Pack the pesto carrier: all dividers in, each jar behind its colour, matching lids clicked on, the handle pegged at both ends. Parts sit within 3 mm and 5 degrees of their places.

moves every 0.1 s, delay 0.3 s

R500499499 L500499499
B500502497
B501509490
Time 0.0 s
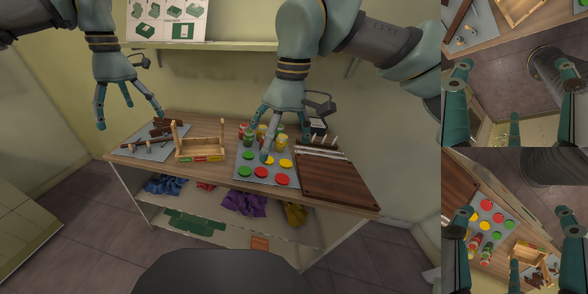C538 R535552329500600500400500502142t500418647i571541647m429541647e597514301 L437543347500600500600500498142t500582647i571459647m429459647e398504292

L500499498 B503519480
B504528469
B506537459
B507545450
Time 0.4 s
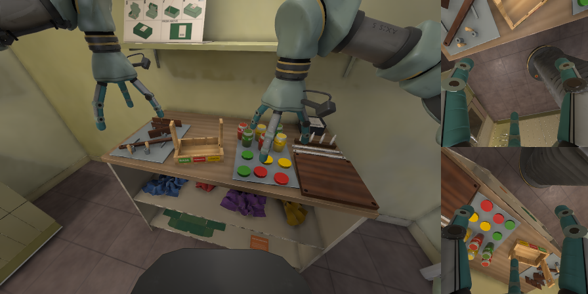C538 R535553329500600500400500502142t500418647i571541647m429541647e596514302 L437543347500600500600500498142t500582647i571459647m429459647e397504291

B509551443
B510556436
R501499499 B511561431
B512565427
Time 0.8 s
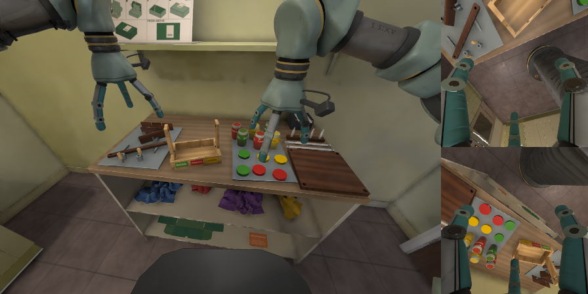C538 R535553329500600500400500502142t500418647i571541647m429541647e597514304 L437543347500600500600500498142t500582647i571459647m429459647e399505289

B512567425
B513567425
B512566426
B512564428
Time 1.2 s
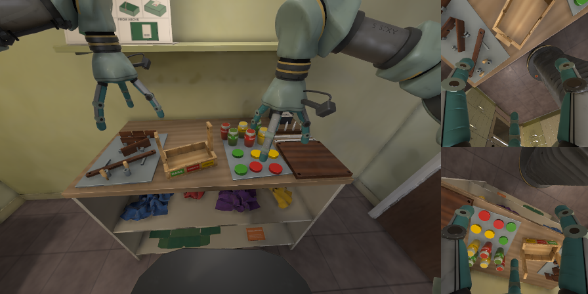C538 R535553329500600500400500502142t500418647i571541647m429541647e598514304 L437543347500600500600500498142t500582647i571459647m429459647e399504289

B511561431
B510556436
B509551443
B508544451
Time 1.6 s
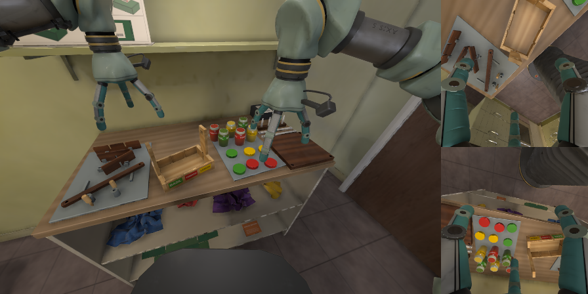C538 R536552329500600500400500502142t500418647i571541647m429541647e599514304 L437543347500600500600500498142t500582647i571459647m429459647e400504289

B506536459
B504527469
B502519479
B501509490
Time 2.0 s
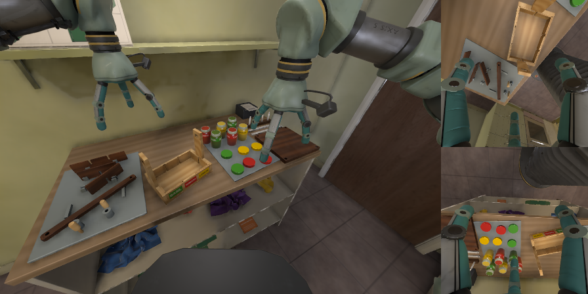C538 R536552329500600500400500502142t500418647i571541647m429541647e598514301 L437543347500600500600500498142t500582647i571459647m429459647e399504292

hold
hold
hold
hold
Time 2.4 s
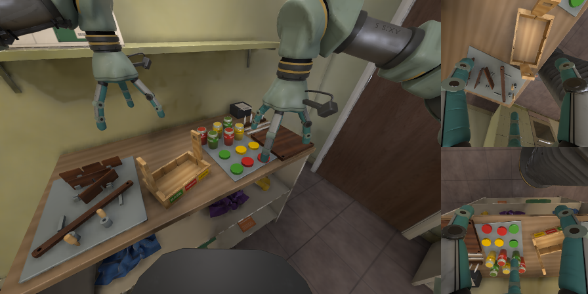C538 R536552329500600500400500502142t500418647i571541647m429541647e598514301 L438543347500600500600500498142t500582647i571459647m429459647e399504292

hold
L499499499
hold
hold
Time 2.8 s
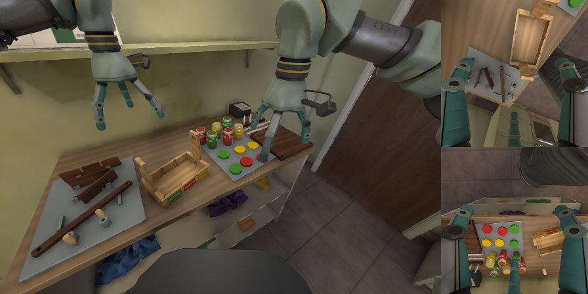C538 R535552329500600500400500502142t500418647i571541647m429541647e597514301 L437543347500600500600500498142t500582647i571459647m429459647e398504292

L496504499500494500500t500498500i498501500m502501500
L488511499500487500500t500490500i491505500m509505500
L474523499500475500500t500488500i490506500m510506500
L463532500500465500500t500489500i490506500m510506500
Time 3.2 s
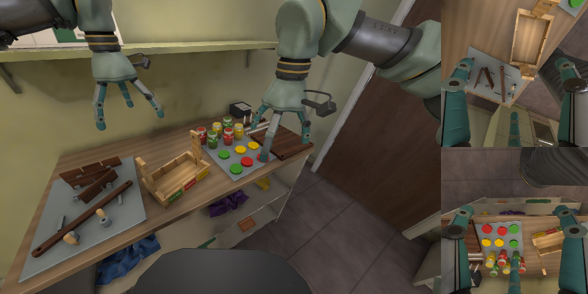C538 R535552329500600500400500502142t500418647i571541647m429541647e597514301 L437543347500600500600500499142t500582647i571459647m429459647e398504292

L455540500500457500500t500492500i491505500m509505500
L452543501500454500500t500494500i490506500m510506500
L450544501500453500500t500495500i490506500m510506500
L449545502500452501500t500495500i490505500m510505500
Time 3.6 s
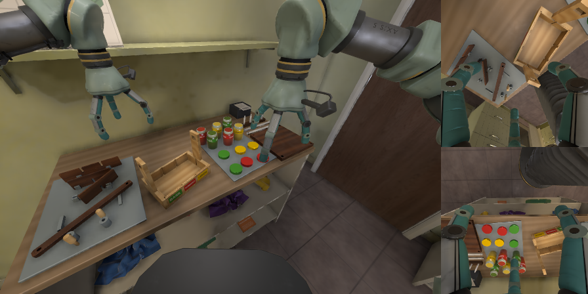C538 R535552329500600500400500502142t500418647i571541647m429541647e597514301 L427552347500600500595500533122t500569647i560466647m440466647e391510290

L447545503500452501500t500493500i490506500m510506500
L445544505500452501500t500492500i490506500m510506500
L444542508501452501500t500492500i490506500m510506500
L443540509501452501500t500492500i490506500m510506500
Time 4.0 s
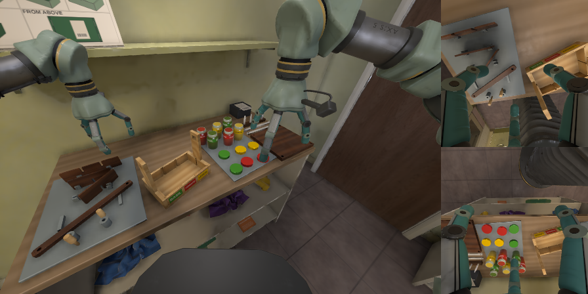C538 R536552329500600500400500502142t500418647i571541647m429541647e597514301 L408569348500600500559500581100t500562647i548472647m452472647e380523286

L443539511501452501500t500491500i490506500m511506500
L445537511500454500500t500491500i489506500m511506500
L453531510500460500500t500489500i489506500m511506500
L464523508500469501500t500488500i489506500m511506500
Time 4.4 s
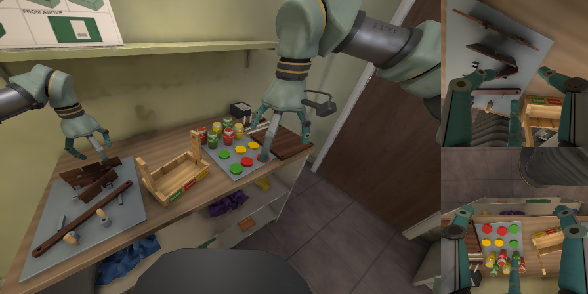C538 R536552329500600500400500502142t500418647i571541647m429541647e597514301 L389584351500600500508500600079t500554647i538478647m462478647e374535283

L477514505501479501500t500488500i489506500m511506500
L487507503501488501500t500487500i490506500m510506500
L494502501501494501500t500487499i495503499m505503499
Lt500487499i496502499m504502499
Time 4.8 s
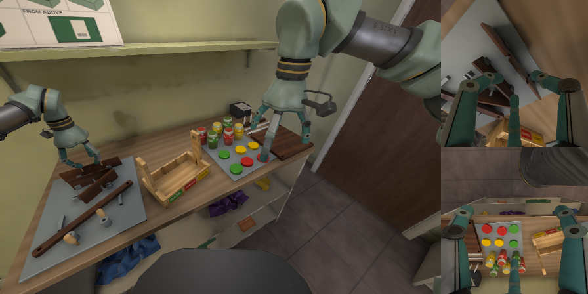C538 R536552329500600500400500502142t500418647i571541647m429541647e597514301 L370597356500600499454501589048t500539647i524486647m476486647e373542285

Lt500497499i495503498m505503498
Lt500490496i483510492m516510492
Lt500496500i500501500m500500501
L501498498t500498501i503498502m496498502
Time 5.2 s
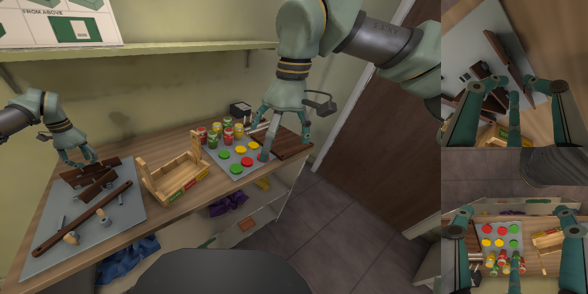C538 R536552329500600500400500502142t500418647i571541647m429541647e597514301 L367599357500600500447500585026t500523646i517490646m483490646e374543286

Lt500500502i508495504m492495504
L502502498
L503508498500501499500
L503514498
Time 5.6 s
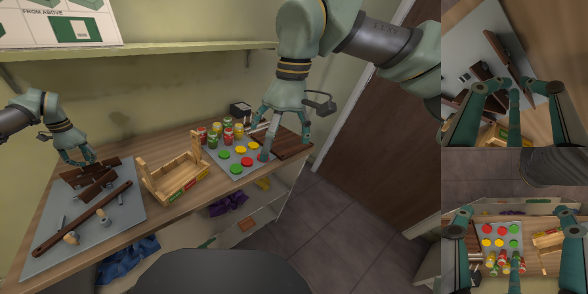C538 R536552329500600500400500502142t500418647i571541647m429541647e597514301 L367599356500600500447500585018t500520646i513492646m486492646e374543286

L502516499
L502513499
L502507499
hold
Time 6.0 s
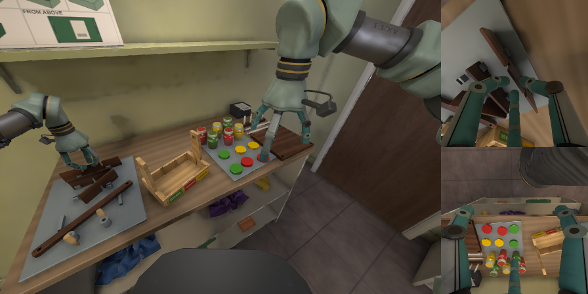C538 R536552329500600500400500502142t500418647i571541647m429541647e597514301 L367602356501600500447500585021t500519646i515491646m484491647e373545286

hold
hold
hold
hold
L501496498
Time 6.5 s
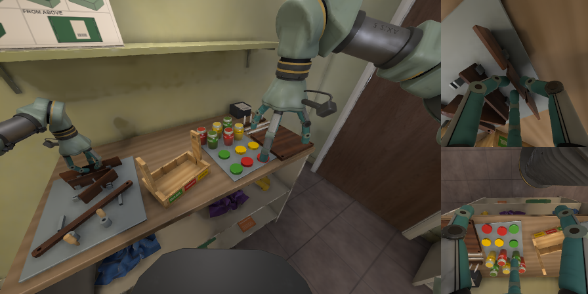C538 R536552329500600500400500502142t500418647i571541647m429541647e597514301 L368606356501600500447500585021t500519646i516491646m484491647e373547285

L502496497
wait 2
L501498499
hold
Lt500499500i499501500m501501500
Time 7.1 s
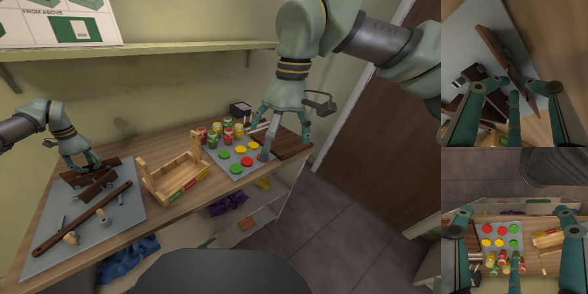C538 R536552329500600500400500502142t500418647i571541647m429541647e597514301 L368605356501600500447500585021t500519646i516491646m484491647e373547285

Lt500496500i496503500m504503500
hold
Lt500496500i496502500m505503500
Lt500496500i496502500m504502500
Lt500496500
Lt500498499i496502498m504502498
Lt500492496i489506493m511507493
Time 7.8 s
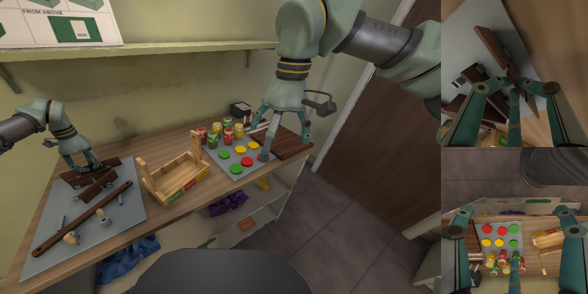C538 R536552329500600500400500502142t500418647i571541647m429541647e597514301 L368605356501600500447500585013t500515646i512493647m488493647e373547285

Lt500487492i483510488m518510488
L501493499i486509491m515509490
L501485498t500485492i487509491m514510490
L506472498t500485492i486510490m515511489
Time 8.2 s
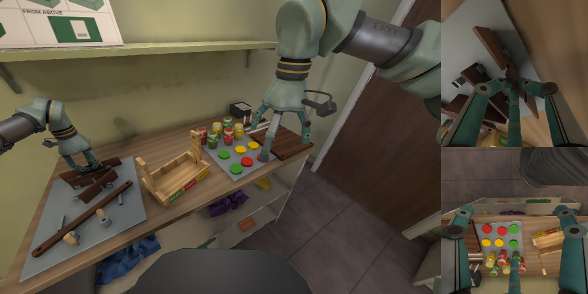C538 R536552329500600500400500502142t500418647i571541647m429541647e597514301 L368605356501600500447500585006t500513646i508495645m492495646e373547285

L512462498i486511490
L529461497500502500500
L548468496500503500500i485510489m517510488
L563478495500504501500t500486492m516510488
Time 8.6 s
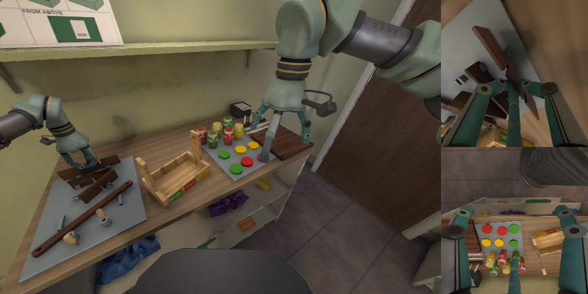C538 R536552329500600500400500502142t500418647i571541647m429541647e597514301 L368601356501600500447500585002t500512645i506496644m494496645e373545285

L570486495500504500500
L572492494499504500500
L573496493499504499500t500486493i486509490m515509489
L573499493500504500500
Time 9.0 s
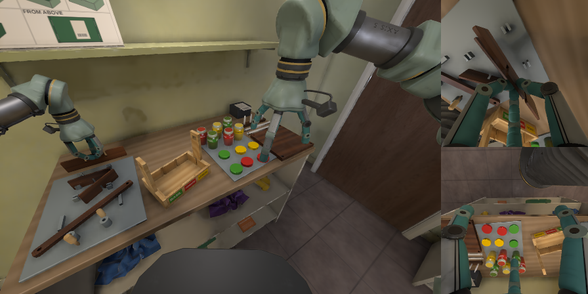C538 R536552329500600500400500502142t500418647i571541647m429541647e597514301 L380590355501600501450500586001t500512645i506496644m494496645e374539285

L573502492500504500500
L572502492500504500500
L572503491500504499500t500487493m514509490
L572503492500504499500i487508491
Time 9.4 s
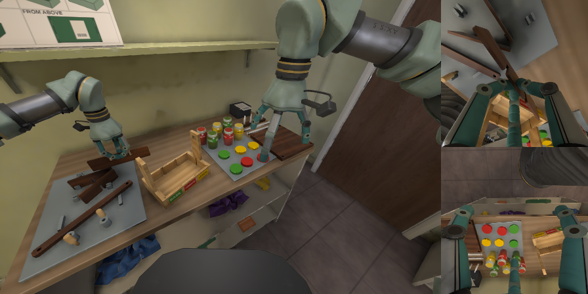C538 R536552329500600500400500502142t500418647i571541647m429541647e597514301 L409588353500600500455500589001t500512646i506496644m494496644e378538290

L571503492500504499500m513508491
L563502493500504500500t500488493
L551502494500503500500i488508491
L535501495500502499500
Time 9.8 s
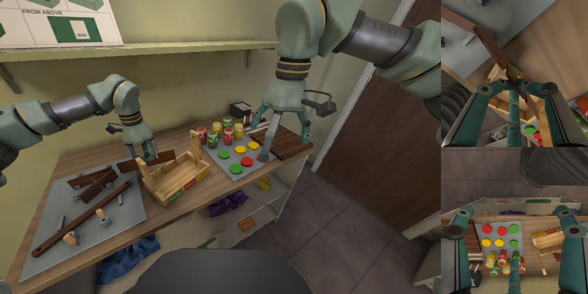C538 R535552329500600500400500502142t500418647i571541647m429541647e597514301 L436589351500600500459500591001t500512646i505496644m494496645e388539300

L521500496500501499500
L510499497t500487493i487509491m514509491
hold
hold
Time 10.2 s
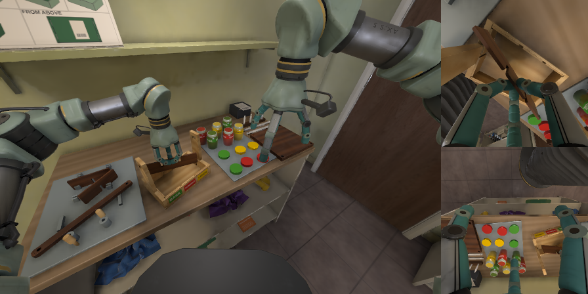C538 R535553329500600500400500502142t500418647i571541647m429541647e597514301 L454591349499600500463500593002t500512646i505496644m494496645e399540308

hold
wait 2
L499499499
hold
hold
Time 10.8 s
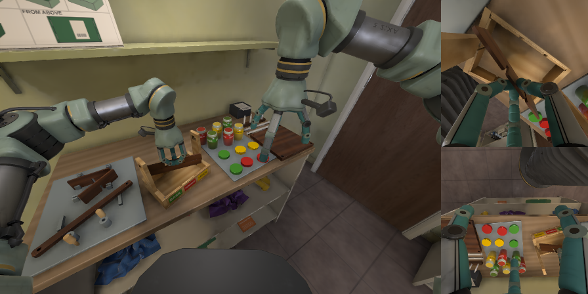C538 R535552329500600500400500502142t500418647i571541647m429541647e597514301 L459591348500600500464500593002t500512646i506496644m494496645e400540309

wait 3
Li488508492m513508491
hold
hold
L500499500500496500500
L500500500501490500500
L501502500501481501500
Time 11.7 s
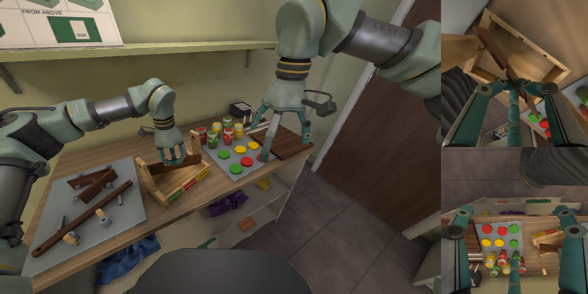C538 R535552329500600500400500502142t500418647i571541647m429541647e597514301 L458591348500600500463500593002t500512646i506496644m494496645e400540309

L502503500502474501500
L502503501502472501500
L502503501502473500500
L501504500501481500500
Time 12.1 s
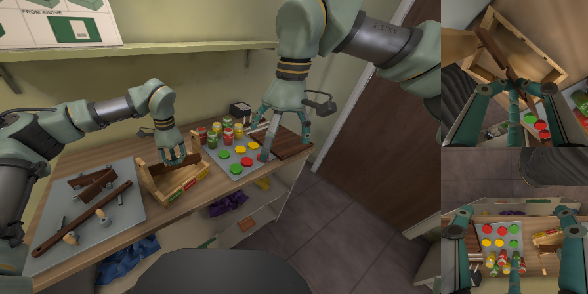C538 R535552329500600500400500502142t500418647i571541647m429541647e597514301 L458591349500600501453499588002t500512646i506496644m494496645e400541310

L500503499501490500500
L500501499
hold
hold
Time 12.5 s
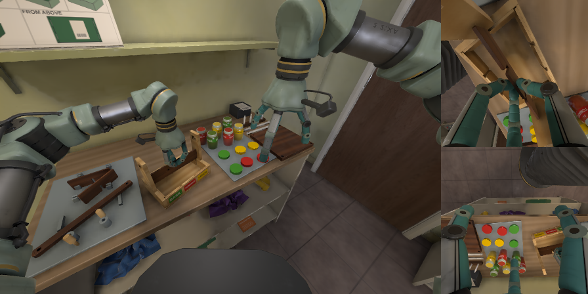C538 R535552329500600500400500502142t500418647i571541647m429541647e597514301 L459593349499600502427498568002t500512646i506496644m494496645e401544310

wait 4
L500501499500499500500
L500505499
L500510499
L500515499
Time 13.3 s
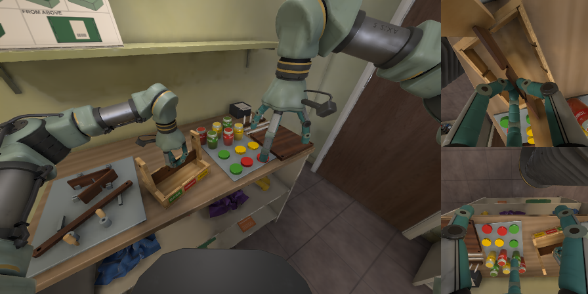C538 R535552329500600500400500502142t500418647i571541647m429541647e597514301 L459594350499600503425497566002t500512646i506496644m494496645e401544310

L500518499
L500520499e503518503
L500519498
L500516498500500500500
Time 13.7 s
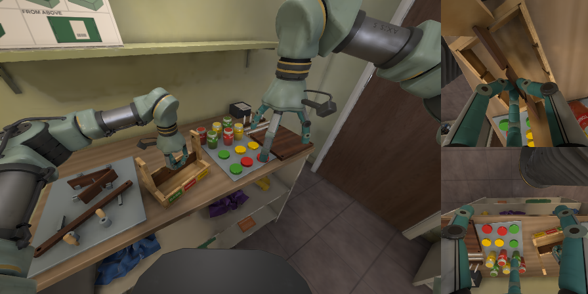C538 R535552329500600500400500502142t500418647i571541647m429541647e597514301 L459598350499600503424497565002t500512646i506496644m494496645e401547311

L500510499
hold
hold
hold
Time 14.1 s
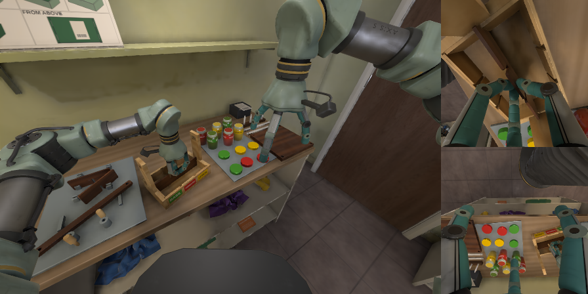C538 R535553329500600500400500502142t500418647i571541647m429541647e597514301 L459605349499600502424497565002t500512646i506496644m494496645e400553311

Lt500494497i494505496m507504496
L501498499t500499500i499500500m501500500
L501497499t500502500i501499500m499499500
L500496499t500502500i502499500m498499500
L500489499t500503499i503499499m497499499
L499481499i503499500m497499500
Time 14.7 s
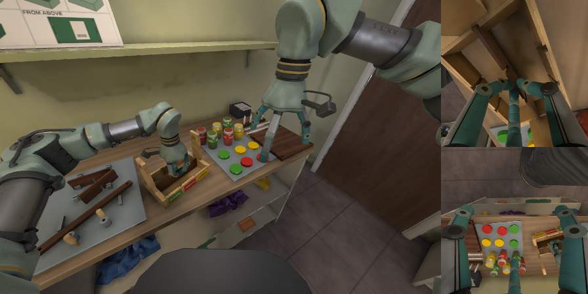C538 R535553329500600500400500502142t500418647i571541647m429541647e597514301 L459606350499600502424497565003t500513646i506495645m494495645e400553311

L493471500500499500500t500502500
L484466501500498500500t500500501i503498501m496498501
L464470506500495500500t500501501i504498501m496498501
L445479508499493500500i505498501m496498501
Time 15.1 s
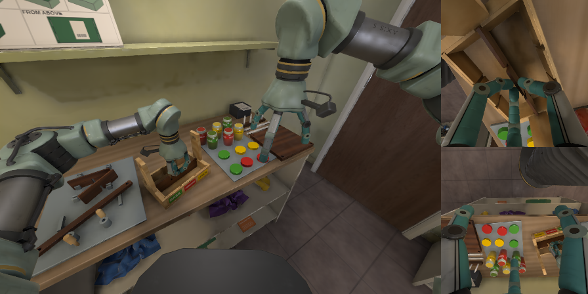C538 R535553329500600500400500502142t500418647i571541647m429541647e597514301 L459603350499600502424497565009t500516646i509494644m491494645e400551311

L431488505499491500500i504499501m497499501
L427492498499491499500t500501500i503499501
L428493487500491499500m498499500
L430494477500491500500
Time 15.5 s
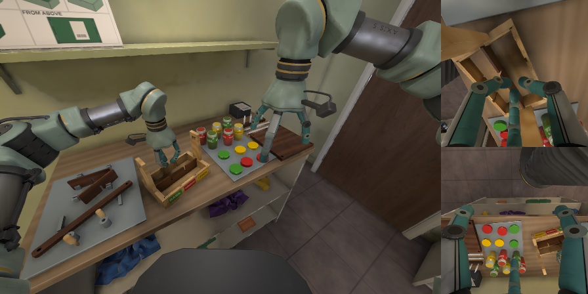C538 R535553329500600500400500502142t500418647i571541647m429541647e597514301 L447593352498600502421497561015t500517646i513492645m487492646e394544306

L434496469500491500500
L437502464500490500500
L439509462499489500500
L443515462499489500500
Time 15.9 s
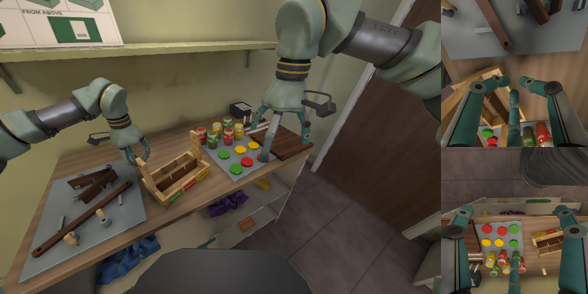C538 R536553329500600500400500502142t500418647i571541647m429541647e597514301 L421591349500600501414499552019t500518646i515491646m485491646e379543292

L452517466499491500500
L463515473500493500500
L477510482
L488505490500497501500
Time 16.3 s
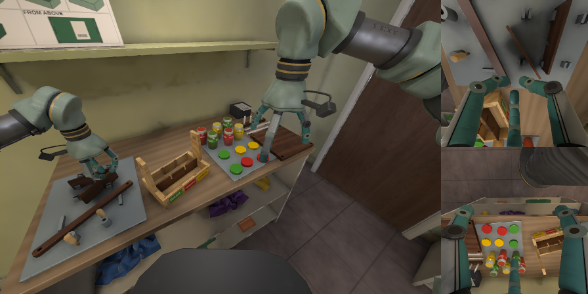C538 R536553329500600500400500502142t500418647i571541647m429541647e597514302 L397594335500600501408500540020t500518646i515491646m484491646e366546273

L496502495
hold
hold
hold
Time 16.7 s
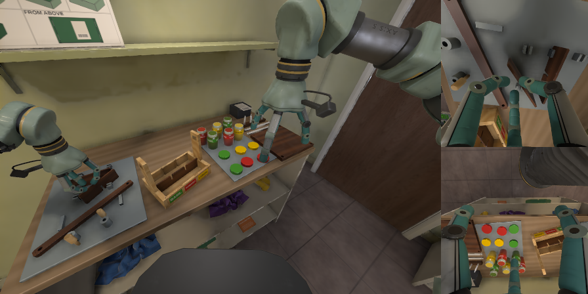C538 R536553329500600500400500502142t500418647i571541647m429541647e597514302 L387599328500600501406500534020t500518646i515491646m484491646e361549263

hold
hold
L502498499
L503497499
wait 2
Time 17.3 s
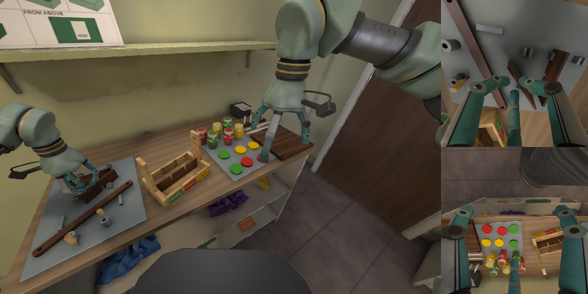C538 R536553329500600500400500502142t500418647i571541647m429541647e597514302 L386599327500600501406499533020t500518646i515491646m484491646e361550262

hold
L501505500t500501500
L502512501499501499500
L502517500
L501516500
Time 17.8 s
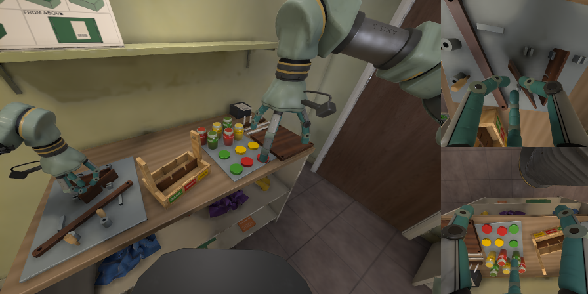C538 R536553329500600500400500502142t500418647i571541647m429541647e597514302 L386599327500600501406499533020t500518646i515491646m484491646e361549262

L501510499
hold
L501499499
hold
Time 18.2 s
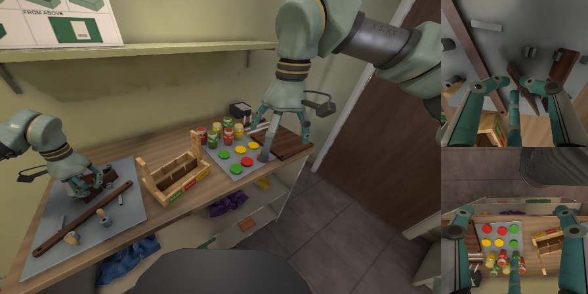C538 R536553329500600500400500502142t500418647i571541647m429541647e597514302 L387604328501600499406501534020t500519646i515491646m484491646e361551263

hold
Lt500495500i497502500m503502500
hold
Lt500495500i496502500m503502500
Lt500495500i496502500m504502500
Lm504502500
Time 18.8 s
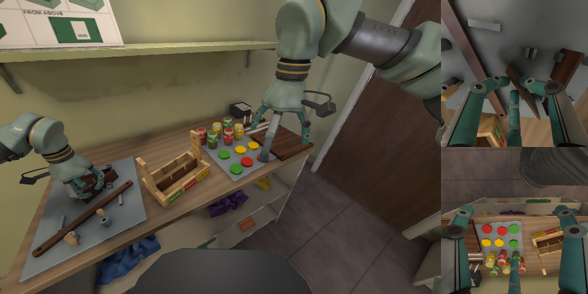C538 R536553329500600500400500502142t500418647i571541647m429541647e597514302 L387606328501600500406501534020t500518646i515491646m485491646e361552263

Lt500499500i499501500m501500500
Lt500494496i492505495m507505495
Lt500488493i485509490m514509491
L501494499t500487492i484510489m515509490
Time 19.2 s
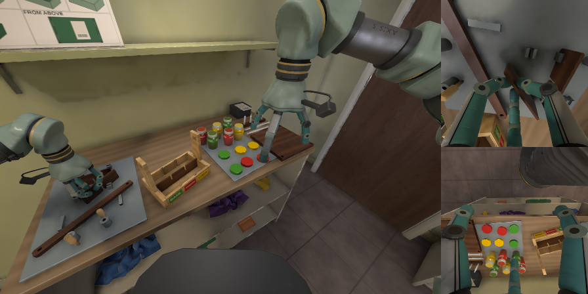C538 R536553329500600500400500502142t500418647i571541647m429541647e597514302 L387606328501600500406501534010t500512647i511493647m488493647e361552263

L501486499t500486492i487510490m513509491
L505477500501502501500t500485492i488511491m513509491
L512471502500507501500m513510491
L527472508500518500500t500485492
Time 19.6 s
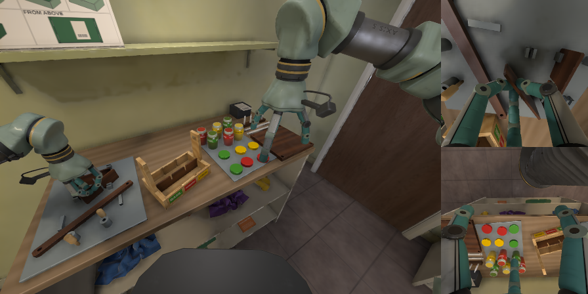C538 R536553329500600500400500502142t500418647i571541647m429541647e597514302 L387605328501600499406501534003t500511646i506494644m493495644e361552263

L545476516500531500500
L560482522500542500500
L568486525500548500500
L570488526500550500500t500485491i489512491m511511491
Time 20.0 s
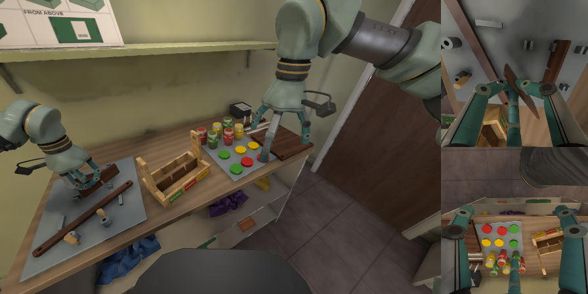C538 R536553329500600500400500502142t500418647i571541647m429541647e597514302 L391597329500600500409500542002t500510645i506494644m494495644e362548266

L570489527500550500500
L568491528500549500500
L564494529500549499500
L560498530500549499500
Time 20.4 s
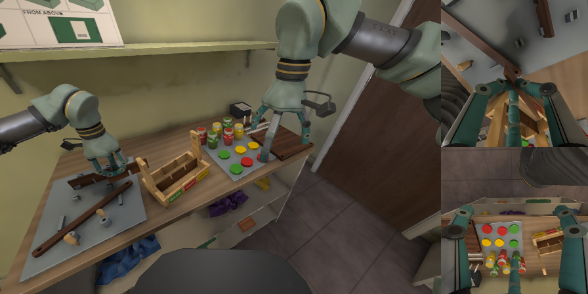C538 R536553329500600500400500502142t500418647i571541647m429541647e597514302 L414591338500600500447500585002t500510645i506494644m494495644e372543283

L557501530500550499500i490513491
L551503528501547500500
L543504524501541500500
L531503518501531499500
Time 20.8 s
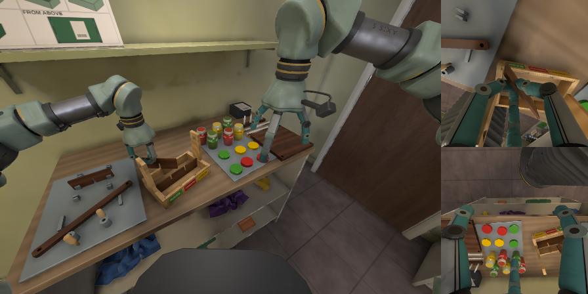C538 R535553329500600500400500502142t500418647i571541647m429541647e597514301 L437589350500600499508501600002t500510645i506495644m494495644e388538300

L519502511500520499500i490513491m510512491
L509500505500511499500
hold
L501499499501501500500
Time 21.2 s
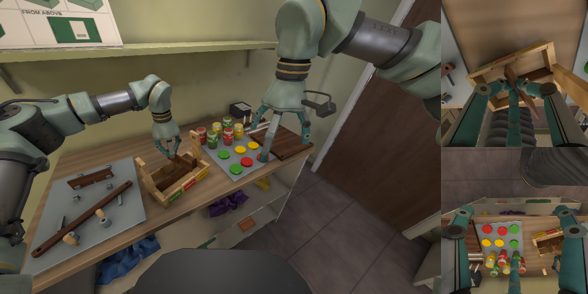C538 R535553329500600500400500502142t500418647i571541647m429541647e597514301 L454591359499600499558501581002t500510645i506495644m494495644e403536310

Li491514492
hold
hold
hold
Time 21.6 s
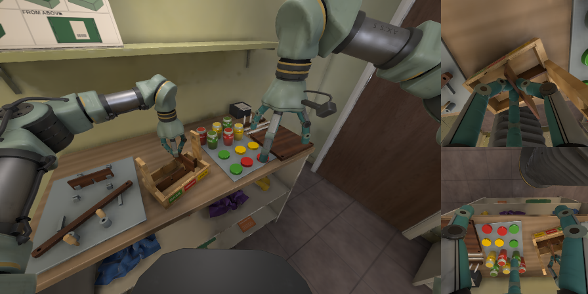C538 R535553328500600500400500502142t500418647i571541647m429541647e597514301 L457591361500600499566501575002t500511646i506495644m494495644e406536312

Lt500484490m509511492
L498499499
hold
hold
Li493514492
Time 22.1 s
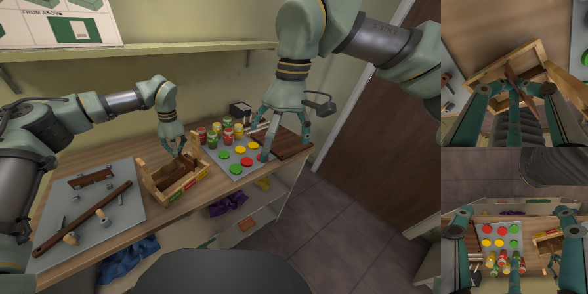C538 R535553329500600500400500502142t500418647i571541647m429541647e597514301 L457592361500600500566500575002t500511646i506496644m493496644e406536312

hold
hold
hold
Lt500483490m508511493
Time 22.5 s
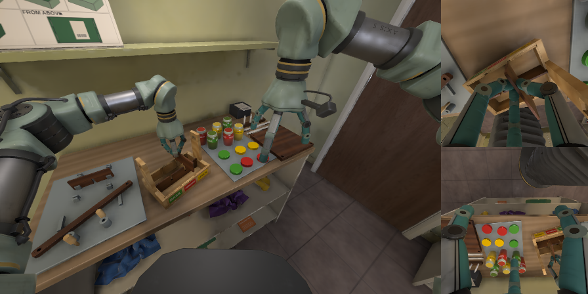C538 R535553329500600500400500502142t500418647i571541647m429541647e597514301 L456592361500600500566500575002t500511645i506496644m493496644e406536312

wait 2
L500502498500500498500
L500505498501500497500
L500507498501500497500
L500505498501500498500i494514492m507511493
L500503498
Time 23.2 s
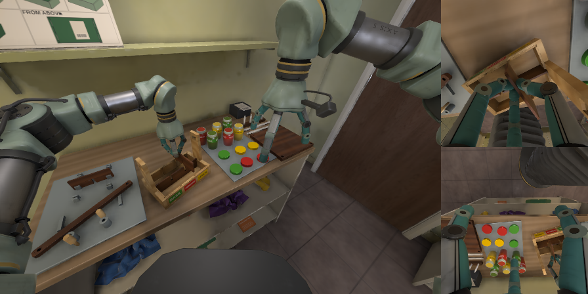C538 R535553329500600500400500502142t500418647i571541647m429541647e597514301 L456592361501600500566499575002t500511645i506496644m493496644e405536312

hold
L501499499
hold
Lt500482489i495514493
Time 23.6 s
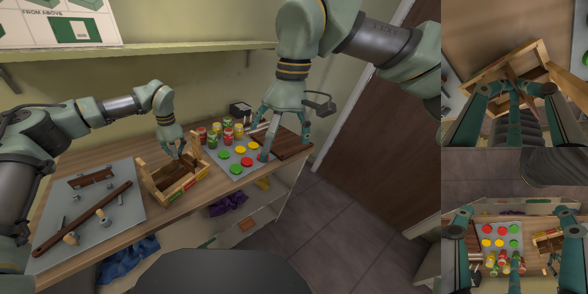C538 R535553329500600500400500502142t500418647i571541647m429541647e597514301 L456595361503600501566497575002t500511645i506496644m493496644e404539311

hold
Lm506512494
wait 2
L500501499499500499500
L499504499
L499510499
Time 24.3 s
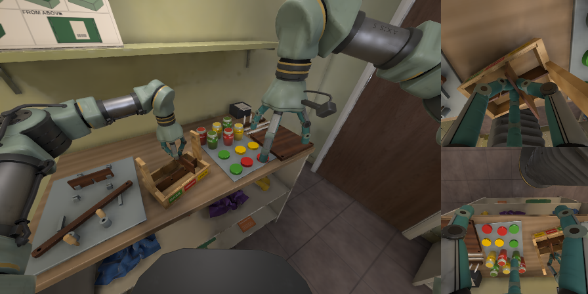C538 R535553329500600500400500502142t500418647i571541647m429541647e597514301 L456595361503600501565497576002t500511645i506496644m493496644e404539311

L499514499
L500518499
L500520499
L501519499
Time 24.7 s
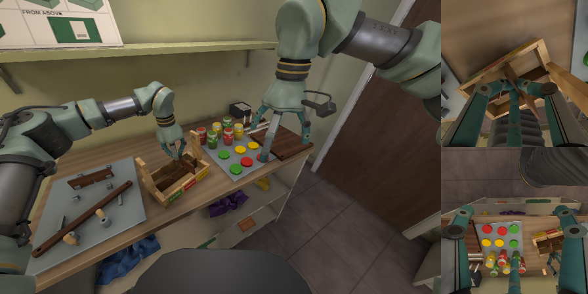C538 R535553329500600500400500502142t500418647i571541647m429541647e597514301 L456596361504600500565497576002t500511645i506496644m493496644e403540311

L500517498
hold
L500503498
hold
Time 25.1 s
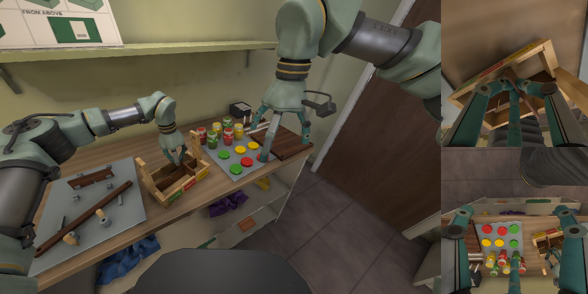C538 R535553329500600500400500502142t500418647i571541647m429541647e597514301 L456604361504600500565497576002t500511645i506496644m493496644e403545312

hold
Lt500490495i497505497m503505497
L500498499t500499500i499500500m501500500
L500497499t500502500i501499500m499499500
L500495499t500503500i503499500m497499500
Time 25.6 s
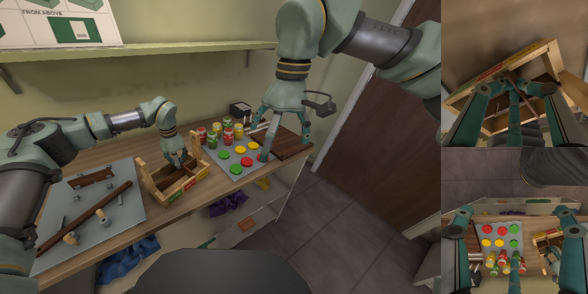C538 R535553329500600500400500502142t500418647i571541647m429541647e597514301 L456607361504600500565497576002t500511645i507496644m493496644e403547312

L500490499t500503500m497499500
L499483499500499500500t500502500
L494475498500498500500
L486471496500495500500t500501500i504498501m497499501
L467475492500490500500t500501500i505498501m496498501
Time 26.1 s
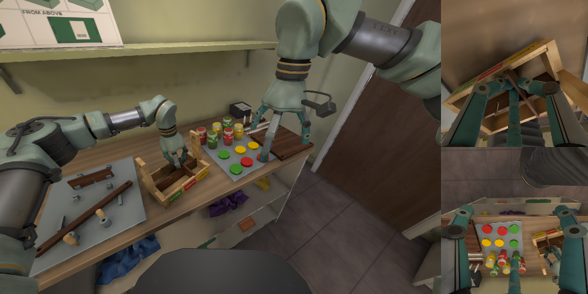C538 R535553329500600500400500502142t500418647i571541647m429541647e597514301 L456605361504600500565497576008t500515646i509494644m491494644e403546312

L448482489499485500500i505498502m496498502
L434490487499481501500t500501500m497498501
L430494487499479501500i502499501m498499501
L429497486499478501500
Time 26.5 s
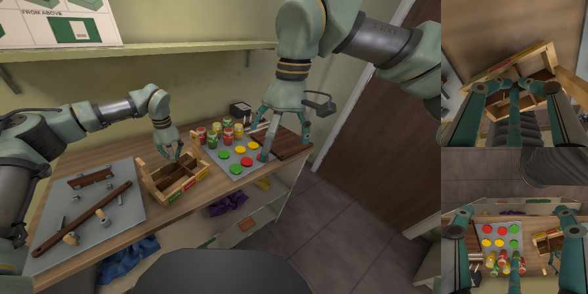C538 R535553329500600500400500502142t500418647i571541647m429541647e597514301 L451596360504600500561497579013t500516646i512493645m488493645e399540309

L429498485499478501500
L429497485499478501500
L430497484499478501500
L430497484499476501500
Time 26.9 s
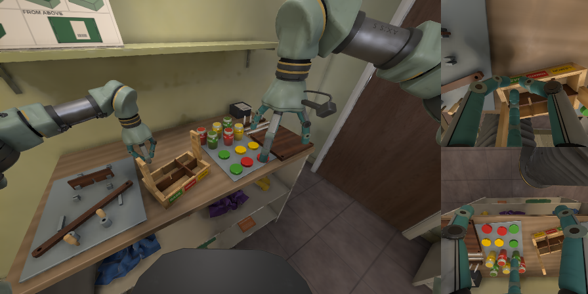C538 R536553329500600500400500502142t500418647i571541647m429541647e597514301 L426594356504600500538499592018t500517646i515492646m485491646e384540297

L431499482499474502500
L433503479499468502500
L437507477500464502500
L447511477500463502500
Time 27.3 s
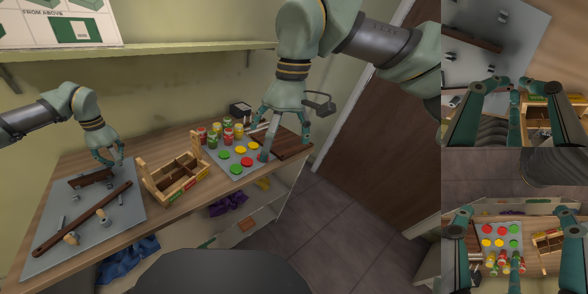C538 R536553329500600500400500502142t500418647i571541647m429541647e597514302 L399594350503600500510500599019t500517646i515492646m485491646e373541284

L459511479500468502500
L475508485499477502500
L487504491500487501500
L496501497500494501500
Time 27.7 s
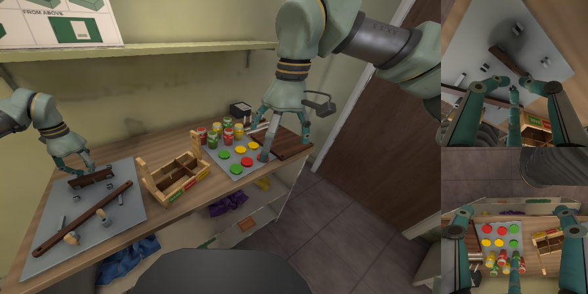C538 R536553329500600500400500502142t500418647i571541647m429541647e597514302 L375596342502600500467500594019t500517646i515492646m485491646e366544272

hold
L501498499500500500500
hold
hold
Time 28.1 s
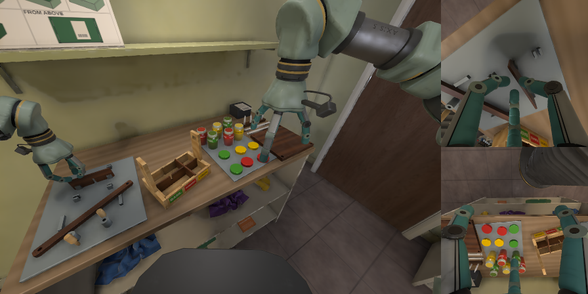C538 R536553329500600500400500502142t500418647i571541647m429541647e597514302 L368599339500600500447500585019t500517646i515491646m485491646e363546268

hold
hold
L502498499
L503498499
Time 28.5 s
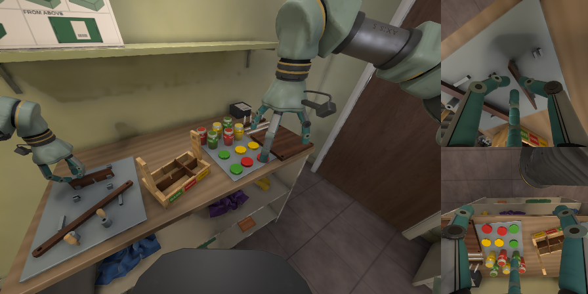C538 R536553329500600500400500502142t500418647i571541647m429541647e597514302 L368599339501600500447500585019t500517646i515491646m485491646e363546268

hold
hold
L501498499
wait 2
L501505500t500501500i501499500m499499500
L501511500500500501500
L501516500
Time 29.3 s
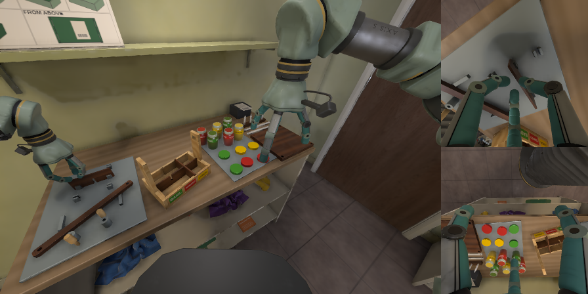C538 R536553329500600500400500502142t500418647i571541647m429541647e597514302 L368599339500600500447500585019t500517646i515491646m485491646e363546268

L501516500
L501510499
hold
hold
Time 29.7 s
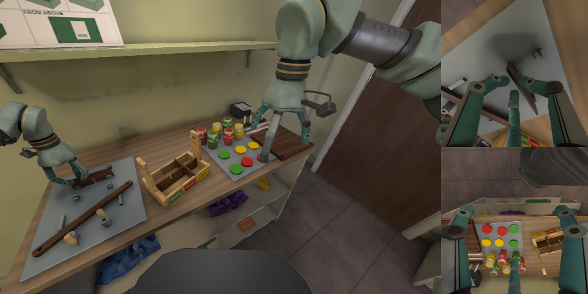C538 R536553329500600500400500502142t500418647i571541647m429541647e597514302 L368603339500600500447500585021t500518646i516491646m485491646e364547269

hold
Lt500496500i496502500m504502500
hold
Lm504503500
Lt500496500i496502500m504503500
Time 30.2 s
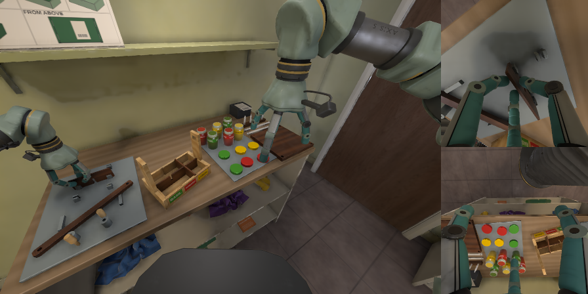C538 R536553329500600500400500502142t500418647i571541647m429541647e597514302 L368606339500600500447500585021t500518646i516491646m484491646e363549269

Li496502500
Lt500499500i497502499m503502499
Lt500493496i490506494m510506494
Lt500487492i484510489m517510488
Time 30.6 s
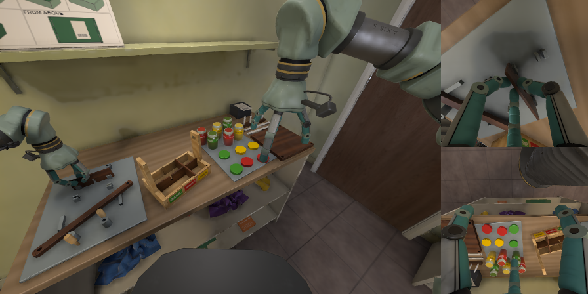C538 R536553329500600500400500502142t500418647i571541647m429541647e597514302 L368606339500600500447500585012t500514646i512493646m488493647e363549269

L501494499t500485492i484510489m517510488
L501487499t500484491i486510490m515511489
L504477500500501500500t500485492
L511469501500503500500m514511490
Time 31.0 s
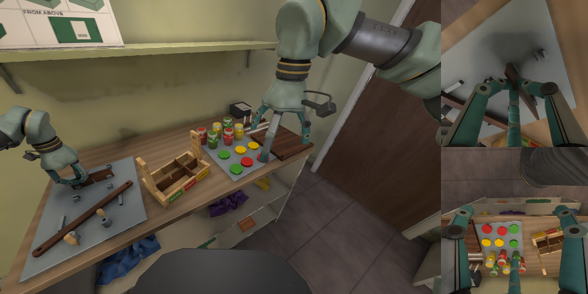C538 R536553329500600500400500502142t500418647i571541647m429541647e597514302 L368606339500600500447500585003t500512645i507495644m493495644e363549269

L526468504500508500500
L546474508500514500500
L561482511500520500500
L570487513500522500500i488511491m513512490
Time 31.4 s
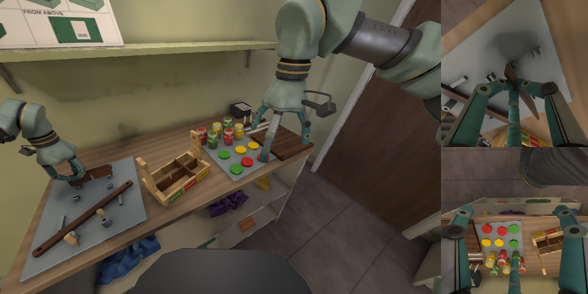C538 R536553329500600500400500502142t500418647i571541647m429541647e598514302 L370599339500600500448500585002t500511645i506495644m494495644e364546269

L572490512500524500500
L573491511500525500500i485510489m516510488
L572490510500528500500
L573490508500530499500
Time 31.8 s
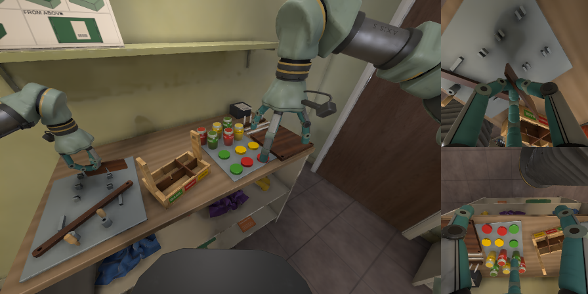C538 R536553329500600500400500502142t500418647i571541647m429541647e597514302 L389592344500600500468500595002t500511645i506495644m494495644e368542277

L572493506500534499500
L572498503500540500500
L565503501500541500500
L554507498500539500500
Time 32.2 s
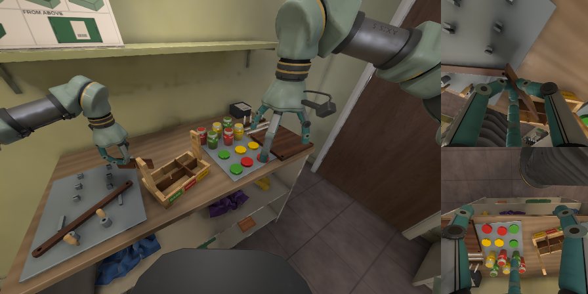C538 R536553329500600500400500502142t500418647i571541647m429541647e597514301 L416589348499600500503500600002t500511645i506495644m495495644e377539289

L538508497500530499500
L522506497500519499500
L510502498500509499500
hold
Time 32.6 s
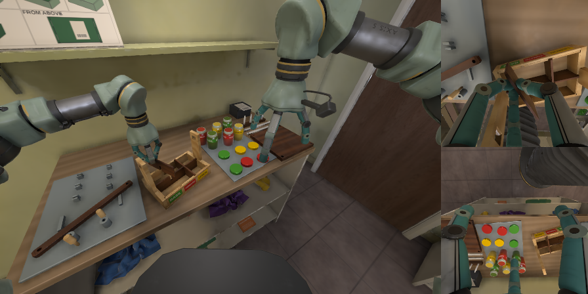C538 R535553329500600500400500502142t500418647i571541647m429541647e597514301 L437589349499600500546500589002t500511645i506495644m495495644e389537301

hold
hold
hold
hold
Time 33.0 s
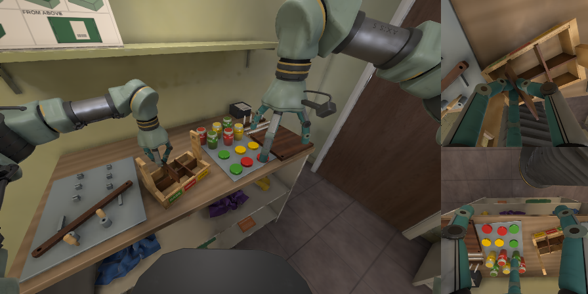C538 R535553329500600500400500502142t500418647i571541647m429541647e597514301 L446592348499600500565500576002t500511645i506495644m495495644e392537303

L499499499
hold
hold
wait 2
Lm515511489
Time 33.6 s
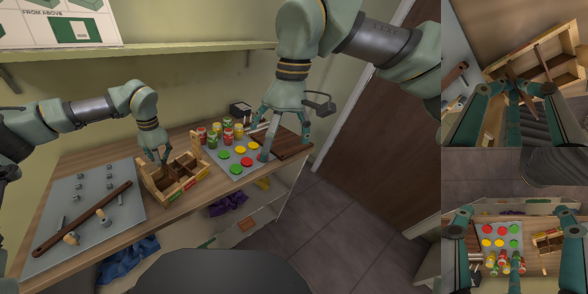C538 R535553329500600500400500502142t500418647i571541647m429541647e597514301 L445592348500600500565500576002t500511645i506495644m495495644e392537303

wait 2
L500502499501499499500
L501504499501499497500
L501506499
L501505499
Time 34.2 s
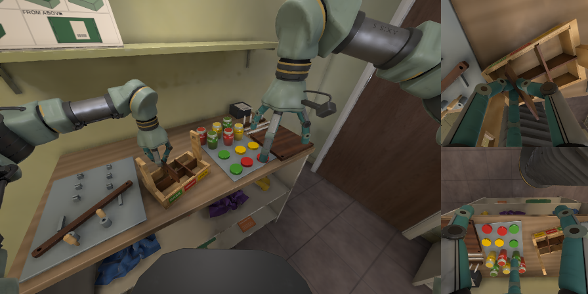C538 R535553329500600500400500502142t500418647i571541647m429541647e597514301 L445592348500600500565500576002t500511645i506495644m494495644e392537303

hold
hold
hold
hold
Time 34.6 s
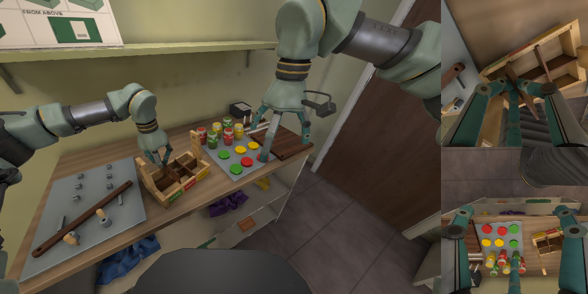C538 R536553329500600500400500502142t500418647i571541647m429541647e597514301 L446594349503600501565498576002t500511645i506495644m494495644e391539303

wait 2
L500501498500500499500
L500503498
L500507498500500499500
L501509499
L501512499
L501514499
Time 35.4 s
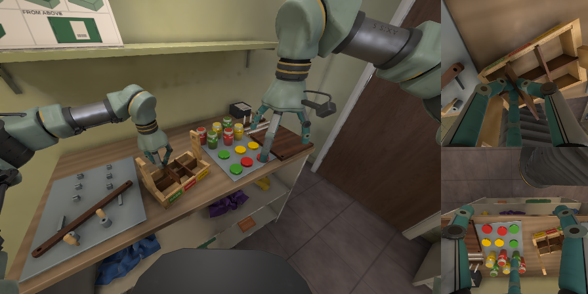C538 R535553329500600500400500502142t500418647i571541647m429541647e597514301 L445595348503600501565497576002t500511645i506495644m494495644e390540302

L500516499
L500517499
L500515499
L500513498
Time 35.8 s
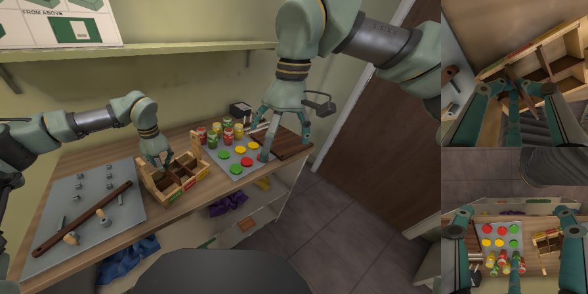C538 R535553329500600500400500502142t500418647i571541647m429541647e597514301 L446600348504600501565497576002t500511645i506495644m494495644e390543303

L500507499
hold
hold
Lt500489494i489508492m511509492
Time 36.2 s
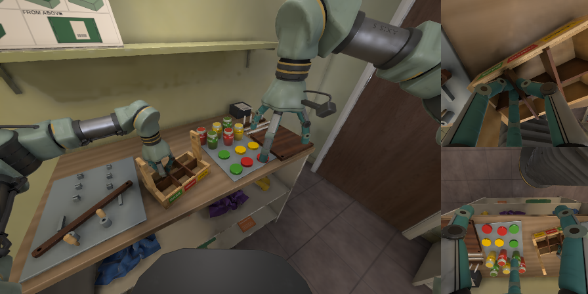C538 R535553329500600500400500502142t500418647i571541647m429541647e597514301 L446606348504600501565497576002t500511645i506495644m494495644e389547303

L501498499t500496498i496503497m504503497
L501497499t500501500i501500500m499500500
L501495499t500502500i502499500m498499500
L500489499t500503500i503498500m497499500
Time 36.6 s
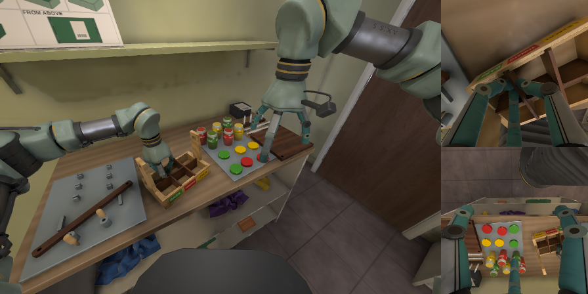C538 R535553329500600500400500502142t500418647i571541647m429541647e597514301 L445607349504600501565497576002t500511645i506495644m494495644e389547303

L499480499m498499500
L492468502m498499500
L482458506i502499501m497498501
L464456509t500501500i504499501m495498501
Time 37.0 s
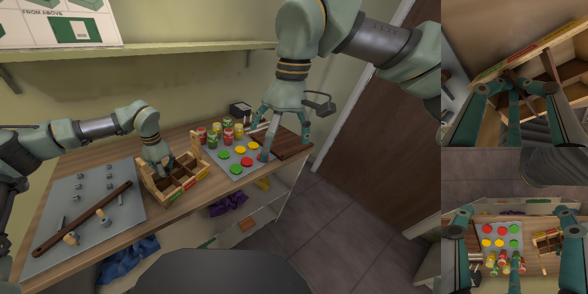C538 R536553329500600500400500502142t500418647i571541647m429541647e597514301 L446605348504600501565497576008t500515646i509494644m492494644e389546303

L449460507t500502501i504498502
L439467492i504498502m496499501
L439472475
L445477460t500501500i502499501m498499501
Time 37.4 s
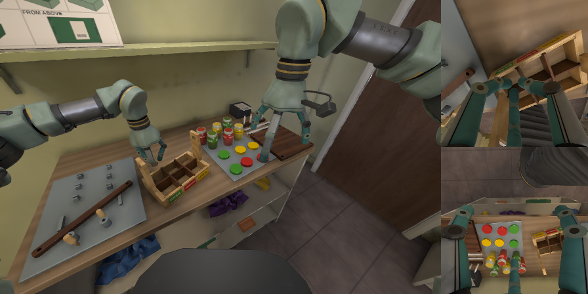C538 R535553329500600500400500502142t500418647i571541647m429541647e597514301 L439592351504600501565497576012t500515646i511493645m489492645e388539300

L454481456
L467487463i501500500
L479491474500500500500
L491495487
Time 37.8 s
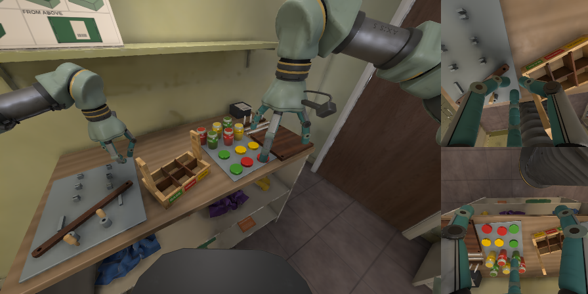C538 R536553329500600500400500502142t500418647i571541647m429541647e597514301 L415581342504600501565496576019t500517646i515491646m485491646e376534286

hold
hold
hold
hold
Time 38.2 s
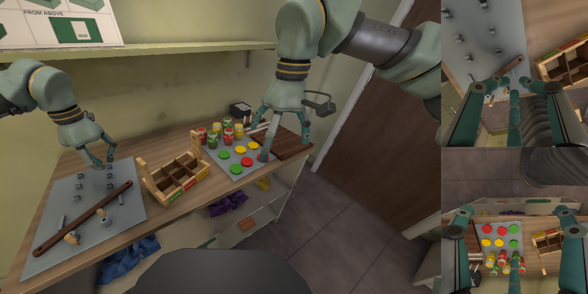C538 R536553329500600500400500502142t500418647i571541647m429541647e597514302 L407578334504600502565496576019t500518646i515491646m485491646e368534275

hold
hold
hold
L502498499
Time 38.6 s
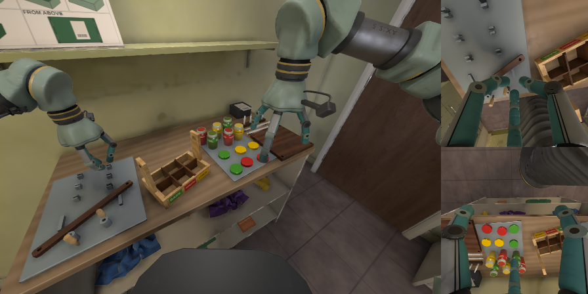C538 R536553329500600500400500502142t500418647i571541647m429541647e597514302 L407578334504600501565496576019t500518646i515491646m485491646e368534274

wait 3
B500500501
B502497507
B506491518
B511485532
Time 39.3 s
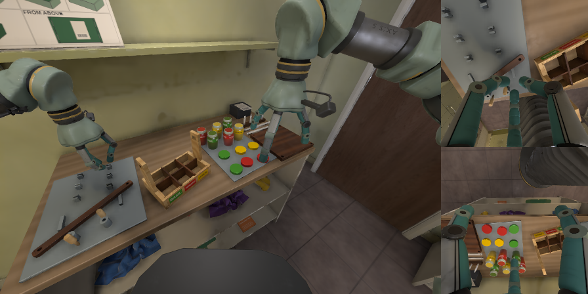C538 R536553329500600500400500502142t500418647i571541647m429541647e597514302 L408578334504600501565496576019t500518646i515491646m485491646e368534275

B515479544
B519474555
B523470564
B525467571
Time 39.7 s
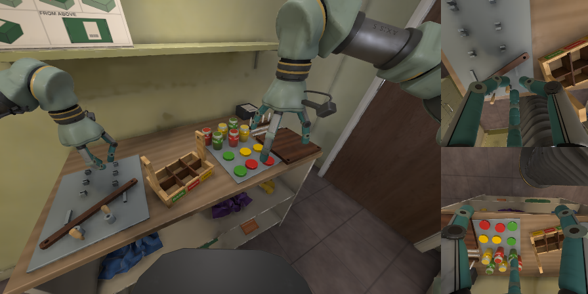C538 R536553329500600500400500502142t500418647i571541647m429541647e598514300 L408578334504600501565496576019t500518646i515491646m485491646e369534277

B527465576
B528464578
B528464578
L501499499 B526465575
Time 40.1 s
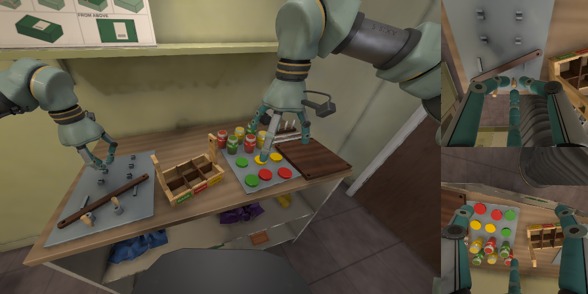C538 R536553329500600500400500502142t500418647i571541647m429541647e597514298 L408578334504600501565496576019t500518646i515491646m485491646e368534278

B525468570
B522471563
B519475554
B514480543
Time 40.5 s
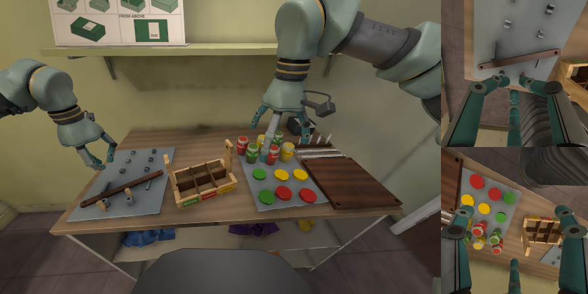C538 R535553329500600499400500502142t500418647i571541647m429541647e597514298 L407578334504600501565496576019t500518646i515491646m485491646e368534277

B510486531
B506492517
hold
hold
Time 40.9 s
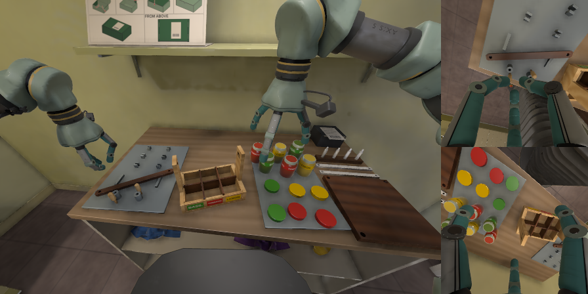C538 R535553329500600499400500502142t500418647i571541647m429541647e596514301 L407578333504600501564496576019t500518646i515491646m485491646e368534274

hold
hold
hold
hold
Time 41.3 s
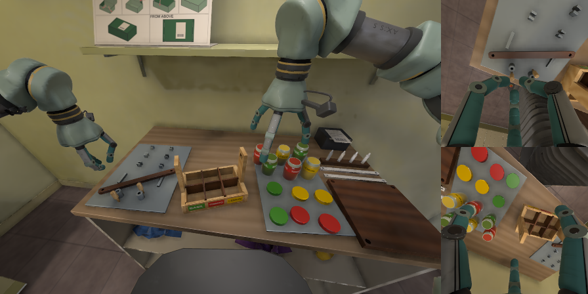C538 R536553329500600500400500502142t500418647i571541647m429541647e597514302 L408578333504600501565496576019t500518646i515491646m485491646e368534274

hold
hold
hold
R503504503500497500500t500507500i494496500m506496500
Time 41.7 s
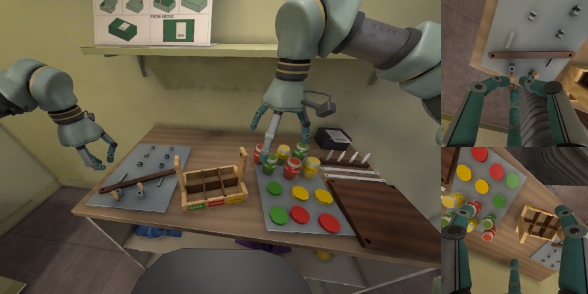C538 R536553329500600500400500502142t500418647i571541647m429541647e597514302 L408578334504600501565496576019t500518646i515491646m485491646e368534274

R507512510500494500500t500512500i490494500m510494500
R513524521500488501500t500511500i490494500m510494500
R518535530500482501500t500509499i491495499m509495499
R521544537500477501500t500506500i491495500m509495500
R523549540500475501500t500505500i490495500m510495500
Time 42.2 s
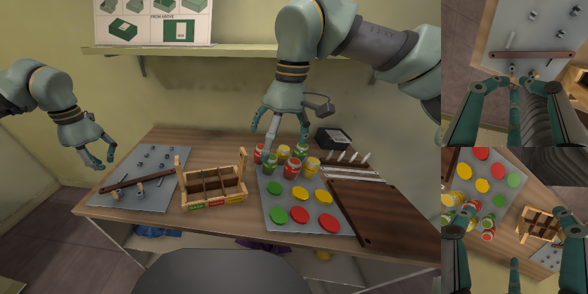C538 R536554330500600500400500499140t500422647i567539647m433539647e598515302 L408578334504600501565496576019t500518646i515491646m485491646e368534275

R524550542501475501500t500506500i490494500m510494500
R524548541501475501500t500507500i490494500m510494500
R520542536501478501500t500508500i490494500m510494500
R516533528501482501500t500508500i490494500m510494500
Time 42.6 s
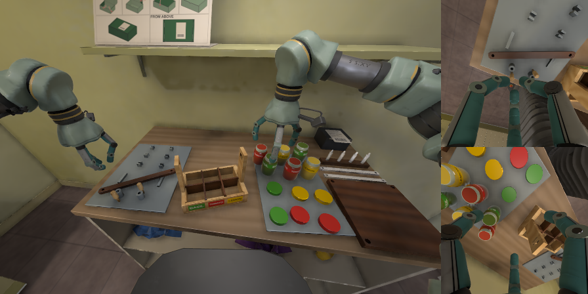C538 R543570343499600499404499472111t500434647i554531647m446531647e600524304 L408578334504600501565496576019t500518646i515491646m485491646e368534274

R510521517501489501500t500508500i490494500m510494500
R506511509501494500500t500508500i490494500m510494500
Rt500509500i495498500m505498500
R501500500501499500500t500511500i496498500m504498500
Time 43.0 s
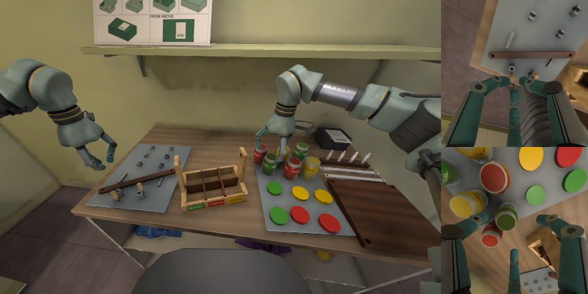C538 R550586357498600498416497446087t500443647i542524647m458524647e600533307 L408578333504600501565496576019t500518646i515491646m485491646e368534274

Rt500512500
Rt500503499i493496498m507496498
Rt500511497i482489494m518489494
Rt500503499i497498499m503498499
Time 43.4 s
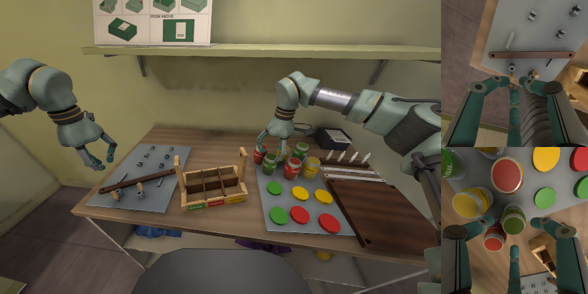C538 R552589360498600499419498441067t500454647i534520647m466520647e600535308 L408578333504600501565496576019t500518646i515491646m485491646e368534274

Rt500512498i491495497m509495497
R501498498t500498502i510506503m490506503
R502497497
hold
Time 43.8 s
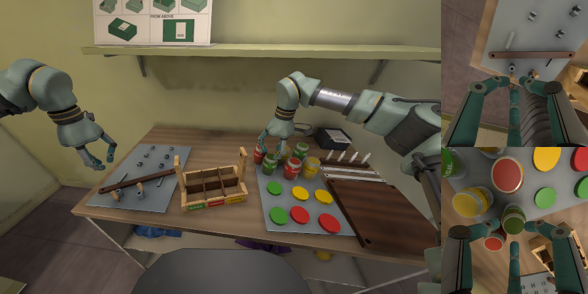C538 R552589360498600499419498441042t500465645i522513644m478513644e600535308 L408578333504600501565496576019t500518646i515491646m485491646e368534274

hold
hold
hold
R501506499
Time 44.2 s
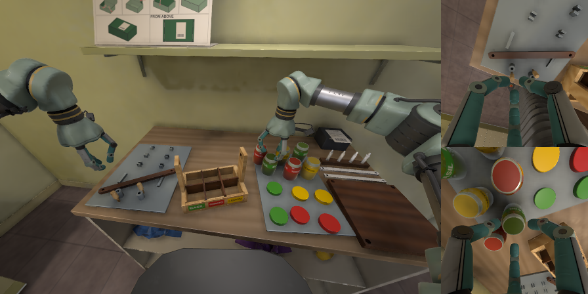C538 R552589360498600499419498441056t500464647i531518646m469518646e601534307 L408578333504600501565496576019t500518646i515491646m485491646e368534274

R501512499
R501517499
R501516500
R501511499
hold
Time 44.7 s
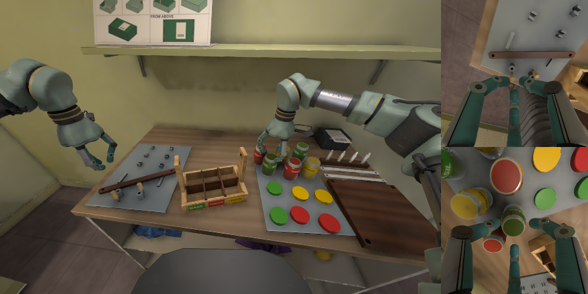C538 R552591360498600499419498441058t500463647i532519647m468519647e601536308 L408578333504600501565496576019t500518646i515491646m485491646e368534274

hold
hold
Rt500506500i496498500m504498500
hold
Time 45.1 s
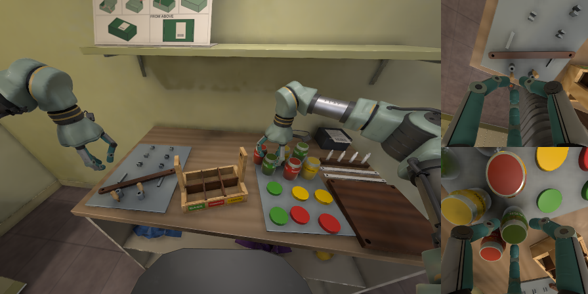C538 R552596360498600499419498441058t500463647i532519647m468519647e601539308 L408578333504600501565496576019t500518646i515491646m485491646e368534274

Rt500506500i496498500m504497500
Rt500506500i496497500m504497500
Rt500506500i496497500m504497500
Rt500501500i496497500m501500500
Ri496498500
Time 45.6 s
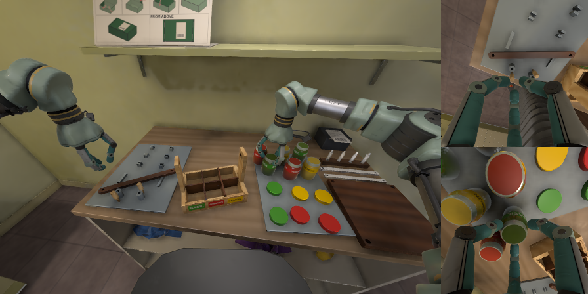C538 R552596360498600499419498441049t500469647i529517646m471517646e601539308 L408578333504600501565496576019t500518646i515491646m485491646e368534274

Rt500508497i493496497m508495497
Rt500521492i479488490m523486490
Rt500531485i467481479m535479479
R500494499t500532483i465480476m537477475
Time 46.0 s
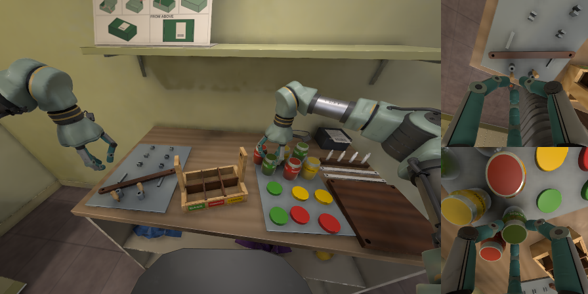C538 R552596360498600499419498441045t500470647i526515647m472517647e601539308 L408578333504600501565496576019t500518646i515491646m485491646e368534274

R500485498
R494470495500499500500
R485454490500497500500
R469446489500495500500
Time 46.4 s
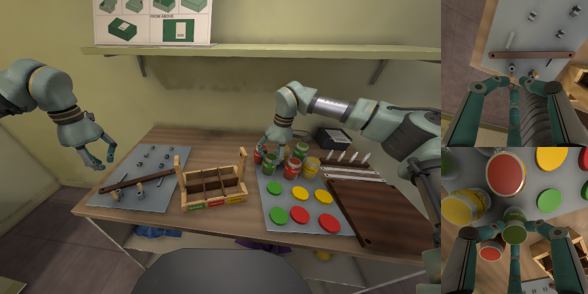C538 R552595360498600499419498441040t500473646i524514646m474516646e601539308 L408578333504600501565496576019t500518646i515491646m485491646e368534274

R453449493500494500500
R439461502499494500500
R430474510499493500500
R426486513500493500500
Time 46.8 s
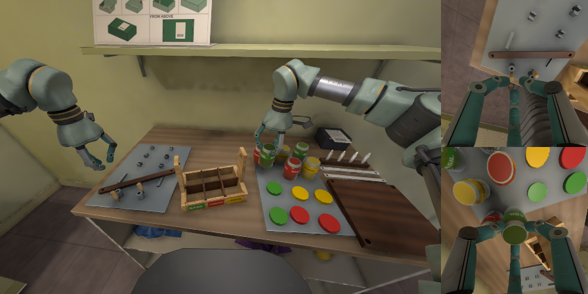C538 R544579357498600499422498438040t500474646i523514646m474516646e597530308 L407578333504600501565496576019t500518646i515491646m485491646e368534274

R424493511501493500500
R425500502501493501500
R427506488501492501500
R431513473500491501500
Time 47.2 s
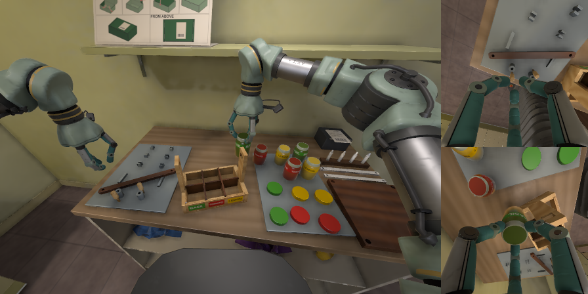C538 R519571361498600498427497431040t500474646i523514646m474516646e575522314 L408578333504600501565496576019t500518646i515491646m485491646e369534274

R437517461500491500500t500530484m536475475
R448518458500493500500
R461516460501494501500
R474512469501496501500
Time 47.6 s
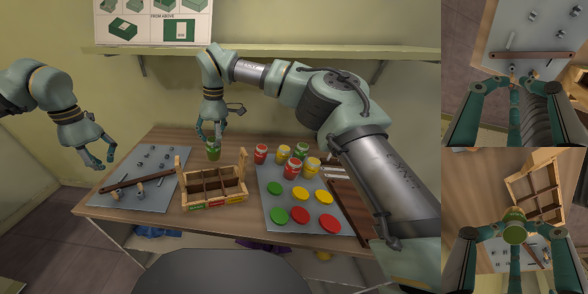C538 R495573358498600498434497425040t500474646i523514646m474516646e552523316 L408578333504600501564496576019t500518646i515491646m485491646e369534274

R485507479
R493503489500499500500
R498500495
hold
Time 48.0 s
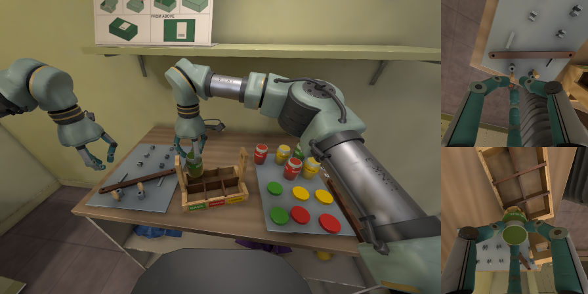C538 R477580343498600499441498420040t500473646i523514645m474516646e544527317 L408578333504600501565496576019t500518646i515491646m485491646e369534274

hold
hold
hold
R502498498
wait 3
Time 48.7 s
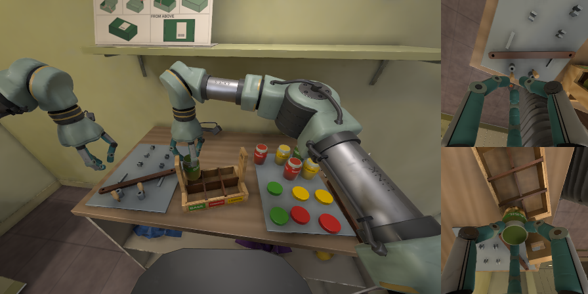C538 R476581341498600498441498419040t500473646i523514645m474516646e543527317 L408578333504600501565496576019t500518646i515491646m485491646e369534274

Ri467479477
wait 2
R503504499501500501500e502510503
R504510498
R504517499501500501500
R502518499
R501520499
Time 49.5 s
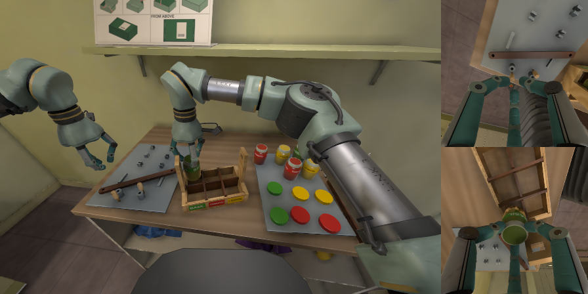C538 R476581341498600499441498419040t500473646i523514645m474516646e543528317 L408578333504600501565496576019t500518646i515491646m485491646e369534274

R501520498
R501518498
R501514499
R501510499
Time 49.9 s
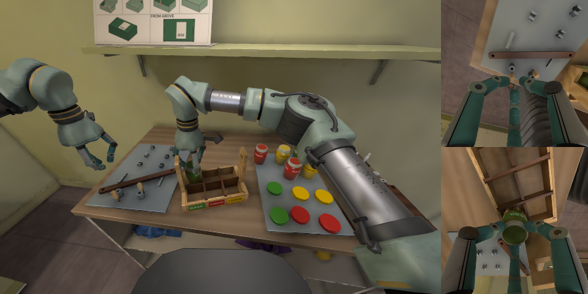C538 R476590341497600499441498419040t500473646i523514645m474516646e545534319 L408578333504600501565496576019t500518646i515491646m485491646e369534274

R501508499
hold
hold
R501499498
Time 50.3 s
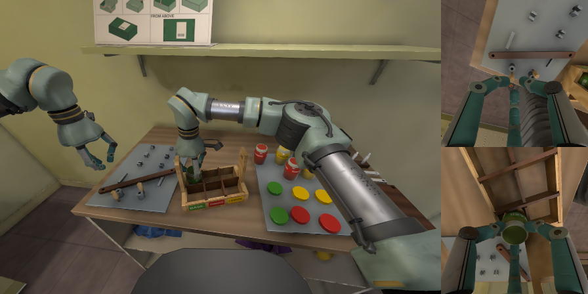C538 R476595341497600499441498419040t500473646i523514645m474516646e545538320 L408578333504600501565496576019t500518646i515491646m485491646e369534274

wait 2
Rt500524489i474483485m529480483
Rt500508497i491494496m511492496
R501498499t500499500i501500500m499500500
R501496499t500498500i501501500m498501500
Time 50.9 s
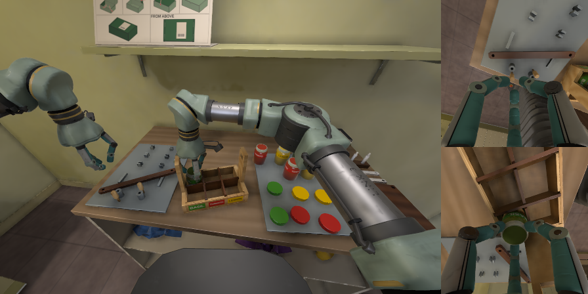C538 R476596341497600500441498419040t500473646i523514645m474516646e545539320 L408578333504600501565496576019t500518646i515491646m485491646e369534274

R501490499t500497500i502502500m497502500
R502484500t500497500i503502500m497502500
R508480504t500494500i505503500m496502500
R516481511500501500500m498501500
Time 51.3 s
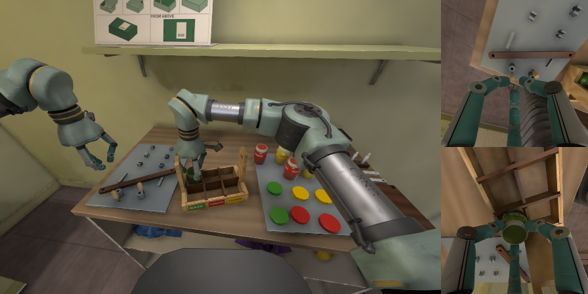C538 R476596341497600499441498419045t500471647i525515646m472517647e545539320 L408578333504600501565496576019t500518646i515491646m485491646e369534275

R530485524500503500500m499500500
R543490535500504500500i502500501
R553494541500505500500
R557496541500505499500
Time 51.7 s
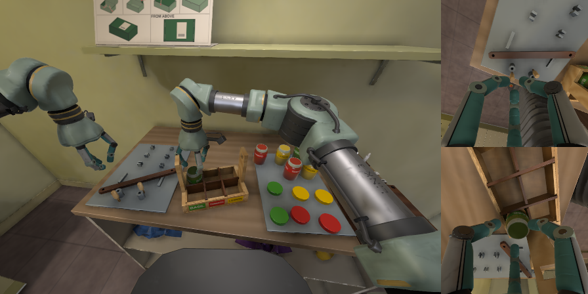C538 R480589344497600499440498420055t500465647i530518646m469519647e547535319 L408578333504600501565496576019t500518646i515491646m485491646e369534275

R560496539500505499500
R562496536500505499500
R565497530501506499500
R567499525501506499500
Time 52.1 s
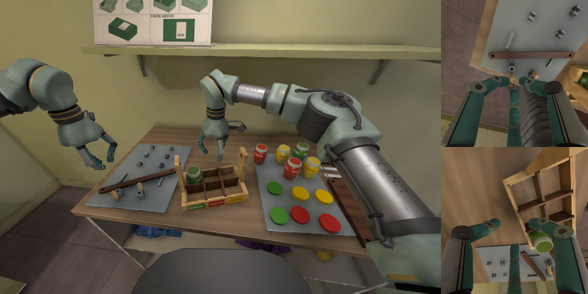C538 R498588359498600499436498424057t500464647i531518647m468518647e557533319 L408578333504600501565496576019t500518646i515491646m485491646e369534274

R569502520501506499500
R568504516500505499500
R559505511500504499500
R546504507500503499500
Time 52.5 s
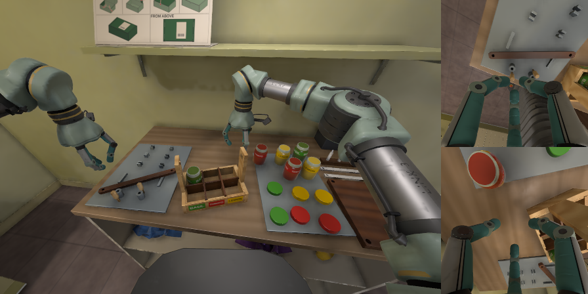C538 R523587371499600500430499429057t500464647i531518647m468518647e569532318 L408578333504600501565496576019t500518646i515491646m485491646e369534274

R530503503500502500500
R518501501500502500500
R508500500
hold
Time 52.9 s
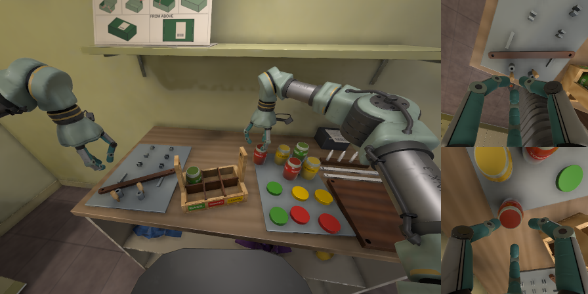C538 R541589375499600500427499432057t500464647i531518647m468518647e580533316 L408578333504600501565496576019t500518646i515491646m485491646e368534274

hold
hold
hold
hold
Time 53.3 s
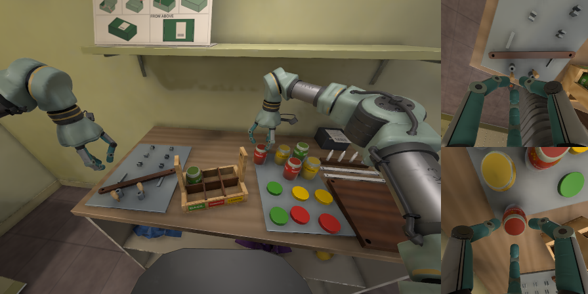C538 R546590376499600499426499433057t500464647i531518647m468518647e582533315 L408578333504600501565496576019t500518646i515491646m485491646e368534274

R500499498
hold
hold
R501499498
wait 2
R501505498t500499500i501501500m499500500
R502511498501500499500
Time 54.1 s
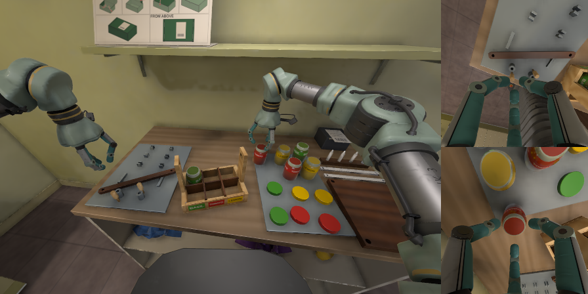C538 R545590376500600499426499433057t500464647i531518647m468518647e582533315 L408578333504600501565496576019t500518646i515491646m485491646e368534274

R502516498
R501515499
R501510499
hold
hold
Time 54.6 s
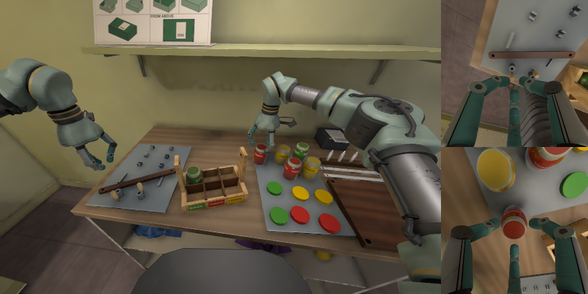C538 R546593376500600500426500433058t500463647i532518647m468518647e583535315 L408578333504600501565496576019t500518646i515491646m485491646e368534274

hold
Rt500505500i495497500m504498500
R501499498
Rt500505500i495497500m504498500
Rt500505500i495497500m504498500
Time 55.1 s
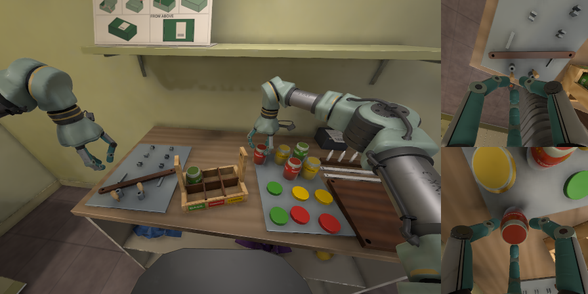C538 R546596376500600500426500433058t500463647i532519647m468518647e584537316 L408578333504600501565496576019t500518646i515491646m485491646e368534274

Rt500505500i495497500m504498500
Rt500501500i495497500m504498500
Rt500502499i498499499m501499499
Rt500513495i484491492m516491493
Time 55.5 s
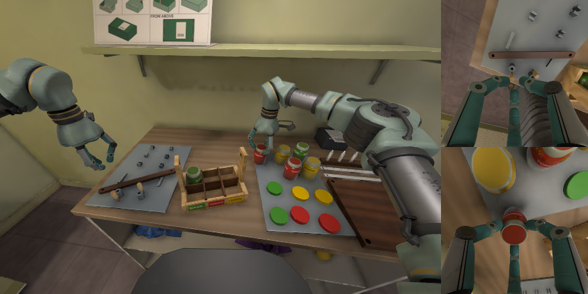C538 R546596376500600500426501433046t500469647i526515647m472516647e584537316 L408578333504600501565496576019t500518646i515491646m485491646e368534274

Rt500525489i471483483m529484484
Rt500532484i463478474m537479476
R501495499
R500488498
R493482497t500530485m535480477
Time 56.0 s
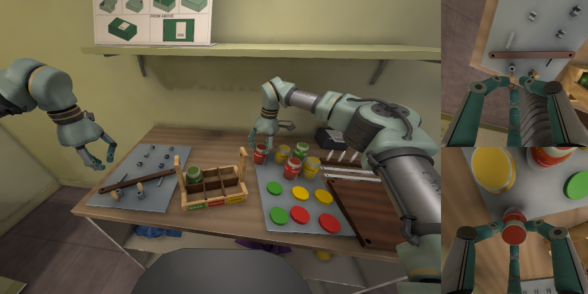C538 R546596376500600500426500433042t500471646i524514646m474515646e584537316 L408578333504600501565496576019t500518646i515491646m485491646e368534274

R482480493
R465481489
R449482486
R438482484
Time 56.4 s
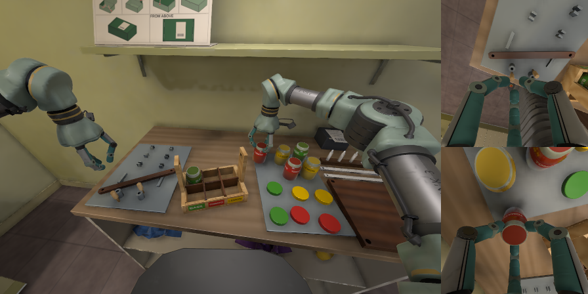C538 R545593376500600500426501433041t500472646i524514646m475515646e583535315 L408578333504600501565496576019t500518646i515491646m485491646e368534274

R434481482
R436480479e456494505
R440480475
R447485466
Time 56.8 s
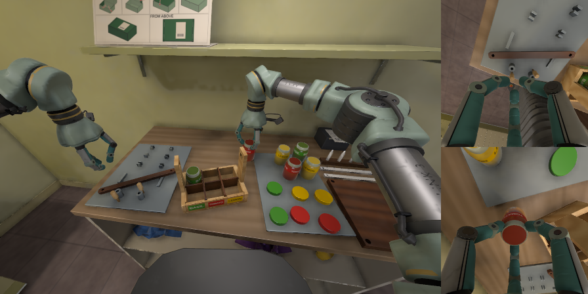C538 R528587372501600500426501433041t500472646i524514646m475515646e573531317 L408578333504600501565496576019t500518646i515491646m485491646e368534274

R453492455
R462498451
R472502455
R482503467
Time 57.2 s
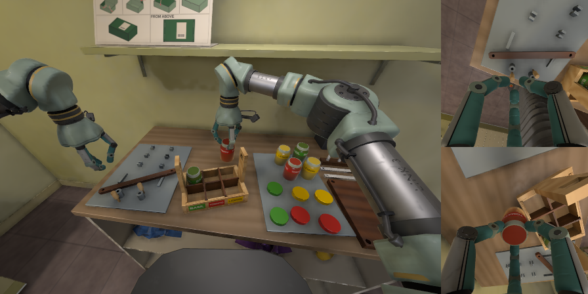C538 R505581363501600500426501433041t500472646i524514646m475515646e560528318 L408578333504600501564496576019t500518646i515491646m485491646e369534274

R490502478i465477475
R496500489
R499499495
hold
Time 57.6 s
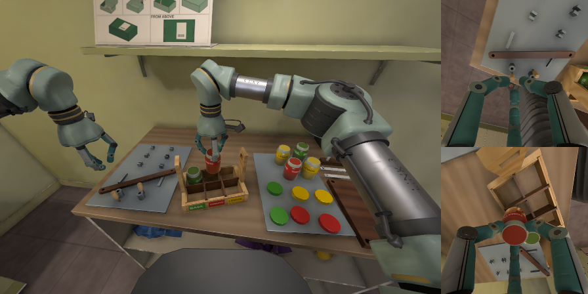C538 R494581348501600501426501433041t500472646i524514646m475515646e557528318 L408578333504600501565496576019t500518646i515491646m485491646e369534274

hold
hold
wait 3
R502504499
R503510499500500499500
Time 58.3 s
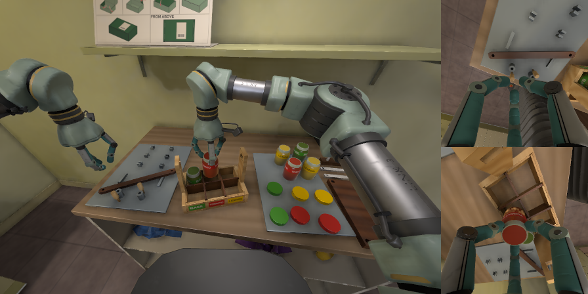C538 R492582345500600500426500433041t500472646i524514646m475515646e557529318 L408578333504600501565496576019t500518646i515491646m485491646e369534274

R503516498
R502519498
R501521498
R501520499m534479478
R501517499
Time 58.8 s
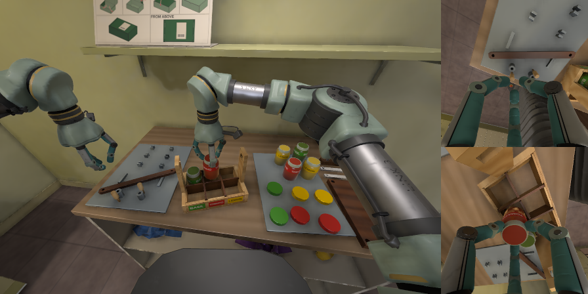C538 R492585345501600500426501433041t500472646i524514646m475515646e557531319 L408578333504600501565496576019t500518646i515491646m485491646e369534274

R501514499
R501511499
R501508498
R501504498
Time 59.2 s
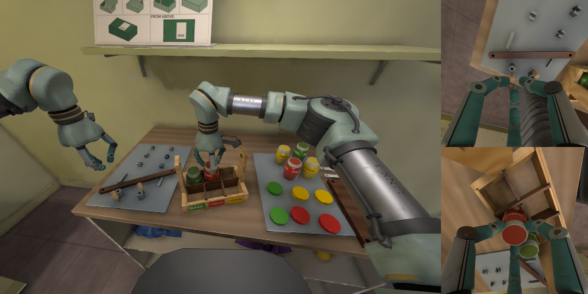C538 R492593344502600500426501433041t500472646i524514646m475515646e558536320 L408578333504600501565496576019t500518646i515491646m485491646e369534274

hold
hold
Rt500523489i472482483m527483485
R501498499t500508497i490493496m510494496
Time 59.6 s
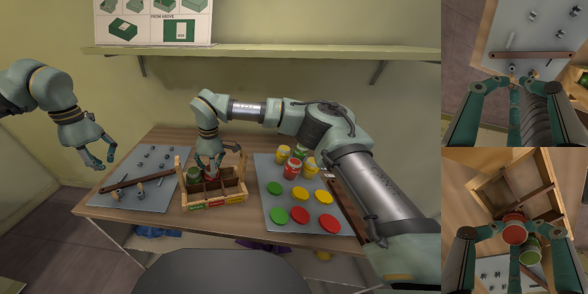C538 R492597344501600500426501433041t500472646i524514646m475515646e558539320 L408578333504600501565496576019t500518646i515491646m485491646e369534274

Rt500499500i501500500m499500500
R501496499t500498500i502501500m498501500
R501489499t500497500i502502500m498502500
R501481500t500497500i503502500m497502500
R504472507t500495500i505503500m496502500
R510470517t500497500
R519480535t500498500
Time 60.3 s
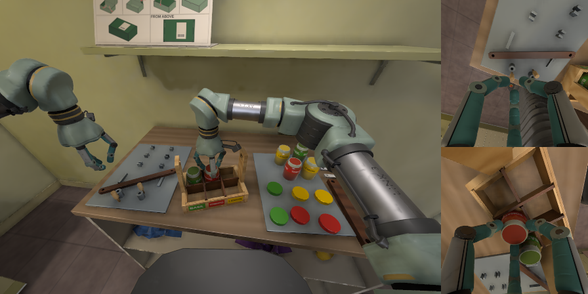C538 R492596345501600500426501433047t500468646i527515647m473516646e558538320 L408578333504600501565496576019t500518646i515491646m485491646e369534274

R529494549
R541506553500500501500
R552509546
R563506526
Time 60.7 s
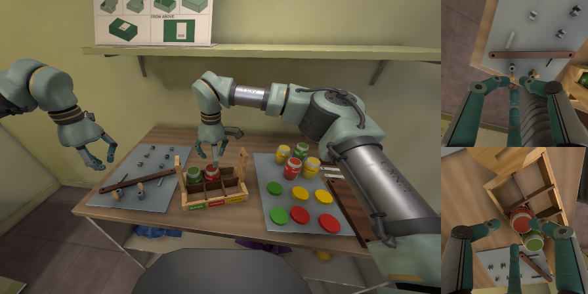C538 R495587351501600500426501433055t500464646i531518647m469518646e558531319 L408578333504600501565496576019t500518646i515491646m485491646e369534275

R571502507
R574499491
R574499483
R572499479
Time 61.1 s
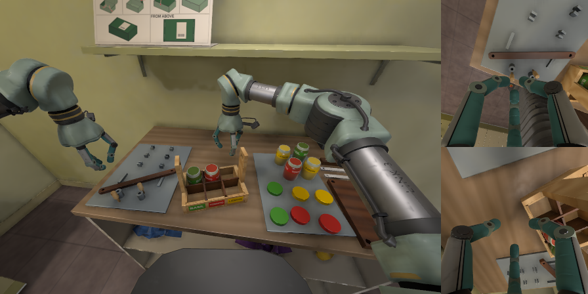C538 R513589368500600499426500433056t500464646i532518647m469518646e564533319 L408578333504600501565496576019t500518646i515491646m485491646e369534274

R571500478
R570499477e558506471
R568499477e552505470
R558499480499500501500
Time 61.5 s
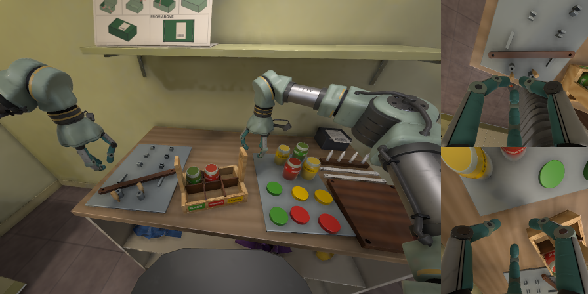C538 R539589364500600500426500433056t500464646i532518647m469518646e589533313 L408578333504600501565496576019t500518646i515491646m485491646e368534274

R546499484
R530499489
R519499493
R509499496
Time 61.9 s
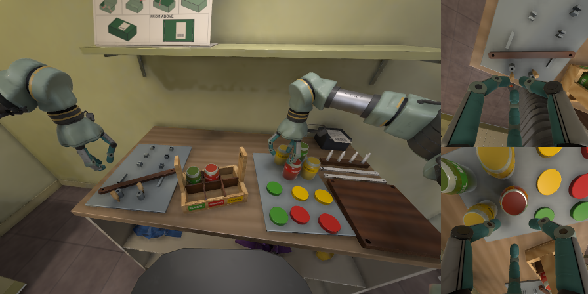C538 R564590356500600500426500433056t500464646i532518647m469518646e609534301 L407578333504600501565496576019t500518646i515491646m485491646e368534274

hold
hold
hold
hold
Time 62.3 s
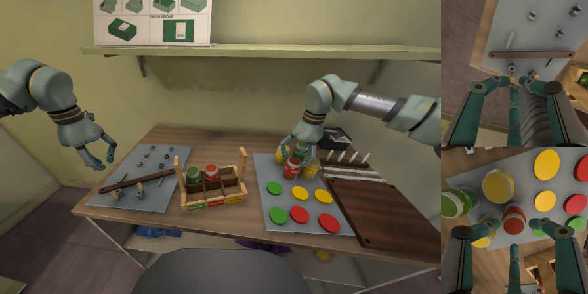C538 R573590353499600500426499433056t500464646i532518647m469518646e615534297 L407578333504600501565496576019t500518646i515491646m485491646e368534274

hold
R500499500
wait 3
R500505499501500499500t500498500m499501500
R499511500
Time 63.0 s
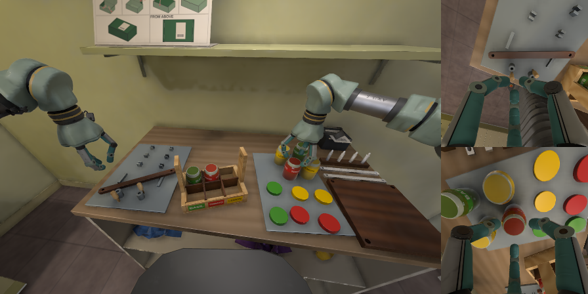C538 R573590354500600500426499433056t500464646i532518647m469518646e615534297 L408578333504600501565496576019t500518646i515491646m485491646e368534274

R500516500
R500516500
R501510499
R500504499
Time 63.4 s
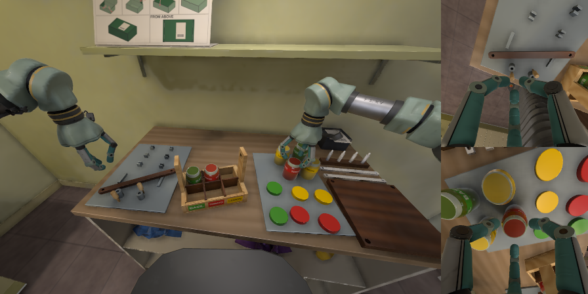C538 R573592354500600500426501433058t500463646i532518647m468519646e615535297 L408578333504600501565496576019t500518646i515491646m485491646e368534274

hold
R500499498
hold
Rt500504500i496498500m503498500
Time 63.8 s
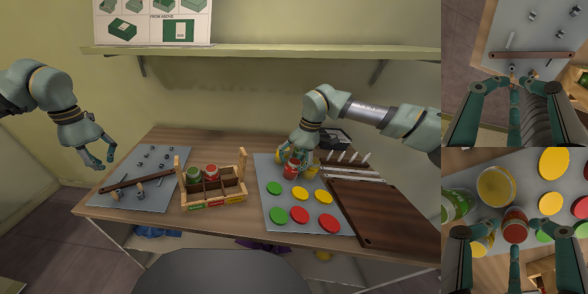C538 R573596354500600500426500433058t500462646i532518647m468519646e615538297 L407578333504600501565496576019t500518646i515491646m485491646e368534274

hold
Rt500504500i496497500
Rt500504500i496497500m503498500
Rt500504500i496497500m503498500
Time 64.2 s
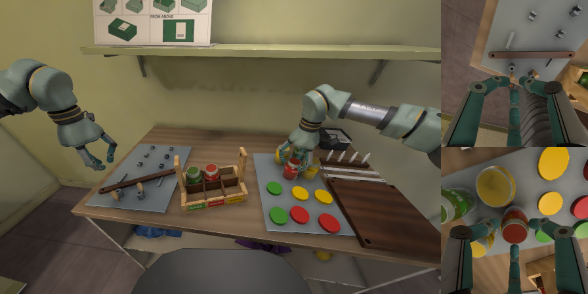C538 R573596354500600500426501433057t500463646i531518647m468519646e615538297 L407578333504600501565496576019t500518646i515491646m485491646e368534274

Rt500504501i498499500m503498501
Rt500501501i500501500m503498501
Rt500499500m503498501
Rt500502500i499499500m501500500
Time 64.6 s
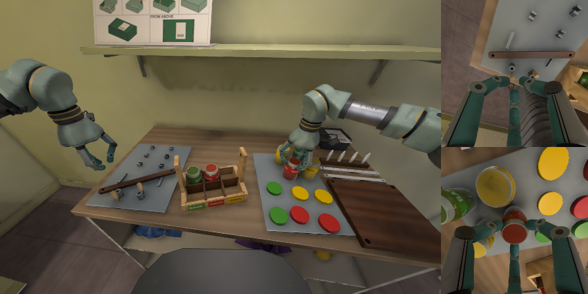C538 R573596354500600500426500433047t500469646i527515647m473516646e615538297 L407578333504600501565496576019t500518646i515491646m485491646e368534274

Rt500514496i484490494m515492494
Rt500525489i470482484m528484484
Rt500532483i462478474m537478474
R500497499m536478475
R500490499
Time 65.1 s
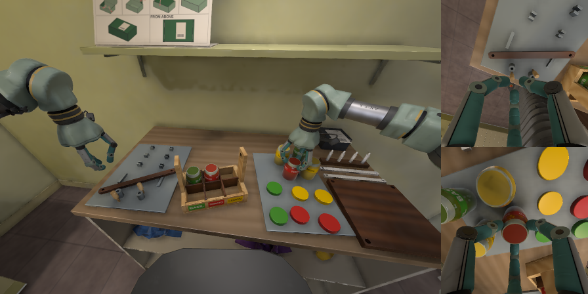C538 R573596354500600500426501433045t500469647i527516647m474515647e615538297 L408578333504600501565496576019t500518646i515491646m485491646e368534274

R497482497t500529485i464478475
R486476487
R471473476
R456476464
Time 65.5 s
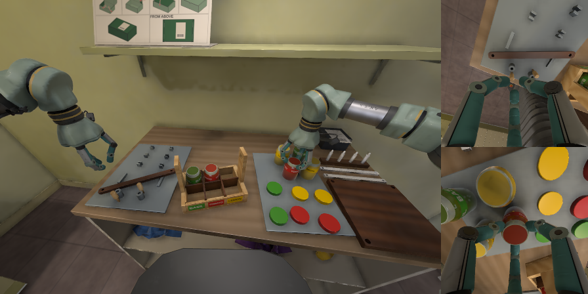C538 R572596354500600500426500433040t500473646i525515646m476515646e615537297 L407578333504600501565496576019t500518646i515491646m485491646e368534274

R446481457
R440486454
R438488455
R437489458
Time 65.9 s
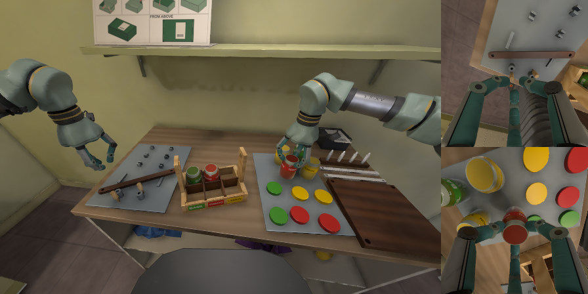C538 R563587347500600501426501433040t500473646i525515646m476515646e614533297 L407578333504600501565496576019t500518646i515491646m485491646e368534274

R436489461
R433490467
R430491474
R428495489
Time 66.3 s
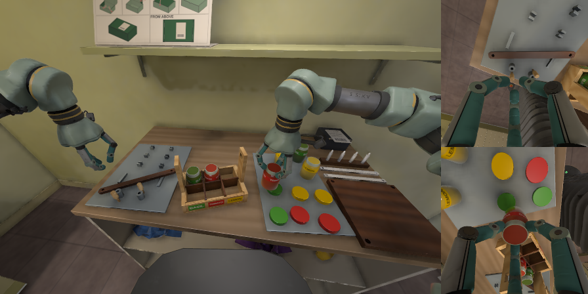C538 R541583331501600501426501433040t500473646i525515646m476515646e605530303 L408578333504600501565496576019t500518646i515491646m485491646e368534274

R430499504
R441502516
R456503520
R474502516
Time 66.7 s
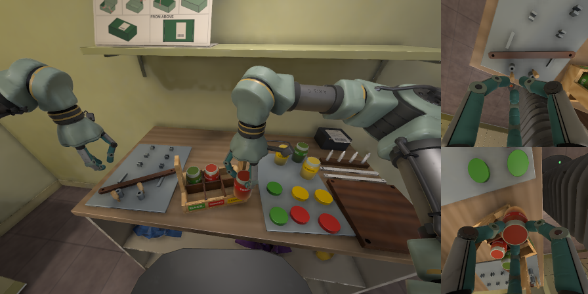C538 R515580321501600501426501433040t500473646i525515646m476515646e584528313 L408578333504600501565496576019t500518646i515491646m485491646e368534275

R487500509i463479475
R496499503
hold
hold
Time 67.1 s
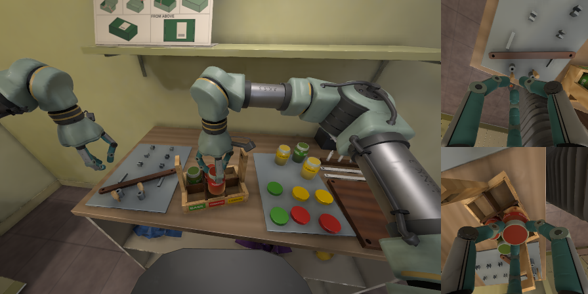C538 R497581327501600500426501433040t500473646i525515646m476515646e566528317 L408578333504600501564496576019t500518646i515491646m485491646e369534274

hold
hold
hold
hold
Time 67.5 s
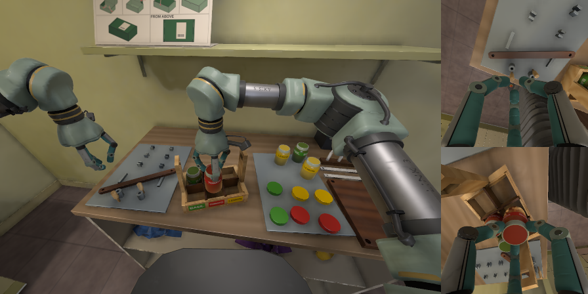C538 R495582329500600500426501433040t500473646i524516646m476515646e564528318 L408578333504600501565496576019t500518646i515491646m485491646e369534274

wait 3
R502498498
hold
hold
R501498499
hold
R501500499
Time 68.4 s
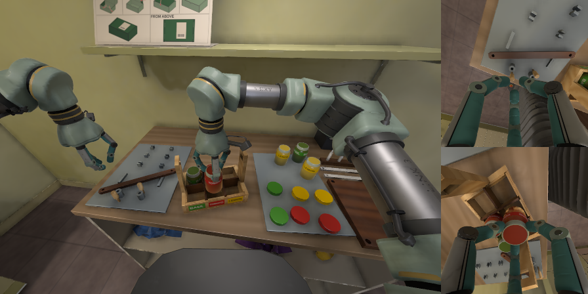C538 R495582328500600500426501433040t500473646i524516646m476515646e564528318 L408578333504600501565496576019t500518646i515491646m485491646e369534274

R502506499
R503514499
R503520500500500501500
R502524500
R501524499
R501521498
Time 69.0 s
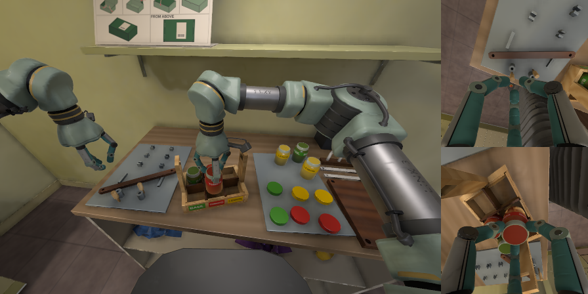C538 R496584329501600500426501433040t500473646i524516646m476515646e565530318 L408578333504600501565496576019t500518646i515491646m485491646e369534274

R501516499
R501512499
R501506499
hold
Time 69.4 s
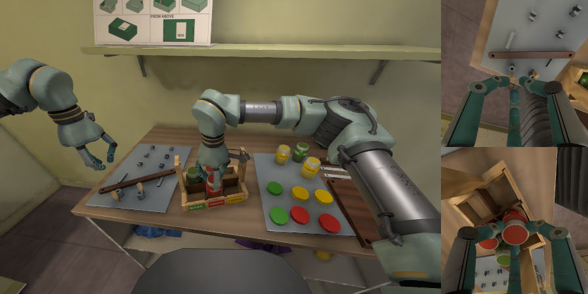C538 R496593329500600500426500433040t500473646i524516646m476515646e566536319 L408578333504600501565496576019t500518646i515491646m485491646e369534274

hold
Rt500522490i471483484m528482484
Rt500508497i489494496m510493496
R501498499t500499500i501500500m499500500
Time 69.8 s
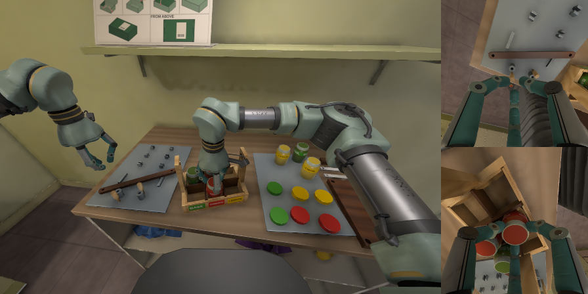C538 R496597329500600500426500433040t500473646i524516646m476515646e566539320 L408578333504600501565496576019t500518646i515491646m485491646e369534274

R501496499t500498500i502501500m499501500
R501489499t500497500i503502500m498502500
R501482500t500497500i503502500m497502500
R503478511t500494500i504502500m496502500
R506481525500499500500i504501500
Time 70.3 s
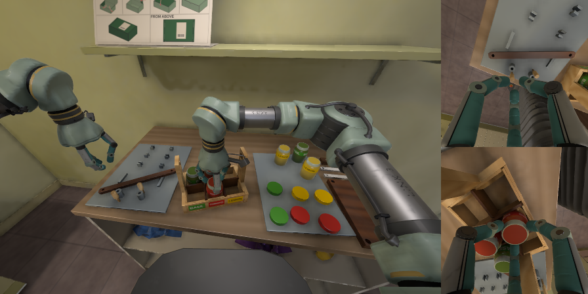C538 R496596329500600500426500433046t500470646i526517647m473516647e566539320 L408578333504600501565496576019t500518646i515491646m485491646e369534274

R510487546499497500500t500497500
R515492562499496500500
R522496571500495500500i501499500
R530497571500495500500
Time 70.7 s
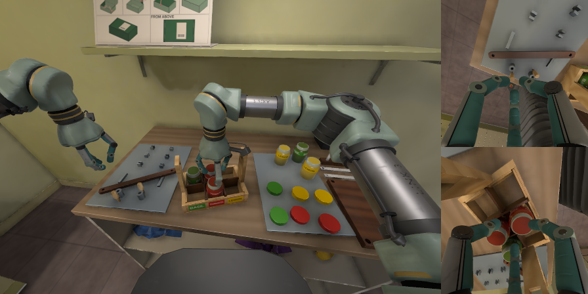C538 R497589335500600500426500432055t500464646i530519647m470518647e566534319 L408578333504600501565496576019t500518646i515491646m485491646e369534275

R542497563501495500500
R554496554501496500500
R566496540501496500500
R574497527500496500500
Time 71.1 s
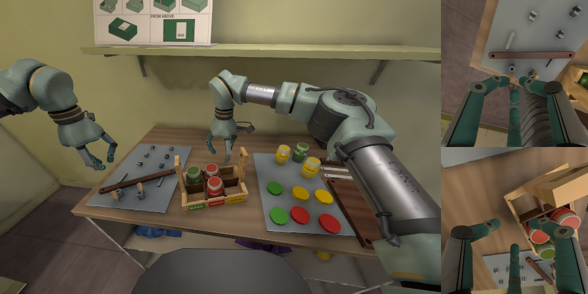C538 R505588361500600498431498428056t500464646i532518647m469518647e562532319 L408578333504600501565496576019t500518646i515491646m485491646e369534274

R578500515500495500500
R579501506500495500500
R579502500500496500500
R577502496500496500500
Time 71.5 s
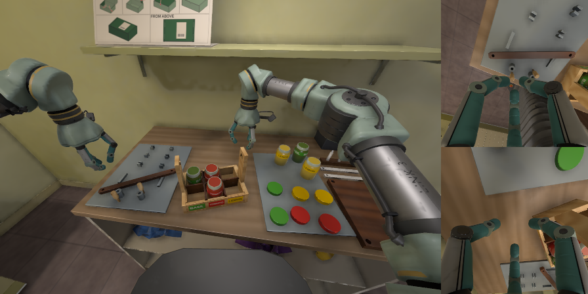C538 R526587374500600498434498425056t500464646i532518647m469518647e568531318 L408578333504600501564496576019t500518646i515491646m485491646e369534274

R566502494500497500500
R552502494500497500500
R533501495500498500500
R520501496
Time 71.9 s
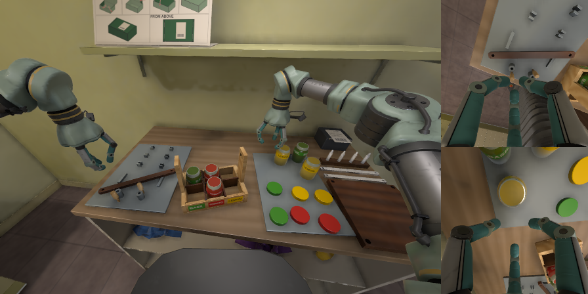C538 R554588376499600498438498421056t500464646i532518647m469518647e586532314 L408578333504600501565496576019t500518646i515491646m485491646e368534274

R509500497
hold
hold
hold
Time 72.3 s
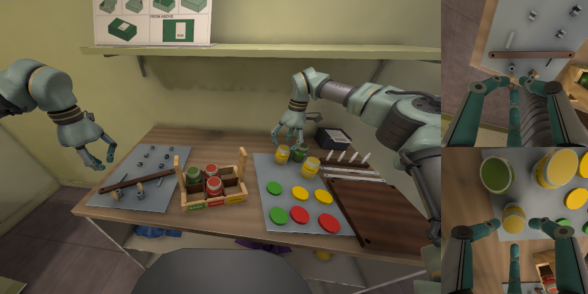C538 R569589375499600498441498419056t500464646i532518647m469518647e595532310 L407578333504600501565496576019t500518646i515491646m485491646e368534274

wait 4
R500506499t500499500i501501500m499500500
R500512499500499500500
R500517499
R501516499
R501511498
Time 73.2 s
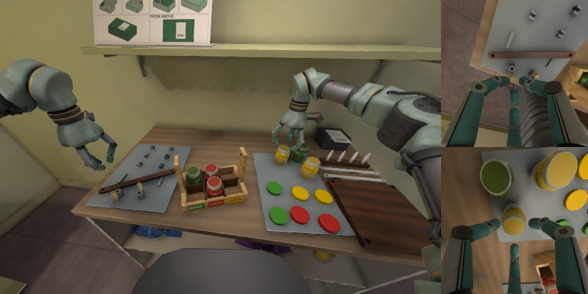C538 R570590375499600498441498419056t500464646i532518647m469518647e595532310 L408578333504600501565496576019t500518646i515491646m485491646e368534274

hold
hold
hold
Rt500504500i496498500m504497500
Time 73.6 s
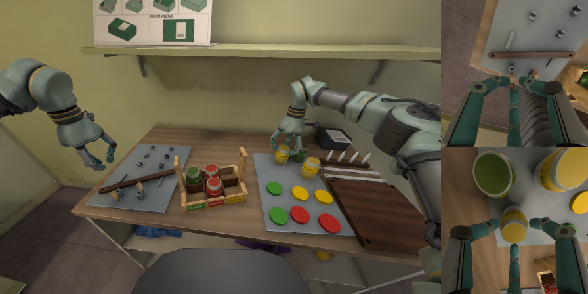C538 R570596375499600497442497419058t500463646i533519647m468518647e596536310 L408578333504600501565496576019t500518646i515491646m485491646e368534274

hold
Rt500504500i496498500m504498500
Rt500504500i496498500m505498500
Rt500504500i496498500m505498500
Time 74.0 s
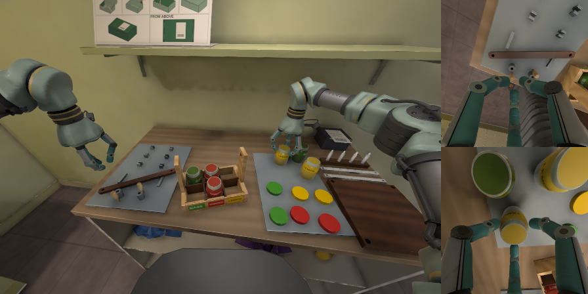C538 R570596375499600497442498419055t500465646i531518647m470517647e596536310 L408578333504600501565496576019t500518646i515491646m485491646e368534274

Rt500504500i496498500m504498500
Rt500499500i496497500m500499500
Rt500506498i493496497m508495497
Rt500518493i478487490m522487489
Rt500529486i467481479m535480478
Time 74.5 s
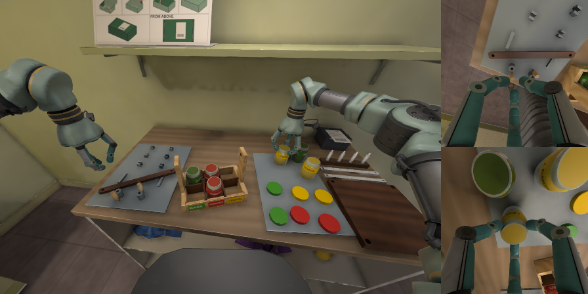C538 R570596375499600498442498419045t500469647i527516647m474515647e596536310 L408578333504600501565496576019t500518646i515491646m485491646e368534274

R500495499t500531485i464480476m536479475
R500488498
R493482497500497500500m535479476
R481481493500492500500i465479476
R462482489500485500500
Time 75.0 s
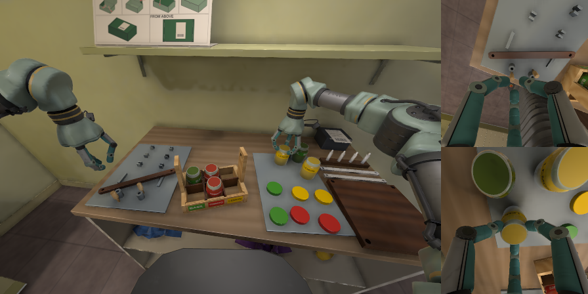C538 R570596375499600497442498419041t500471646i525514646m477514646e596536310 L408578333504600501565496576019t500518646i515491646m485491646e368534274

R446483485500479500500
R434485483500475500500
R429487483500472501500
R428487485501469501500
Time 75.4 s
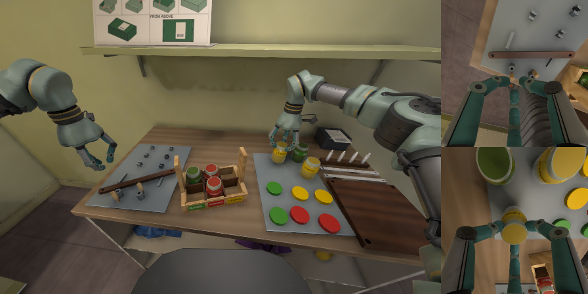C538 R565591374500600497447498415040t500471646i525515646m477514646e594532310 L407578333504600501565496576019t500518646i515491646m485491646e368534274

R428487489501466501500
R431487490500463500500
R436487491500460500500
R449489484500456500500e461496504
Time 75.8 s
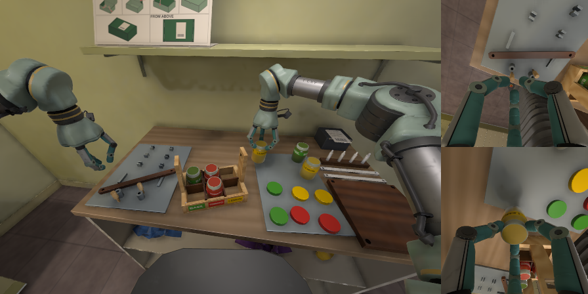C538 R538586368500600498482498402040t500471646i525515646m477514646e582528314 L408578333504600501565496576019t500518646i515491646m485491646e368534274

R464492472500453501500
R480496461500455500500
R491497458500460500500
R497499465500469500500
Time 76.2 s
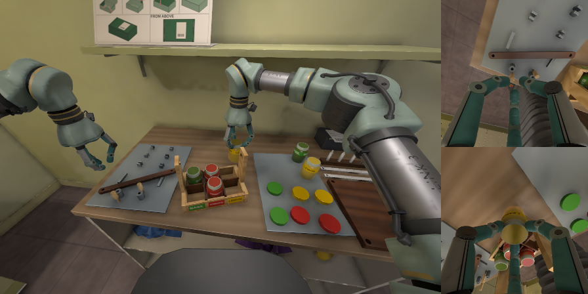C538 R514582364502600498532498405040t500471646i525515646m477514646e565524316 L408578333504600501565496576019t500518646i515491646m485491646e369534274

R500499476499480500500
R500499487499490500500
hold
hold
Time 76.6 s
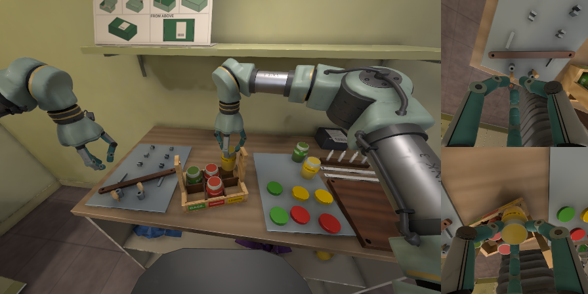C538 R508581351503600500576498435040t500471646i525515646m477514646e567521315 L408578333504600501565496576019t500518646i515491646m485491646e369534274

hold
hold
hold
hold
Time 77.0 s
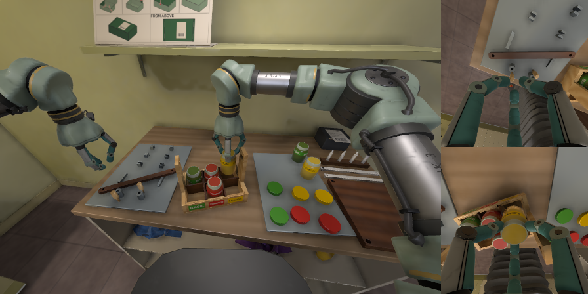C538 R508581348503600499581497442040t500471646i525515646m477514646e569521315 L408578333504600501565496576019t500518646i515491646m485491646e369534274

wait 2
R502504499501500501500
R502511499502500501500
R502517499
R501519499
R501520499
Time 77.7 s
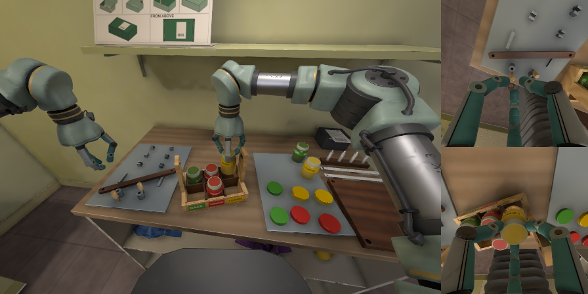C538 R508581348503600499581497442040t500471646i525515646m477514646e569521315 L408578333504600501565496576019t500518646i515491646m485491646e369534274

R501520499
R501518499
R501515498i466478476m534479476
R501511499
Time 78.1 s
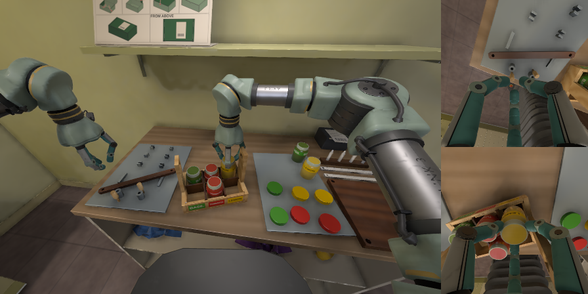C538 R508590348502600500581498441040t500471646i525515646m477514646e570526316 L408578333504600501565496576019t500518646i515491646m485491646e369534274

R501508499
R501504499
hold
hold
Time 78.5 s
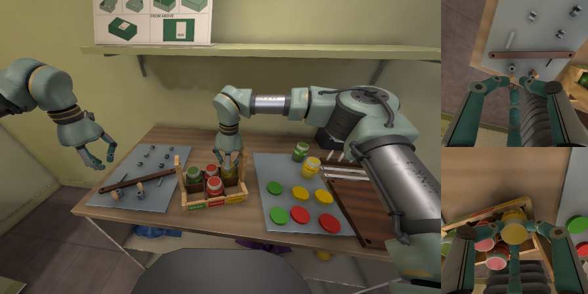C538 R508595348502600500581498441040t500471646i525514646m477514646e570530317 L408578333504600501565496576019t500518646i515491646m485491646e369534274

Rt500516494i481488491m519488491
Rt500501500i499500500m501500500
R502498499t500499500i501501500m499501500
R502496499t500497500i502501500m498501500
R501489499t500497500i502501500m497501500
R501482501t500496500i504502500m495503500
R503477511t500496500m495503500
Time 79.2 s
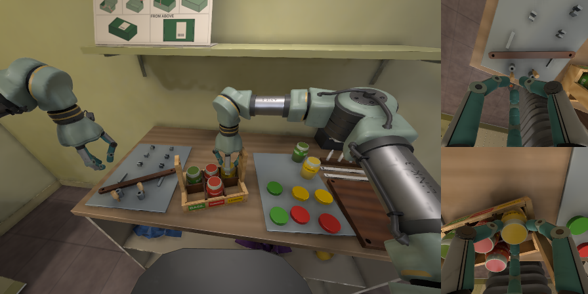C538 R508596348502600500581499441045t500469646i527515646m475515646e571531318 L408578333504600501565496576019t500518646i515491646m485491646e369534274

R506478525t500498500m496502500
R512483544500498501500t500499500i501501500
R520489556500495500500
R538493550500487500500
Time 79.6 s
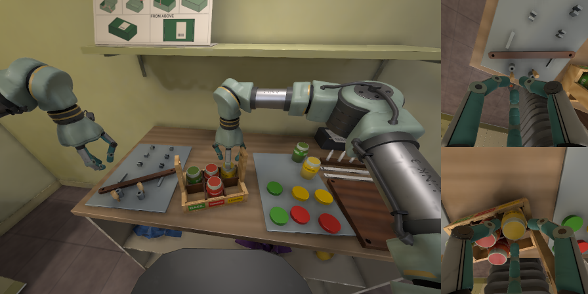C538 R509590351502600500581499441054t500464646i530517646m470518646e570528317 L408578333504600501565496576019t500518646i515491646m485491646e369534274

R555494532500478500500
R570495510500470500500
R577496494501467500500
R578499484501466500500
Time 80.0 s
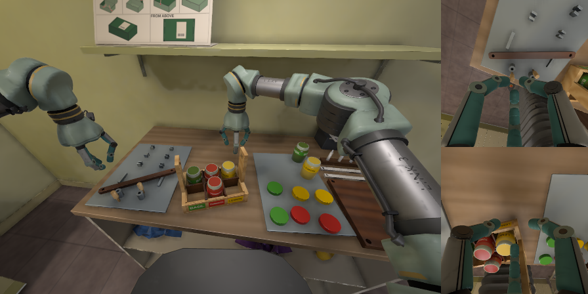C538 R515587367502600500585498447056t500464646i531518646m469518646e564526317 L408578333504600501565496576019t500518646i515491646m485491646e369534274

R577501480500468499500
R576503479499469499500
R575504478499470499500
R575505478499471500500
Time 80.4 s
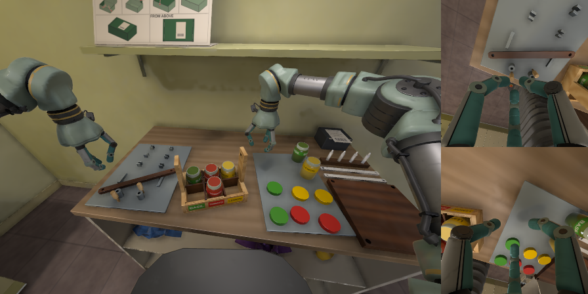C538 R542586369502600501599499484056t500464646i531518646m469518646e585525312 L408578333504600501565496576019t500518646i515491646m485491646e368534274

R573505478499472500500
R563504480499476499500
R549503484500481499500
R532501489500488499500
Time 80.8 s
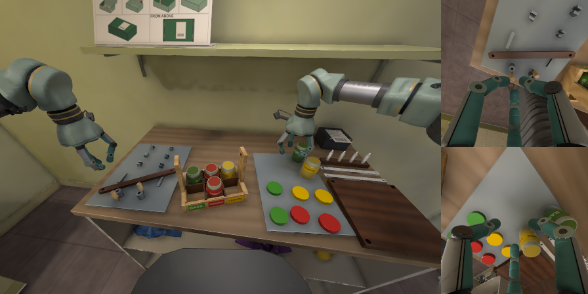C538 R570588361502600501597498523056t500464646i531518646m469518646e606524300 L407578333504600501565496576019t500518646i515491646m485491646e368534274

R520500493500493500500
R509500496499496500500
hold
hold
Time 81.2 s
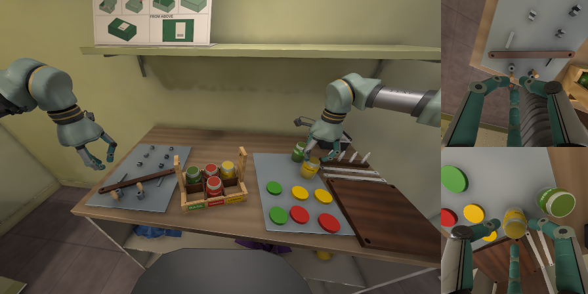C538 R590589355502600501588498548056t500464646i531518646m469518646e618526291 L407578334504600501565496576019t500518646i515491646m485491646e368534275

hold
R500498499
hold
hold
hold
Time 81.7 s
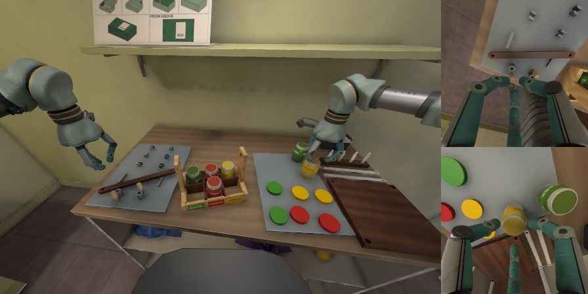C538 R592590355502600501586498550056t500464646i531518646m469518646e619526290 L407578333504600501565496576019t500518646i515491646m485491646e368534274

R500505499t500499500i501501500m499500500
R500511499501501499500
R500516499
R500515499
R500510499500500500500
hold
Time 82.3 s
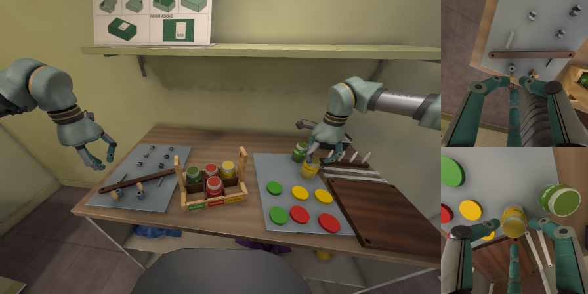C538 R592592355503600501587497550057t500463646i532518646m468518646e619527290 L407578333504600501565496576019t500518646i515491646m485491646e368534274

hold
hold
hold
hold
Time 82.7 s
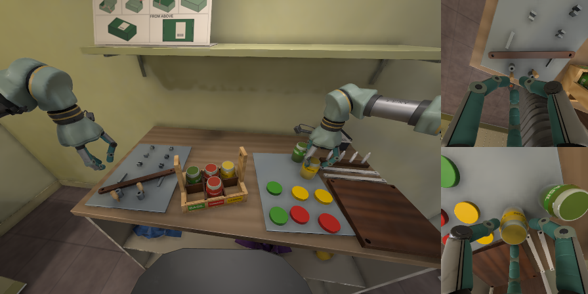C538 R591596355503600501587497549057t500463646i532519646m468518646e620529290 L407578333504600501565496576019t500518646i515491646m485491646e368534274

Rt500504500i496497500m504498500
hold
Rt500504500m504498500
Rt500504500i496498500m504498500
Rt500504500i496498500m504498500
Rt500504500i496498500m504498500
Rt500499500i496498500m499500500
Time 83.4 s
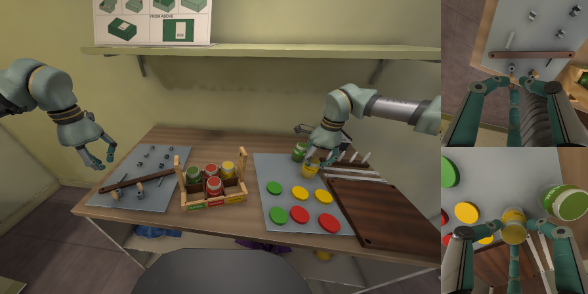C538 R591596355503600501587497549049t500467646i528516646m472516646e620529290 L407578333504600501565496576019t500518646i515491646m485491646e368534274

Rt500506498i492496497m508495497
Rt500518493i478488489m523487489
Rt500529487i467481479m535480479
R500495498t500530485i465480476m537479476
R500488498
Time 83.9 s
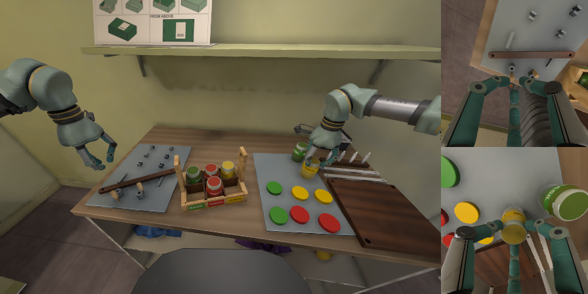C538 R591596355503600501587497549045t500469646i525514647m473515647e620529290 L407578333504600501565496576019t500518646i515491646m485491646e368534274

R493481494500498500500
R480477486500496500500t500528486
R463478476500493500500
R449482467500490500500
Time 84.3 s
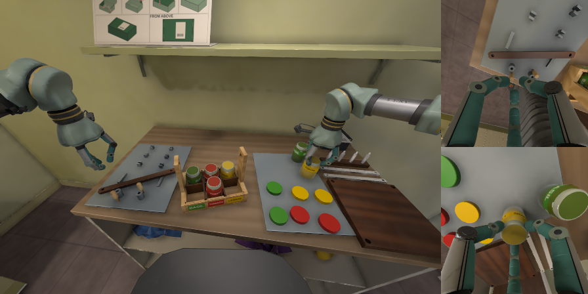C538 R591595355503600501587497550040t500472645i524514646m475515646e620528290 L407578333504600501565496576019t500518646i515491646m485491646e368534274

R441487462500488500500
R437490460499487500500
R437492460499487500500
R437492460499487500500
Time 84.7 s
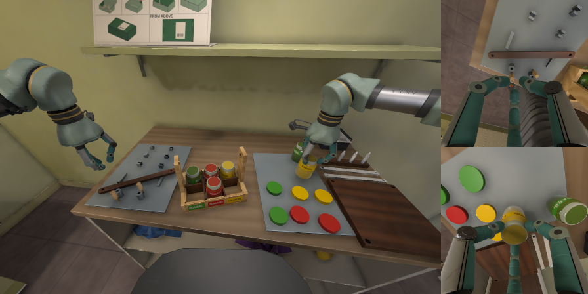C538 R580587348503600501583497556040t500472645i524514646m475515646e619524289 L407578333504600501565496576019t500518646i515491646m485491646e368534274

R437493461500487501500
R436492462500488501500
R435492464500488501500
R434492468500488500500
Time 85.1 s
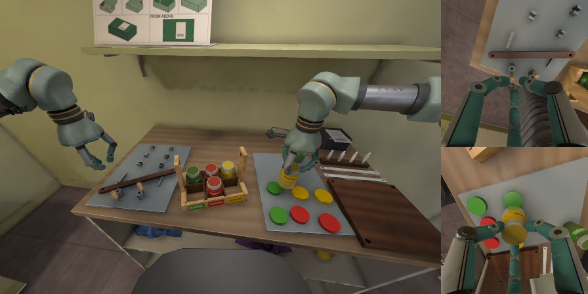C538 R557585333503600502572496569040t500472645i524514646m475515646e613520293 L408578334504600501565496576019t500518646i515491646m485491646e368534274

R437493483499488500500
R442495506499488500500
R453497525499489501500
R467498535500491501500
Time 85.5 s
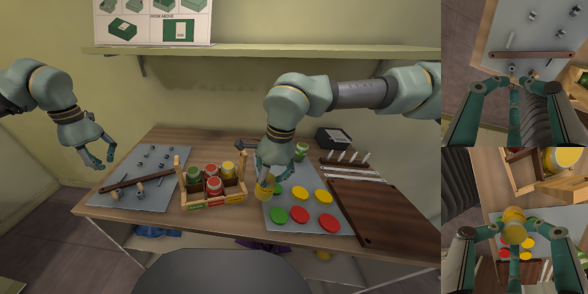C538 R532582320503600502560496580040t500472645i524514646m475515646e598515301 L408578334504600501565496576019t500518646i515491646m485491646e368534275

R482499532501494501500
R492499521
R498499510
hold
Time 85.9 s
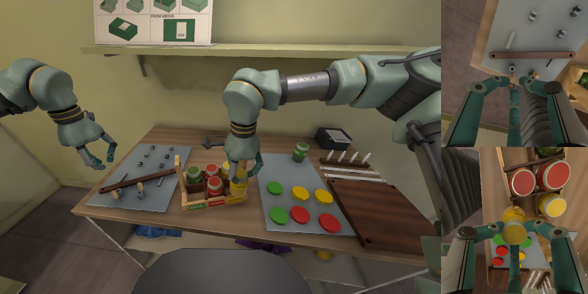C538 R514581326503600501548497588040t500472645i524514646m475515646e581514309 L408578334504600501564496576019t500518646i515491646m485491646e369534275

hold
hold
hold
hold
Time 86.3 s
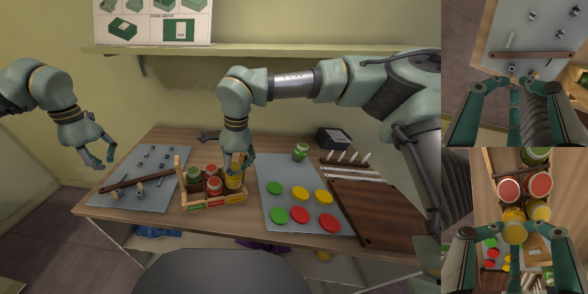C538 R511581332503600502546497589040t500472645i524514646m475515646e577515310 L408578333504600501565496576019t500518646i515491646m485491646e369534274

R501498499
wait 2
R501506498
R502514498500500501500
R502522498
R502524498
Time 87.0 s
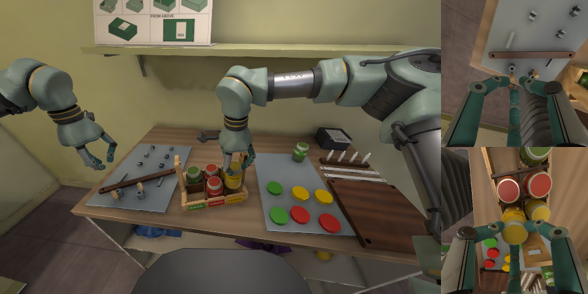C538 R511581332502600503546497589040t500472645i524514646m475515646e577515310 L408578333504600501565496576019t500518646i515491646m485491646e369534274

R501524498
R501521498
R500517499
R500512499
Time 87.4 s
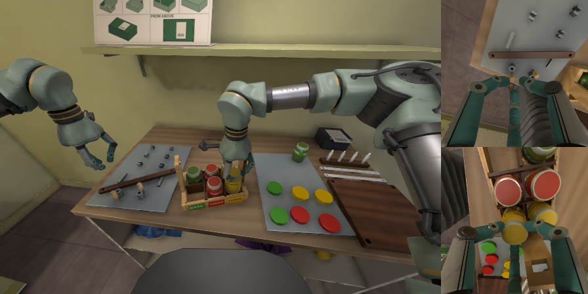C538 R511590332502600502546497589040t500472645i524514646m475515646e578519312 L408578333504600501565496576019t500518646i515491646m485491646e369534274

R501506499
hold
hold
Ri464481476
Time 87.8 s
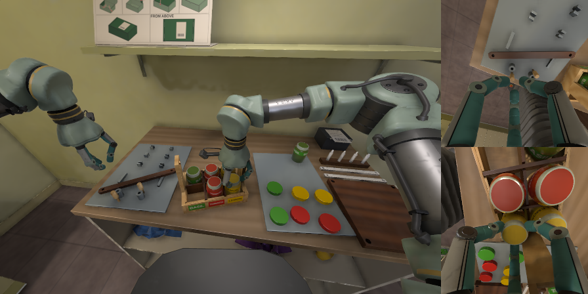C538 R511596332502600502546497589040t500472645i524514646m475515646e578524314 L408578333504600501565496576019t500518646i515491646m485491646e369534274

hold
Rt500521491i472485484m528483484
Rt500507497i490494496m511494496
Rt500499500i501500500m500501500
R501498499t500498500i502501500m498501500
R501496499t500497500i502501500m498501500
R501489499t500497500i503502500m497502500
R501478498t500495500i504503500m496502500
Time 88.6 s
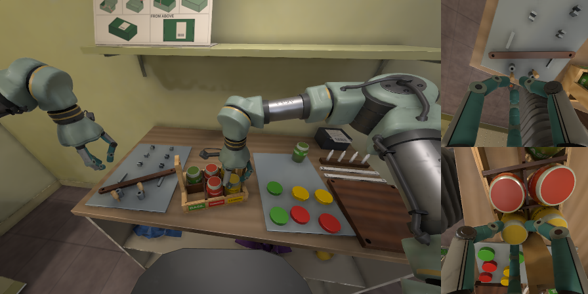C538 R511596332502600502546497589043t500471646i525514646m474515646e578524314 L408578333504600501565496576019t500518646i515491646m485491646e369534274

R504460495
R509448489t500497501
R520453478
R533469468i501500500
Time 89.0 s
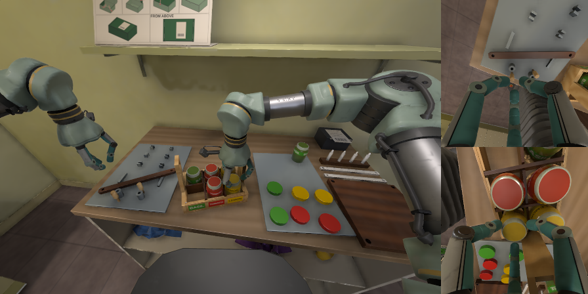C538 R511593332502600502546497589051t500467646i529516646m471517646e578522313 L408578333504600501565496576019t500518646i515491646m485491646e369534274

R549491466499503500500
R561505472499507500500
R570511487499513500500
R574510503499518501500
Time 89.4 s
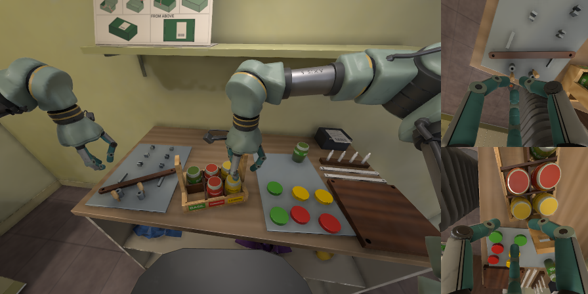C538 R518577326502600503546497589056t500464647i531518646m469518646e585512306 L408578333504600501565496576019t500518646i515491646m485491646e369534275

R575508516499521501500
R573506524499522501500
R572505530499524500500
R569504535499525500500
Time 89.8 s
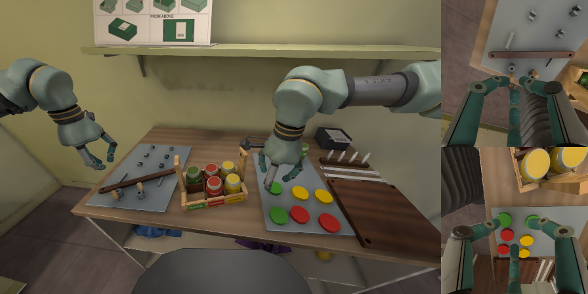C538 R538579319501600502555498583056t500464647i531518646m469518646e607516296 L408578334504600501565496576019t500518646i515491646m485491646e368534275

R566504542499528500500
R560505549499532500500
R551507557498537500500
R541508563498539499500
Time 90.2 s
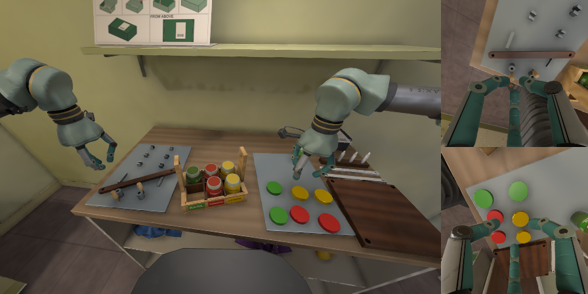C538 R568582331500600500580500560056t500464647i531518646m469518646e622522285 L407578334504600501565496576019t500518646i515491646m485491646e368534275

R527508563498539499500
R515507560499536499500
R506507555499533499500
R501506548499530499500
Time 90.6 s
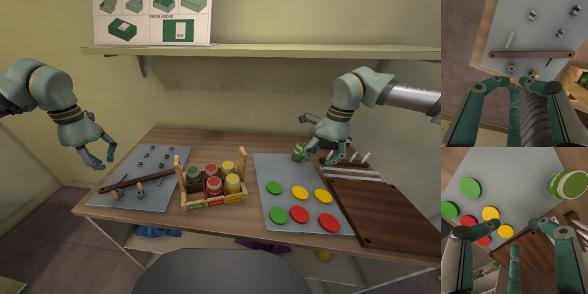C538 R588585351498600497598502520056t500464647i531518646m469518646e620526289 L407578334504600501565496576019t500518646i515491646m485491646e368534275

R497505540500525499500
R495503528500517499500
R496502517500510499500
hold
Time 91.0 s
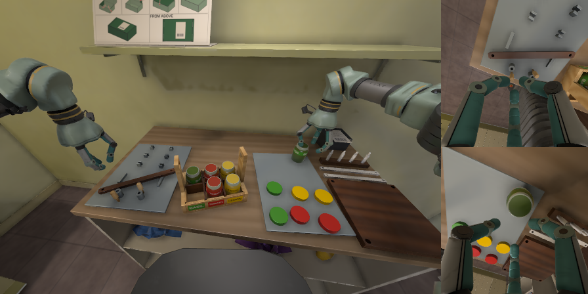C538 R593588371497600495597501476056t500464647i531518646m469518646e604530304 L407578333504600501565496576019t500518646i515491646m485491646e368534274

hold
hold
R500499498501500500500
hold
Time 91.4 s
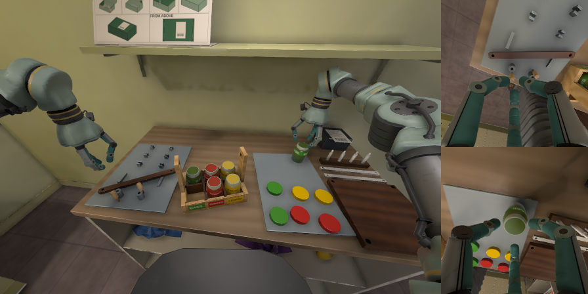C538 R592589380497600494592501460056t500464647i531518646m469518646e591534312 L408578333504600501565496576019t500518646i515491646m485491646e368534274

R499501498t500499500i501501500m499500500
R500507496
R500513496501501499500
R501516496
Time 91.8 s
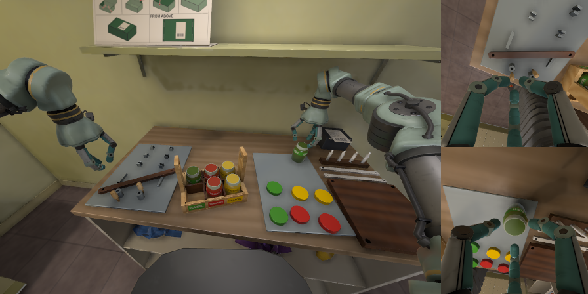C538 R592589380497600495592501460056t500464647i531518646m469518646e591534312 L407578333504600501565496576019t500518646i515491646m485491646e368534274

R501514497
R501509497
hold
hold
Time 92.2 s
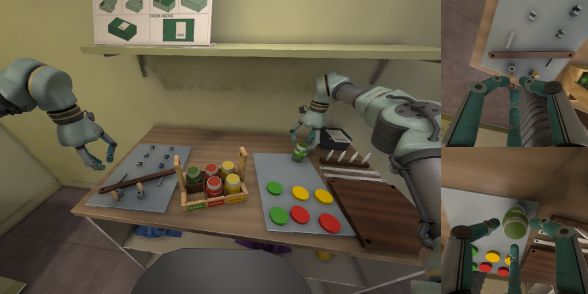C538 R592593380498600496591500459058t500463647i532519646m468518646e594535311 L408578333504600501565496576019t500518646i515491646m485491646e368534274

hold
hold
Rt500502500i499499500m501499500
Rt500505500i496498500m504498500
R500499498t500505500
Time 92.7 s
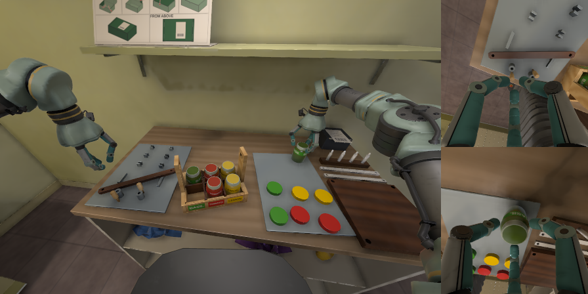C538 R592596380498600496591500459058t500463647i532519646m468518646e595536311 L408578333504600501565496576019t500518646i515491646m485491646e368534274

Rt500505500i496498500m504498500
Rt500505500i496498500m504498500
Rt500505500i496498500m504498500
Rt500502500i496498500m504498500
Rt500502499i499499499m502499499
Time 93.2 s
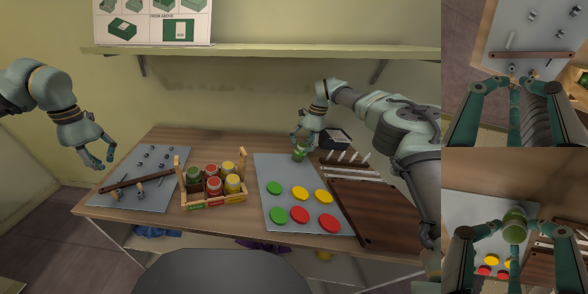C538 R592596380498600496591500459049t500468647i529517646m472516646e595536311 L407578333504600501565496576019t500518646i515491646m485491646e368534274

Rt500514495i484490493m516490493
Rt500526488i470483483m529482483
Rt500532484i464479476m536478476
R500493498t500530484i465480477
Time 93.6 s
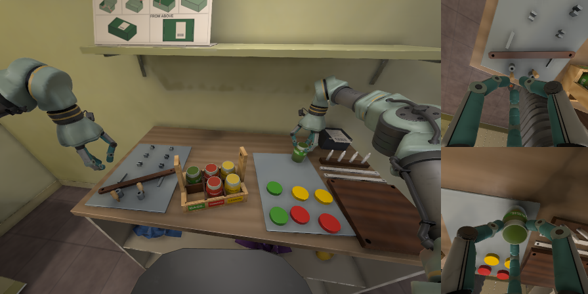C538 R592596380498600496591500459045t500470647i527516647m474516647e595536311 L408578333504600501565496576019t500518646i515491646m485491646e368534274

R500487497
R492481490500503500500
R482479479500506500500t500529485
R471481466501511500500
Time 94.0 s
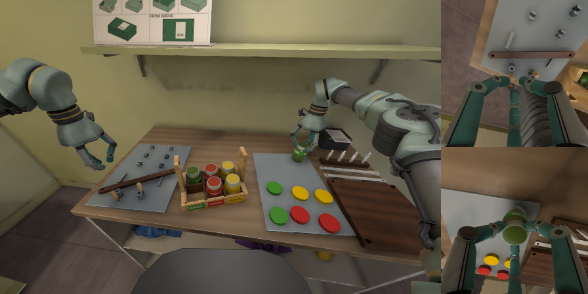C538 R592595380498600496591500459041t500473646i524515645m475515646e595536311 L407578333504600501565496576019t500518646i515491646m485491646e368534274

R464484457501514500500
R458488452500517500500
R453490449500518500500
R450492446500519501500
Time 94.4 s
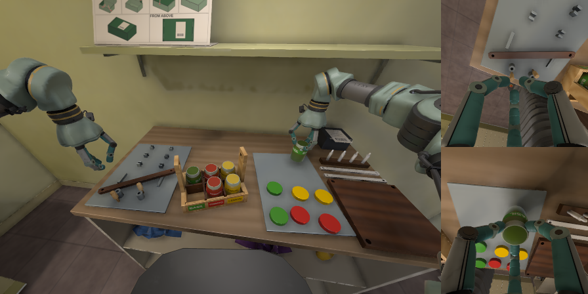C538 R585589372498600497587500451040t500473646i524515645m475515646e601530306 L407578333504600501565496576019t500518646i515491646m485491646e368534274

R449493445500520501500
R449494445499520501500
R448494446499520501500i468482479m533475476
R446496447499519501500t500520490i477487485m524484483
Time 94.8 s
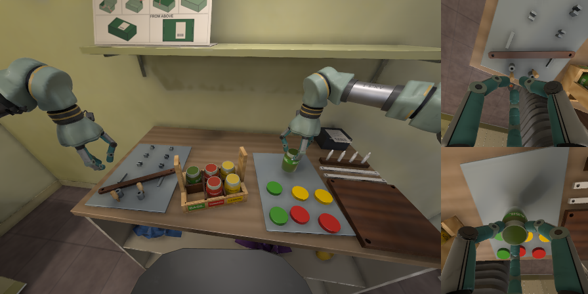C538 R570586356498600498576500434040t500473646i524514645m475516646e611527298 L407578333504600501565496576019t500518646i515491646m485491646e368534274

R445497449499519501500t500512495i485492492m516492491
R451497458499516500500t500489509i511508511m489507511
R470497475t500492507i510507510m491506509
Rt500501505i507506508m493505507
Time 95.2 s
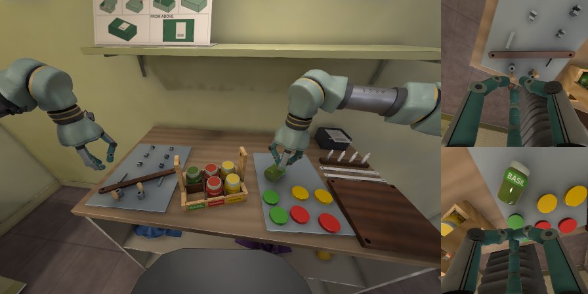C538 R551584336497600499557501418000t500492638i505502635m495502636e611526298 L408578333504600501565496576019t500518646i515491646m485491646e368534275

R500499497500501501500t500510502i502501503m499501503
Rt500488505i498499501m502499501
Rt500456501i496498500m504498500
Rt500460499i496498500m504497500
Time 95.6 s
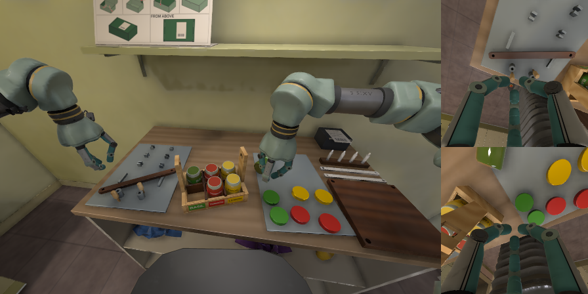C538 R538583325497600499545500410013t500488646i514508646m487508646e606525302 L408578334504600501565496576019t500518646i515491646m485491646e369534275

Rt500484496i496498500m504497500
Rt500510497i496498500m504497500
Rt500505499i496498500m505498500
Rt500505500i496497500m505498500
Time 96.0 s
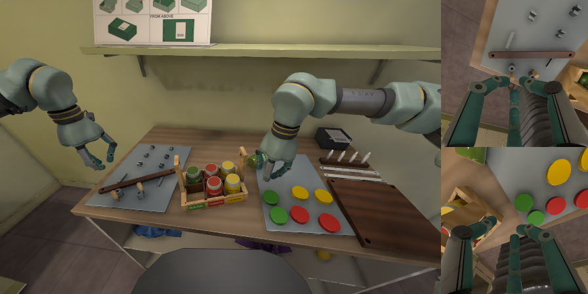C538 R538583325497600500544501410030t500453648i510506646m490506647e606526301 L408578334504600501565496576019t500518646i515491646m485491646e368534275

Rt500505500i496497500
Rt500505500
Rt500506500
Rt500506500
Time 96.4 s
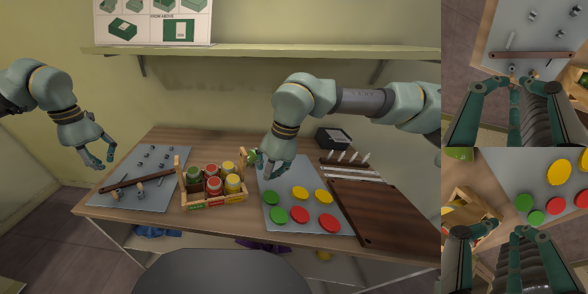C538 R538583325497600499544501410020t500462647i507504647m494503648e606526301 L408578334504600501565496576019t500518646i515491646m485491646e368534274

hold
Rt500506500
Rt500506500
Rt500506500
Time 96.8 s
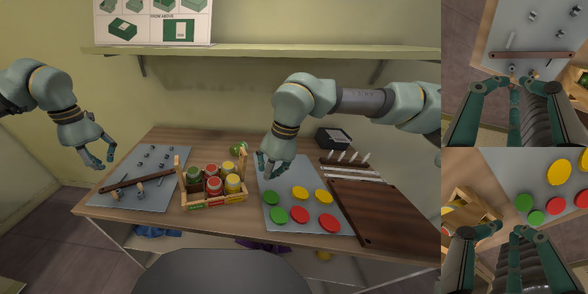C538 R538583325497600499544501410015t500468647i507503648m494503648e606526301 L408578333504600501565496576019t500518646i515491646m485491646e368534274

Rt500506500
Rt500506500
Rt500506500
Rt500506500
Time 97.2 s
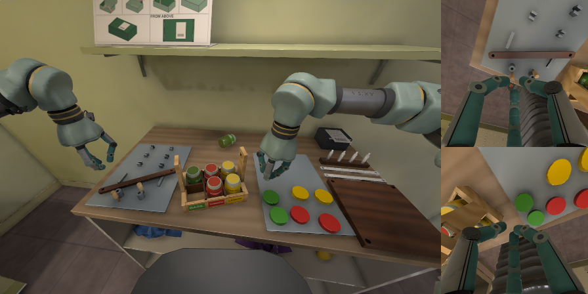C538 R538583325497600499544501410009t500477647i507503648m494503648e606526301 L408578333504600501565496576019t500518646i515491646m485491646e368534274

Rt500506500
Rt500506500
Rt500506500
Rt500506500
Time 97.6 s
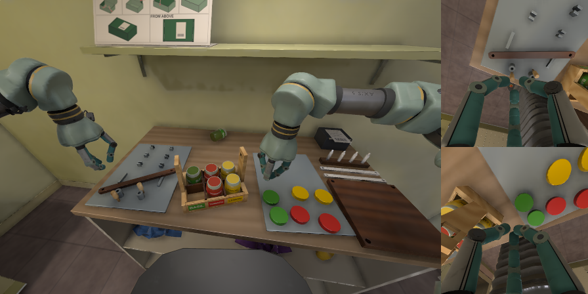C538 R538583325497600499544501410004t500484647i507503648m494503648e606526301 L408578333504600501565496576019t500518646i515491646m485491646e368534274

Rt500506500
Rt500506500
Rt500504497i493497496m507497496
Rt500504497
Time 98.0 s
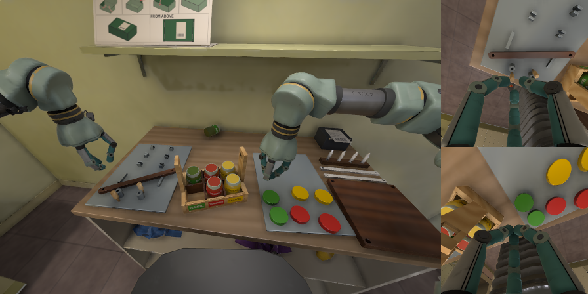C538 R538583325497600499544501410000t500490647i507503648m494503648e606526301 L408578334504600501565496576019t500518646i515491646m485491646e368534274

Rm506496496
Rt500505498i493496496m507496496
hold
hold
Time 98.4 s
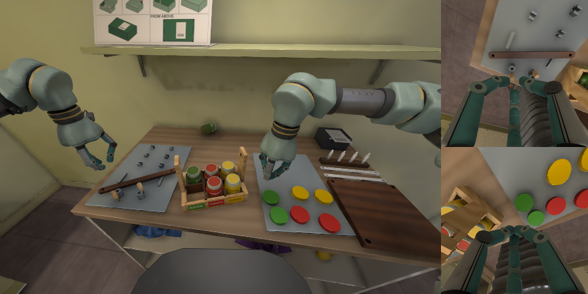C538 R538583325497600499544501410000t500492647i506503648m494503648e606526301 L408578334504600501565496576019t500518646i515491646m485491646e368534274

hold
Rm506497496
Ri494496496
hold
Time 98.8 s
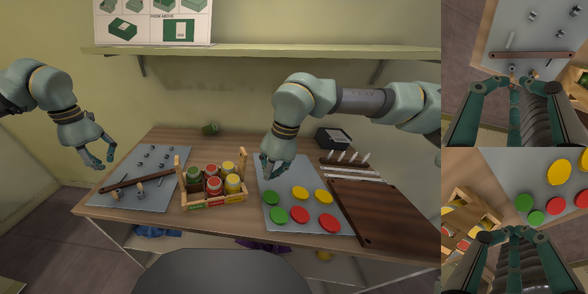C538 R538583325497600499544501410000t500492647i506503648m494503648e606526301 L408578334504600501565496576019t500518646i515491646m485491646e368534274

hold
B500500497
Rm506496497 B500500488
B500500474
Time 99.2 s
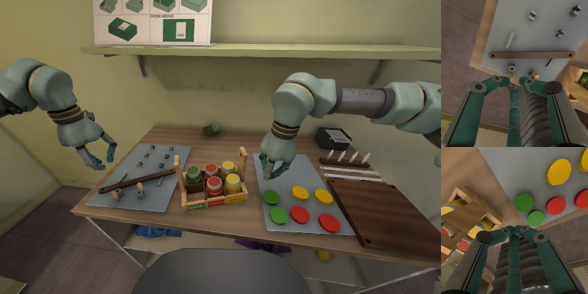C538 R538583325497600499544501410000t500492647i506503648m494503647e606526301 L408578334504600501565496576019t500518646i515491646m485491646e368534274

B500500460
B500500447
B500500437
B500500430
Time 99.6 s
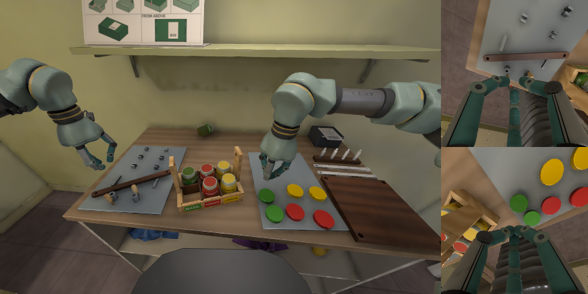C538 R538583325497600499544501410000t500492647i506503647m494503648e605526303 L408578334504600501564496576019t500518646i515491646m485491646e368534273

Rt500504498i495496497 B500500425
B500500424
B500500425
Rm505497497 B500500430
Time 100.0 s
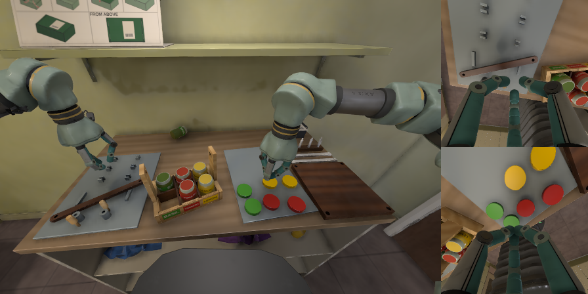C538 R538583325497600499544501410000t500492647i506503647m494503648e606526301 L408578333504600501565496576019t500518646i515491646m485491646e368534274

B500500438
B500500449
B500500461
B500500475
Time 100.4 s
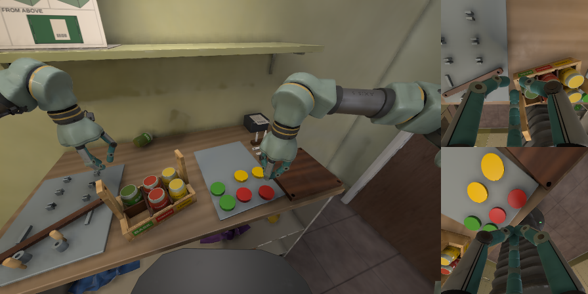C538 R538583325496600499544501410000t500492647i506503648m494503648e604526304 L408578333504600501565497576019t500518646i515491646m485491646e367534271

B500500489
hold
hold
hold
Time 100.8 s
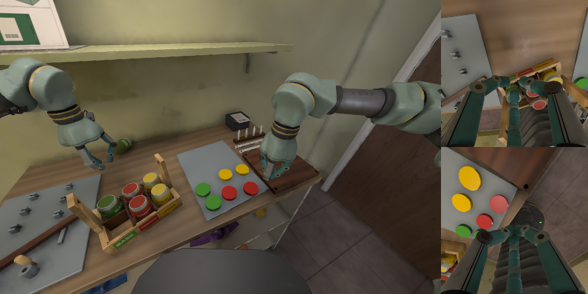C538 R538583325496600499544501410000t500492647i506503648m494503648e605526302 L407578333504600501565497576019t500518646i515491646m485491646e368534274

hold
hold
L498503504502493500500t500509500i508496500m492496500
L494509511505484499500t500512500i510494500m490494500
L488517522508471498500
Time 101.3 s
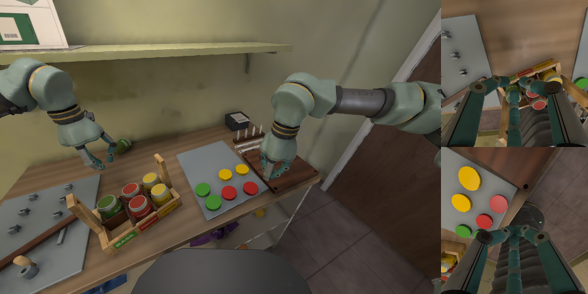C538 R538583325497600499544501410000t500492647i506503648m494503648e606526301 L408578334504600501565496576019t500518646i515491646m485491646e368534275

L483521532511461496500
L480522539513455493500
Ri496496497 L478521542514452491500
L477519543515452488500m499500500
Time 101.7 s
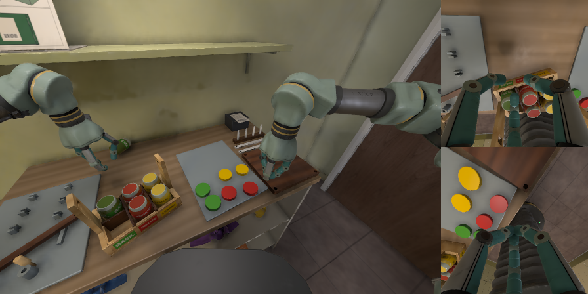C538 R538583325497600499544501410000t500492647i506503648m494503648e606526301 L405581338505600507550492586038t500528646i523487646m477486646e367537274

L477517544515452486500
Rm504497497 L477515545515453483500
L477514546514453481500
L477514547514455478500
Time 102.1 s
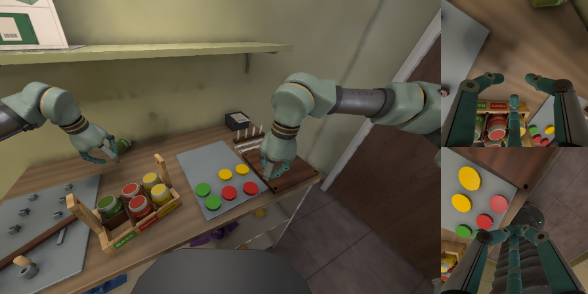C538 R538583325497600499544501410000t500492647i507503647m494503647e606526301 L397590354505596526491474596043t500530646i525485646m475485646e366545275

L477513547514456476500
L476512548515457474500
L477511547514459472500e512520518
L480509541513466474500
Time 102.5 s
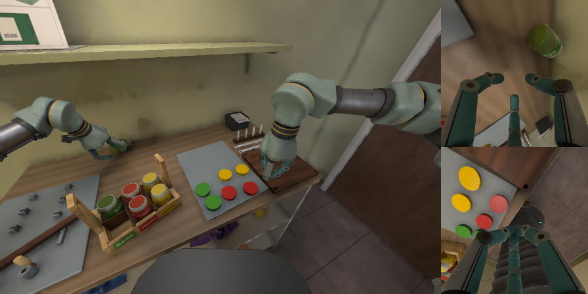C538 R538583325497600499544501410000t500492647i507503647m494503647e606526301 L389595370505590544439468573043t500530646i525485646m474485646e367553277

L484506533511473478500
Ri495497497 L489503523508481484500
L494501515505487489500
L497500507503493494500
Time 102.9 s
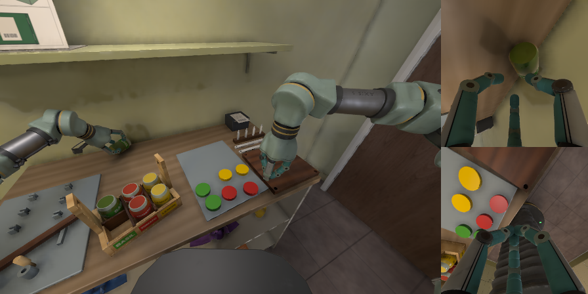C538 R538583325497600499544501410000t500492647i507503647m494503647e606526301 L379600390506577563403491520043t500530646i525485646m474485646e371560282

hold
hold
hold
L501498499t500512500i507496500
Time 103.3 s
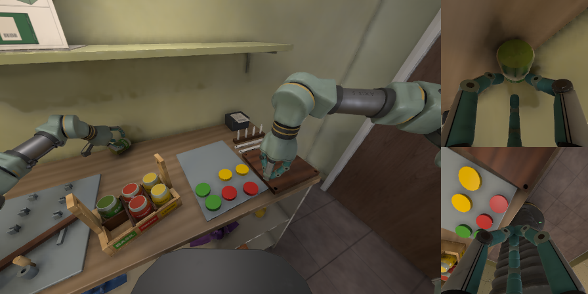C538 R538583325497600499544501410000t500492647i506503647m493503647e606526301 L375602397505571570400507501043t500530646i525485646m474485646e373564285

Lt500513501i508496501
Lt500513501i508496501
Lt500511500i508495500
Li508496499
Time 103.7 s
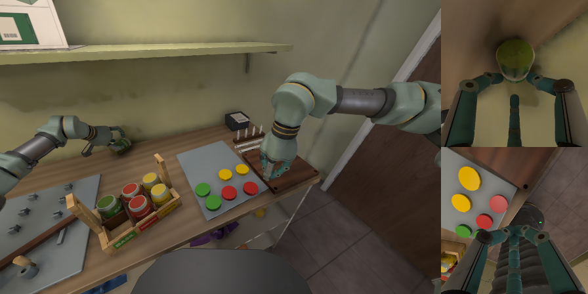C538 R538583325497600499544501410000t500492647i506503647m493503647e606526301 L375602397505571570400507500049t500535647i528484647m474485646e373564285

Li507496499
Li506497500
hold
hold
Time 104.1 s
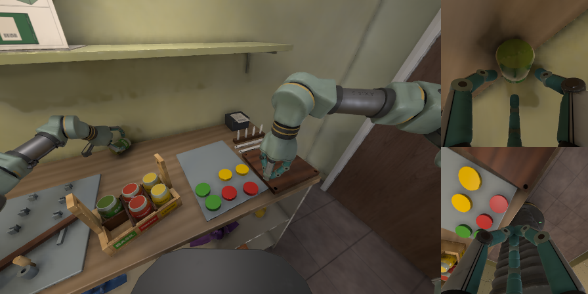C538 R538583325497600499544501410000t500492647i506503647m493503647e606526301 L375602397505571570400507500065t500548647i537479647m474485646e373564285

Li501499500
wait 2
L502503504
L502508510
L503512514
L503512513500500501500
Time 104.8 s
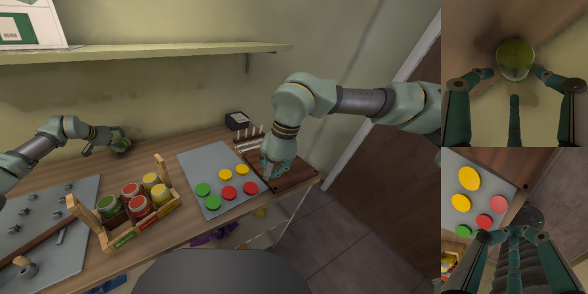C538 R538583325497600499544501410000t500492647i506503647m493503647e606526301 L375602397505571570400507500069t500549647i542476647m474485646e373564285

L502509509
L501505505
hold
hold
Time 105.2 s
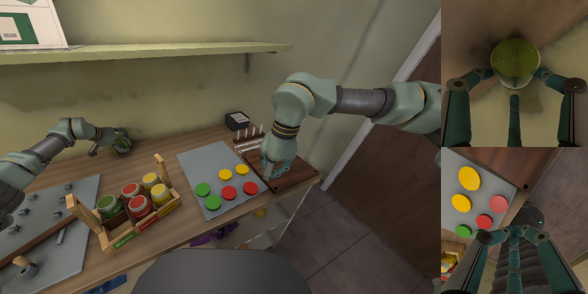C538 R538583325497600499544501410000t500492647i506503647m493503647e606526301 L376607402505571570400507501069t500549647i542476647m474485646e377566290

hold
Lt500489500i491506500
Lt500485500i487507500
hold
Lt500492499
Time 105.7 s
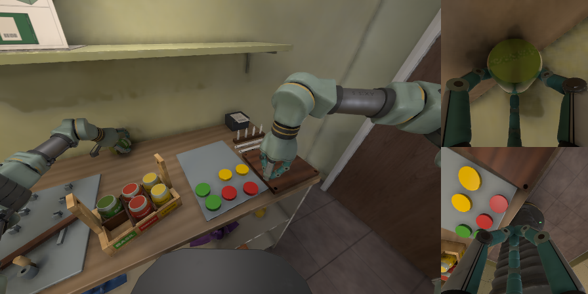C538 R538583325497600499544501410000t500492647i506503647m493503647e606526301 L376608403505571570400506501069t500549647i542476647m474485646e379567291

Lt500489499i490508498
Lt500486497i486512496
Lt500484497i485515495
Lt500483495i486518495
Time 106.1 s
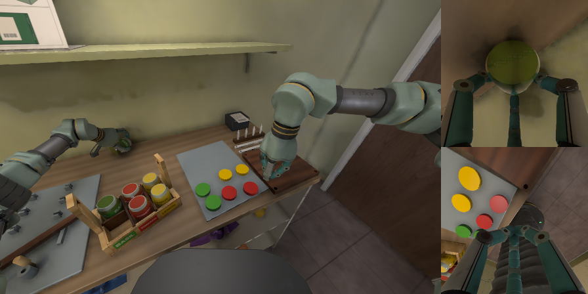C538 R538583325497600499544501410000t500492647i506503647m493503647e606526301 L376608403505571570400506501056t500538647i534478648m474485646e379567291

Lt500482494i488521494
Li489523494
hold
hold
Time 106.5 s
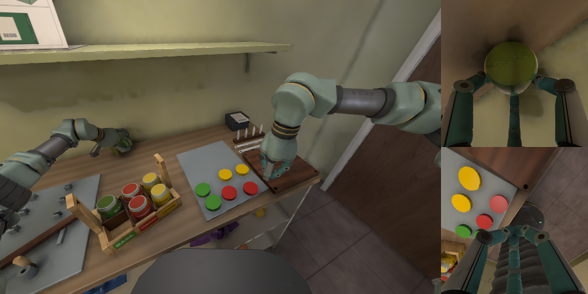C538 R538583325497600499544501410000t500492647i506503647m493503647e606526301 L376608403505571570400506501054t500535647i533477648m474485646e379567291

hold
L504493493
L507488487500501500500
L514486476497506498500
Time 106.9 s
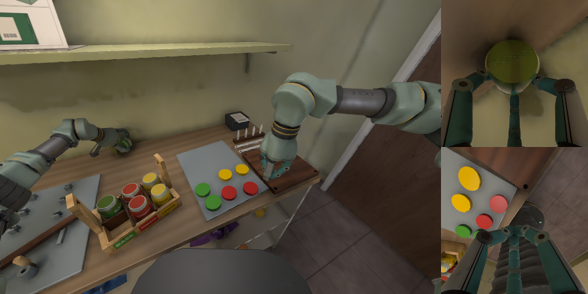C538 R538583325497600499544501410000t500492647i506503647m493503647e606526301 L376608403505571570400506501055t500533647i538479648m474485646e379567291

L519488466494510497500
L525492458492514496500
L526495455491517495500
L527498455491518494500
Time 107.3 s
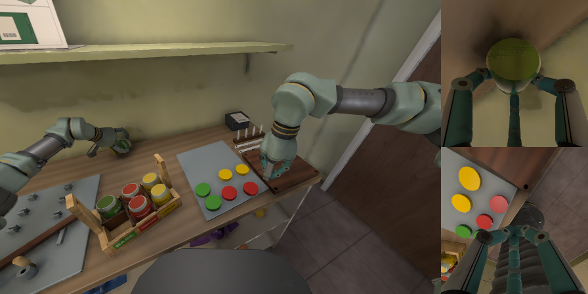C538 R538583325497600499544501410000t500492647i506503647m493503647e606526301 L379605398508573568400508504056t500533647i540480648m474485646e376565287

L527499456492519493500
L528499455492519492500
L528499455493519491500
L528499455494519491500
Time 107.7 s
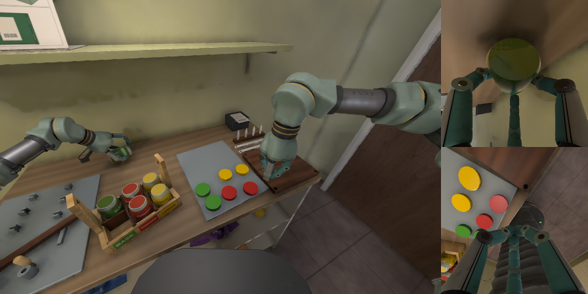C538 R538583325497600499544501410000t500492647i506503647m493503647e606526301 L387604384523578558403514521056t500533647i540480648m474485646e369563279

L527499456495518491500
L525499459496517491500
L521499464497514492500
L516499474498510494500
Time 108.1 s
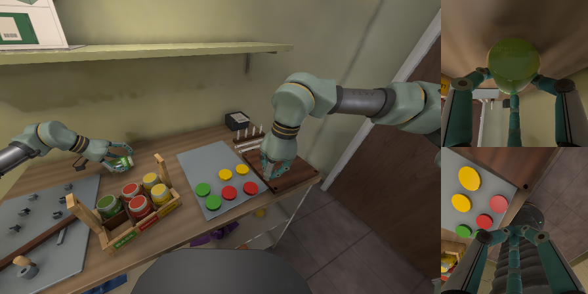C538 R538583325497600499544501410000t500492647i506503647m493503647e606526301 L399605365546578542414527543056t500533647i540480648m474485646e365563271

L510499484499507496500
hold
L502498497
hold
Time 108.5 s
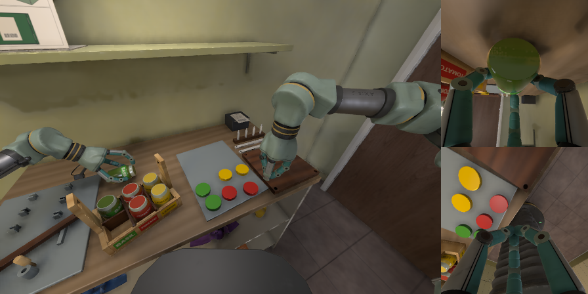C538 R538583325497600499544501410000t500492647i506503647m493503647e606526301 L407605353559575530425537555056t500533647i540480648m474485646e362563265

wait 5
L501500499499500501500
L501502499498500502500
L501504500497500502500
L502504500497500503500
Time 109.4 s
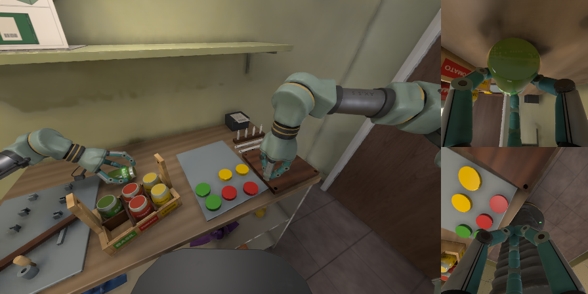C538 R538583325497600499544501410000t500492647i506503647m493503647e606526301 L407605352561574529427538557056t500533647i540481648m474485646e362563265

L502503500
L502502499498500502500
hold
Rt500503498 L501500498
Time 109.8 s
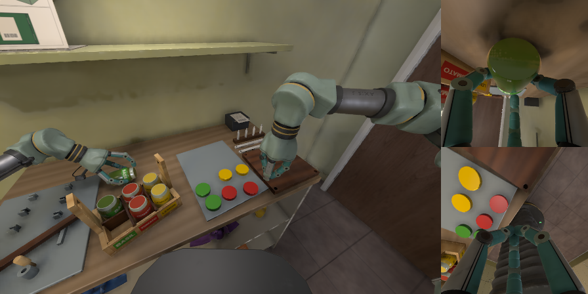C538 R538583325497600499544501410000t500492647i506503647m493503647e606526301 L407607352559576527426538556056t500533647i540481648m474485646e363564267

hold
hold
Rt500504498i496497497 Lt500523500i511494500
Lt500526500i517490499
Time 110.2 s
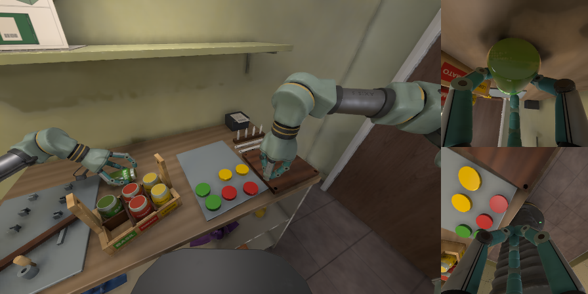C538 R538583325497600499544501410000t500492647i506503647m493503647e606526301 L407608352558578525425538555056t500533646i540480648m474485646e363564268

Lt500528500i519489499
Lt500515498i510493498
Lt500499500i496500499
Lt500493500i490503500
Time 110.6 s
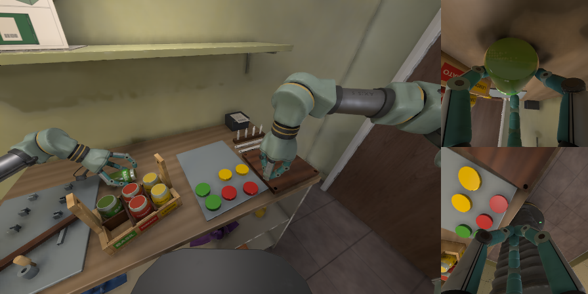C538 R538583325497600499544501410000t500492647i507503647m493503647e606526301 L407608352558578525425538555076t500552647i550475648m474485646e363564268

Lt500492501i491503500
Li494502500
hold
hold
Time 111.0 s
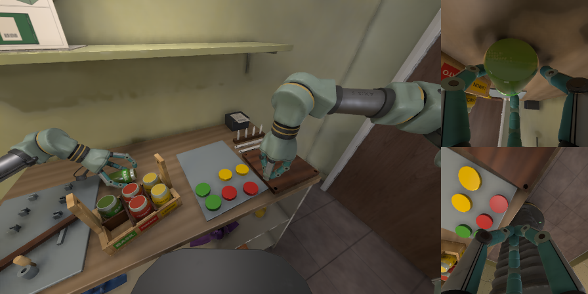C538 R538583325497600499544501410000t500492647i507503647m493503647e606526301 L407608352558578525425538555079t500555646i550473647m474485646e363564267

hold
L504498498501503504500
L508498496501506509500
L512498496498508518500
L513499498494507525500
L512501500490505531500
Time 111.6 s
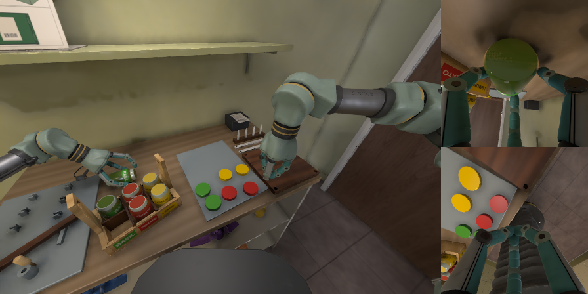C538 R538583325497600499544501410000t500492647i507503647m493503647e606526301 L407608352557578525425537555074t500553647i546474647m474485646e363564268

L509502501487502533500
L507503502485501534500e532477550
Re499500501 L505503502485500534500e537475550
L504504501487500532500e538476545
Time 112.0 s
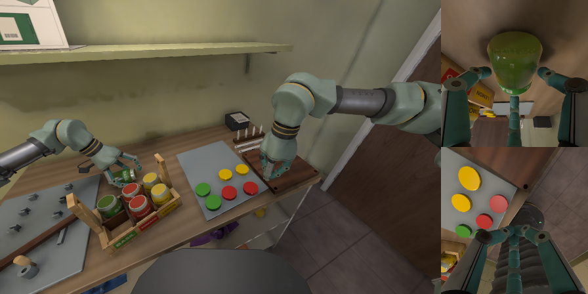C538 R538583325497600499544501410000t500492647i507503647m493503647e606526301 L411609351535593515423519561074t500553647i546474647m474485646e367560276

L503504500489500528500
L502501499493500519500
L501499499496500510500
hold
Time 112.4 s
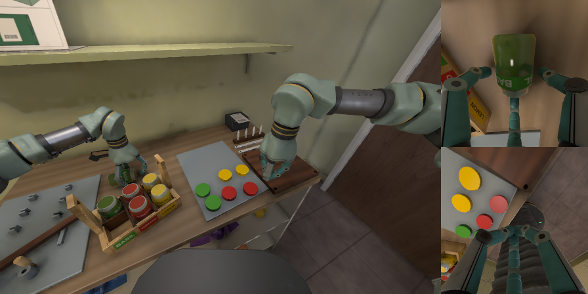C538 R538584325497600499544501410000t500492647i507503647m493503647e606526301 L411612352493600497420497560074t500553647i546474647m474485646e379552293

hold
hold
Ri495497497
hold
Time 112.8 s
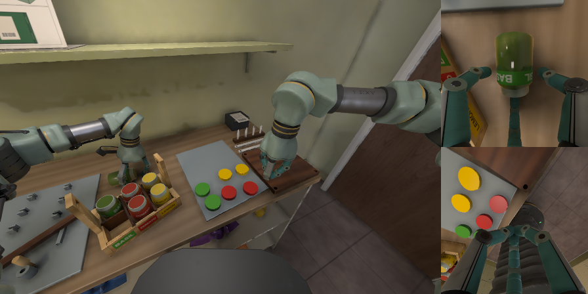C538 R538583325497600499544501410000t500492647i507503647m493503647e606525301 L411612351476597490421487560074t500553647i546474647m474485646e385548299

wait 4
Lt500483500i485508500
hold
hold
Lt500494499
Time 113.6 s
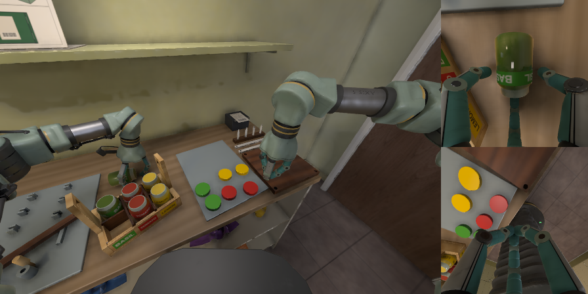C538 R538583325497600499544501410000t500492647i507503647m493503647e606525301 L411612351476597490421487560074t500553647i546474647m474485646e385548299

Lt500493499i493505499
Lt500490498i491507498
Lt500488498i488510497
Lt500487497i486513495
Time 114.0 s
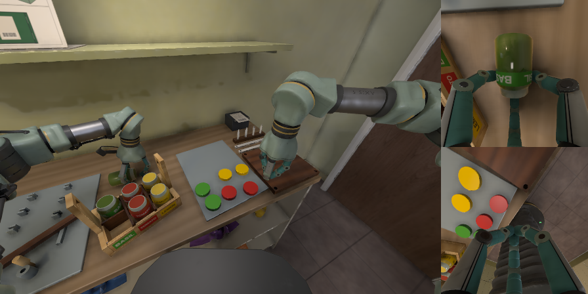C538 R538583325497600499544501410000t500492647i507503647m493503647e606525301 L411612351476597490421487560056t500539647i534479647m474485646e385548299

Lt500487497i486516495
Lt500487496i487518494
hold
hold
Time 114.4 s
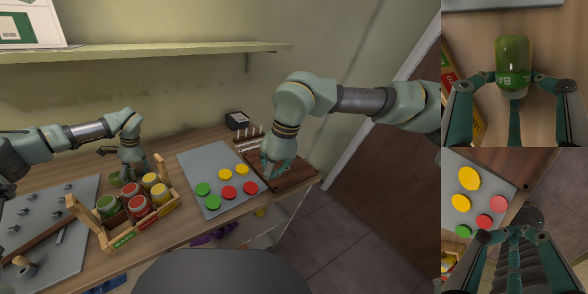C538 R538583325497600499544501410000t500492647i507503647m493503647e606525301 L411612351476597490421487560054t500536647i533478647m474485646e385548299

L501490499501500499500
L501482499502500496500
L502475499505501485500
L502475499508502474500
L502479499510503466500
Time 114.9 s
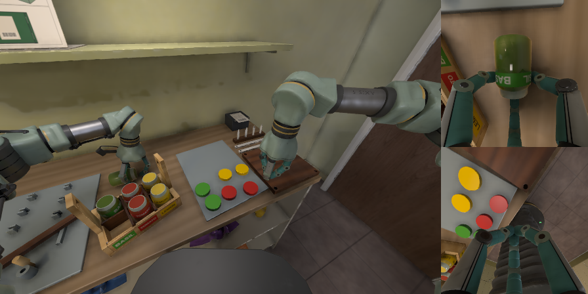C538 R538583325497600499544501410000t500492647i507503647m493503647e606525301 L411611351477597490421487560054t500536647i533479647m474485646e385547299

L502483500512503463500
L503487500513503462500
L503489500513503462500
L504490500513503463500
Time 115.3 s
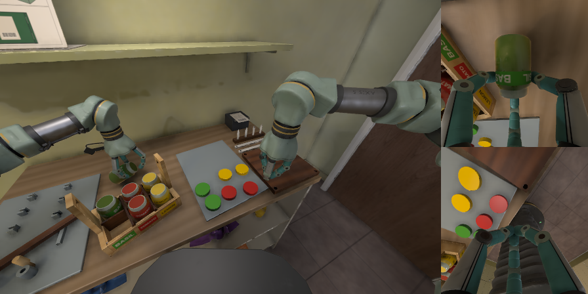C538 R538583325497600499544501410000t500492647i507503647m493503647e606525301 L413603352510600500422507562054t500536647i533479647m474485646e377549290

L504491500514502463500
L504491500514502464500
L504492500514502464500
L505493500513501468500
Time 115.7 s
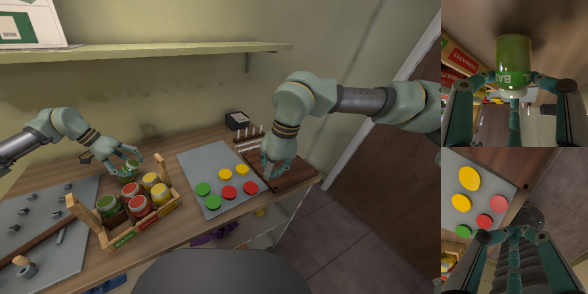C538 R538583325497600499544501410000t500492647i507503647m493503647e606525301 L415599353555582515434531569054t500536647i533479647m474485646e368558277

L504494500511500473500
L503495500508500481500
L502496499505500489500
L502497499502500495500
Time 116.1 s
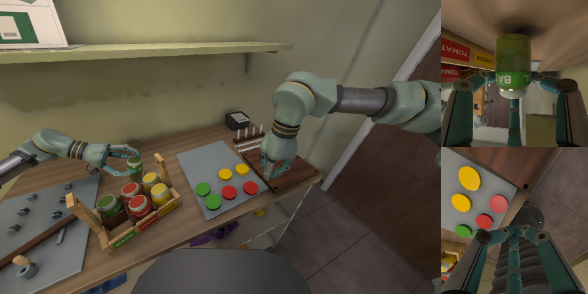C538 R538583325497600499544501410000t500492647i507503647m493503647e606525301 L418596354584548525452543576054t500537647i533479647m474485646e365567269

hold
hold
hold
hold
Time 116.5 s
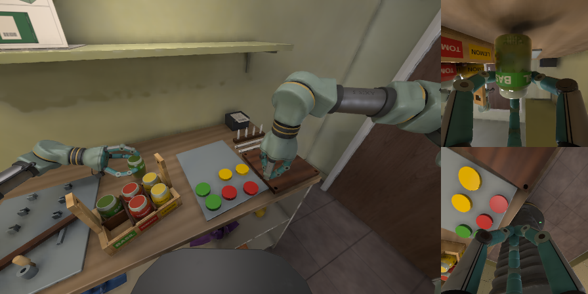C538 R538583325497600499544501410000t500492647i507503647m493503647e606525301 L418594354590534527459545579054t500537647i533479647m474485646e364571267

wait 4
L505502495500500498500
L509506493501500497500
L509510492501500496500
L506510494
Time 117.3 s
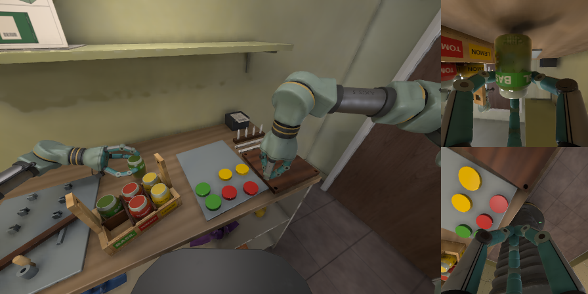C538 R538583325497600499544501410000t500492647i507503647m493503647e606525301 L418595354590534527459545579054t500537647i533479647m474485646e364571267

L503508496
L502504498
hold
hold
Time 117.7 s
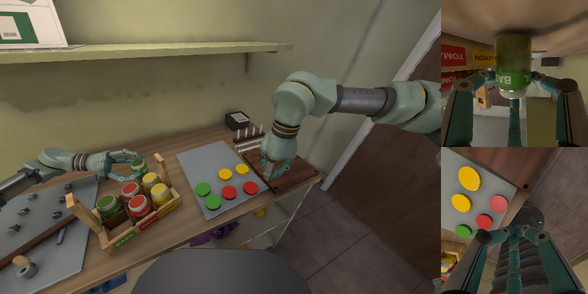C538 R538583325497600499544501410000t500492647i507503647m493503647e606525301 L420599352591530528461546579054t500537647i533479647m474485646e364573265

Lt500523499i516491500
Lt500526499i518490500
Lt500528499i519489500
Lt500511499i511494499
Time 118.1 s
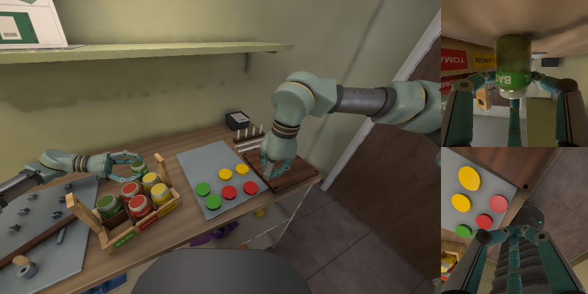C538 R538583325497600499544501410000t500492647i507503647m493503647e606525301 L421599352591530528461546579054t500537647i533479647m474485646e364574265

L501499499t500496500i500501499
Lt500490501i495504500
Lt500491501
hold
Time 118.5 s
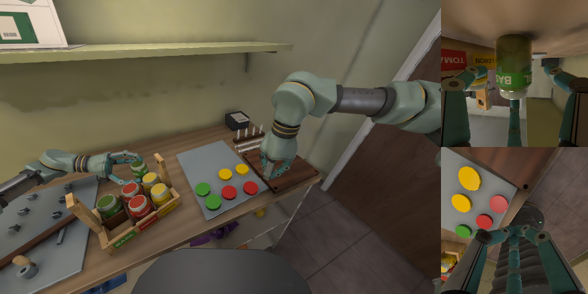C538 R538583325497600499544501410000t500492647i507503647m493503647e606525301 L421599352591530528461546579086t500564646i551470647m474485646e364574265

hold
Lt500499500
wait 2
R503499501t500501499i498498498m501498498 L497491497500501502500
R505499504t500488500i510505500m489505500 L491482494500501505500
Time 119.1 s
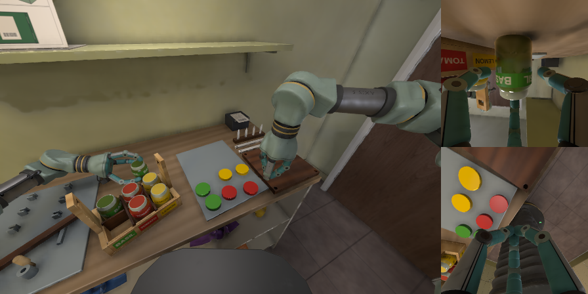C538 R538583325497600499544501410000t500492647i507503647m493503647e606525301 L421600352591530528461546579075t500553647i546473647m474485646e364574265

R508499509t500478500i523513500m476513500 L481471485500502515500
R510499513t500475500i527515500m473516500 L474466476501504526500
R514500518t500480500i520512500m480512500 L469467470501507536500
R518500523m490507500 L469474469500508540500
R522500528t500496500 L470482470498509540500
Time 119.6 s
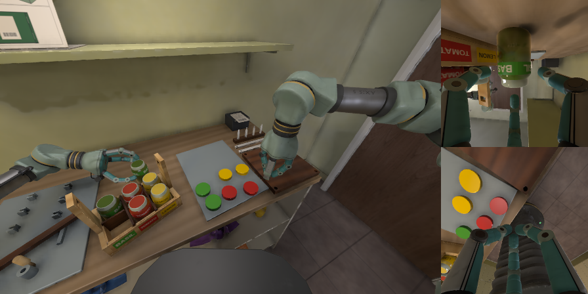C538 R539583327497600499544501410017t500482647i514507646m486506647e607525301 L417595350589537526458544580075t500553647i546473647m474485646e363570264

R523500532i501501500m500501500 L472486471497510539500
R522500531 L475489473495511538500
R520500528 L477490473495511537500
R517500522i499500500 L480492475494511533500
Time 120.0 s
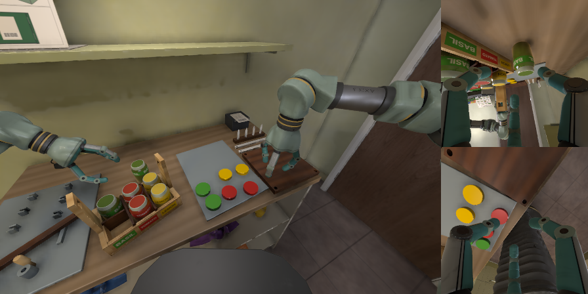C538 R545583336496600499544501410060t500462647i533518647m466518647e608526300 L405586339564574519450521584075t500553647i546473647m474485646e360557259

R514500517m501500500 L483494478494510529500
R510500512 L487496482494509524500
R507499508 L490497486495507519500
R504499504 L495498491496505511500
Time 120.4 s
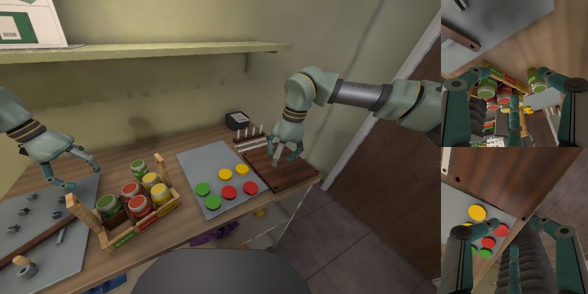C538 R552584346496600499544501410060t500463647i533519647m467519647e608526300 L394584329526596508456504590075t500553647i546473647m474485646e360551260

L499499495498502505500
L501499498
hold
R501499498
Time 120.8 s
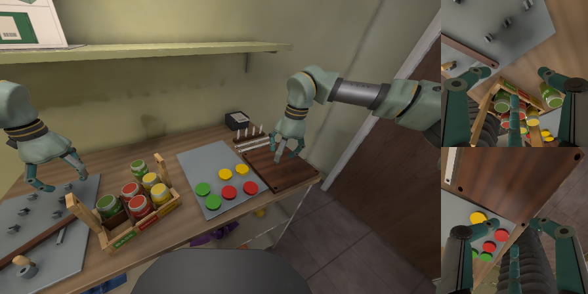C538 R555584350496600499544501410059t500463647i533518647m467519647e607526301 L389583323501600501464500593075t500553647i546473647m474485646e361548262

B500500501
B500503508
B499508522
B497514538
B496518553
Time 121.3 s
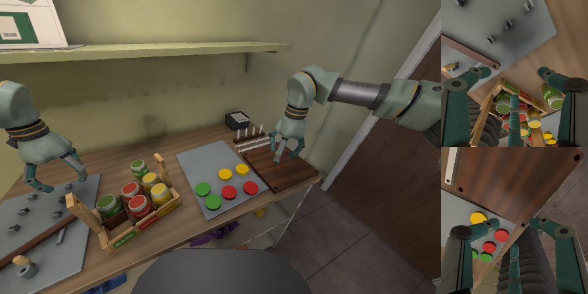C538 R555584350497600499544501410059t500463647i533518647m467519647e607526301 L389583323500600500464500593075t500553647i546473647m474485646e361548263

B495522563
B495525570
B494526573
B494525572
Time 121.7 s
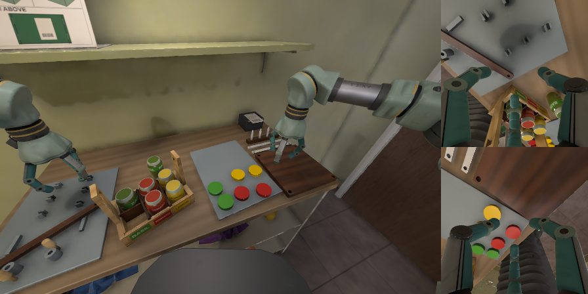C538 R554584350496600499544501410059t500463647i533518647m467519647e603526302 L388583323500600500464500593075t500553647i546473647m474485646e357547259

B495522566
B496519557
B497515545
B498511529
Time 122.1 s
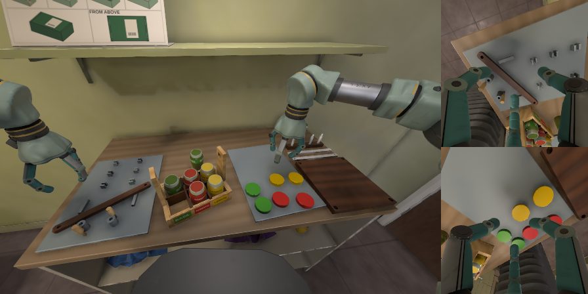C538 R555584350497600499544501410059t500463647i533518647m467519647e608526300 L389583323500600500464500593075t500553647i546473647m474485646e361548262

B499505513
hold
hold
L501498499
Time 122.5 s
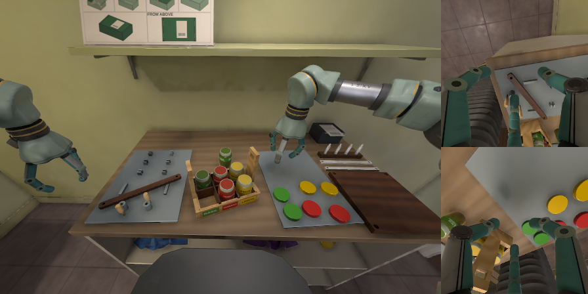C538 R556584351497600499544501410059t500463647i533518647m467519647e608527301 L389583323501600500464500593075t500553647i546473647m474485646e362548263

hold
hold
hold
hold
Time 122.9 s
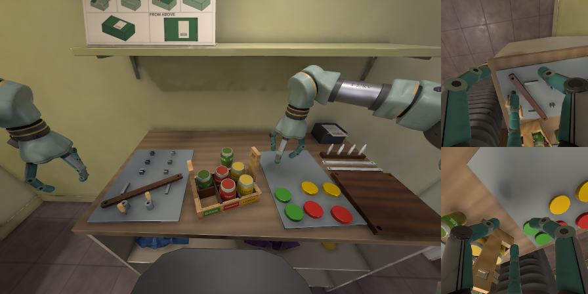C538 R555584351496600499544501410059t500463647i533518647m467519647e607527301 L389583323500600500464500593075t500553647i546473647m474485646e360547263

hold
R497500505500503500500
R489501513500506500500
R475504526500511500500
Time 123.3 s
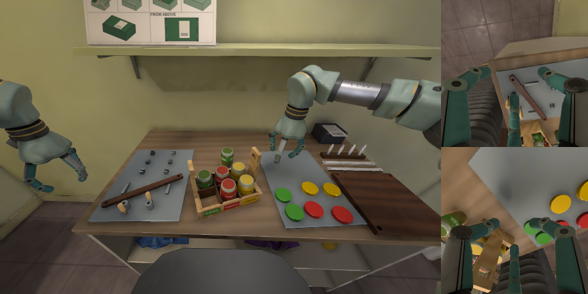C538 R555584350497600499544501410059t500463647i533518647m467519647e607526301 L389583323500600500464500593075t500553647i546473647m474485646e361548263

R463507536500516501500
R449508539500520501500
R440509535500523501500
R433508525500523501500
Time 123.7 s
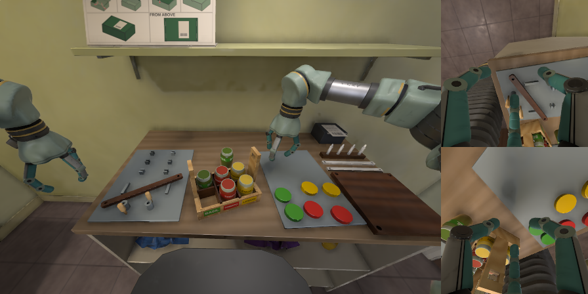C538 R551585355497600499538501407059t500463647i533518647m467519647e602527305 L389583323500600500464500593075t500553647i546473647m474485646e361548263

R432508516501522501500
R440507508501518501500
R452505504501514501500
R469503502500509501500
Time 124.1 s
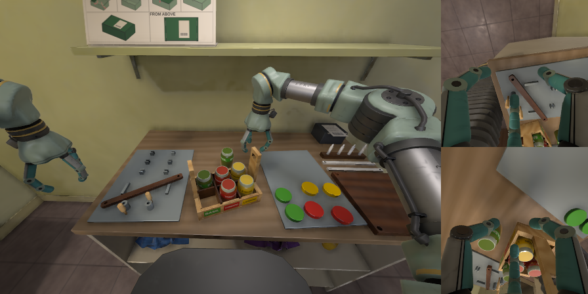C538 R530588368496600499511500401059t500463647i533518647m467519647e579530315 L389583323500600500464500593075t500553647i546473647m474485646e361548262

R483501501500505500500
hold
hold
hold
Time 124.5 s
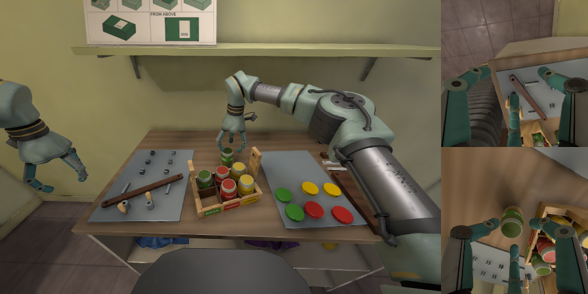C538 R510591371495600501492500400059t500463647i533518647m467519647e562533319 L389583323500600500464500593075t500553647i546473647m474485646e361547262

hold
hold
R500505498501500501500
R500512498
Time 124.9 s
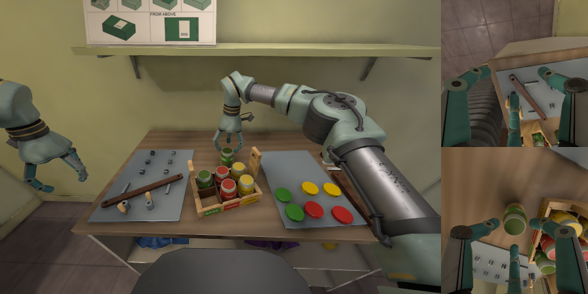C538 R509591372495600501490500401059t500463647i533518647m467519647e560534319 L389583323500600500464500593075t500553647i546473647m474485646e361547263

R500517498
R501516498
R501510498
hold
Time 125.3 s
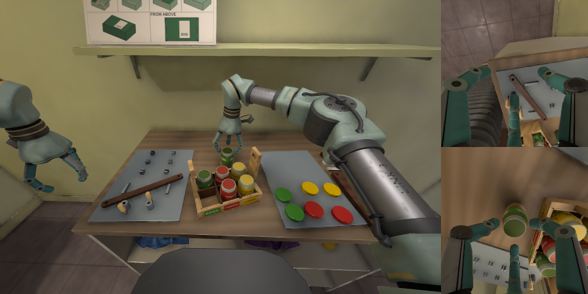C538 R508594372494600501490501401059t500463647i533518647m467519647e561535320 L389583323500600500464500593075t500553647i546473647m474485646e361547263

hold
hold
Rt500505500i496498500m505497500
hold
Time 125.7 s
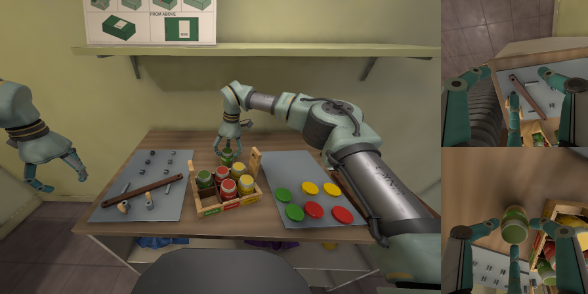C538 R508598371494600501490501401059t500463647i533518647m467519647e562538320 L389583323500600500464500593075t500553647i546473647m474485646e361547262

Rt500505500i496498500m505497500
Rt500505500i496498500m505497500
Rt500505500i496498500m505497500
Rt500505500i496498500m505497500
Rt500500499i496498500m500500499
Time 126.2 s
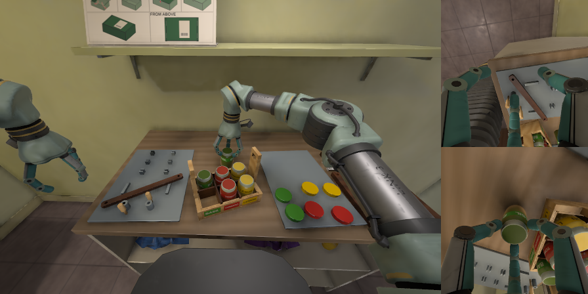C538 R508598372494600501490501401049t500468647i529516647m472516647e562538320 L389583323500600500464500593075t500553647i546473647m474485646e361548262

Rt500507498i493496498m509495497
Rt500519492i478488489m524486488
Rt500530486i467481479m536479478
R501494498t500532484i464479476m538478474
R501485498t500530484
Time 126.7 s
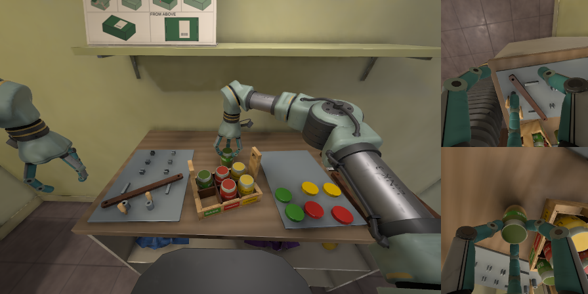C538 R508598372494600501490501401044t500469647i526515647m474515647e562538320 L389583323500600500464500593075t500553647i546473647m474485646e361547262

R499469494
R497451485t500529485
R493440471i464480476
R489440456
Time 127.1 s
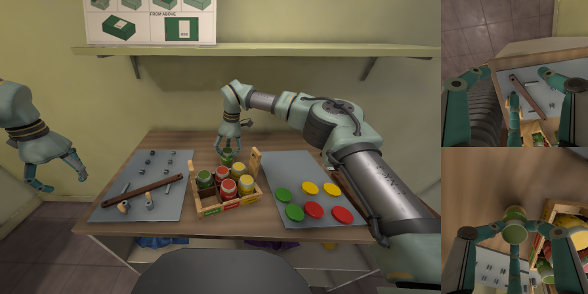C538 R508596371494600501490501401040t500472646i525514646m476515646e562537320 L389583323500600500464500593075t500553647i546473647m474485646e361547262

R486448443
R484457435
R483468430
R482480427e505490495
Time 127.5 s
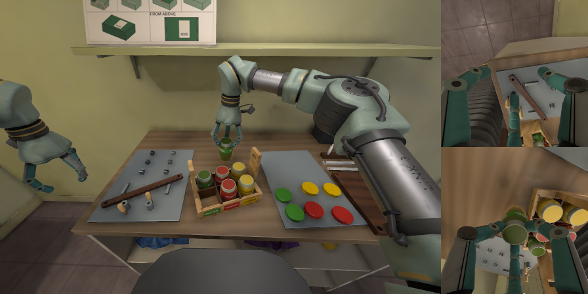C538 R506577363494600502490501401040t500473646i525515646m476515646e564524316 L389583323500600500464500593075t500553647i546473647m474485646e361547262

R482497429
R482515435
R485531452
R487539475
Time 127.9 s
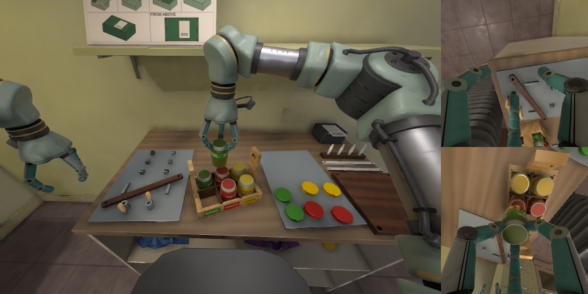C538 R499565338495600502490502401040t500473646i525515646m476515646e568515312 L389583323500600500464500593075t500553647i546473647m474485646e361548263

R492535493
R496523500
R499510501
hold
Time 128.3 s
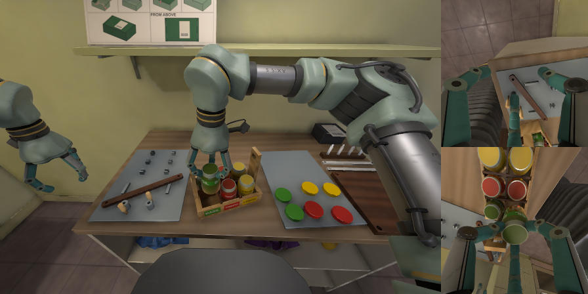C538 R493574320495600502490501401040t500473646i525515646m476515646e566521315 L389583323500600500464500593075t500553647i546473647m474485646e361548263

hold
hold
R501499499
hold
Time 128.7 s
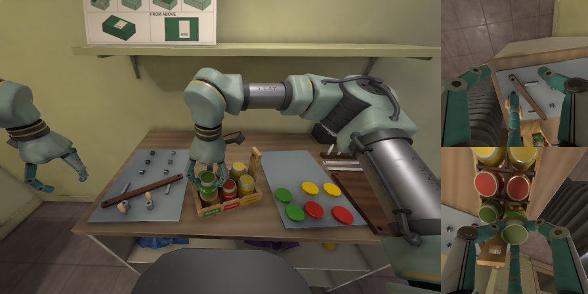C538 R492580320494600501490501401040t500473646i525515646m476515646e565525317 L389583323500600500464500593075t500553647i546473647m474485646e361547263

hold
hold
hold
hold
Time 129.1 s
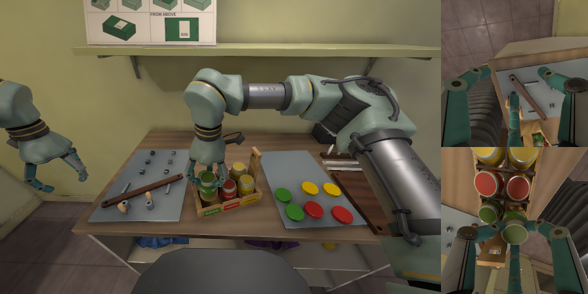C538 R492581320494600501490501401040t500473646i525515646m476515646e565525317 L389583323500600500464500593075t500553647i546473647m474485646e361548263

R501504499499501499500
R500510500498501499500
R500516500498500499500
R500519500
R501520499t500528486i463480475m536477474
R501520498
R501517498
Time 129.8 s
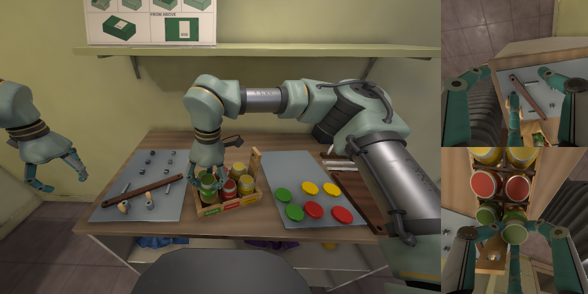C538 R491584321496600499489499401040t500473646i525515646m476515646e564528318 L389583323500600500464500593075t500553647i546473647m474485646e361548263

R501514498
R501511499
R501508499
R501504499
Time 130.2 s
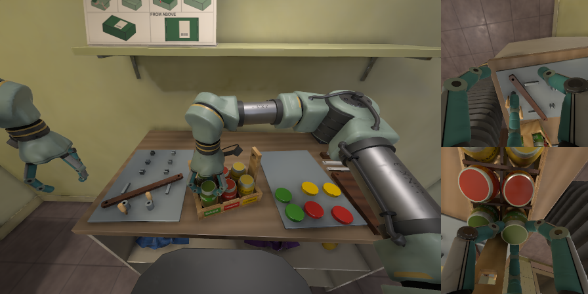C538 R491592320496600499490499401040t500473646i524515646m475514646e564533319 L389583323500600500464500593075t500553647i546473647m474485646e361547263

hold
hold
hold
Rt500522491i471484484m530482483
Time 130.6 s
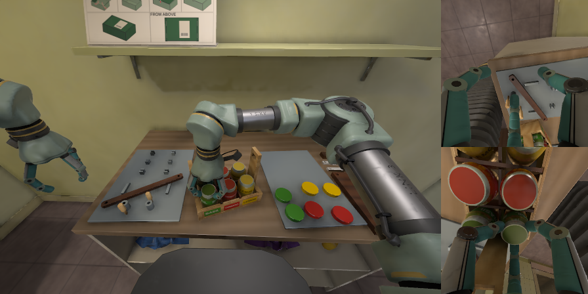C538 R491596320496600499490499401040t500473646i524515646m475514646e564536320 L389583323500600500464500593075t500553647i546473647m474485646e361548263

Rt500508497i489494496m511493496
R501498499t500499500i501500500m499500500
R501496499t500498500i502501500m498501500
R501489499t500497500i502502500m498501500
R503481499t500497500i503502500m497501500
R514477495t500494500i504502500m495503500
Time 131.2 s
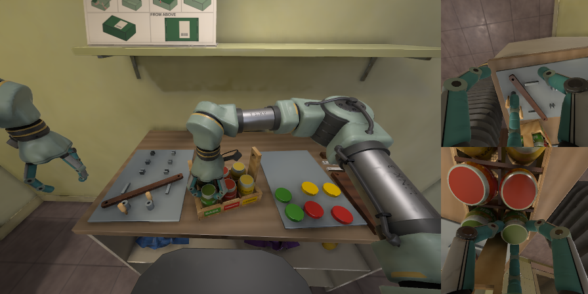C538 R491596320496600499490499401044t500471646i526516646m474515647e564535320 L389583323500600500464500593075t500553647i546473647m474485646e361548263

R529479491500499500500t500496500m496502500
R549485486500498499500
R565492484500498499500t500499500
R576499485500498499500
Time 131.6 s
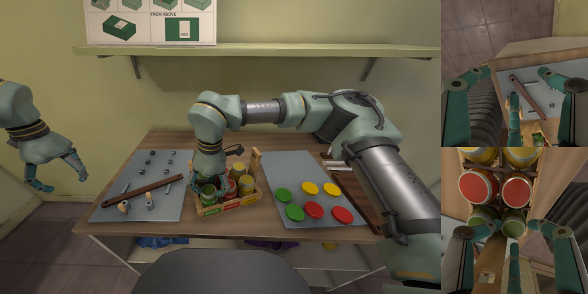C538 R494590320496600499490499401053t500466646i530518647m470517647e566532319 L389583323500600500464500593075t500553647i546473647m474485646e362548263

R579504491500497499500
R577512502500497498500
R573519512500496498500
R567528521500496498500
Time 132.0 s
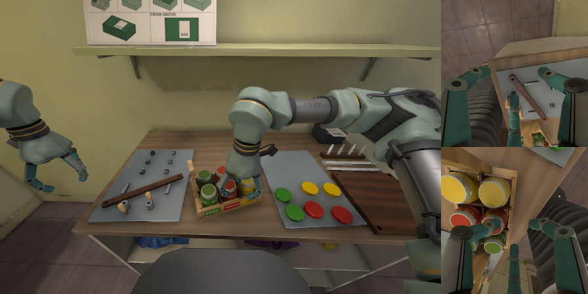C538 R514587315496600500492499400056t500464646i531518647m468518647e587530313 L389583323500600500464500593075t500553647i546473647m474485646e361548263

R562534526500497498500
R551533525500498498500
R540528521501498498500
R525518514
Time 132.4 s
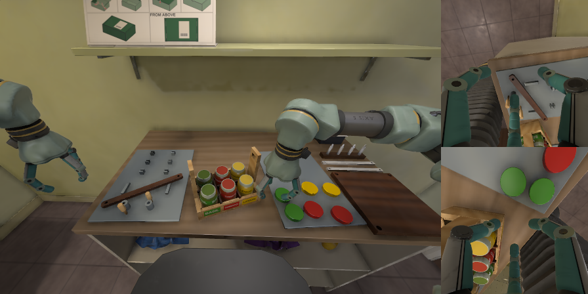C538 R541594319498600500497500400056t500464646i531518647m468518647e610534301 L389583323500600500464500593075t500553647i546473647m474485646e361548263

R514510508501499499500
hold
R502501500
hold
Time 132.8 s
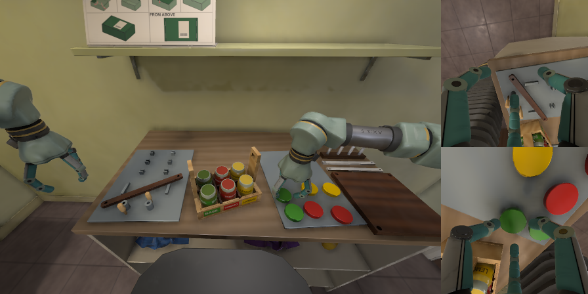C538 R557606328500600500499500400056t500464646i531518647m468518647e619540295 L389583323500600500464500593075t500553647i546473647m474485646e361548263

hold
hold
R500505500t500495500i504502500m496502499
R500511501
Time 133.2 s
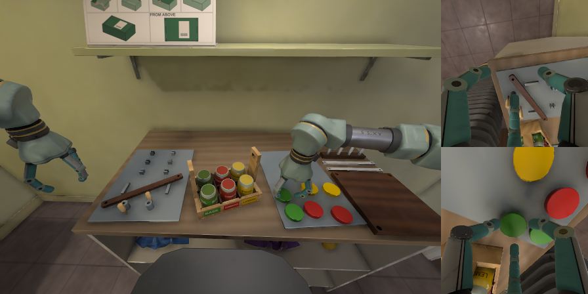C538 R558606328500600500500500400056t500464646i531518647m468518647e620541294 L389583323500600500464500593075t500553647i546473647m474485646e361548263

R500516501500499500500m497502500
R500515500
R500510499
hold
hold
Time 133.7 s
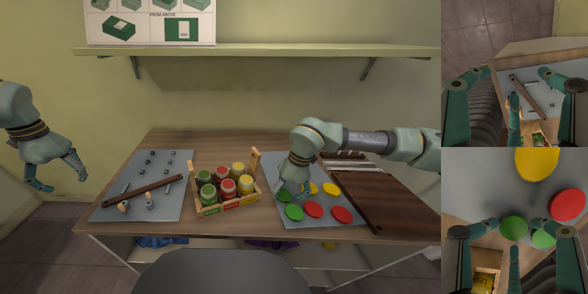C538 R558610329500600500500500400064t500460646i534520647m465520646e619543295 L389583323500600500464500593075t500553647i546473647m474485646e361548263

hold
Rt500503501i497498500m504498500
Rt500504501i496497500m505497500
Rt500504500
Rt500505500i496498500m505497500
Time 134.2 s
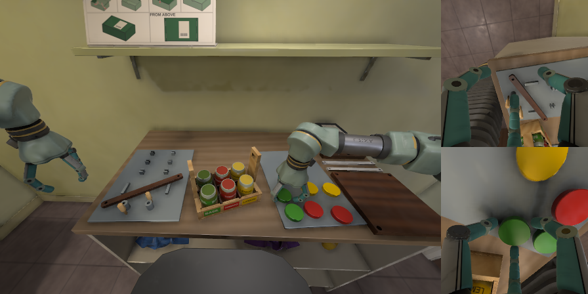C538 R558613329500600500500500400065t500459646i535520647m465520647e619544295 L389583323500600500464500593075t500553647i546473647m474485646e361548263

Rt500506500i496498500m505497500
Ri496498500m505497500
Rt500506498i492495497m508495497
Rt500517493i477486490m523487489
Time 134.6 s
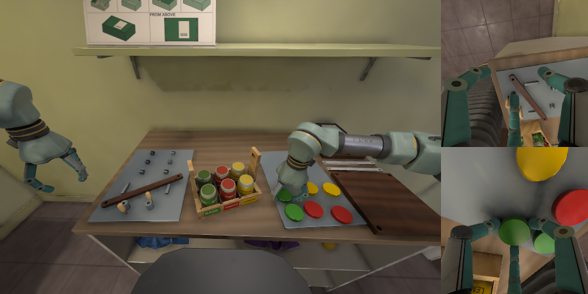C538 R558613329500600500500500400056t500464647i531518647m470517647e619545295 L389583323500600500464500593075t500553647i546473647m474485646e361548263

Rt500528487i465479480m535480479
Rt500531485i463479477m537479476
R501498499t500530486m536479478
R501491499i463478477
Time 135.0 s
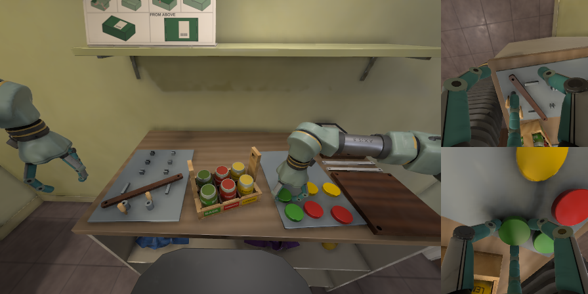C538 R558613329500600500500500400051t500466647i530517646m472516646e619544295 L389583323500600500464500593075t500553647i546473647m474485646e361548263

R500482503500501500500t500529487
R495473518500503500500
R489470537500504500500
R482471555500506500500
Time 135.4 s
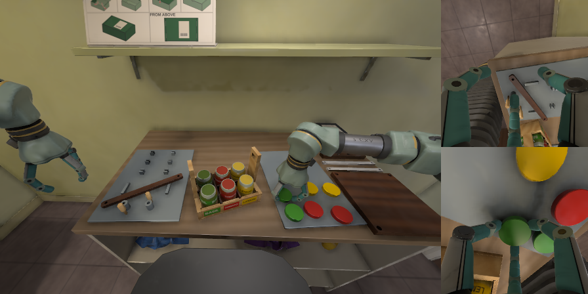C538 R558613329500600500500500400049t500468646i529517646m473516646e619544295 L389583323500600500464500593075t500553647i546473647m474485646e361548263

R477474565500507500500
R469477566501508500500
R460478560501509500500
R447478546501509500500
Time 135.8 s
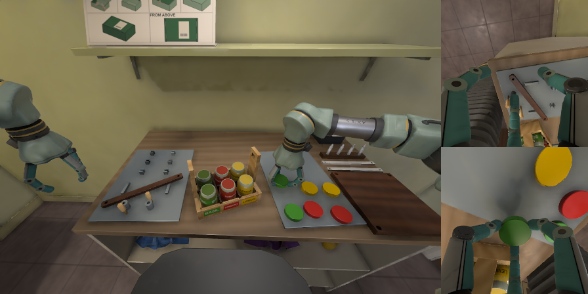C538 R554602341500600500496500400049t500468646i529517646m473516646e612538301 L389583323500600500464500593075t500553647i546473647m474485646e361548263

R436479530501508500500
R429482508501507500500
R427486488501507500500
R431490469501507500500
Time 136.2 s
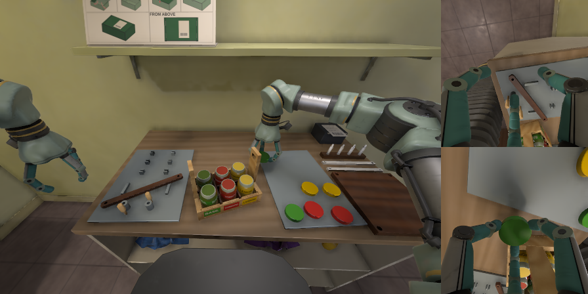C538 R540594363500600499485499401049t500468646i529517646m473516646e589534313 L389583323500600500464500593075t500553647i546473647m474485646e361548262

R436493457501507500500
R441495449500507501500
R446496447500507501500
R456498452500506501500
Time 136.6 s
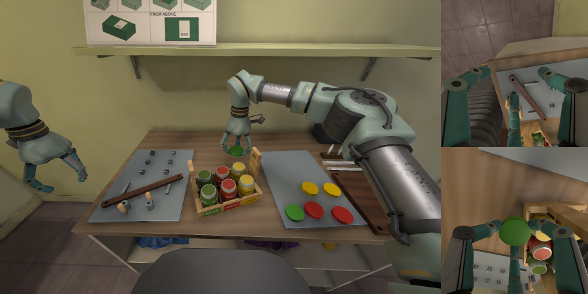C538 R517589364501600500477500403049t500468646i529517646m473516646e569531318 L389583323500600500464500593075t500553647i546473647m474485646e361548262

R466498461500505500500
R479499473
R488499483500502500500
R496499492
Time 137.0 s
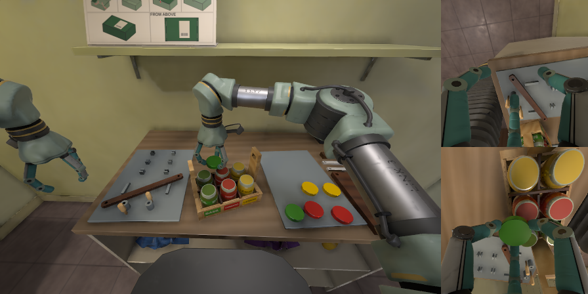C538 R493588344500600500467500405049t500468646i529517646m473516646e559530319 L389583323500600500464500593075t500553647i546473647m474485646e361548263

R499499496
R500499498499500501500
hold
R501498499
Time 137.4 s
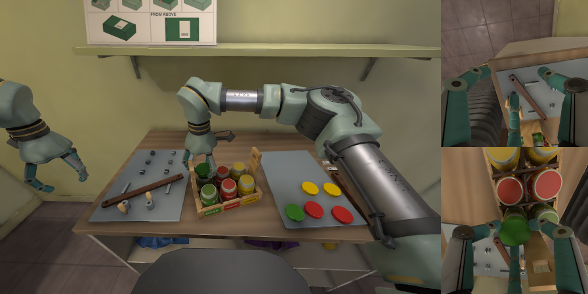C538 R487588336501600501464501407049t500468646i529517646m473516646e555530319 L389583323500600500464500593075t500553647i546473647m474485646e362547263

Ri464476477m536480479
hold
hold
hold
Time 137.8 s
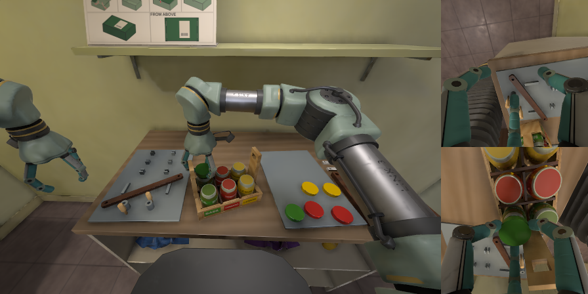C538 R486588336500600500464500407049t500468646i529517646m473516646e555531319 L389583323500600500464500593075t500553647i546473647m474485646e361548263

hold
R501506499
R501512500500500499500
R501516500
R501513499i463478477m534479479
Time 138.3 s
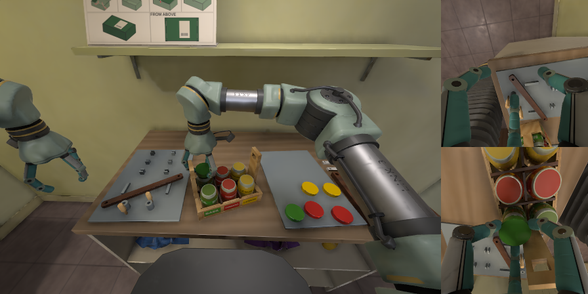C538 R486588336500600500464500407049t500467646i530516646m474517646e555530319 L389583323500600500464500593075t500553647i546473647m474485646e361548263

R501509498
hold
hold
hold
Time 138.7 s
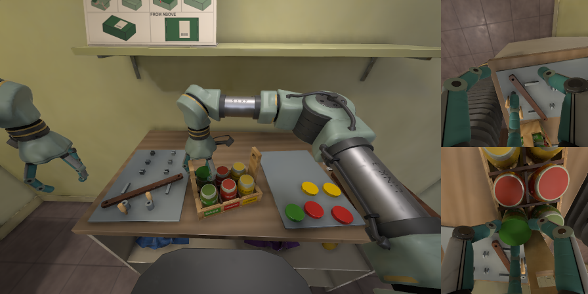C538 R486593337501600499464500407049t500467646i530516646m474517646e554533320 L389583323500600500464500593075t500553647i546473647m474485646e361548263

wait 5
R501498499t500515495i479487491m519489492
R501497499t500499500i499500500m501500500
R501494499t500499500i501501500m499501500
R501491499t500498500i502501500m498501500
R502488498t500497500i502501500m498501500
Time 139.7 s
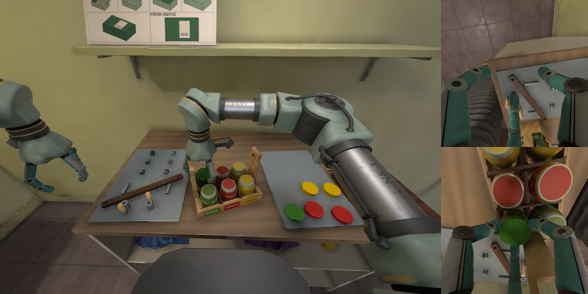C538 R486594336501600499464500407050t500467646i530517646m473516646e554534320 L389583323500600500464500593075t500553647i546473647m474485646e361548263

R503487498
R503490498i501501500
Rm497501500
hold
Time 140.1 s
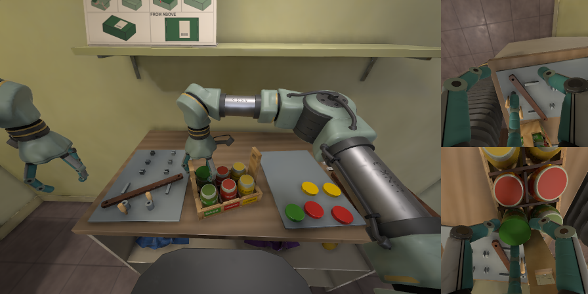C538 R486591336501600500464500407056t500463646i532518646m470518646e554533319 L389583323500600500464500593075t500553647i546473647m474485646e361548263

Rt500499500m497501500
Ri501500500
Rt500509500i492495500m509494500
Rt500515501i489494501m510494501
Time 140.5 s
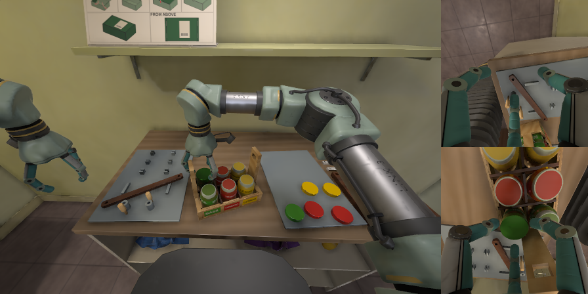C538 R487589336501600500464500407060t500462646i533519646m467519646e555531319 L389583323500600500464500593075t500553647i546473647m474485646e361548263

Ri489494501m511494501
Rt500508500i492495500m508496500
hold
hold
hold
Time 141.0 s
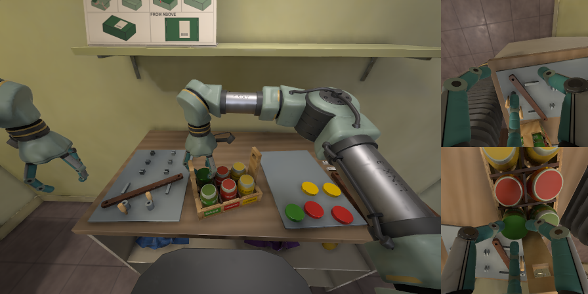C538 R487589336501600500464500407043t500472647i526515647m474515647e555531319 L389583323500600500464500593075t500553647i546473647m474485646e361548263

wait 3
R501503499
R501507499
R501510499
R502510499
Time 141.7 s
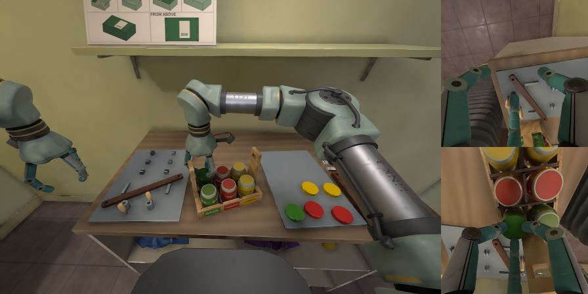C538 R487589336501600499464500407030t500477646i520511647m480512647e555531319 L389583323500600500464500593075t500553647i546473647m474485646e361548263

R502515499i498501500
R502518499t500501501m500500501
R502518499i497501501
Rt500502502i496502502m500500503
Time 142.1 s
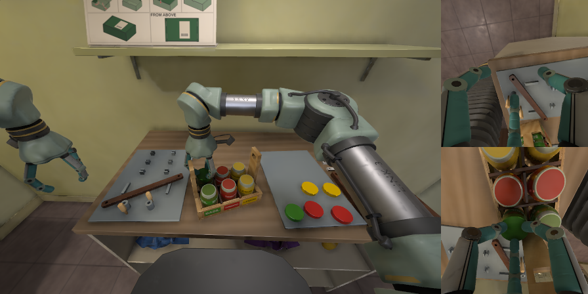C538 R487591337500600500464500407030t500477646i521511646m480511646e555532320 L389583323500600500464500593075t500553647i546473647m474485646e361548263

R502512499499500499500
R501506499
R501501499
R502496499t500499498i500500499m500500499
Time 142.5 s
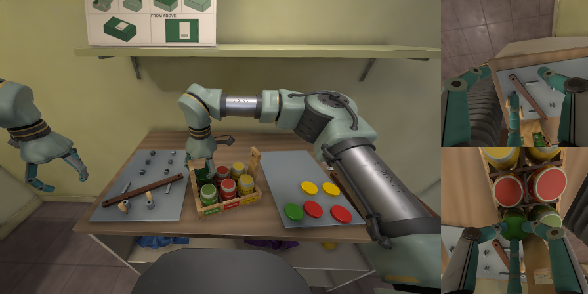C538 R486591337500600501464501407030t500477647i520511646m480512646e555533321 L389583324500600500464500593075t500553647i546473647m474485646e361548264

R502495498t500498496i501499497m499500497
Rt500498497i502499498m496501497
Rt500499500i501500500m499500499
Rt500500502m500500501
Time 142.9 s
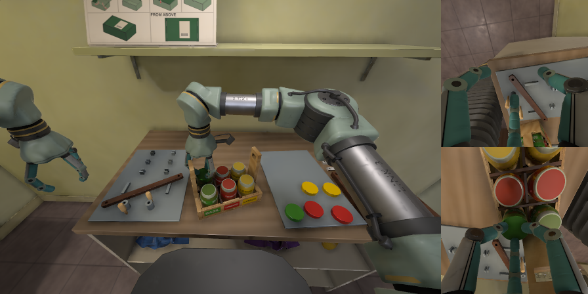C538 R487590337501600500464500407028t500478648i518512648m481512648e555532319 L389583323500600500464500593075t500553647i546473647m474485646e362548263

hold
R501498499t500494501i506503501m495503501
R501491500t500485500i513508500m487508500
R504484501t500484500i515509500m485508500
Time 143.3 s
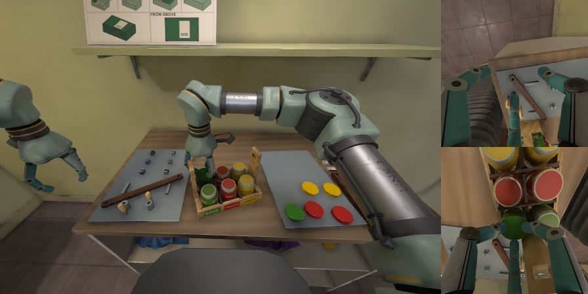C538 R487590336501600500464500407031t500476646i520511646m479512646e555531319 L389583323500600500464500593075t500553647i546473647m474485646e361547263

R512480507501499501500
R522482512501498502500i506503500
R533489507501497502500
R540497495
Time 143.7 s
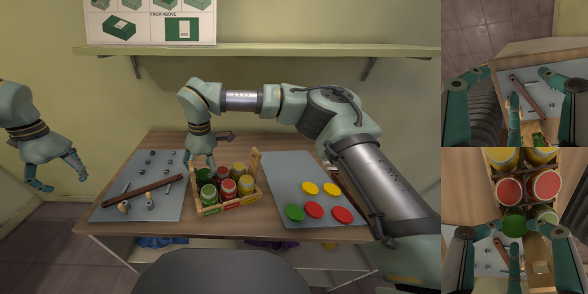C538 R487587336501600500464500407053t500464647i529517647m470517646e555529318 L389583323500600500464500593075t500553647i546473647m474485646e361547263

R544502473
R545503456e549508493
R547505447
R550509448
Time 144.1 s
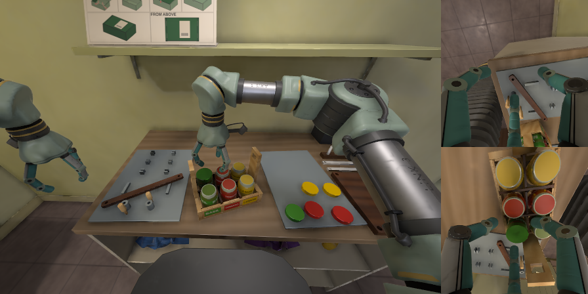C538 R497583339499600501467501406065t500460647i535520647m465520646e565527317 L389583323500600500464500593075t500553647i546473647m474485646e361547263

R556515457
R561520467
R565525478
R566527485499499500500
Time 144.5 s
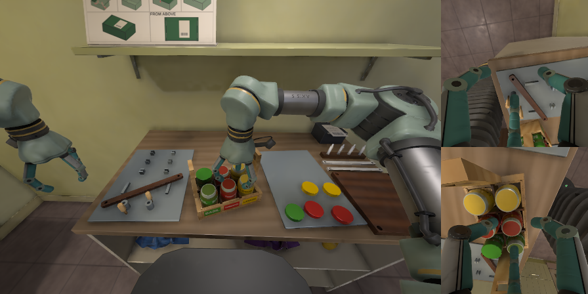C538 R514585322499600502467501406065t500460647i535520647m464520646e585530314 L389583323500600500464500593075t500553647i546473647m474485646e361547263

R566529491
R563529495500498500500
R553525498
R541519499500499500500
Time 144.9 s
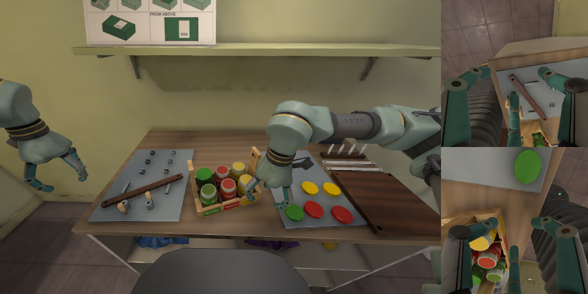C538 R537594313499600501467501406065t500460647i535520647m464520646e608537304 L389583323500600500464500593075t500553647i546473647m474485646e361547263

R527513501
R518508501
R509503500
hold
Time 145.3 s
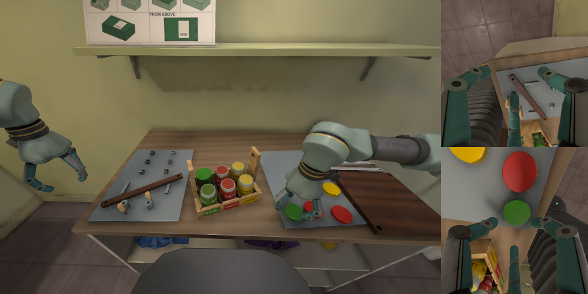C538 R557604312498600501469500405065t500460647i535520647m464520646e625544289 L389583323500600500464500593075t500553647i546473647m474485646e361548263

hold
hold
hold
hold
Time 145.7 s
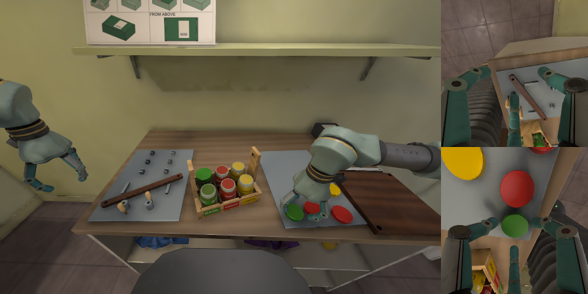C538 R562606312498600501469500405065t500460647i535520647m464520646e628545285 L389583323500600500464500593075t500553647i546473647m474485646e361548263

R500499500
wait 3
R500506498500499501500
R499512498
R499516498
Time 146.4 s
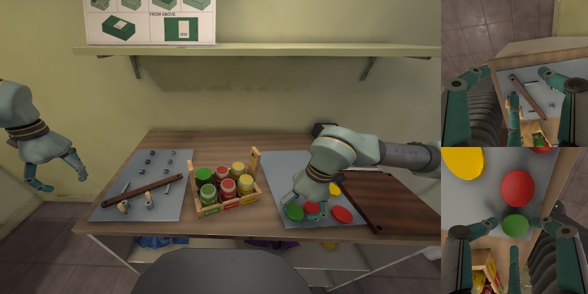C538 R562606313498600501469500405065t500460647i535520647m464520646e628545286 L389583323500600500464500593075t500553647i546473647m474485646e361547263

R500515499
R501510499
hold
hold
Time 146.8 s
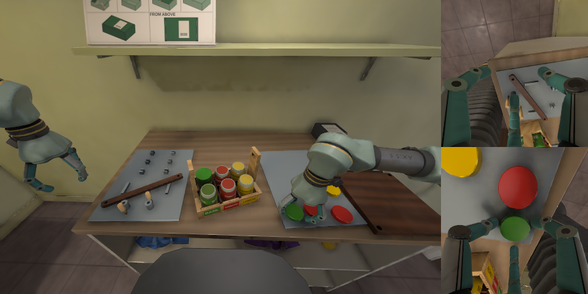C538 R561610312497600501470500405065t500460647i535520647m464520646e628547286 L389583323500600500464500593075t500553647i546473647m474485646e361547263

hold
R500499499t500505500i495498500m504498500
hold
Rt500505500i495497500m504498500
Rt500506500i496497500m504498500
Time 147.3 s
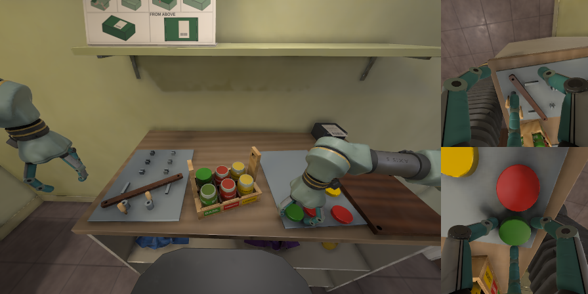C538 R561612312497600501470500405065t500460647i535520647m465520646e628549286 L389583323500600500464500593075t500553647i546473647m474485646e361547263

Ri496497500m504498500
Rt500501500i500499500m504498500
Rt500507498i491495497m508495498
Rt500519493i476486490m522487491
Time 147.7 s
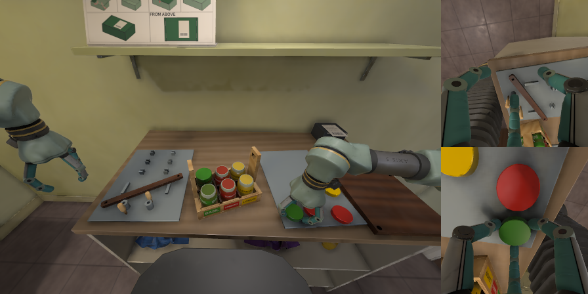C538 R561612312498600501470500405054t500466647i530518647m469518646e628549286 L389583323500600500464500593075t500553647i546473647m474485646e361547263

Rt500530486i464479479m534480480
Rt500532485i463478477m537479478
R501494499
R500487499m536478478
R491476499
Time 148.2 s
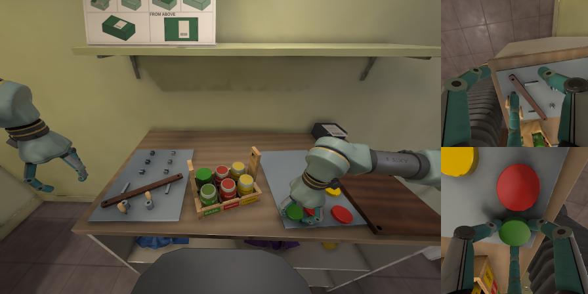C538 R561613312498600501470500405050t500468646i528517646m471517646e628549286 L389583323500600500464500593075t500553647i546473647m474485646e361548263

R476467498500499500500
R458462497500498500500
R444463497500497500500
R435467498500496500500e444476546
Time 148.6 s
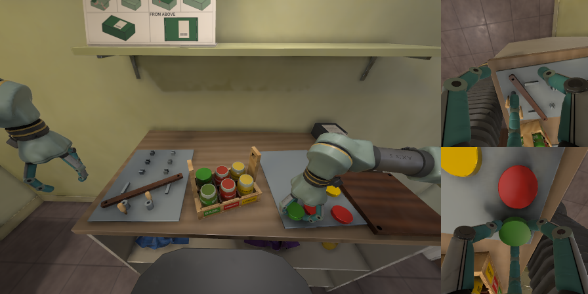C538 R560609312497600501470500405049t500468646i528517646m471517646e627547286 L389583323500600500464500593075t500553647i546473647m474485646e361547263

R431471500500496500500e438477544
R430475503500496501500
R430481507500495501500
R430486511500495501500
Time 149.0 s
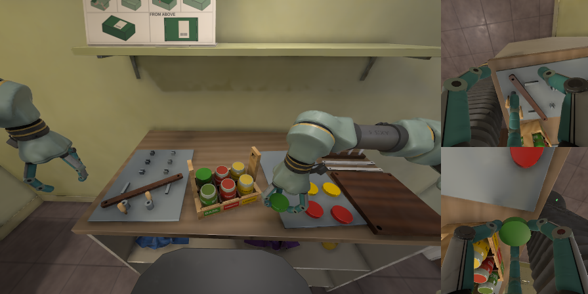C538 R542596312498600501473500404049t500468646i528517646m471517646e612539300 L389583323500600500464500593075t500553647i546473647m474485646e361547263

R429492513500495501500
R435496513500495501500
R447499512501496501500
R463499509501497500500
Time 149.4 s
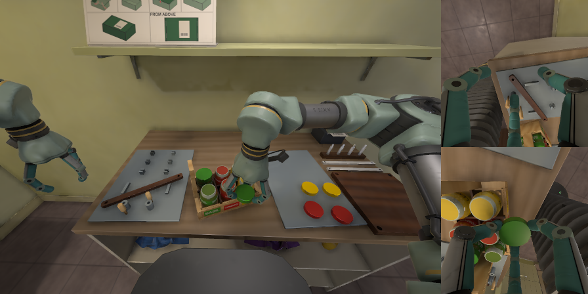C538 R516588315498600501479500402049t500468646i528517646m471517646e587532314 L389583323500600500464500593075t500553647i546473647m474485646e361548263

R478499505t500530486m535477478
R489499502
hold
hold
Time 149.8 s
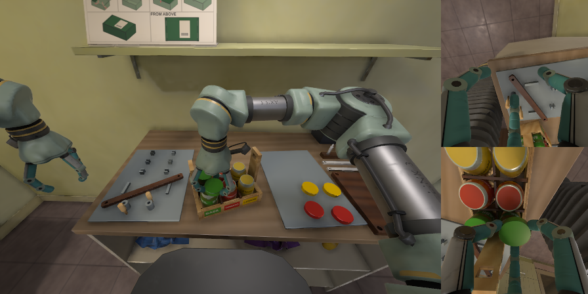C538 R495588319498600500484500401049t500468646i528517646m471517646e567531318 L389583323500600500464500593075t500553647i546473647m474485646e362547263

R501499499500500501500
hold
hold
hold
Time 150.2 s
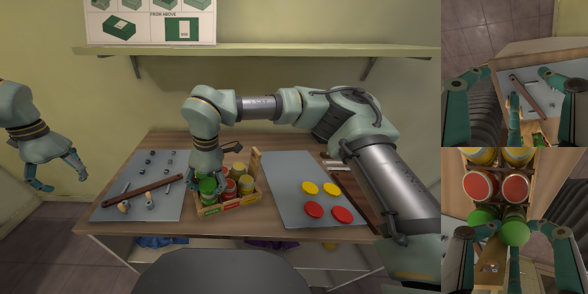C538 R491588320498600501484500401049t500468646i528517646m471517646e563530319 L389583323500600500464500593075t500553647i546473647m474485646e361547263

hold
R502498498
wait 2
R502499499
hold
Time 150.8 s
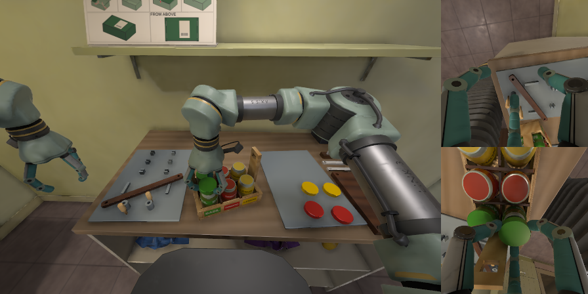C538 R491588320497600500484500401049t500468646i528517646m471517646e563531319 L389583323500600500464500593075t500553647i546473647m474485646e361547263

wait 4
R501503500
R501507501
R501509500
R501509500
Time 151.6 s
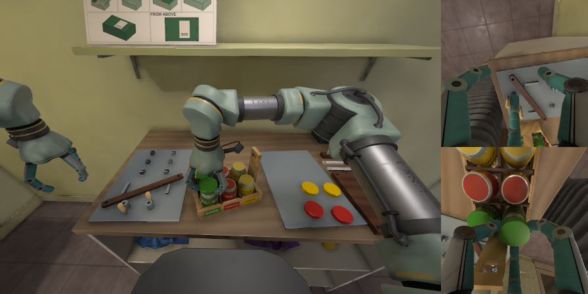C538 R492588320497600500484500401049t500468646i528517646m471517646e564531319 L389583323500600500464500593075t500553647i546473647m474485646e361547263

R501509499
R501509499
R501507499
hold
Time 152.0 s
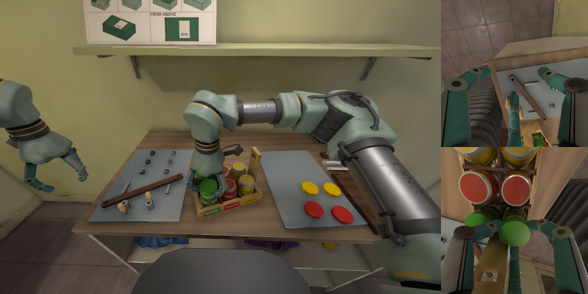C538 R492591320497600500484500401049t500468646i528517646m471517646e564533319 L389583323500600500464500593075t500553647i546473647m474485646e361547263

hold
hold
Rt500523491i472482486m529482485
R501497499t500508498i490494497m511493497
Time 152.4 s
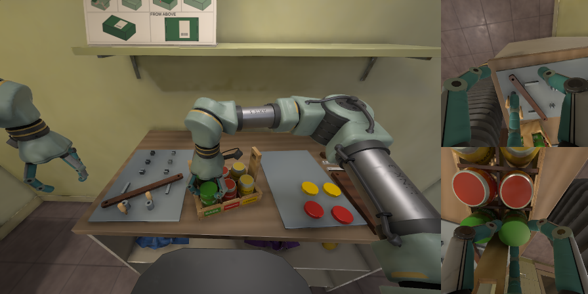C538 R492594321497600500484500401049t500468646i528517646m471517646e564535320 L389583323500600500464500593075t500553647i546473647m474485646e361547263

R501494499t500499500i501500500m499500500
R501491499t500498500i501501500m498501500
R501488498t500497500i502501500m498501500
R500487498t500497500i502502500m497502500
R500490498i502501500
Rt500498500i502501500m499501500
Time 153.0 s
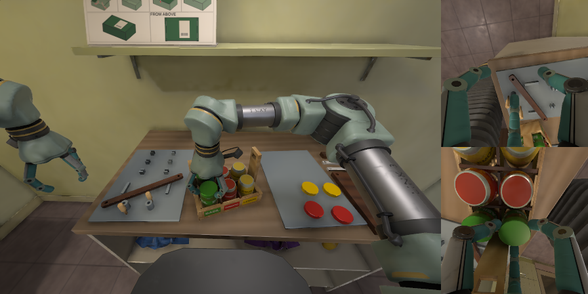C538 R492592321497600501484500401054t500466647i530518646m469518646e564534319 L389583323500600500464500593075t500553647i546473647m474485646e361547263

Ri502500500
Rt500499500
Rt500499500
Rt500510500i492495500m509495500
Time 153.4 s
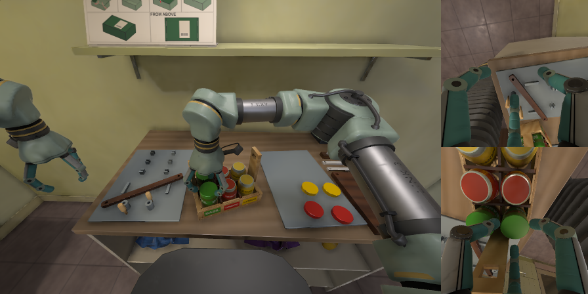C538 R491589320497600500484500401059t500463647i531519646m466519646e564532319 L389583323500600500464500593075t500553647i546473647m474485646e361547263

Rt500515500i489493501m511494501
Ri489493500m511494500
Ri492495500m508495500
hold
hold
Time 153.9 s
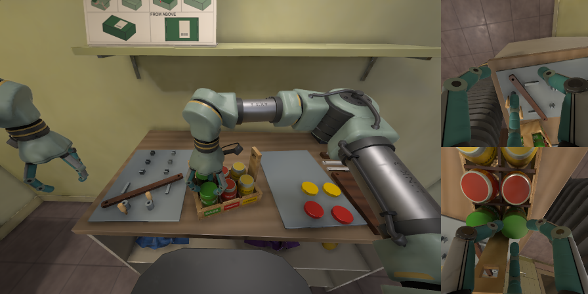C538 R491589320497600500484500401042t500473647i526515647m474515647e564532319 L389583323500600500464500593075t500553647i546473647m474485646e361547263

hold
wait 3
R501503499
R501507499
R502510499
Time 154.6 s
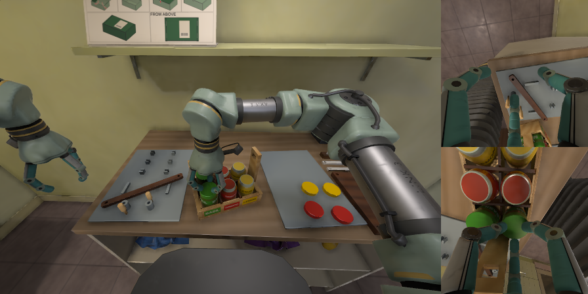C538 R491589320497600500484500401030t500477647i520511647m480511647e564532319 L389583323500600500464500593075t500553647i546473647m474485646e361547263

R501511499
R501515499t500501500i501501501
R501518499m501500500
R501518499i501502502
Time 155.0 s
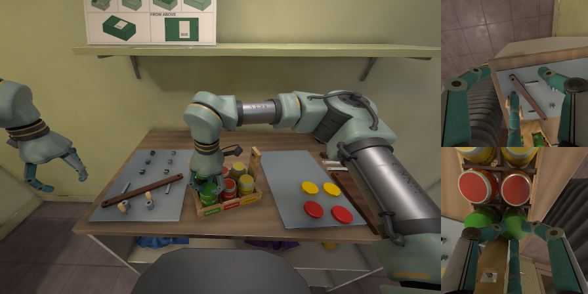C538 R491591321497600501484500401030t500477646i519511646m480511647e564533319 L389583323500600500464500593075t500553647i546473647m474485646e361548263

R501517499t500502501i502502503
R501512499t500502502i500501503m502500501
R501506499i498500503
R501500499
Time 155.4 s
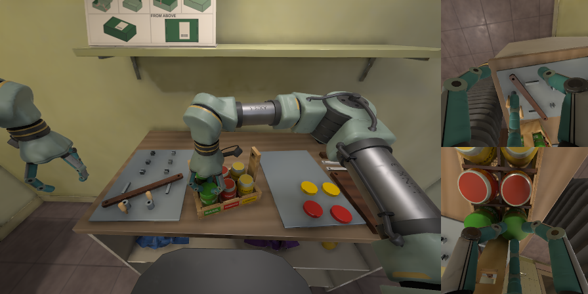C538 R491591321497600502484501401030t500477646i520511645m480512646e563533320 L389583324500600500464500593075t500553647i546473647m474485646e361548264

R501496498t500498499i501499501m500499500
R501495498t500497498i502499500
Rt500498498i503499498
Ri501500499
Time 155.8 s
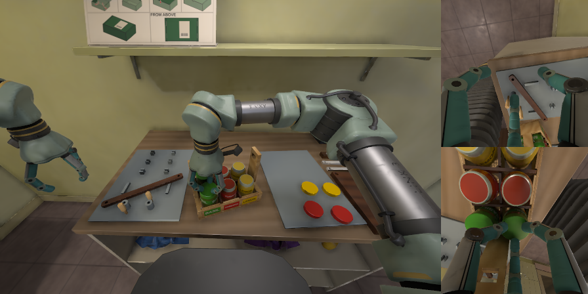C538 R491590321498600501484500401028t500478648i519512647m481512647e563532319 L389583324500600500464500593075t500553647i546473647m474485646e361548263

Rt500501501i500501500
Rt500501501
R502498499t500495500i504503500m495503499
R505495498t500487500i511507500m488507500
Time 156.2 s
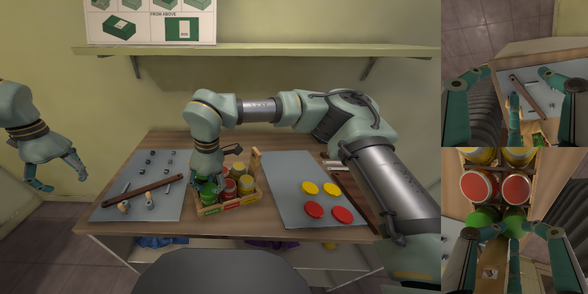C538 R491590320497600500484500401030t500476646i521511646m481511647e564532319 L389583323500600500464500593075t500553647i546473647m474485646e361547263

R511492497t500483500i514509500m485509500
R526492494500501500500i511507500
R543494491
R558498488
R567501487500501499500
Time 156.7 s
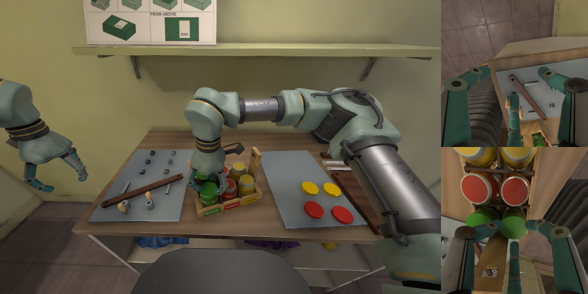C538 R492589320497600500484500401045t500469647i526515647m474515647e565531318 L389583323500600500464500593075t500553647i546473647m474485646e361547263

R571504490
R572506495
R571509502500501499500
R570512508
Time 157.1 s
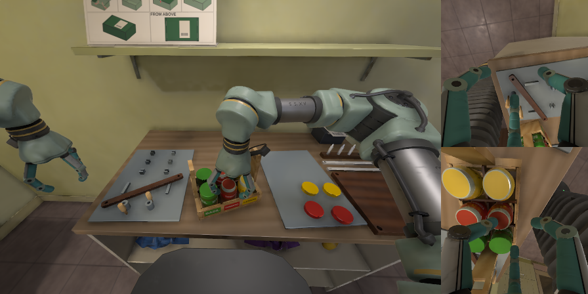C538 R511588317497600501483500401065t500459647i535520647m465520647e584531315 L389583323500600500464500593075t500553647i546473647m474485646e361547263

R568514515
R567516520499501499500
R566518523
R565519524500501498500
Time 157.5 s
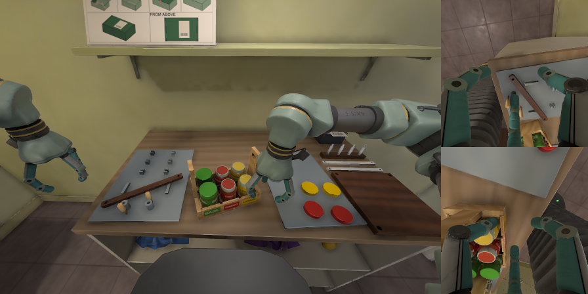C538 R538591317498600501482501402065t500459647i535520647m465520647e608534303 L389583323500600500464500593075t500553647i546473647m474485646e361548263

R563520526
R560520526
R551517523500501499500
R539513517
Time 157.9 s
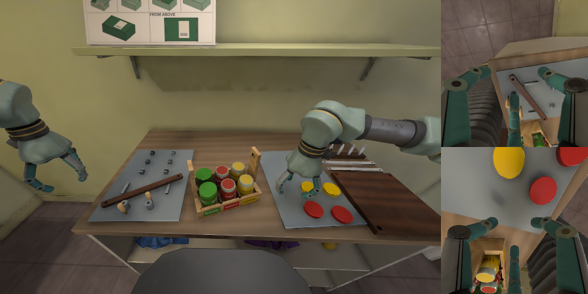C538 R562598325499600500481500402065t500459647i535520647m465520647e623538290 L389583323500600500464500593075t500553647i546473647m474485646e361548263

R526508512
R515504507
R507501503
R503500500
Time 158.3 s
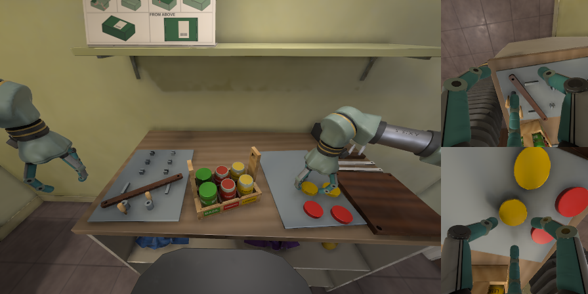C538 R581605334499600499480499402065t500459647i535520647m465520647e629542283 L389583323500600500464500593075t500553647i546473647m474485646e361548263

hold
hold
hold
hold
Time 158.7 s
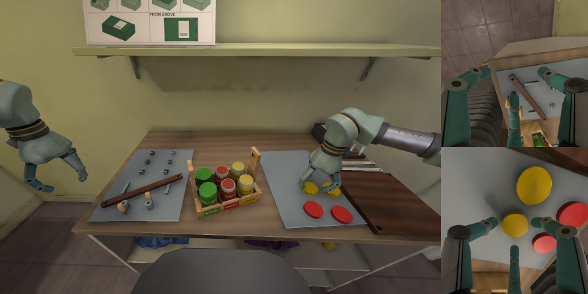C538 R585606337500600500480500402065t500459647i535520647m465520647e630543282 L389583323500600500464500593075t500553647i546473647m474485646e361548263

hold
R499499499
hold
R499499499
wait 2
R500505498
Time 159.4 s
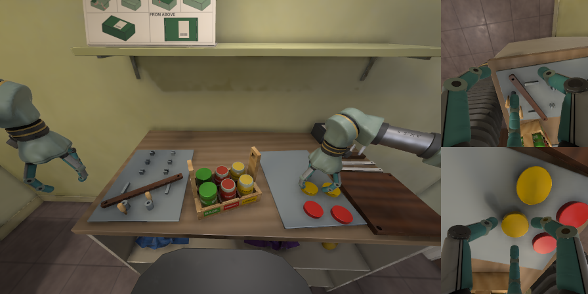C538 R585606337500600500480500402065t500459647i535520647m465520647e630543282 L389583323500600500464500593075t500553647i546473647m474485646e361548263

R500511498501501500500
R500515498
R500514498
R500509499500500500500
R500504499
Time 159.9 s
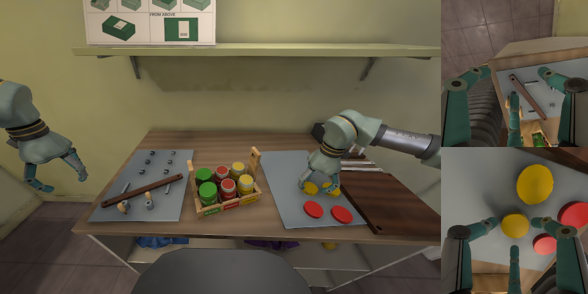C538 R585608336500600500480500402065t500459647i535520647m465520647e630544282 L389583323500600500464500593075t500553647i546473647m474485646e361548263

hold
hold
hold
Rt500505500i496497500m505497500
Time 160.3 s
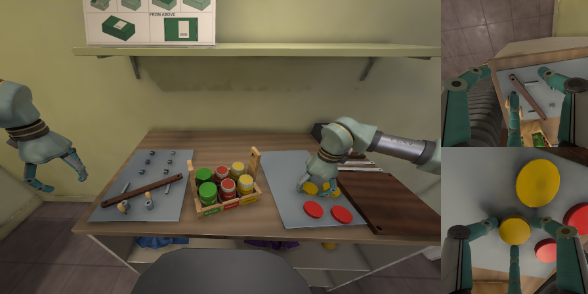C538 R585612336500600500479500402065t500459647i535520647m465520647e630546282 L389583323500600500464500593075t500553647i546473647m474485646e361548263

R501499499
Rt500505500i496497500
Rt500505500i495497500m505497500
Rt500505500m505497500
Rt500500499i499500500m505497500
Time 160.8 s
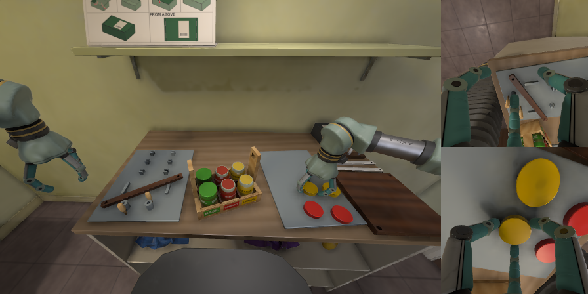C538 R585612336500600500479500402057t500463647i532518647m469518647e630546282 L389583323500600500464500593075t500553647i546473647m474485646e361548263

Rt500507498i491495497m508495497
Rt500519493i476486489m523487489
Rt500530487i464479479m534480479
Rt500532486i462478477m536479477
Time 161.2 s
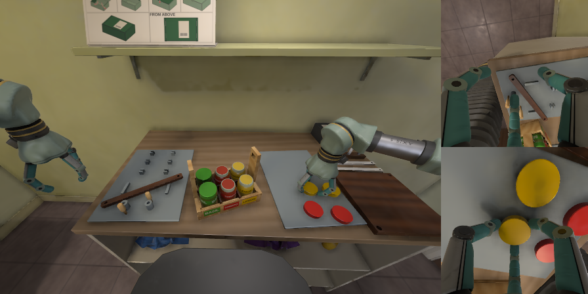C538 R585612336500600500479500402054t500465647i531518647m471517647e630546282 L389583323500600500464500593075t500553647i546473647m474485646e361548263

R500495499t500532486
R500488499t500531486i463477477m535480478
R493479504500497500500
R482473513500492500500
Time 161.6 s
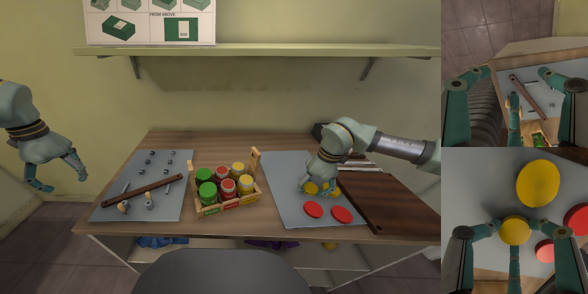C538 R585613336500600500479500402049t500467646i529518646m473515646e630546282 L389583323500600500464500593075t500553647i546473647m474485646e361548263

R468471524500486500500
R455473533500481500500
R448477538500478500500
R444480540500477500500
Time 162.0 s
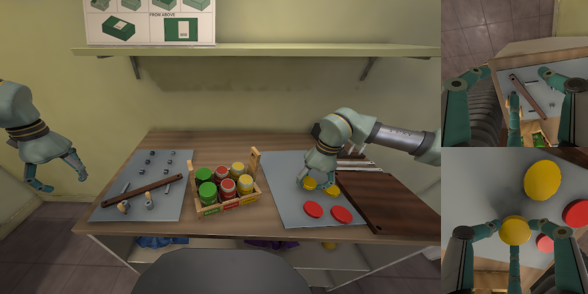C538 R581605339500600500485500401049t500467646i529518646m473516646e628543285 L389583323500600500464500593075t500553647i546473647m474485646e361548263

R443482539501476500500i464476477
R441483536501475500500
R439483532501475500500
R437484526500475500500
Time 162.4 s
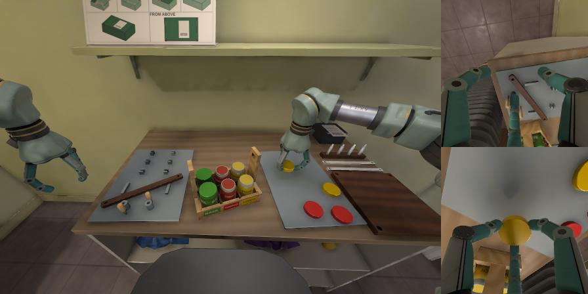C538 R562597353500600500513500401049t500467646i529518646m473516646e613537300 L389583323500600500464500593075t500553647i546473647m474485646e361548263

R435485516501474500500
R433487504501473500500
R441489487501473500500
R455491468500472501500
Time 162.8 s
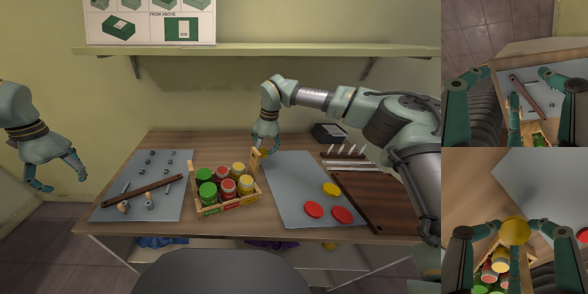C538 R539591365501600500544499410049t500467646i529517646m474516646e590532312 L389583323500600500464500593075t500553647i546473647m474485646e361548262

R475494456500474501500
R491496453500479501500
R501498462500486500500i464475477m535480478
R504499475500492500500
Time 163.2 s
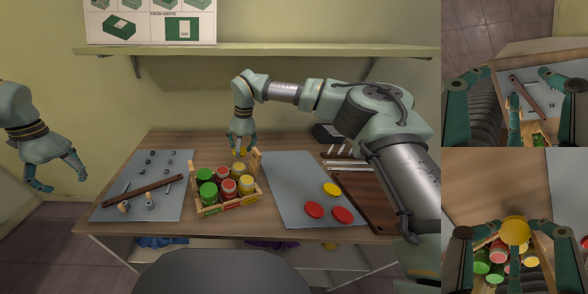C538 R518588359501600500573500432049t500467646i529517646m474516646e574528316 L389583323500600500464500593075t500553647i546473647m474485646e362547262

R503500487
hold
hold
hold
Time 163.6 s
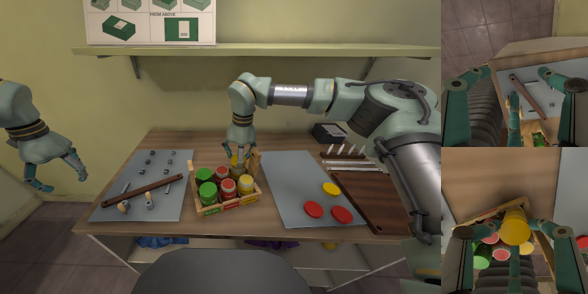C538 R517588347501600501584500445049t500467646i530517646m474516646e579526315 L389583323500600500464500593075t500553647i546473647m474485646e361547263

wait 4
R502499499
hold
hold
hold
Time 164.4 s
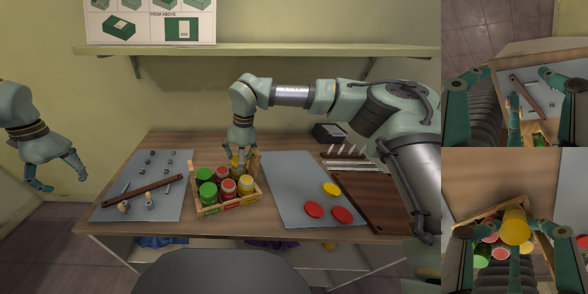C538 R517588347500600501584500445049t500467646i530517646m474516646e580526314 L389583323500600500464500593075t500553647i546473647m474485646e361547263

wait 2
R500502497
R500505496
R501508496501500500500
R501509498
R501510499
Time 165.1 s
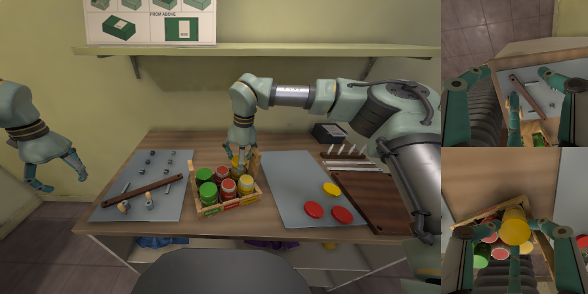C538 R518588346500600501584500445049t500467646i530517646m474516646e581527314 L389583323500600500464500593075t500553647i546473647m474485646e361547263

R501509499
R501506499m534479479
R501503498
hold
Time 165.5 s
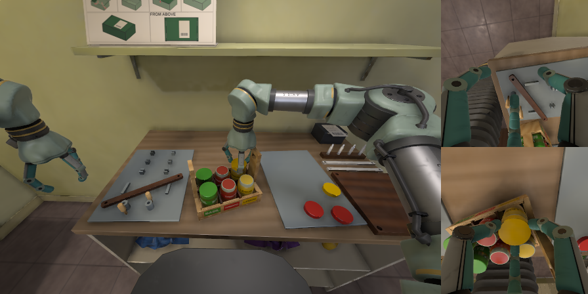C538 R517592346501600501584500445049t500467646i530517646m474516646e581529315 L389583323500600500464500593075t500553647i546473647m474485646e361547263

hold
hold
R501498499t500516494i480487491m518489492
R501497499t500501500i499500500m501500500
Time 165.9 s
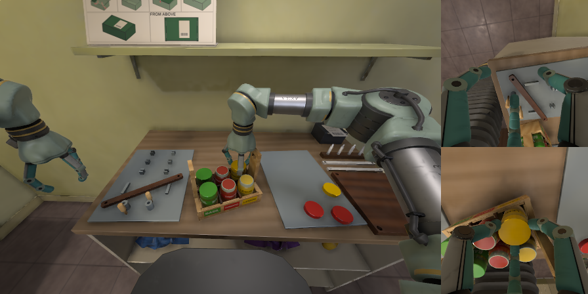C538 R517594346501600501584500445049t500467646i530517646m474516646e581530315 L389583323500600500464500593075t500553647i546473647m474485646e361547263

R501494499t500499500i501501500m499501500
R501491499t500498500i502501500m498501500
R501488500t500497500i502501500m497501500
R502487501
R502490500t500498500
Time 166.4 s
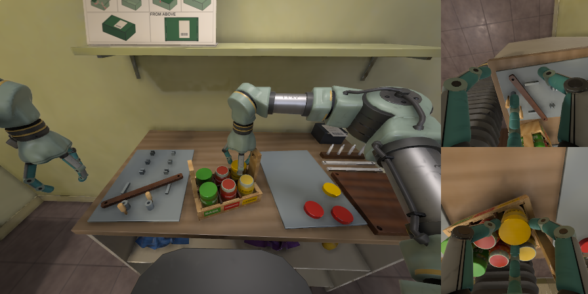C538 R518593346501600501584500445054t500465646i532518646m472517646e581530315 L389583323500600500464500593075t500553647i546473647m474485646e361547263

Rm497502500
Rm497502500
Rm497501500
hold
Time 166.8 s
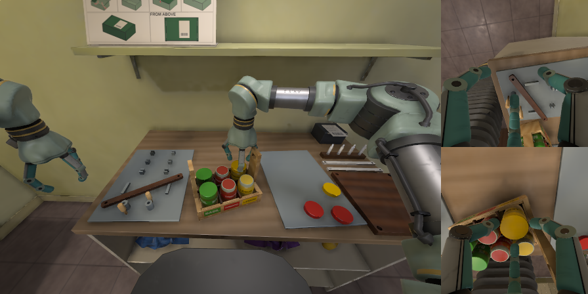C538 R518589346500600501584500445058t500462646i533519646m470518646e581527314 L389583323500600500464500593075t500553647i546473647m474485646e361548263

R501499499t500509500i491495500m509494500
Rt500516501i489494501m510494501
Rt500514500i489494500m510494500
Ri492496500m508496500
hold
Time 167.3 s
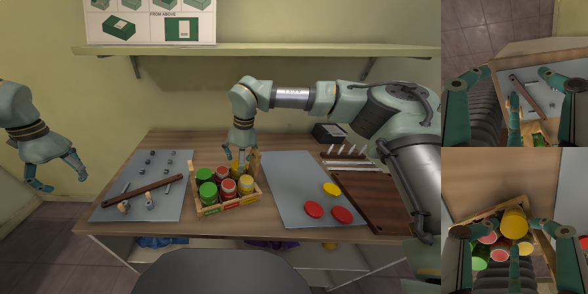C538 R518589346501600501584500445058t500463646i532518646m468518646e581527314 L389583323500600500464500593075t500553647i546473647m474485646e361547263

hold
Rm501499500
hold
hold
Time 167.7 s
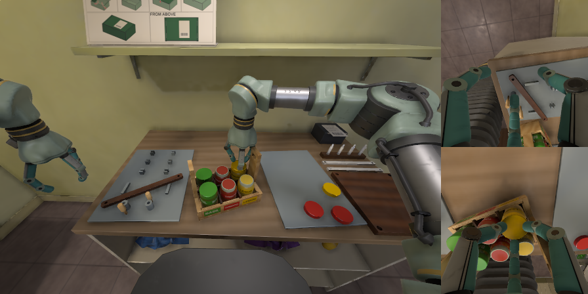C538 R518589346501600501584500445032t500477646i521512647m479512647e581527314 L389583323500600500464500593075t500553647i546473647m474485646e361547263

hold
R501503499
R501507499
R501510499
R501510499
R501514499
R501517500t500501501i499499500m500500501
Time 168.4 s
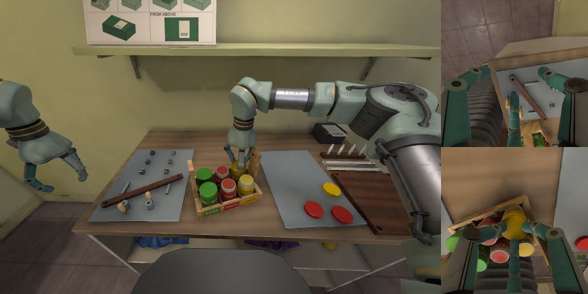C538 R518590346501600501584500445030t500477646i520512647m480511647e581528314 L389583323500600500464500593075t500553647i546473647m474485646e361548263

R502517500m500500502
R502516500t500500502i499499501m500500503
R502512500i498498502m501498503
R502506499i498497502m502497503
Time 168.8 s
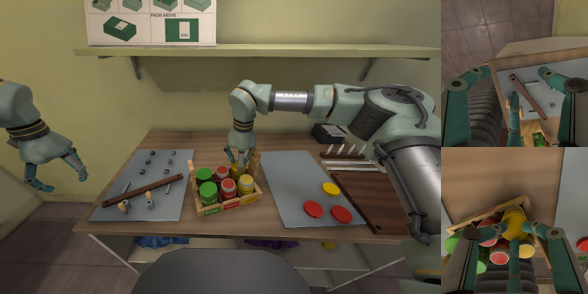C538 R518591347500600502584501445030t500477646i520512646m480512646e581529316 L389583324500600500464500593075t500553647i546473647m474485646e361548264

R502500499
R502495500t500499498i500500499m499500499
R501495500i500501497m498501497
Rt500500499i501501498m496503498
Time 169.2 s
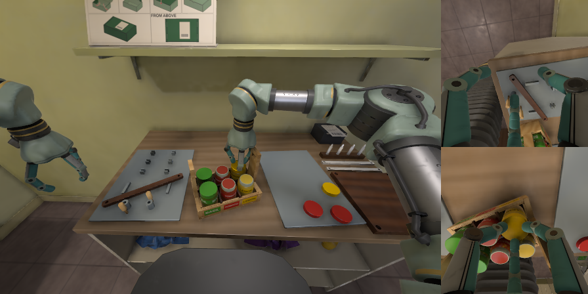C538 R518591347500600501584501445029t500478648i520511647m481511647e581529316 L389583324500600500464500593075t500553647i546473647m474485646e361548264

Rm499501499
Ri501500501m500500501
hold
R501498500t500495500i505503501m496502501
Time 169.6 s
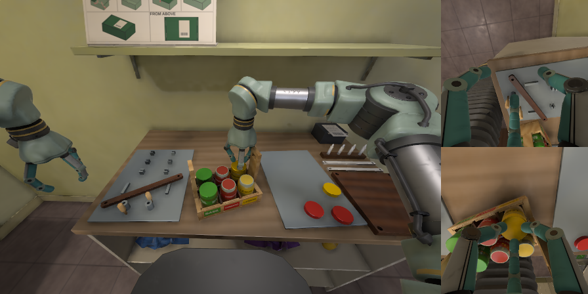C538 R518590346501600501584500445030t500477646i519511646m480511646e581527314 L389583323500600500464500593075t500553647i546473647m474485646e361547262

R501494503t500486500i512507500m489507500
R502491510t500483500i514509500m486509500
R503491527m489507500
R506495544500499501500
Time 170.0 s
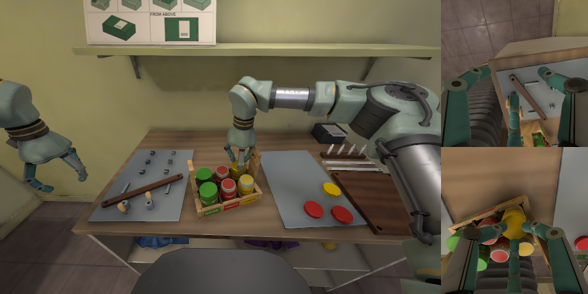C538 R518589346501600501584500445032t500476647i521511647m479512647e581527314 L389583323500600500464500593075t500553647i546473647m474485646e361547263

R514500553500495501500
R525505551500490500500
R542509534500481500500i501500500
R558512513501472500500
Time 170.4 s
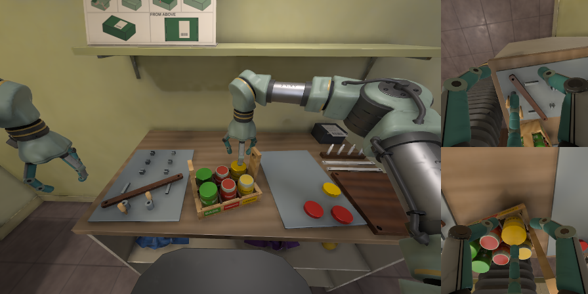C538 R518587356500600501584500446063t500460647i534520647m466520647e577526315 L389583323500600500464500593075t500553647i546473647m474485646e361547263

R569514493501468500500
R571514480501469500500
R569514472500473500500
R566513468500478500500
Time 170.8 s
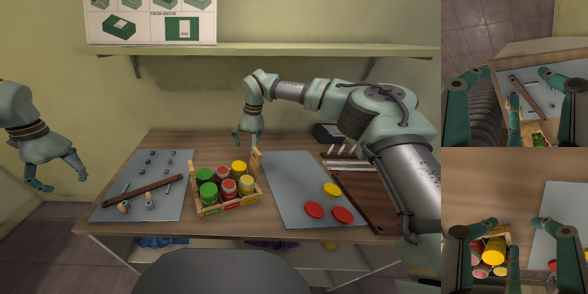C538 R532590369500600500594500465065t500459647i535520647m465520647e579529315 L389583323500600500464500593075t500553647i546473647m474485646e362547262

R565513466499482499500
R565513466499484499500
R566513465499486500500
R565513464500488500500
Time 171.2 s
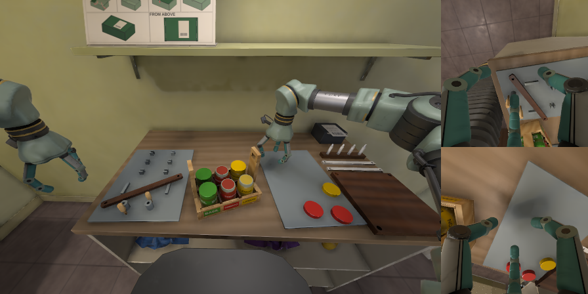C538 R557596361500600501600500500065t500459647i535520647m465520647e602530306 L389583323500600500464500593075t500553647i546473647m474485646e361547262

R564513463500489500500
R561512465500490500500
R551510470499492500500
R539507476499495500500
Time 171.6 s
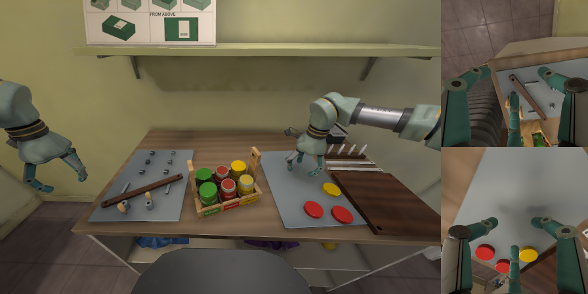C538 R581601349500600500598500519065t500459647i535520647m465520647e621533290 L389583323500600500464500593075t500553647i546473647m474485646e361548262

R526504484500497499500
R517503489500498499500
R509501494
hold
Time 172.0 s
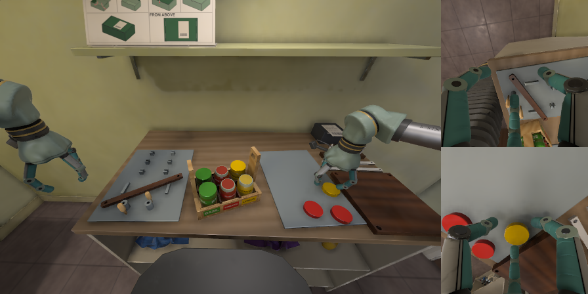C538 R601605338499600500595501530065t500459647i535520647m465520647e633537275 L389583323500600500464500593075t500553647i546473647m474485646e360548263

hold
hold
hold
hold
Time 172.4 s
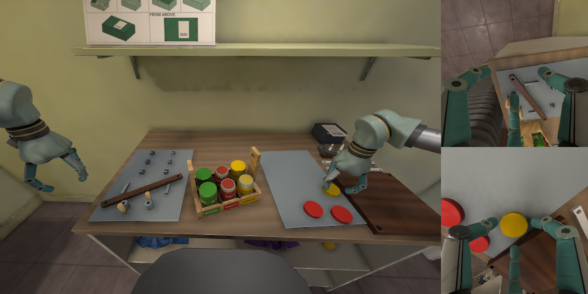C538 R605606335500600500595500531065t500459647i535520647m465520647e636538271 L389583323500600500464500593075t500553647i546473647m474485646e361548263

R499498499
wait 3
R499505499
R499511499500500501500
R499515499
R500514499
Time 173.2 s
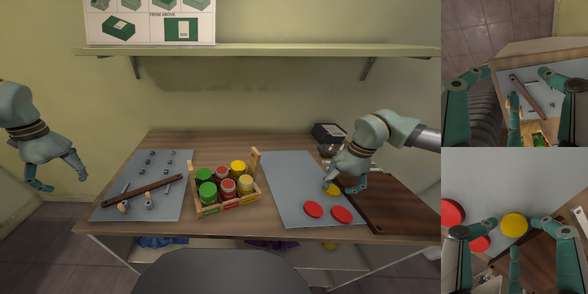C538 R605606335500600500595500531065t500459647i535520647m465520647e635538272 L389583323500600500464500593075t500553647i546473647m474485646e361548263

R500509499
hold
hold
hold
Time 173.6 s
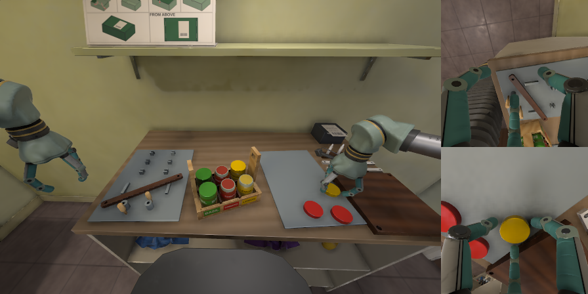C538 R605611335499600500595501531065t500459647i535520647m465520647e636540272 L389583323500600500464500593075t500553647i546473647m474485646e361548263

Rt500505500i495498500m504497500
hold
Rt500505500i495497500m504497500
Rt500505500i496497500m505497500
Rt500505500i496497500m505498500
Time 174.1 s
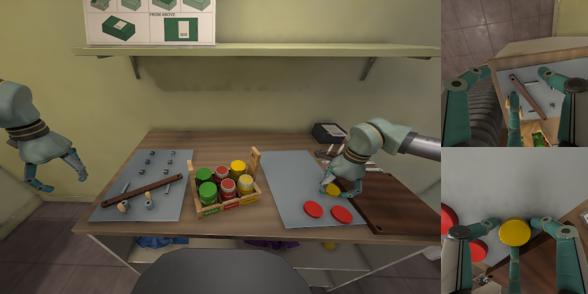C538 R605612335499600500595501531065t500460647i535520647m465520647e636541272 L389583323500600500464500593075t500553647i546473647m474485646e361548263

Rt500501500i498499500m502499500
Rt500512496i484491494m516491494
Rt500524490i470483484m529483484
Rt500532485i462478476m538478476
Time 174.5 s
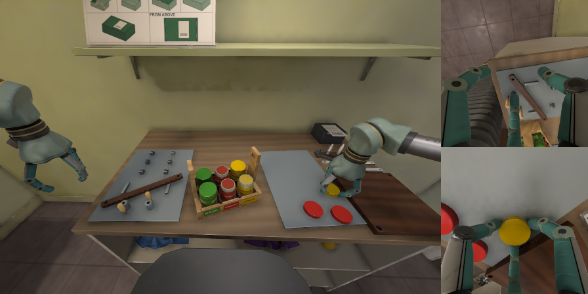C538 R605612335499600500595501531054t500466647i530518647m470517647e636541272 L389583323500600500464500593075t500553647i546473647m474485646e361548263

Ri463479477m537478477
R500494499t500530486i464480479
R500487499
R490478495500495500500i464480478
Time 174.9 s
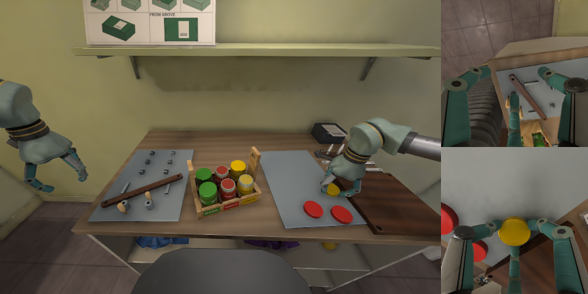C538 R605612335499600500595501531050t500467646i528516646m472517646e636541272 L389583323500600500464500593075t500553647i546473647m474485646e361548263

R474472487500488500500
R455471479500481500500
R441475474500475500500
R433479471500471500500
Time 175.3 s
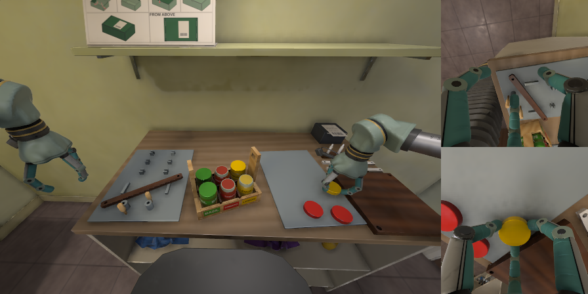C538 R604609335499600500595501533049t500468646i528516646m472517646e635539272 L389583323500600500464500593075t500553647i546473647m474485646e361548263

R430481471500470500500m536476477
R429482472500469500500
R428481474500469500500e465476537
R428481480500470500500e457475541
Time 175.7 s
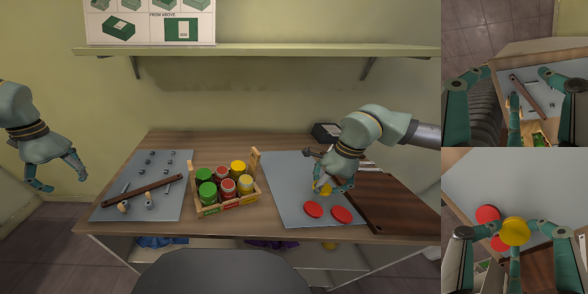C538 R584599327500600500581500559049t500468646i528516646m472517646e633534275 L389583323500600500464500593075t500553647i546473647m474485646e361548263

R427480489499471501500e449476544
R428483504499475501500e442481545
R430487521500481501500
R440492531500488501500
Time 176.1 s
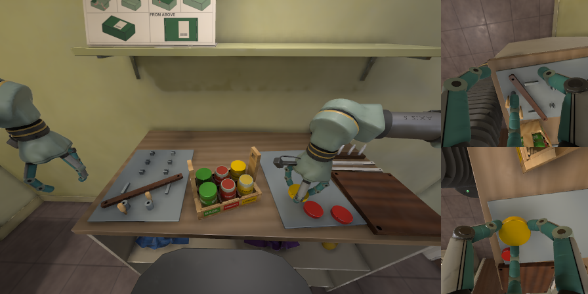C538 R558593317501600501552499586049t500468646i528517646m471517646e621525288 L389583323500600500464500593075t500553647i546473647m474485646e361548263

R453495534500494501500
R469497528
R483498517
R493499508
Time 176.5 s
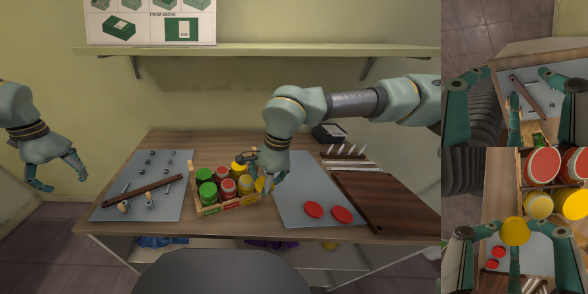C538 R532588323500600500527500596049t500468646i528517646m471517646e599519303 L389583323500600500464500593075t500553647i546473647m474485646e361548263

hold
hold
hold
hold
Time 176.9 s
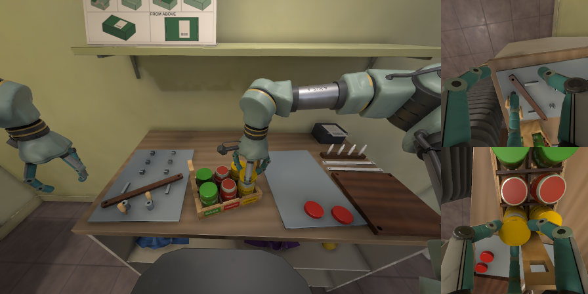C538 R523587330500600500526500597049t500468646i528517646m471517646e590519308 L389583323500600500464500593075t500553647i546473647m474485646e361547263

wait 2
R502499498
hold
Ri464480479m535476477
hold
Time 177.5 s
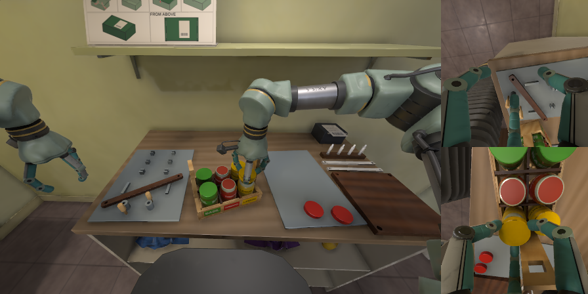C538 R523587331500600500526500597049t500468646i528517646m471517646e589519308 L389583323500600500464500593075t500553647i546473647m474485646e361548263

hold
hold
hold
hold
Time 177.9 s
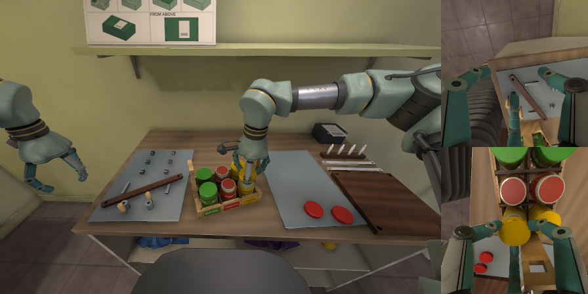C538 R523587331500600500526500597049t500468646i527517646m471516646e590519308 L389583323500600500464500593075t500553647i546473647m474485646e361548263

R501502499500502499500
R500506499500503499500
R500509499499503499500
R500509499
R501509499
R501509498
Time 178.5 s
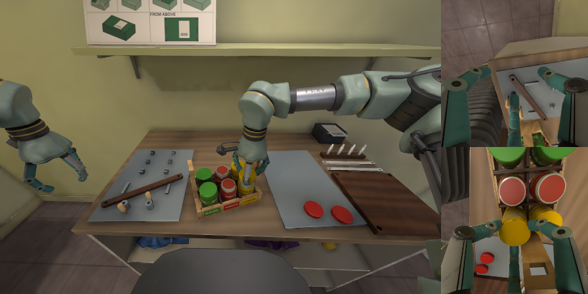C538 R523589331501600500528500596049t500468646i527517646m471516646e589520309 L389583323500600500464500593075t500553647i546473647m474485646e361548263

R501507498
hold
R501500499
hold
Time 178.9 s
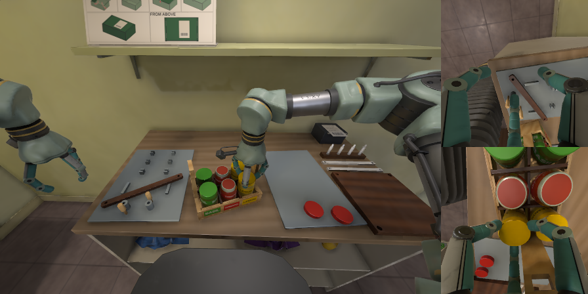C538 R523593331501600499529501596049t500468646i527517646m471516646e589522310 L389583323500600500464500593075t500553647i546473647m474485646e361548263

hold
Rt500516495i481489493m520487492
R501497499t500501500i499500500m501500500
R501494499t500498500i501501500m499501500
R501491499t500497500i502501500m498501500
R502489499t500497500i502501500m498501500
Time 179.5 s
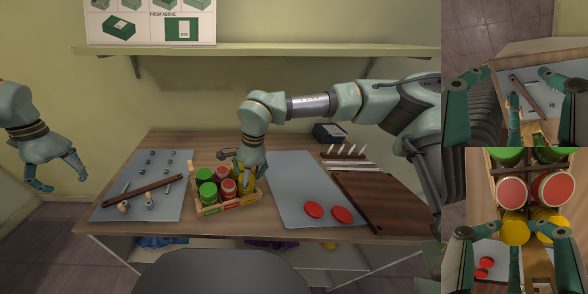C538 R523593331501600499529501596050t500467646i528517646m470517646e589523310 L389583323500600500464500593075t500553647i546473647m474485646e361548263

R502488500i502501500
hold
Rt500499500i502501500m499501500
Rt500498500i502500500
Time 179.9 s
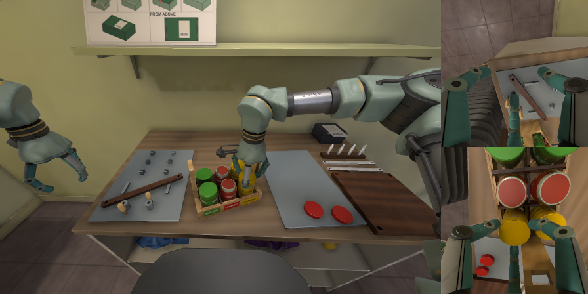C538 R523591331501600499529501596057t500464646i530519646m468518647e589521309 L389583323500600500464500593075t500553647i546473647m474485646e361548263

Ri502500500
hold
Rt500509500i491494500m509495500
Rt500516500i490494501m511494500
Ri490494500m511494500
R501498499i492496500m508495500
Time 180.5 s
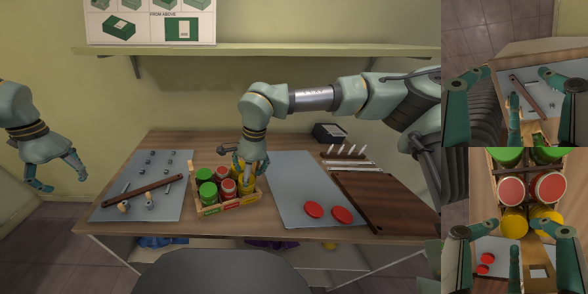C538 R523589331501600499529501596061t500462646i533519646m467519647e589520309 L389583323500600500464500593075t500553647i546473647m474485646e361548263

Ri495497500
hold
hold
hold
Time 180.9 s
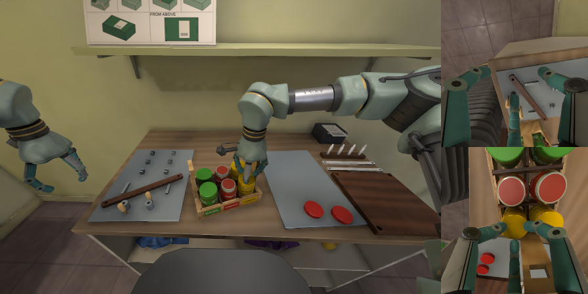C538 R523589331501600499529501596033t500477646i522513647m478512647e589520309 L389583323500600500464500593075t500553647i546473647m474485646e361548263

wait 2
R501503499
R501507499
R501511498
R501511499
R502514498500500500500i501501500m501501500
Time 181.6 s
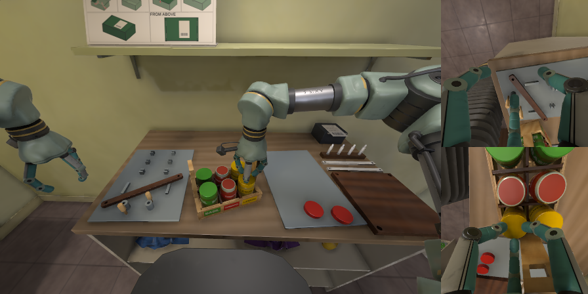C538 R523589331501600499529501596029t500477646i520511647m480511647e589520309 L389583323500600500464500593075t500553647i546473647m474485646e361548263

R502518499t500499501i502501501
R502518499i503501502m502501501
Rt500498503
R502512499t500497503i504499503m503500502
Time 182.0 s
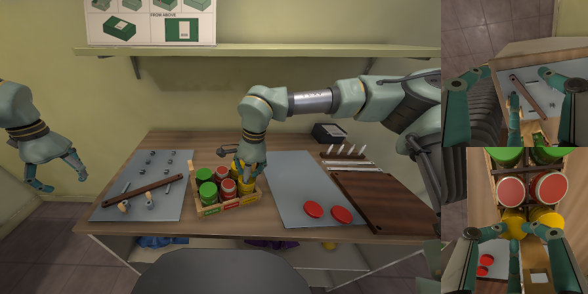C538 R523591332500600500529500596029t500478646i519511646m480511646e589521310 L389583323500600500464500593075t500553647i546473647m474485646e361548263

R502506499t500496504i505499504m503500503
R502500499
R501495499t500499499i501500499m500500499
R501495498t500499497i501501498m499501497
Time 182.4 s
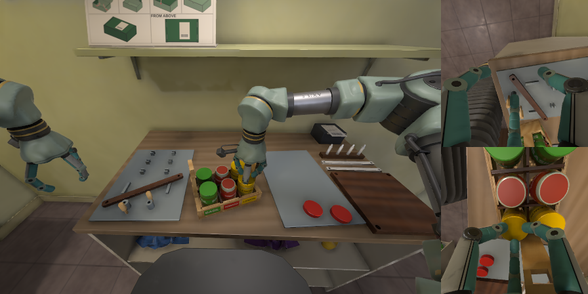C537 R523591332500600500529500596029t500478646i519512646m480512646e589522311 L389583324500600500464500593075t500553647i546473647m474485646e361548264

Rt500500496i501503497
Rt500500499i500501499m499500499
Rt500500501i500500501m499500501
hold
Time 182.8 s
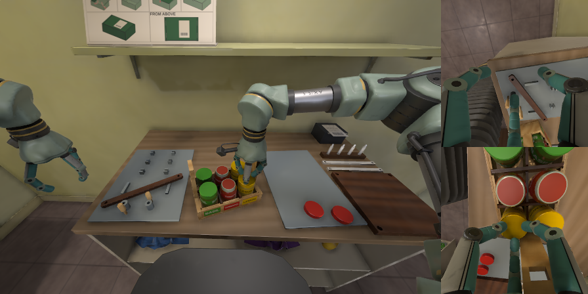C538 R523590331501600499529501596029t500477647i520511647m482511647e589520309 L389583323500600500464500593075t500553647i546473647m474485646e361547263

R501498499t500493501i506503501m494504501
R504494497t500485500i513507500m487508500
R510490492t500484500i514508500m486508500
R524491480m489506500
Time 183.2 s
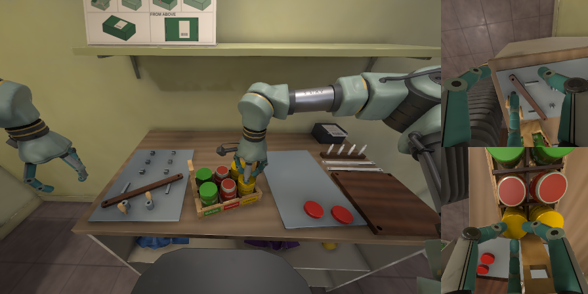C538 R523589331501600499529500596031t500477646i520512647m480512646e589520309 L389583323500600500464500593075t500553647i546473647m474485646e361547263

R539496470t500495500
R553504463
R561511464500501500500
R565519472500501500500
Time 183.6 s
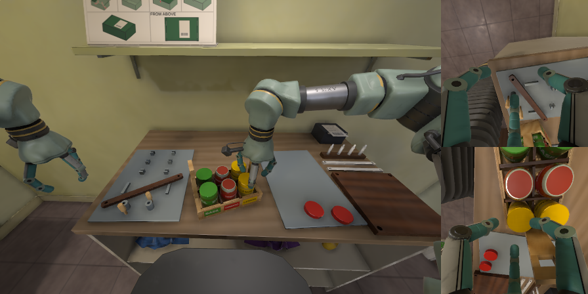C538 R528587327501600500529500596062t500460647i534519647m466520646e593519306 L389583323500600500464500593075t500553647i546473647m474485646e361547263

R567526483500501500500
R567530493
R565531498500501500500
R556527501
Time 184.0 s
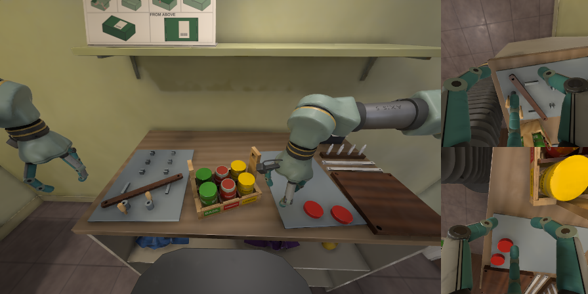C538 R550592316500600500529500596065t500459647i535520647m465520646e613522294 L389583323500600500464500593075t500553647i546473647m474485646e361548263

R545522502
R529514502
R517508501
hold
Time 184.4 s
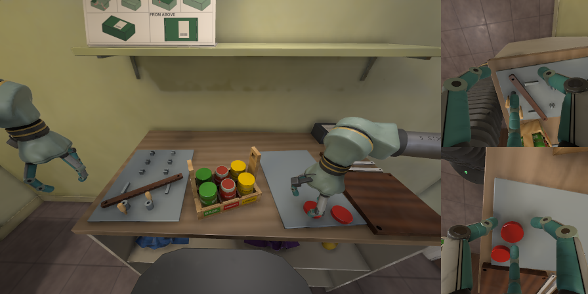C538 R573603315499600500530500595065t500459647i535520647m465520646e630532278 L389583323500600500464500593075t500553647i546473647m474485646e361548263

R502500499
hold
hold
hold
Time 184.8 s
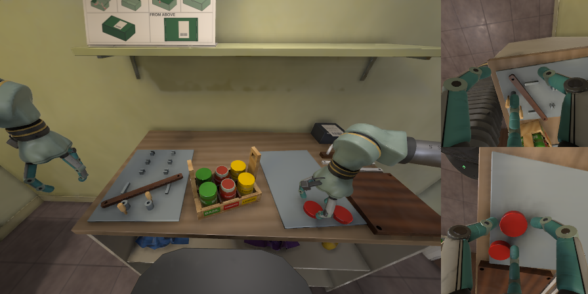C538 R579606316500600500530500595065t500459647i535520647m465520646e634536273 L389583323500600500464500593075t500553647i546473647m474485646e361548263

hold
hold
R499499500
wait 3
R500505498
R500511497500500501500
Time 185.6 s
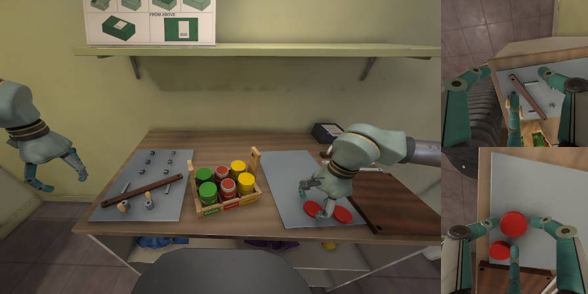C538 R578606316500600500530500595065t500459647i535520647m465520646e634536274 L389583323500600500464500593075t500553647i546473647m474485646e361548263

R500515497
R500514498
R500509499
hold
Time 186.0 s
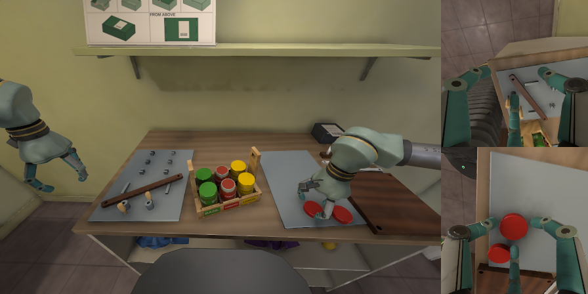C538 R578609315500600500530500595065t500459647i535520647m465520646e634537274 L389583323500600500464500593075t500553647i546473647m474485646e361548263

hold
hold
Rt500505500i495497500m504498500
hold
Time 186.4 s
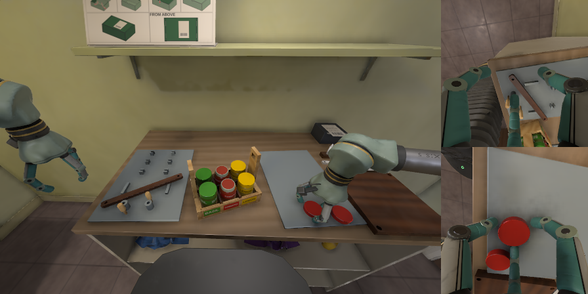C538 R578612315499600500530500595065t500459647i535520647m465520646e634539274 L389583323500600500464500593075t500553647i546473647m474485646e361548263

Rt500505500m504498500
Rt500505500i495497500m504497500
Rt500505500i495497500m504497500
Rt500500499i495497500m500499500
Rt500511496i486492494m514492495
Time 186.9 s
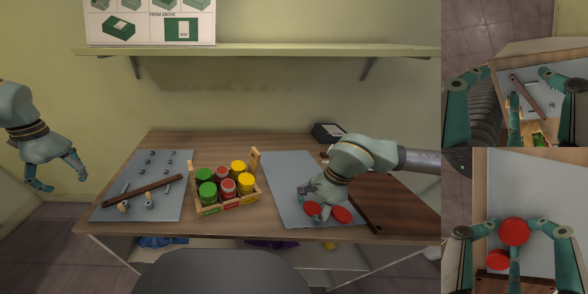C538 R578612315499600500530500595056t500464647i531518647m468519647e634539274 L389583323500600500464500593075t500553647i546473647m474485646e361548263

Rt500523491i472484486m529484487
Rt500533485i463479476m539478476
Ri465480478m538478478
R500495499t500531486
R500487499i465480478
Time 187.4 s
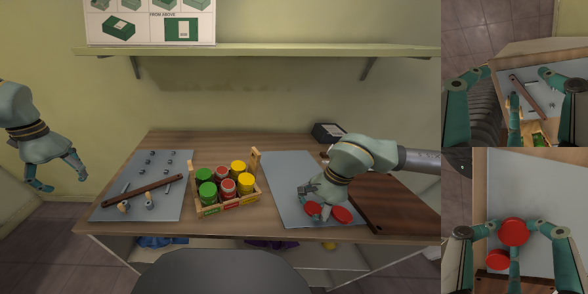C538 R578612315499600500530500595050t500467646i527515646m470518646e634539274 L389583323500600500464500593075t500553647i546473647m474485646e361548263

R492476499500501500500t500530487m536476478
R477466497500503500500e486477514
R458461497500506500500
R443462496500508500500
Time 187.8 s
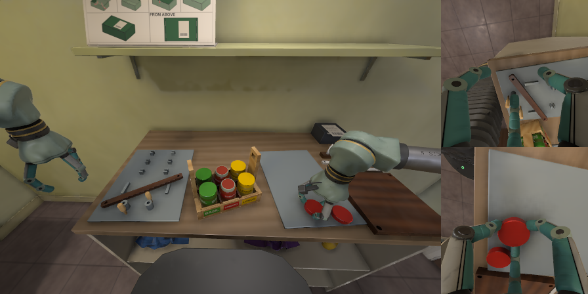C538 R578610315499600500530500595049t500468646i527515646m471518646e634538274 L389583323500600500464500593075t500553647i546473647m474485646e361548263

R435467497500509500500
R432471500500509500500
R431474506500509500500
R431478511500510501500
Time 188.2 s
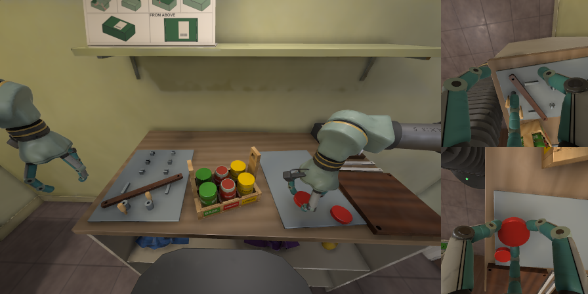C538 R562597315500600500538500593049t500468646i527515646m471518646e627529282 L389583323500600500464500593075t500553647i546473647m474485646e361548263

R432483519500511501500
R435489528500512501500
R438495536500513501500
R442499542500514501500
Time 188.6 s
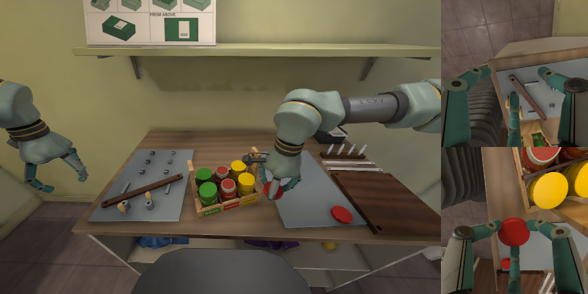C538 R536588317500600500549500587049t500468646i526515646m471518646e607521299 L389583323500600500464500593075t500553647i546473647m474485646e361548263

R450502541500513501500
R460502536501511500500
R473503526501508500500
R485501517501505501500
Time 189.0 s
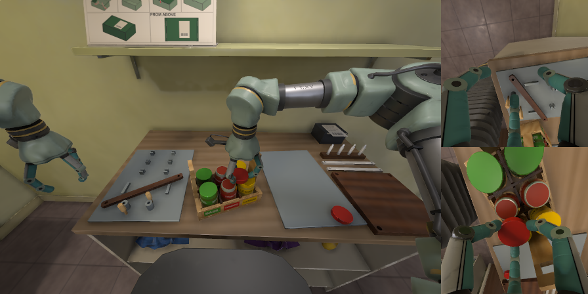C538 R513586331500600499563501578049t500468646i526515646m471518646e583519311 L389583323500600500464500593075t500553647i546473647m474485646e361548263

R494500509m536475477
R499499503501501501500
hold
hold
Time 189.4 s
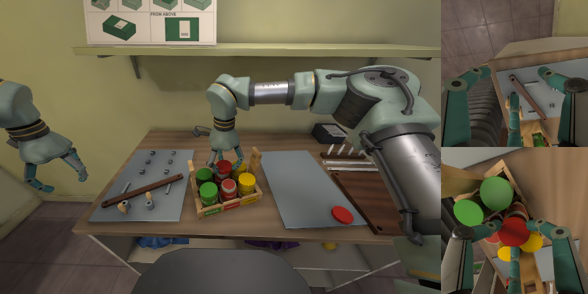C538 R503587340500600499570501571049t500468646i526515646m471518646e569521315 L389583323500600500464500593075t500553647i546473647m474485646e362547263

hold
hold
hold
hold
hold
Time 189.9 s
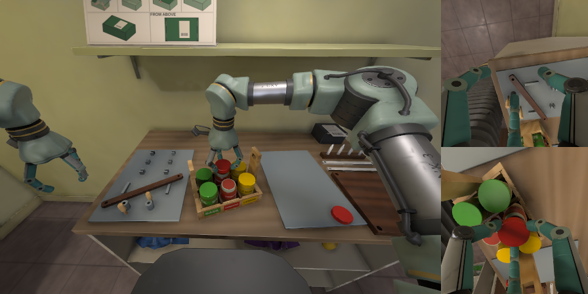C538 R503587341499600500571500571049t500467646i526516646m470517646e569521315 L389583323500600500464500593075t500553647i546473647m474485646e361548263

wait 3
R501503500500500499500
R500507501500501499500
R499510500
R500510500
R501510499
R501509499
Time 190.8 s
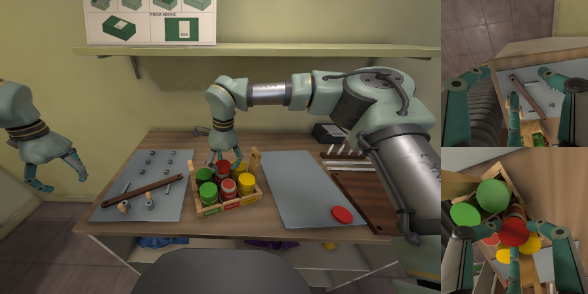C538 R503588341500600500571500571049t500467646i526516646m470517646e568522315 L389583323500600500464500593075t500553647i546473647m474485646e361548263

R501506499
R500503498
R500500498
hold
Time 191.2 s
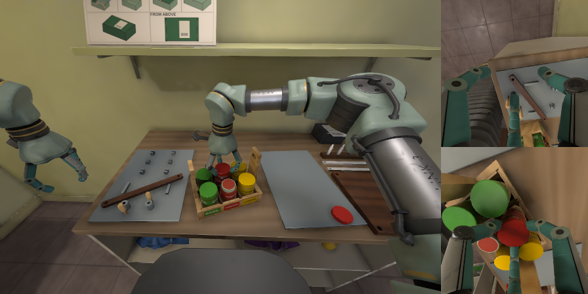C538 R502593342500600500571500570049t500467646i526516646m470517646e568524316 L389583323500600500464500593075t500553647i546473647m474485646e361548263

hold
R501498499t500523491i473484486m529480485
R501497499t500508498i490494497m511493497
R501494499t500499500i501500500m499500500
R501491498t500498500i502501500m498501500
R502488498t500497500i502502500m498501500
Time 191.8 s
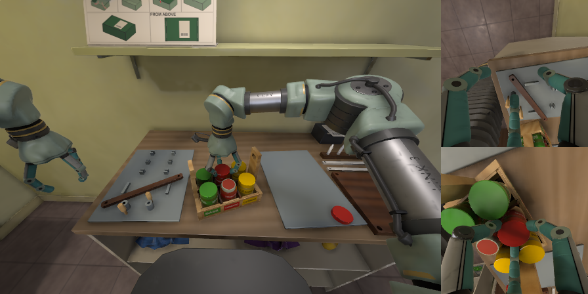C538 R502594342500600500571500570049t500467646i526516646m470517646e567525317 L389583323500600500464500593075t500553647i546473647m474485646e361548263

R504488498i502501500m498501500
R504491498t500498500
Rt500499500i504502500
Rt500499500
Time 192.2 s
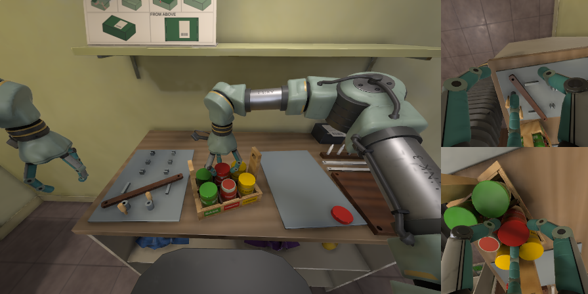C538 R502591341500600500571500570055t500464646i529517646m467519647e567524316 L389583323500600500464500593075t500553647i546473647m474485646e361548263

Rt500499500
Ri502501500
Rt500508500i491494500m509495500
Rt500515501i489494501m511494501
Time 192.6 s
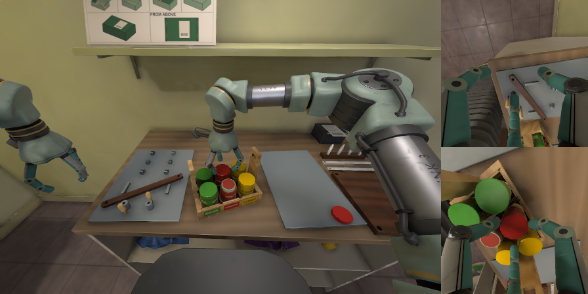C538 R503589341500600500571500570059t500463646i532519646m466519647e568522315 L389583323500600500464500593075t500553647i546473647m474485646e361548263

Ri489494500m511494500
Ri493496500m508495500
hold
hold
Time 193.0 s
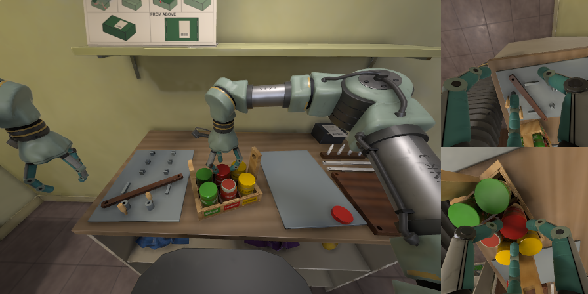C538 R503589341500600500571500570043t500472647i525515647m474515647e568522315 L389583323500600500464500593075t500553647i546473647m474485646e361548263

Ri499499500
Rm501500500
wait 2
R501502499
R501506499
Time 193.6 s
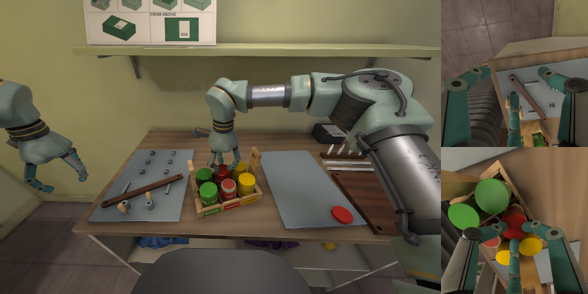C538 R503589341500600500571500570030t500477647i520512647m480512647e568522315 L389583323500600500464500593075t500553647i546473647m474485646e361548263

R501510499
R501511499
R501515499
R501518499t500500499i499499500m500499500
R502519499m500498500
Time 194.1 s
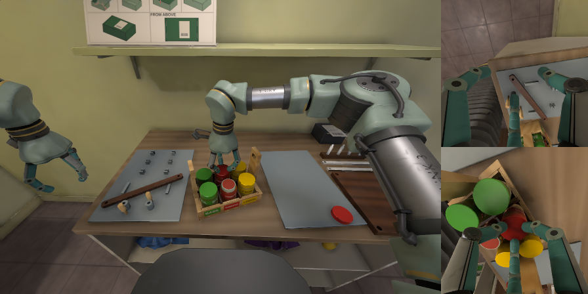C538 R503591341500600500571500570030t500477647i520512647m480512647e568523316 L389583323500600500464500593075t500553647i546473647m474485646e361548263

R502517499i499497500m501497501
R501511499t500500501i499497501m501496502
R501505499t500501503m502496503
R501499499
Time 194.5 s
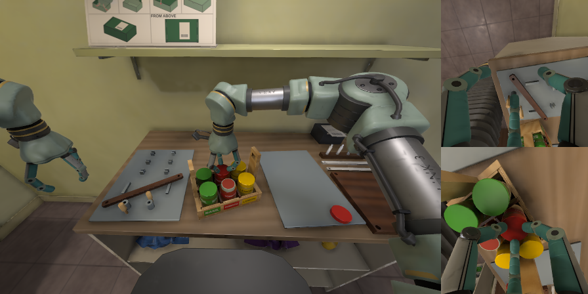C538 R502591342500600501571499570031t500477646i520512646m480512646e568524317 L389583324500600500464500593075t500553647i546473647m474485646e361548264

R501495498t500501500i500501500m500501500
R501495498t500502499
R501495498t500501498i500502500m499502497
Rt500500499m499501499
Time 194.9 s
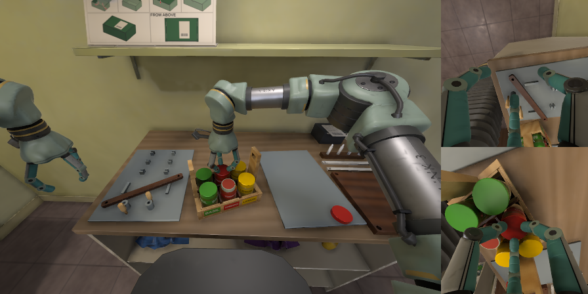C538 R503591342500600500571500570029t500477648i520510647m480511648e568523316 L389583324500600500464500593075t500553647i546473647m474485646e361548263

Rt500499500
Rm500500501
R501498498t500495501i504502500m496502501
R504495495t500487500i511506500m489506501
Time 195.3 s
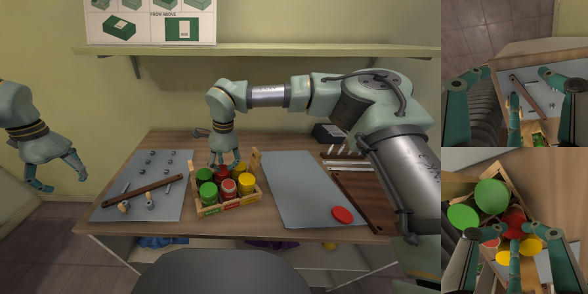C538 R503590341500600500571500570029t500478646i520512647m480512646e568522315 L389583323500600500464500593075t500553647i546473647m474485646e361547263

R509491490500501500500t500483500i515508500m485508500
R522491477500503500500
R535493463500505500500
R548497451500506500500
R554500447500507500500t500499500
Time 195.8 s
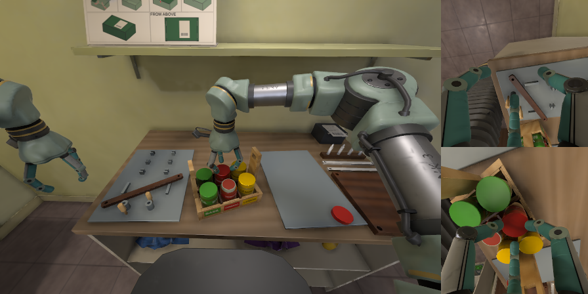C538 R504588340500600500571500570049t500467647i528516647m472516647e570521315 L389583323500600500464500593075t500553647i546473647m474485646e361548262

R560503450500508500500
R564506456499509500500
R569509467499510500500
R573512477499511500500
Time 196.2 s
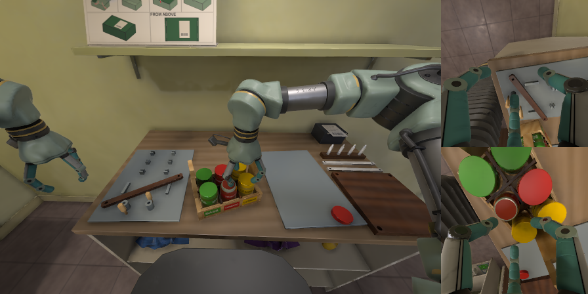C538 R519587325500600501576499565065t500460647i535520647m465520647e587520309 L389583323500600500464500593075t500553647i546473647m474485646e361548263

R575515486500511500500
R576517492500510500500
R576519496500510499500
R575520499499510499500
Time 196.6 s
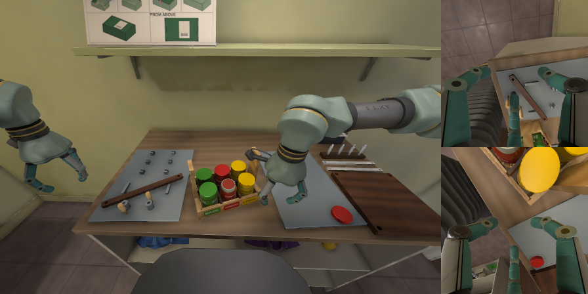C538 R544590312500600501584500555065t500460647i535520647m465520647e612523296 L389583323500600500464500593075t500553647i546473647m474485646e361548263

R575521500499510499500
R572521501500509499500
R562519501500508499500
R549514501501506499500
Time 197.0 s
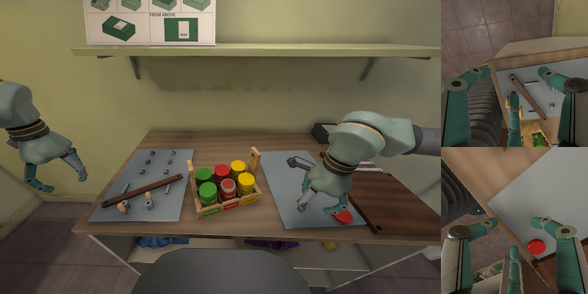C538 R571597310500600500590500543065t500460647i535520647m465520647e632533275 L389583323500600500464500593075t500553647i546473647m474485646e361548263

R532509500500504499500
R519505500500503499500
R508501500
hold
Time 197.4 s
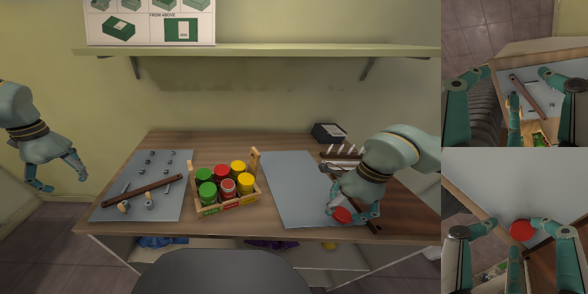C538 R595605311499600500594501533065t500460647i535520647m465520647e641542258 L389583323500600500464500593075t500553647i546473647m474485646e361548263

hold
R500499499
hold
hold
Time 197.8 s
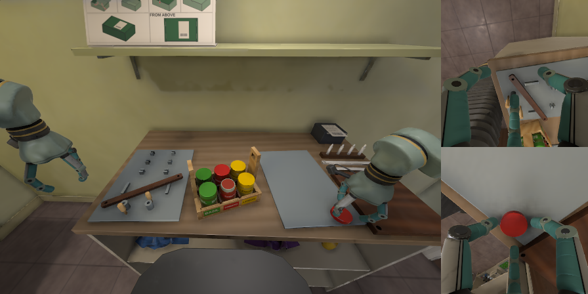C538 R600606311500600500595500531065t500460647i535520647m465520647e643544255 L389583323500600500464500593075t500553647i546473647m474485646e361548263

hold
hold
R499499500
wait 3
R499505499501500501500
R499511498
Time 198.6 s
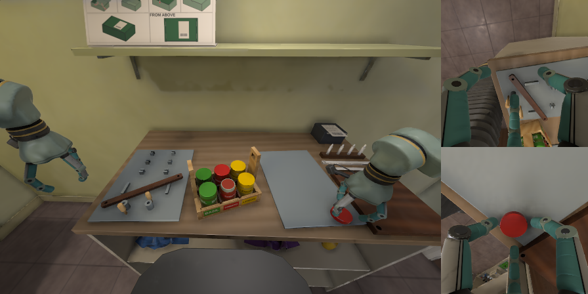C538 R600607311500600500595500531065t500460647i535520647m465520647e643544256 L389583323500600500464500593075t500553647i546473647m474485646e361548263

R499515498e500501501
R500514499
R499509499
hold
hold
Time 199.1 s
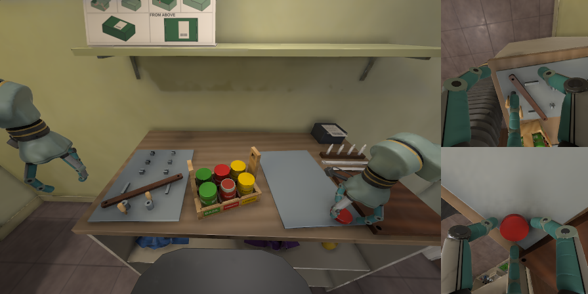C538 R599610311500600500595500531065t500460647i535520647m465520647e643545255 L389583323500600500464500593075t500553647i546473647m474485646e361548263

hold
R501499499t500505500i496498500m504498500
Ri495497500
Rt500505500m504498500
Rt500506500i495497500m504498500
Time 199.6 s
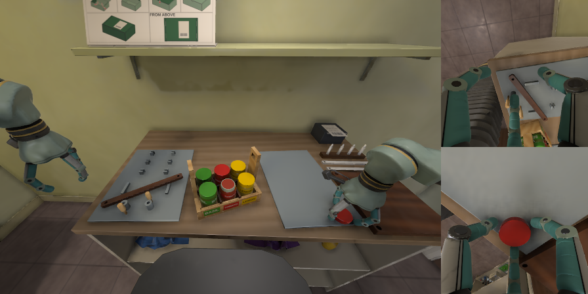C538 R599613311500600501595500531065t500460647i535520647m465520647e643545256 L389583323500600500464500593075t500553647i546473647m474485646e361548263

Rt500506500i495497500m504498500
Rt500501500i499499500m501500500
Rt500511496i484491494m515491495
Rt500523491i470483485m529483486
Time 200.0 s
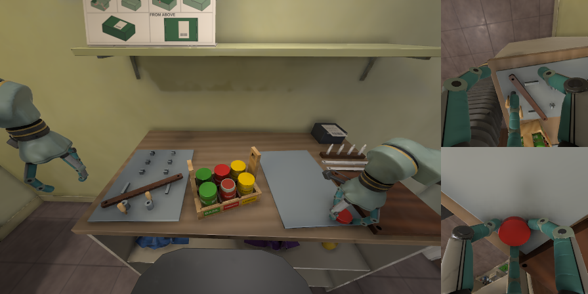C538 R599613311499600501595500531055t500465647i530517647m468518647e643545256 L389583323500600500464500593075t500553647i546473647m474485646e361548263

R500498499t500532485i461478475m538478477
R500492499t500530485i463479476
R497484499
R485476500500502500500t500529486
R469471500500505500500t500528487i463478477
R451471501500507500500
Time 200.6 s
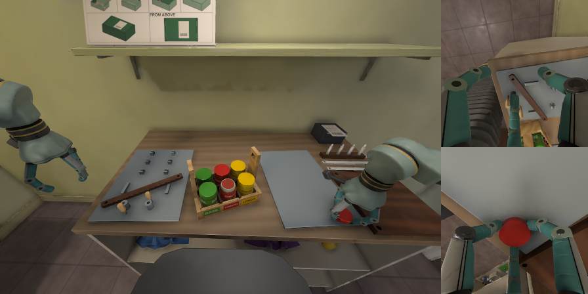C538 R599612311500600501595500531049t500469646i528516646m470517646e643544256 L389583323500600500464500593075t500553647i546473647m474485646e361548263

R439474501500509500500
R432477500500510500500
R430478500500510500500
R430479500500510501500e457475555
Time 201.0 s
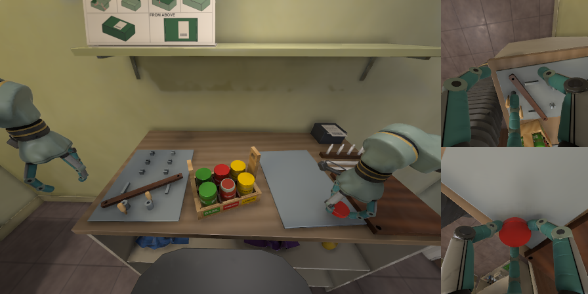C538 R589603312500600501597500526049t500469646i528517646m470517646e640539262 L389583323500600500464500593075t500553647i546473647m474485646e361548263

R431480501500509501500
R431479501500509501500
R431480502500509501500
R431482506500509501500
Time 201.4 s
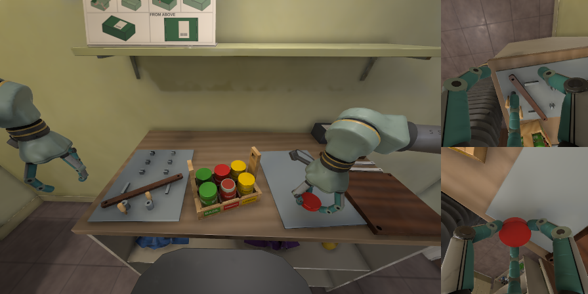C538 R564595312500600501599499514049t500469646i528517646m470517646e627530282 L389583323500600500464500593075t500553647i546473647m474485646e361548263

R432486512500509501500
R434492519500510501500
R437497524500511501500
R448501525500510501500i463479476m538479477
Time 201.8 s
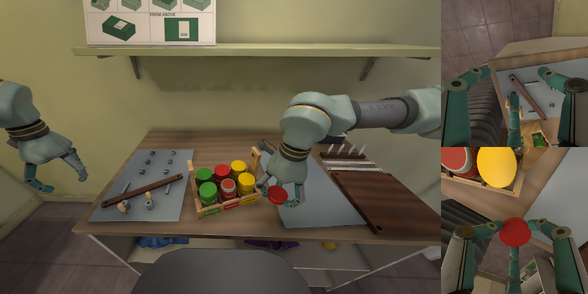C538 R538588313500600501600500503049t500469646i528517646m470517646e607523300 L389583323500600500464500593075t500553647i546473647m474485646e361548263

R460502522501508501500
R476502515501505501500
R487501508
R496500503
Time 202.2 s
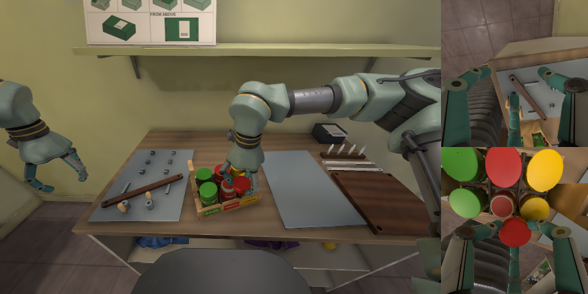C538 R514586321500600500599500489049t500469646i528517646m470517646e584521311 L389583323500600500464500593075t500553647i546473647m474485646e361548263

hold
hold
hold
hold
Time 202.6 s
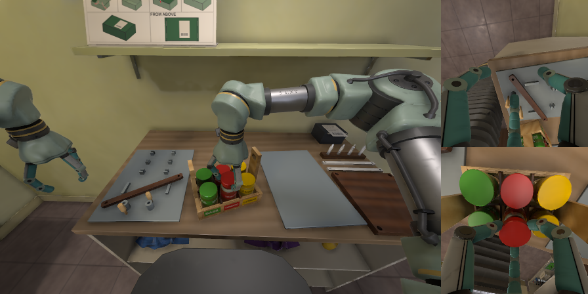C538 R507587326500600500599500485049t500469646i528517646m470517646e577522314 L389583323500600500464500593075t500553647i546473647m474485646e361547263

hold
R502498498
R502498498500501500500m539480477
hold
R502499499
hold
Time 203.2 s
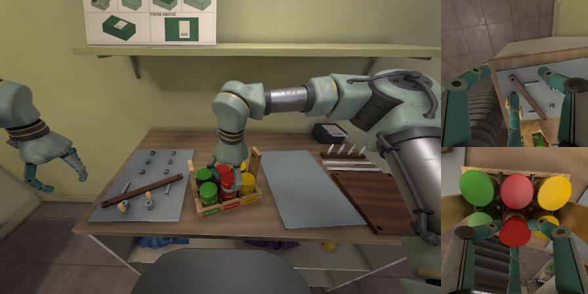C538 R507587326499600501599501485049t500469646i528517646m470517646e577522314 L389583323500600500464500593075t500553647i546473647m474485646e361548263

Ri462480476
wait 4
R499504499500500499500
R498509500
R498512500
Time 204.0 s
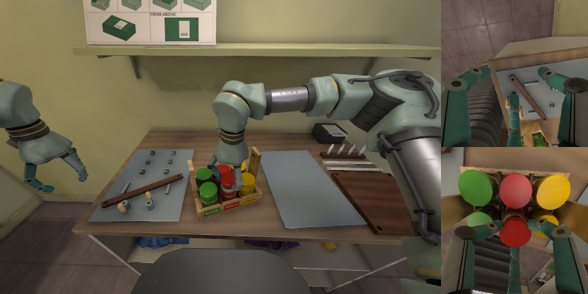C538 R508587326500600501599501484049t500469645i528517646m471518646e577522314 L389583323500600500464500593075t500553647i546473647m474485646e361548263

R499510500
R500510499
R501509499
R501506498
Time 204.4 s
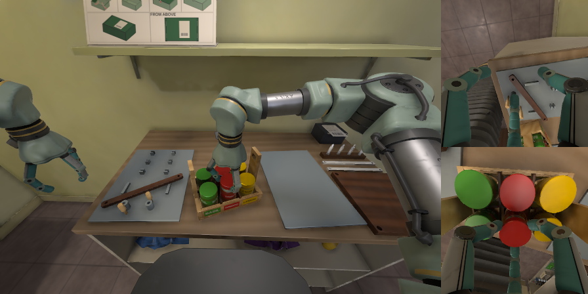C538 R507591326501600500599499484049t500469645i528517646m471518646e576524314 L389583323500600500464500593075t500553647i546473647m474485646e361548263

R500502497
R500500497
hold
hold
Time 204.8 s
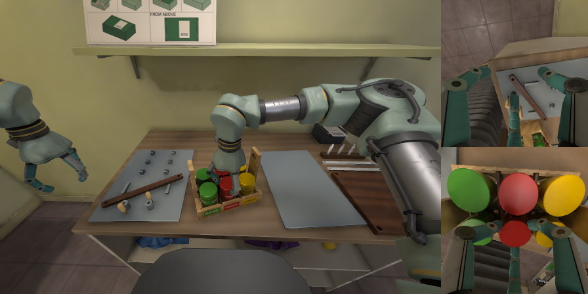C538 R507594326501600500599500484049t500469645i528517646m471518646e576526315 L389583323500600500464500593075t500553647i546473647m474485646e361548263

Rt500521492i469485485m531484485
R501497499t500507498i489494497m511494497
R501495499t500499500i501500500m499500500
R501491499t500498500i501501500m498501500
R502488498t500497500i502501500m498501500
R503487498t500497500i502501500m498502500
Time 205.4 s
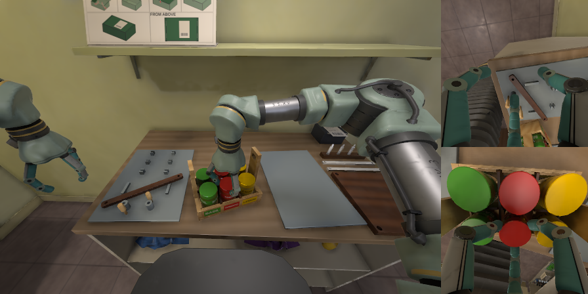C538 R507594326501600500599500484050t500469646i528517646m470518646e576526315 L389583323500600500464500593075t500553647i546473647m474485646e361548263

R503490499m498501500
R502495499t500498500i502501500m499501500
R501498499t500498500i502501500m500499500
Rt500497500m500499500
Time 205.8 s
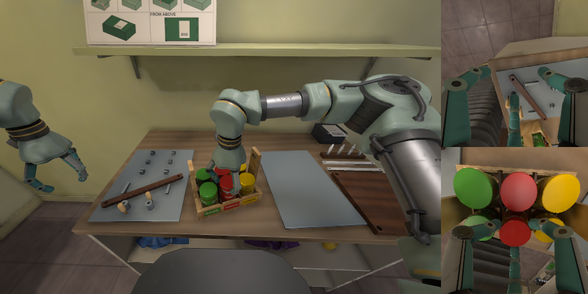C538 R507590325501600500599500484056t500465646i531518647m468520646e576524315 L389583323500600500464500593075t500553647i546473647m474485646e361548263

hold
Rt500510501i492495500m509494501
Rt500515501i489493500m511494501
Ri489493500m511493500
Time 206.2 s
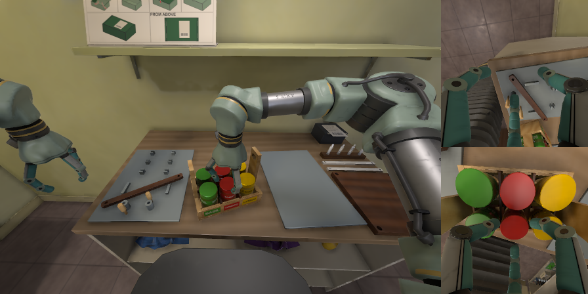C538 R507589326500600500599500484060t500463646i533519647m467520646e576523314 L389583323500600500464500593075t500553647i546473647m474485646e361548263

Ri492495500m508495500
Rm505497499
hold
hold
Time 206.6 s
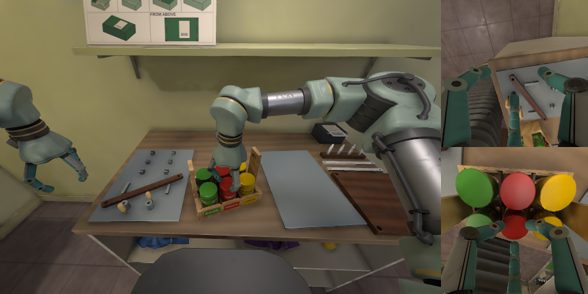C538 R507589326501600500599500484039t500475647i524514647m475514647e576523314 L389583323500600500464500593075t500553647i546473647m474485646e361548263

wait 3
R501503499
R501507499
R501510499
R501511499
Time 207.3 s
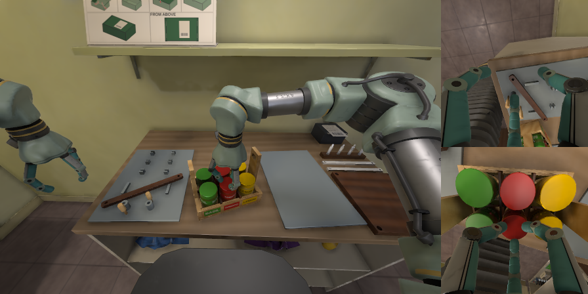C538 R507589326501600500599500484030t500477647i520512647m480511646e576523314 L389583323500600500464500593075t500553647i546473647m474485646e361548263

R501515499i500499500
R502518499t500501500m500499501
R502518499i499497500
Rt500500501m501498503
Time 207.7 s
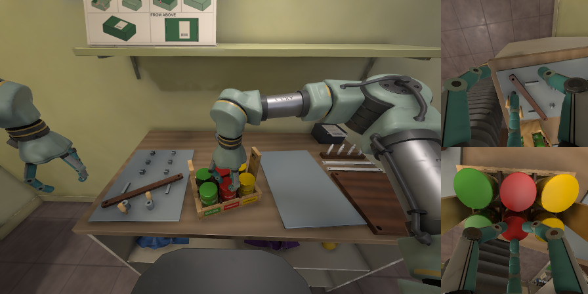C538 R507591326500600501599500484030t500477647i520512647m480512646e576525315 L389583323500600500464500593075t500553647i546473647m474485646e361548263

R502512500t500499501i499495501m502496503
R502506499i498494501m503495502
R502501500
R501496500t500501500i499501500m499501500
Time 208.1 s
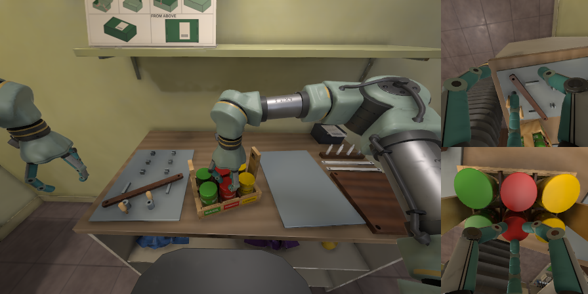C537 R507591327500600502599501484030t500478646i520513646m480512646e576525316 L389583324500600500464500593075t500553647i546473647m474485646e361548264

R500495500t500502499i500504499m498503499
R500495498t500501499i501504499m497505498
Ri501501500m499502499
hold
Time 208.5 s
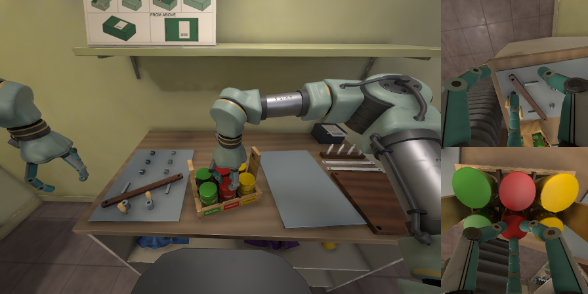C538 R507591326501600500599499484027t500477647i519508647m482509647e576524315 L389583324500600500464500593075t500553647i546473647m474485646e361548263

Rm501499500
R502498499m501499501 L502499499t500496500i497502500m499499500
R505493498 L507502501t500488500i490506500
R511487495 L515506502500499500500
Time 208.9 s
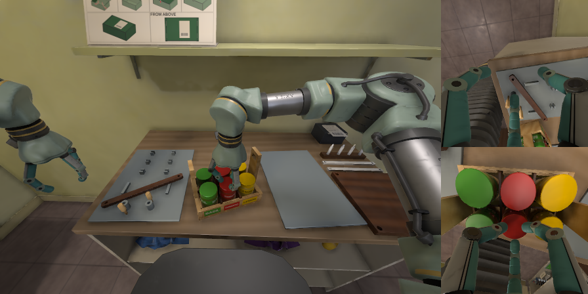C538 R507590326501600500599499484030t500478646i520512647m480513646e576523314 L389583323500600500464500593075t500553647i546473647m474485646e361547263

R528485489m500499500 L530513505500498500500t500488500i490506500
R546486483 L543520507500497500500t500487500i489506500
R561489478 L554526510500497500500t500498500i498501500m501501500
R568490476 L560529511500497500500t500491497i488507496m511506496
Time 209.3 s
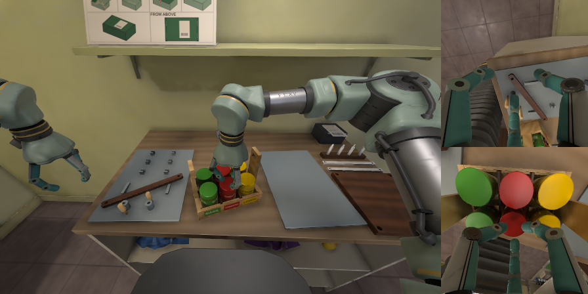C538 R508588325501600500599500484030t500478646i520512647m480512647e578522313 L391584324500600500464500593064t500544647i539477647m473485647e362548264

R570491476 L561530511500497500500t500496499i496502499m500500501
R571491477500500499500 L559530511500496500500t500492499i491505498m506504498
R570490478 L550525509t500486496i484509494m513508494
R570490478 L541520507501497500500t500499500i499501500m500500499
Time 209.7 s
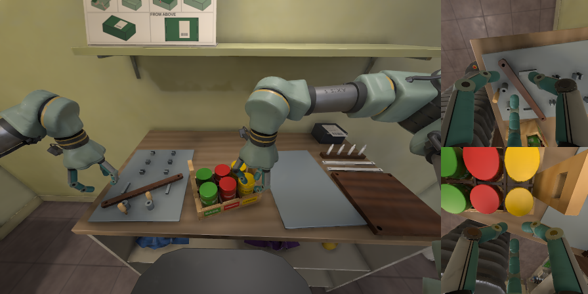C538 R528584318500600501599500484029t500478646i520512647m480511647e597520305 L409593327500600500460500592051t500535647i531482647m475486646e366553275

R571490479 L526512504t500504501i504498502m492495502
R570491479 L515506502t500508503
R567491480 L506501500
R560492482
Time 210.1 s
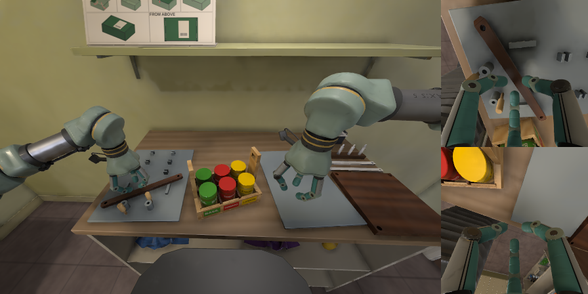C538 R554580310500600501599500484029t500478646i520512647m480511647e620521286 L427604331500600500457500590024t500523644i518490642m485492642e375560288

R546494487
R531496491
R515497496
R505498498
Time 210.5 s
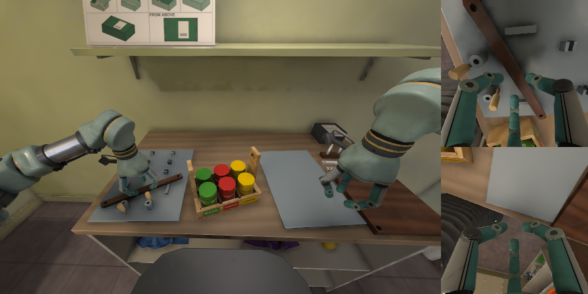C538 R578578303500600501599500484029t500478646i520512647m480511647e636528264 L431605332500600500456499590045t500530646i526485646m473485646e377561291

hold
hold
hold
hold
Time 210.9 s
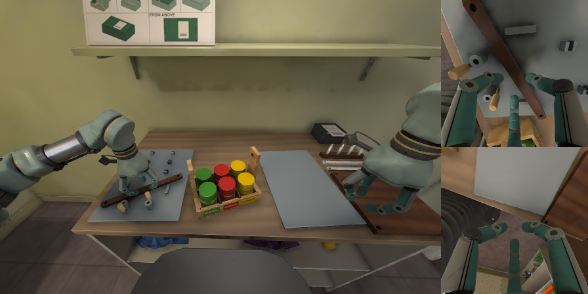C538 R587577301500600501599500484029t500478646i520512647m480511647e640531257 L431605332500600500456500590045t500531646i526485646m473484646e377561291

hold
R499499500 L499499499
hold
hold
L499499499
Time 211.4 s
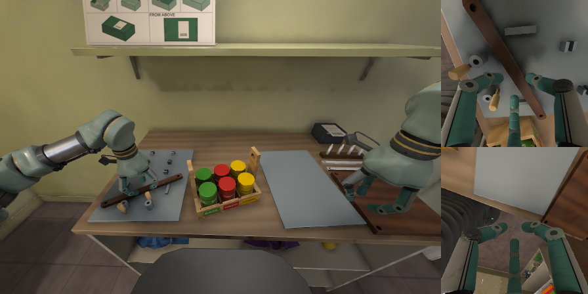C538 R587577301501600501599499484029t500478646i520512647m480511647e640531257 L431605332500600500456500590045t500531646i526485646m473484646e377561291

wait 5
L500506499
L500513500500501499500
L500517500
L500515499
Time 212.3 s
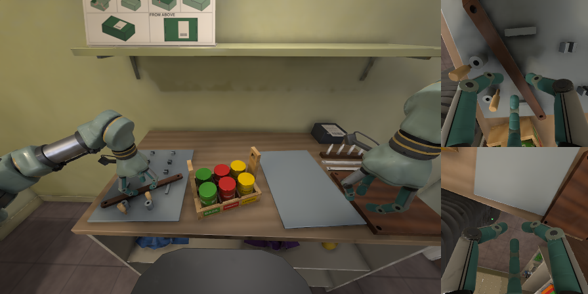C538 R587577302501600501599499484029t500478646i520512647m480511647e640531257 L431606332500600500456500590045t500531646i526485646m473484646e376561290

L500510499
hold
hold
hold
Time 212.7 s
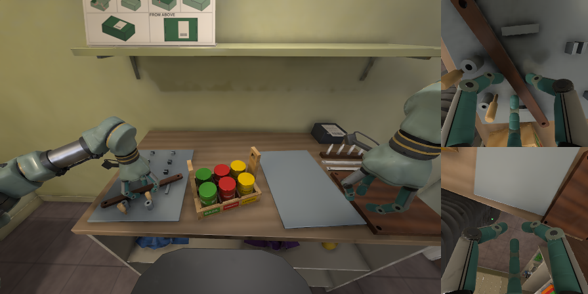C538 R587577302501600501599499484029t500478646i520512647m480511647e640531257 L431611333501600500457500590045t500531646i526485646m473484646e376565290

Lt500491500i494504500m506504500
Lt500492501
Lt500491500m506504500
Lt500491500i497502500
Lt500489499i496502500m503501500
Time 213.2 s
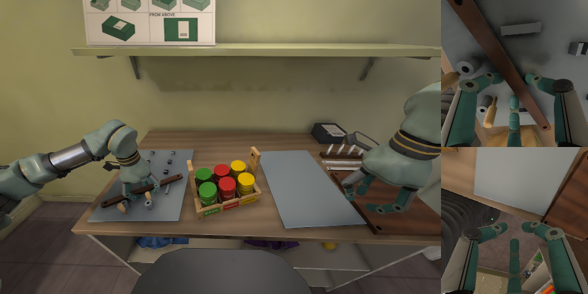C538 R587577302501600501599499484029t500478646i520512647m480511647e640531257 L431612333501600500457500590043t500529647i525485646m474485646e376565290

Lt500489499i494504500m505503500
Lt500486497i493506499m506505500
Lt500484494i492508498m506507499
Lt500484492i492510496m507510497
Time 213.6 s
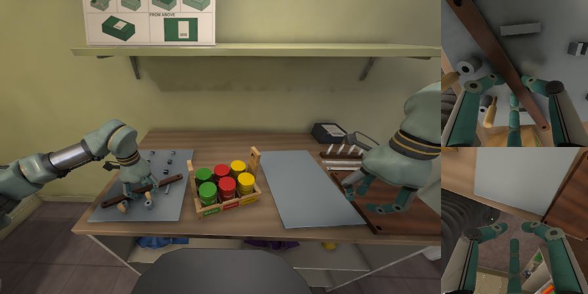C538 R587577302501600501599499484029t500478646i520512647m480511647e640531257 L431612333501600500457500590032t500521648i522486647m478487647e376565290

Lt500487493i494511496m506511496
hold
hold
hold
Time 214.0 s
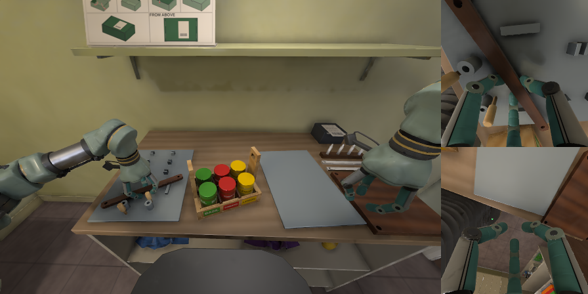C538 R587577302501600501599499484029t500478646i520512647m480511647e640531257 L431612333500600501457500590030t500519649i520486649m479486648e376565290

L500492499
L501483499
L509470502
L520461505
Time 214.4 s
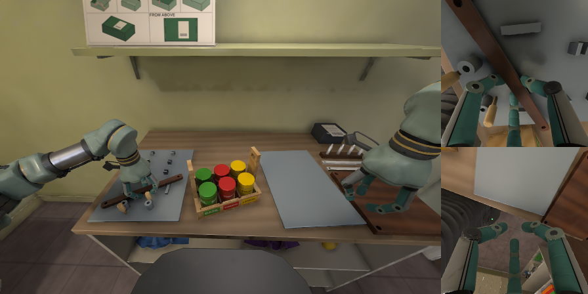C538 R587577302501600501599499484029t500478646i520512647m480511647e639531257 L431612333501600500457500590030t500520648i520487648m480487648e376565290

L538458511500501499500
L551461514
L561465517501502498500
L563468518501502498500
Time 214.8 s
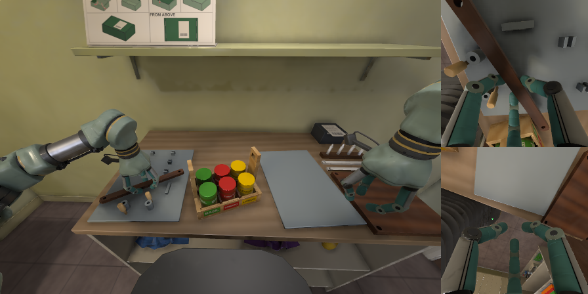C538 R587577302501600501599499484029t500478646i520512647m480511647e640531257 L434603333501600500457500590030t500520648i520487648m480487648e379560293

L565470518501502498500
R499498498 L564472517501502498500
L565472516501502498500e561486528
L564472515502502497500e561484523
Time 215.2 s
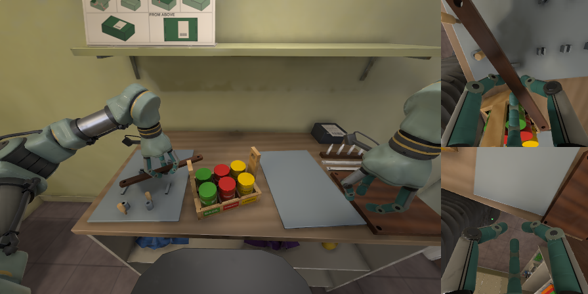C538 R587577301501600501599499484029t500478646i520512647m480511647e639531257 L455590340503600501459500591030t500520648i520487648m480487648e394552307

L565471514502502497500e562482518
L564470513502502497500
L564471509501503497500
L562472503502503496500
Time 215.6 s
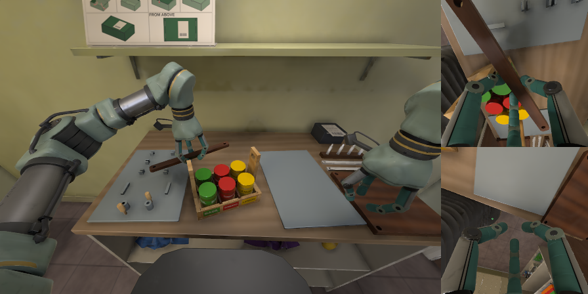C538 R586577301501600501599499484029t500478646i520512647m480511647e639531257 L479580346505600501461501592030t500520648i520487648m480487648e417546318

L554480488502504496500
L543490474503504496500
L526502464502503497500e510507501
L511508463501502497500
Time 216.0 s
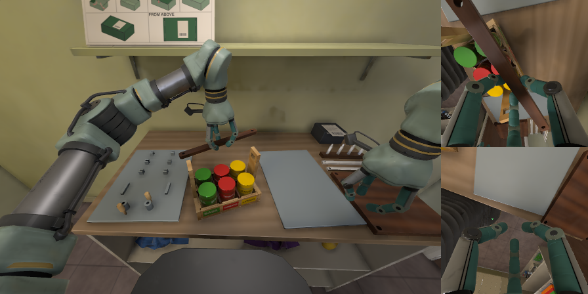C538 R586577301501600501599499484029t500478646i520512647m480511647e639531257 L503570350508600502464501593030t500520648i520487648m480487648e439537322

L502508471
L499505482500501499500
hold
L499500497
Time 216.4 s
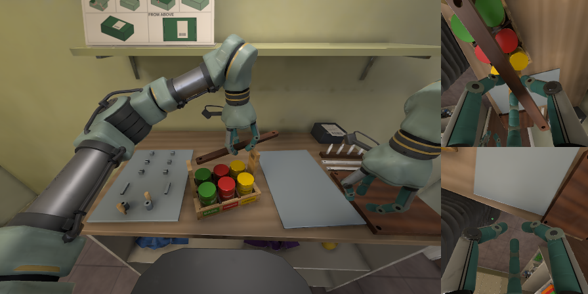C538 R586577301501600501599499484029t500478646i520512647m480511647e639531257 L515568342512599505468499595030t500520648i520487648m480487648e445537322

hold
hold
hold
hold
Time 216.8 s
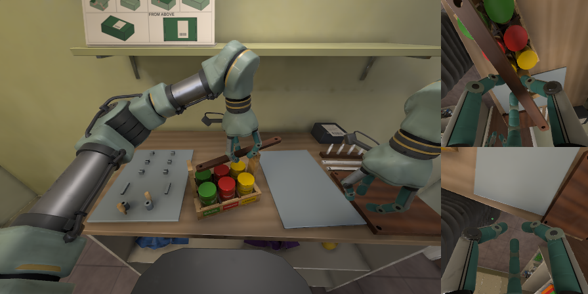C538 R586577301501600501599499484029t500478646i520512647m480511647e639531257 L516570336513599505469500595030t500520648i520487648m480487648e445539322

hold
L498499499
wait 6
L495500499500500501500
L491502500
L488502498
L487502497
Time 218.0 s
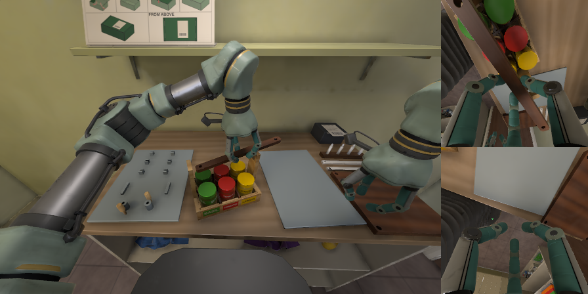C538 R586577301501600501599499484029t500478646i520512647m480511647e639531257 L516570336513599504469500595030t500520648i520487648m480487648e444539322

L485501495
L483501494
L478502491
L474503490499500501500
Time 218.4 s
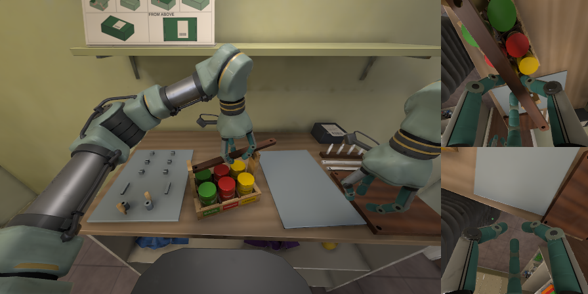C538 R586577301501600501599499484029t500478646i520512647m480511647e639531257 L512572335512599504469499595030t500520648i520487648m480487648e441540322

L470504489
L470504490
L471504490
L475504491499500502500
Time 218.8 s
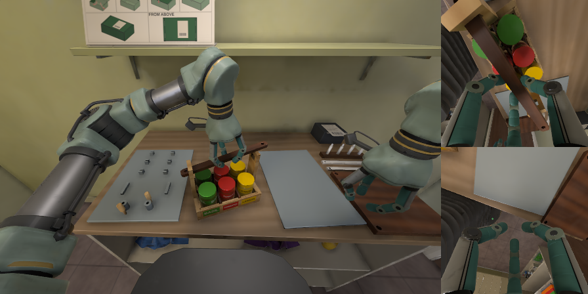C538 R586577301501600501599499484029t500478646i520512647m480511647e639531257 L504573333512599504469500595030t500520648i520487648m480487648e434542322

L483504494498500505500
L493505497497500508500
L499505499497501510500
L501504499497500510500
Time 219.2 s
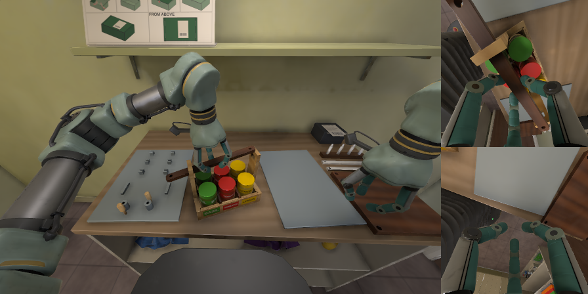C538 R586577301501600501599499484029t500478646i520512647m480511647e639531257 L494575329510599503469500595030t500520648i520487648m480487648e425544320

L500502499498500507500
L499500499499500504500
L499500499
hold
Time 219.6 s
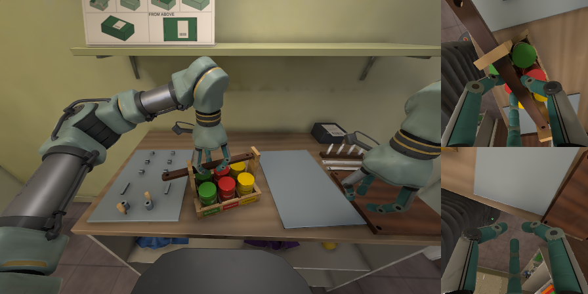C538 R586577301501600501599499484029t500478646i520512647m480511647e639531257 L493577329500600500469500595030t500520648i520487648m480487648e427540321

hold
hold
hold
hold
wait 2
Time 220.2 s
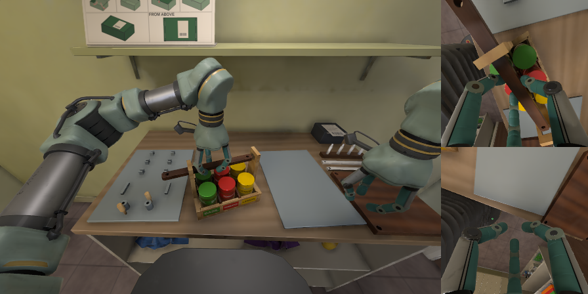C538 R586577301501600501599499484029t500478646i520512647m480511647e639531257 L493578329496600499469500595030t500520648i520487648m480487648e429538321

L502499500
L505499501
L510499502e513504503
L513498503e515503503
L516498504
L518499505
L517499505501500499500
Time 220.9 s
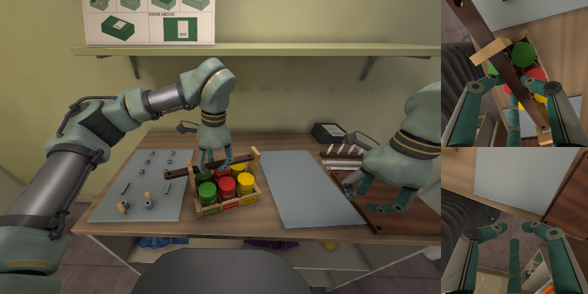C538 R586577301501600501599499484029t500478646i520512647m480511647e639531257 L495578330496600499469500595030t500520648i520487648m480487648e431539321

L514499504
hold
L502498500
hold
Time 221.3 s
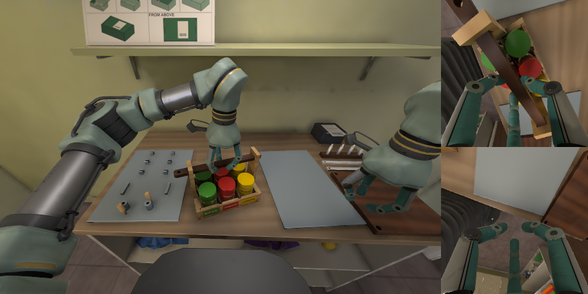C538 R586577301501600501599499484029t500478646i520512647m480511647e639531257 L502578332496600499469500595030t500520648i520487648m480487648e438539322

hold
hold
Lt500498499i499501499m501501499
Lt500499500i500501500m500501500
L499497499t500501500i501500500m499500500
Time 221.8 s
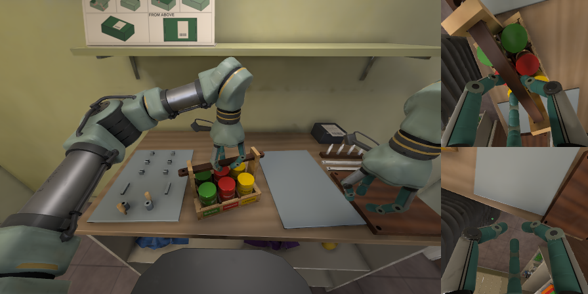C538 R586577301501600501599499484029t500478646i520512647m480511647e639531257 L504578333497600499469500595030t500520648i520487648m480487648e440539322

L499496499t500501500i502500500m498500500
L499490499t500502500i503499500m497499500
L498483499t500503499i504498499m496498499
L491479504500499500500t500511498i508496499m491496499
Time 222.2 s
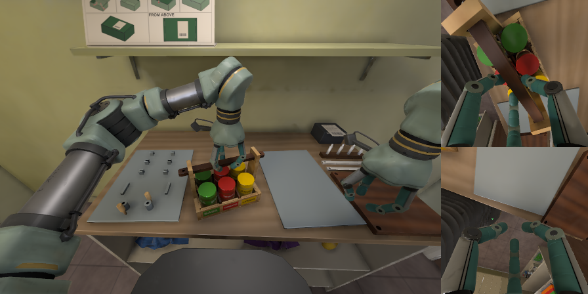C538 R586577301501600501599499484029t500478646i520512647m480511647e639531257 L504577333497600499469500595033t500522649i521486648m479486648e439539322

L481480510500497500500t500509498i505498499m494497499
L464488521500494500500t500506499i502500499m498500499
L450497529500492499500t500500499
L438506528501490499500
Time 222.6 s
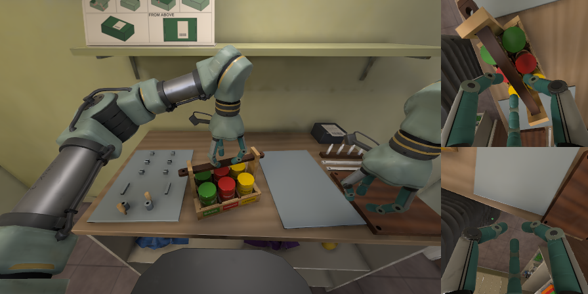C538 R586577301501600501599499484029t500478646i520512647m480511647e639531257 L502572334497600499469500595045t500529648i527483647m473484647e439535321

L433513519501489499500
L433520502501489499500e441524486
L436526487501489499500
L440530473501489499500
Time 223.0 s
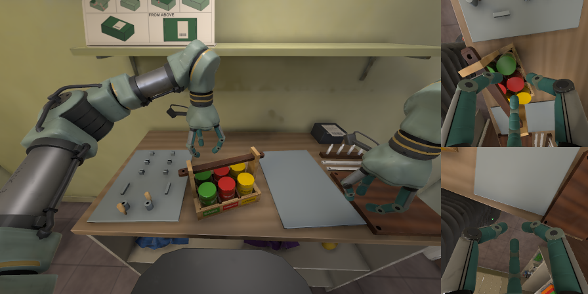C538 R586577301501600501599499484029t500478646i520512647m480511647e639531257 L487571343498600499461500592048t500531646i527484647m472484647e426533319

L443532466501488500500
L447533462500489500500
L450533462500490499500
L458528467500491499500
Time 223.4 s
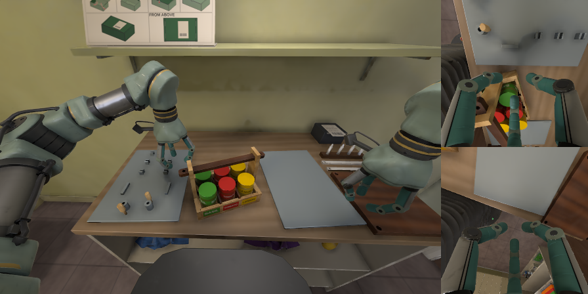C538 R586577301501600501599499484029t500478646i520512647m480511647e639531257 L461582339499600500446499584047t500531646i527484647m473484647e403543312

L468522473500493499500
L479514481499495500500
L488508488
hold
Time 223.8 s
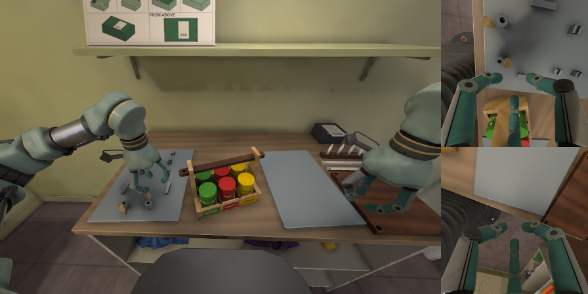C538 R587577301501600501599499484029t500478646i520512647m480511647e640531257 L444594326500600501436499577047t500531646i527484647m473484647e384554299

L498500498
hold
hold
hold
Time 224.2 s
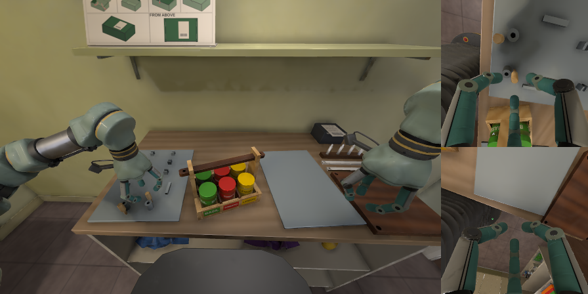C538 R587577302501600501599499484029t500478646i520512647m480511647e639531257 L440597322500600500433500574047t500531646i527484647m473484647e378557293

hold
hold
L501499499
hold
L501499499
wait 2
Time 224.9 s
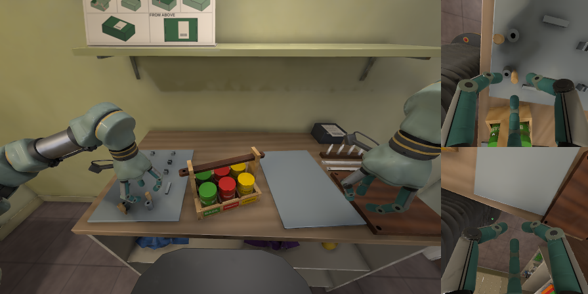C538 R587577301501600501599499484029t500478646i520512647m480511647e639531257 L440597322500600500433500575047t500531646i527484647m473484647e378557293

hold
L500504499t500492500i493505500m507504500
L500510499t500497500i496503499m504502499
L500514499t500489496i485509494m515509494
L499514499t500496500i495502500m504503500
L499509499i498501501m502501501
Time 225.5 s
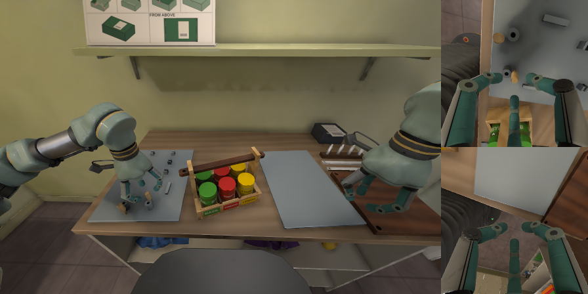C538 R587577301501600501599499484029t500478646i520512647m480511647e639531257 L440597322500600500433500575045t500530646i526485647m474485647e379557293

Li502499503m498499503
Lt500495499i493504498m507504498
Lt500486494i481511490m519511490
Lt500497499i496502498m503502498
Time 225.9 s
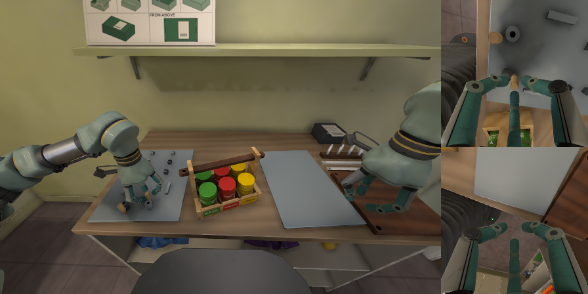C538 R587577301501600501599499484029t500478646i520512647m480511647e640531257 L440602322500600500433500574027t500522646i518489646m482490645e378561293

Lt500501502i502499503m498499503
Lt500496499i495502499m505502499
Lt500485492i482511488m519511488
Lt500475485i471517476m530517476
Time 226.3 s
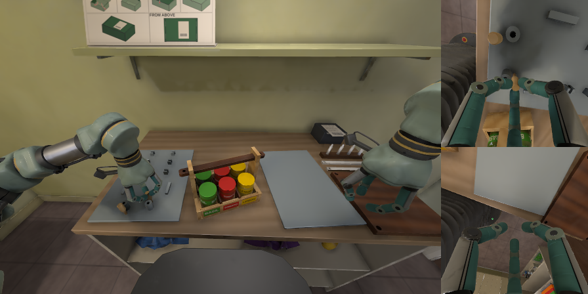C538 R587577301501600501599499484029t500478646i520512647m480511647e639531257 L440603322500600500433500574011t500516644i510494643m489494643e378561293

L500497499t500478487i473515479m527515479
L500491499i474515480m526515480
L501482500
L505467502
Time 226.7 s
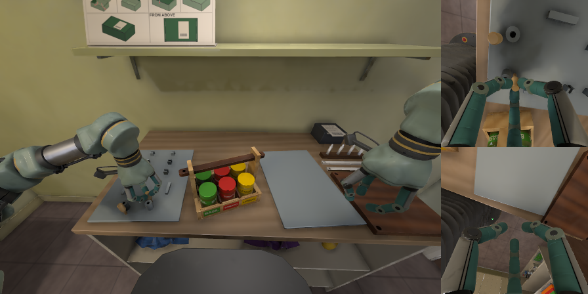C538 R587577301501600501599499484029t500478646i520512647m480511647e640531257 L440603322500600500433500574009t500514644i510495643m490494643e378561293

L511455505501499500500
L526451513
L542454520500499500500
L554461527
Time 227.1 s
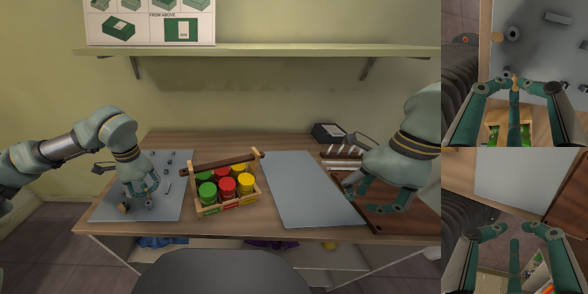C538 R587577301501600501599499484029t500478646i520512647m480511647e640531257 L440597322500600500433500575009t500514644i510495643m490494643e379557294

L559466529500499500500
L560472530
L561474529501498500500
L562477528
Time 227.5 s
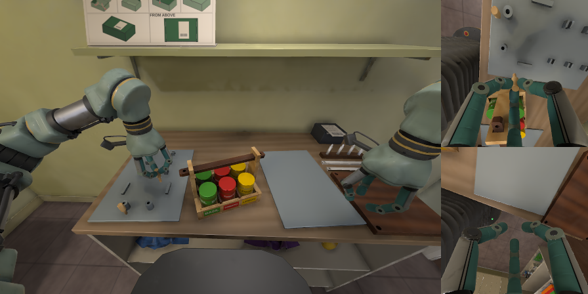C538 R587577302501600501599499484029t500478646i520512647m480511647e640531258 L451582328500600500432500574009t500514644i510495643m490494643e392545305

L563478527501498500500
L564480526
L565481524
L567484522501498499500
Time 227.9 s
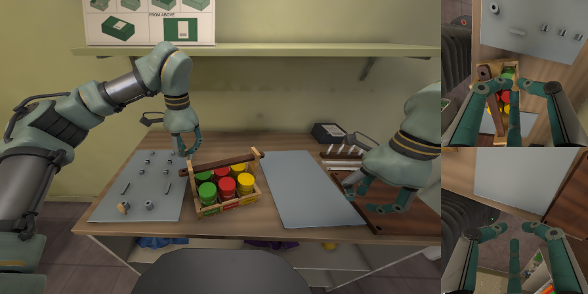C538 R586577301501600501599499484029t500478646i520512647m480511647e639531257 L476570341500600500431500572009t500514644i510495643m490494643e415535316

L567485519i474514480m525516480
L564488514501498499500
L561489510
L556492502501498500500
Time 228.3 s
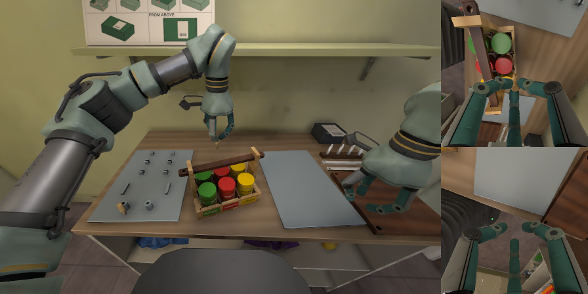C538 R586577301501600501599499484029t500478646i520512647m480511647e639531257 L501564350499600500430500571009t500514644i510495643m490494643e442527319

L550494490501497500500
L535498478501497499500
L517502468501497499500
L501503470
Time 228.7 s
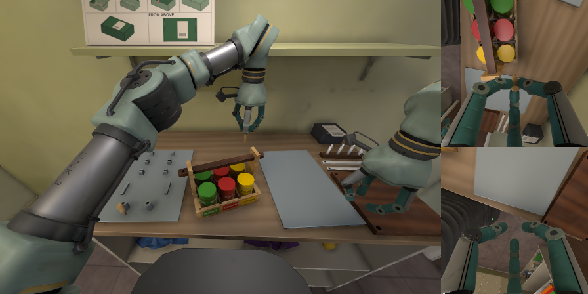C538 R586577301501600501599499484029t500478646i520512647m480511647e639531257 L525560355500600500428500570009t500514644i509494643m490494644e471522314

L494502479
L495501489
hold
L500499497
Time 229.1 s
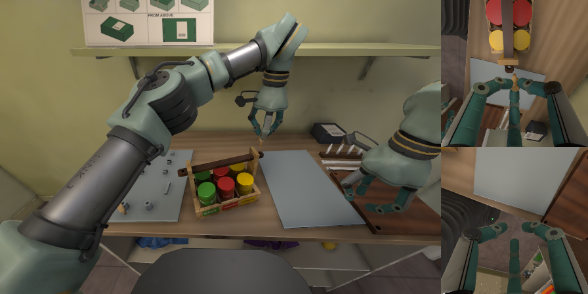C538 R586577301501600501599499484029t500478646i520512647m480511647e638531258 L534560347500600501426499567009t500514644i509494643m490494644e474523313

hold
hold
hold
hold
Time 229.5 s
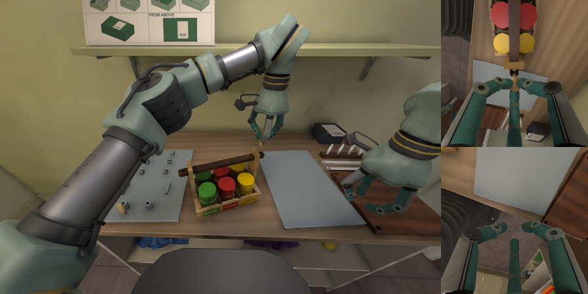C538 R586577301501600501599499484029t500478646i520512647m480511647e639531257 L533561343500600501426499567009t500514644i509494643m490494644e472523314

hold
L498499498
L497499498
hold
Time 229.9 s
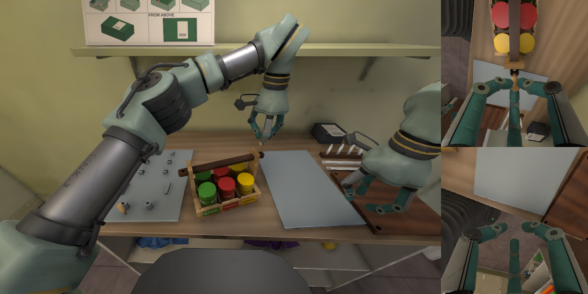C538 R586577301501600501599499484029t500478646i520512647m480511647e639531257 L533561343500600501426499567009t500514644i509494643m490494644e472523314

hold
hold
hold
hold
hold
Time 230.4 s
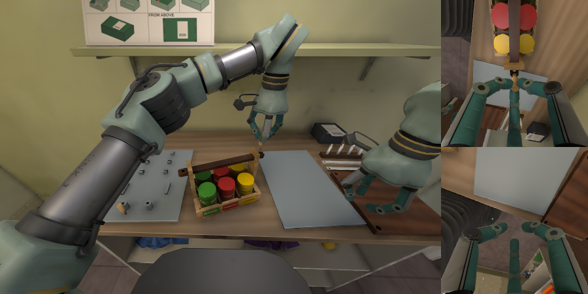C538 R586577301501600501599499484029t500478646i520512647m480511647e639531257 L533561343500600501426499567009t500514644i509494643m490494644e472523314

hold
L500505498501500500500e504509502
L501511497502500501500
L501514497502500501500
L500512498
L499511499
L498512498
L499514498
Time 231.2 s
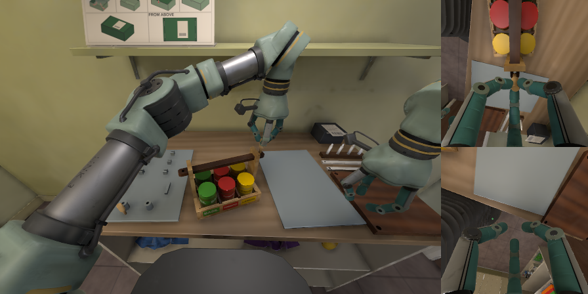C538 R586577301501600501599499484029t500478646i520512647m480511647e639531257 L534564343499600502426498567009t500514644i509494643m490494644e472526315

L499515499
L499516499
L499514499
L499510499m525517479
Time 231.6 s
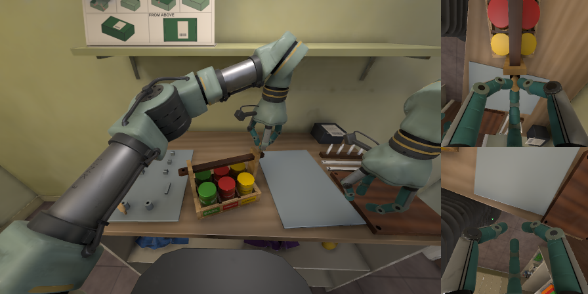C538 R586577301501600501599499484029t500478646i520512647m480511647e639531258 L533567343499600503426497567008t500514644i509495643m490494643e471529317

hold
hold
Li475514481
Li475515480m526515480
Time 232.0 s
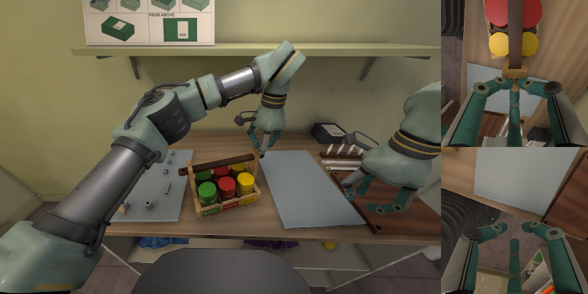C538 R586577302501600501599499484029t500478646i520512647m480511647e639531258 L534571343499600504426497567008t500514644i509495643m490494643e471532318

L499506499
L499503498
L499500498
hold
L499500498
hold
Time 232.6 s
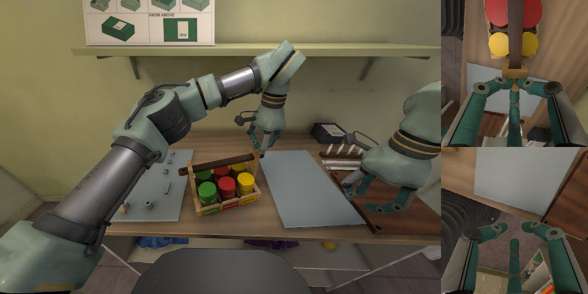C538 R586577302501600501599499484029t500478646i520512647m480511647e639531258 L534571343499600503426497567008t500514644i509495643m490494643e471532318

hold
Lt500489494i486508491m514508491
L499499498t500499500i499500500m501500500
Lt500501500i501499500m499499500
L499497499t500502500i502499500m498499500
L499490499
L498481498
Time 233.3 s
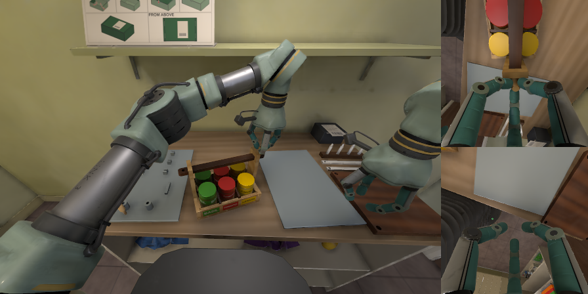C538 R586577301501600501599499484029t500478646i520512647m480511647e639531257 L534571343499600503426497567011t500515644i510494644m489493644e471531317

L494474496500499500500
L487473494500497500500t500501500i503498500m498499500
L468479490500493499500t500503502i505497502m496498502
L449488485500490499500t500504502i506497502m495497502
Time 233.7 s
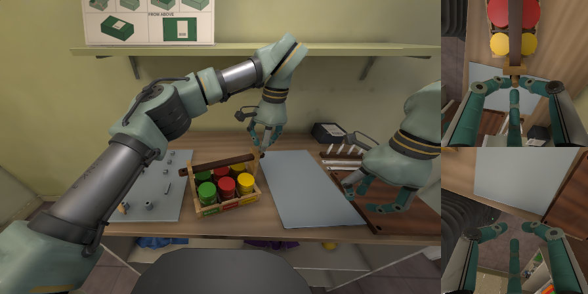C538 R586577301501600501599499484029t500478646i520512647m480511647e639531257 L534568343499600503426497567014t500517644i512493644m487493644e471529316

L433496481500487499500i505497502
L427501479499485500500t500502501m497498501
L425504477499483500500t500502501i502499501m498499501e426506501
L426506477499483500500e426507495
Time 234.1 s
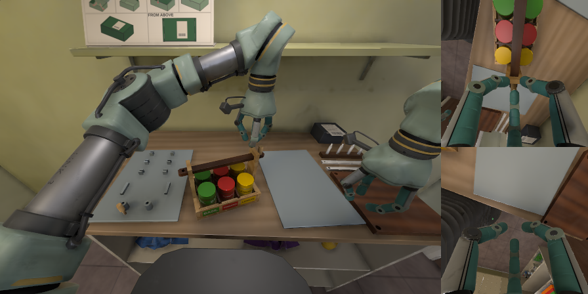C538 R586577301501600501599499484029t500478646i520512647m480511647e638531258 L524561340499600503421497561021t500519646i516491645m484491645e460525318

L425507477499482500500t500501500
L425510477499481500500
L425513478499480500500e427515479
L427518479499479499500e430518474
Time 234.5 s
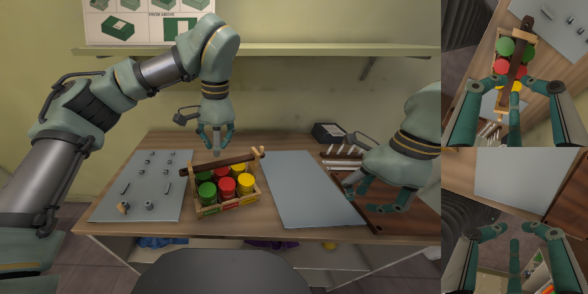C538 R586577301501600501599499484029t500478646i520512647m480511647e639531257 L494562331500600503409498542027t500522647i519489646m481489646e433527319

L429524480499479499500e433524470
L432531480498480500500
L434535481499480500500
L436539482499481500500
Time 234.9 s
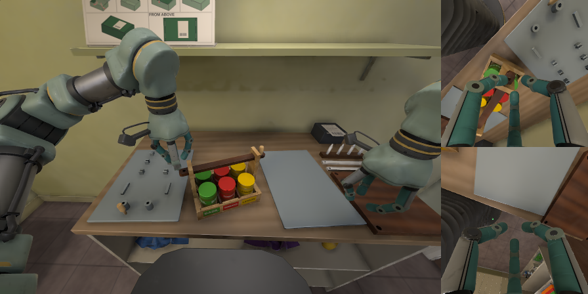C538 R586577301501600501599499484029t500478646i520512647m480511647e639531257 L467568323500600502401500517028t500522646i519489646m481489646e406533312

L437541483499481500500
L441541483499482500500
L450536486499484500500
L462529489500488500500
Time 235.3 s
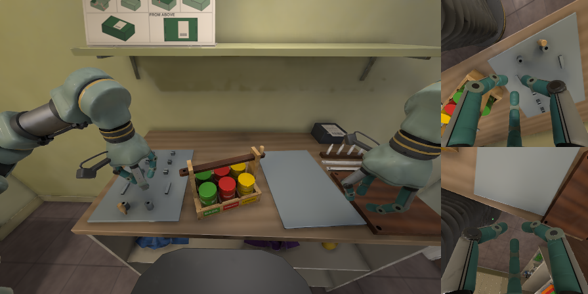C538 R587577301501600501599499484029t500478646i520512647m480511647e639531257 L443582317500600501400500491028t500522646i519489646m481489646e383545297

L475519493500492501500
L485511495500495501500
L493505497
hold
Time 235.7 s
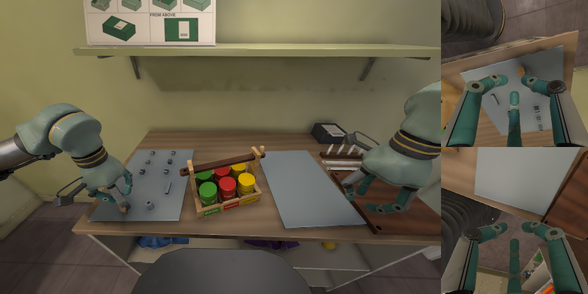C538 R587577302501600501599499484029t500478646i520512647m480511647e640531258 L425595312501600501404501473028t500522646i519489646m481489646e368555279

hold
hold
hold
hold
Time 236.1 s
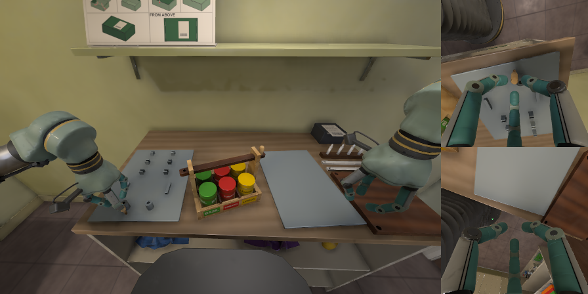C538 R587577302501600501599499484029t500478646i520512647m480511647e640531258 L422597311500600500405500470028t500522646i519489646m481489646e365556274

L502499499
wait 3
L500504500t500499500i499500500m501501500
L500509500m500500501
L500512500m500500501
L500512500m500499500
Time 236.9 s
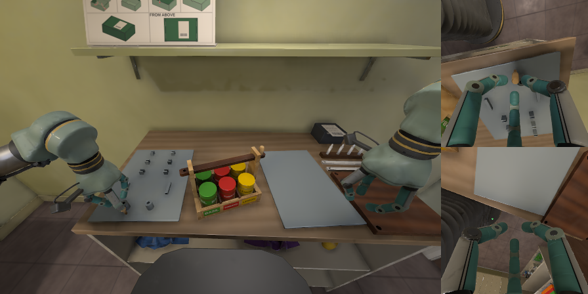C538 R587577302501600501599499484029t500478646i520512647m480511647e640531258 L423597311500600500405500470028t500522646i519489646m481489646e366556275

L500508499m500500499
hold
hold
hold
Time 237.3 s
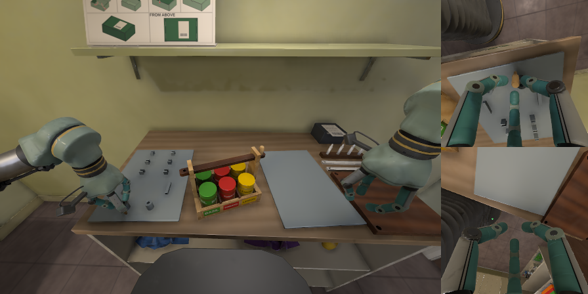C538 R587577302501600501599499484029t500478646i520512647m480511647e640531258 L423601312500600500405500470027t500521646i518489646m481489647e366558275

Lt500496500i497502500m503502500
Lt500495500i496502500
Li496502500m504502500
Lt500495500i496503500m504502500
Lt500495500i496503500m504502500
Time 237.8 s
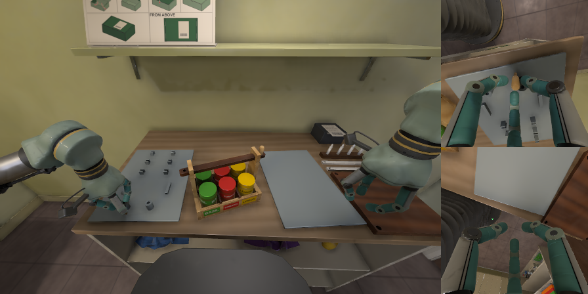C538 R587577302501600501599499484029t500478646i520512647m480511647e640531258 L423602312500600500405500470026t500521646i518489646m482489646e366559275

Lt500495500i496503500m504502500
Lt500495500i496502500m504502500
Lt500495497i493504496m506504496
Lt500485491i481511487m519511487
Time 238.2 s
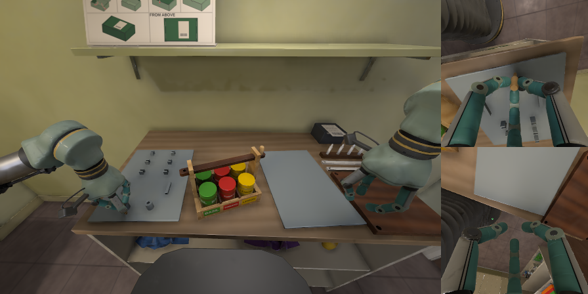C538 R587577302501600501599499484029t500478646i520512647m480511647e640531258 L423602312500600500405500470016t500515647i514492647m486492646e366559274

Lt500477484i470517475m529517476
L500498499t500475483i469518473m531518474
L500492499i470518474m530517475
L501483500
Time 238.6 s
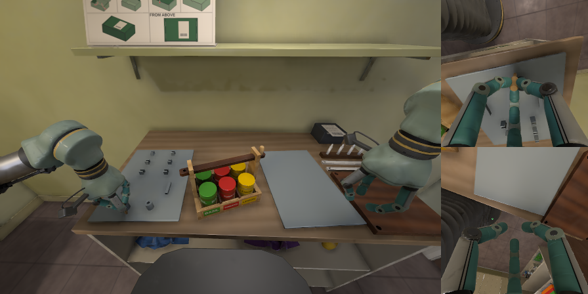C538 R587577302501600501599499484029t500478646i520512647m480511647e640531258 L423602312500600500405500470010t500512646i511493646m488493646e366559275

L504467500t500477485
L510454501
L523447504
L537448508
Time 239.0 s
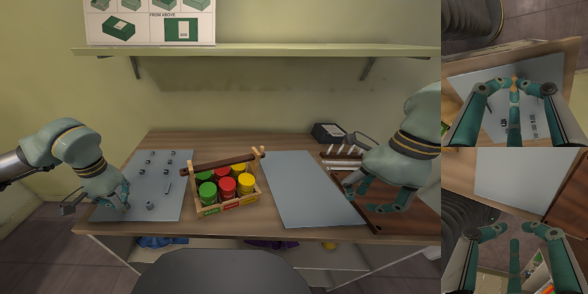C538 R587577302501600501599499484029t500478646i520512647m480511647e640531258 L423601312500600500405500470008t500510645i511494646m488493645e366558275

L548451510
L553454511e543462545
L555457511i474514478m524514480
L553460511t500506505i502498504m496498505e548460534
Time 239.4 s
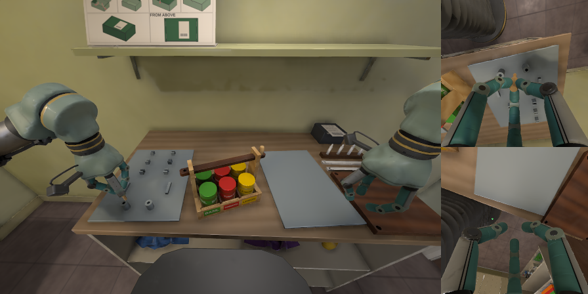C538 R587577302501600501599499484029t500478646i520512647m480511647e640531258 L430583314500600500405500470006t500507644i512497645m488495645e372549285

L537473507t500504505i501498504m497499505e533473521
Lt500503504i500499503m499499503e516488509
Lt500498501i496501500m503502500
Lt500496500i495503500m505503500
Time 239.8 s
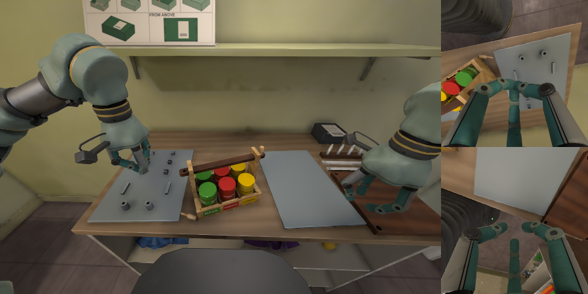C538 R586577301501600501599499484029t500478646i520512647m480511647e639531257 L448568318500600500405500470000t500504642i507497643m494496642e388535300

hold
Lt500496498i494503497m505503497
Lt500494497i492504495m506504496
B494500500
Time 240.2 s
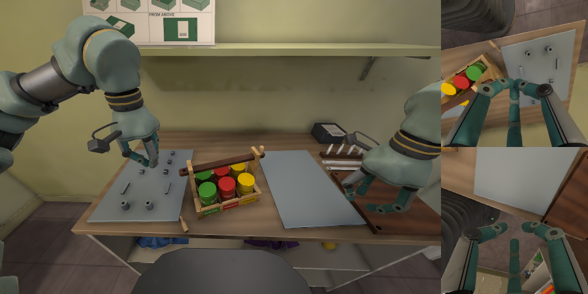C538 R586577301501600501599499484029t500478646i520512647m480511647e639531257 L455563319500600500405500470000t500507647i507496648m492496647e392531302

Li493504496 B481500500
B469500500
Lt500494498 B467500500
B477500500
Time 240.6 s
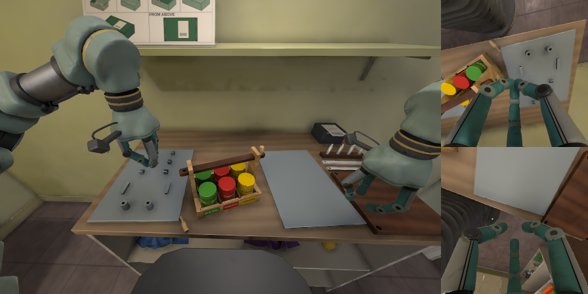C538 R586577301501600500599499484029t500478646i520512647m480511647e639531256 L455564319500600500405500470000t500507647i506496648m493496647e392531302

Lt500495498m506503497
Lt500495497
hold
Li494504496
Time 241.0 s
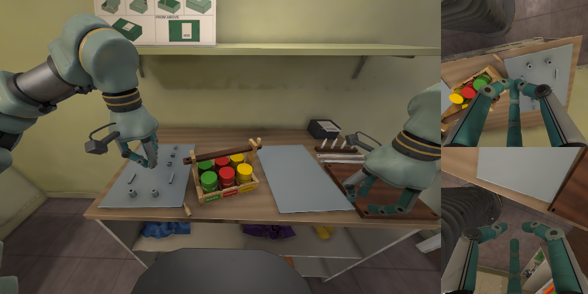C537 R587576301501600502599499484029t500478646i520512647m480511647e640531260 L454563319500600501405500470000t500506648i506496648m493496647e392531305

hold
Lt500496498
Li494503497
hold
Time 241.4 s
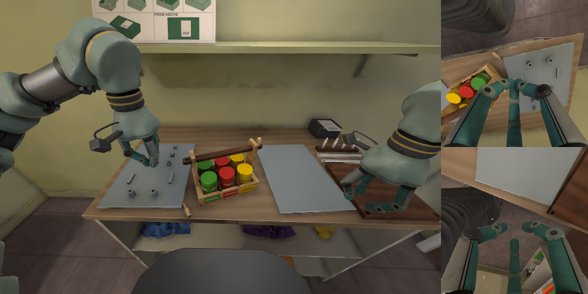C538 R586577302501600500599499484029t500478646i520512647m480511647e639531256 L455564319500600499405500470000t500506647i506496648m493496647e392531301

hold
hold
hold
L501503496500507500500m505503497
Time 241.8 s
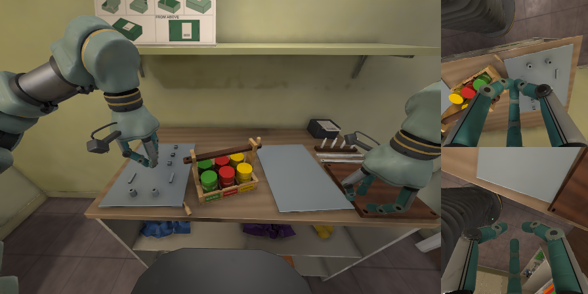C538 R587577302501600501599499484029t500478646i520512647m480511647e639531258 L454563319500600501405500470000t500506647i507496648m493496647e392531303

L504509496501515499500t500501499i499500498m501500498
L507518496501528499500t500510499i507496499m493496499
L510525495501538499500t500516499i513492499m488493499
L513531493501546499500m488493500
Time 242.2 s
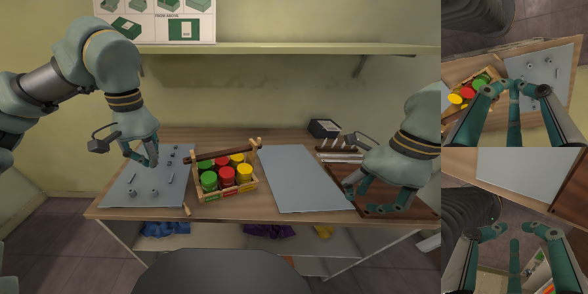C538 R586577301501600501599499484029t500478646i520512647m480511647e639531257 L455564319500600500405500470000t500506647i507496648m493496647e392531302

L514532493502549499500
L514533493502550499500i504498500
L514533492502550499500i501500500m499500500
L514533492503550499500
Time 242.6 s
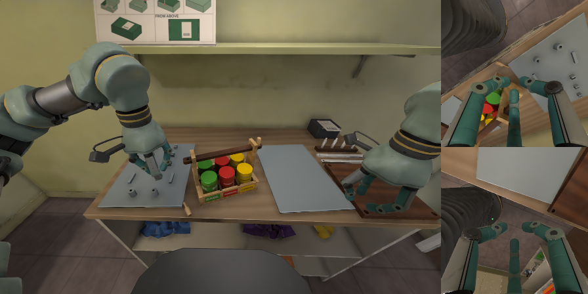C538 R587577301501600501599499484029t500478646i520512647m480511647e639531257 L458573318501600501401501515022t500520646i516490646m485490646e393536304

L513532493503550499500t500499500
L513532493503550500500
L514532493503550500500
L514533493504550500500i500501500
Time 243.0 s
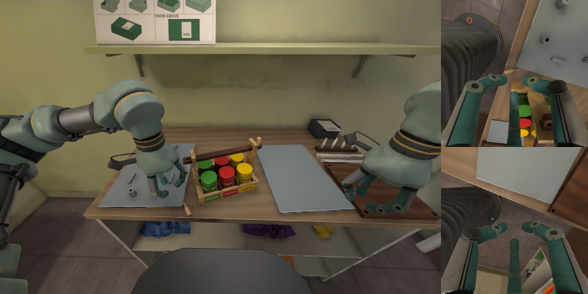C538 R586577301501600501599499484029t500478646i520512647m480511647e639531257 L464585315503600502430501572029t500523646i519488646m481488646e394542307

L513532493504548500500
L512528493504543500500
L510523494503536500500
L506515496502525500500
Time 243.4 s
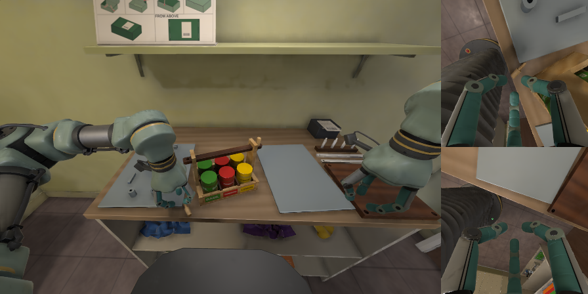C538 R586577301501600501599499484029t500478646i520512647m480511647e639531257 L469598313505600504488497599029t500522646i519488646m481489646e397547309

L503509497502515500500
L501503498501507500500
hold
hold
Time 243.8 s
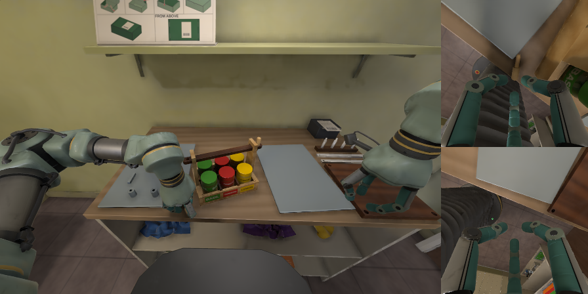C538 R586577301501600501599499484029t500478646i520512647m480511647e639531257 L474607311507600505535493593028t500522646i519489646m481489646e400550311

hold
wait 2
L498499499
hold
hold
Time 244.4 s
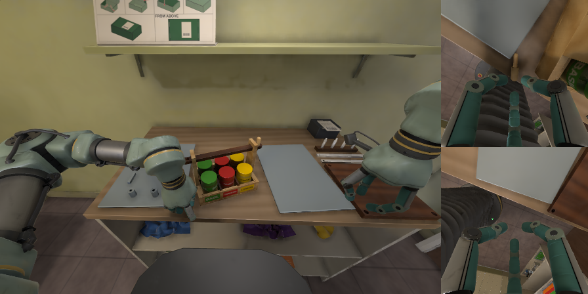C538 R586577301501600501599499484029t500478646i520512647m480511647e639531257 L474608311507600505541493591028t500522646i519489646m481489646e400550311

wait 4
L500504499
L500508499
L500510499
L500509499
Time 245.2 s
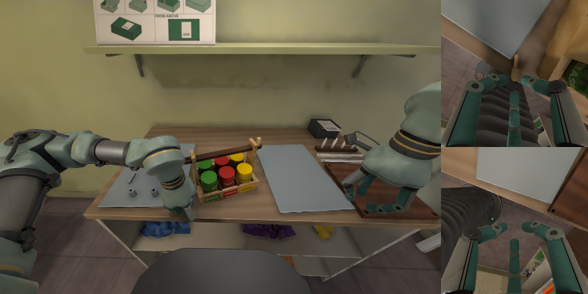C538 R586577301501600501599499484029t500478646i520512647m480511647e639531257 L474608311507600505541493591028t500522646i519489646m481489646e400551311

L500509499
L500509499
L500507500
L500504500
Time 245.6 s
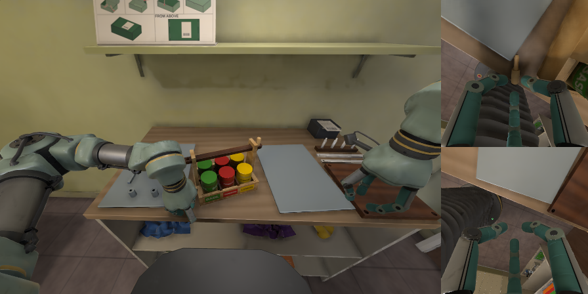C538 R586577301501600501599499484029t500478646i520512647m480511647e639531257 L474612311507600505541493591028t500522646i519489646m481489646e400553311

hold
hold
L499500499t500493500i496502500m504502500
Lt500491500
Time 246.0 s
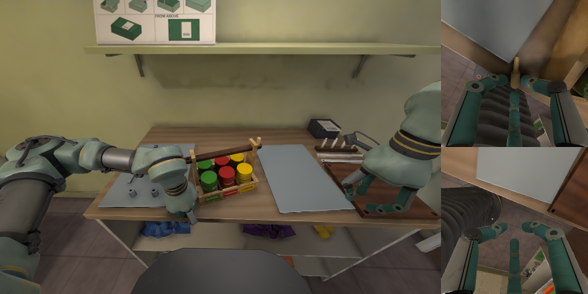C538 R586577301501600501599499484029t500478646i520512647m480511647e639531257 L474615312507600505541493591028t500522646i519489646m481489646e400555311

Lt500496500
Lt500496500i497502500m504502500
Lt500501500i501499500m504502500
Lm504502500
Lt500498499i497502499m502502499
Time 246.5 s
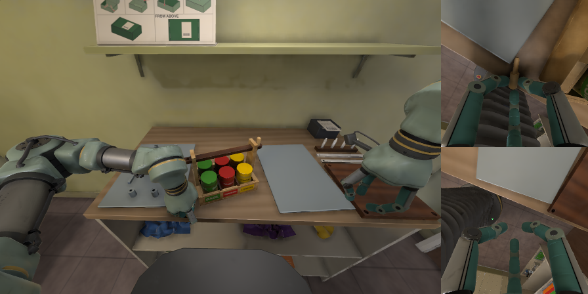C538 R586577301501600501599499484029t500478646i520512647m480511647e639531257 L474615312507600505541493591019t500515646i516491646m484490646e400555311

Lt500492497i491505496m507505495
Lt500488494i485509492m512508491
Lt500488494i485509492m512507492
Lt500490495i488508494m509505495
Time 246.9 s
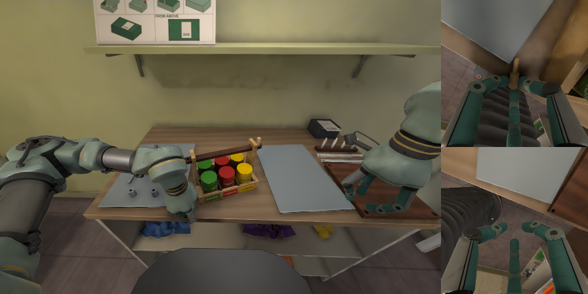C538 R586577301501600501599499484029t500478646i520512647m480511647e639531257 L474615312507600505541493591016t500516646i516491646m488493646e400555311

Lt500493497i491507496m506503498
hold
Li491507495m506503497
hold
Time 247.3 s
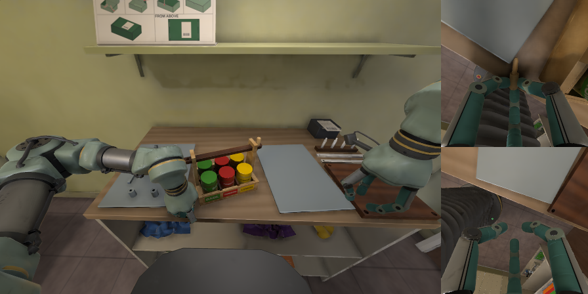C538 R586577301501600501599499484029t500478646i520512647m480511647e639531257 L474615312507600505541493591011t500513645i513491645m490494644e400555311

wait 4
L499498499
hold
L499497499
L499497499i491508495
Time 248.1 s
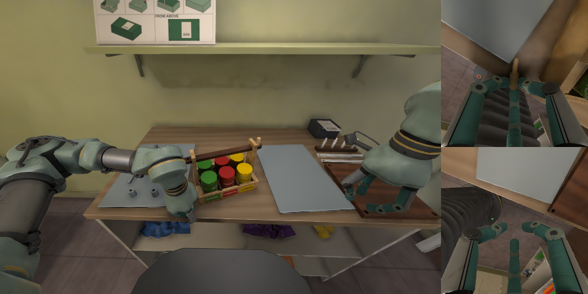C538 R586577301501600501599499484029t500478646i520512647m480511647e639531257 L474615311507600505541493591012t500514646i513491645m490494645e400555311

hold
hold
hold
hold
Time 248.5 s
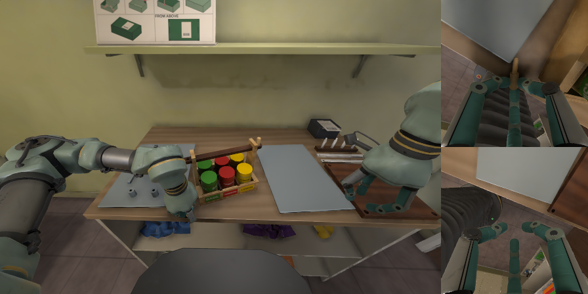C538 R586577301501600501599499484029t500478646i520512647m480511647e639531257 L474615311507600505541493591012t500514646i513492645m490494644e400555311

hold
hold
Lt500492496i491509494m505502497
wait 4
L499494499
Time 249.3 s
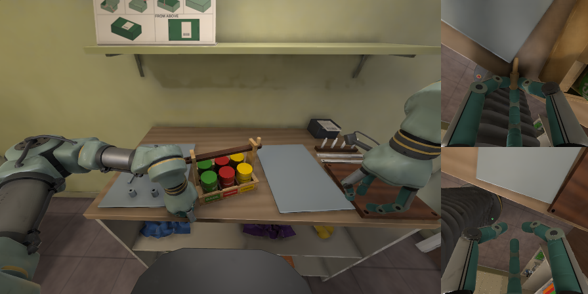C538 R586577301501600501599499484029t500478646i520512647m480511647e639531257 L474614311507600505541493591012t500514646i514492645m490494644e400555311

L498490500
L497486501
L495487503
L489489507m504502498
L482493511
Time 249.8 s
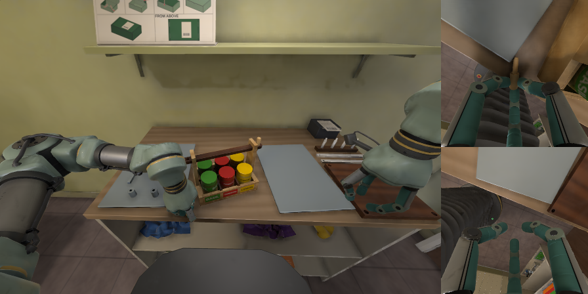C538 R586577301501600501599499484029t500478646i520512647m480511647e639531257 L474612312507600505541493591012t500514646i514492645m490494644e400554311

L477496514
L476498515
L475498515
L475498515
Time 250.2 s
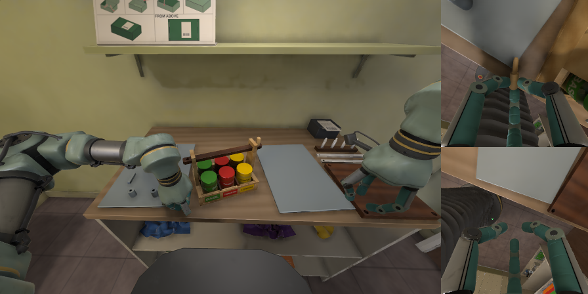C538 R586577301501600501599499484029t500478646i520512647m480511647e639531257 L471609314507600505541493591012t500514646i514492645m490494644e396551309

L476498515
L478498514
L483498510
L489498506
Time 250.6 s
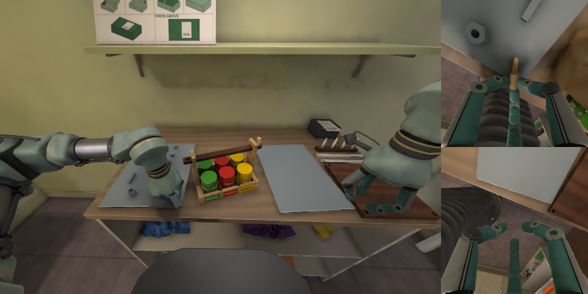C538 R587577301501600501599499484029t500478646i520512647m480511647e639531257 L462609320507600505541493591012t500514646i514492645m490494644e389550303

hold
hold
hold
hold
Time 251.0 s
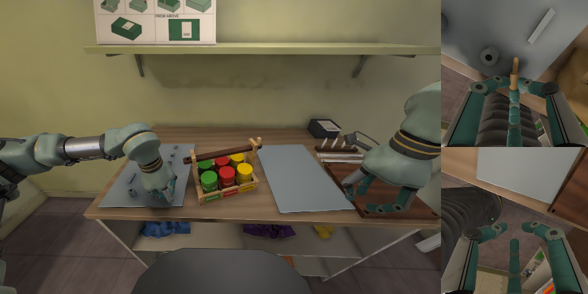C538 R587577301501600501599499484029t500478646i520512647m480511647e639531257 L455608324507600505541493591012t500514646i514492645m490494644e385549299

Li491510494m504502499
L499497500500499498500
L499493501500496495500
L498487502500492489500
L497479502499487482500
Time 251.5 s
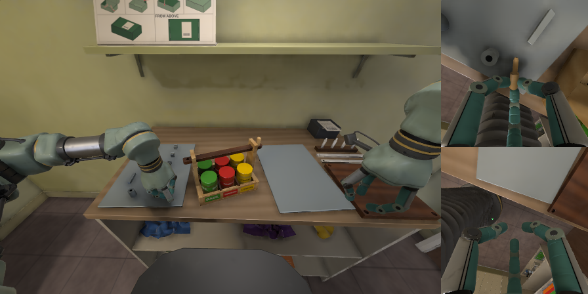C538 R587577301501600501599499484029t500478646i520512647m480511647e639531257 L455608325507600505541493591012t500514646i514492645m490494645e384549299

L496474504498483476500
L496471504497481473500
L496471504495481472500
L496470505493482472500t500491496i490510493
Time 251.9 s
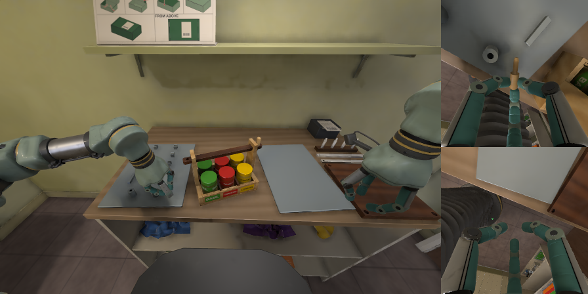C538 R586577301501600501599499484029t500478646i520512647m480511647e639531257 L455603326522597506528488595012t500514646i514492645m490494645e380551295

L497470505491483472500t500490495i489511492m505503497
L497470505490484472500
L497471505489485471500
L497471505488486471500t500489495m506502497
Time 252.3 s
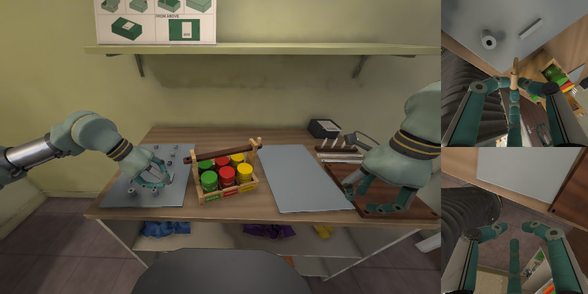C538 R587577301501600501599499484029t500478646i520512647m480511647e640531257 L455593328550586508503488599012t500514646i514492645m490494645e370556282

L498471505487488471500t500490495i491510493m504501498
L499471505485489471500t500491496i491510494
L502471505483490470500t500491495m504502498
L505470506482492469500
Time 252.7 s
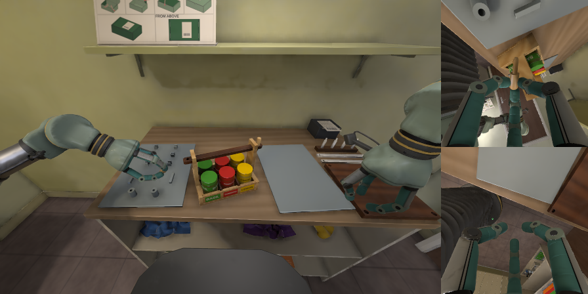C538 R587577302501600501599499484029t500478646i520512647m480511647e640531257 L455581330578561511480508598011t500514646i513493645m490495645e365561273

L511471506482494470500t500490495i490511493m505502498
L517475507484496472500t500489495i488512492m507503497e505516506
L523481506487497478500t500488494i487512491m507504496e508514512
L525489505491499486500m508504496e510515515
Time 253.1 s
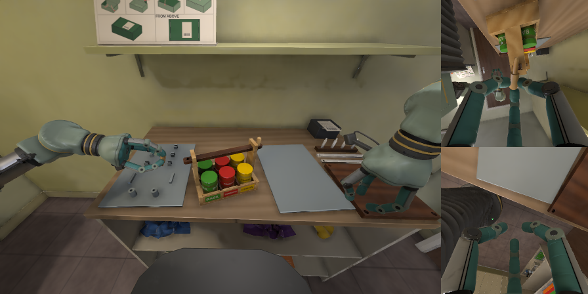C538 R587577302501600501599499484029t500478646i520512647m480511647e640531258 L456569333595530511478537590012t500514646i514492645m490494645e363565268

L527494503495500493500t500489495i489511492m505503497e511513517
L526499503498500497500t500491496i491510494m503501499e511508518
L522500502e509505515
L515501501
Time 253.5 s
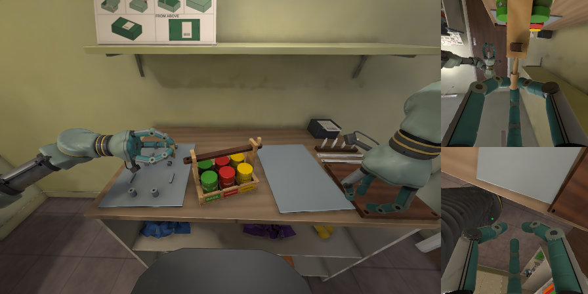C538 R587577302501600501599499484029t500478646i520512647m480511647e640531258 L464562336599507511487555582011t500514646i514493645m490495645e366570271

L507499500
L503499499
hold
hold
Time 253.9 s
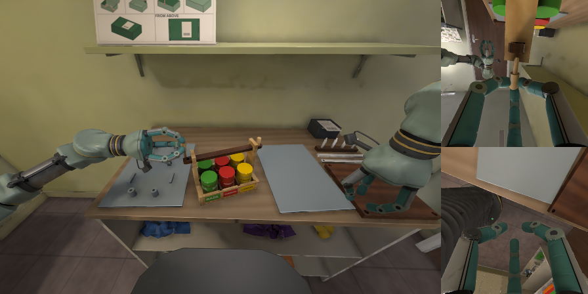C538 R587577301501600501599499484029t500478646i520512647m480511647e639531257 L471563337599506511487556582012t500514646i514493645m490494645e369573276

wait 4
L500500499500500499500
hold
L500501499500500498500
L501501499499500497500
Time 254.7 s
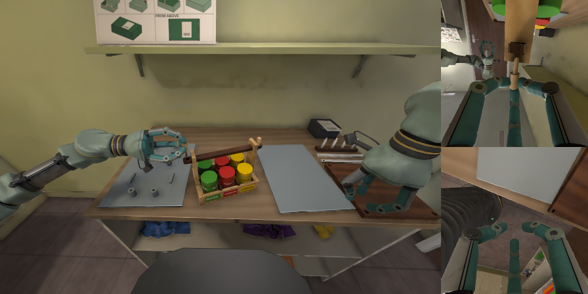C538 R587576302501600501599499484029t500478646i520512647m480511647e640531257 L472563337599506511487556582012t500514646i514493645m490494645e369573277

L501502499
hold
L500499499500500499500
hold
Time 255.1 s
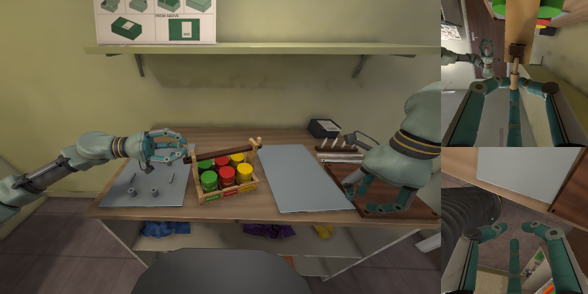C538 R587576302501600501599499484029t500478646i520512647m480511647e640531257 L472564337599503511489557581012t500514646i514493645m490494645e369574277

hold
hold
hold
L500499498
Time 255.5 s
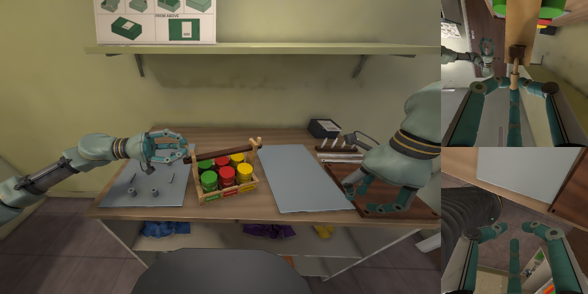C538 R587576302501600501599499484029t500478646i520512647m480511647e640531257 L472564337599502511490558581012t500514646i514493645m490494645e370575277

hold
Lm503502498
L500499499
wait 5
L500500499
L500501499
L500502499
L500503499
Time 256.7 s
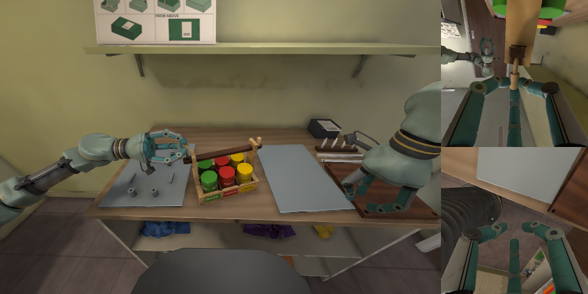C538 R587576302501600501599499484029t500478646i520512647m480511647e640531257 L472564337599502511490558581012t500514646i514493645m490494645e370575277

L500503499
L500503499
L500504499t500490495m504503498
L500504499t500489494i489511493m506504497
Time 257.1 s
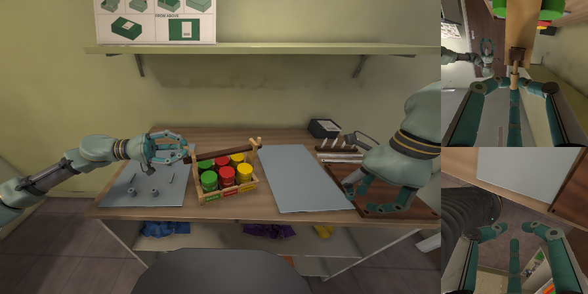C538 R587576302501600501599499484029t500478646i520512647m480511647e640531257 L472565337599502511490558581012t500514646i514493645m490494645e370576277

L500504499t500488493i488513491m508505495
Lt500488493i487513491m509506495
Li488514491
hold
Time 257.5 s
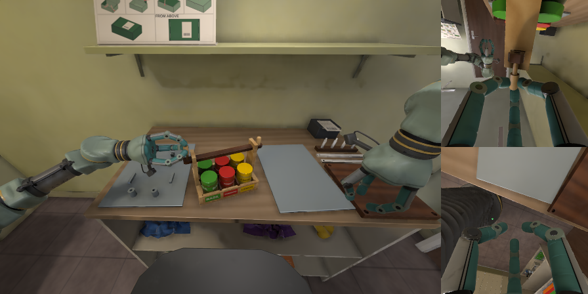C538 R587576302501600501599499484029t500478646i520512647m480511647e639531258 L472566337599501511490558581012t500513646i513492645m489494645e370576277

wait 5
L500501498
L500500498
L500499498499500501500
hold
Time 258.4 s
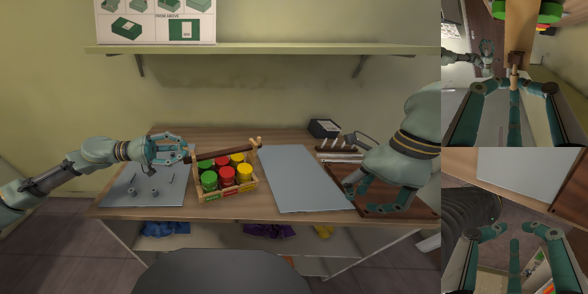C538 R587577302501600501599499484029t500478646i520512647m480511647e639531258 L472566337599501511490558581011t500513645i513492645m489494645e370577277

hold
hold
L500500499
hold
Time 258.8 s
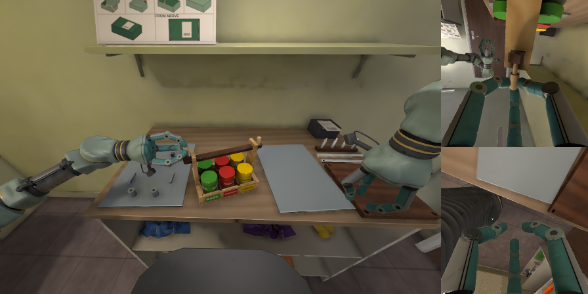C538 R587576302501600501599499484029t500478646i520512647m480511647e639531258 L472566337599502511489558581011t500513645i513492645m490494645e370576276

hold
L500499499
L500498499
L500497499501500500500
L500496499t500489495i490513492m505503497
L499495499t500491496i492510494m503501499
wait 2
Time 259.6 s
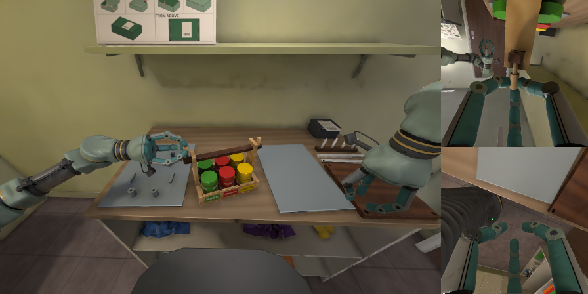C538 R587576302501600501599499484029t500478646i520512647m480511647e639531257 L472566337599502511489558581011t500513645i513493645m490495645e370576277

Lt500489495i490511493m505502498
Lt500488494i488512492m506503497
Lt500486493i487512491m508504496
Lm507503496
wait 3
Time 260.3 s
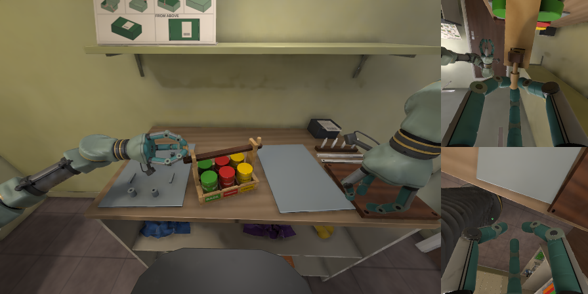C538 R587576301501600501599499484029t500478646i520512647m480511647e640531257 L472565337599502511489558581011t500514646i514493645m491495645e370576276

hold
L500499499
L500500499
L500501499
L500502499t500489494i489511492m504502498
L500503499t500491495i491510494m502501499
L500503499
L500503499
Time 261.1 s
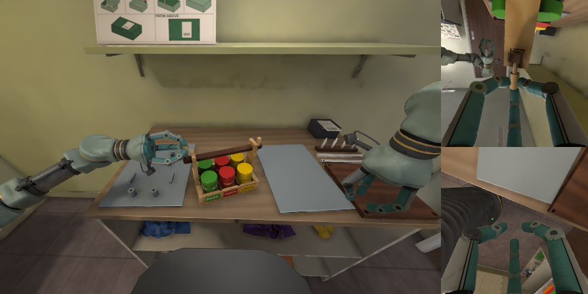C538 R587576301501600501599499484029t500478646i520512647m480511647e640531257 L472565337599502512489558581011t500513646i514493645m490495645e370576276

L500504498t500490495i490512493m505503497
L501505498t500489494i489513492m507504496
L501505498t500488494i488514491m509506495
L500505499
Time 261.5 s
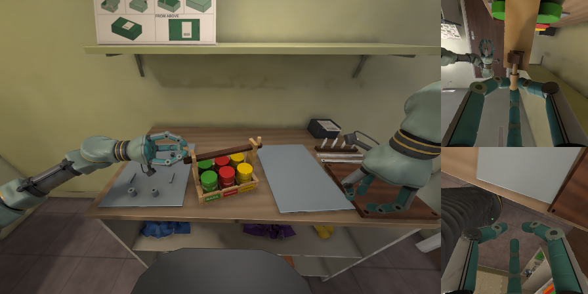C538 R587576302501600501599499484029t500478646i520512647m480511647e639531258 L472566337599502512490557581012t500513646i513492645m489494645e370576277

L500505499
hold
hold
hold
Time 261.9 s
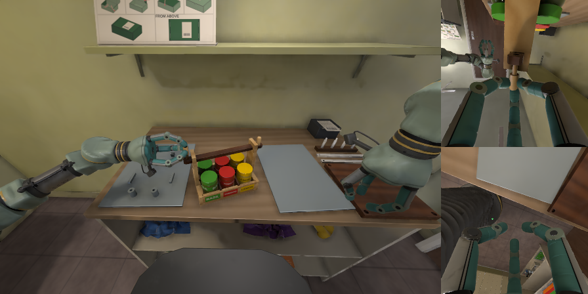C538 R587577302501600501599499484029t500478646i520512647m480511647e639531258 L472567337599501512490557581011t500513645i513491645m489494645e370577276

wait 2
L501505498
L501506498499501500500
L501508498
L500509498
L501510498i489515491m510505495
L501510498499500501500
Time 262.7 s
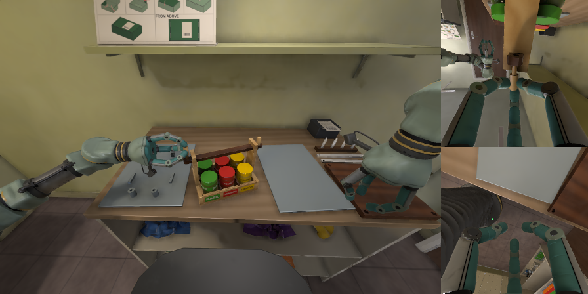C538 R587577302501600501599499484029t500478646i520512647m480511647e639531258 L472567337599501512490557581011t500512645i513491645m489494645e370577277

L501510498
L501510497
L501509498
L501508498499501501500
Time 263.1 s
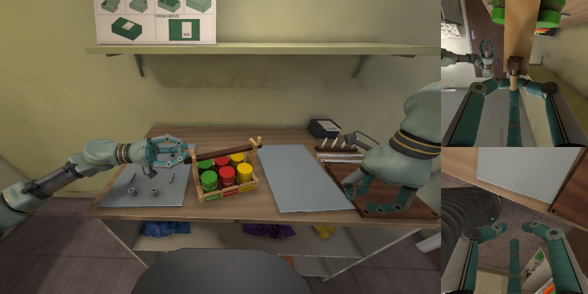C538 R587577302501600501599499484029t500478646i520512647m480511647e639531258 L472569337599501511490558581011t500512645i513491645m489493645e370578276

hold
hold
hold
hold
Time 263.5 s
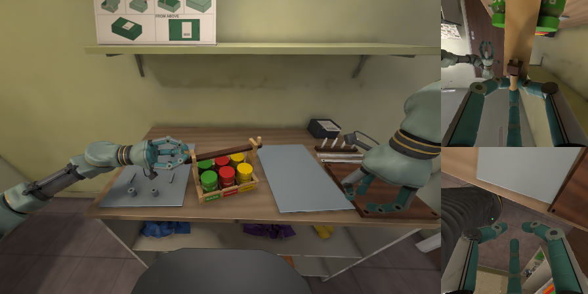C538 R587577302501600501599499484029t500478646i520512647m480511647e639531258 L472570337599501511490558581011t500512645i513491645m489493645e370579276

hold
L500505498499500501500
hold
hold
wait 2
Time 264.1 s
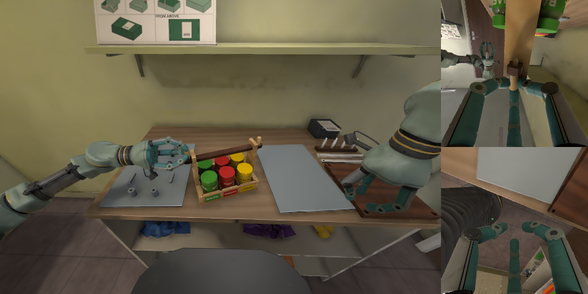C538 R587576302501600501599499484029t500478646i520512647m480511647e639531258 L472571337599501511490558581011t500512645i513491645m489493645e370579276

L500505498
L500506498
L500507498
L501508498
L501508498
L500508498
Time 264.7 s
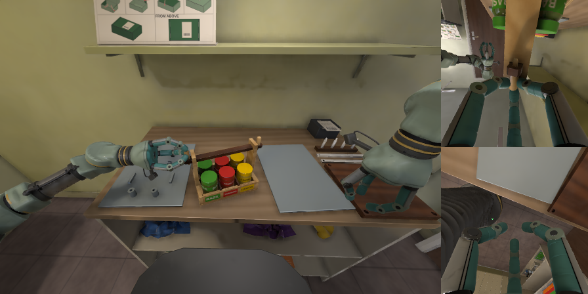C538 R587576302501600501599499484029t500478646i520512647m480511647e639531258 L472571337599501511490558581011t500512645i513491645m489493645e370579276

hold
L500507498t499489494i490516491m511506494
hold
hold
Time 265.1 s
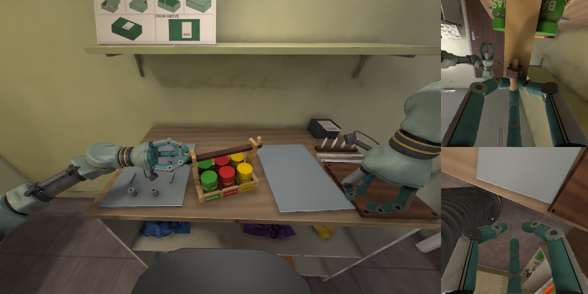C538 R587576302501600501599499484029t500478646i520512647m480511647e639531258 L472572337599501511490558581011t500512645i512491645m489493645e370580276

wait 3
L500506498
L500504498
L500503498t499490494m511507493
L500502498
L499501498
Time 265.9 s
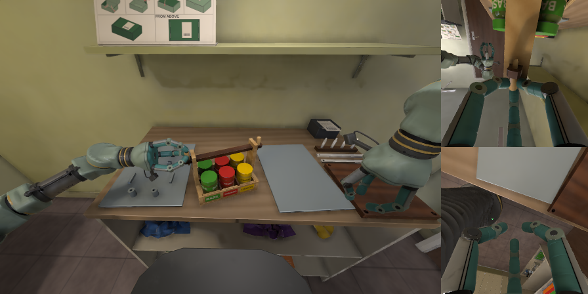C538 R587577302501600501599499484029t500478646i520512647m480511647e639531258 L472572337599501511490558581011t500512645i512491645m489493646e370580276

hold
hold
Lt499488494m509505495
hold
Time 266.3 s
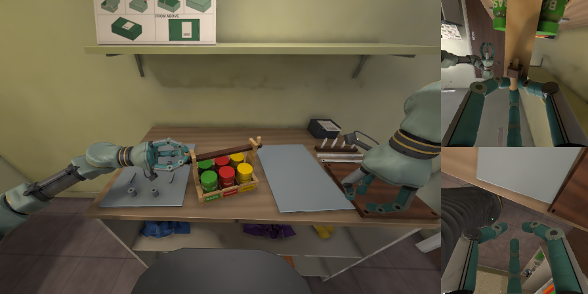C538 R587576302501600501599499484029t500478646i520512647m480511647e639531258 L472571337599501511490558581011t500513645i513492645m490494645e370579276

Lt499489495
L499502498
L499499499500500500500t499489494
hold
Lt499488494i489515491
hold
L500499499
hold
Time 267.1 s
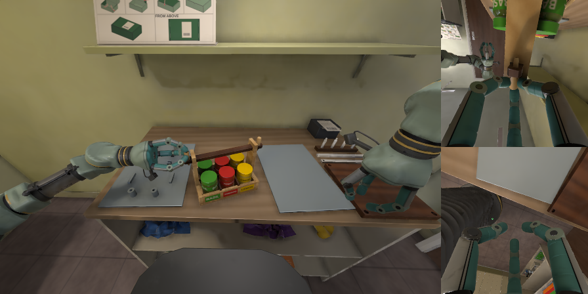C538 R587576302501600501599499484029t500478646i520512647m480511647e639531258 L472571337599501511490558581011t500513646i514493645m490494645e370579276

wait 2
Lt499488494i487512491m508505496
Lt500494497i494507496m504502498
Lt500501500i501500500m500499500
Lt500502500i502500500m499499500
Lt500503500i502499500m498499500
Lt500504500i503499500m497498500
Lt500507500i505497500m494497500
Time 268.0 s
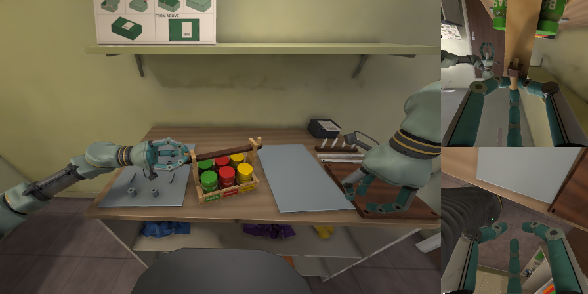C538 R587576302501600501599499484029t500478646i520512647m480511647e639531258 L472571337599502511490558581012t500514646i514492645m490494645e370579276

Li506497501m493497501
Li503498501m494497501
Lt500502501
hold
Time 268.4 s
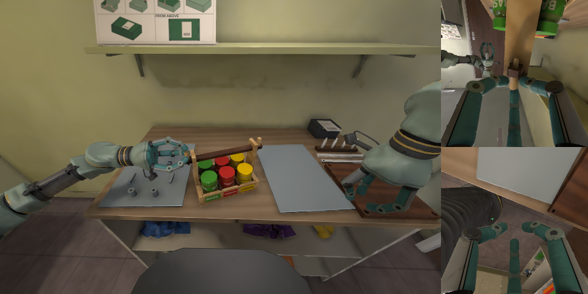C538 R587576302501600501599499484029t500478646i520512647m480511647e640531257 L472571337599502511490559580023t500520646i518490645m486491645e370579276

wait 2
L496499498
L491501497
L484500496
L479496496
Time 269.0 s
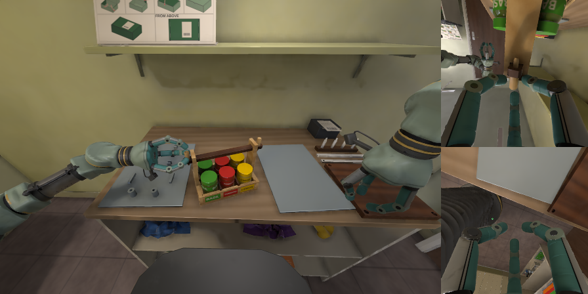C538 R587576302501600501599499484029t500478646i520512647m480511647e640531257 L472571337599502511490558581030t500523647i520488646m481489646e370579276

L473484496
L469469496
L469459496
L473459496
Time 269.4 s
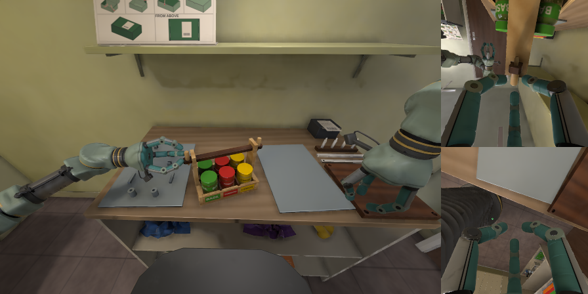C538 R587576301501600501599499484029t500478646i520512647m480511647e640531257 L467571336599502511490558581030t500523647i520488646m481489646e368578272

L481469497
L489481498
L496491499
hold
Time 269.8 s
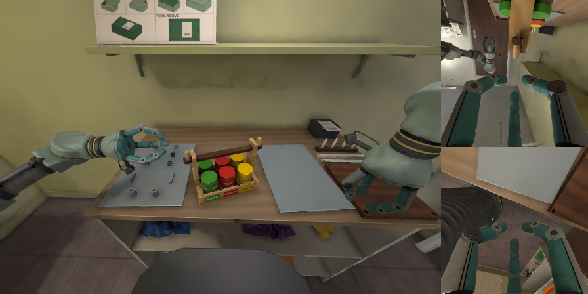C538 R587576302501600501599499484029t500478646i520512647m480511647e640531258 L456559335599502511490558580030t500523647i520488646m481489646e364571268

L500499499
hold
hold
hold
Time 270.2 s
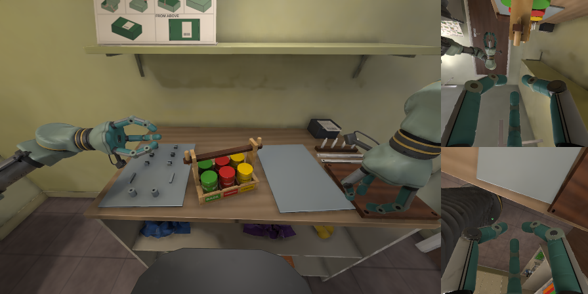C538 R587576302501600501599499484029t500478646i520512647m480511647e640531258 L454554335599502511490558580030t500523647i520488646m481489646e363569267

hold
hold
hold
hold
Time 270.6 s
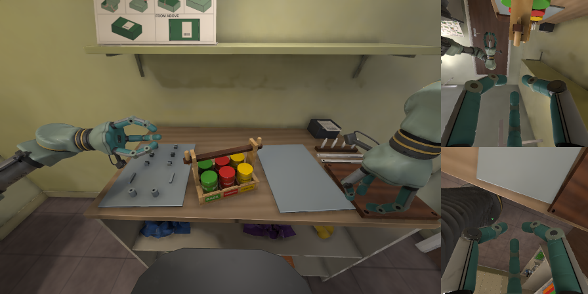C538 R587576302501600501599499484029t500478646i520512647m480511647e640531258 L454555335599502511490558581030t500523647i520488646m481489646e363569267

hold
hold
hold
hold
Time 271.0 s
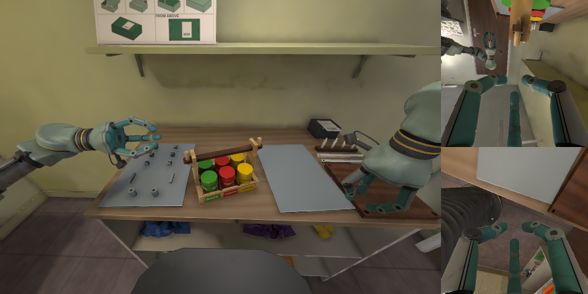C538 R587576302501600501599499484029t500478646i520512647m480511647e640531258 L454555335599502511490558581030t500523647i520488646m481489646e363569267

done
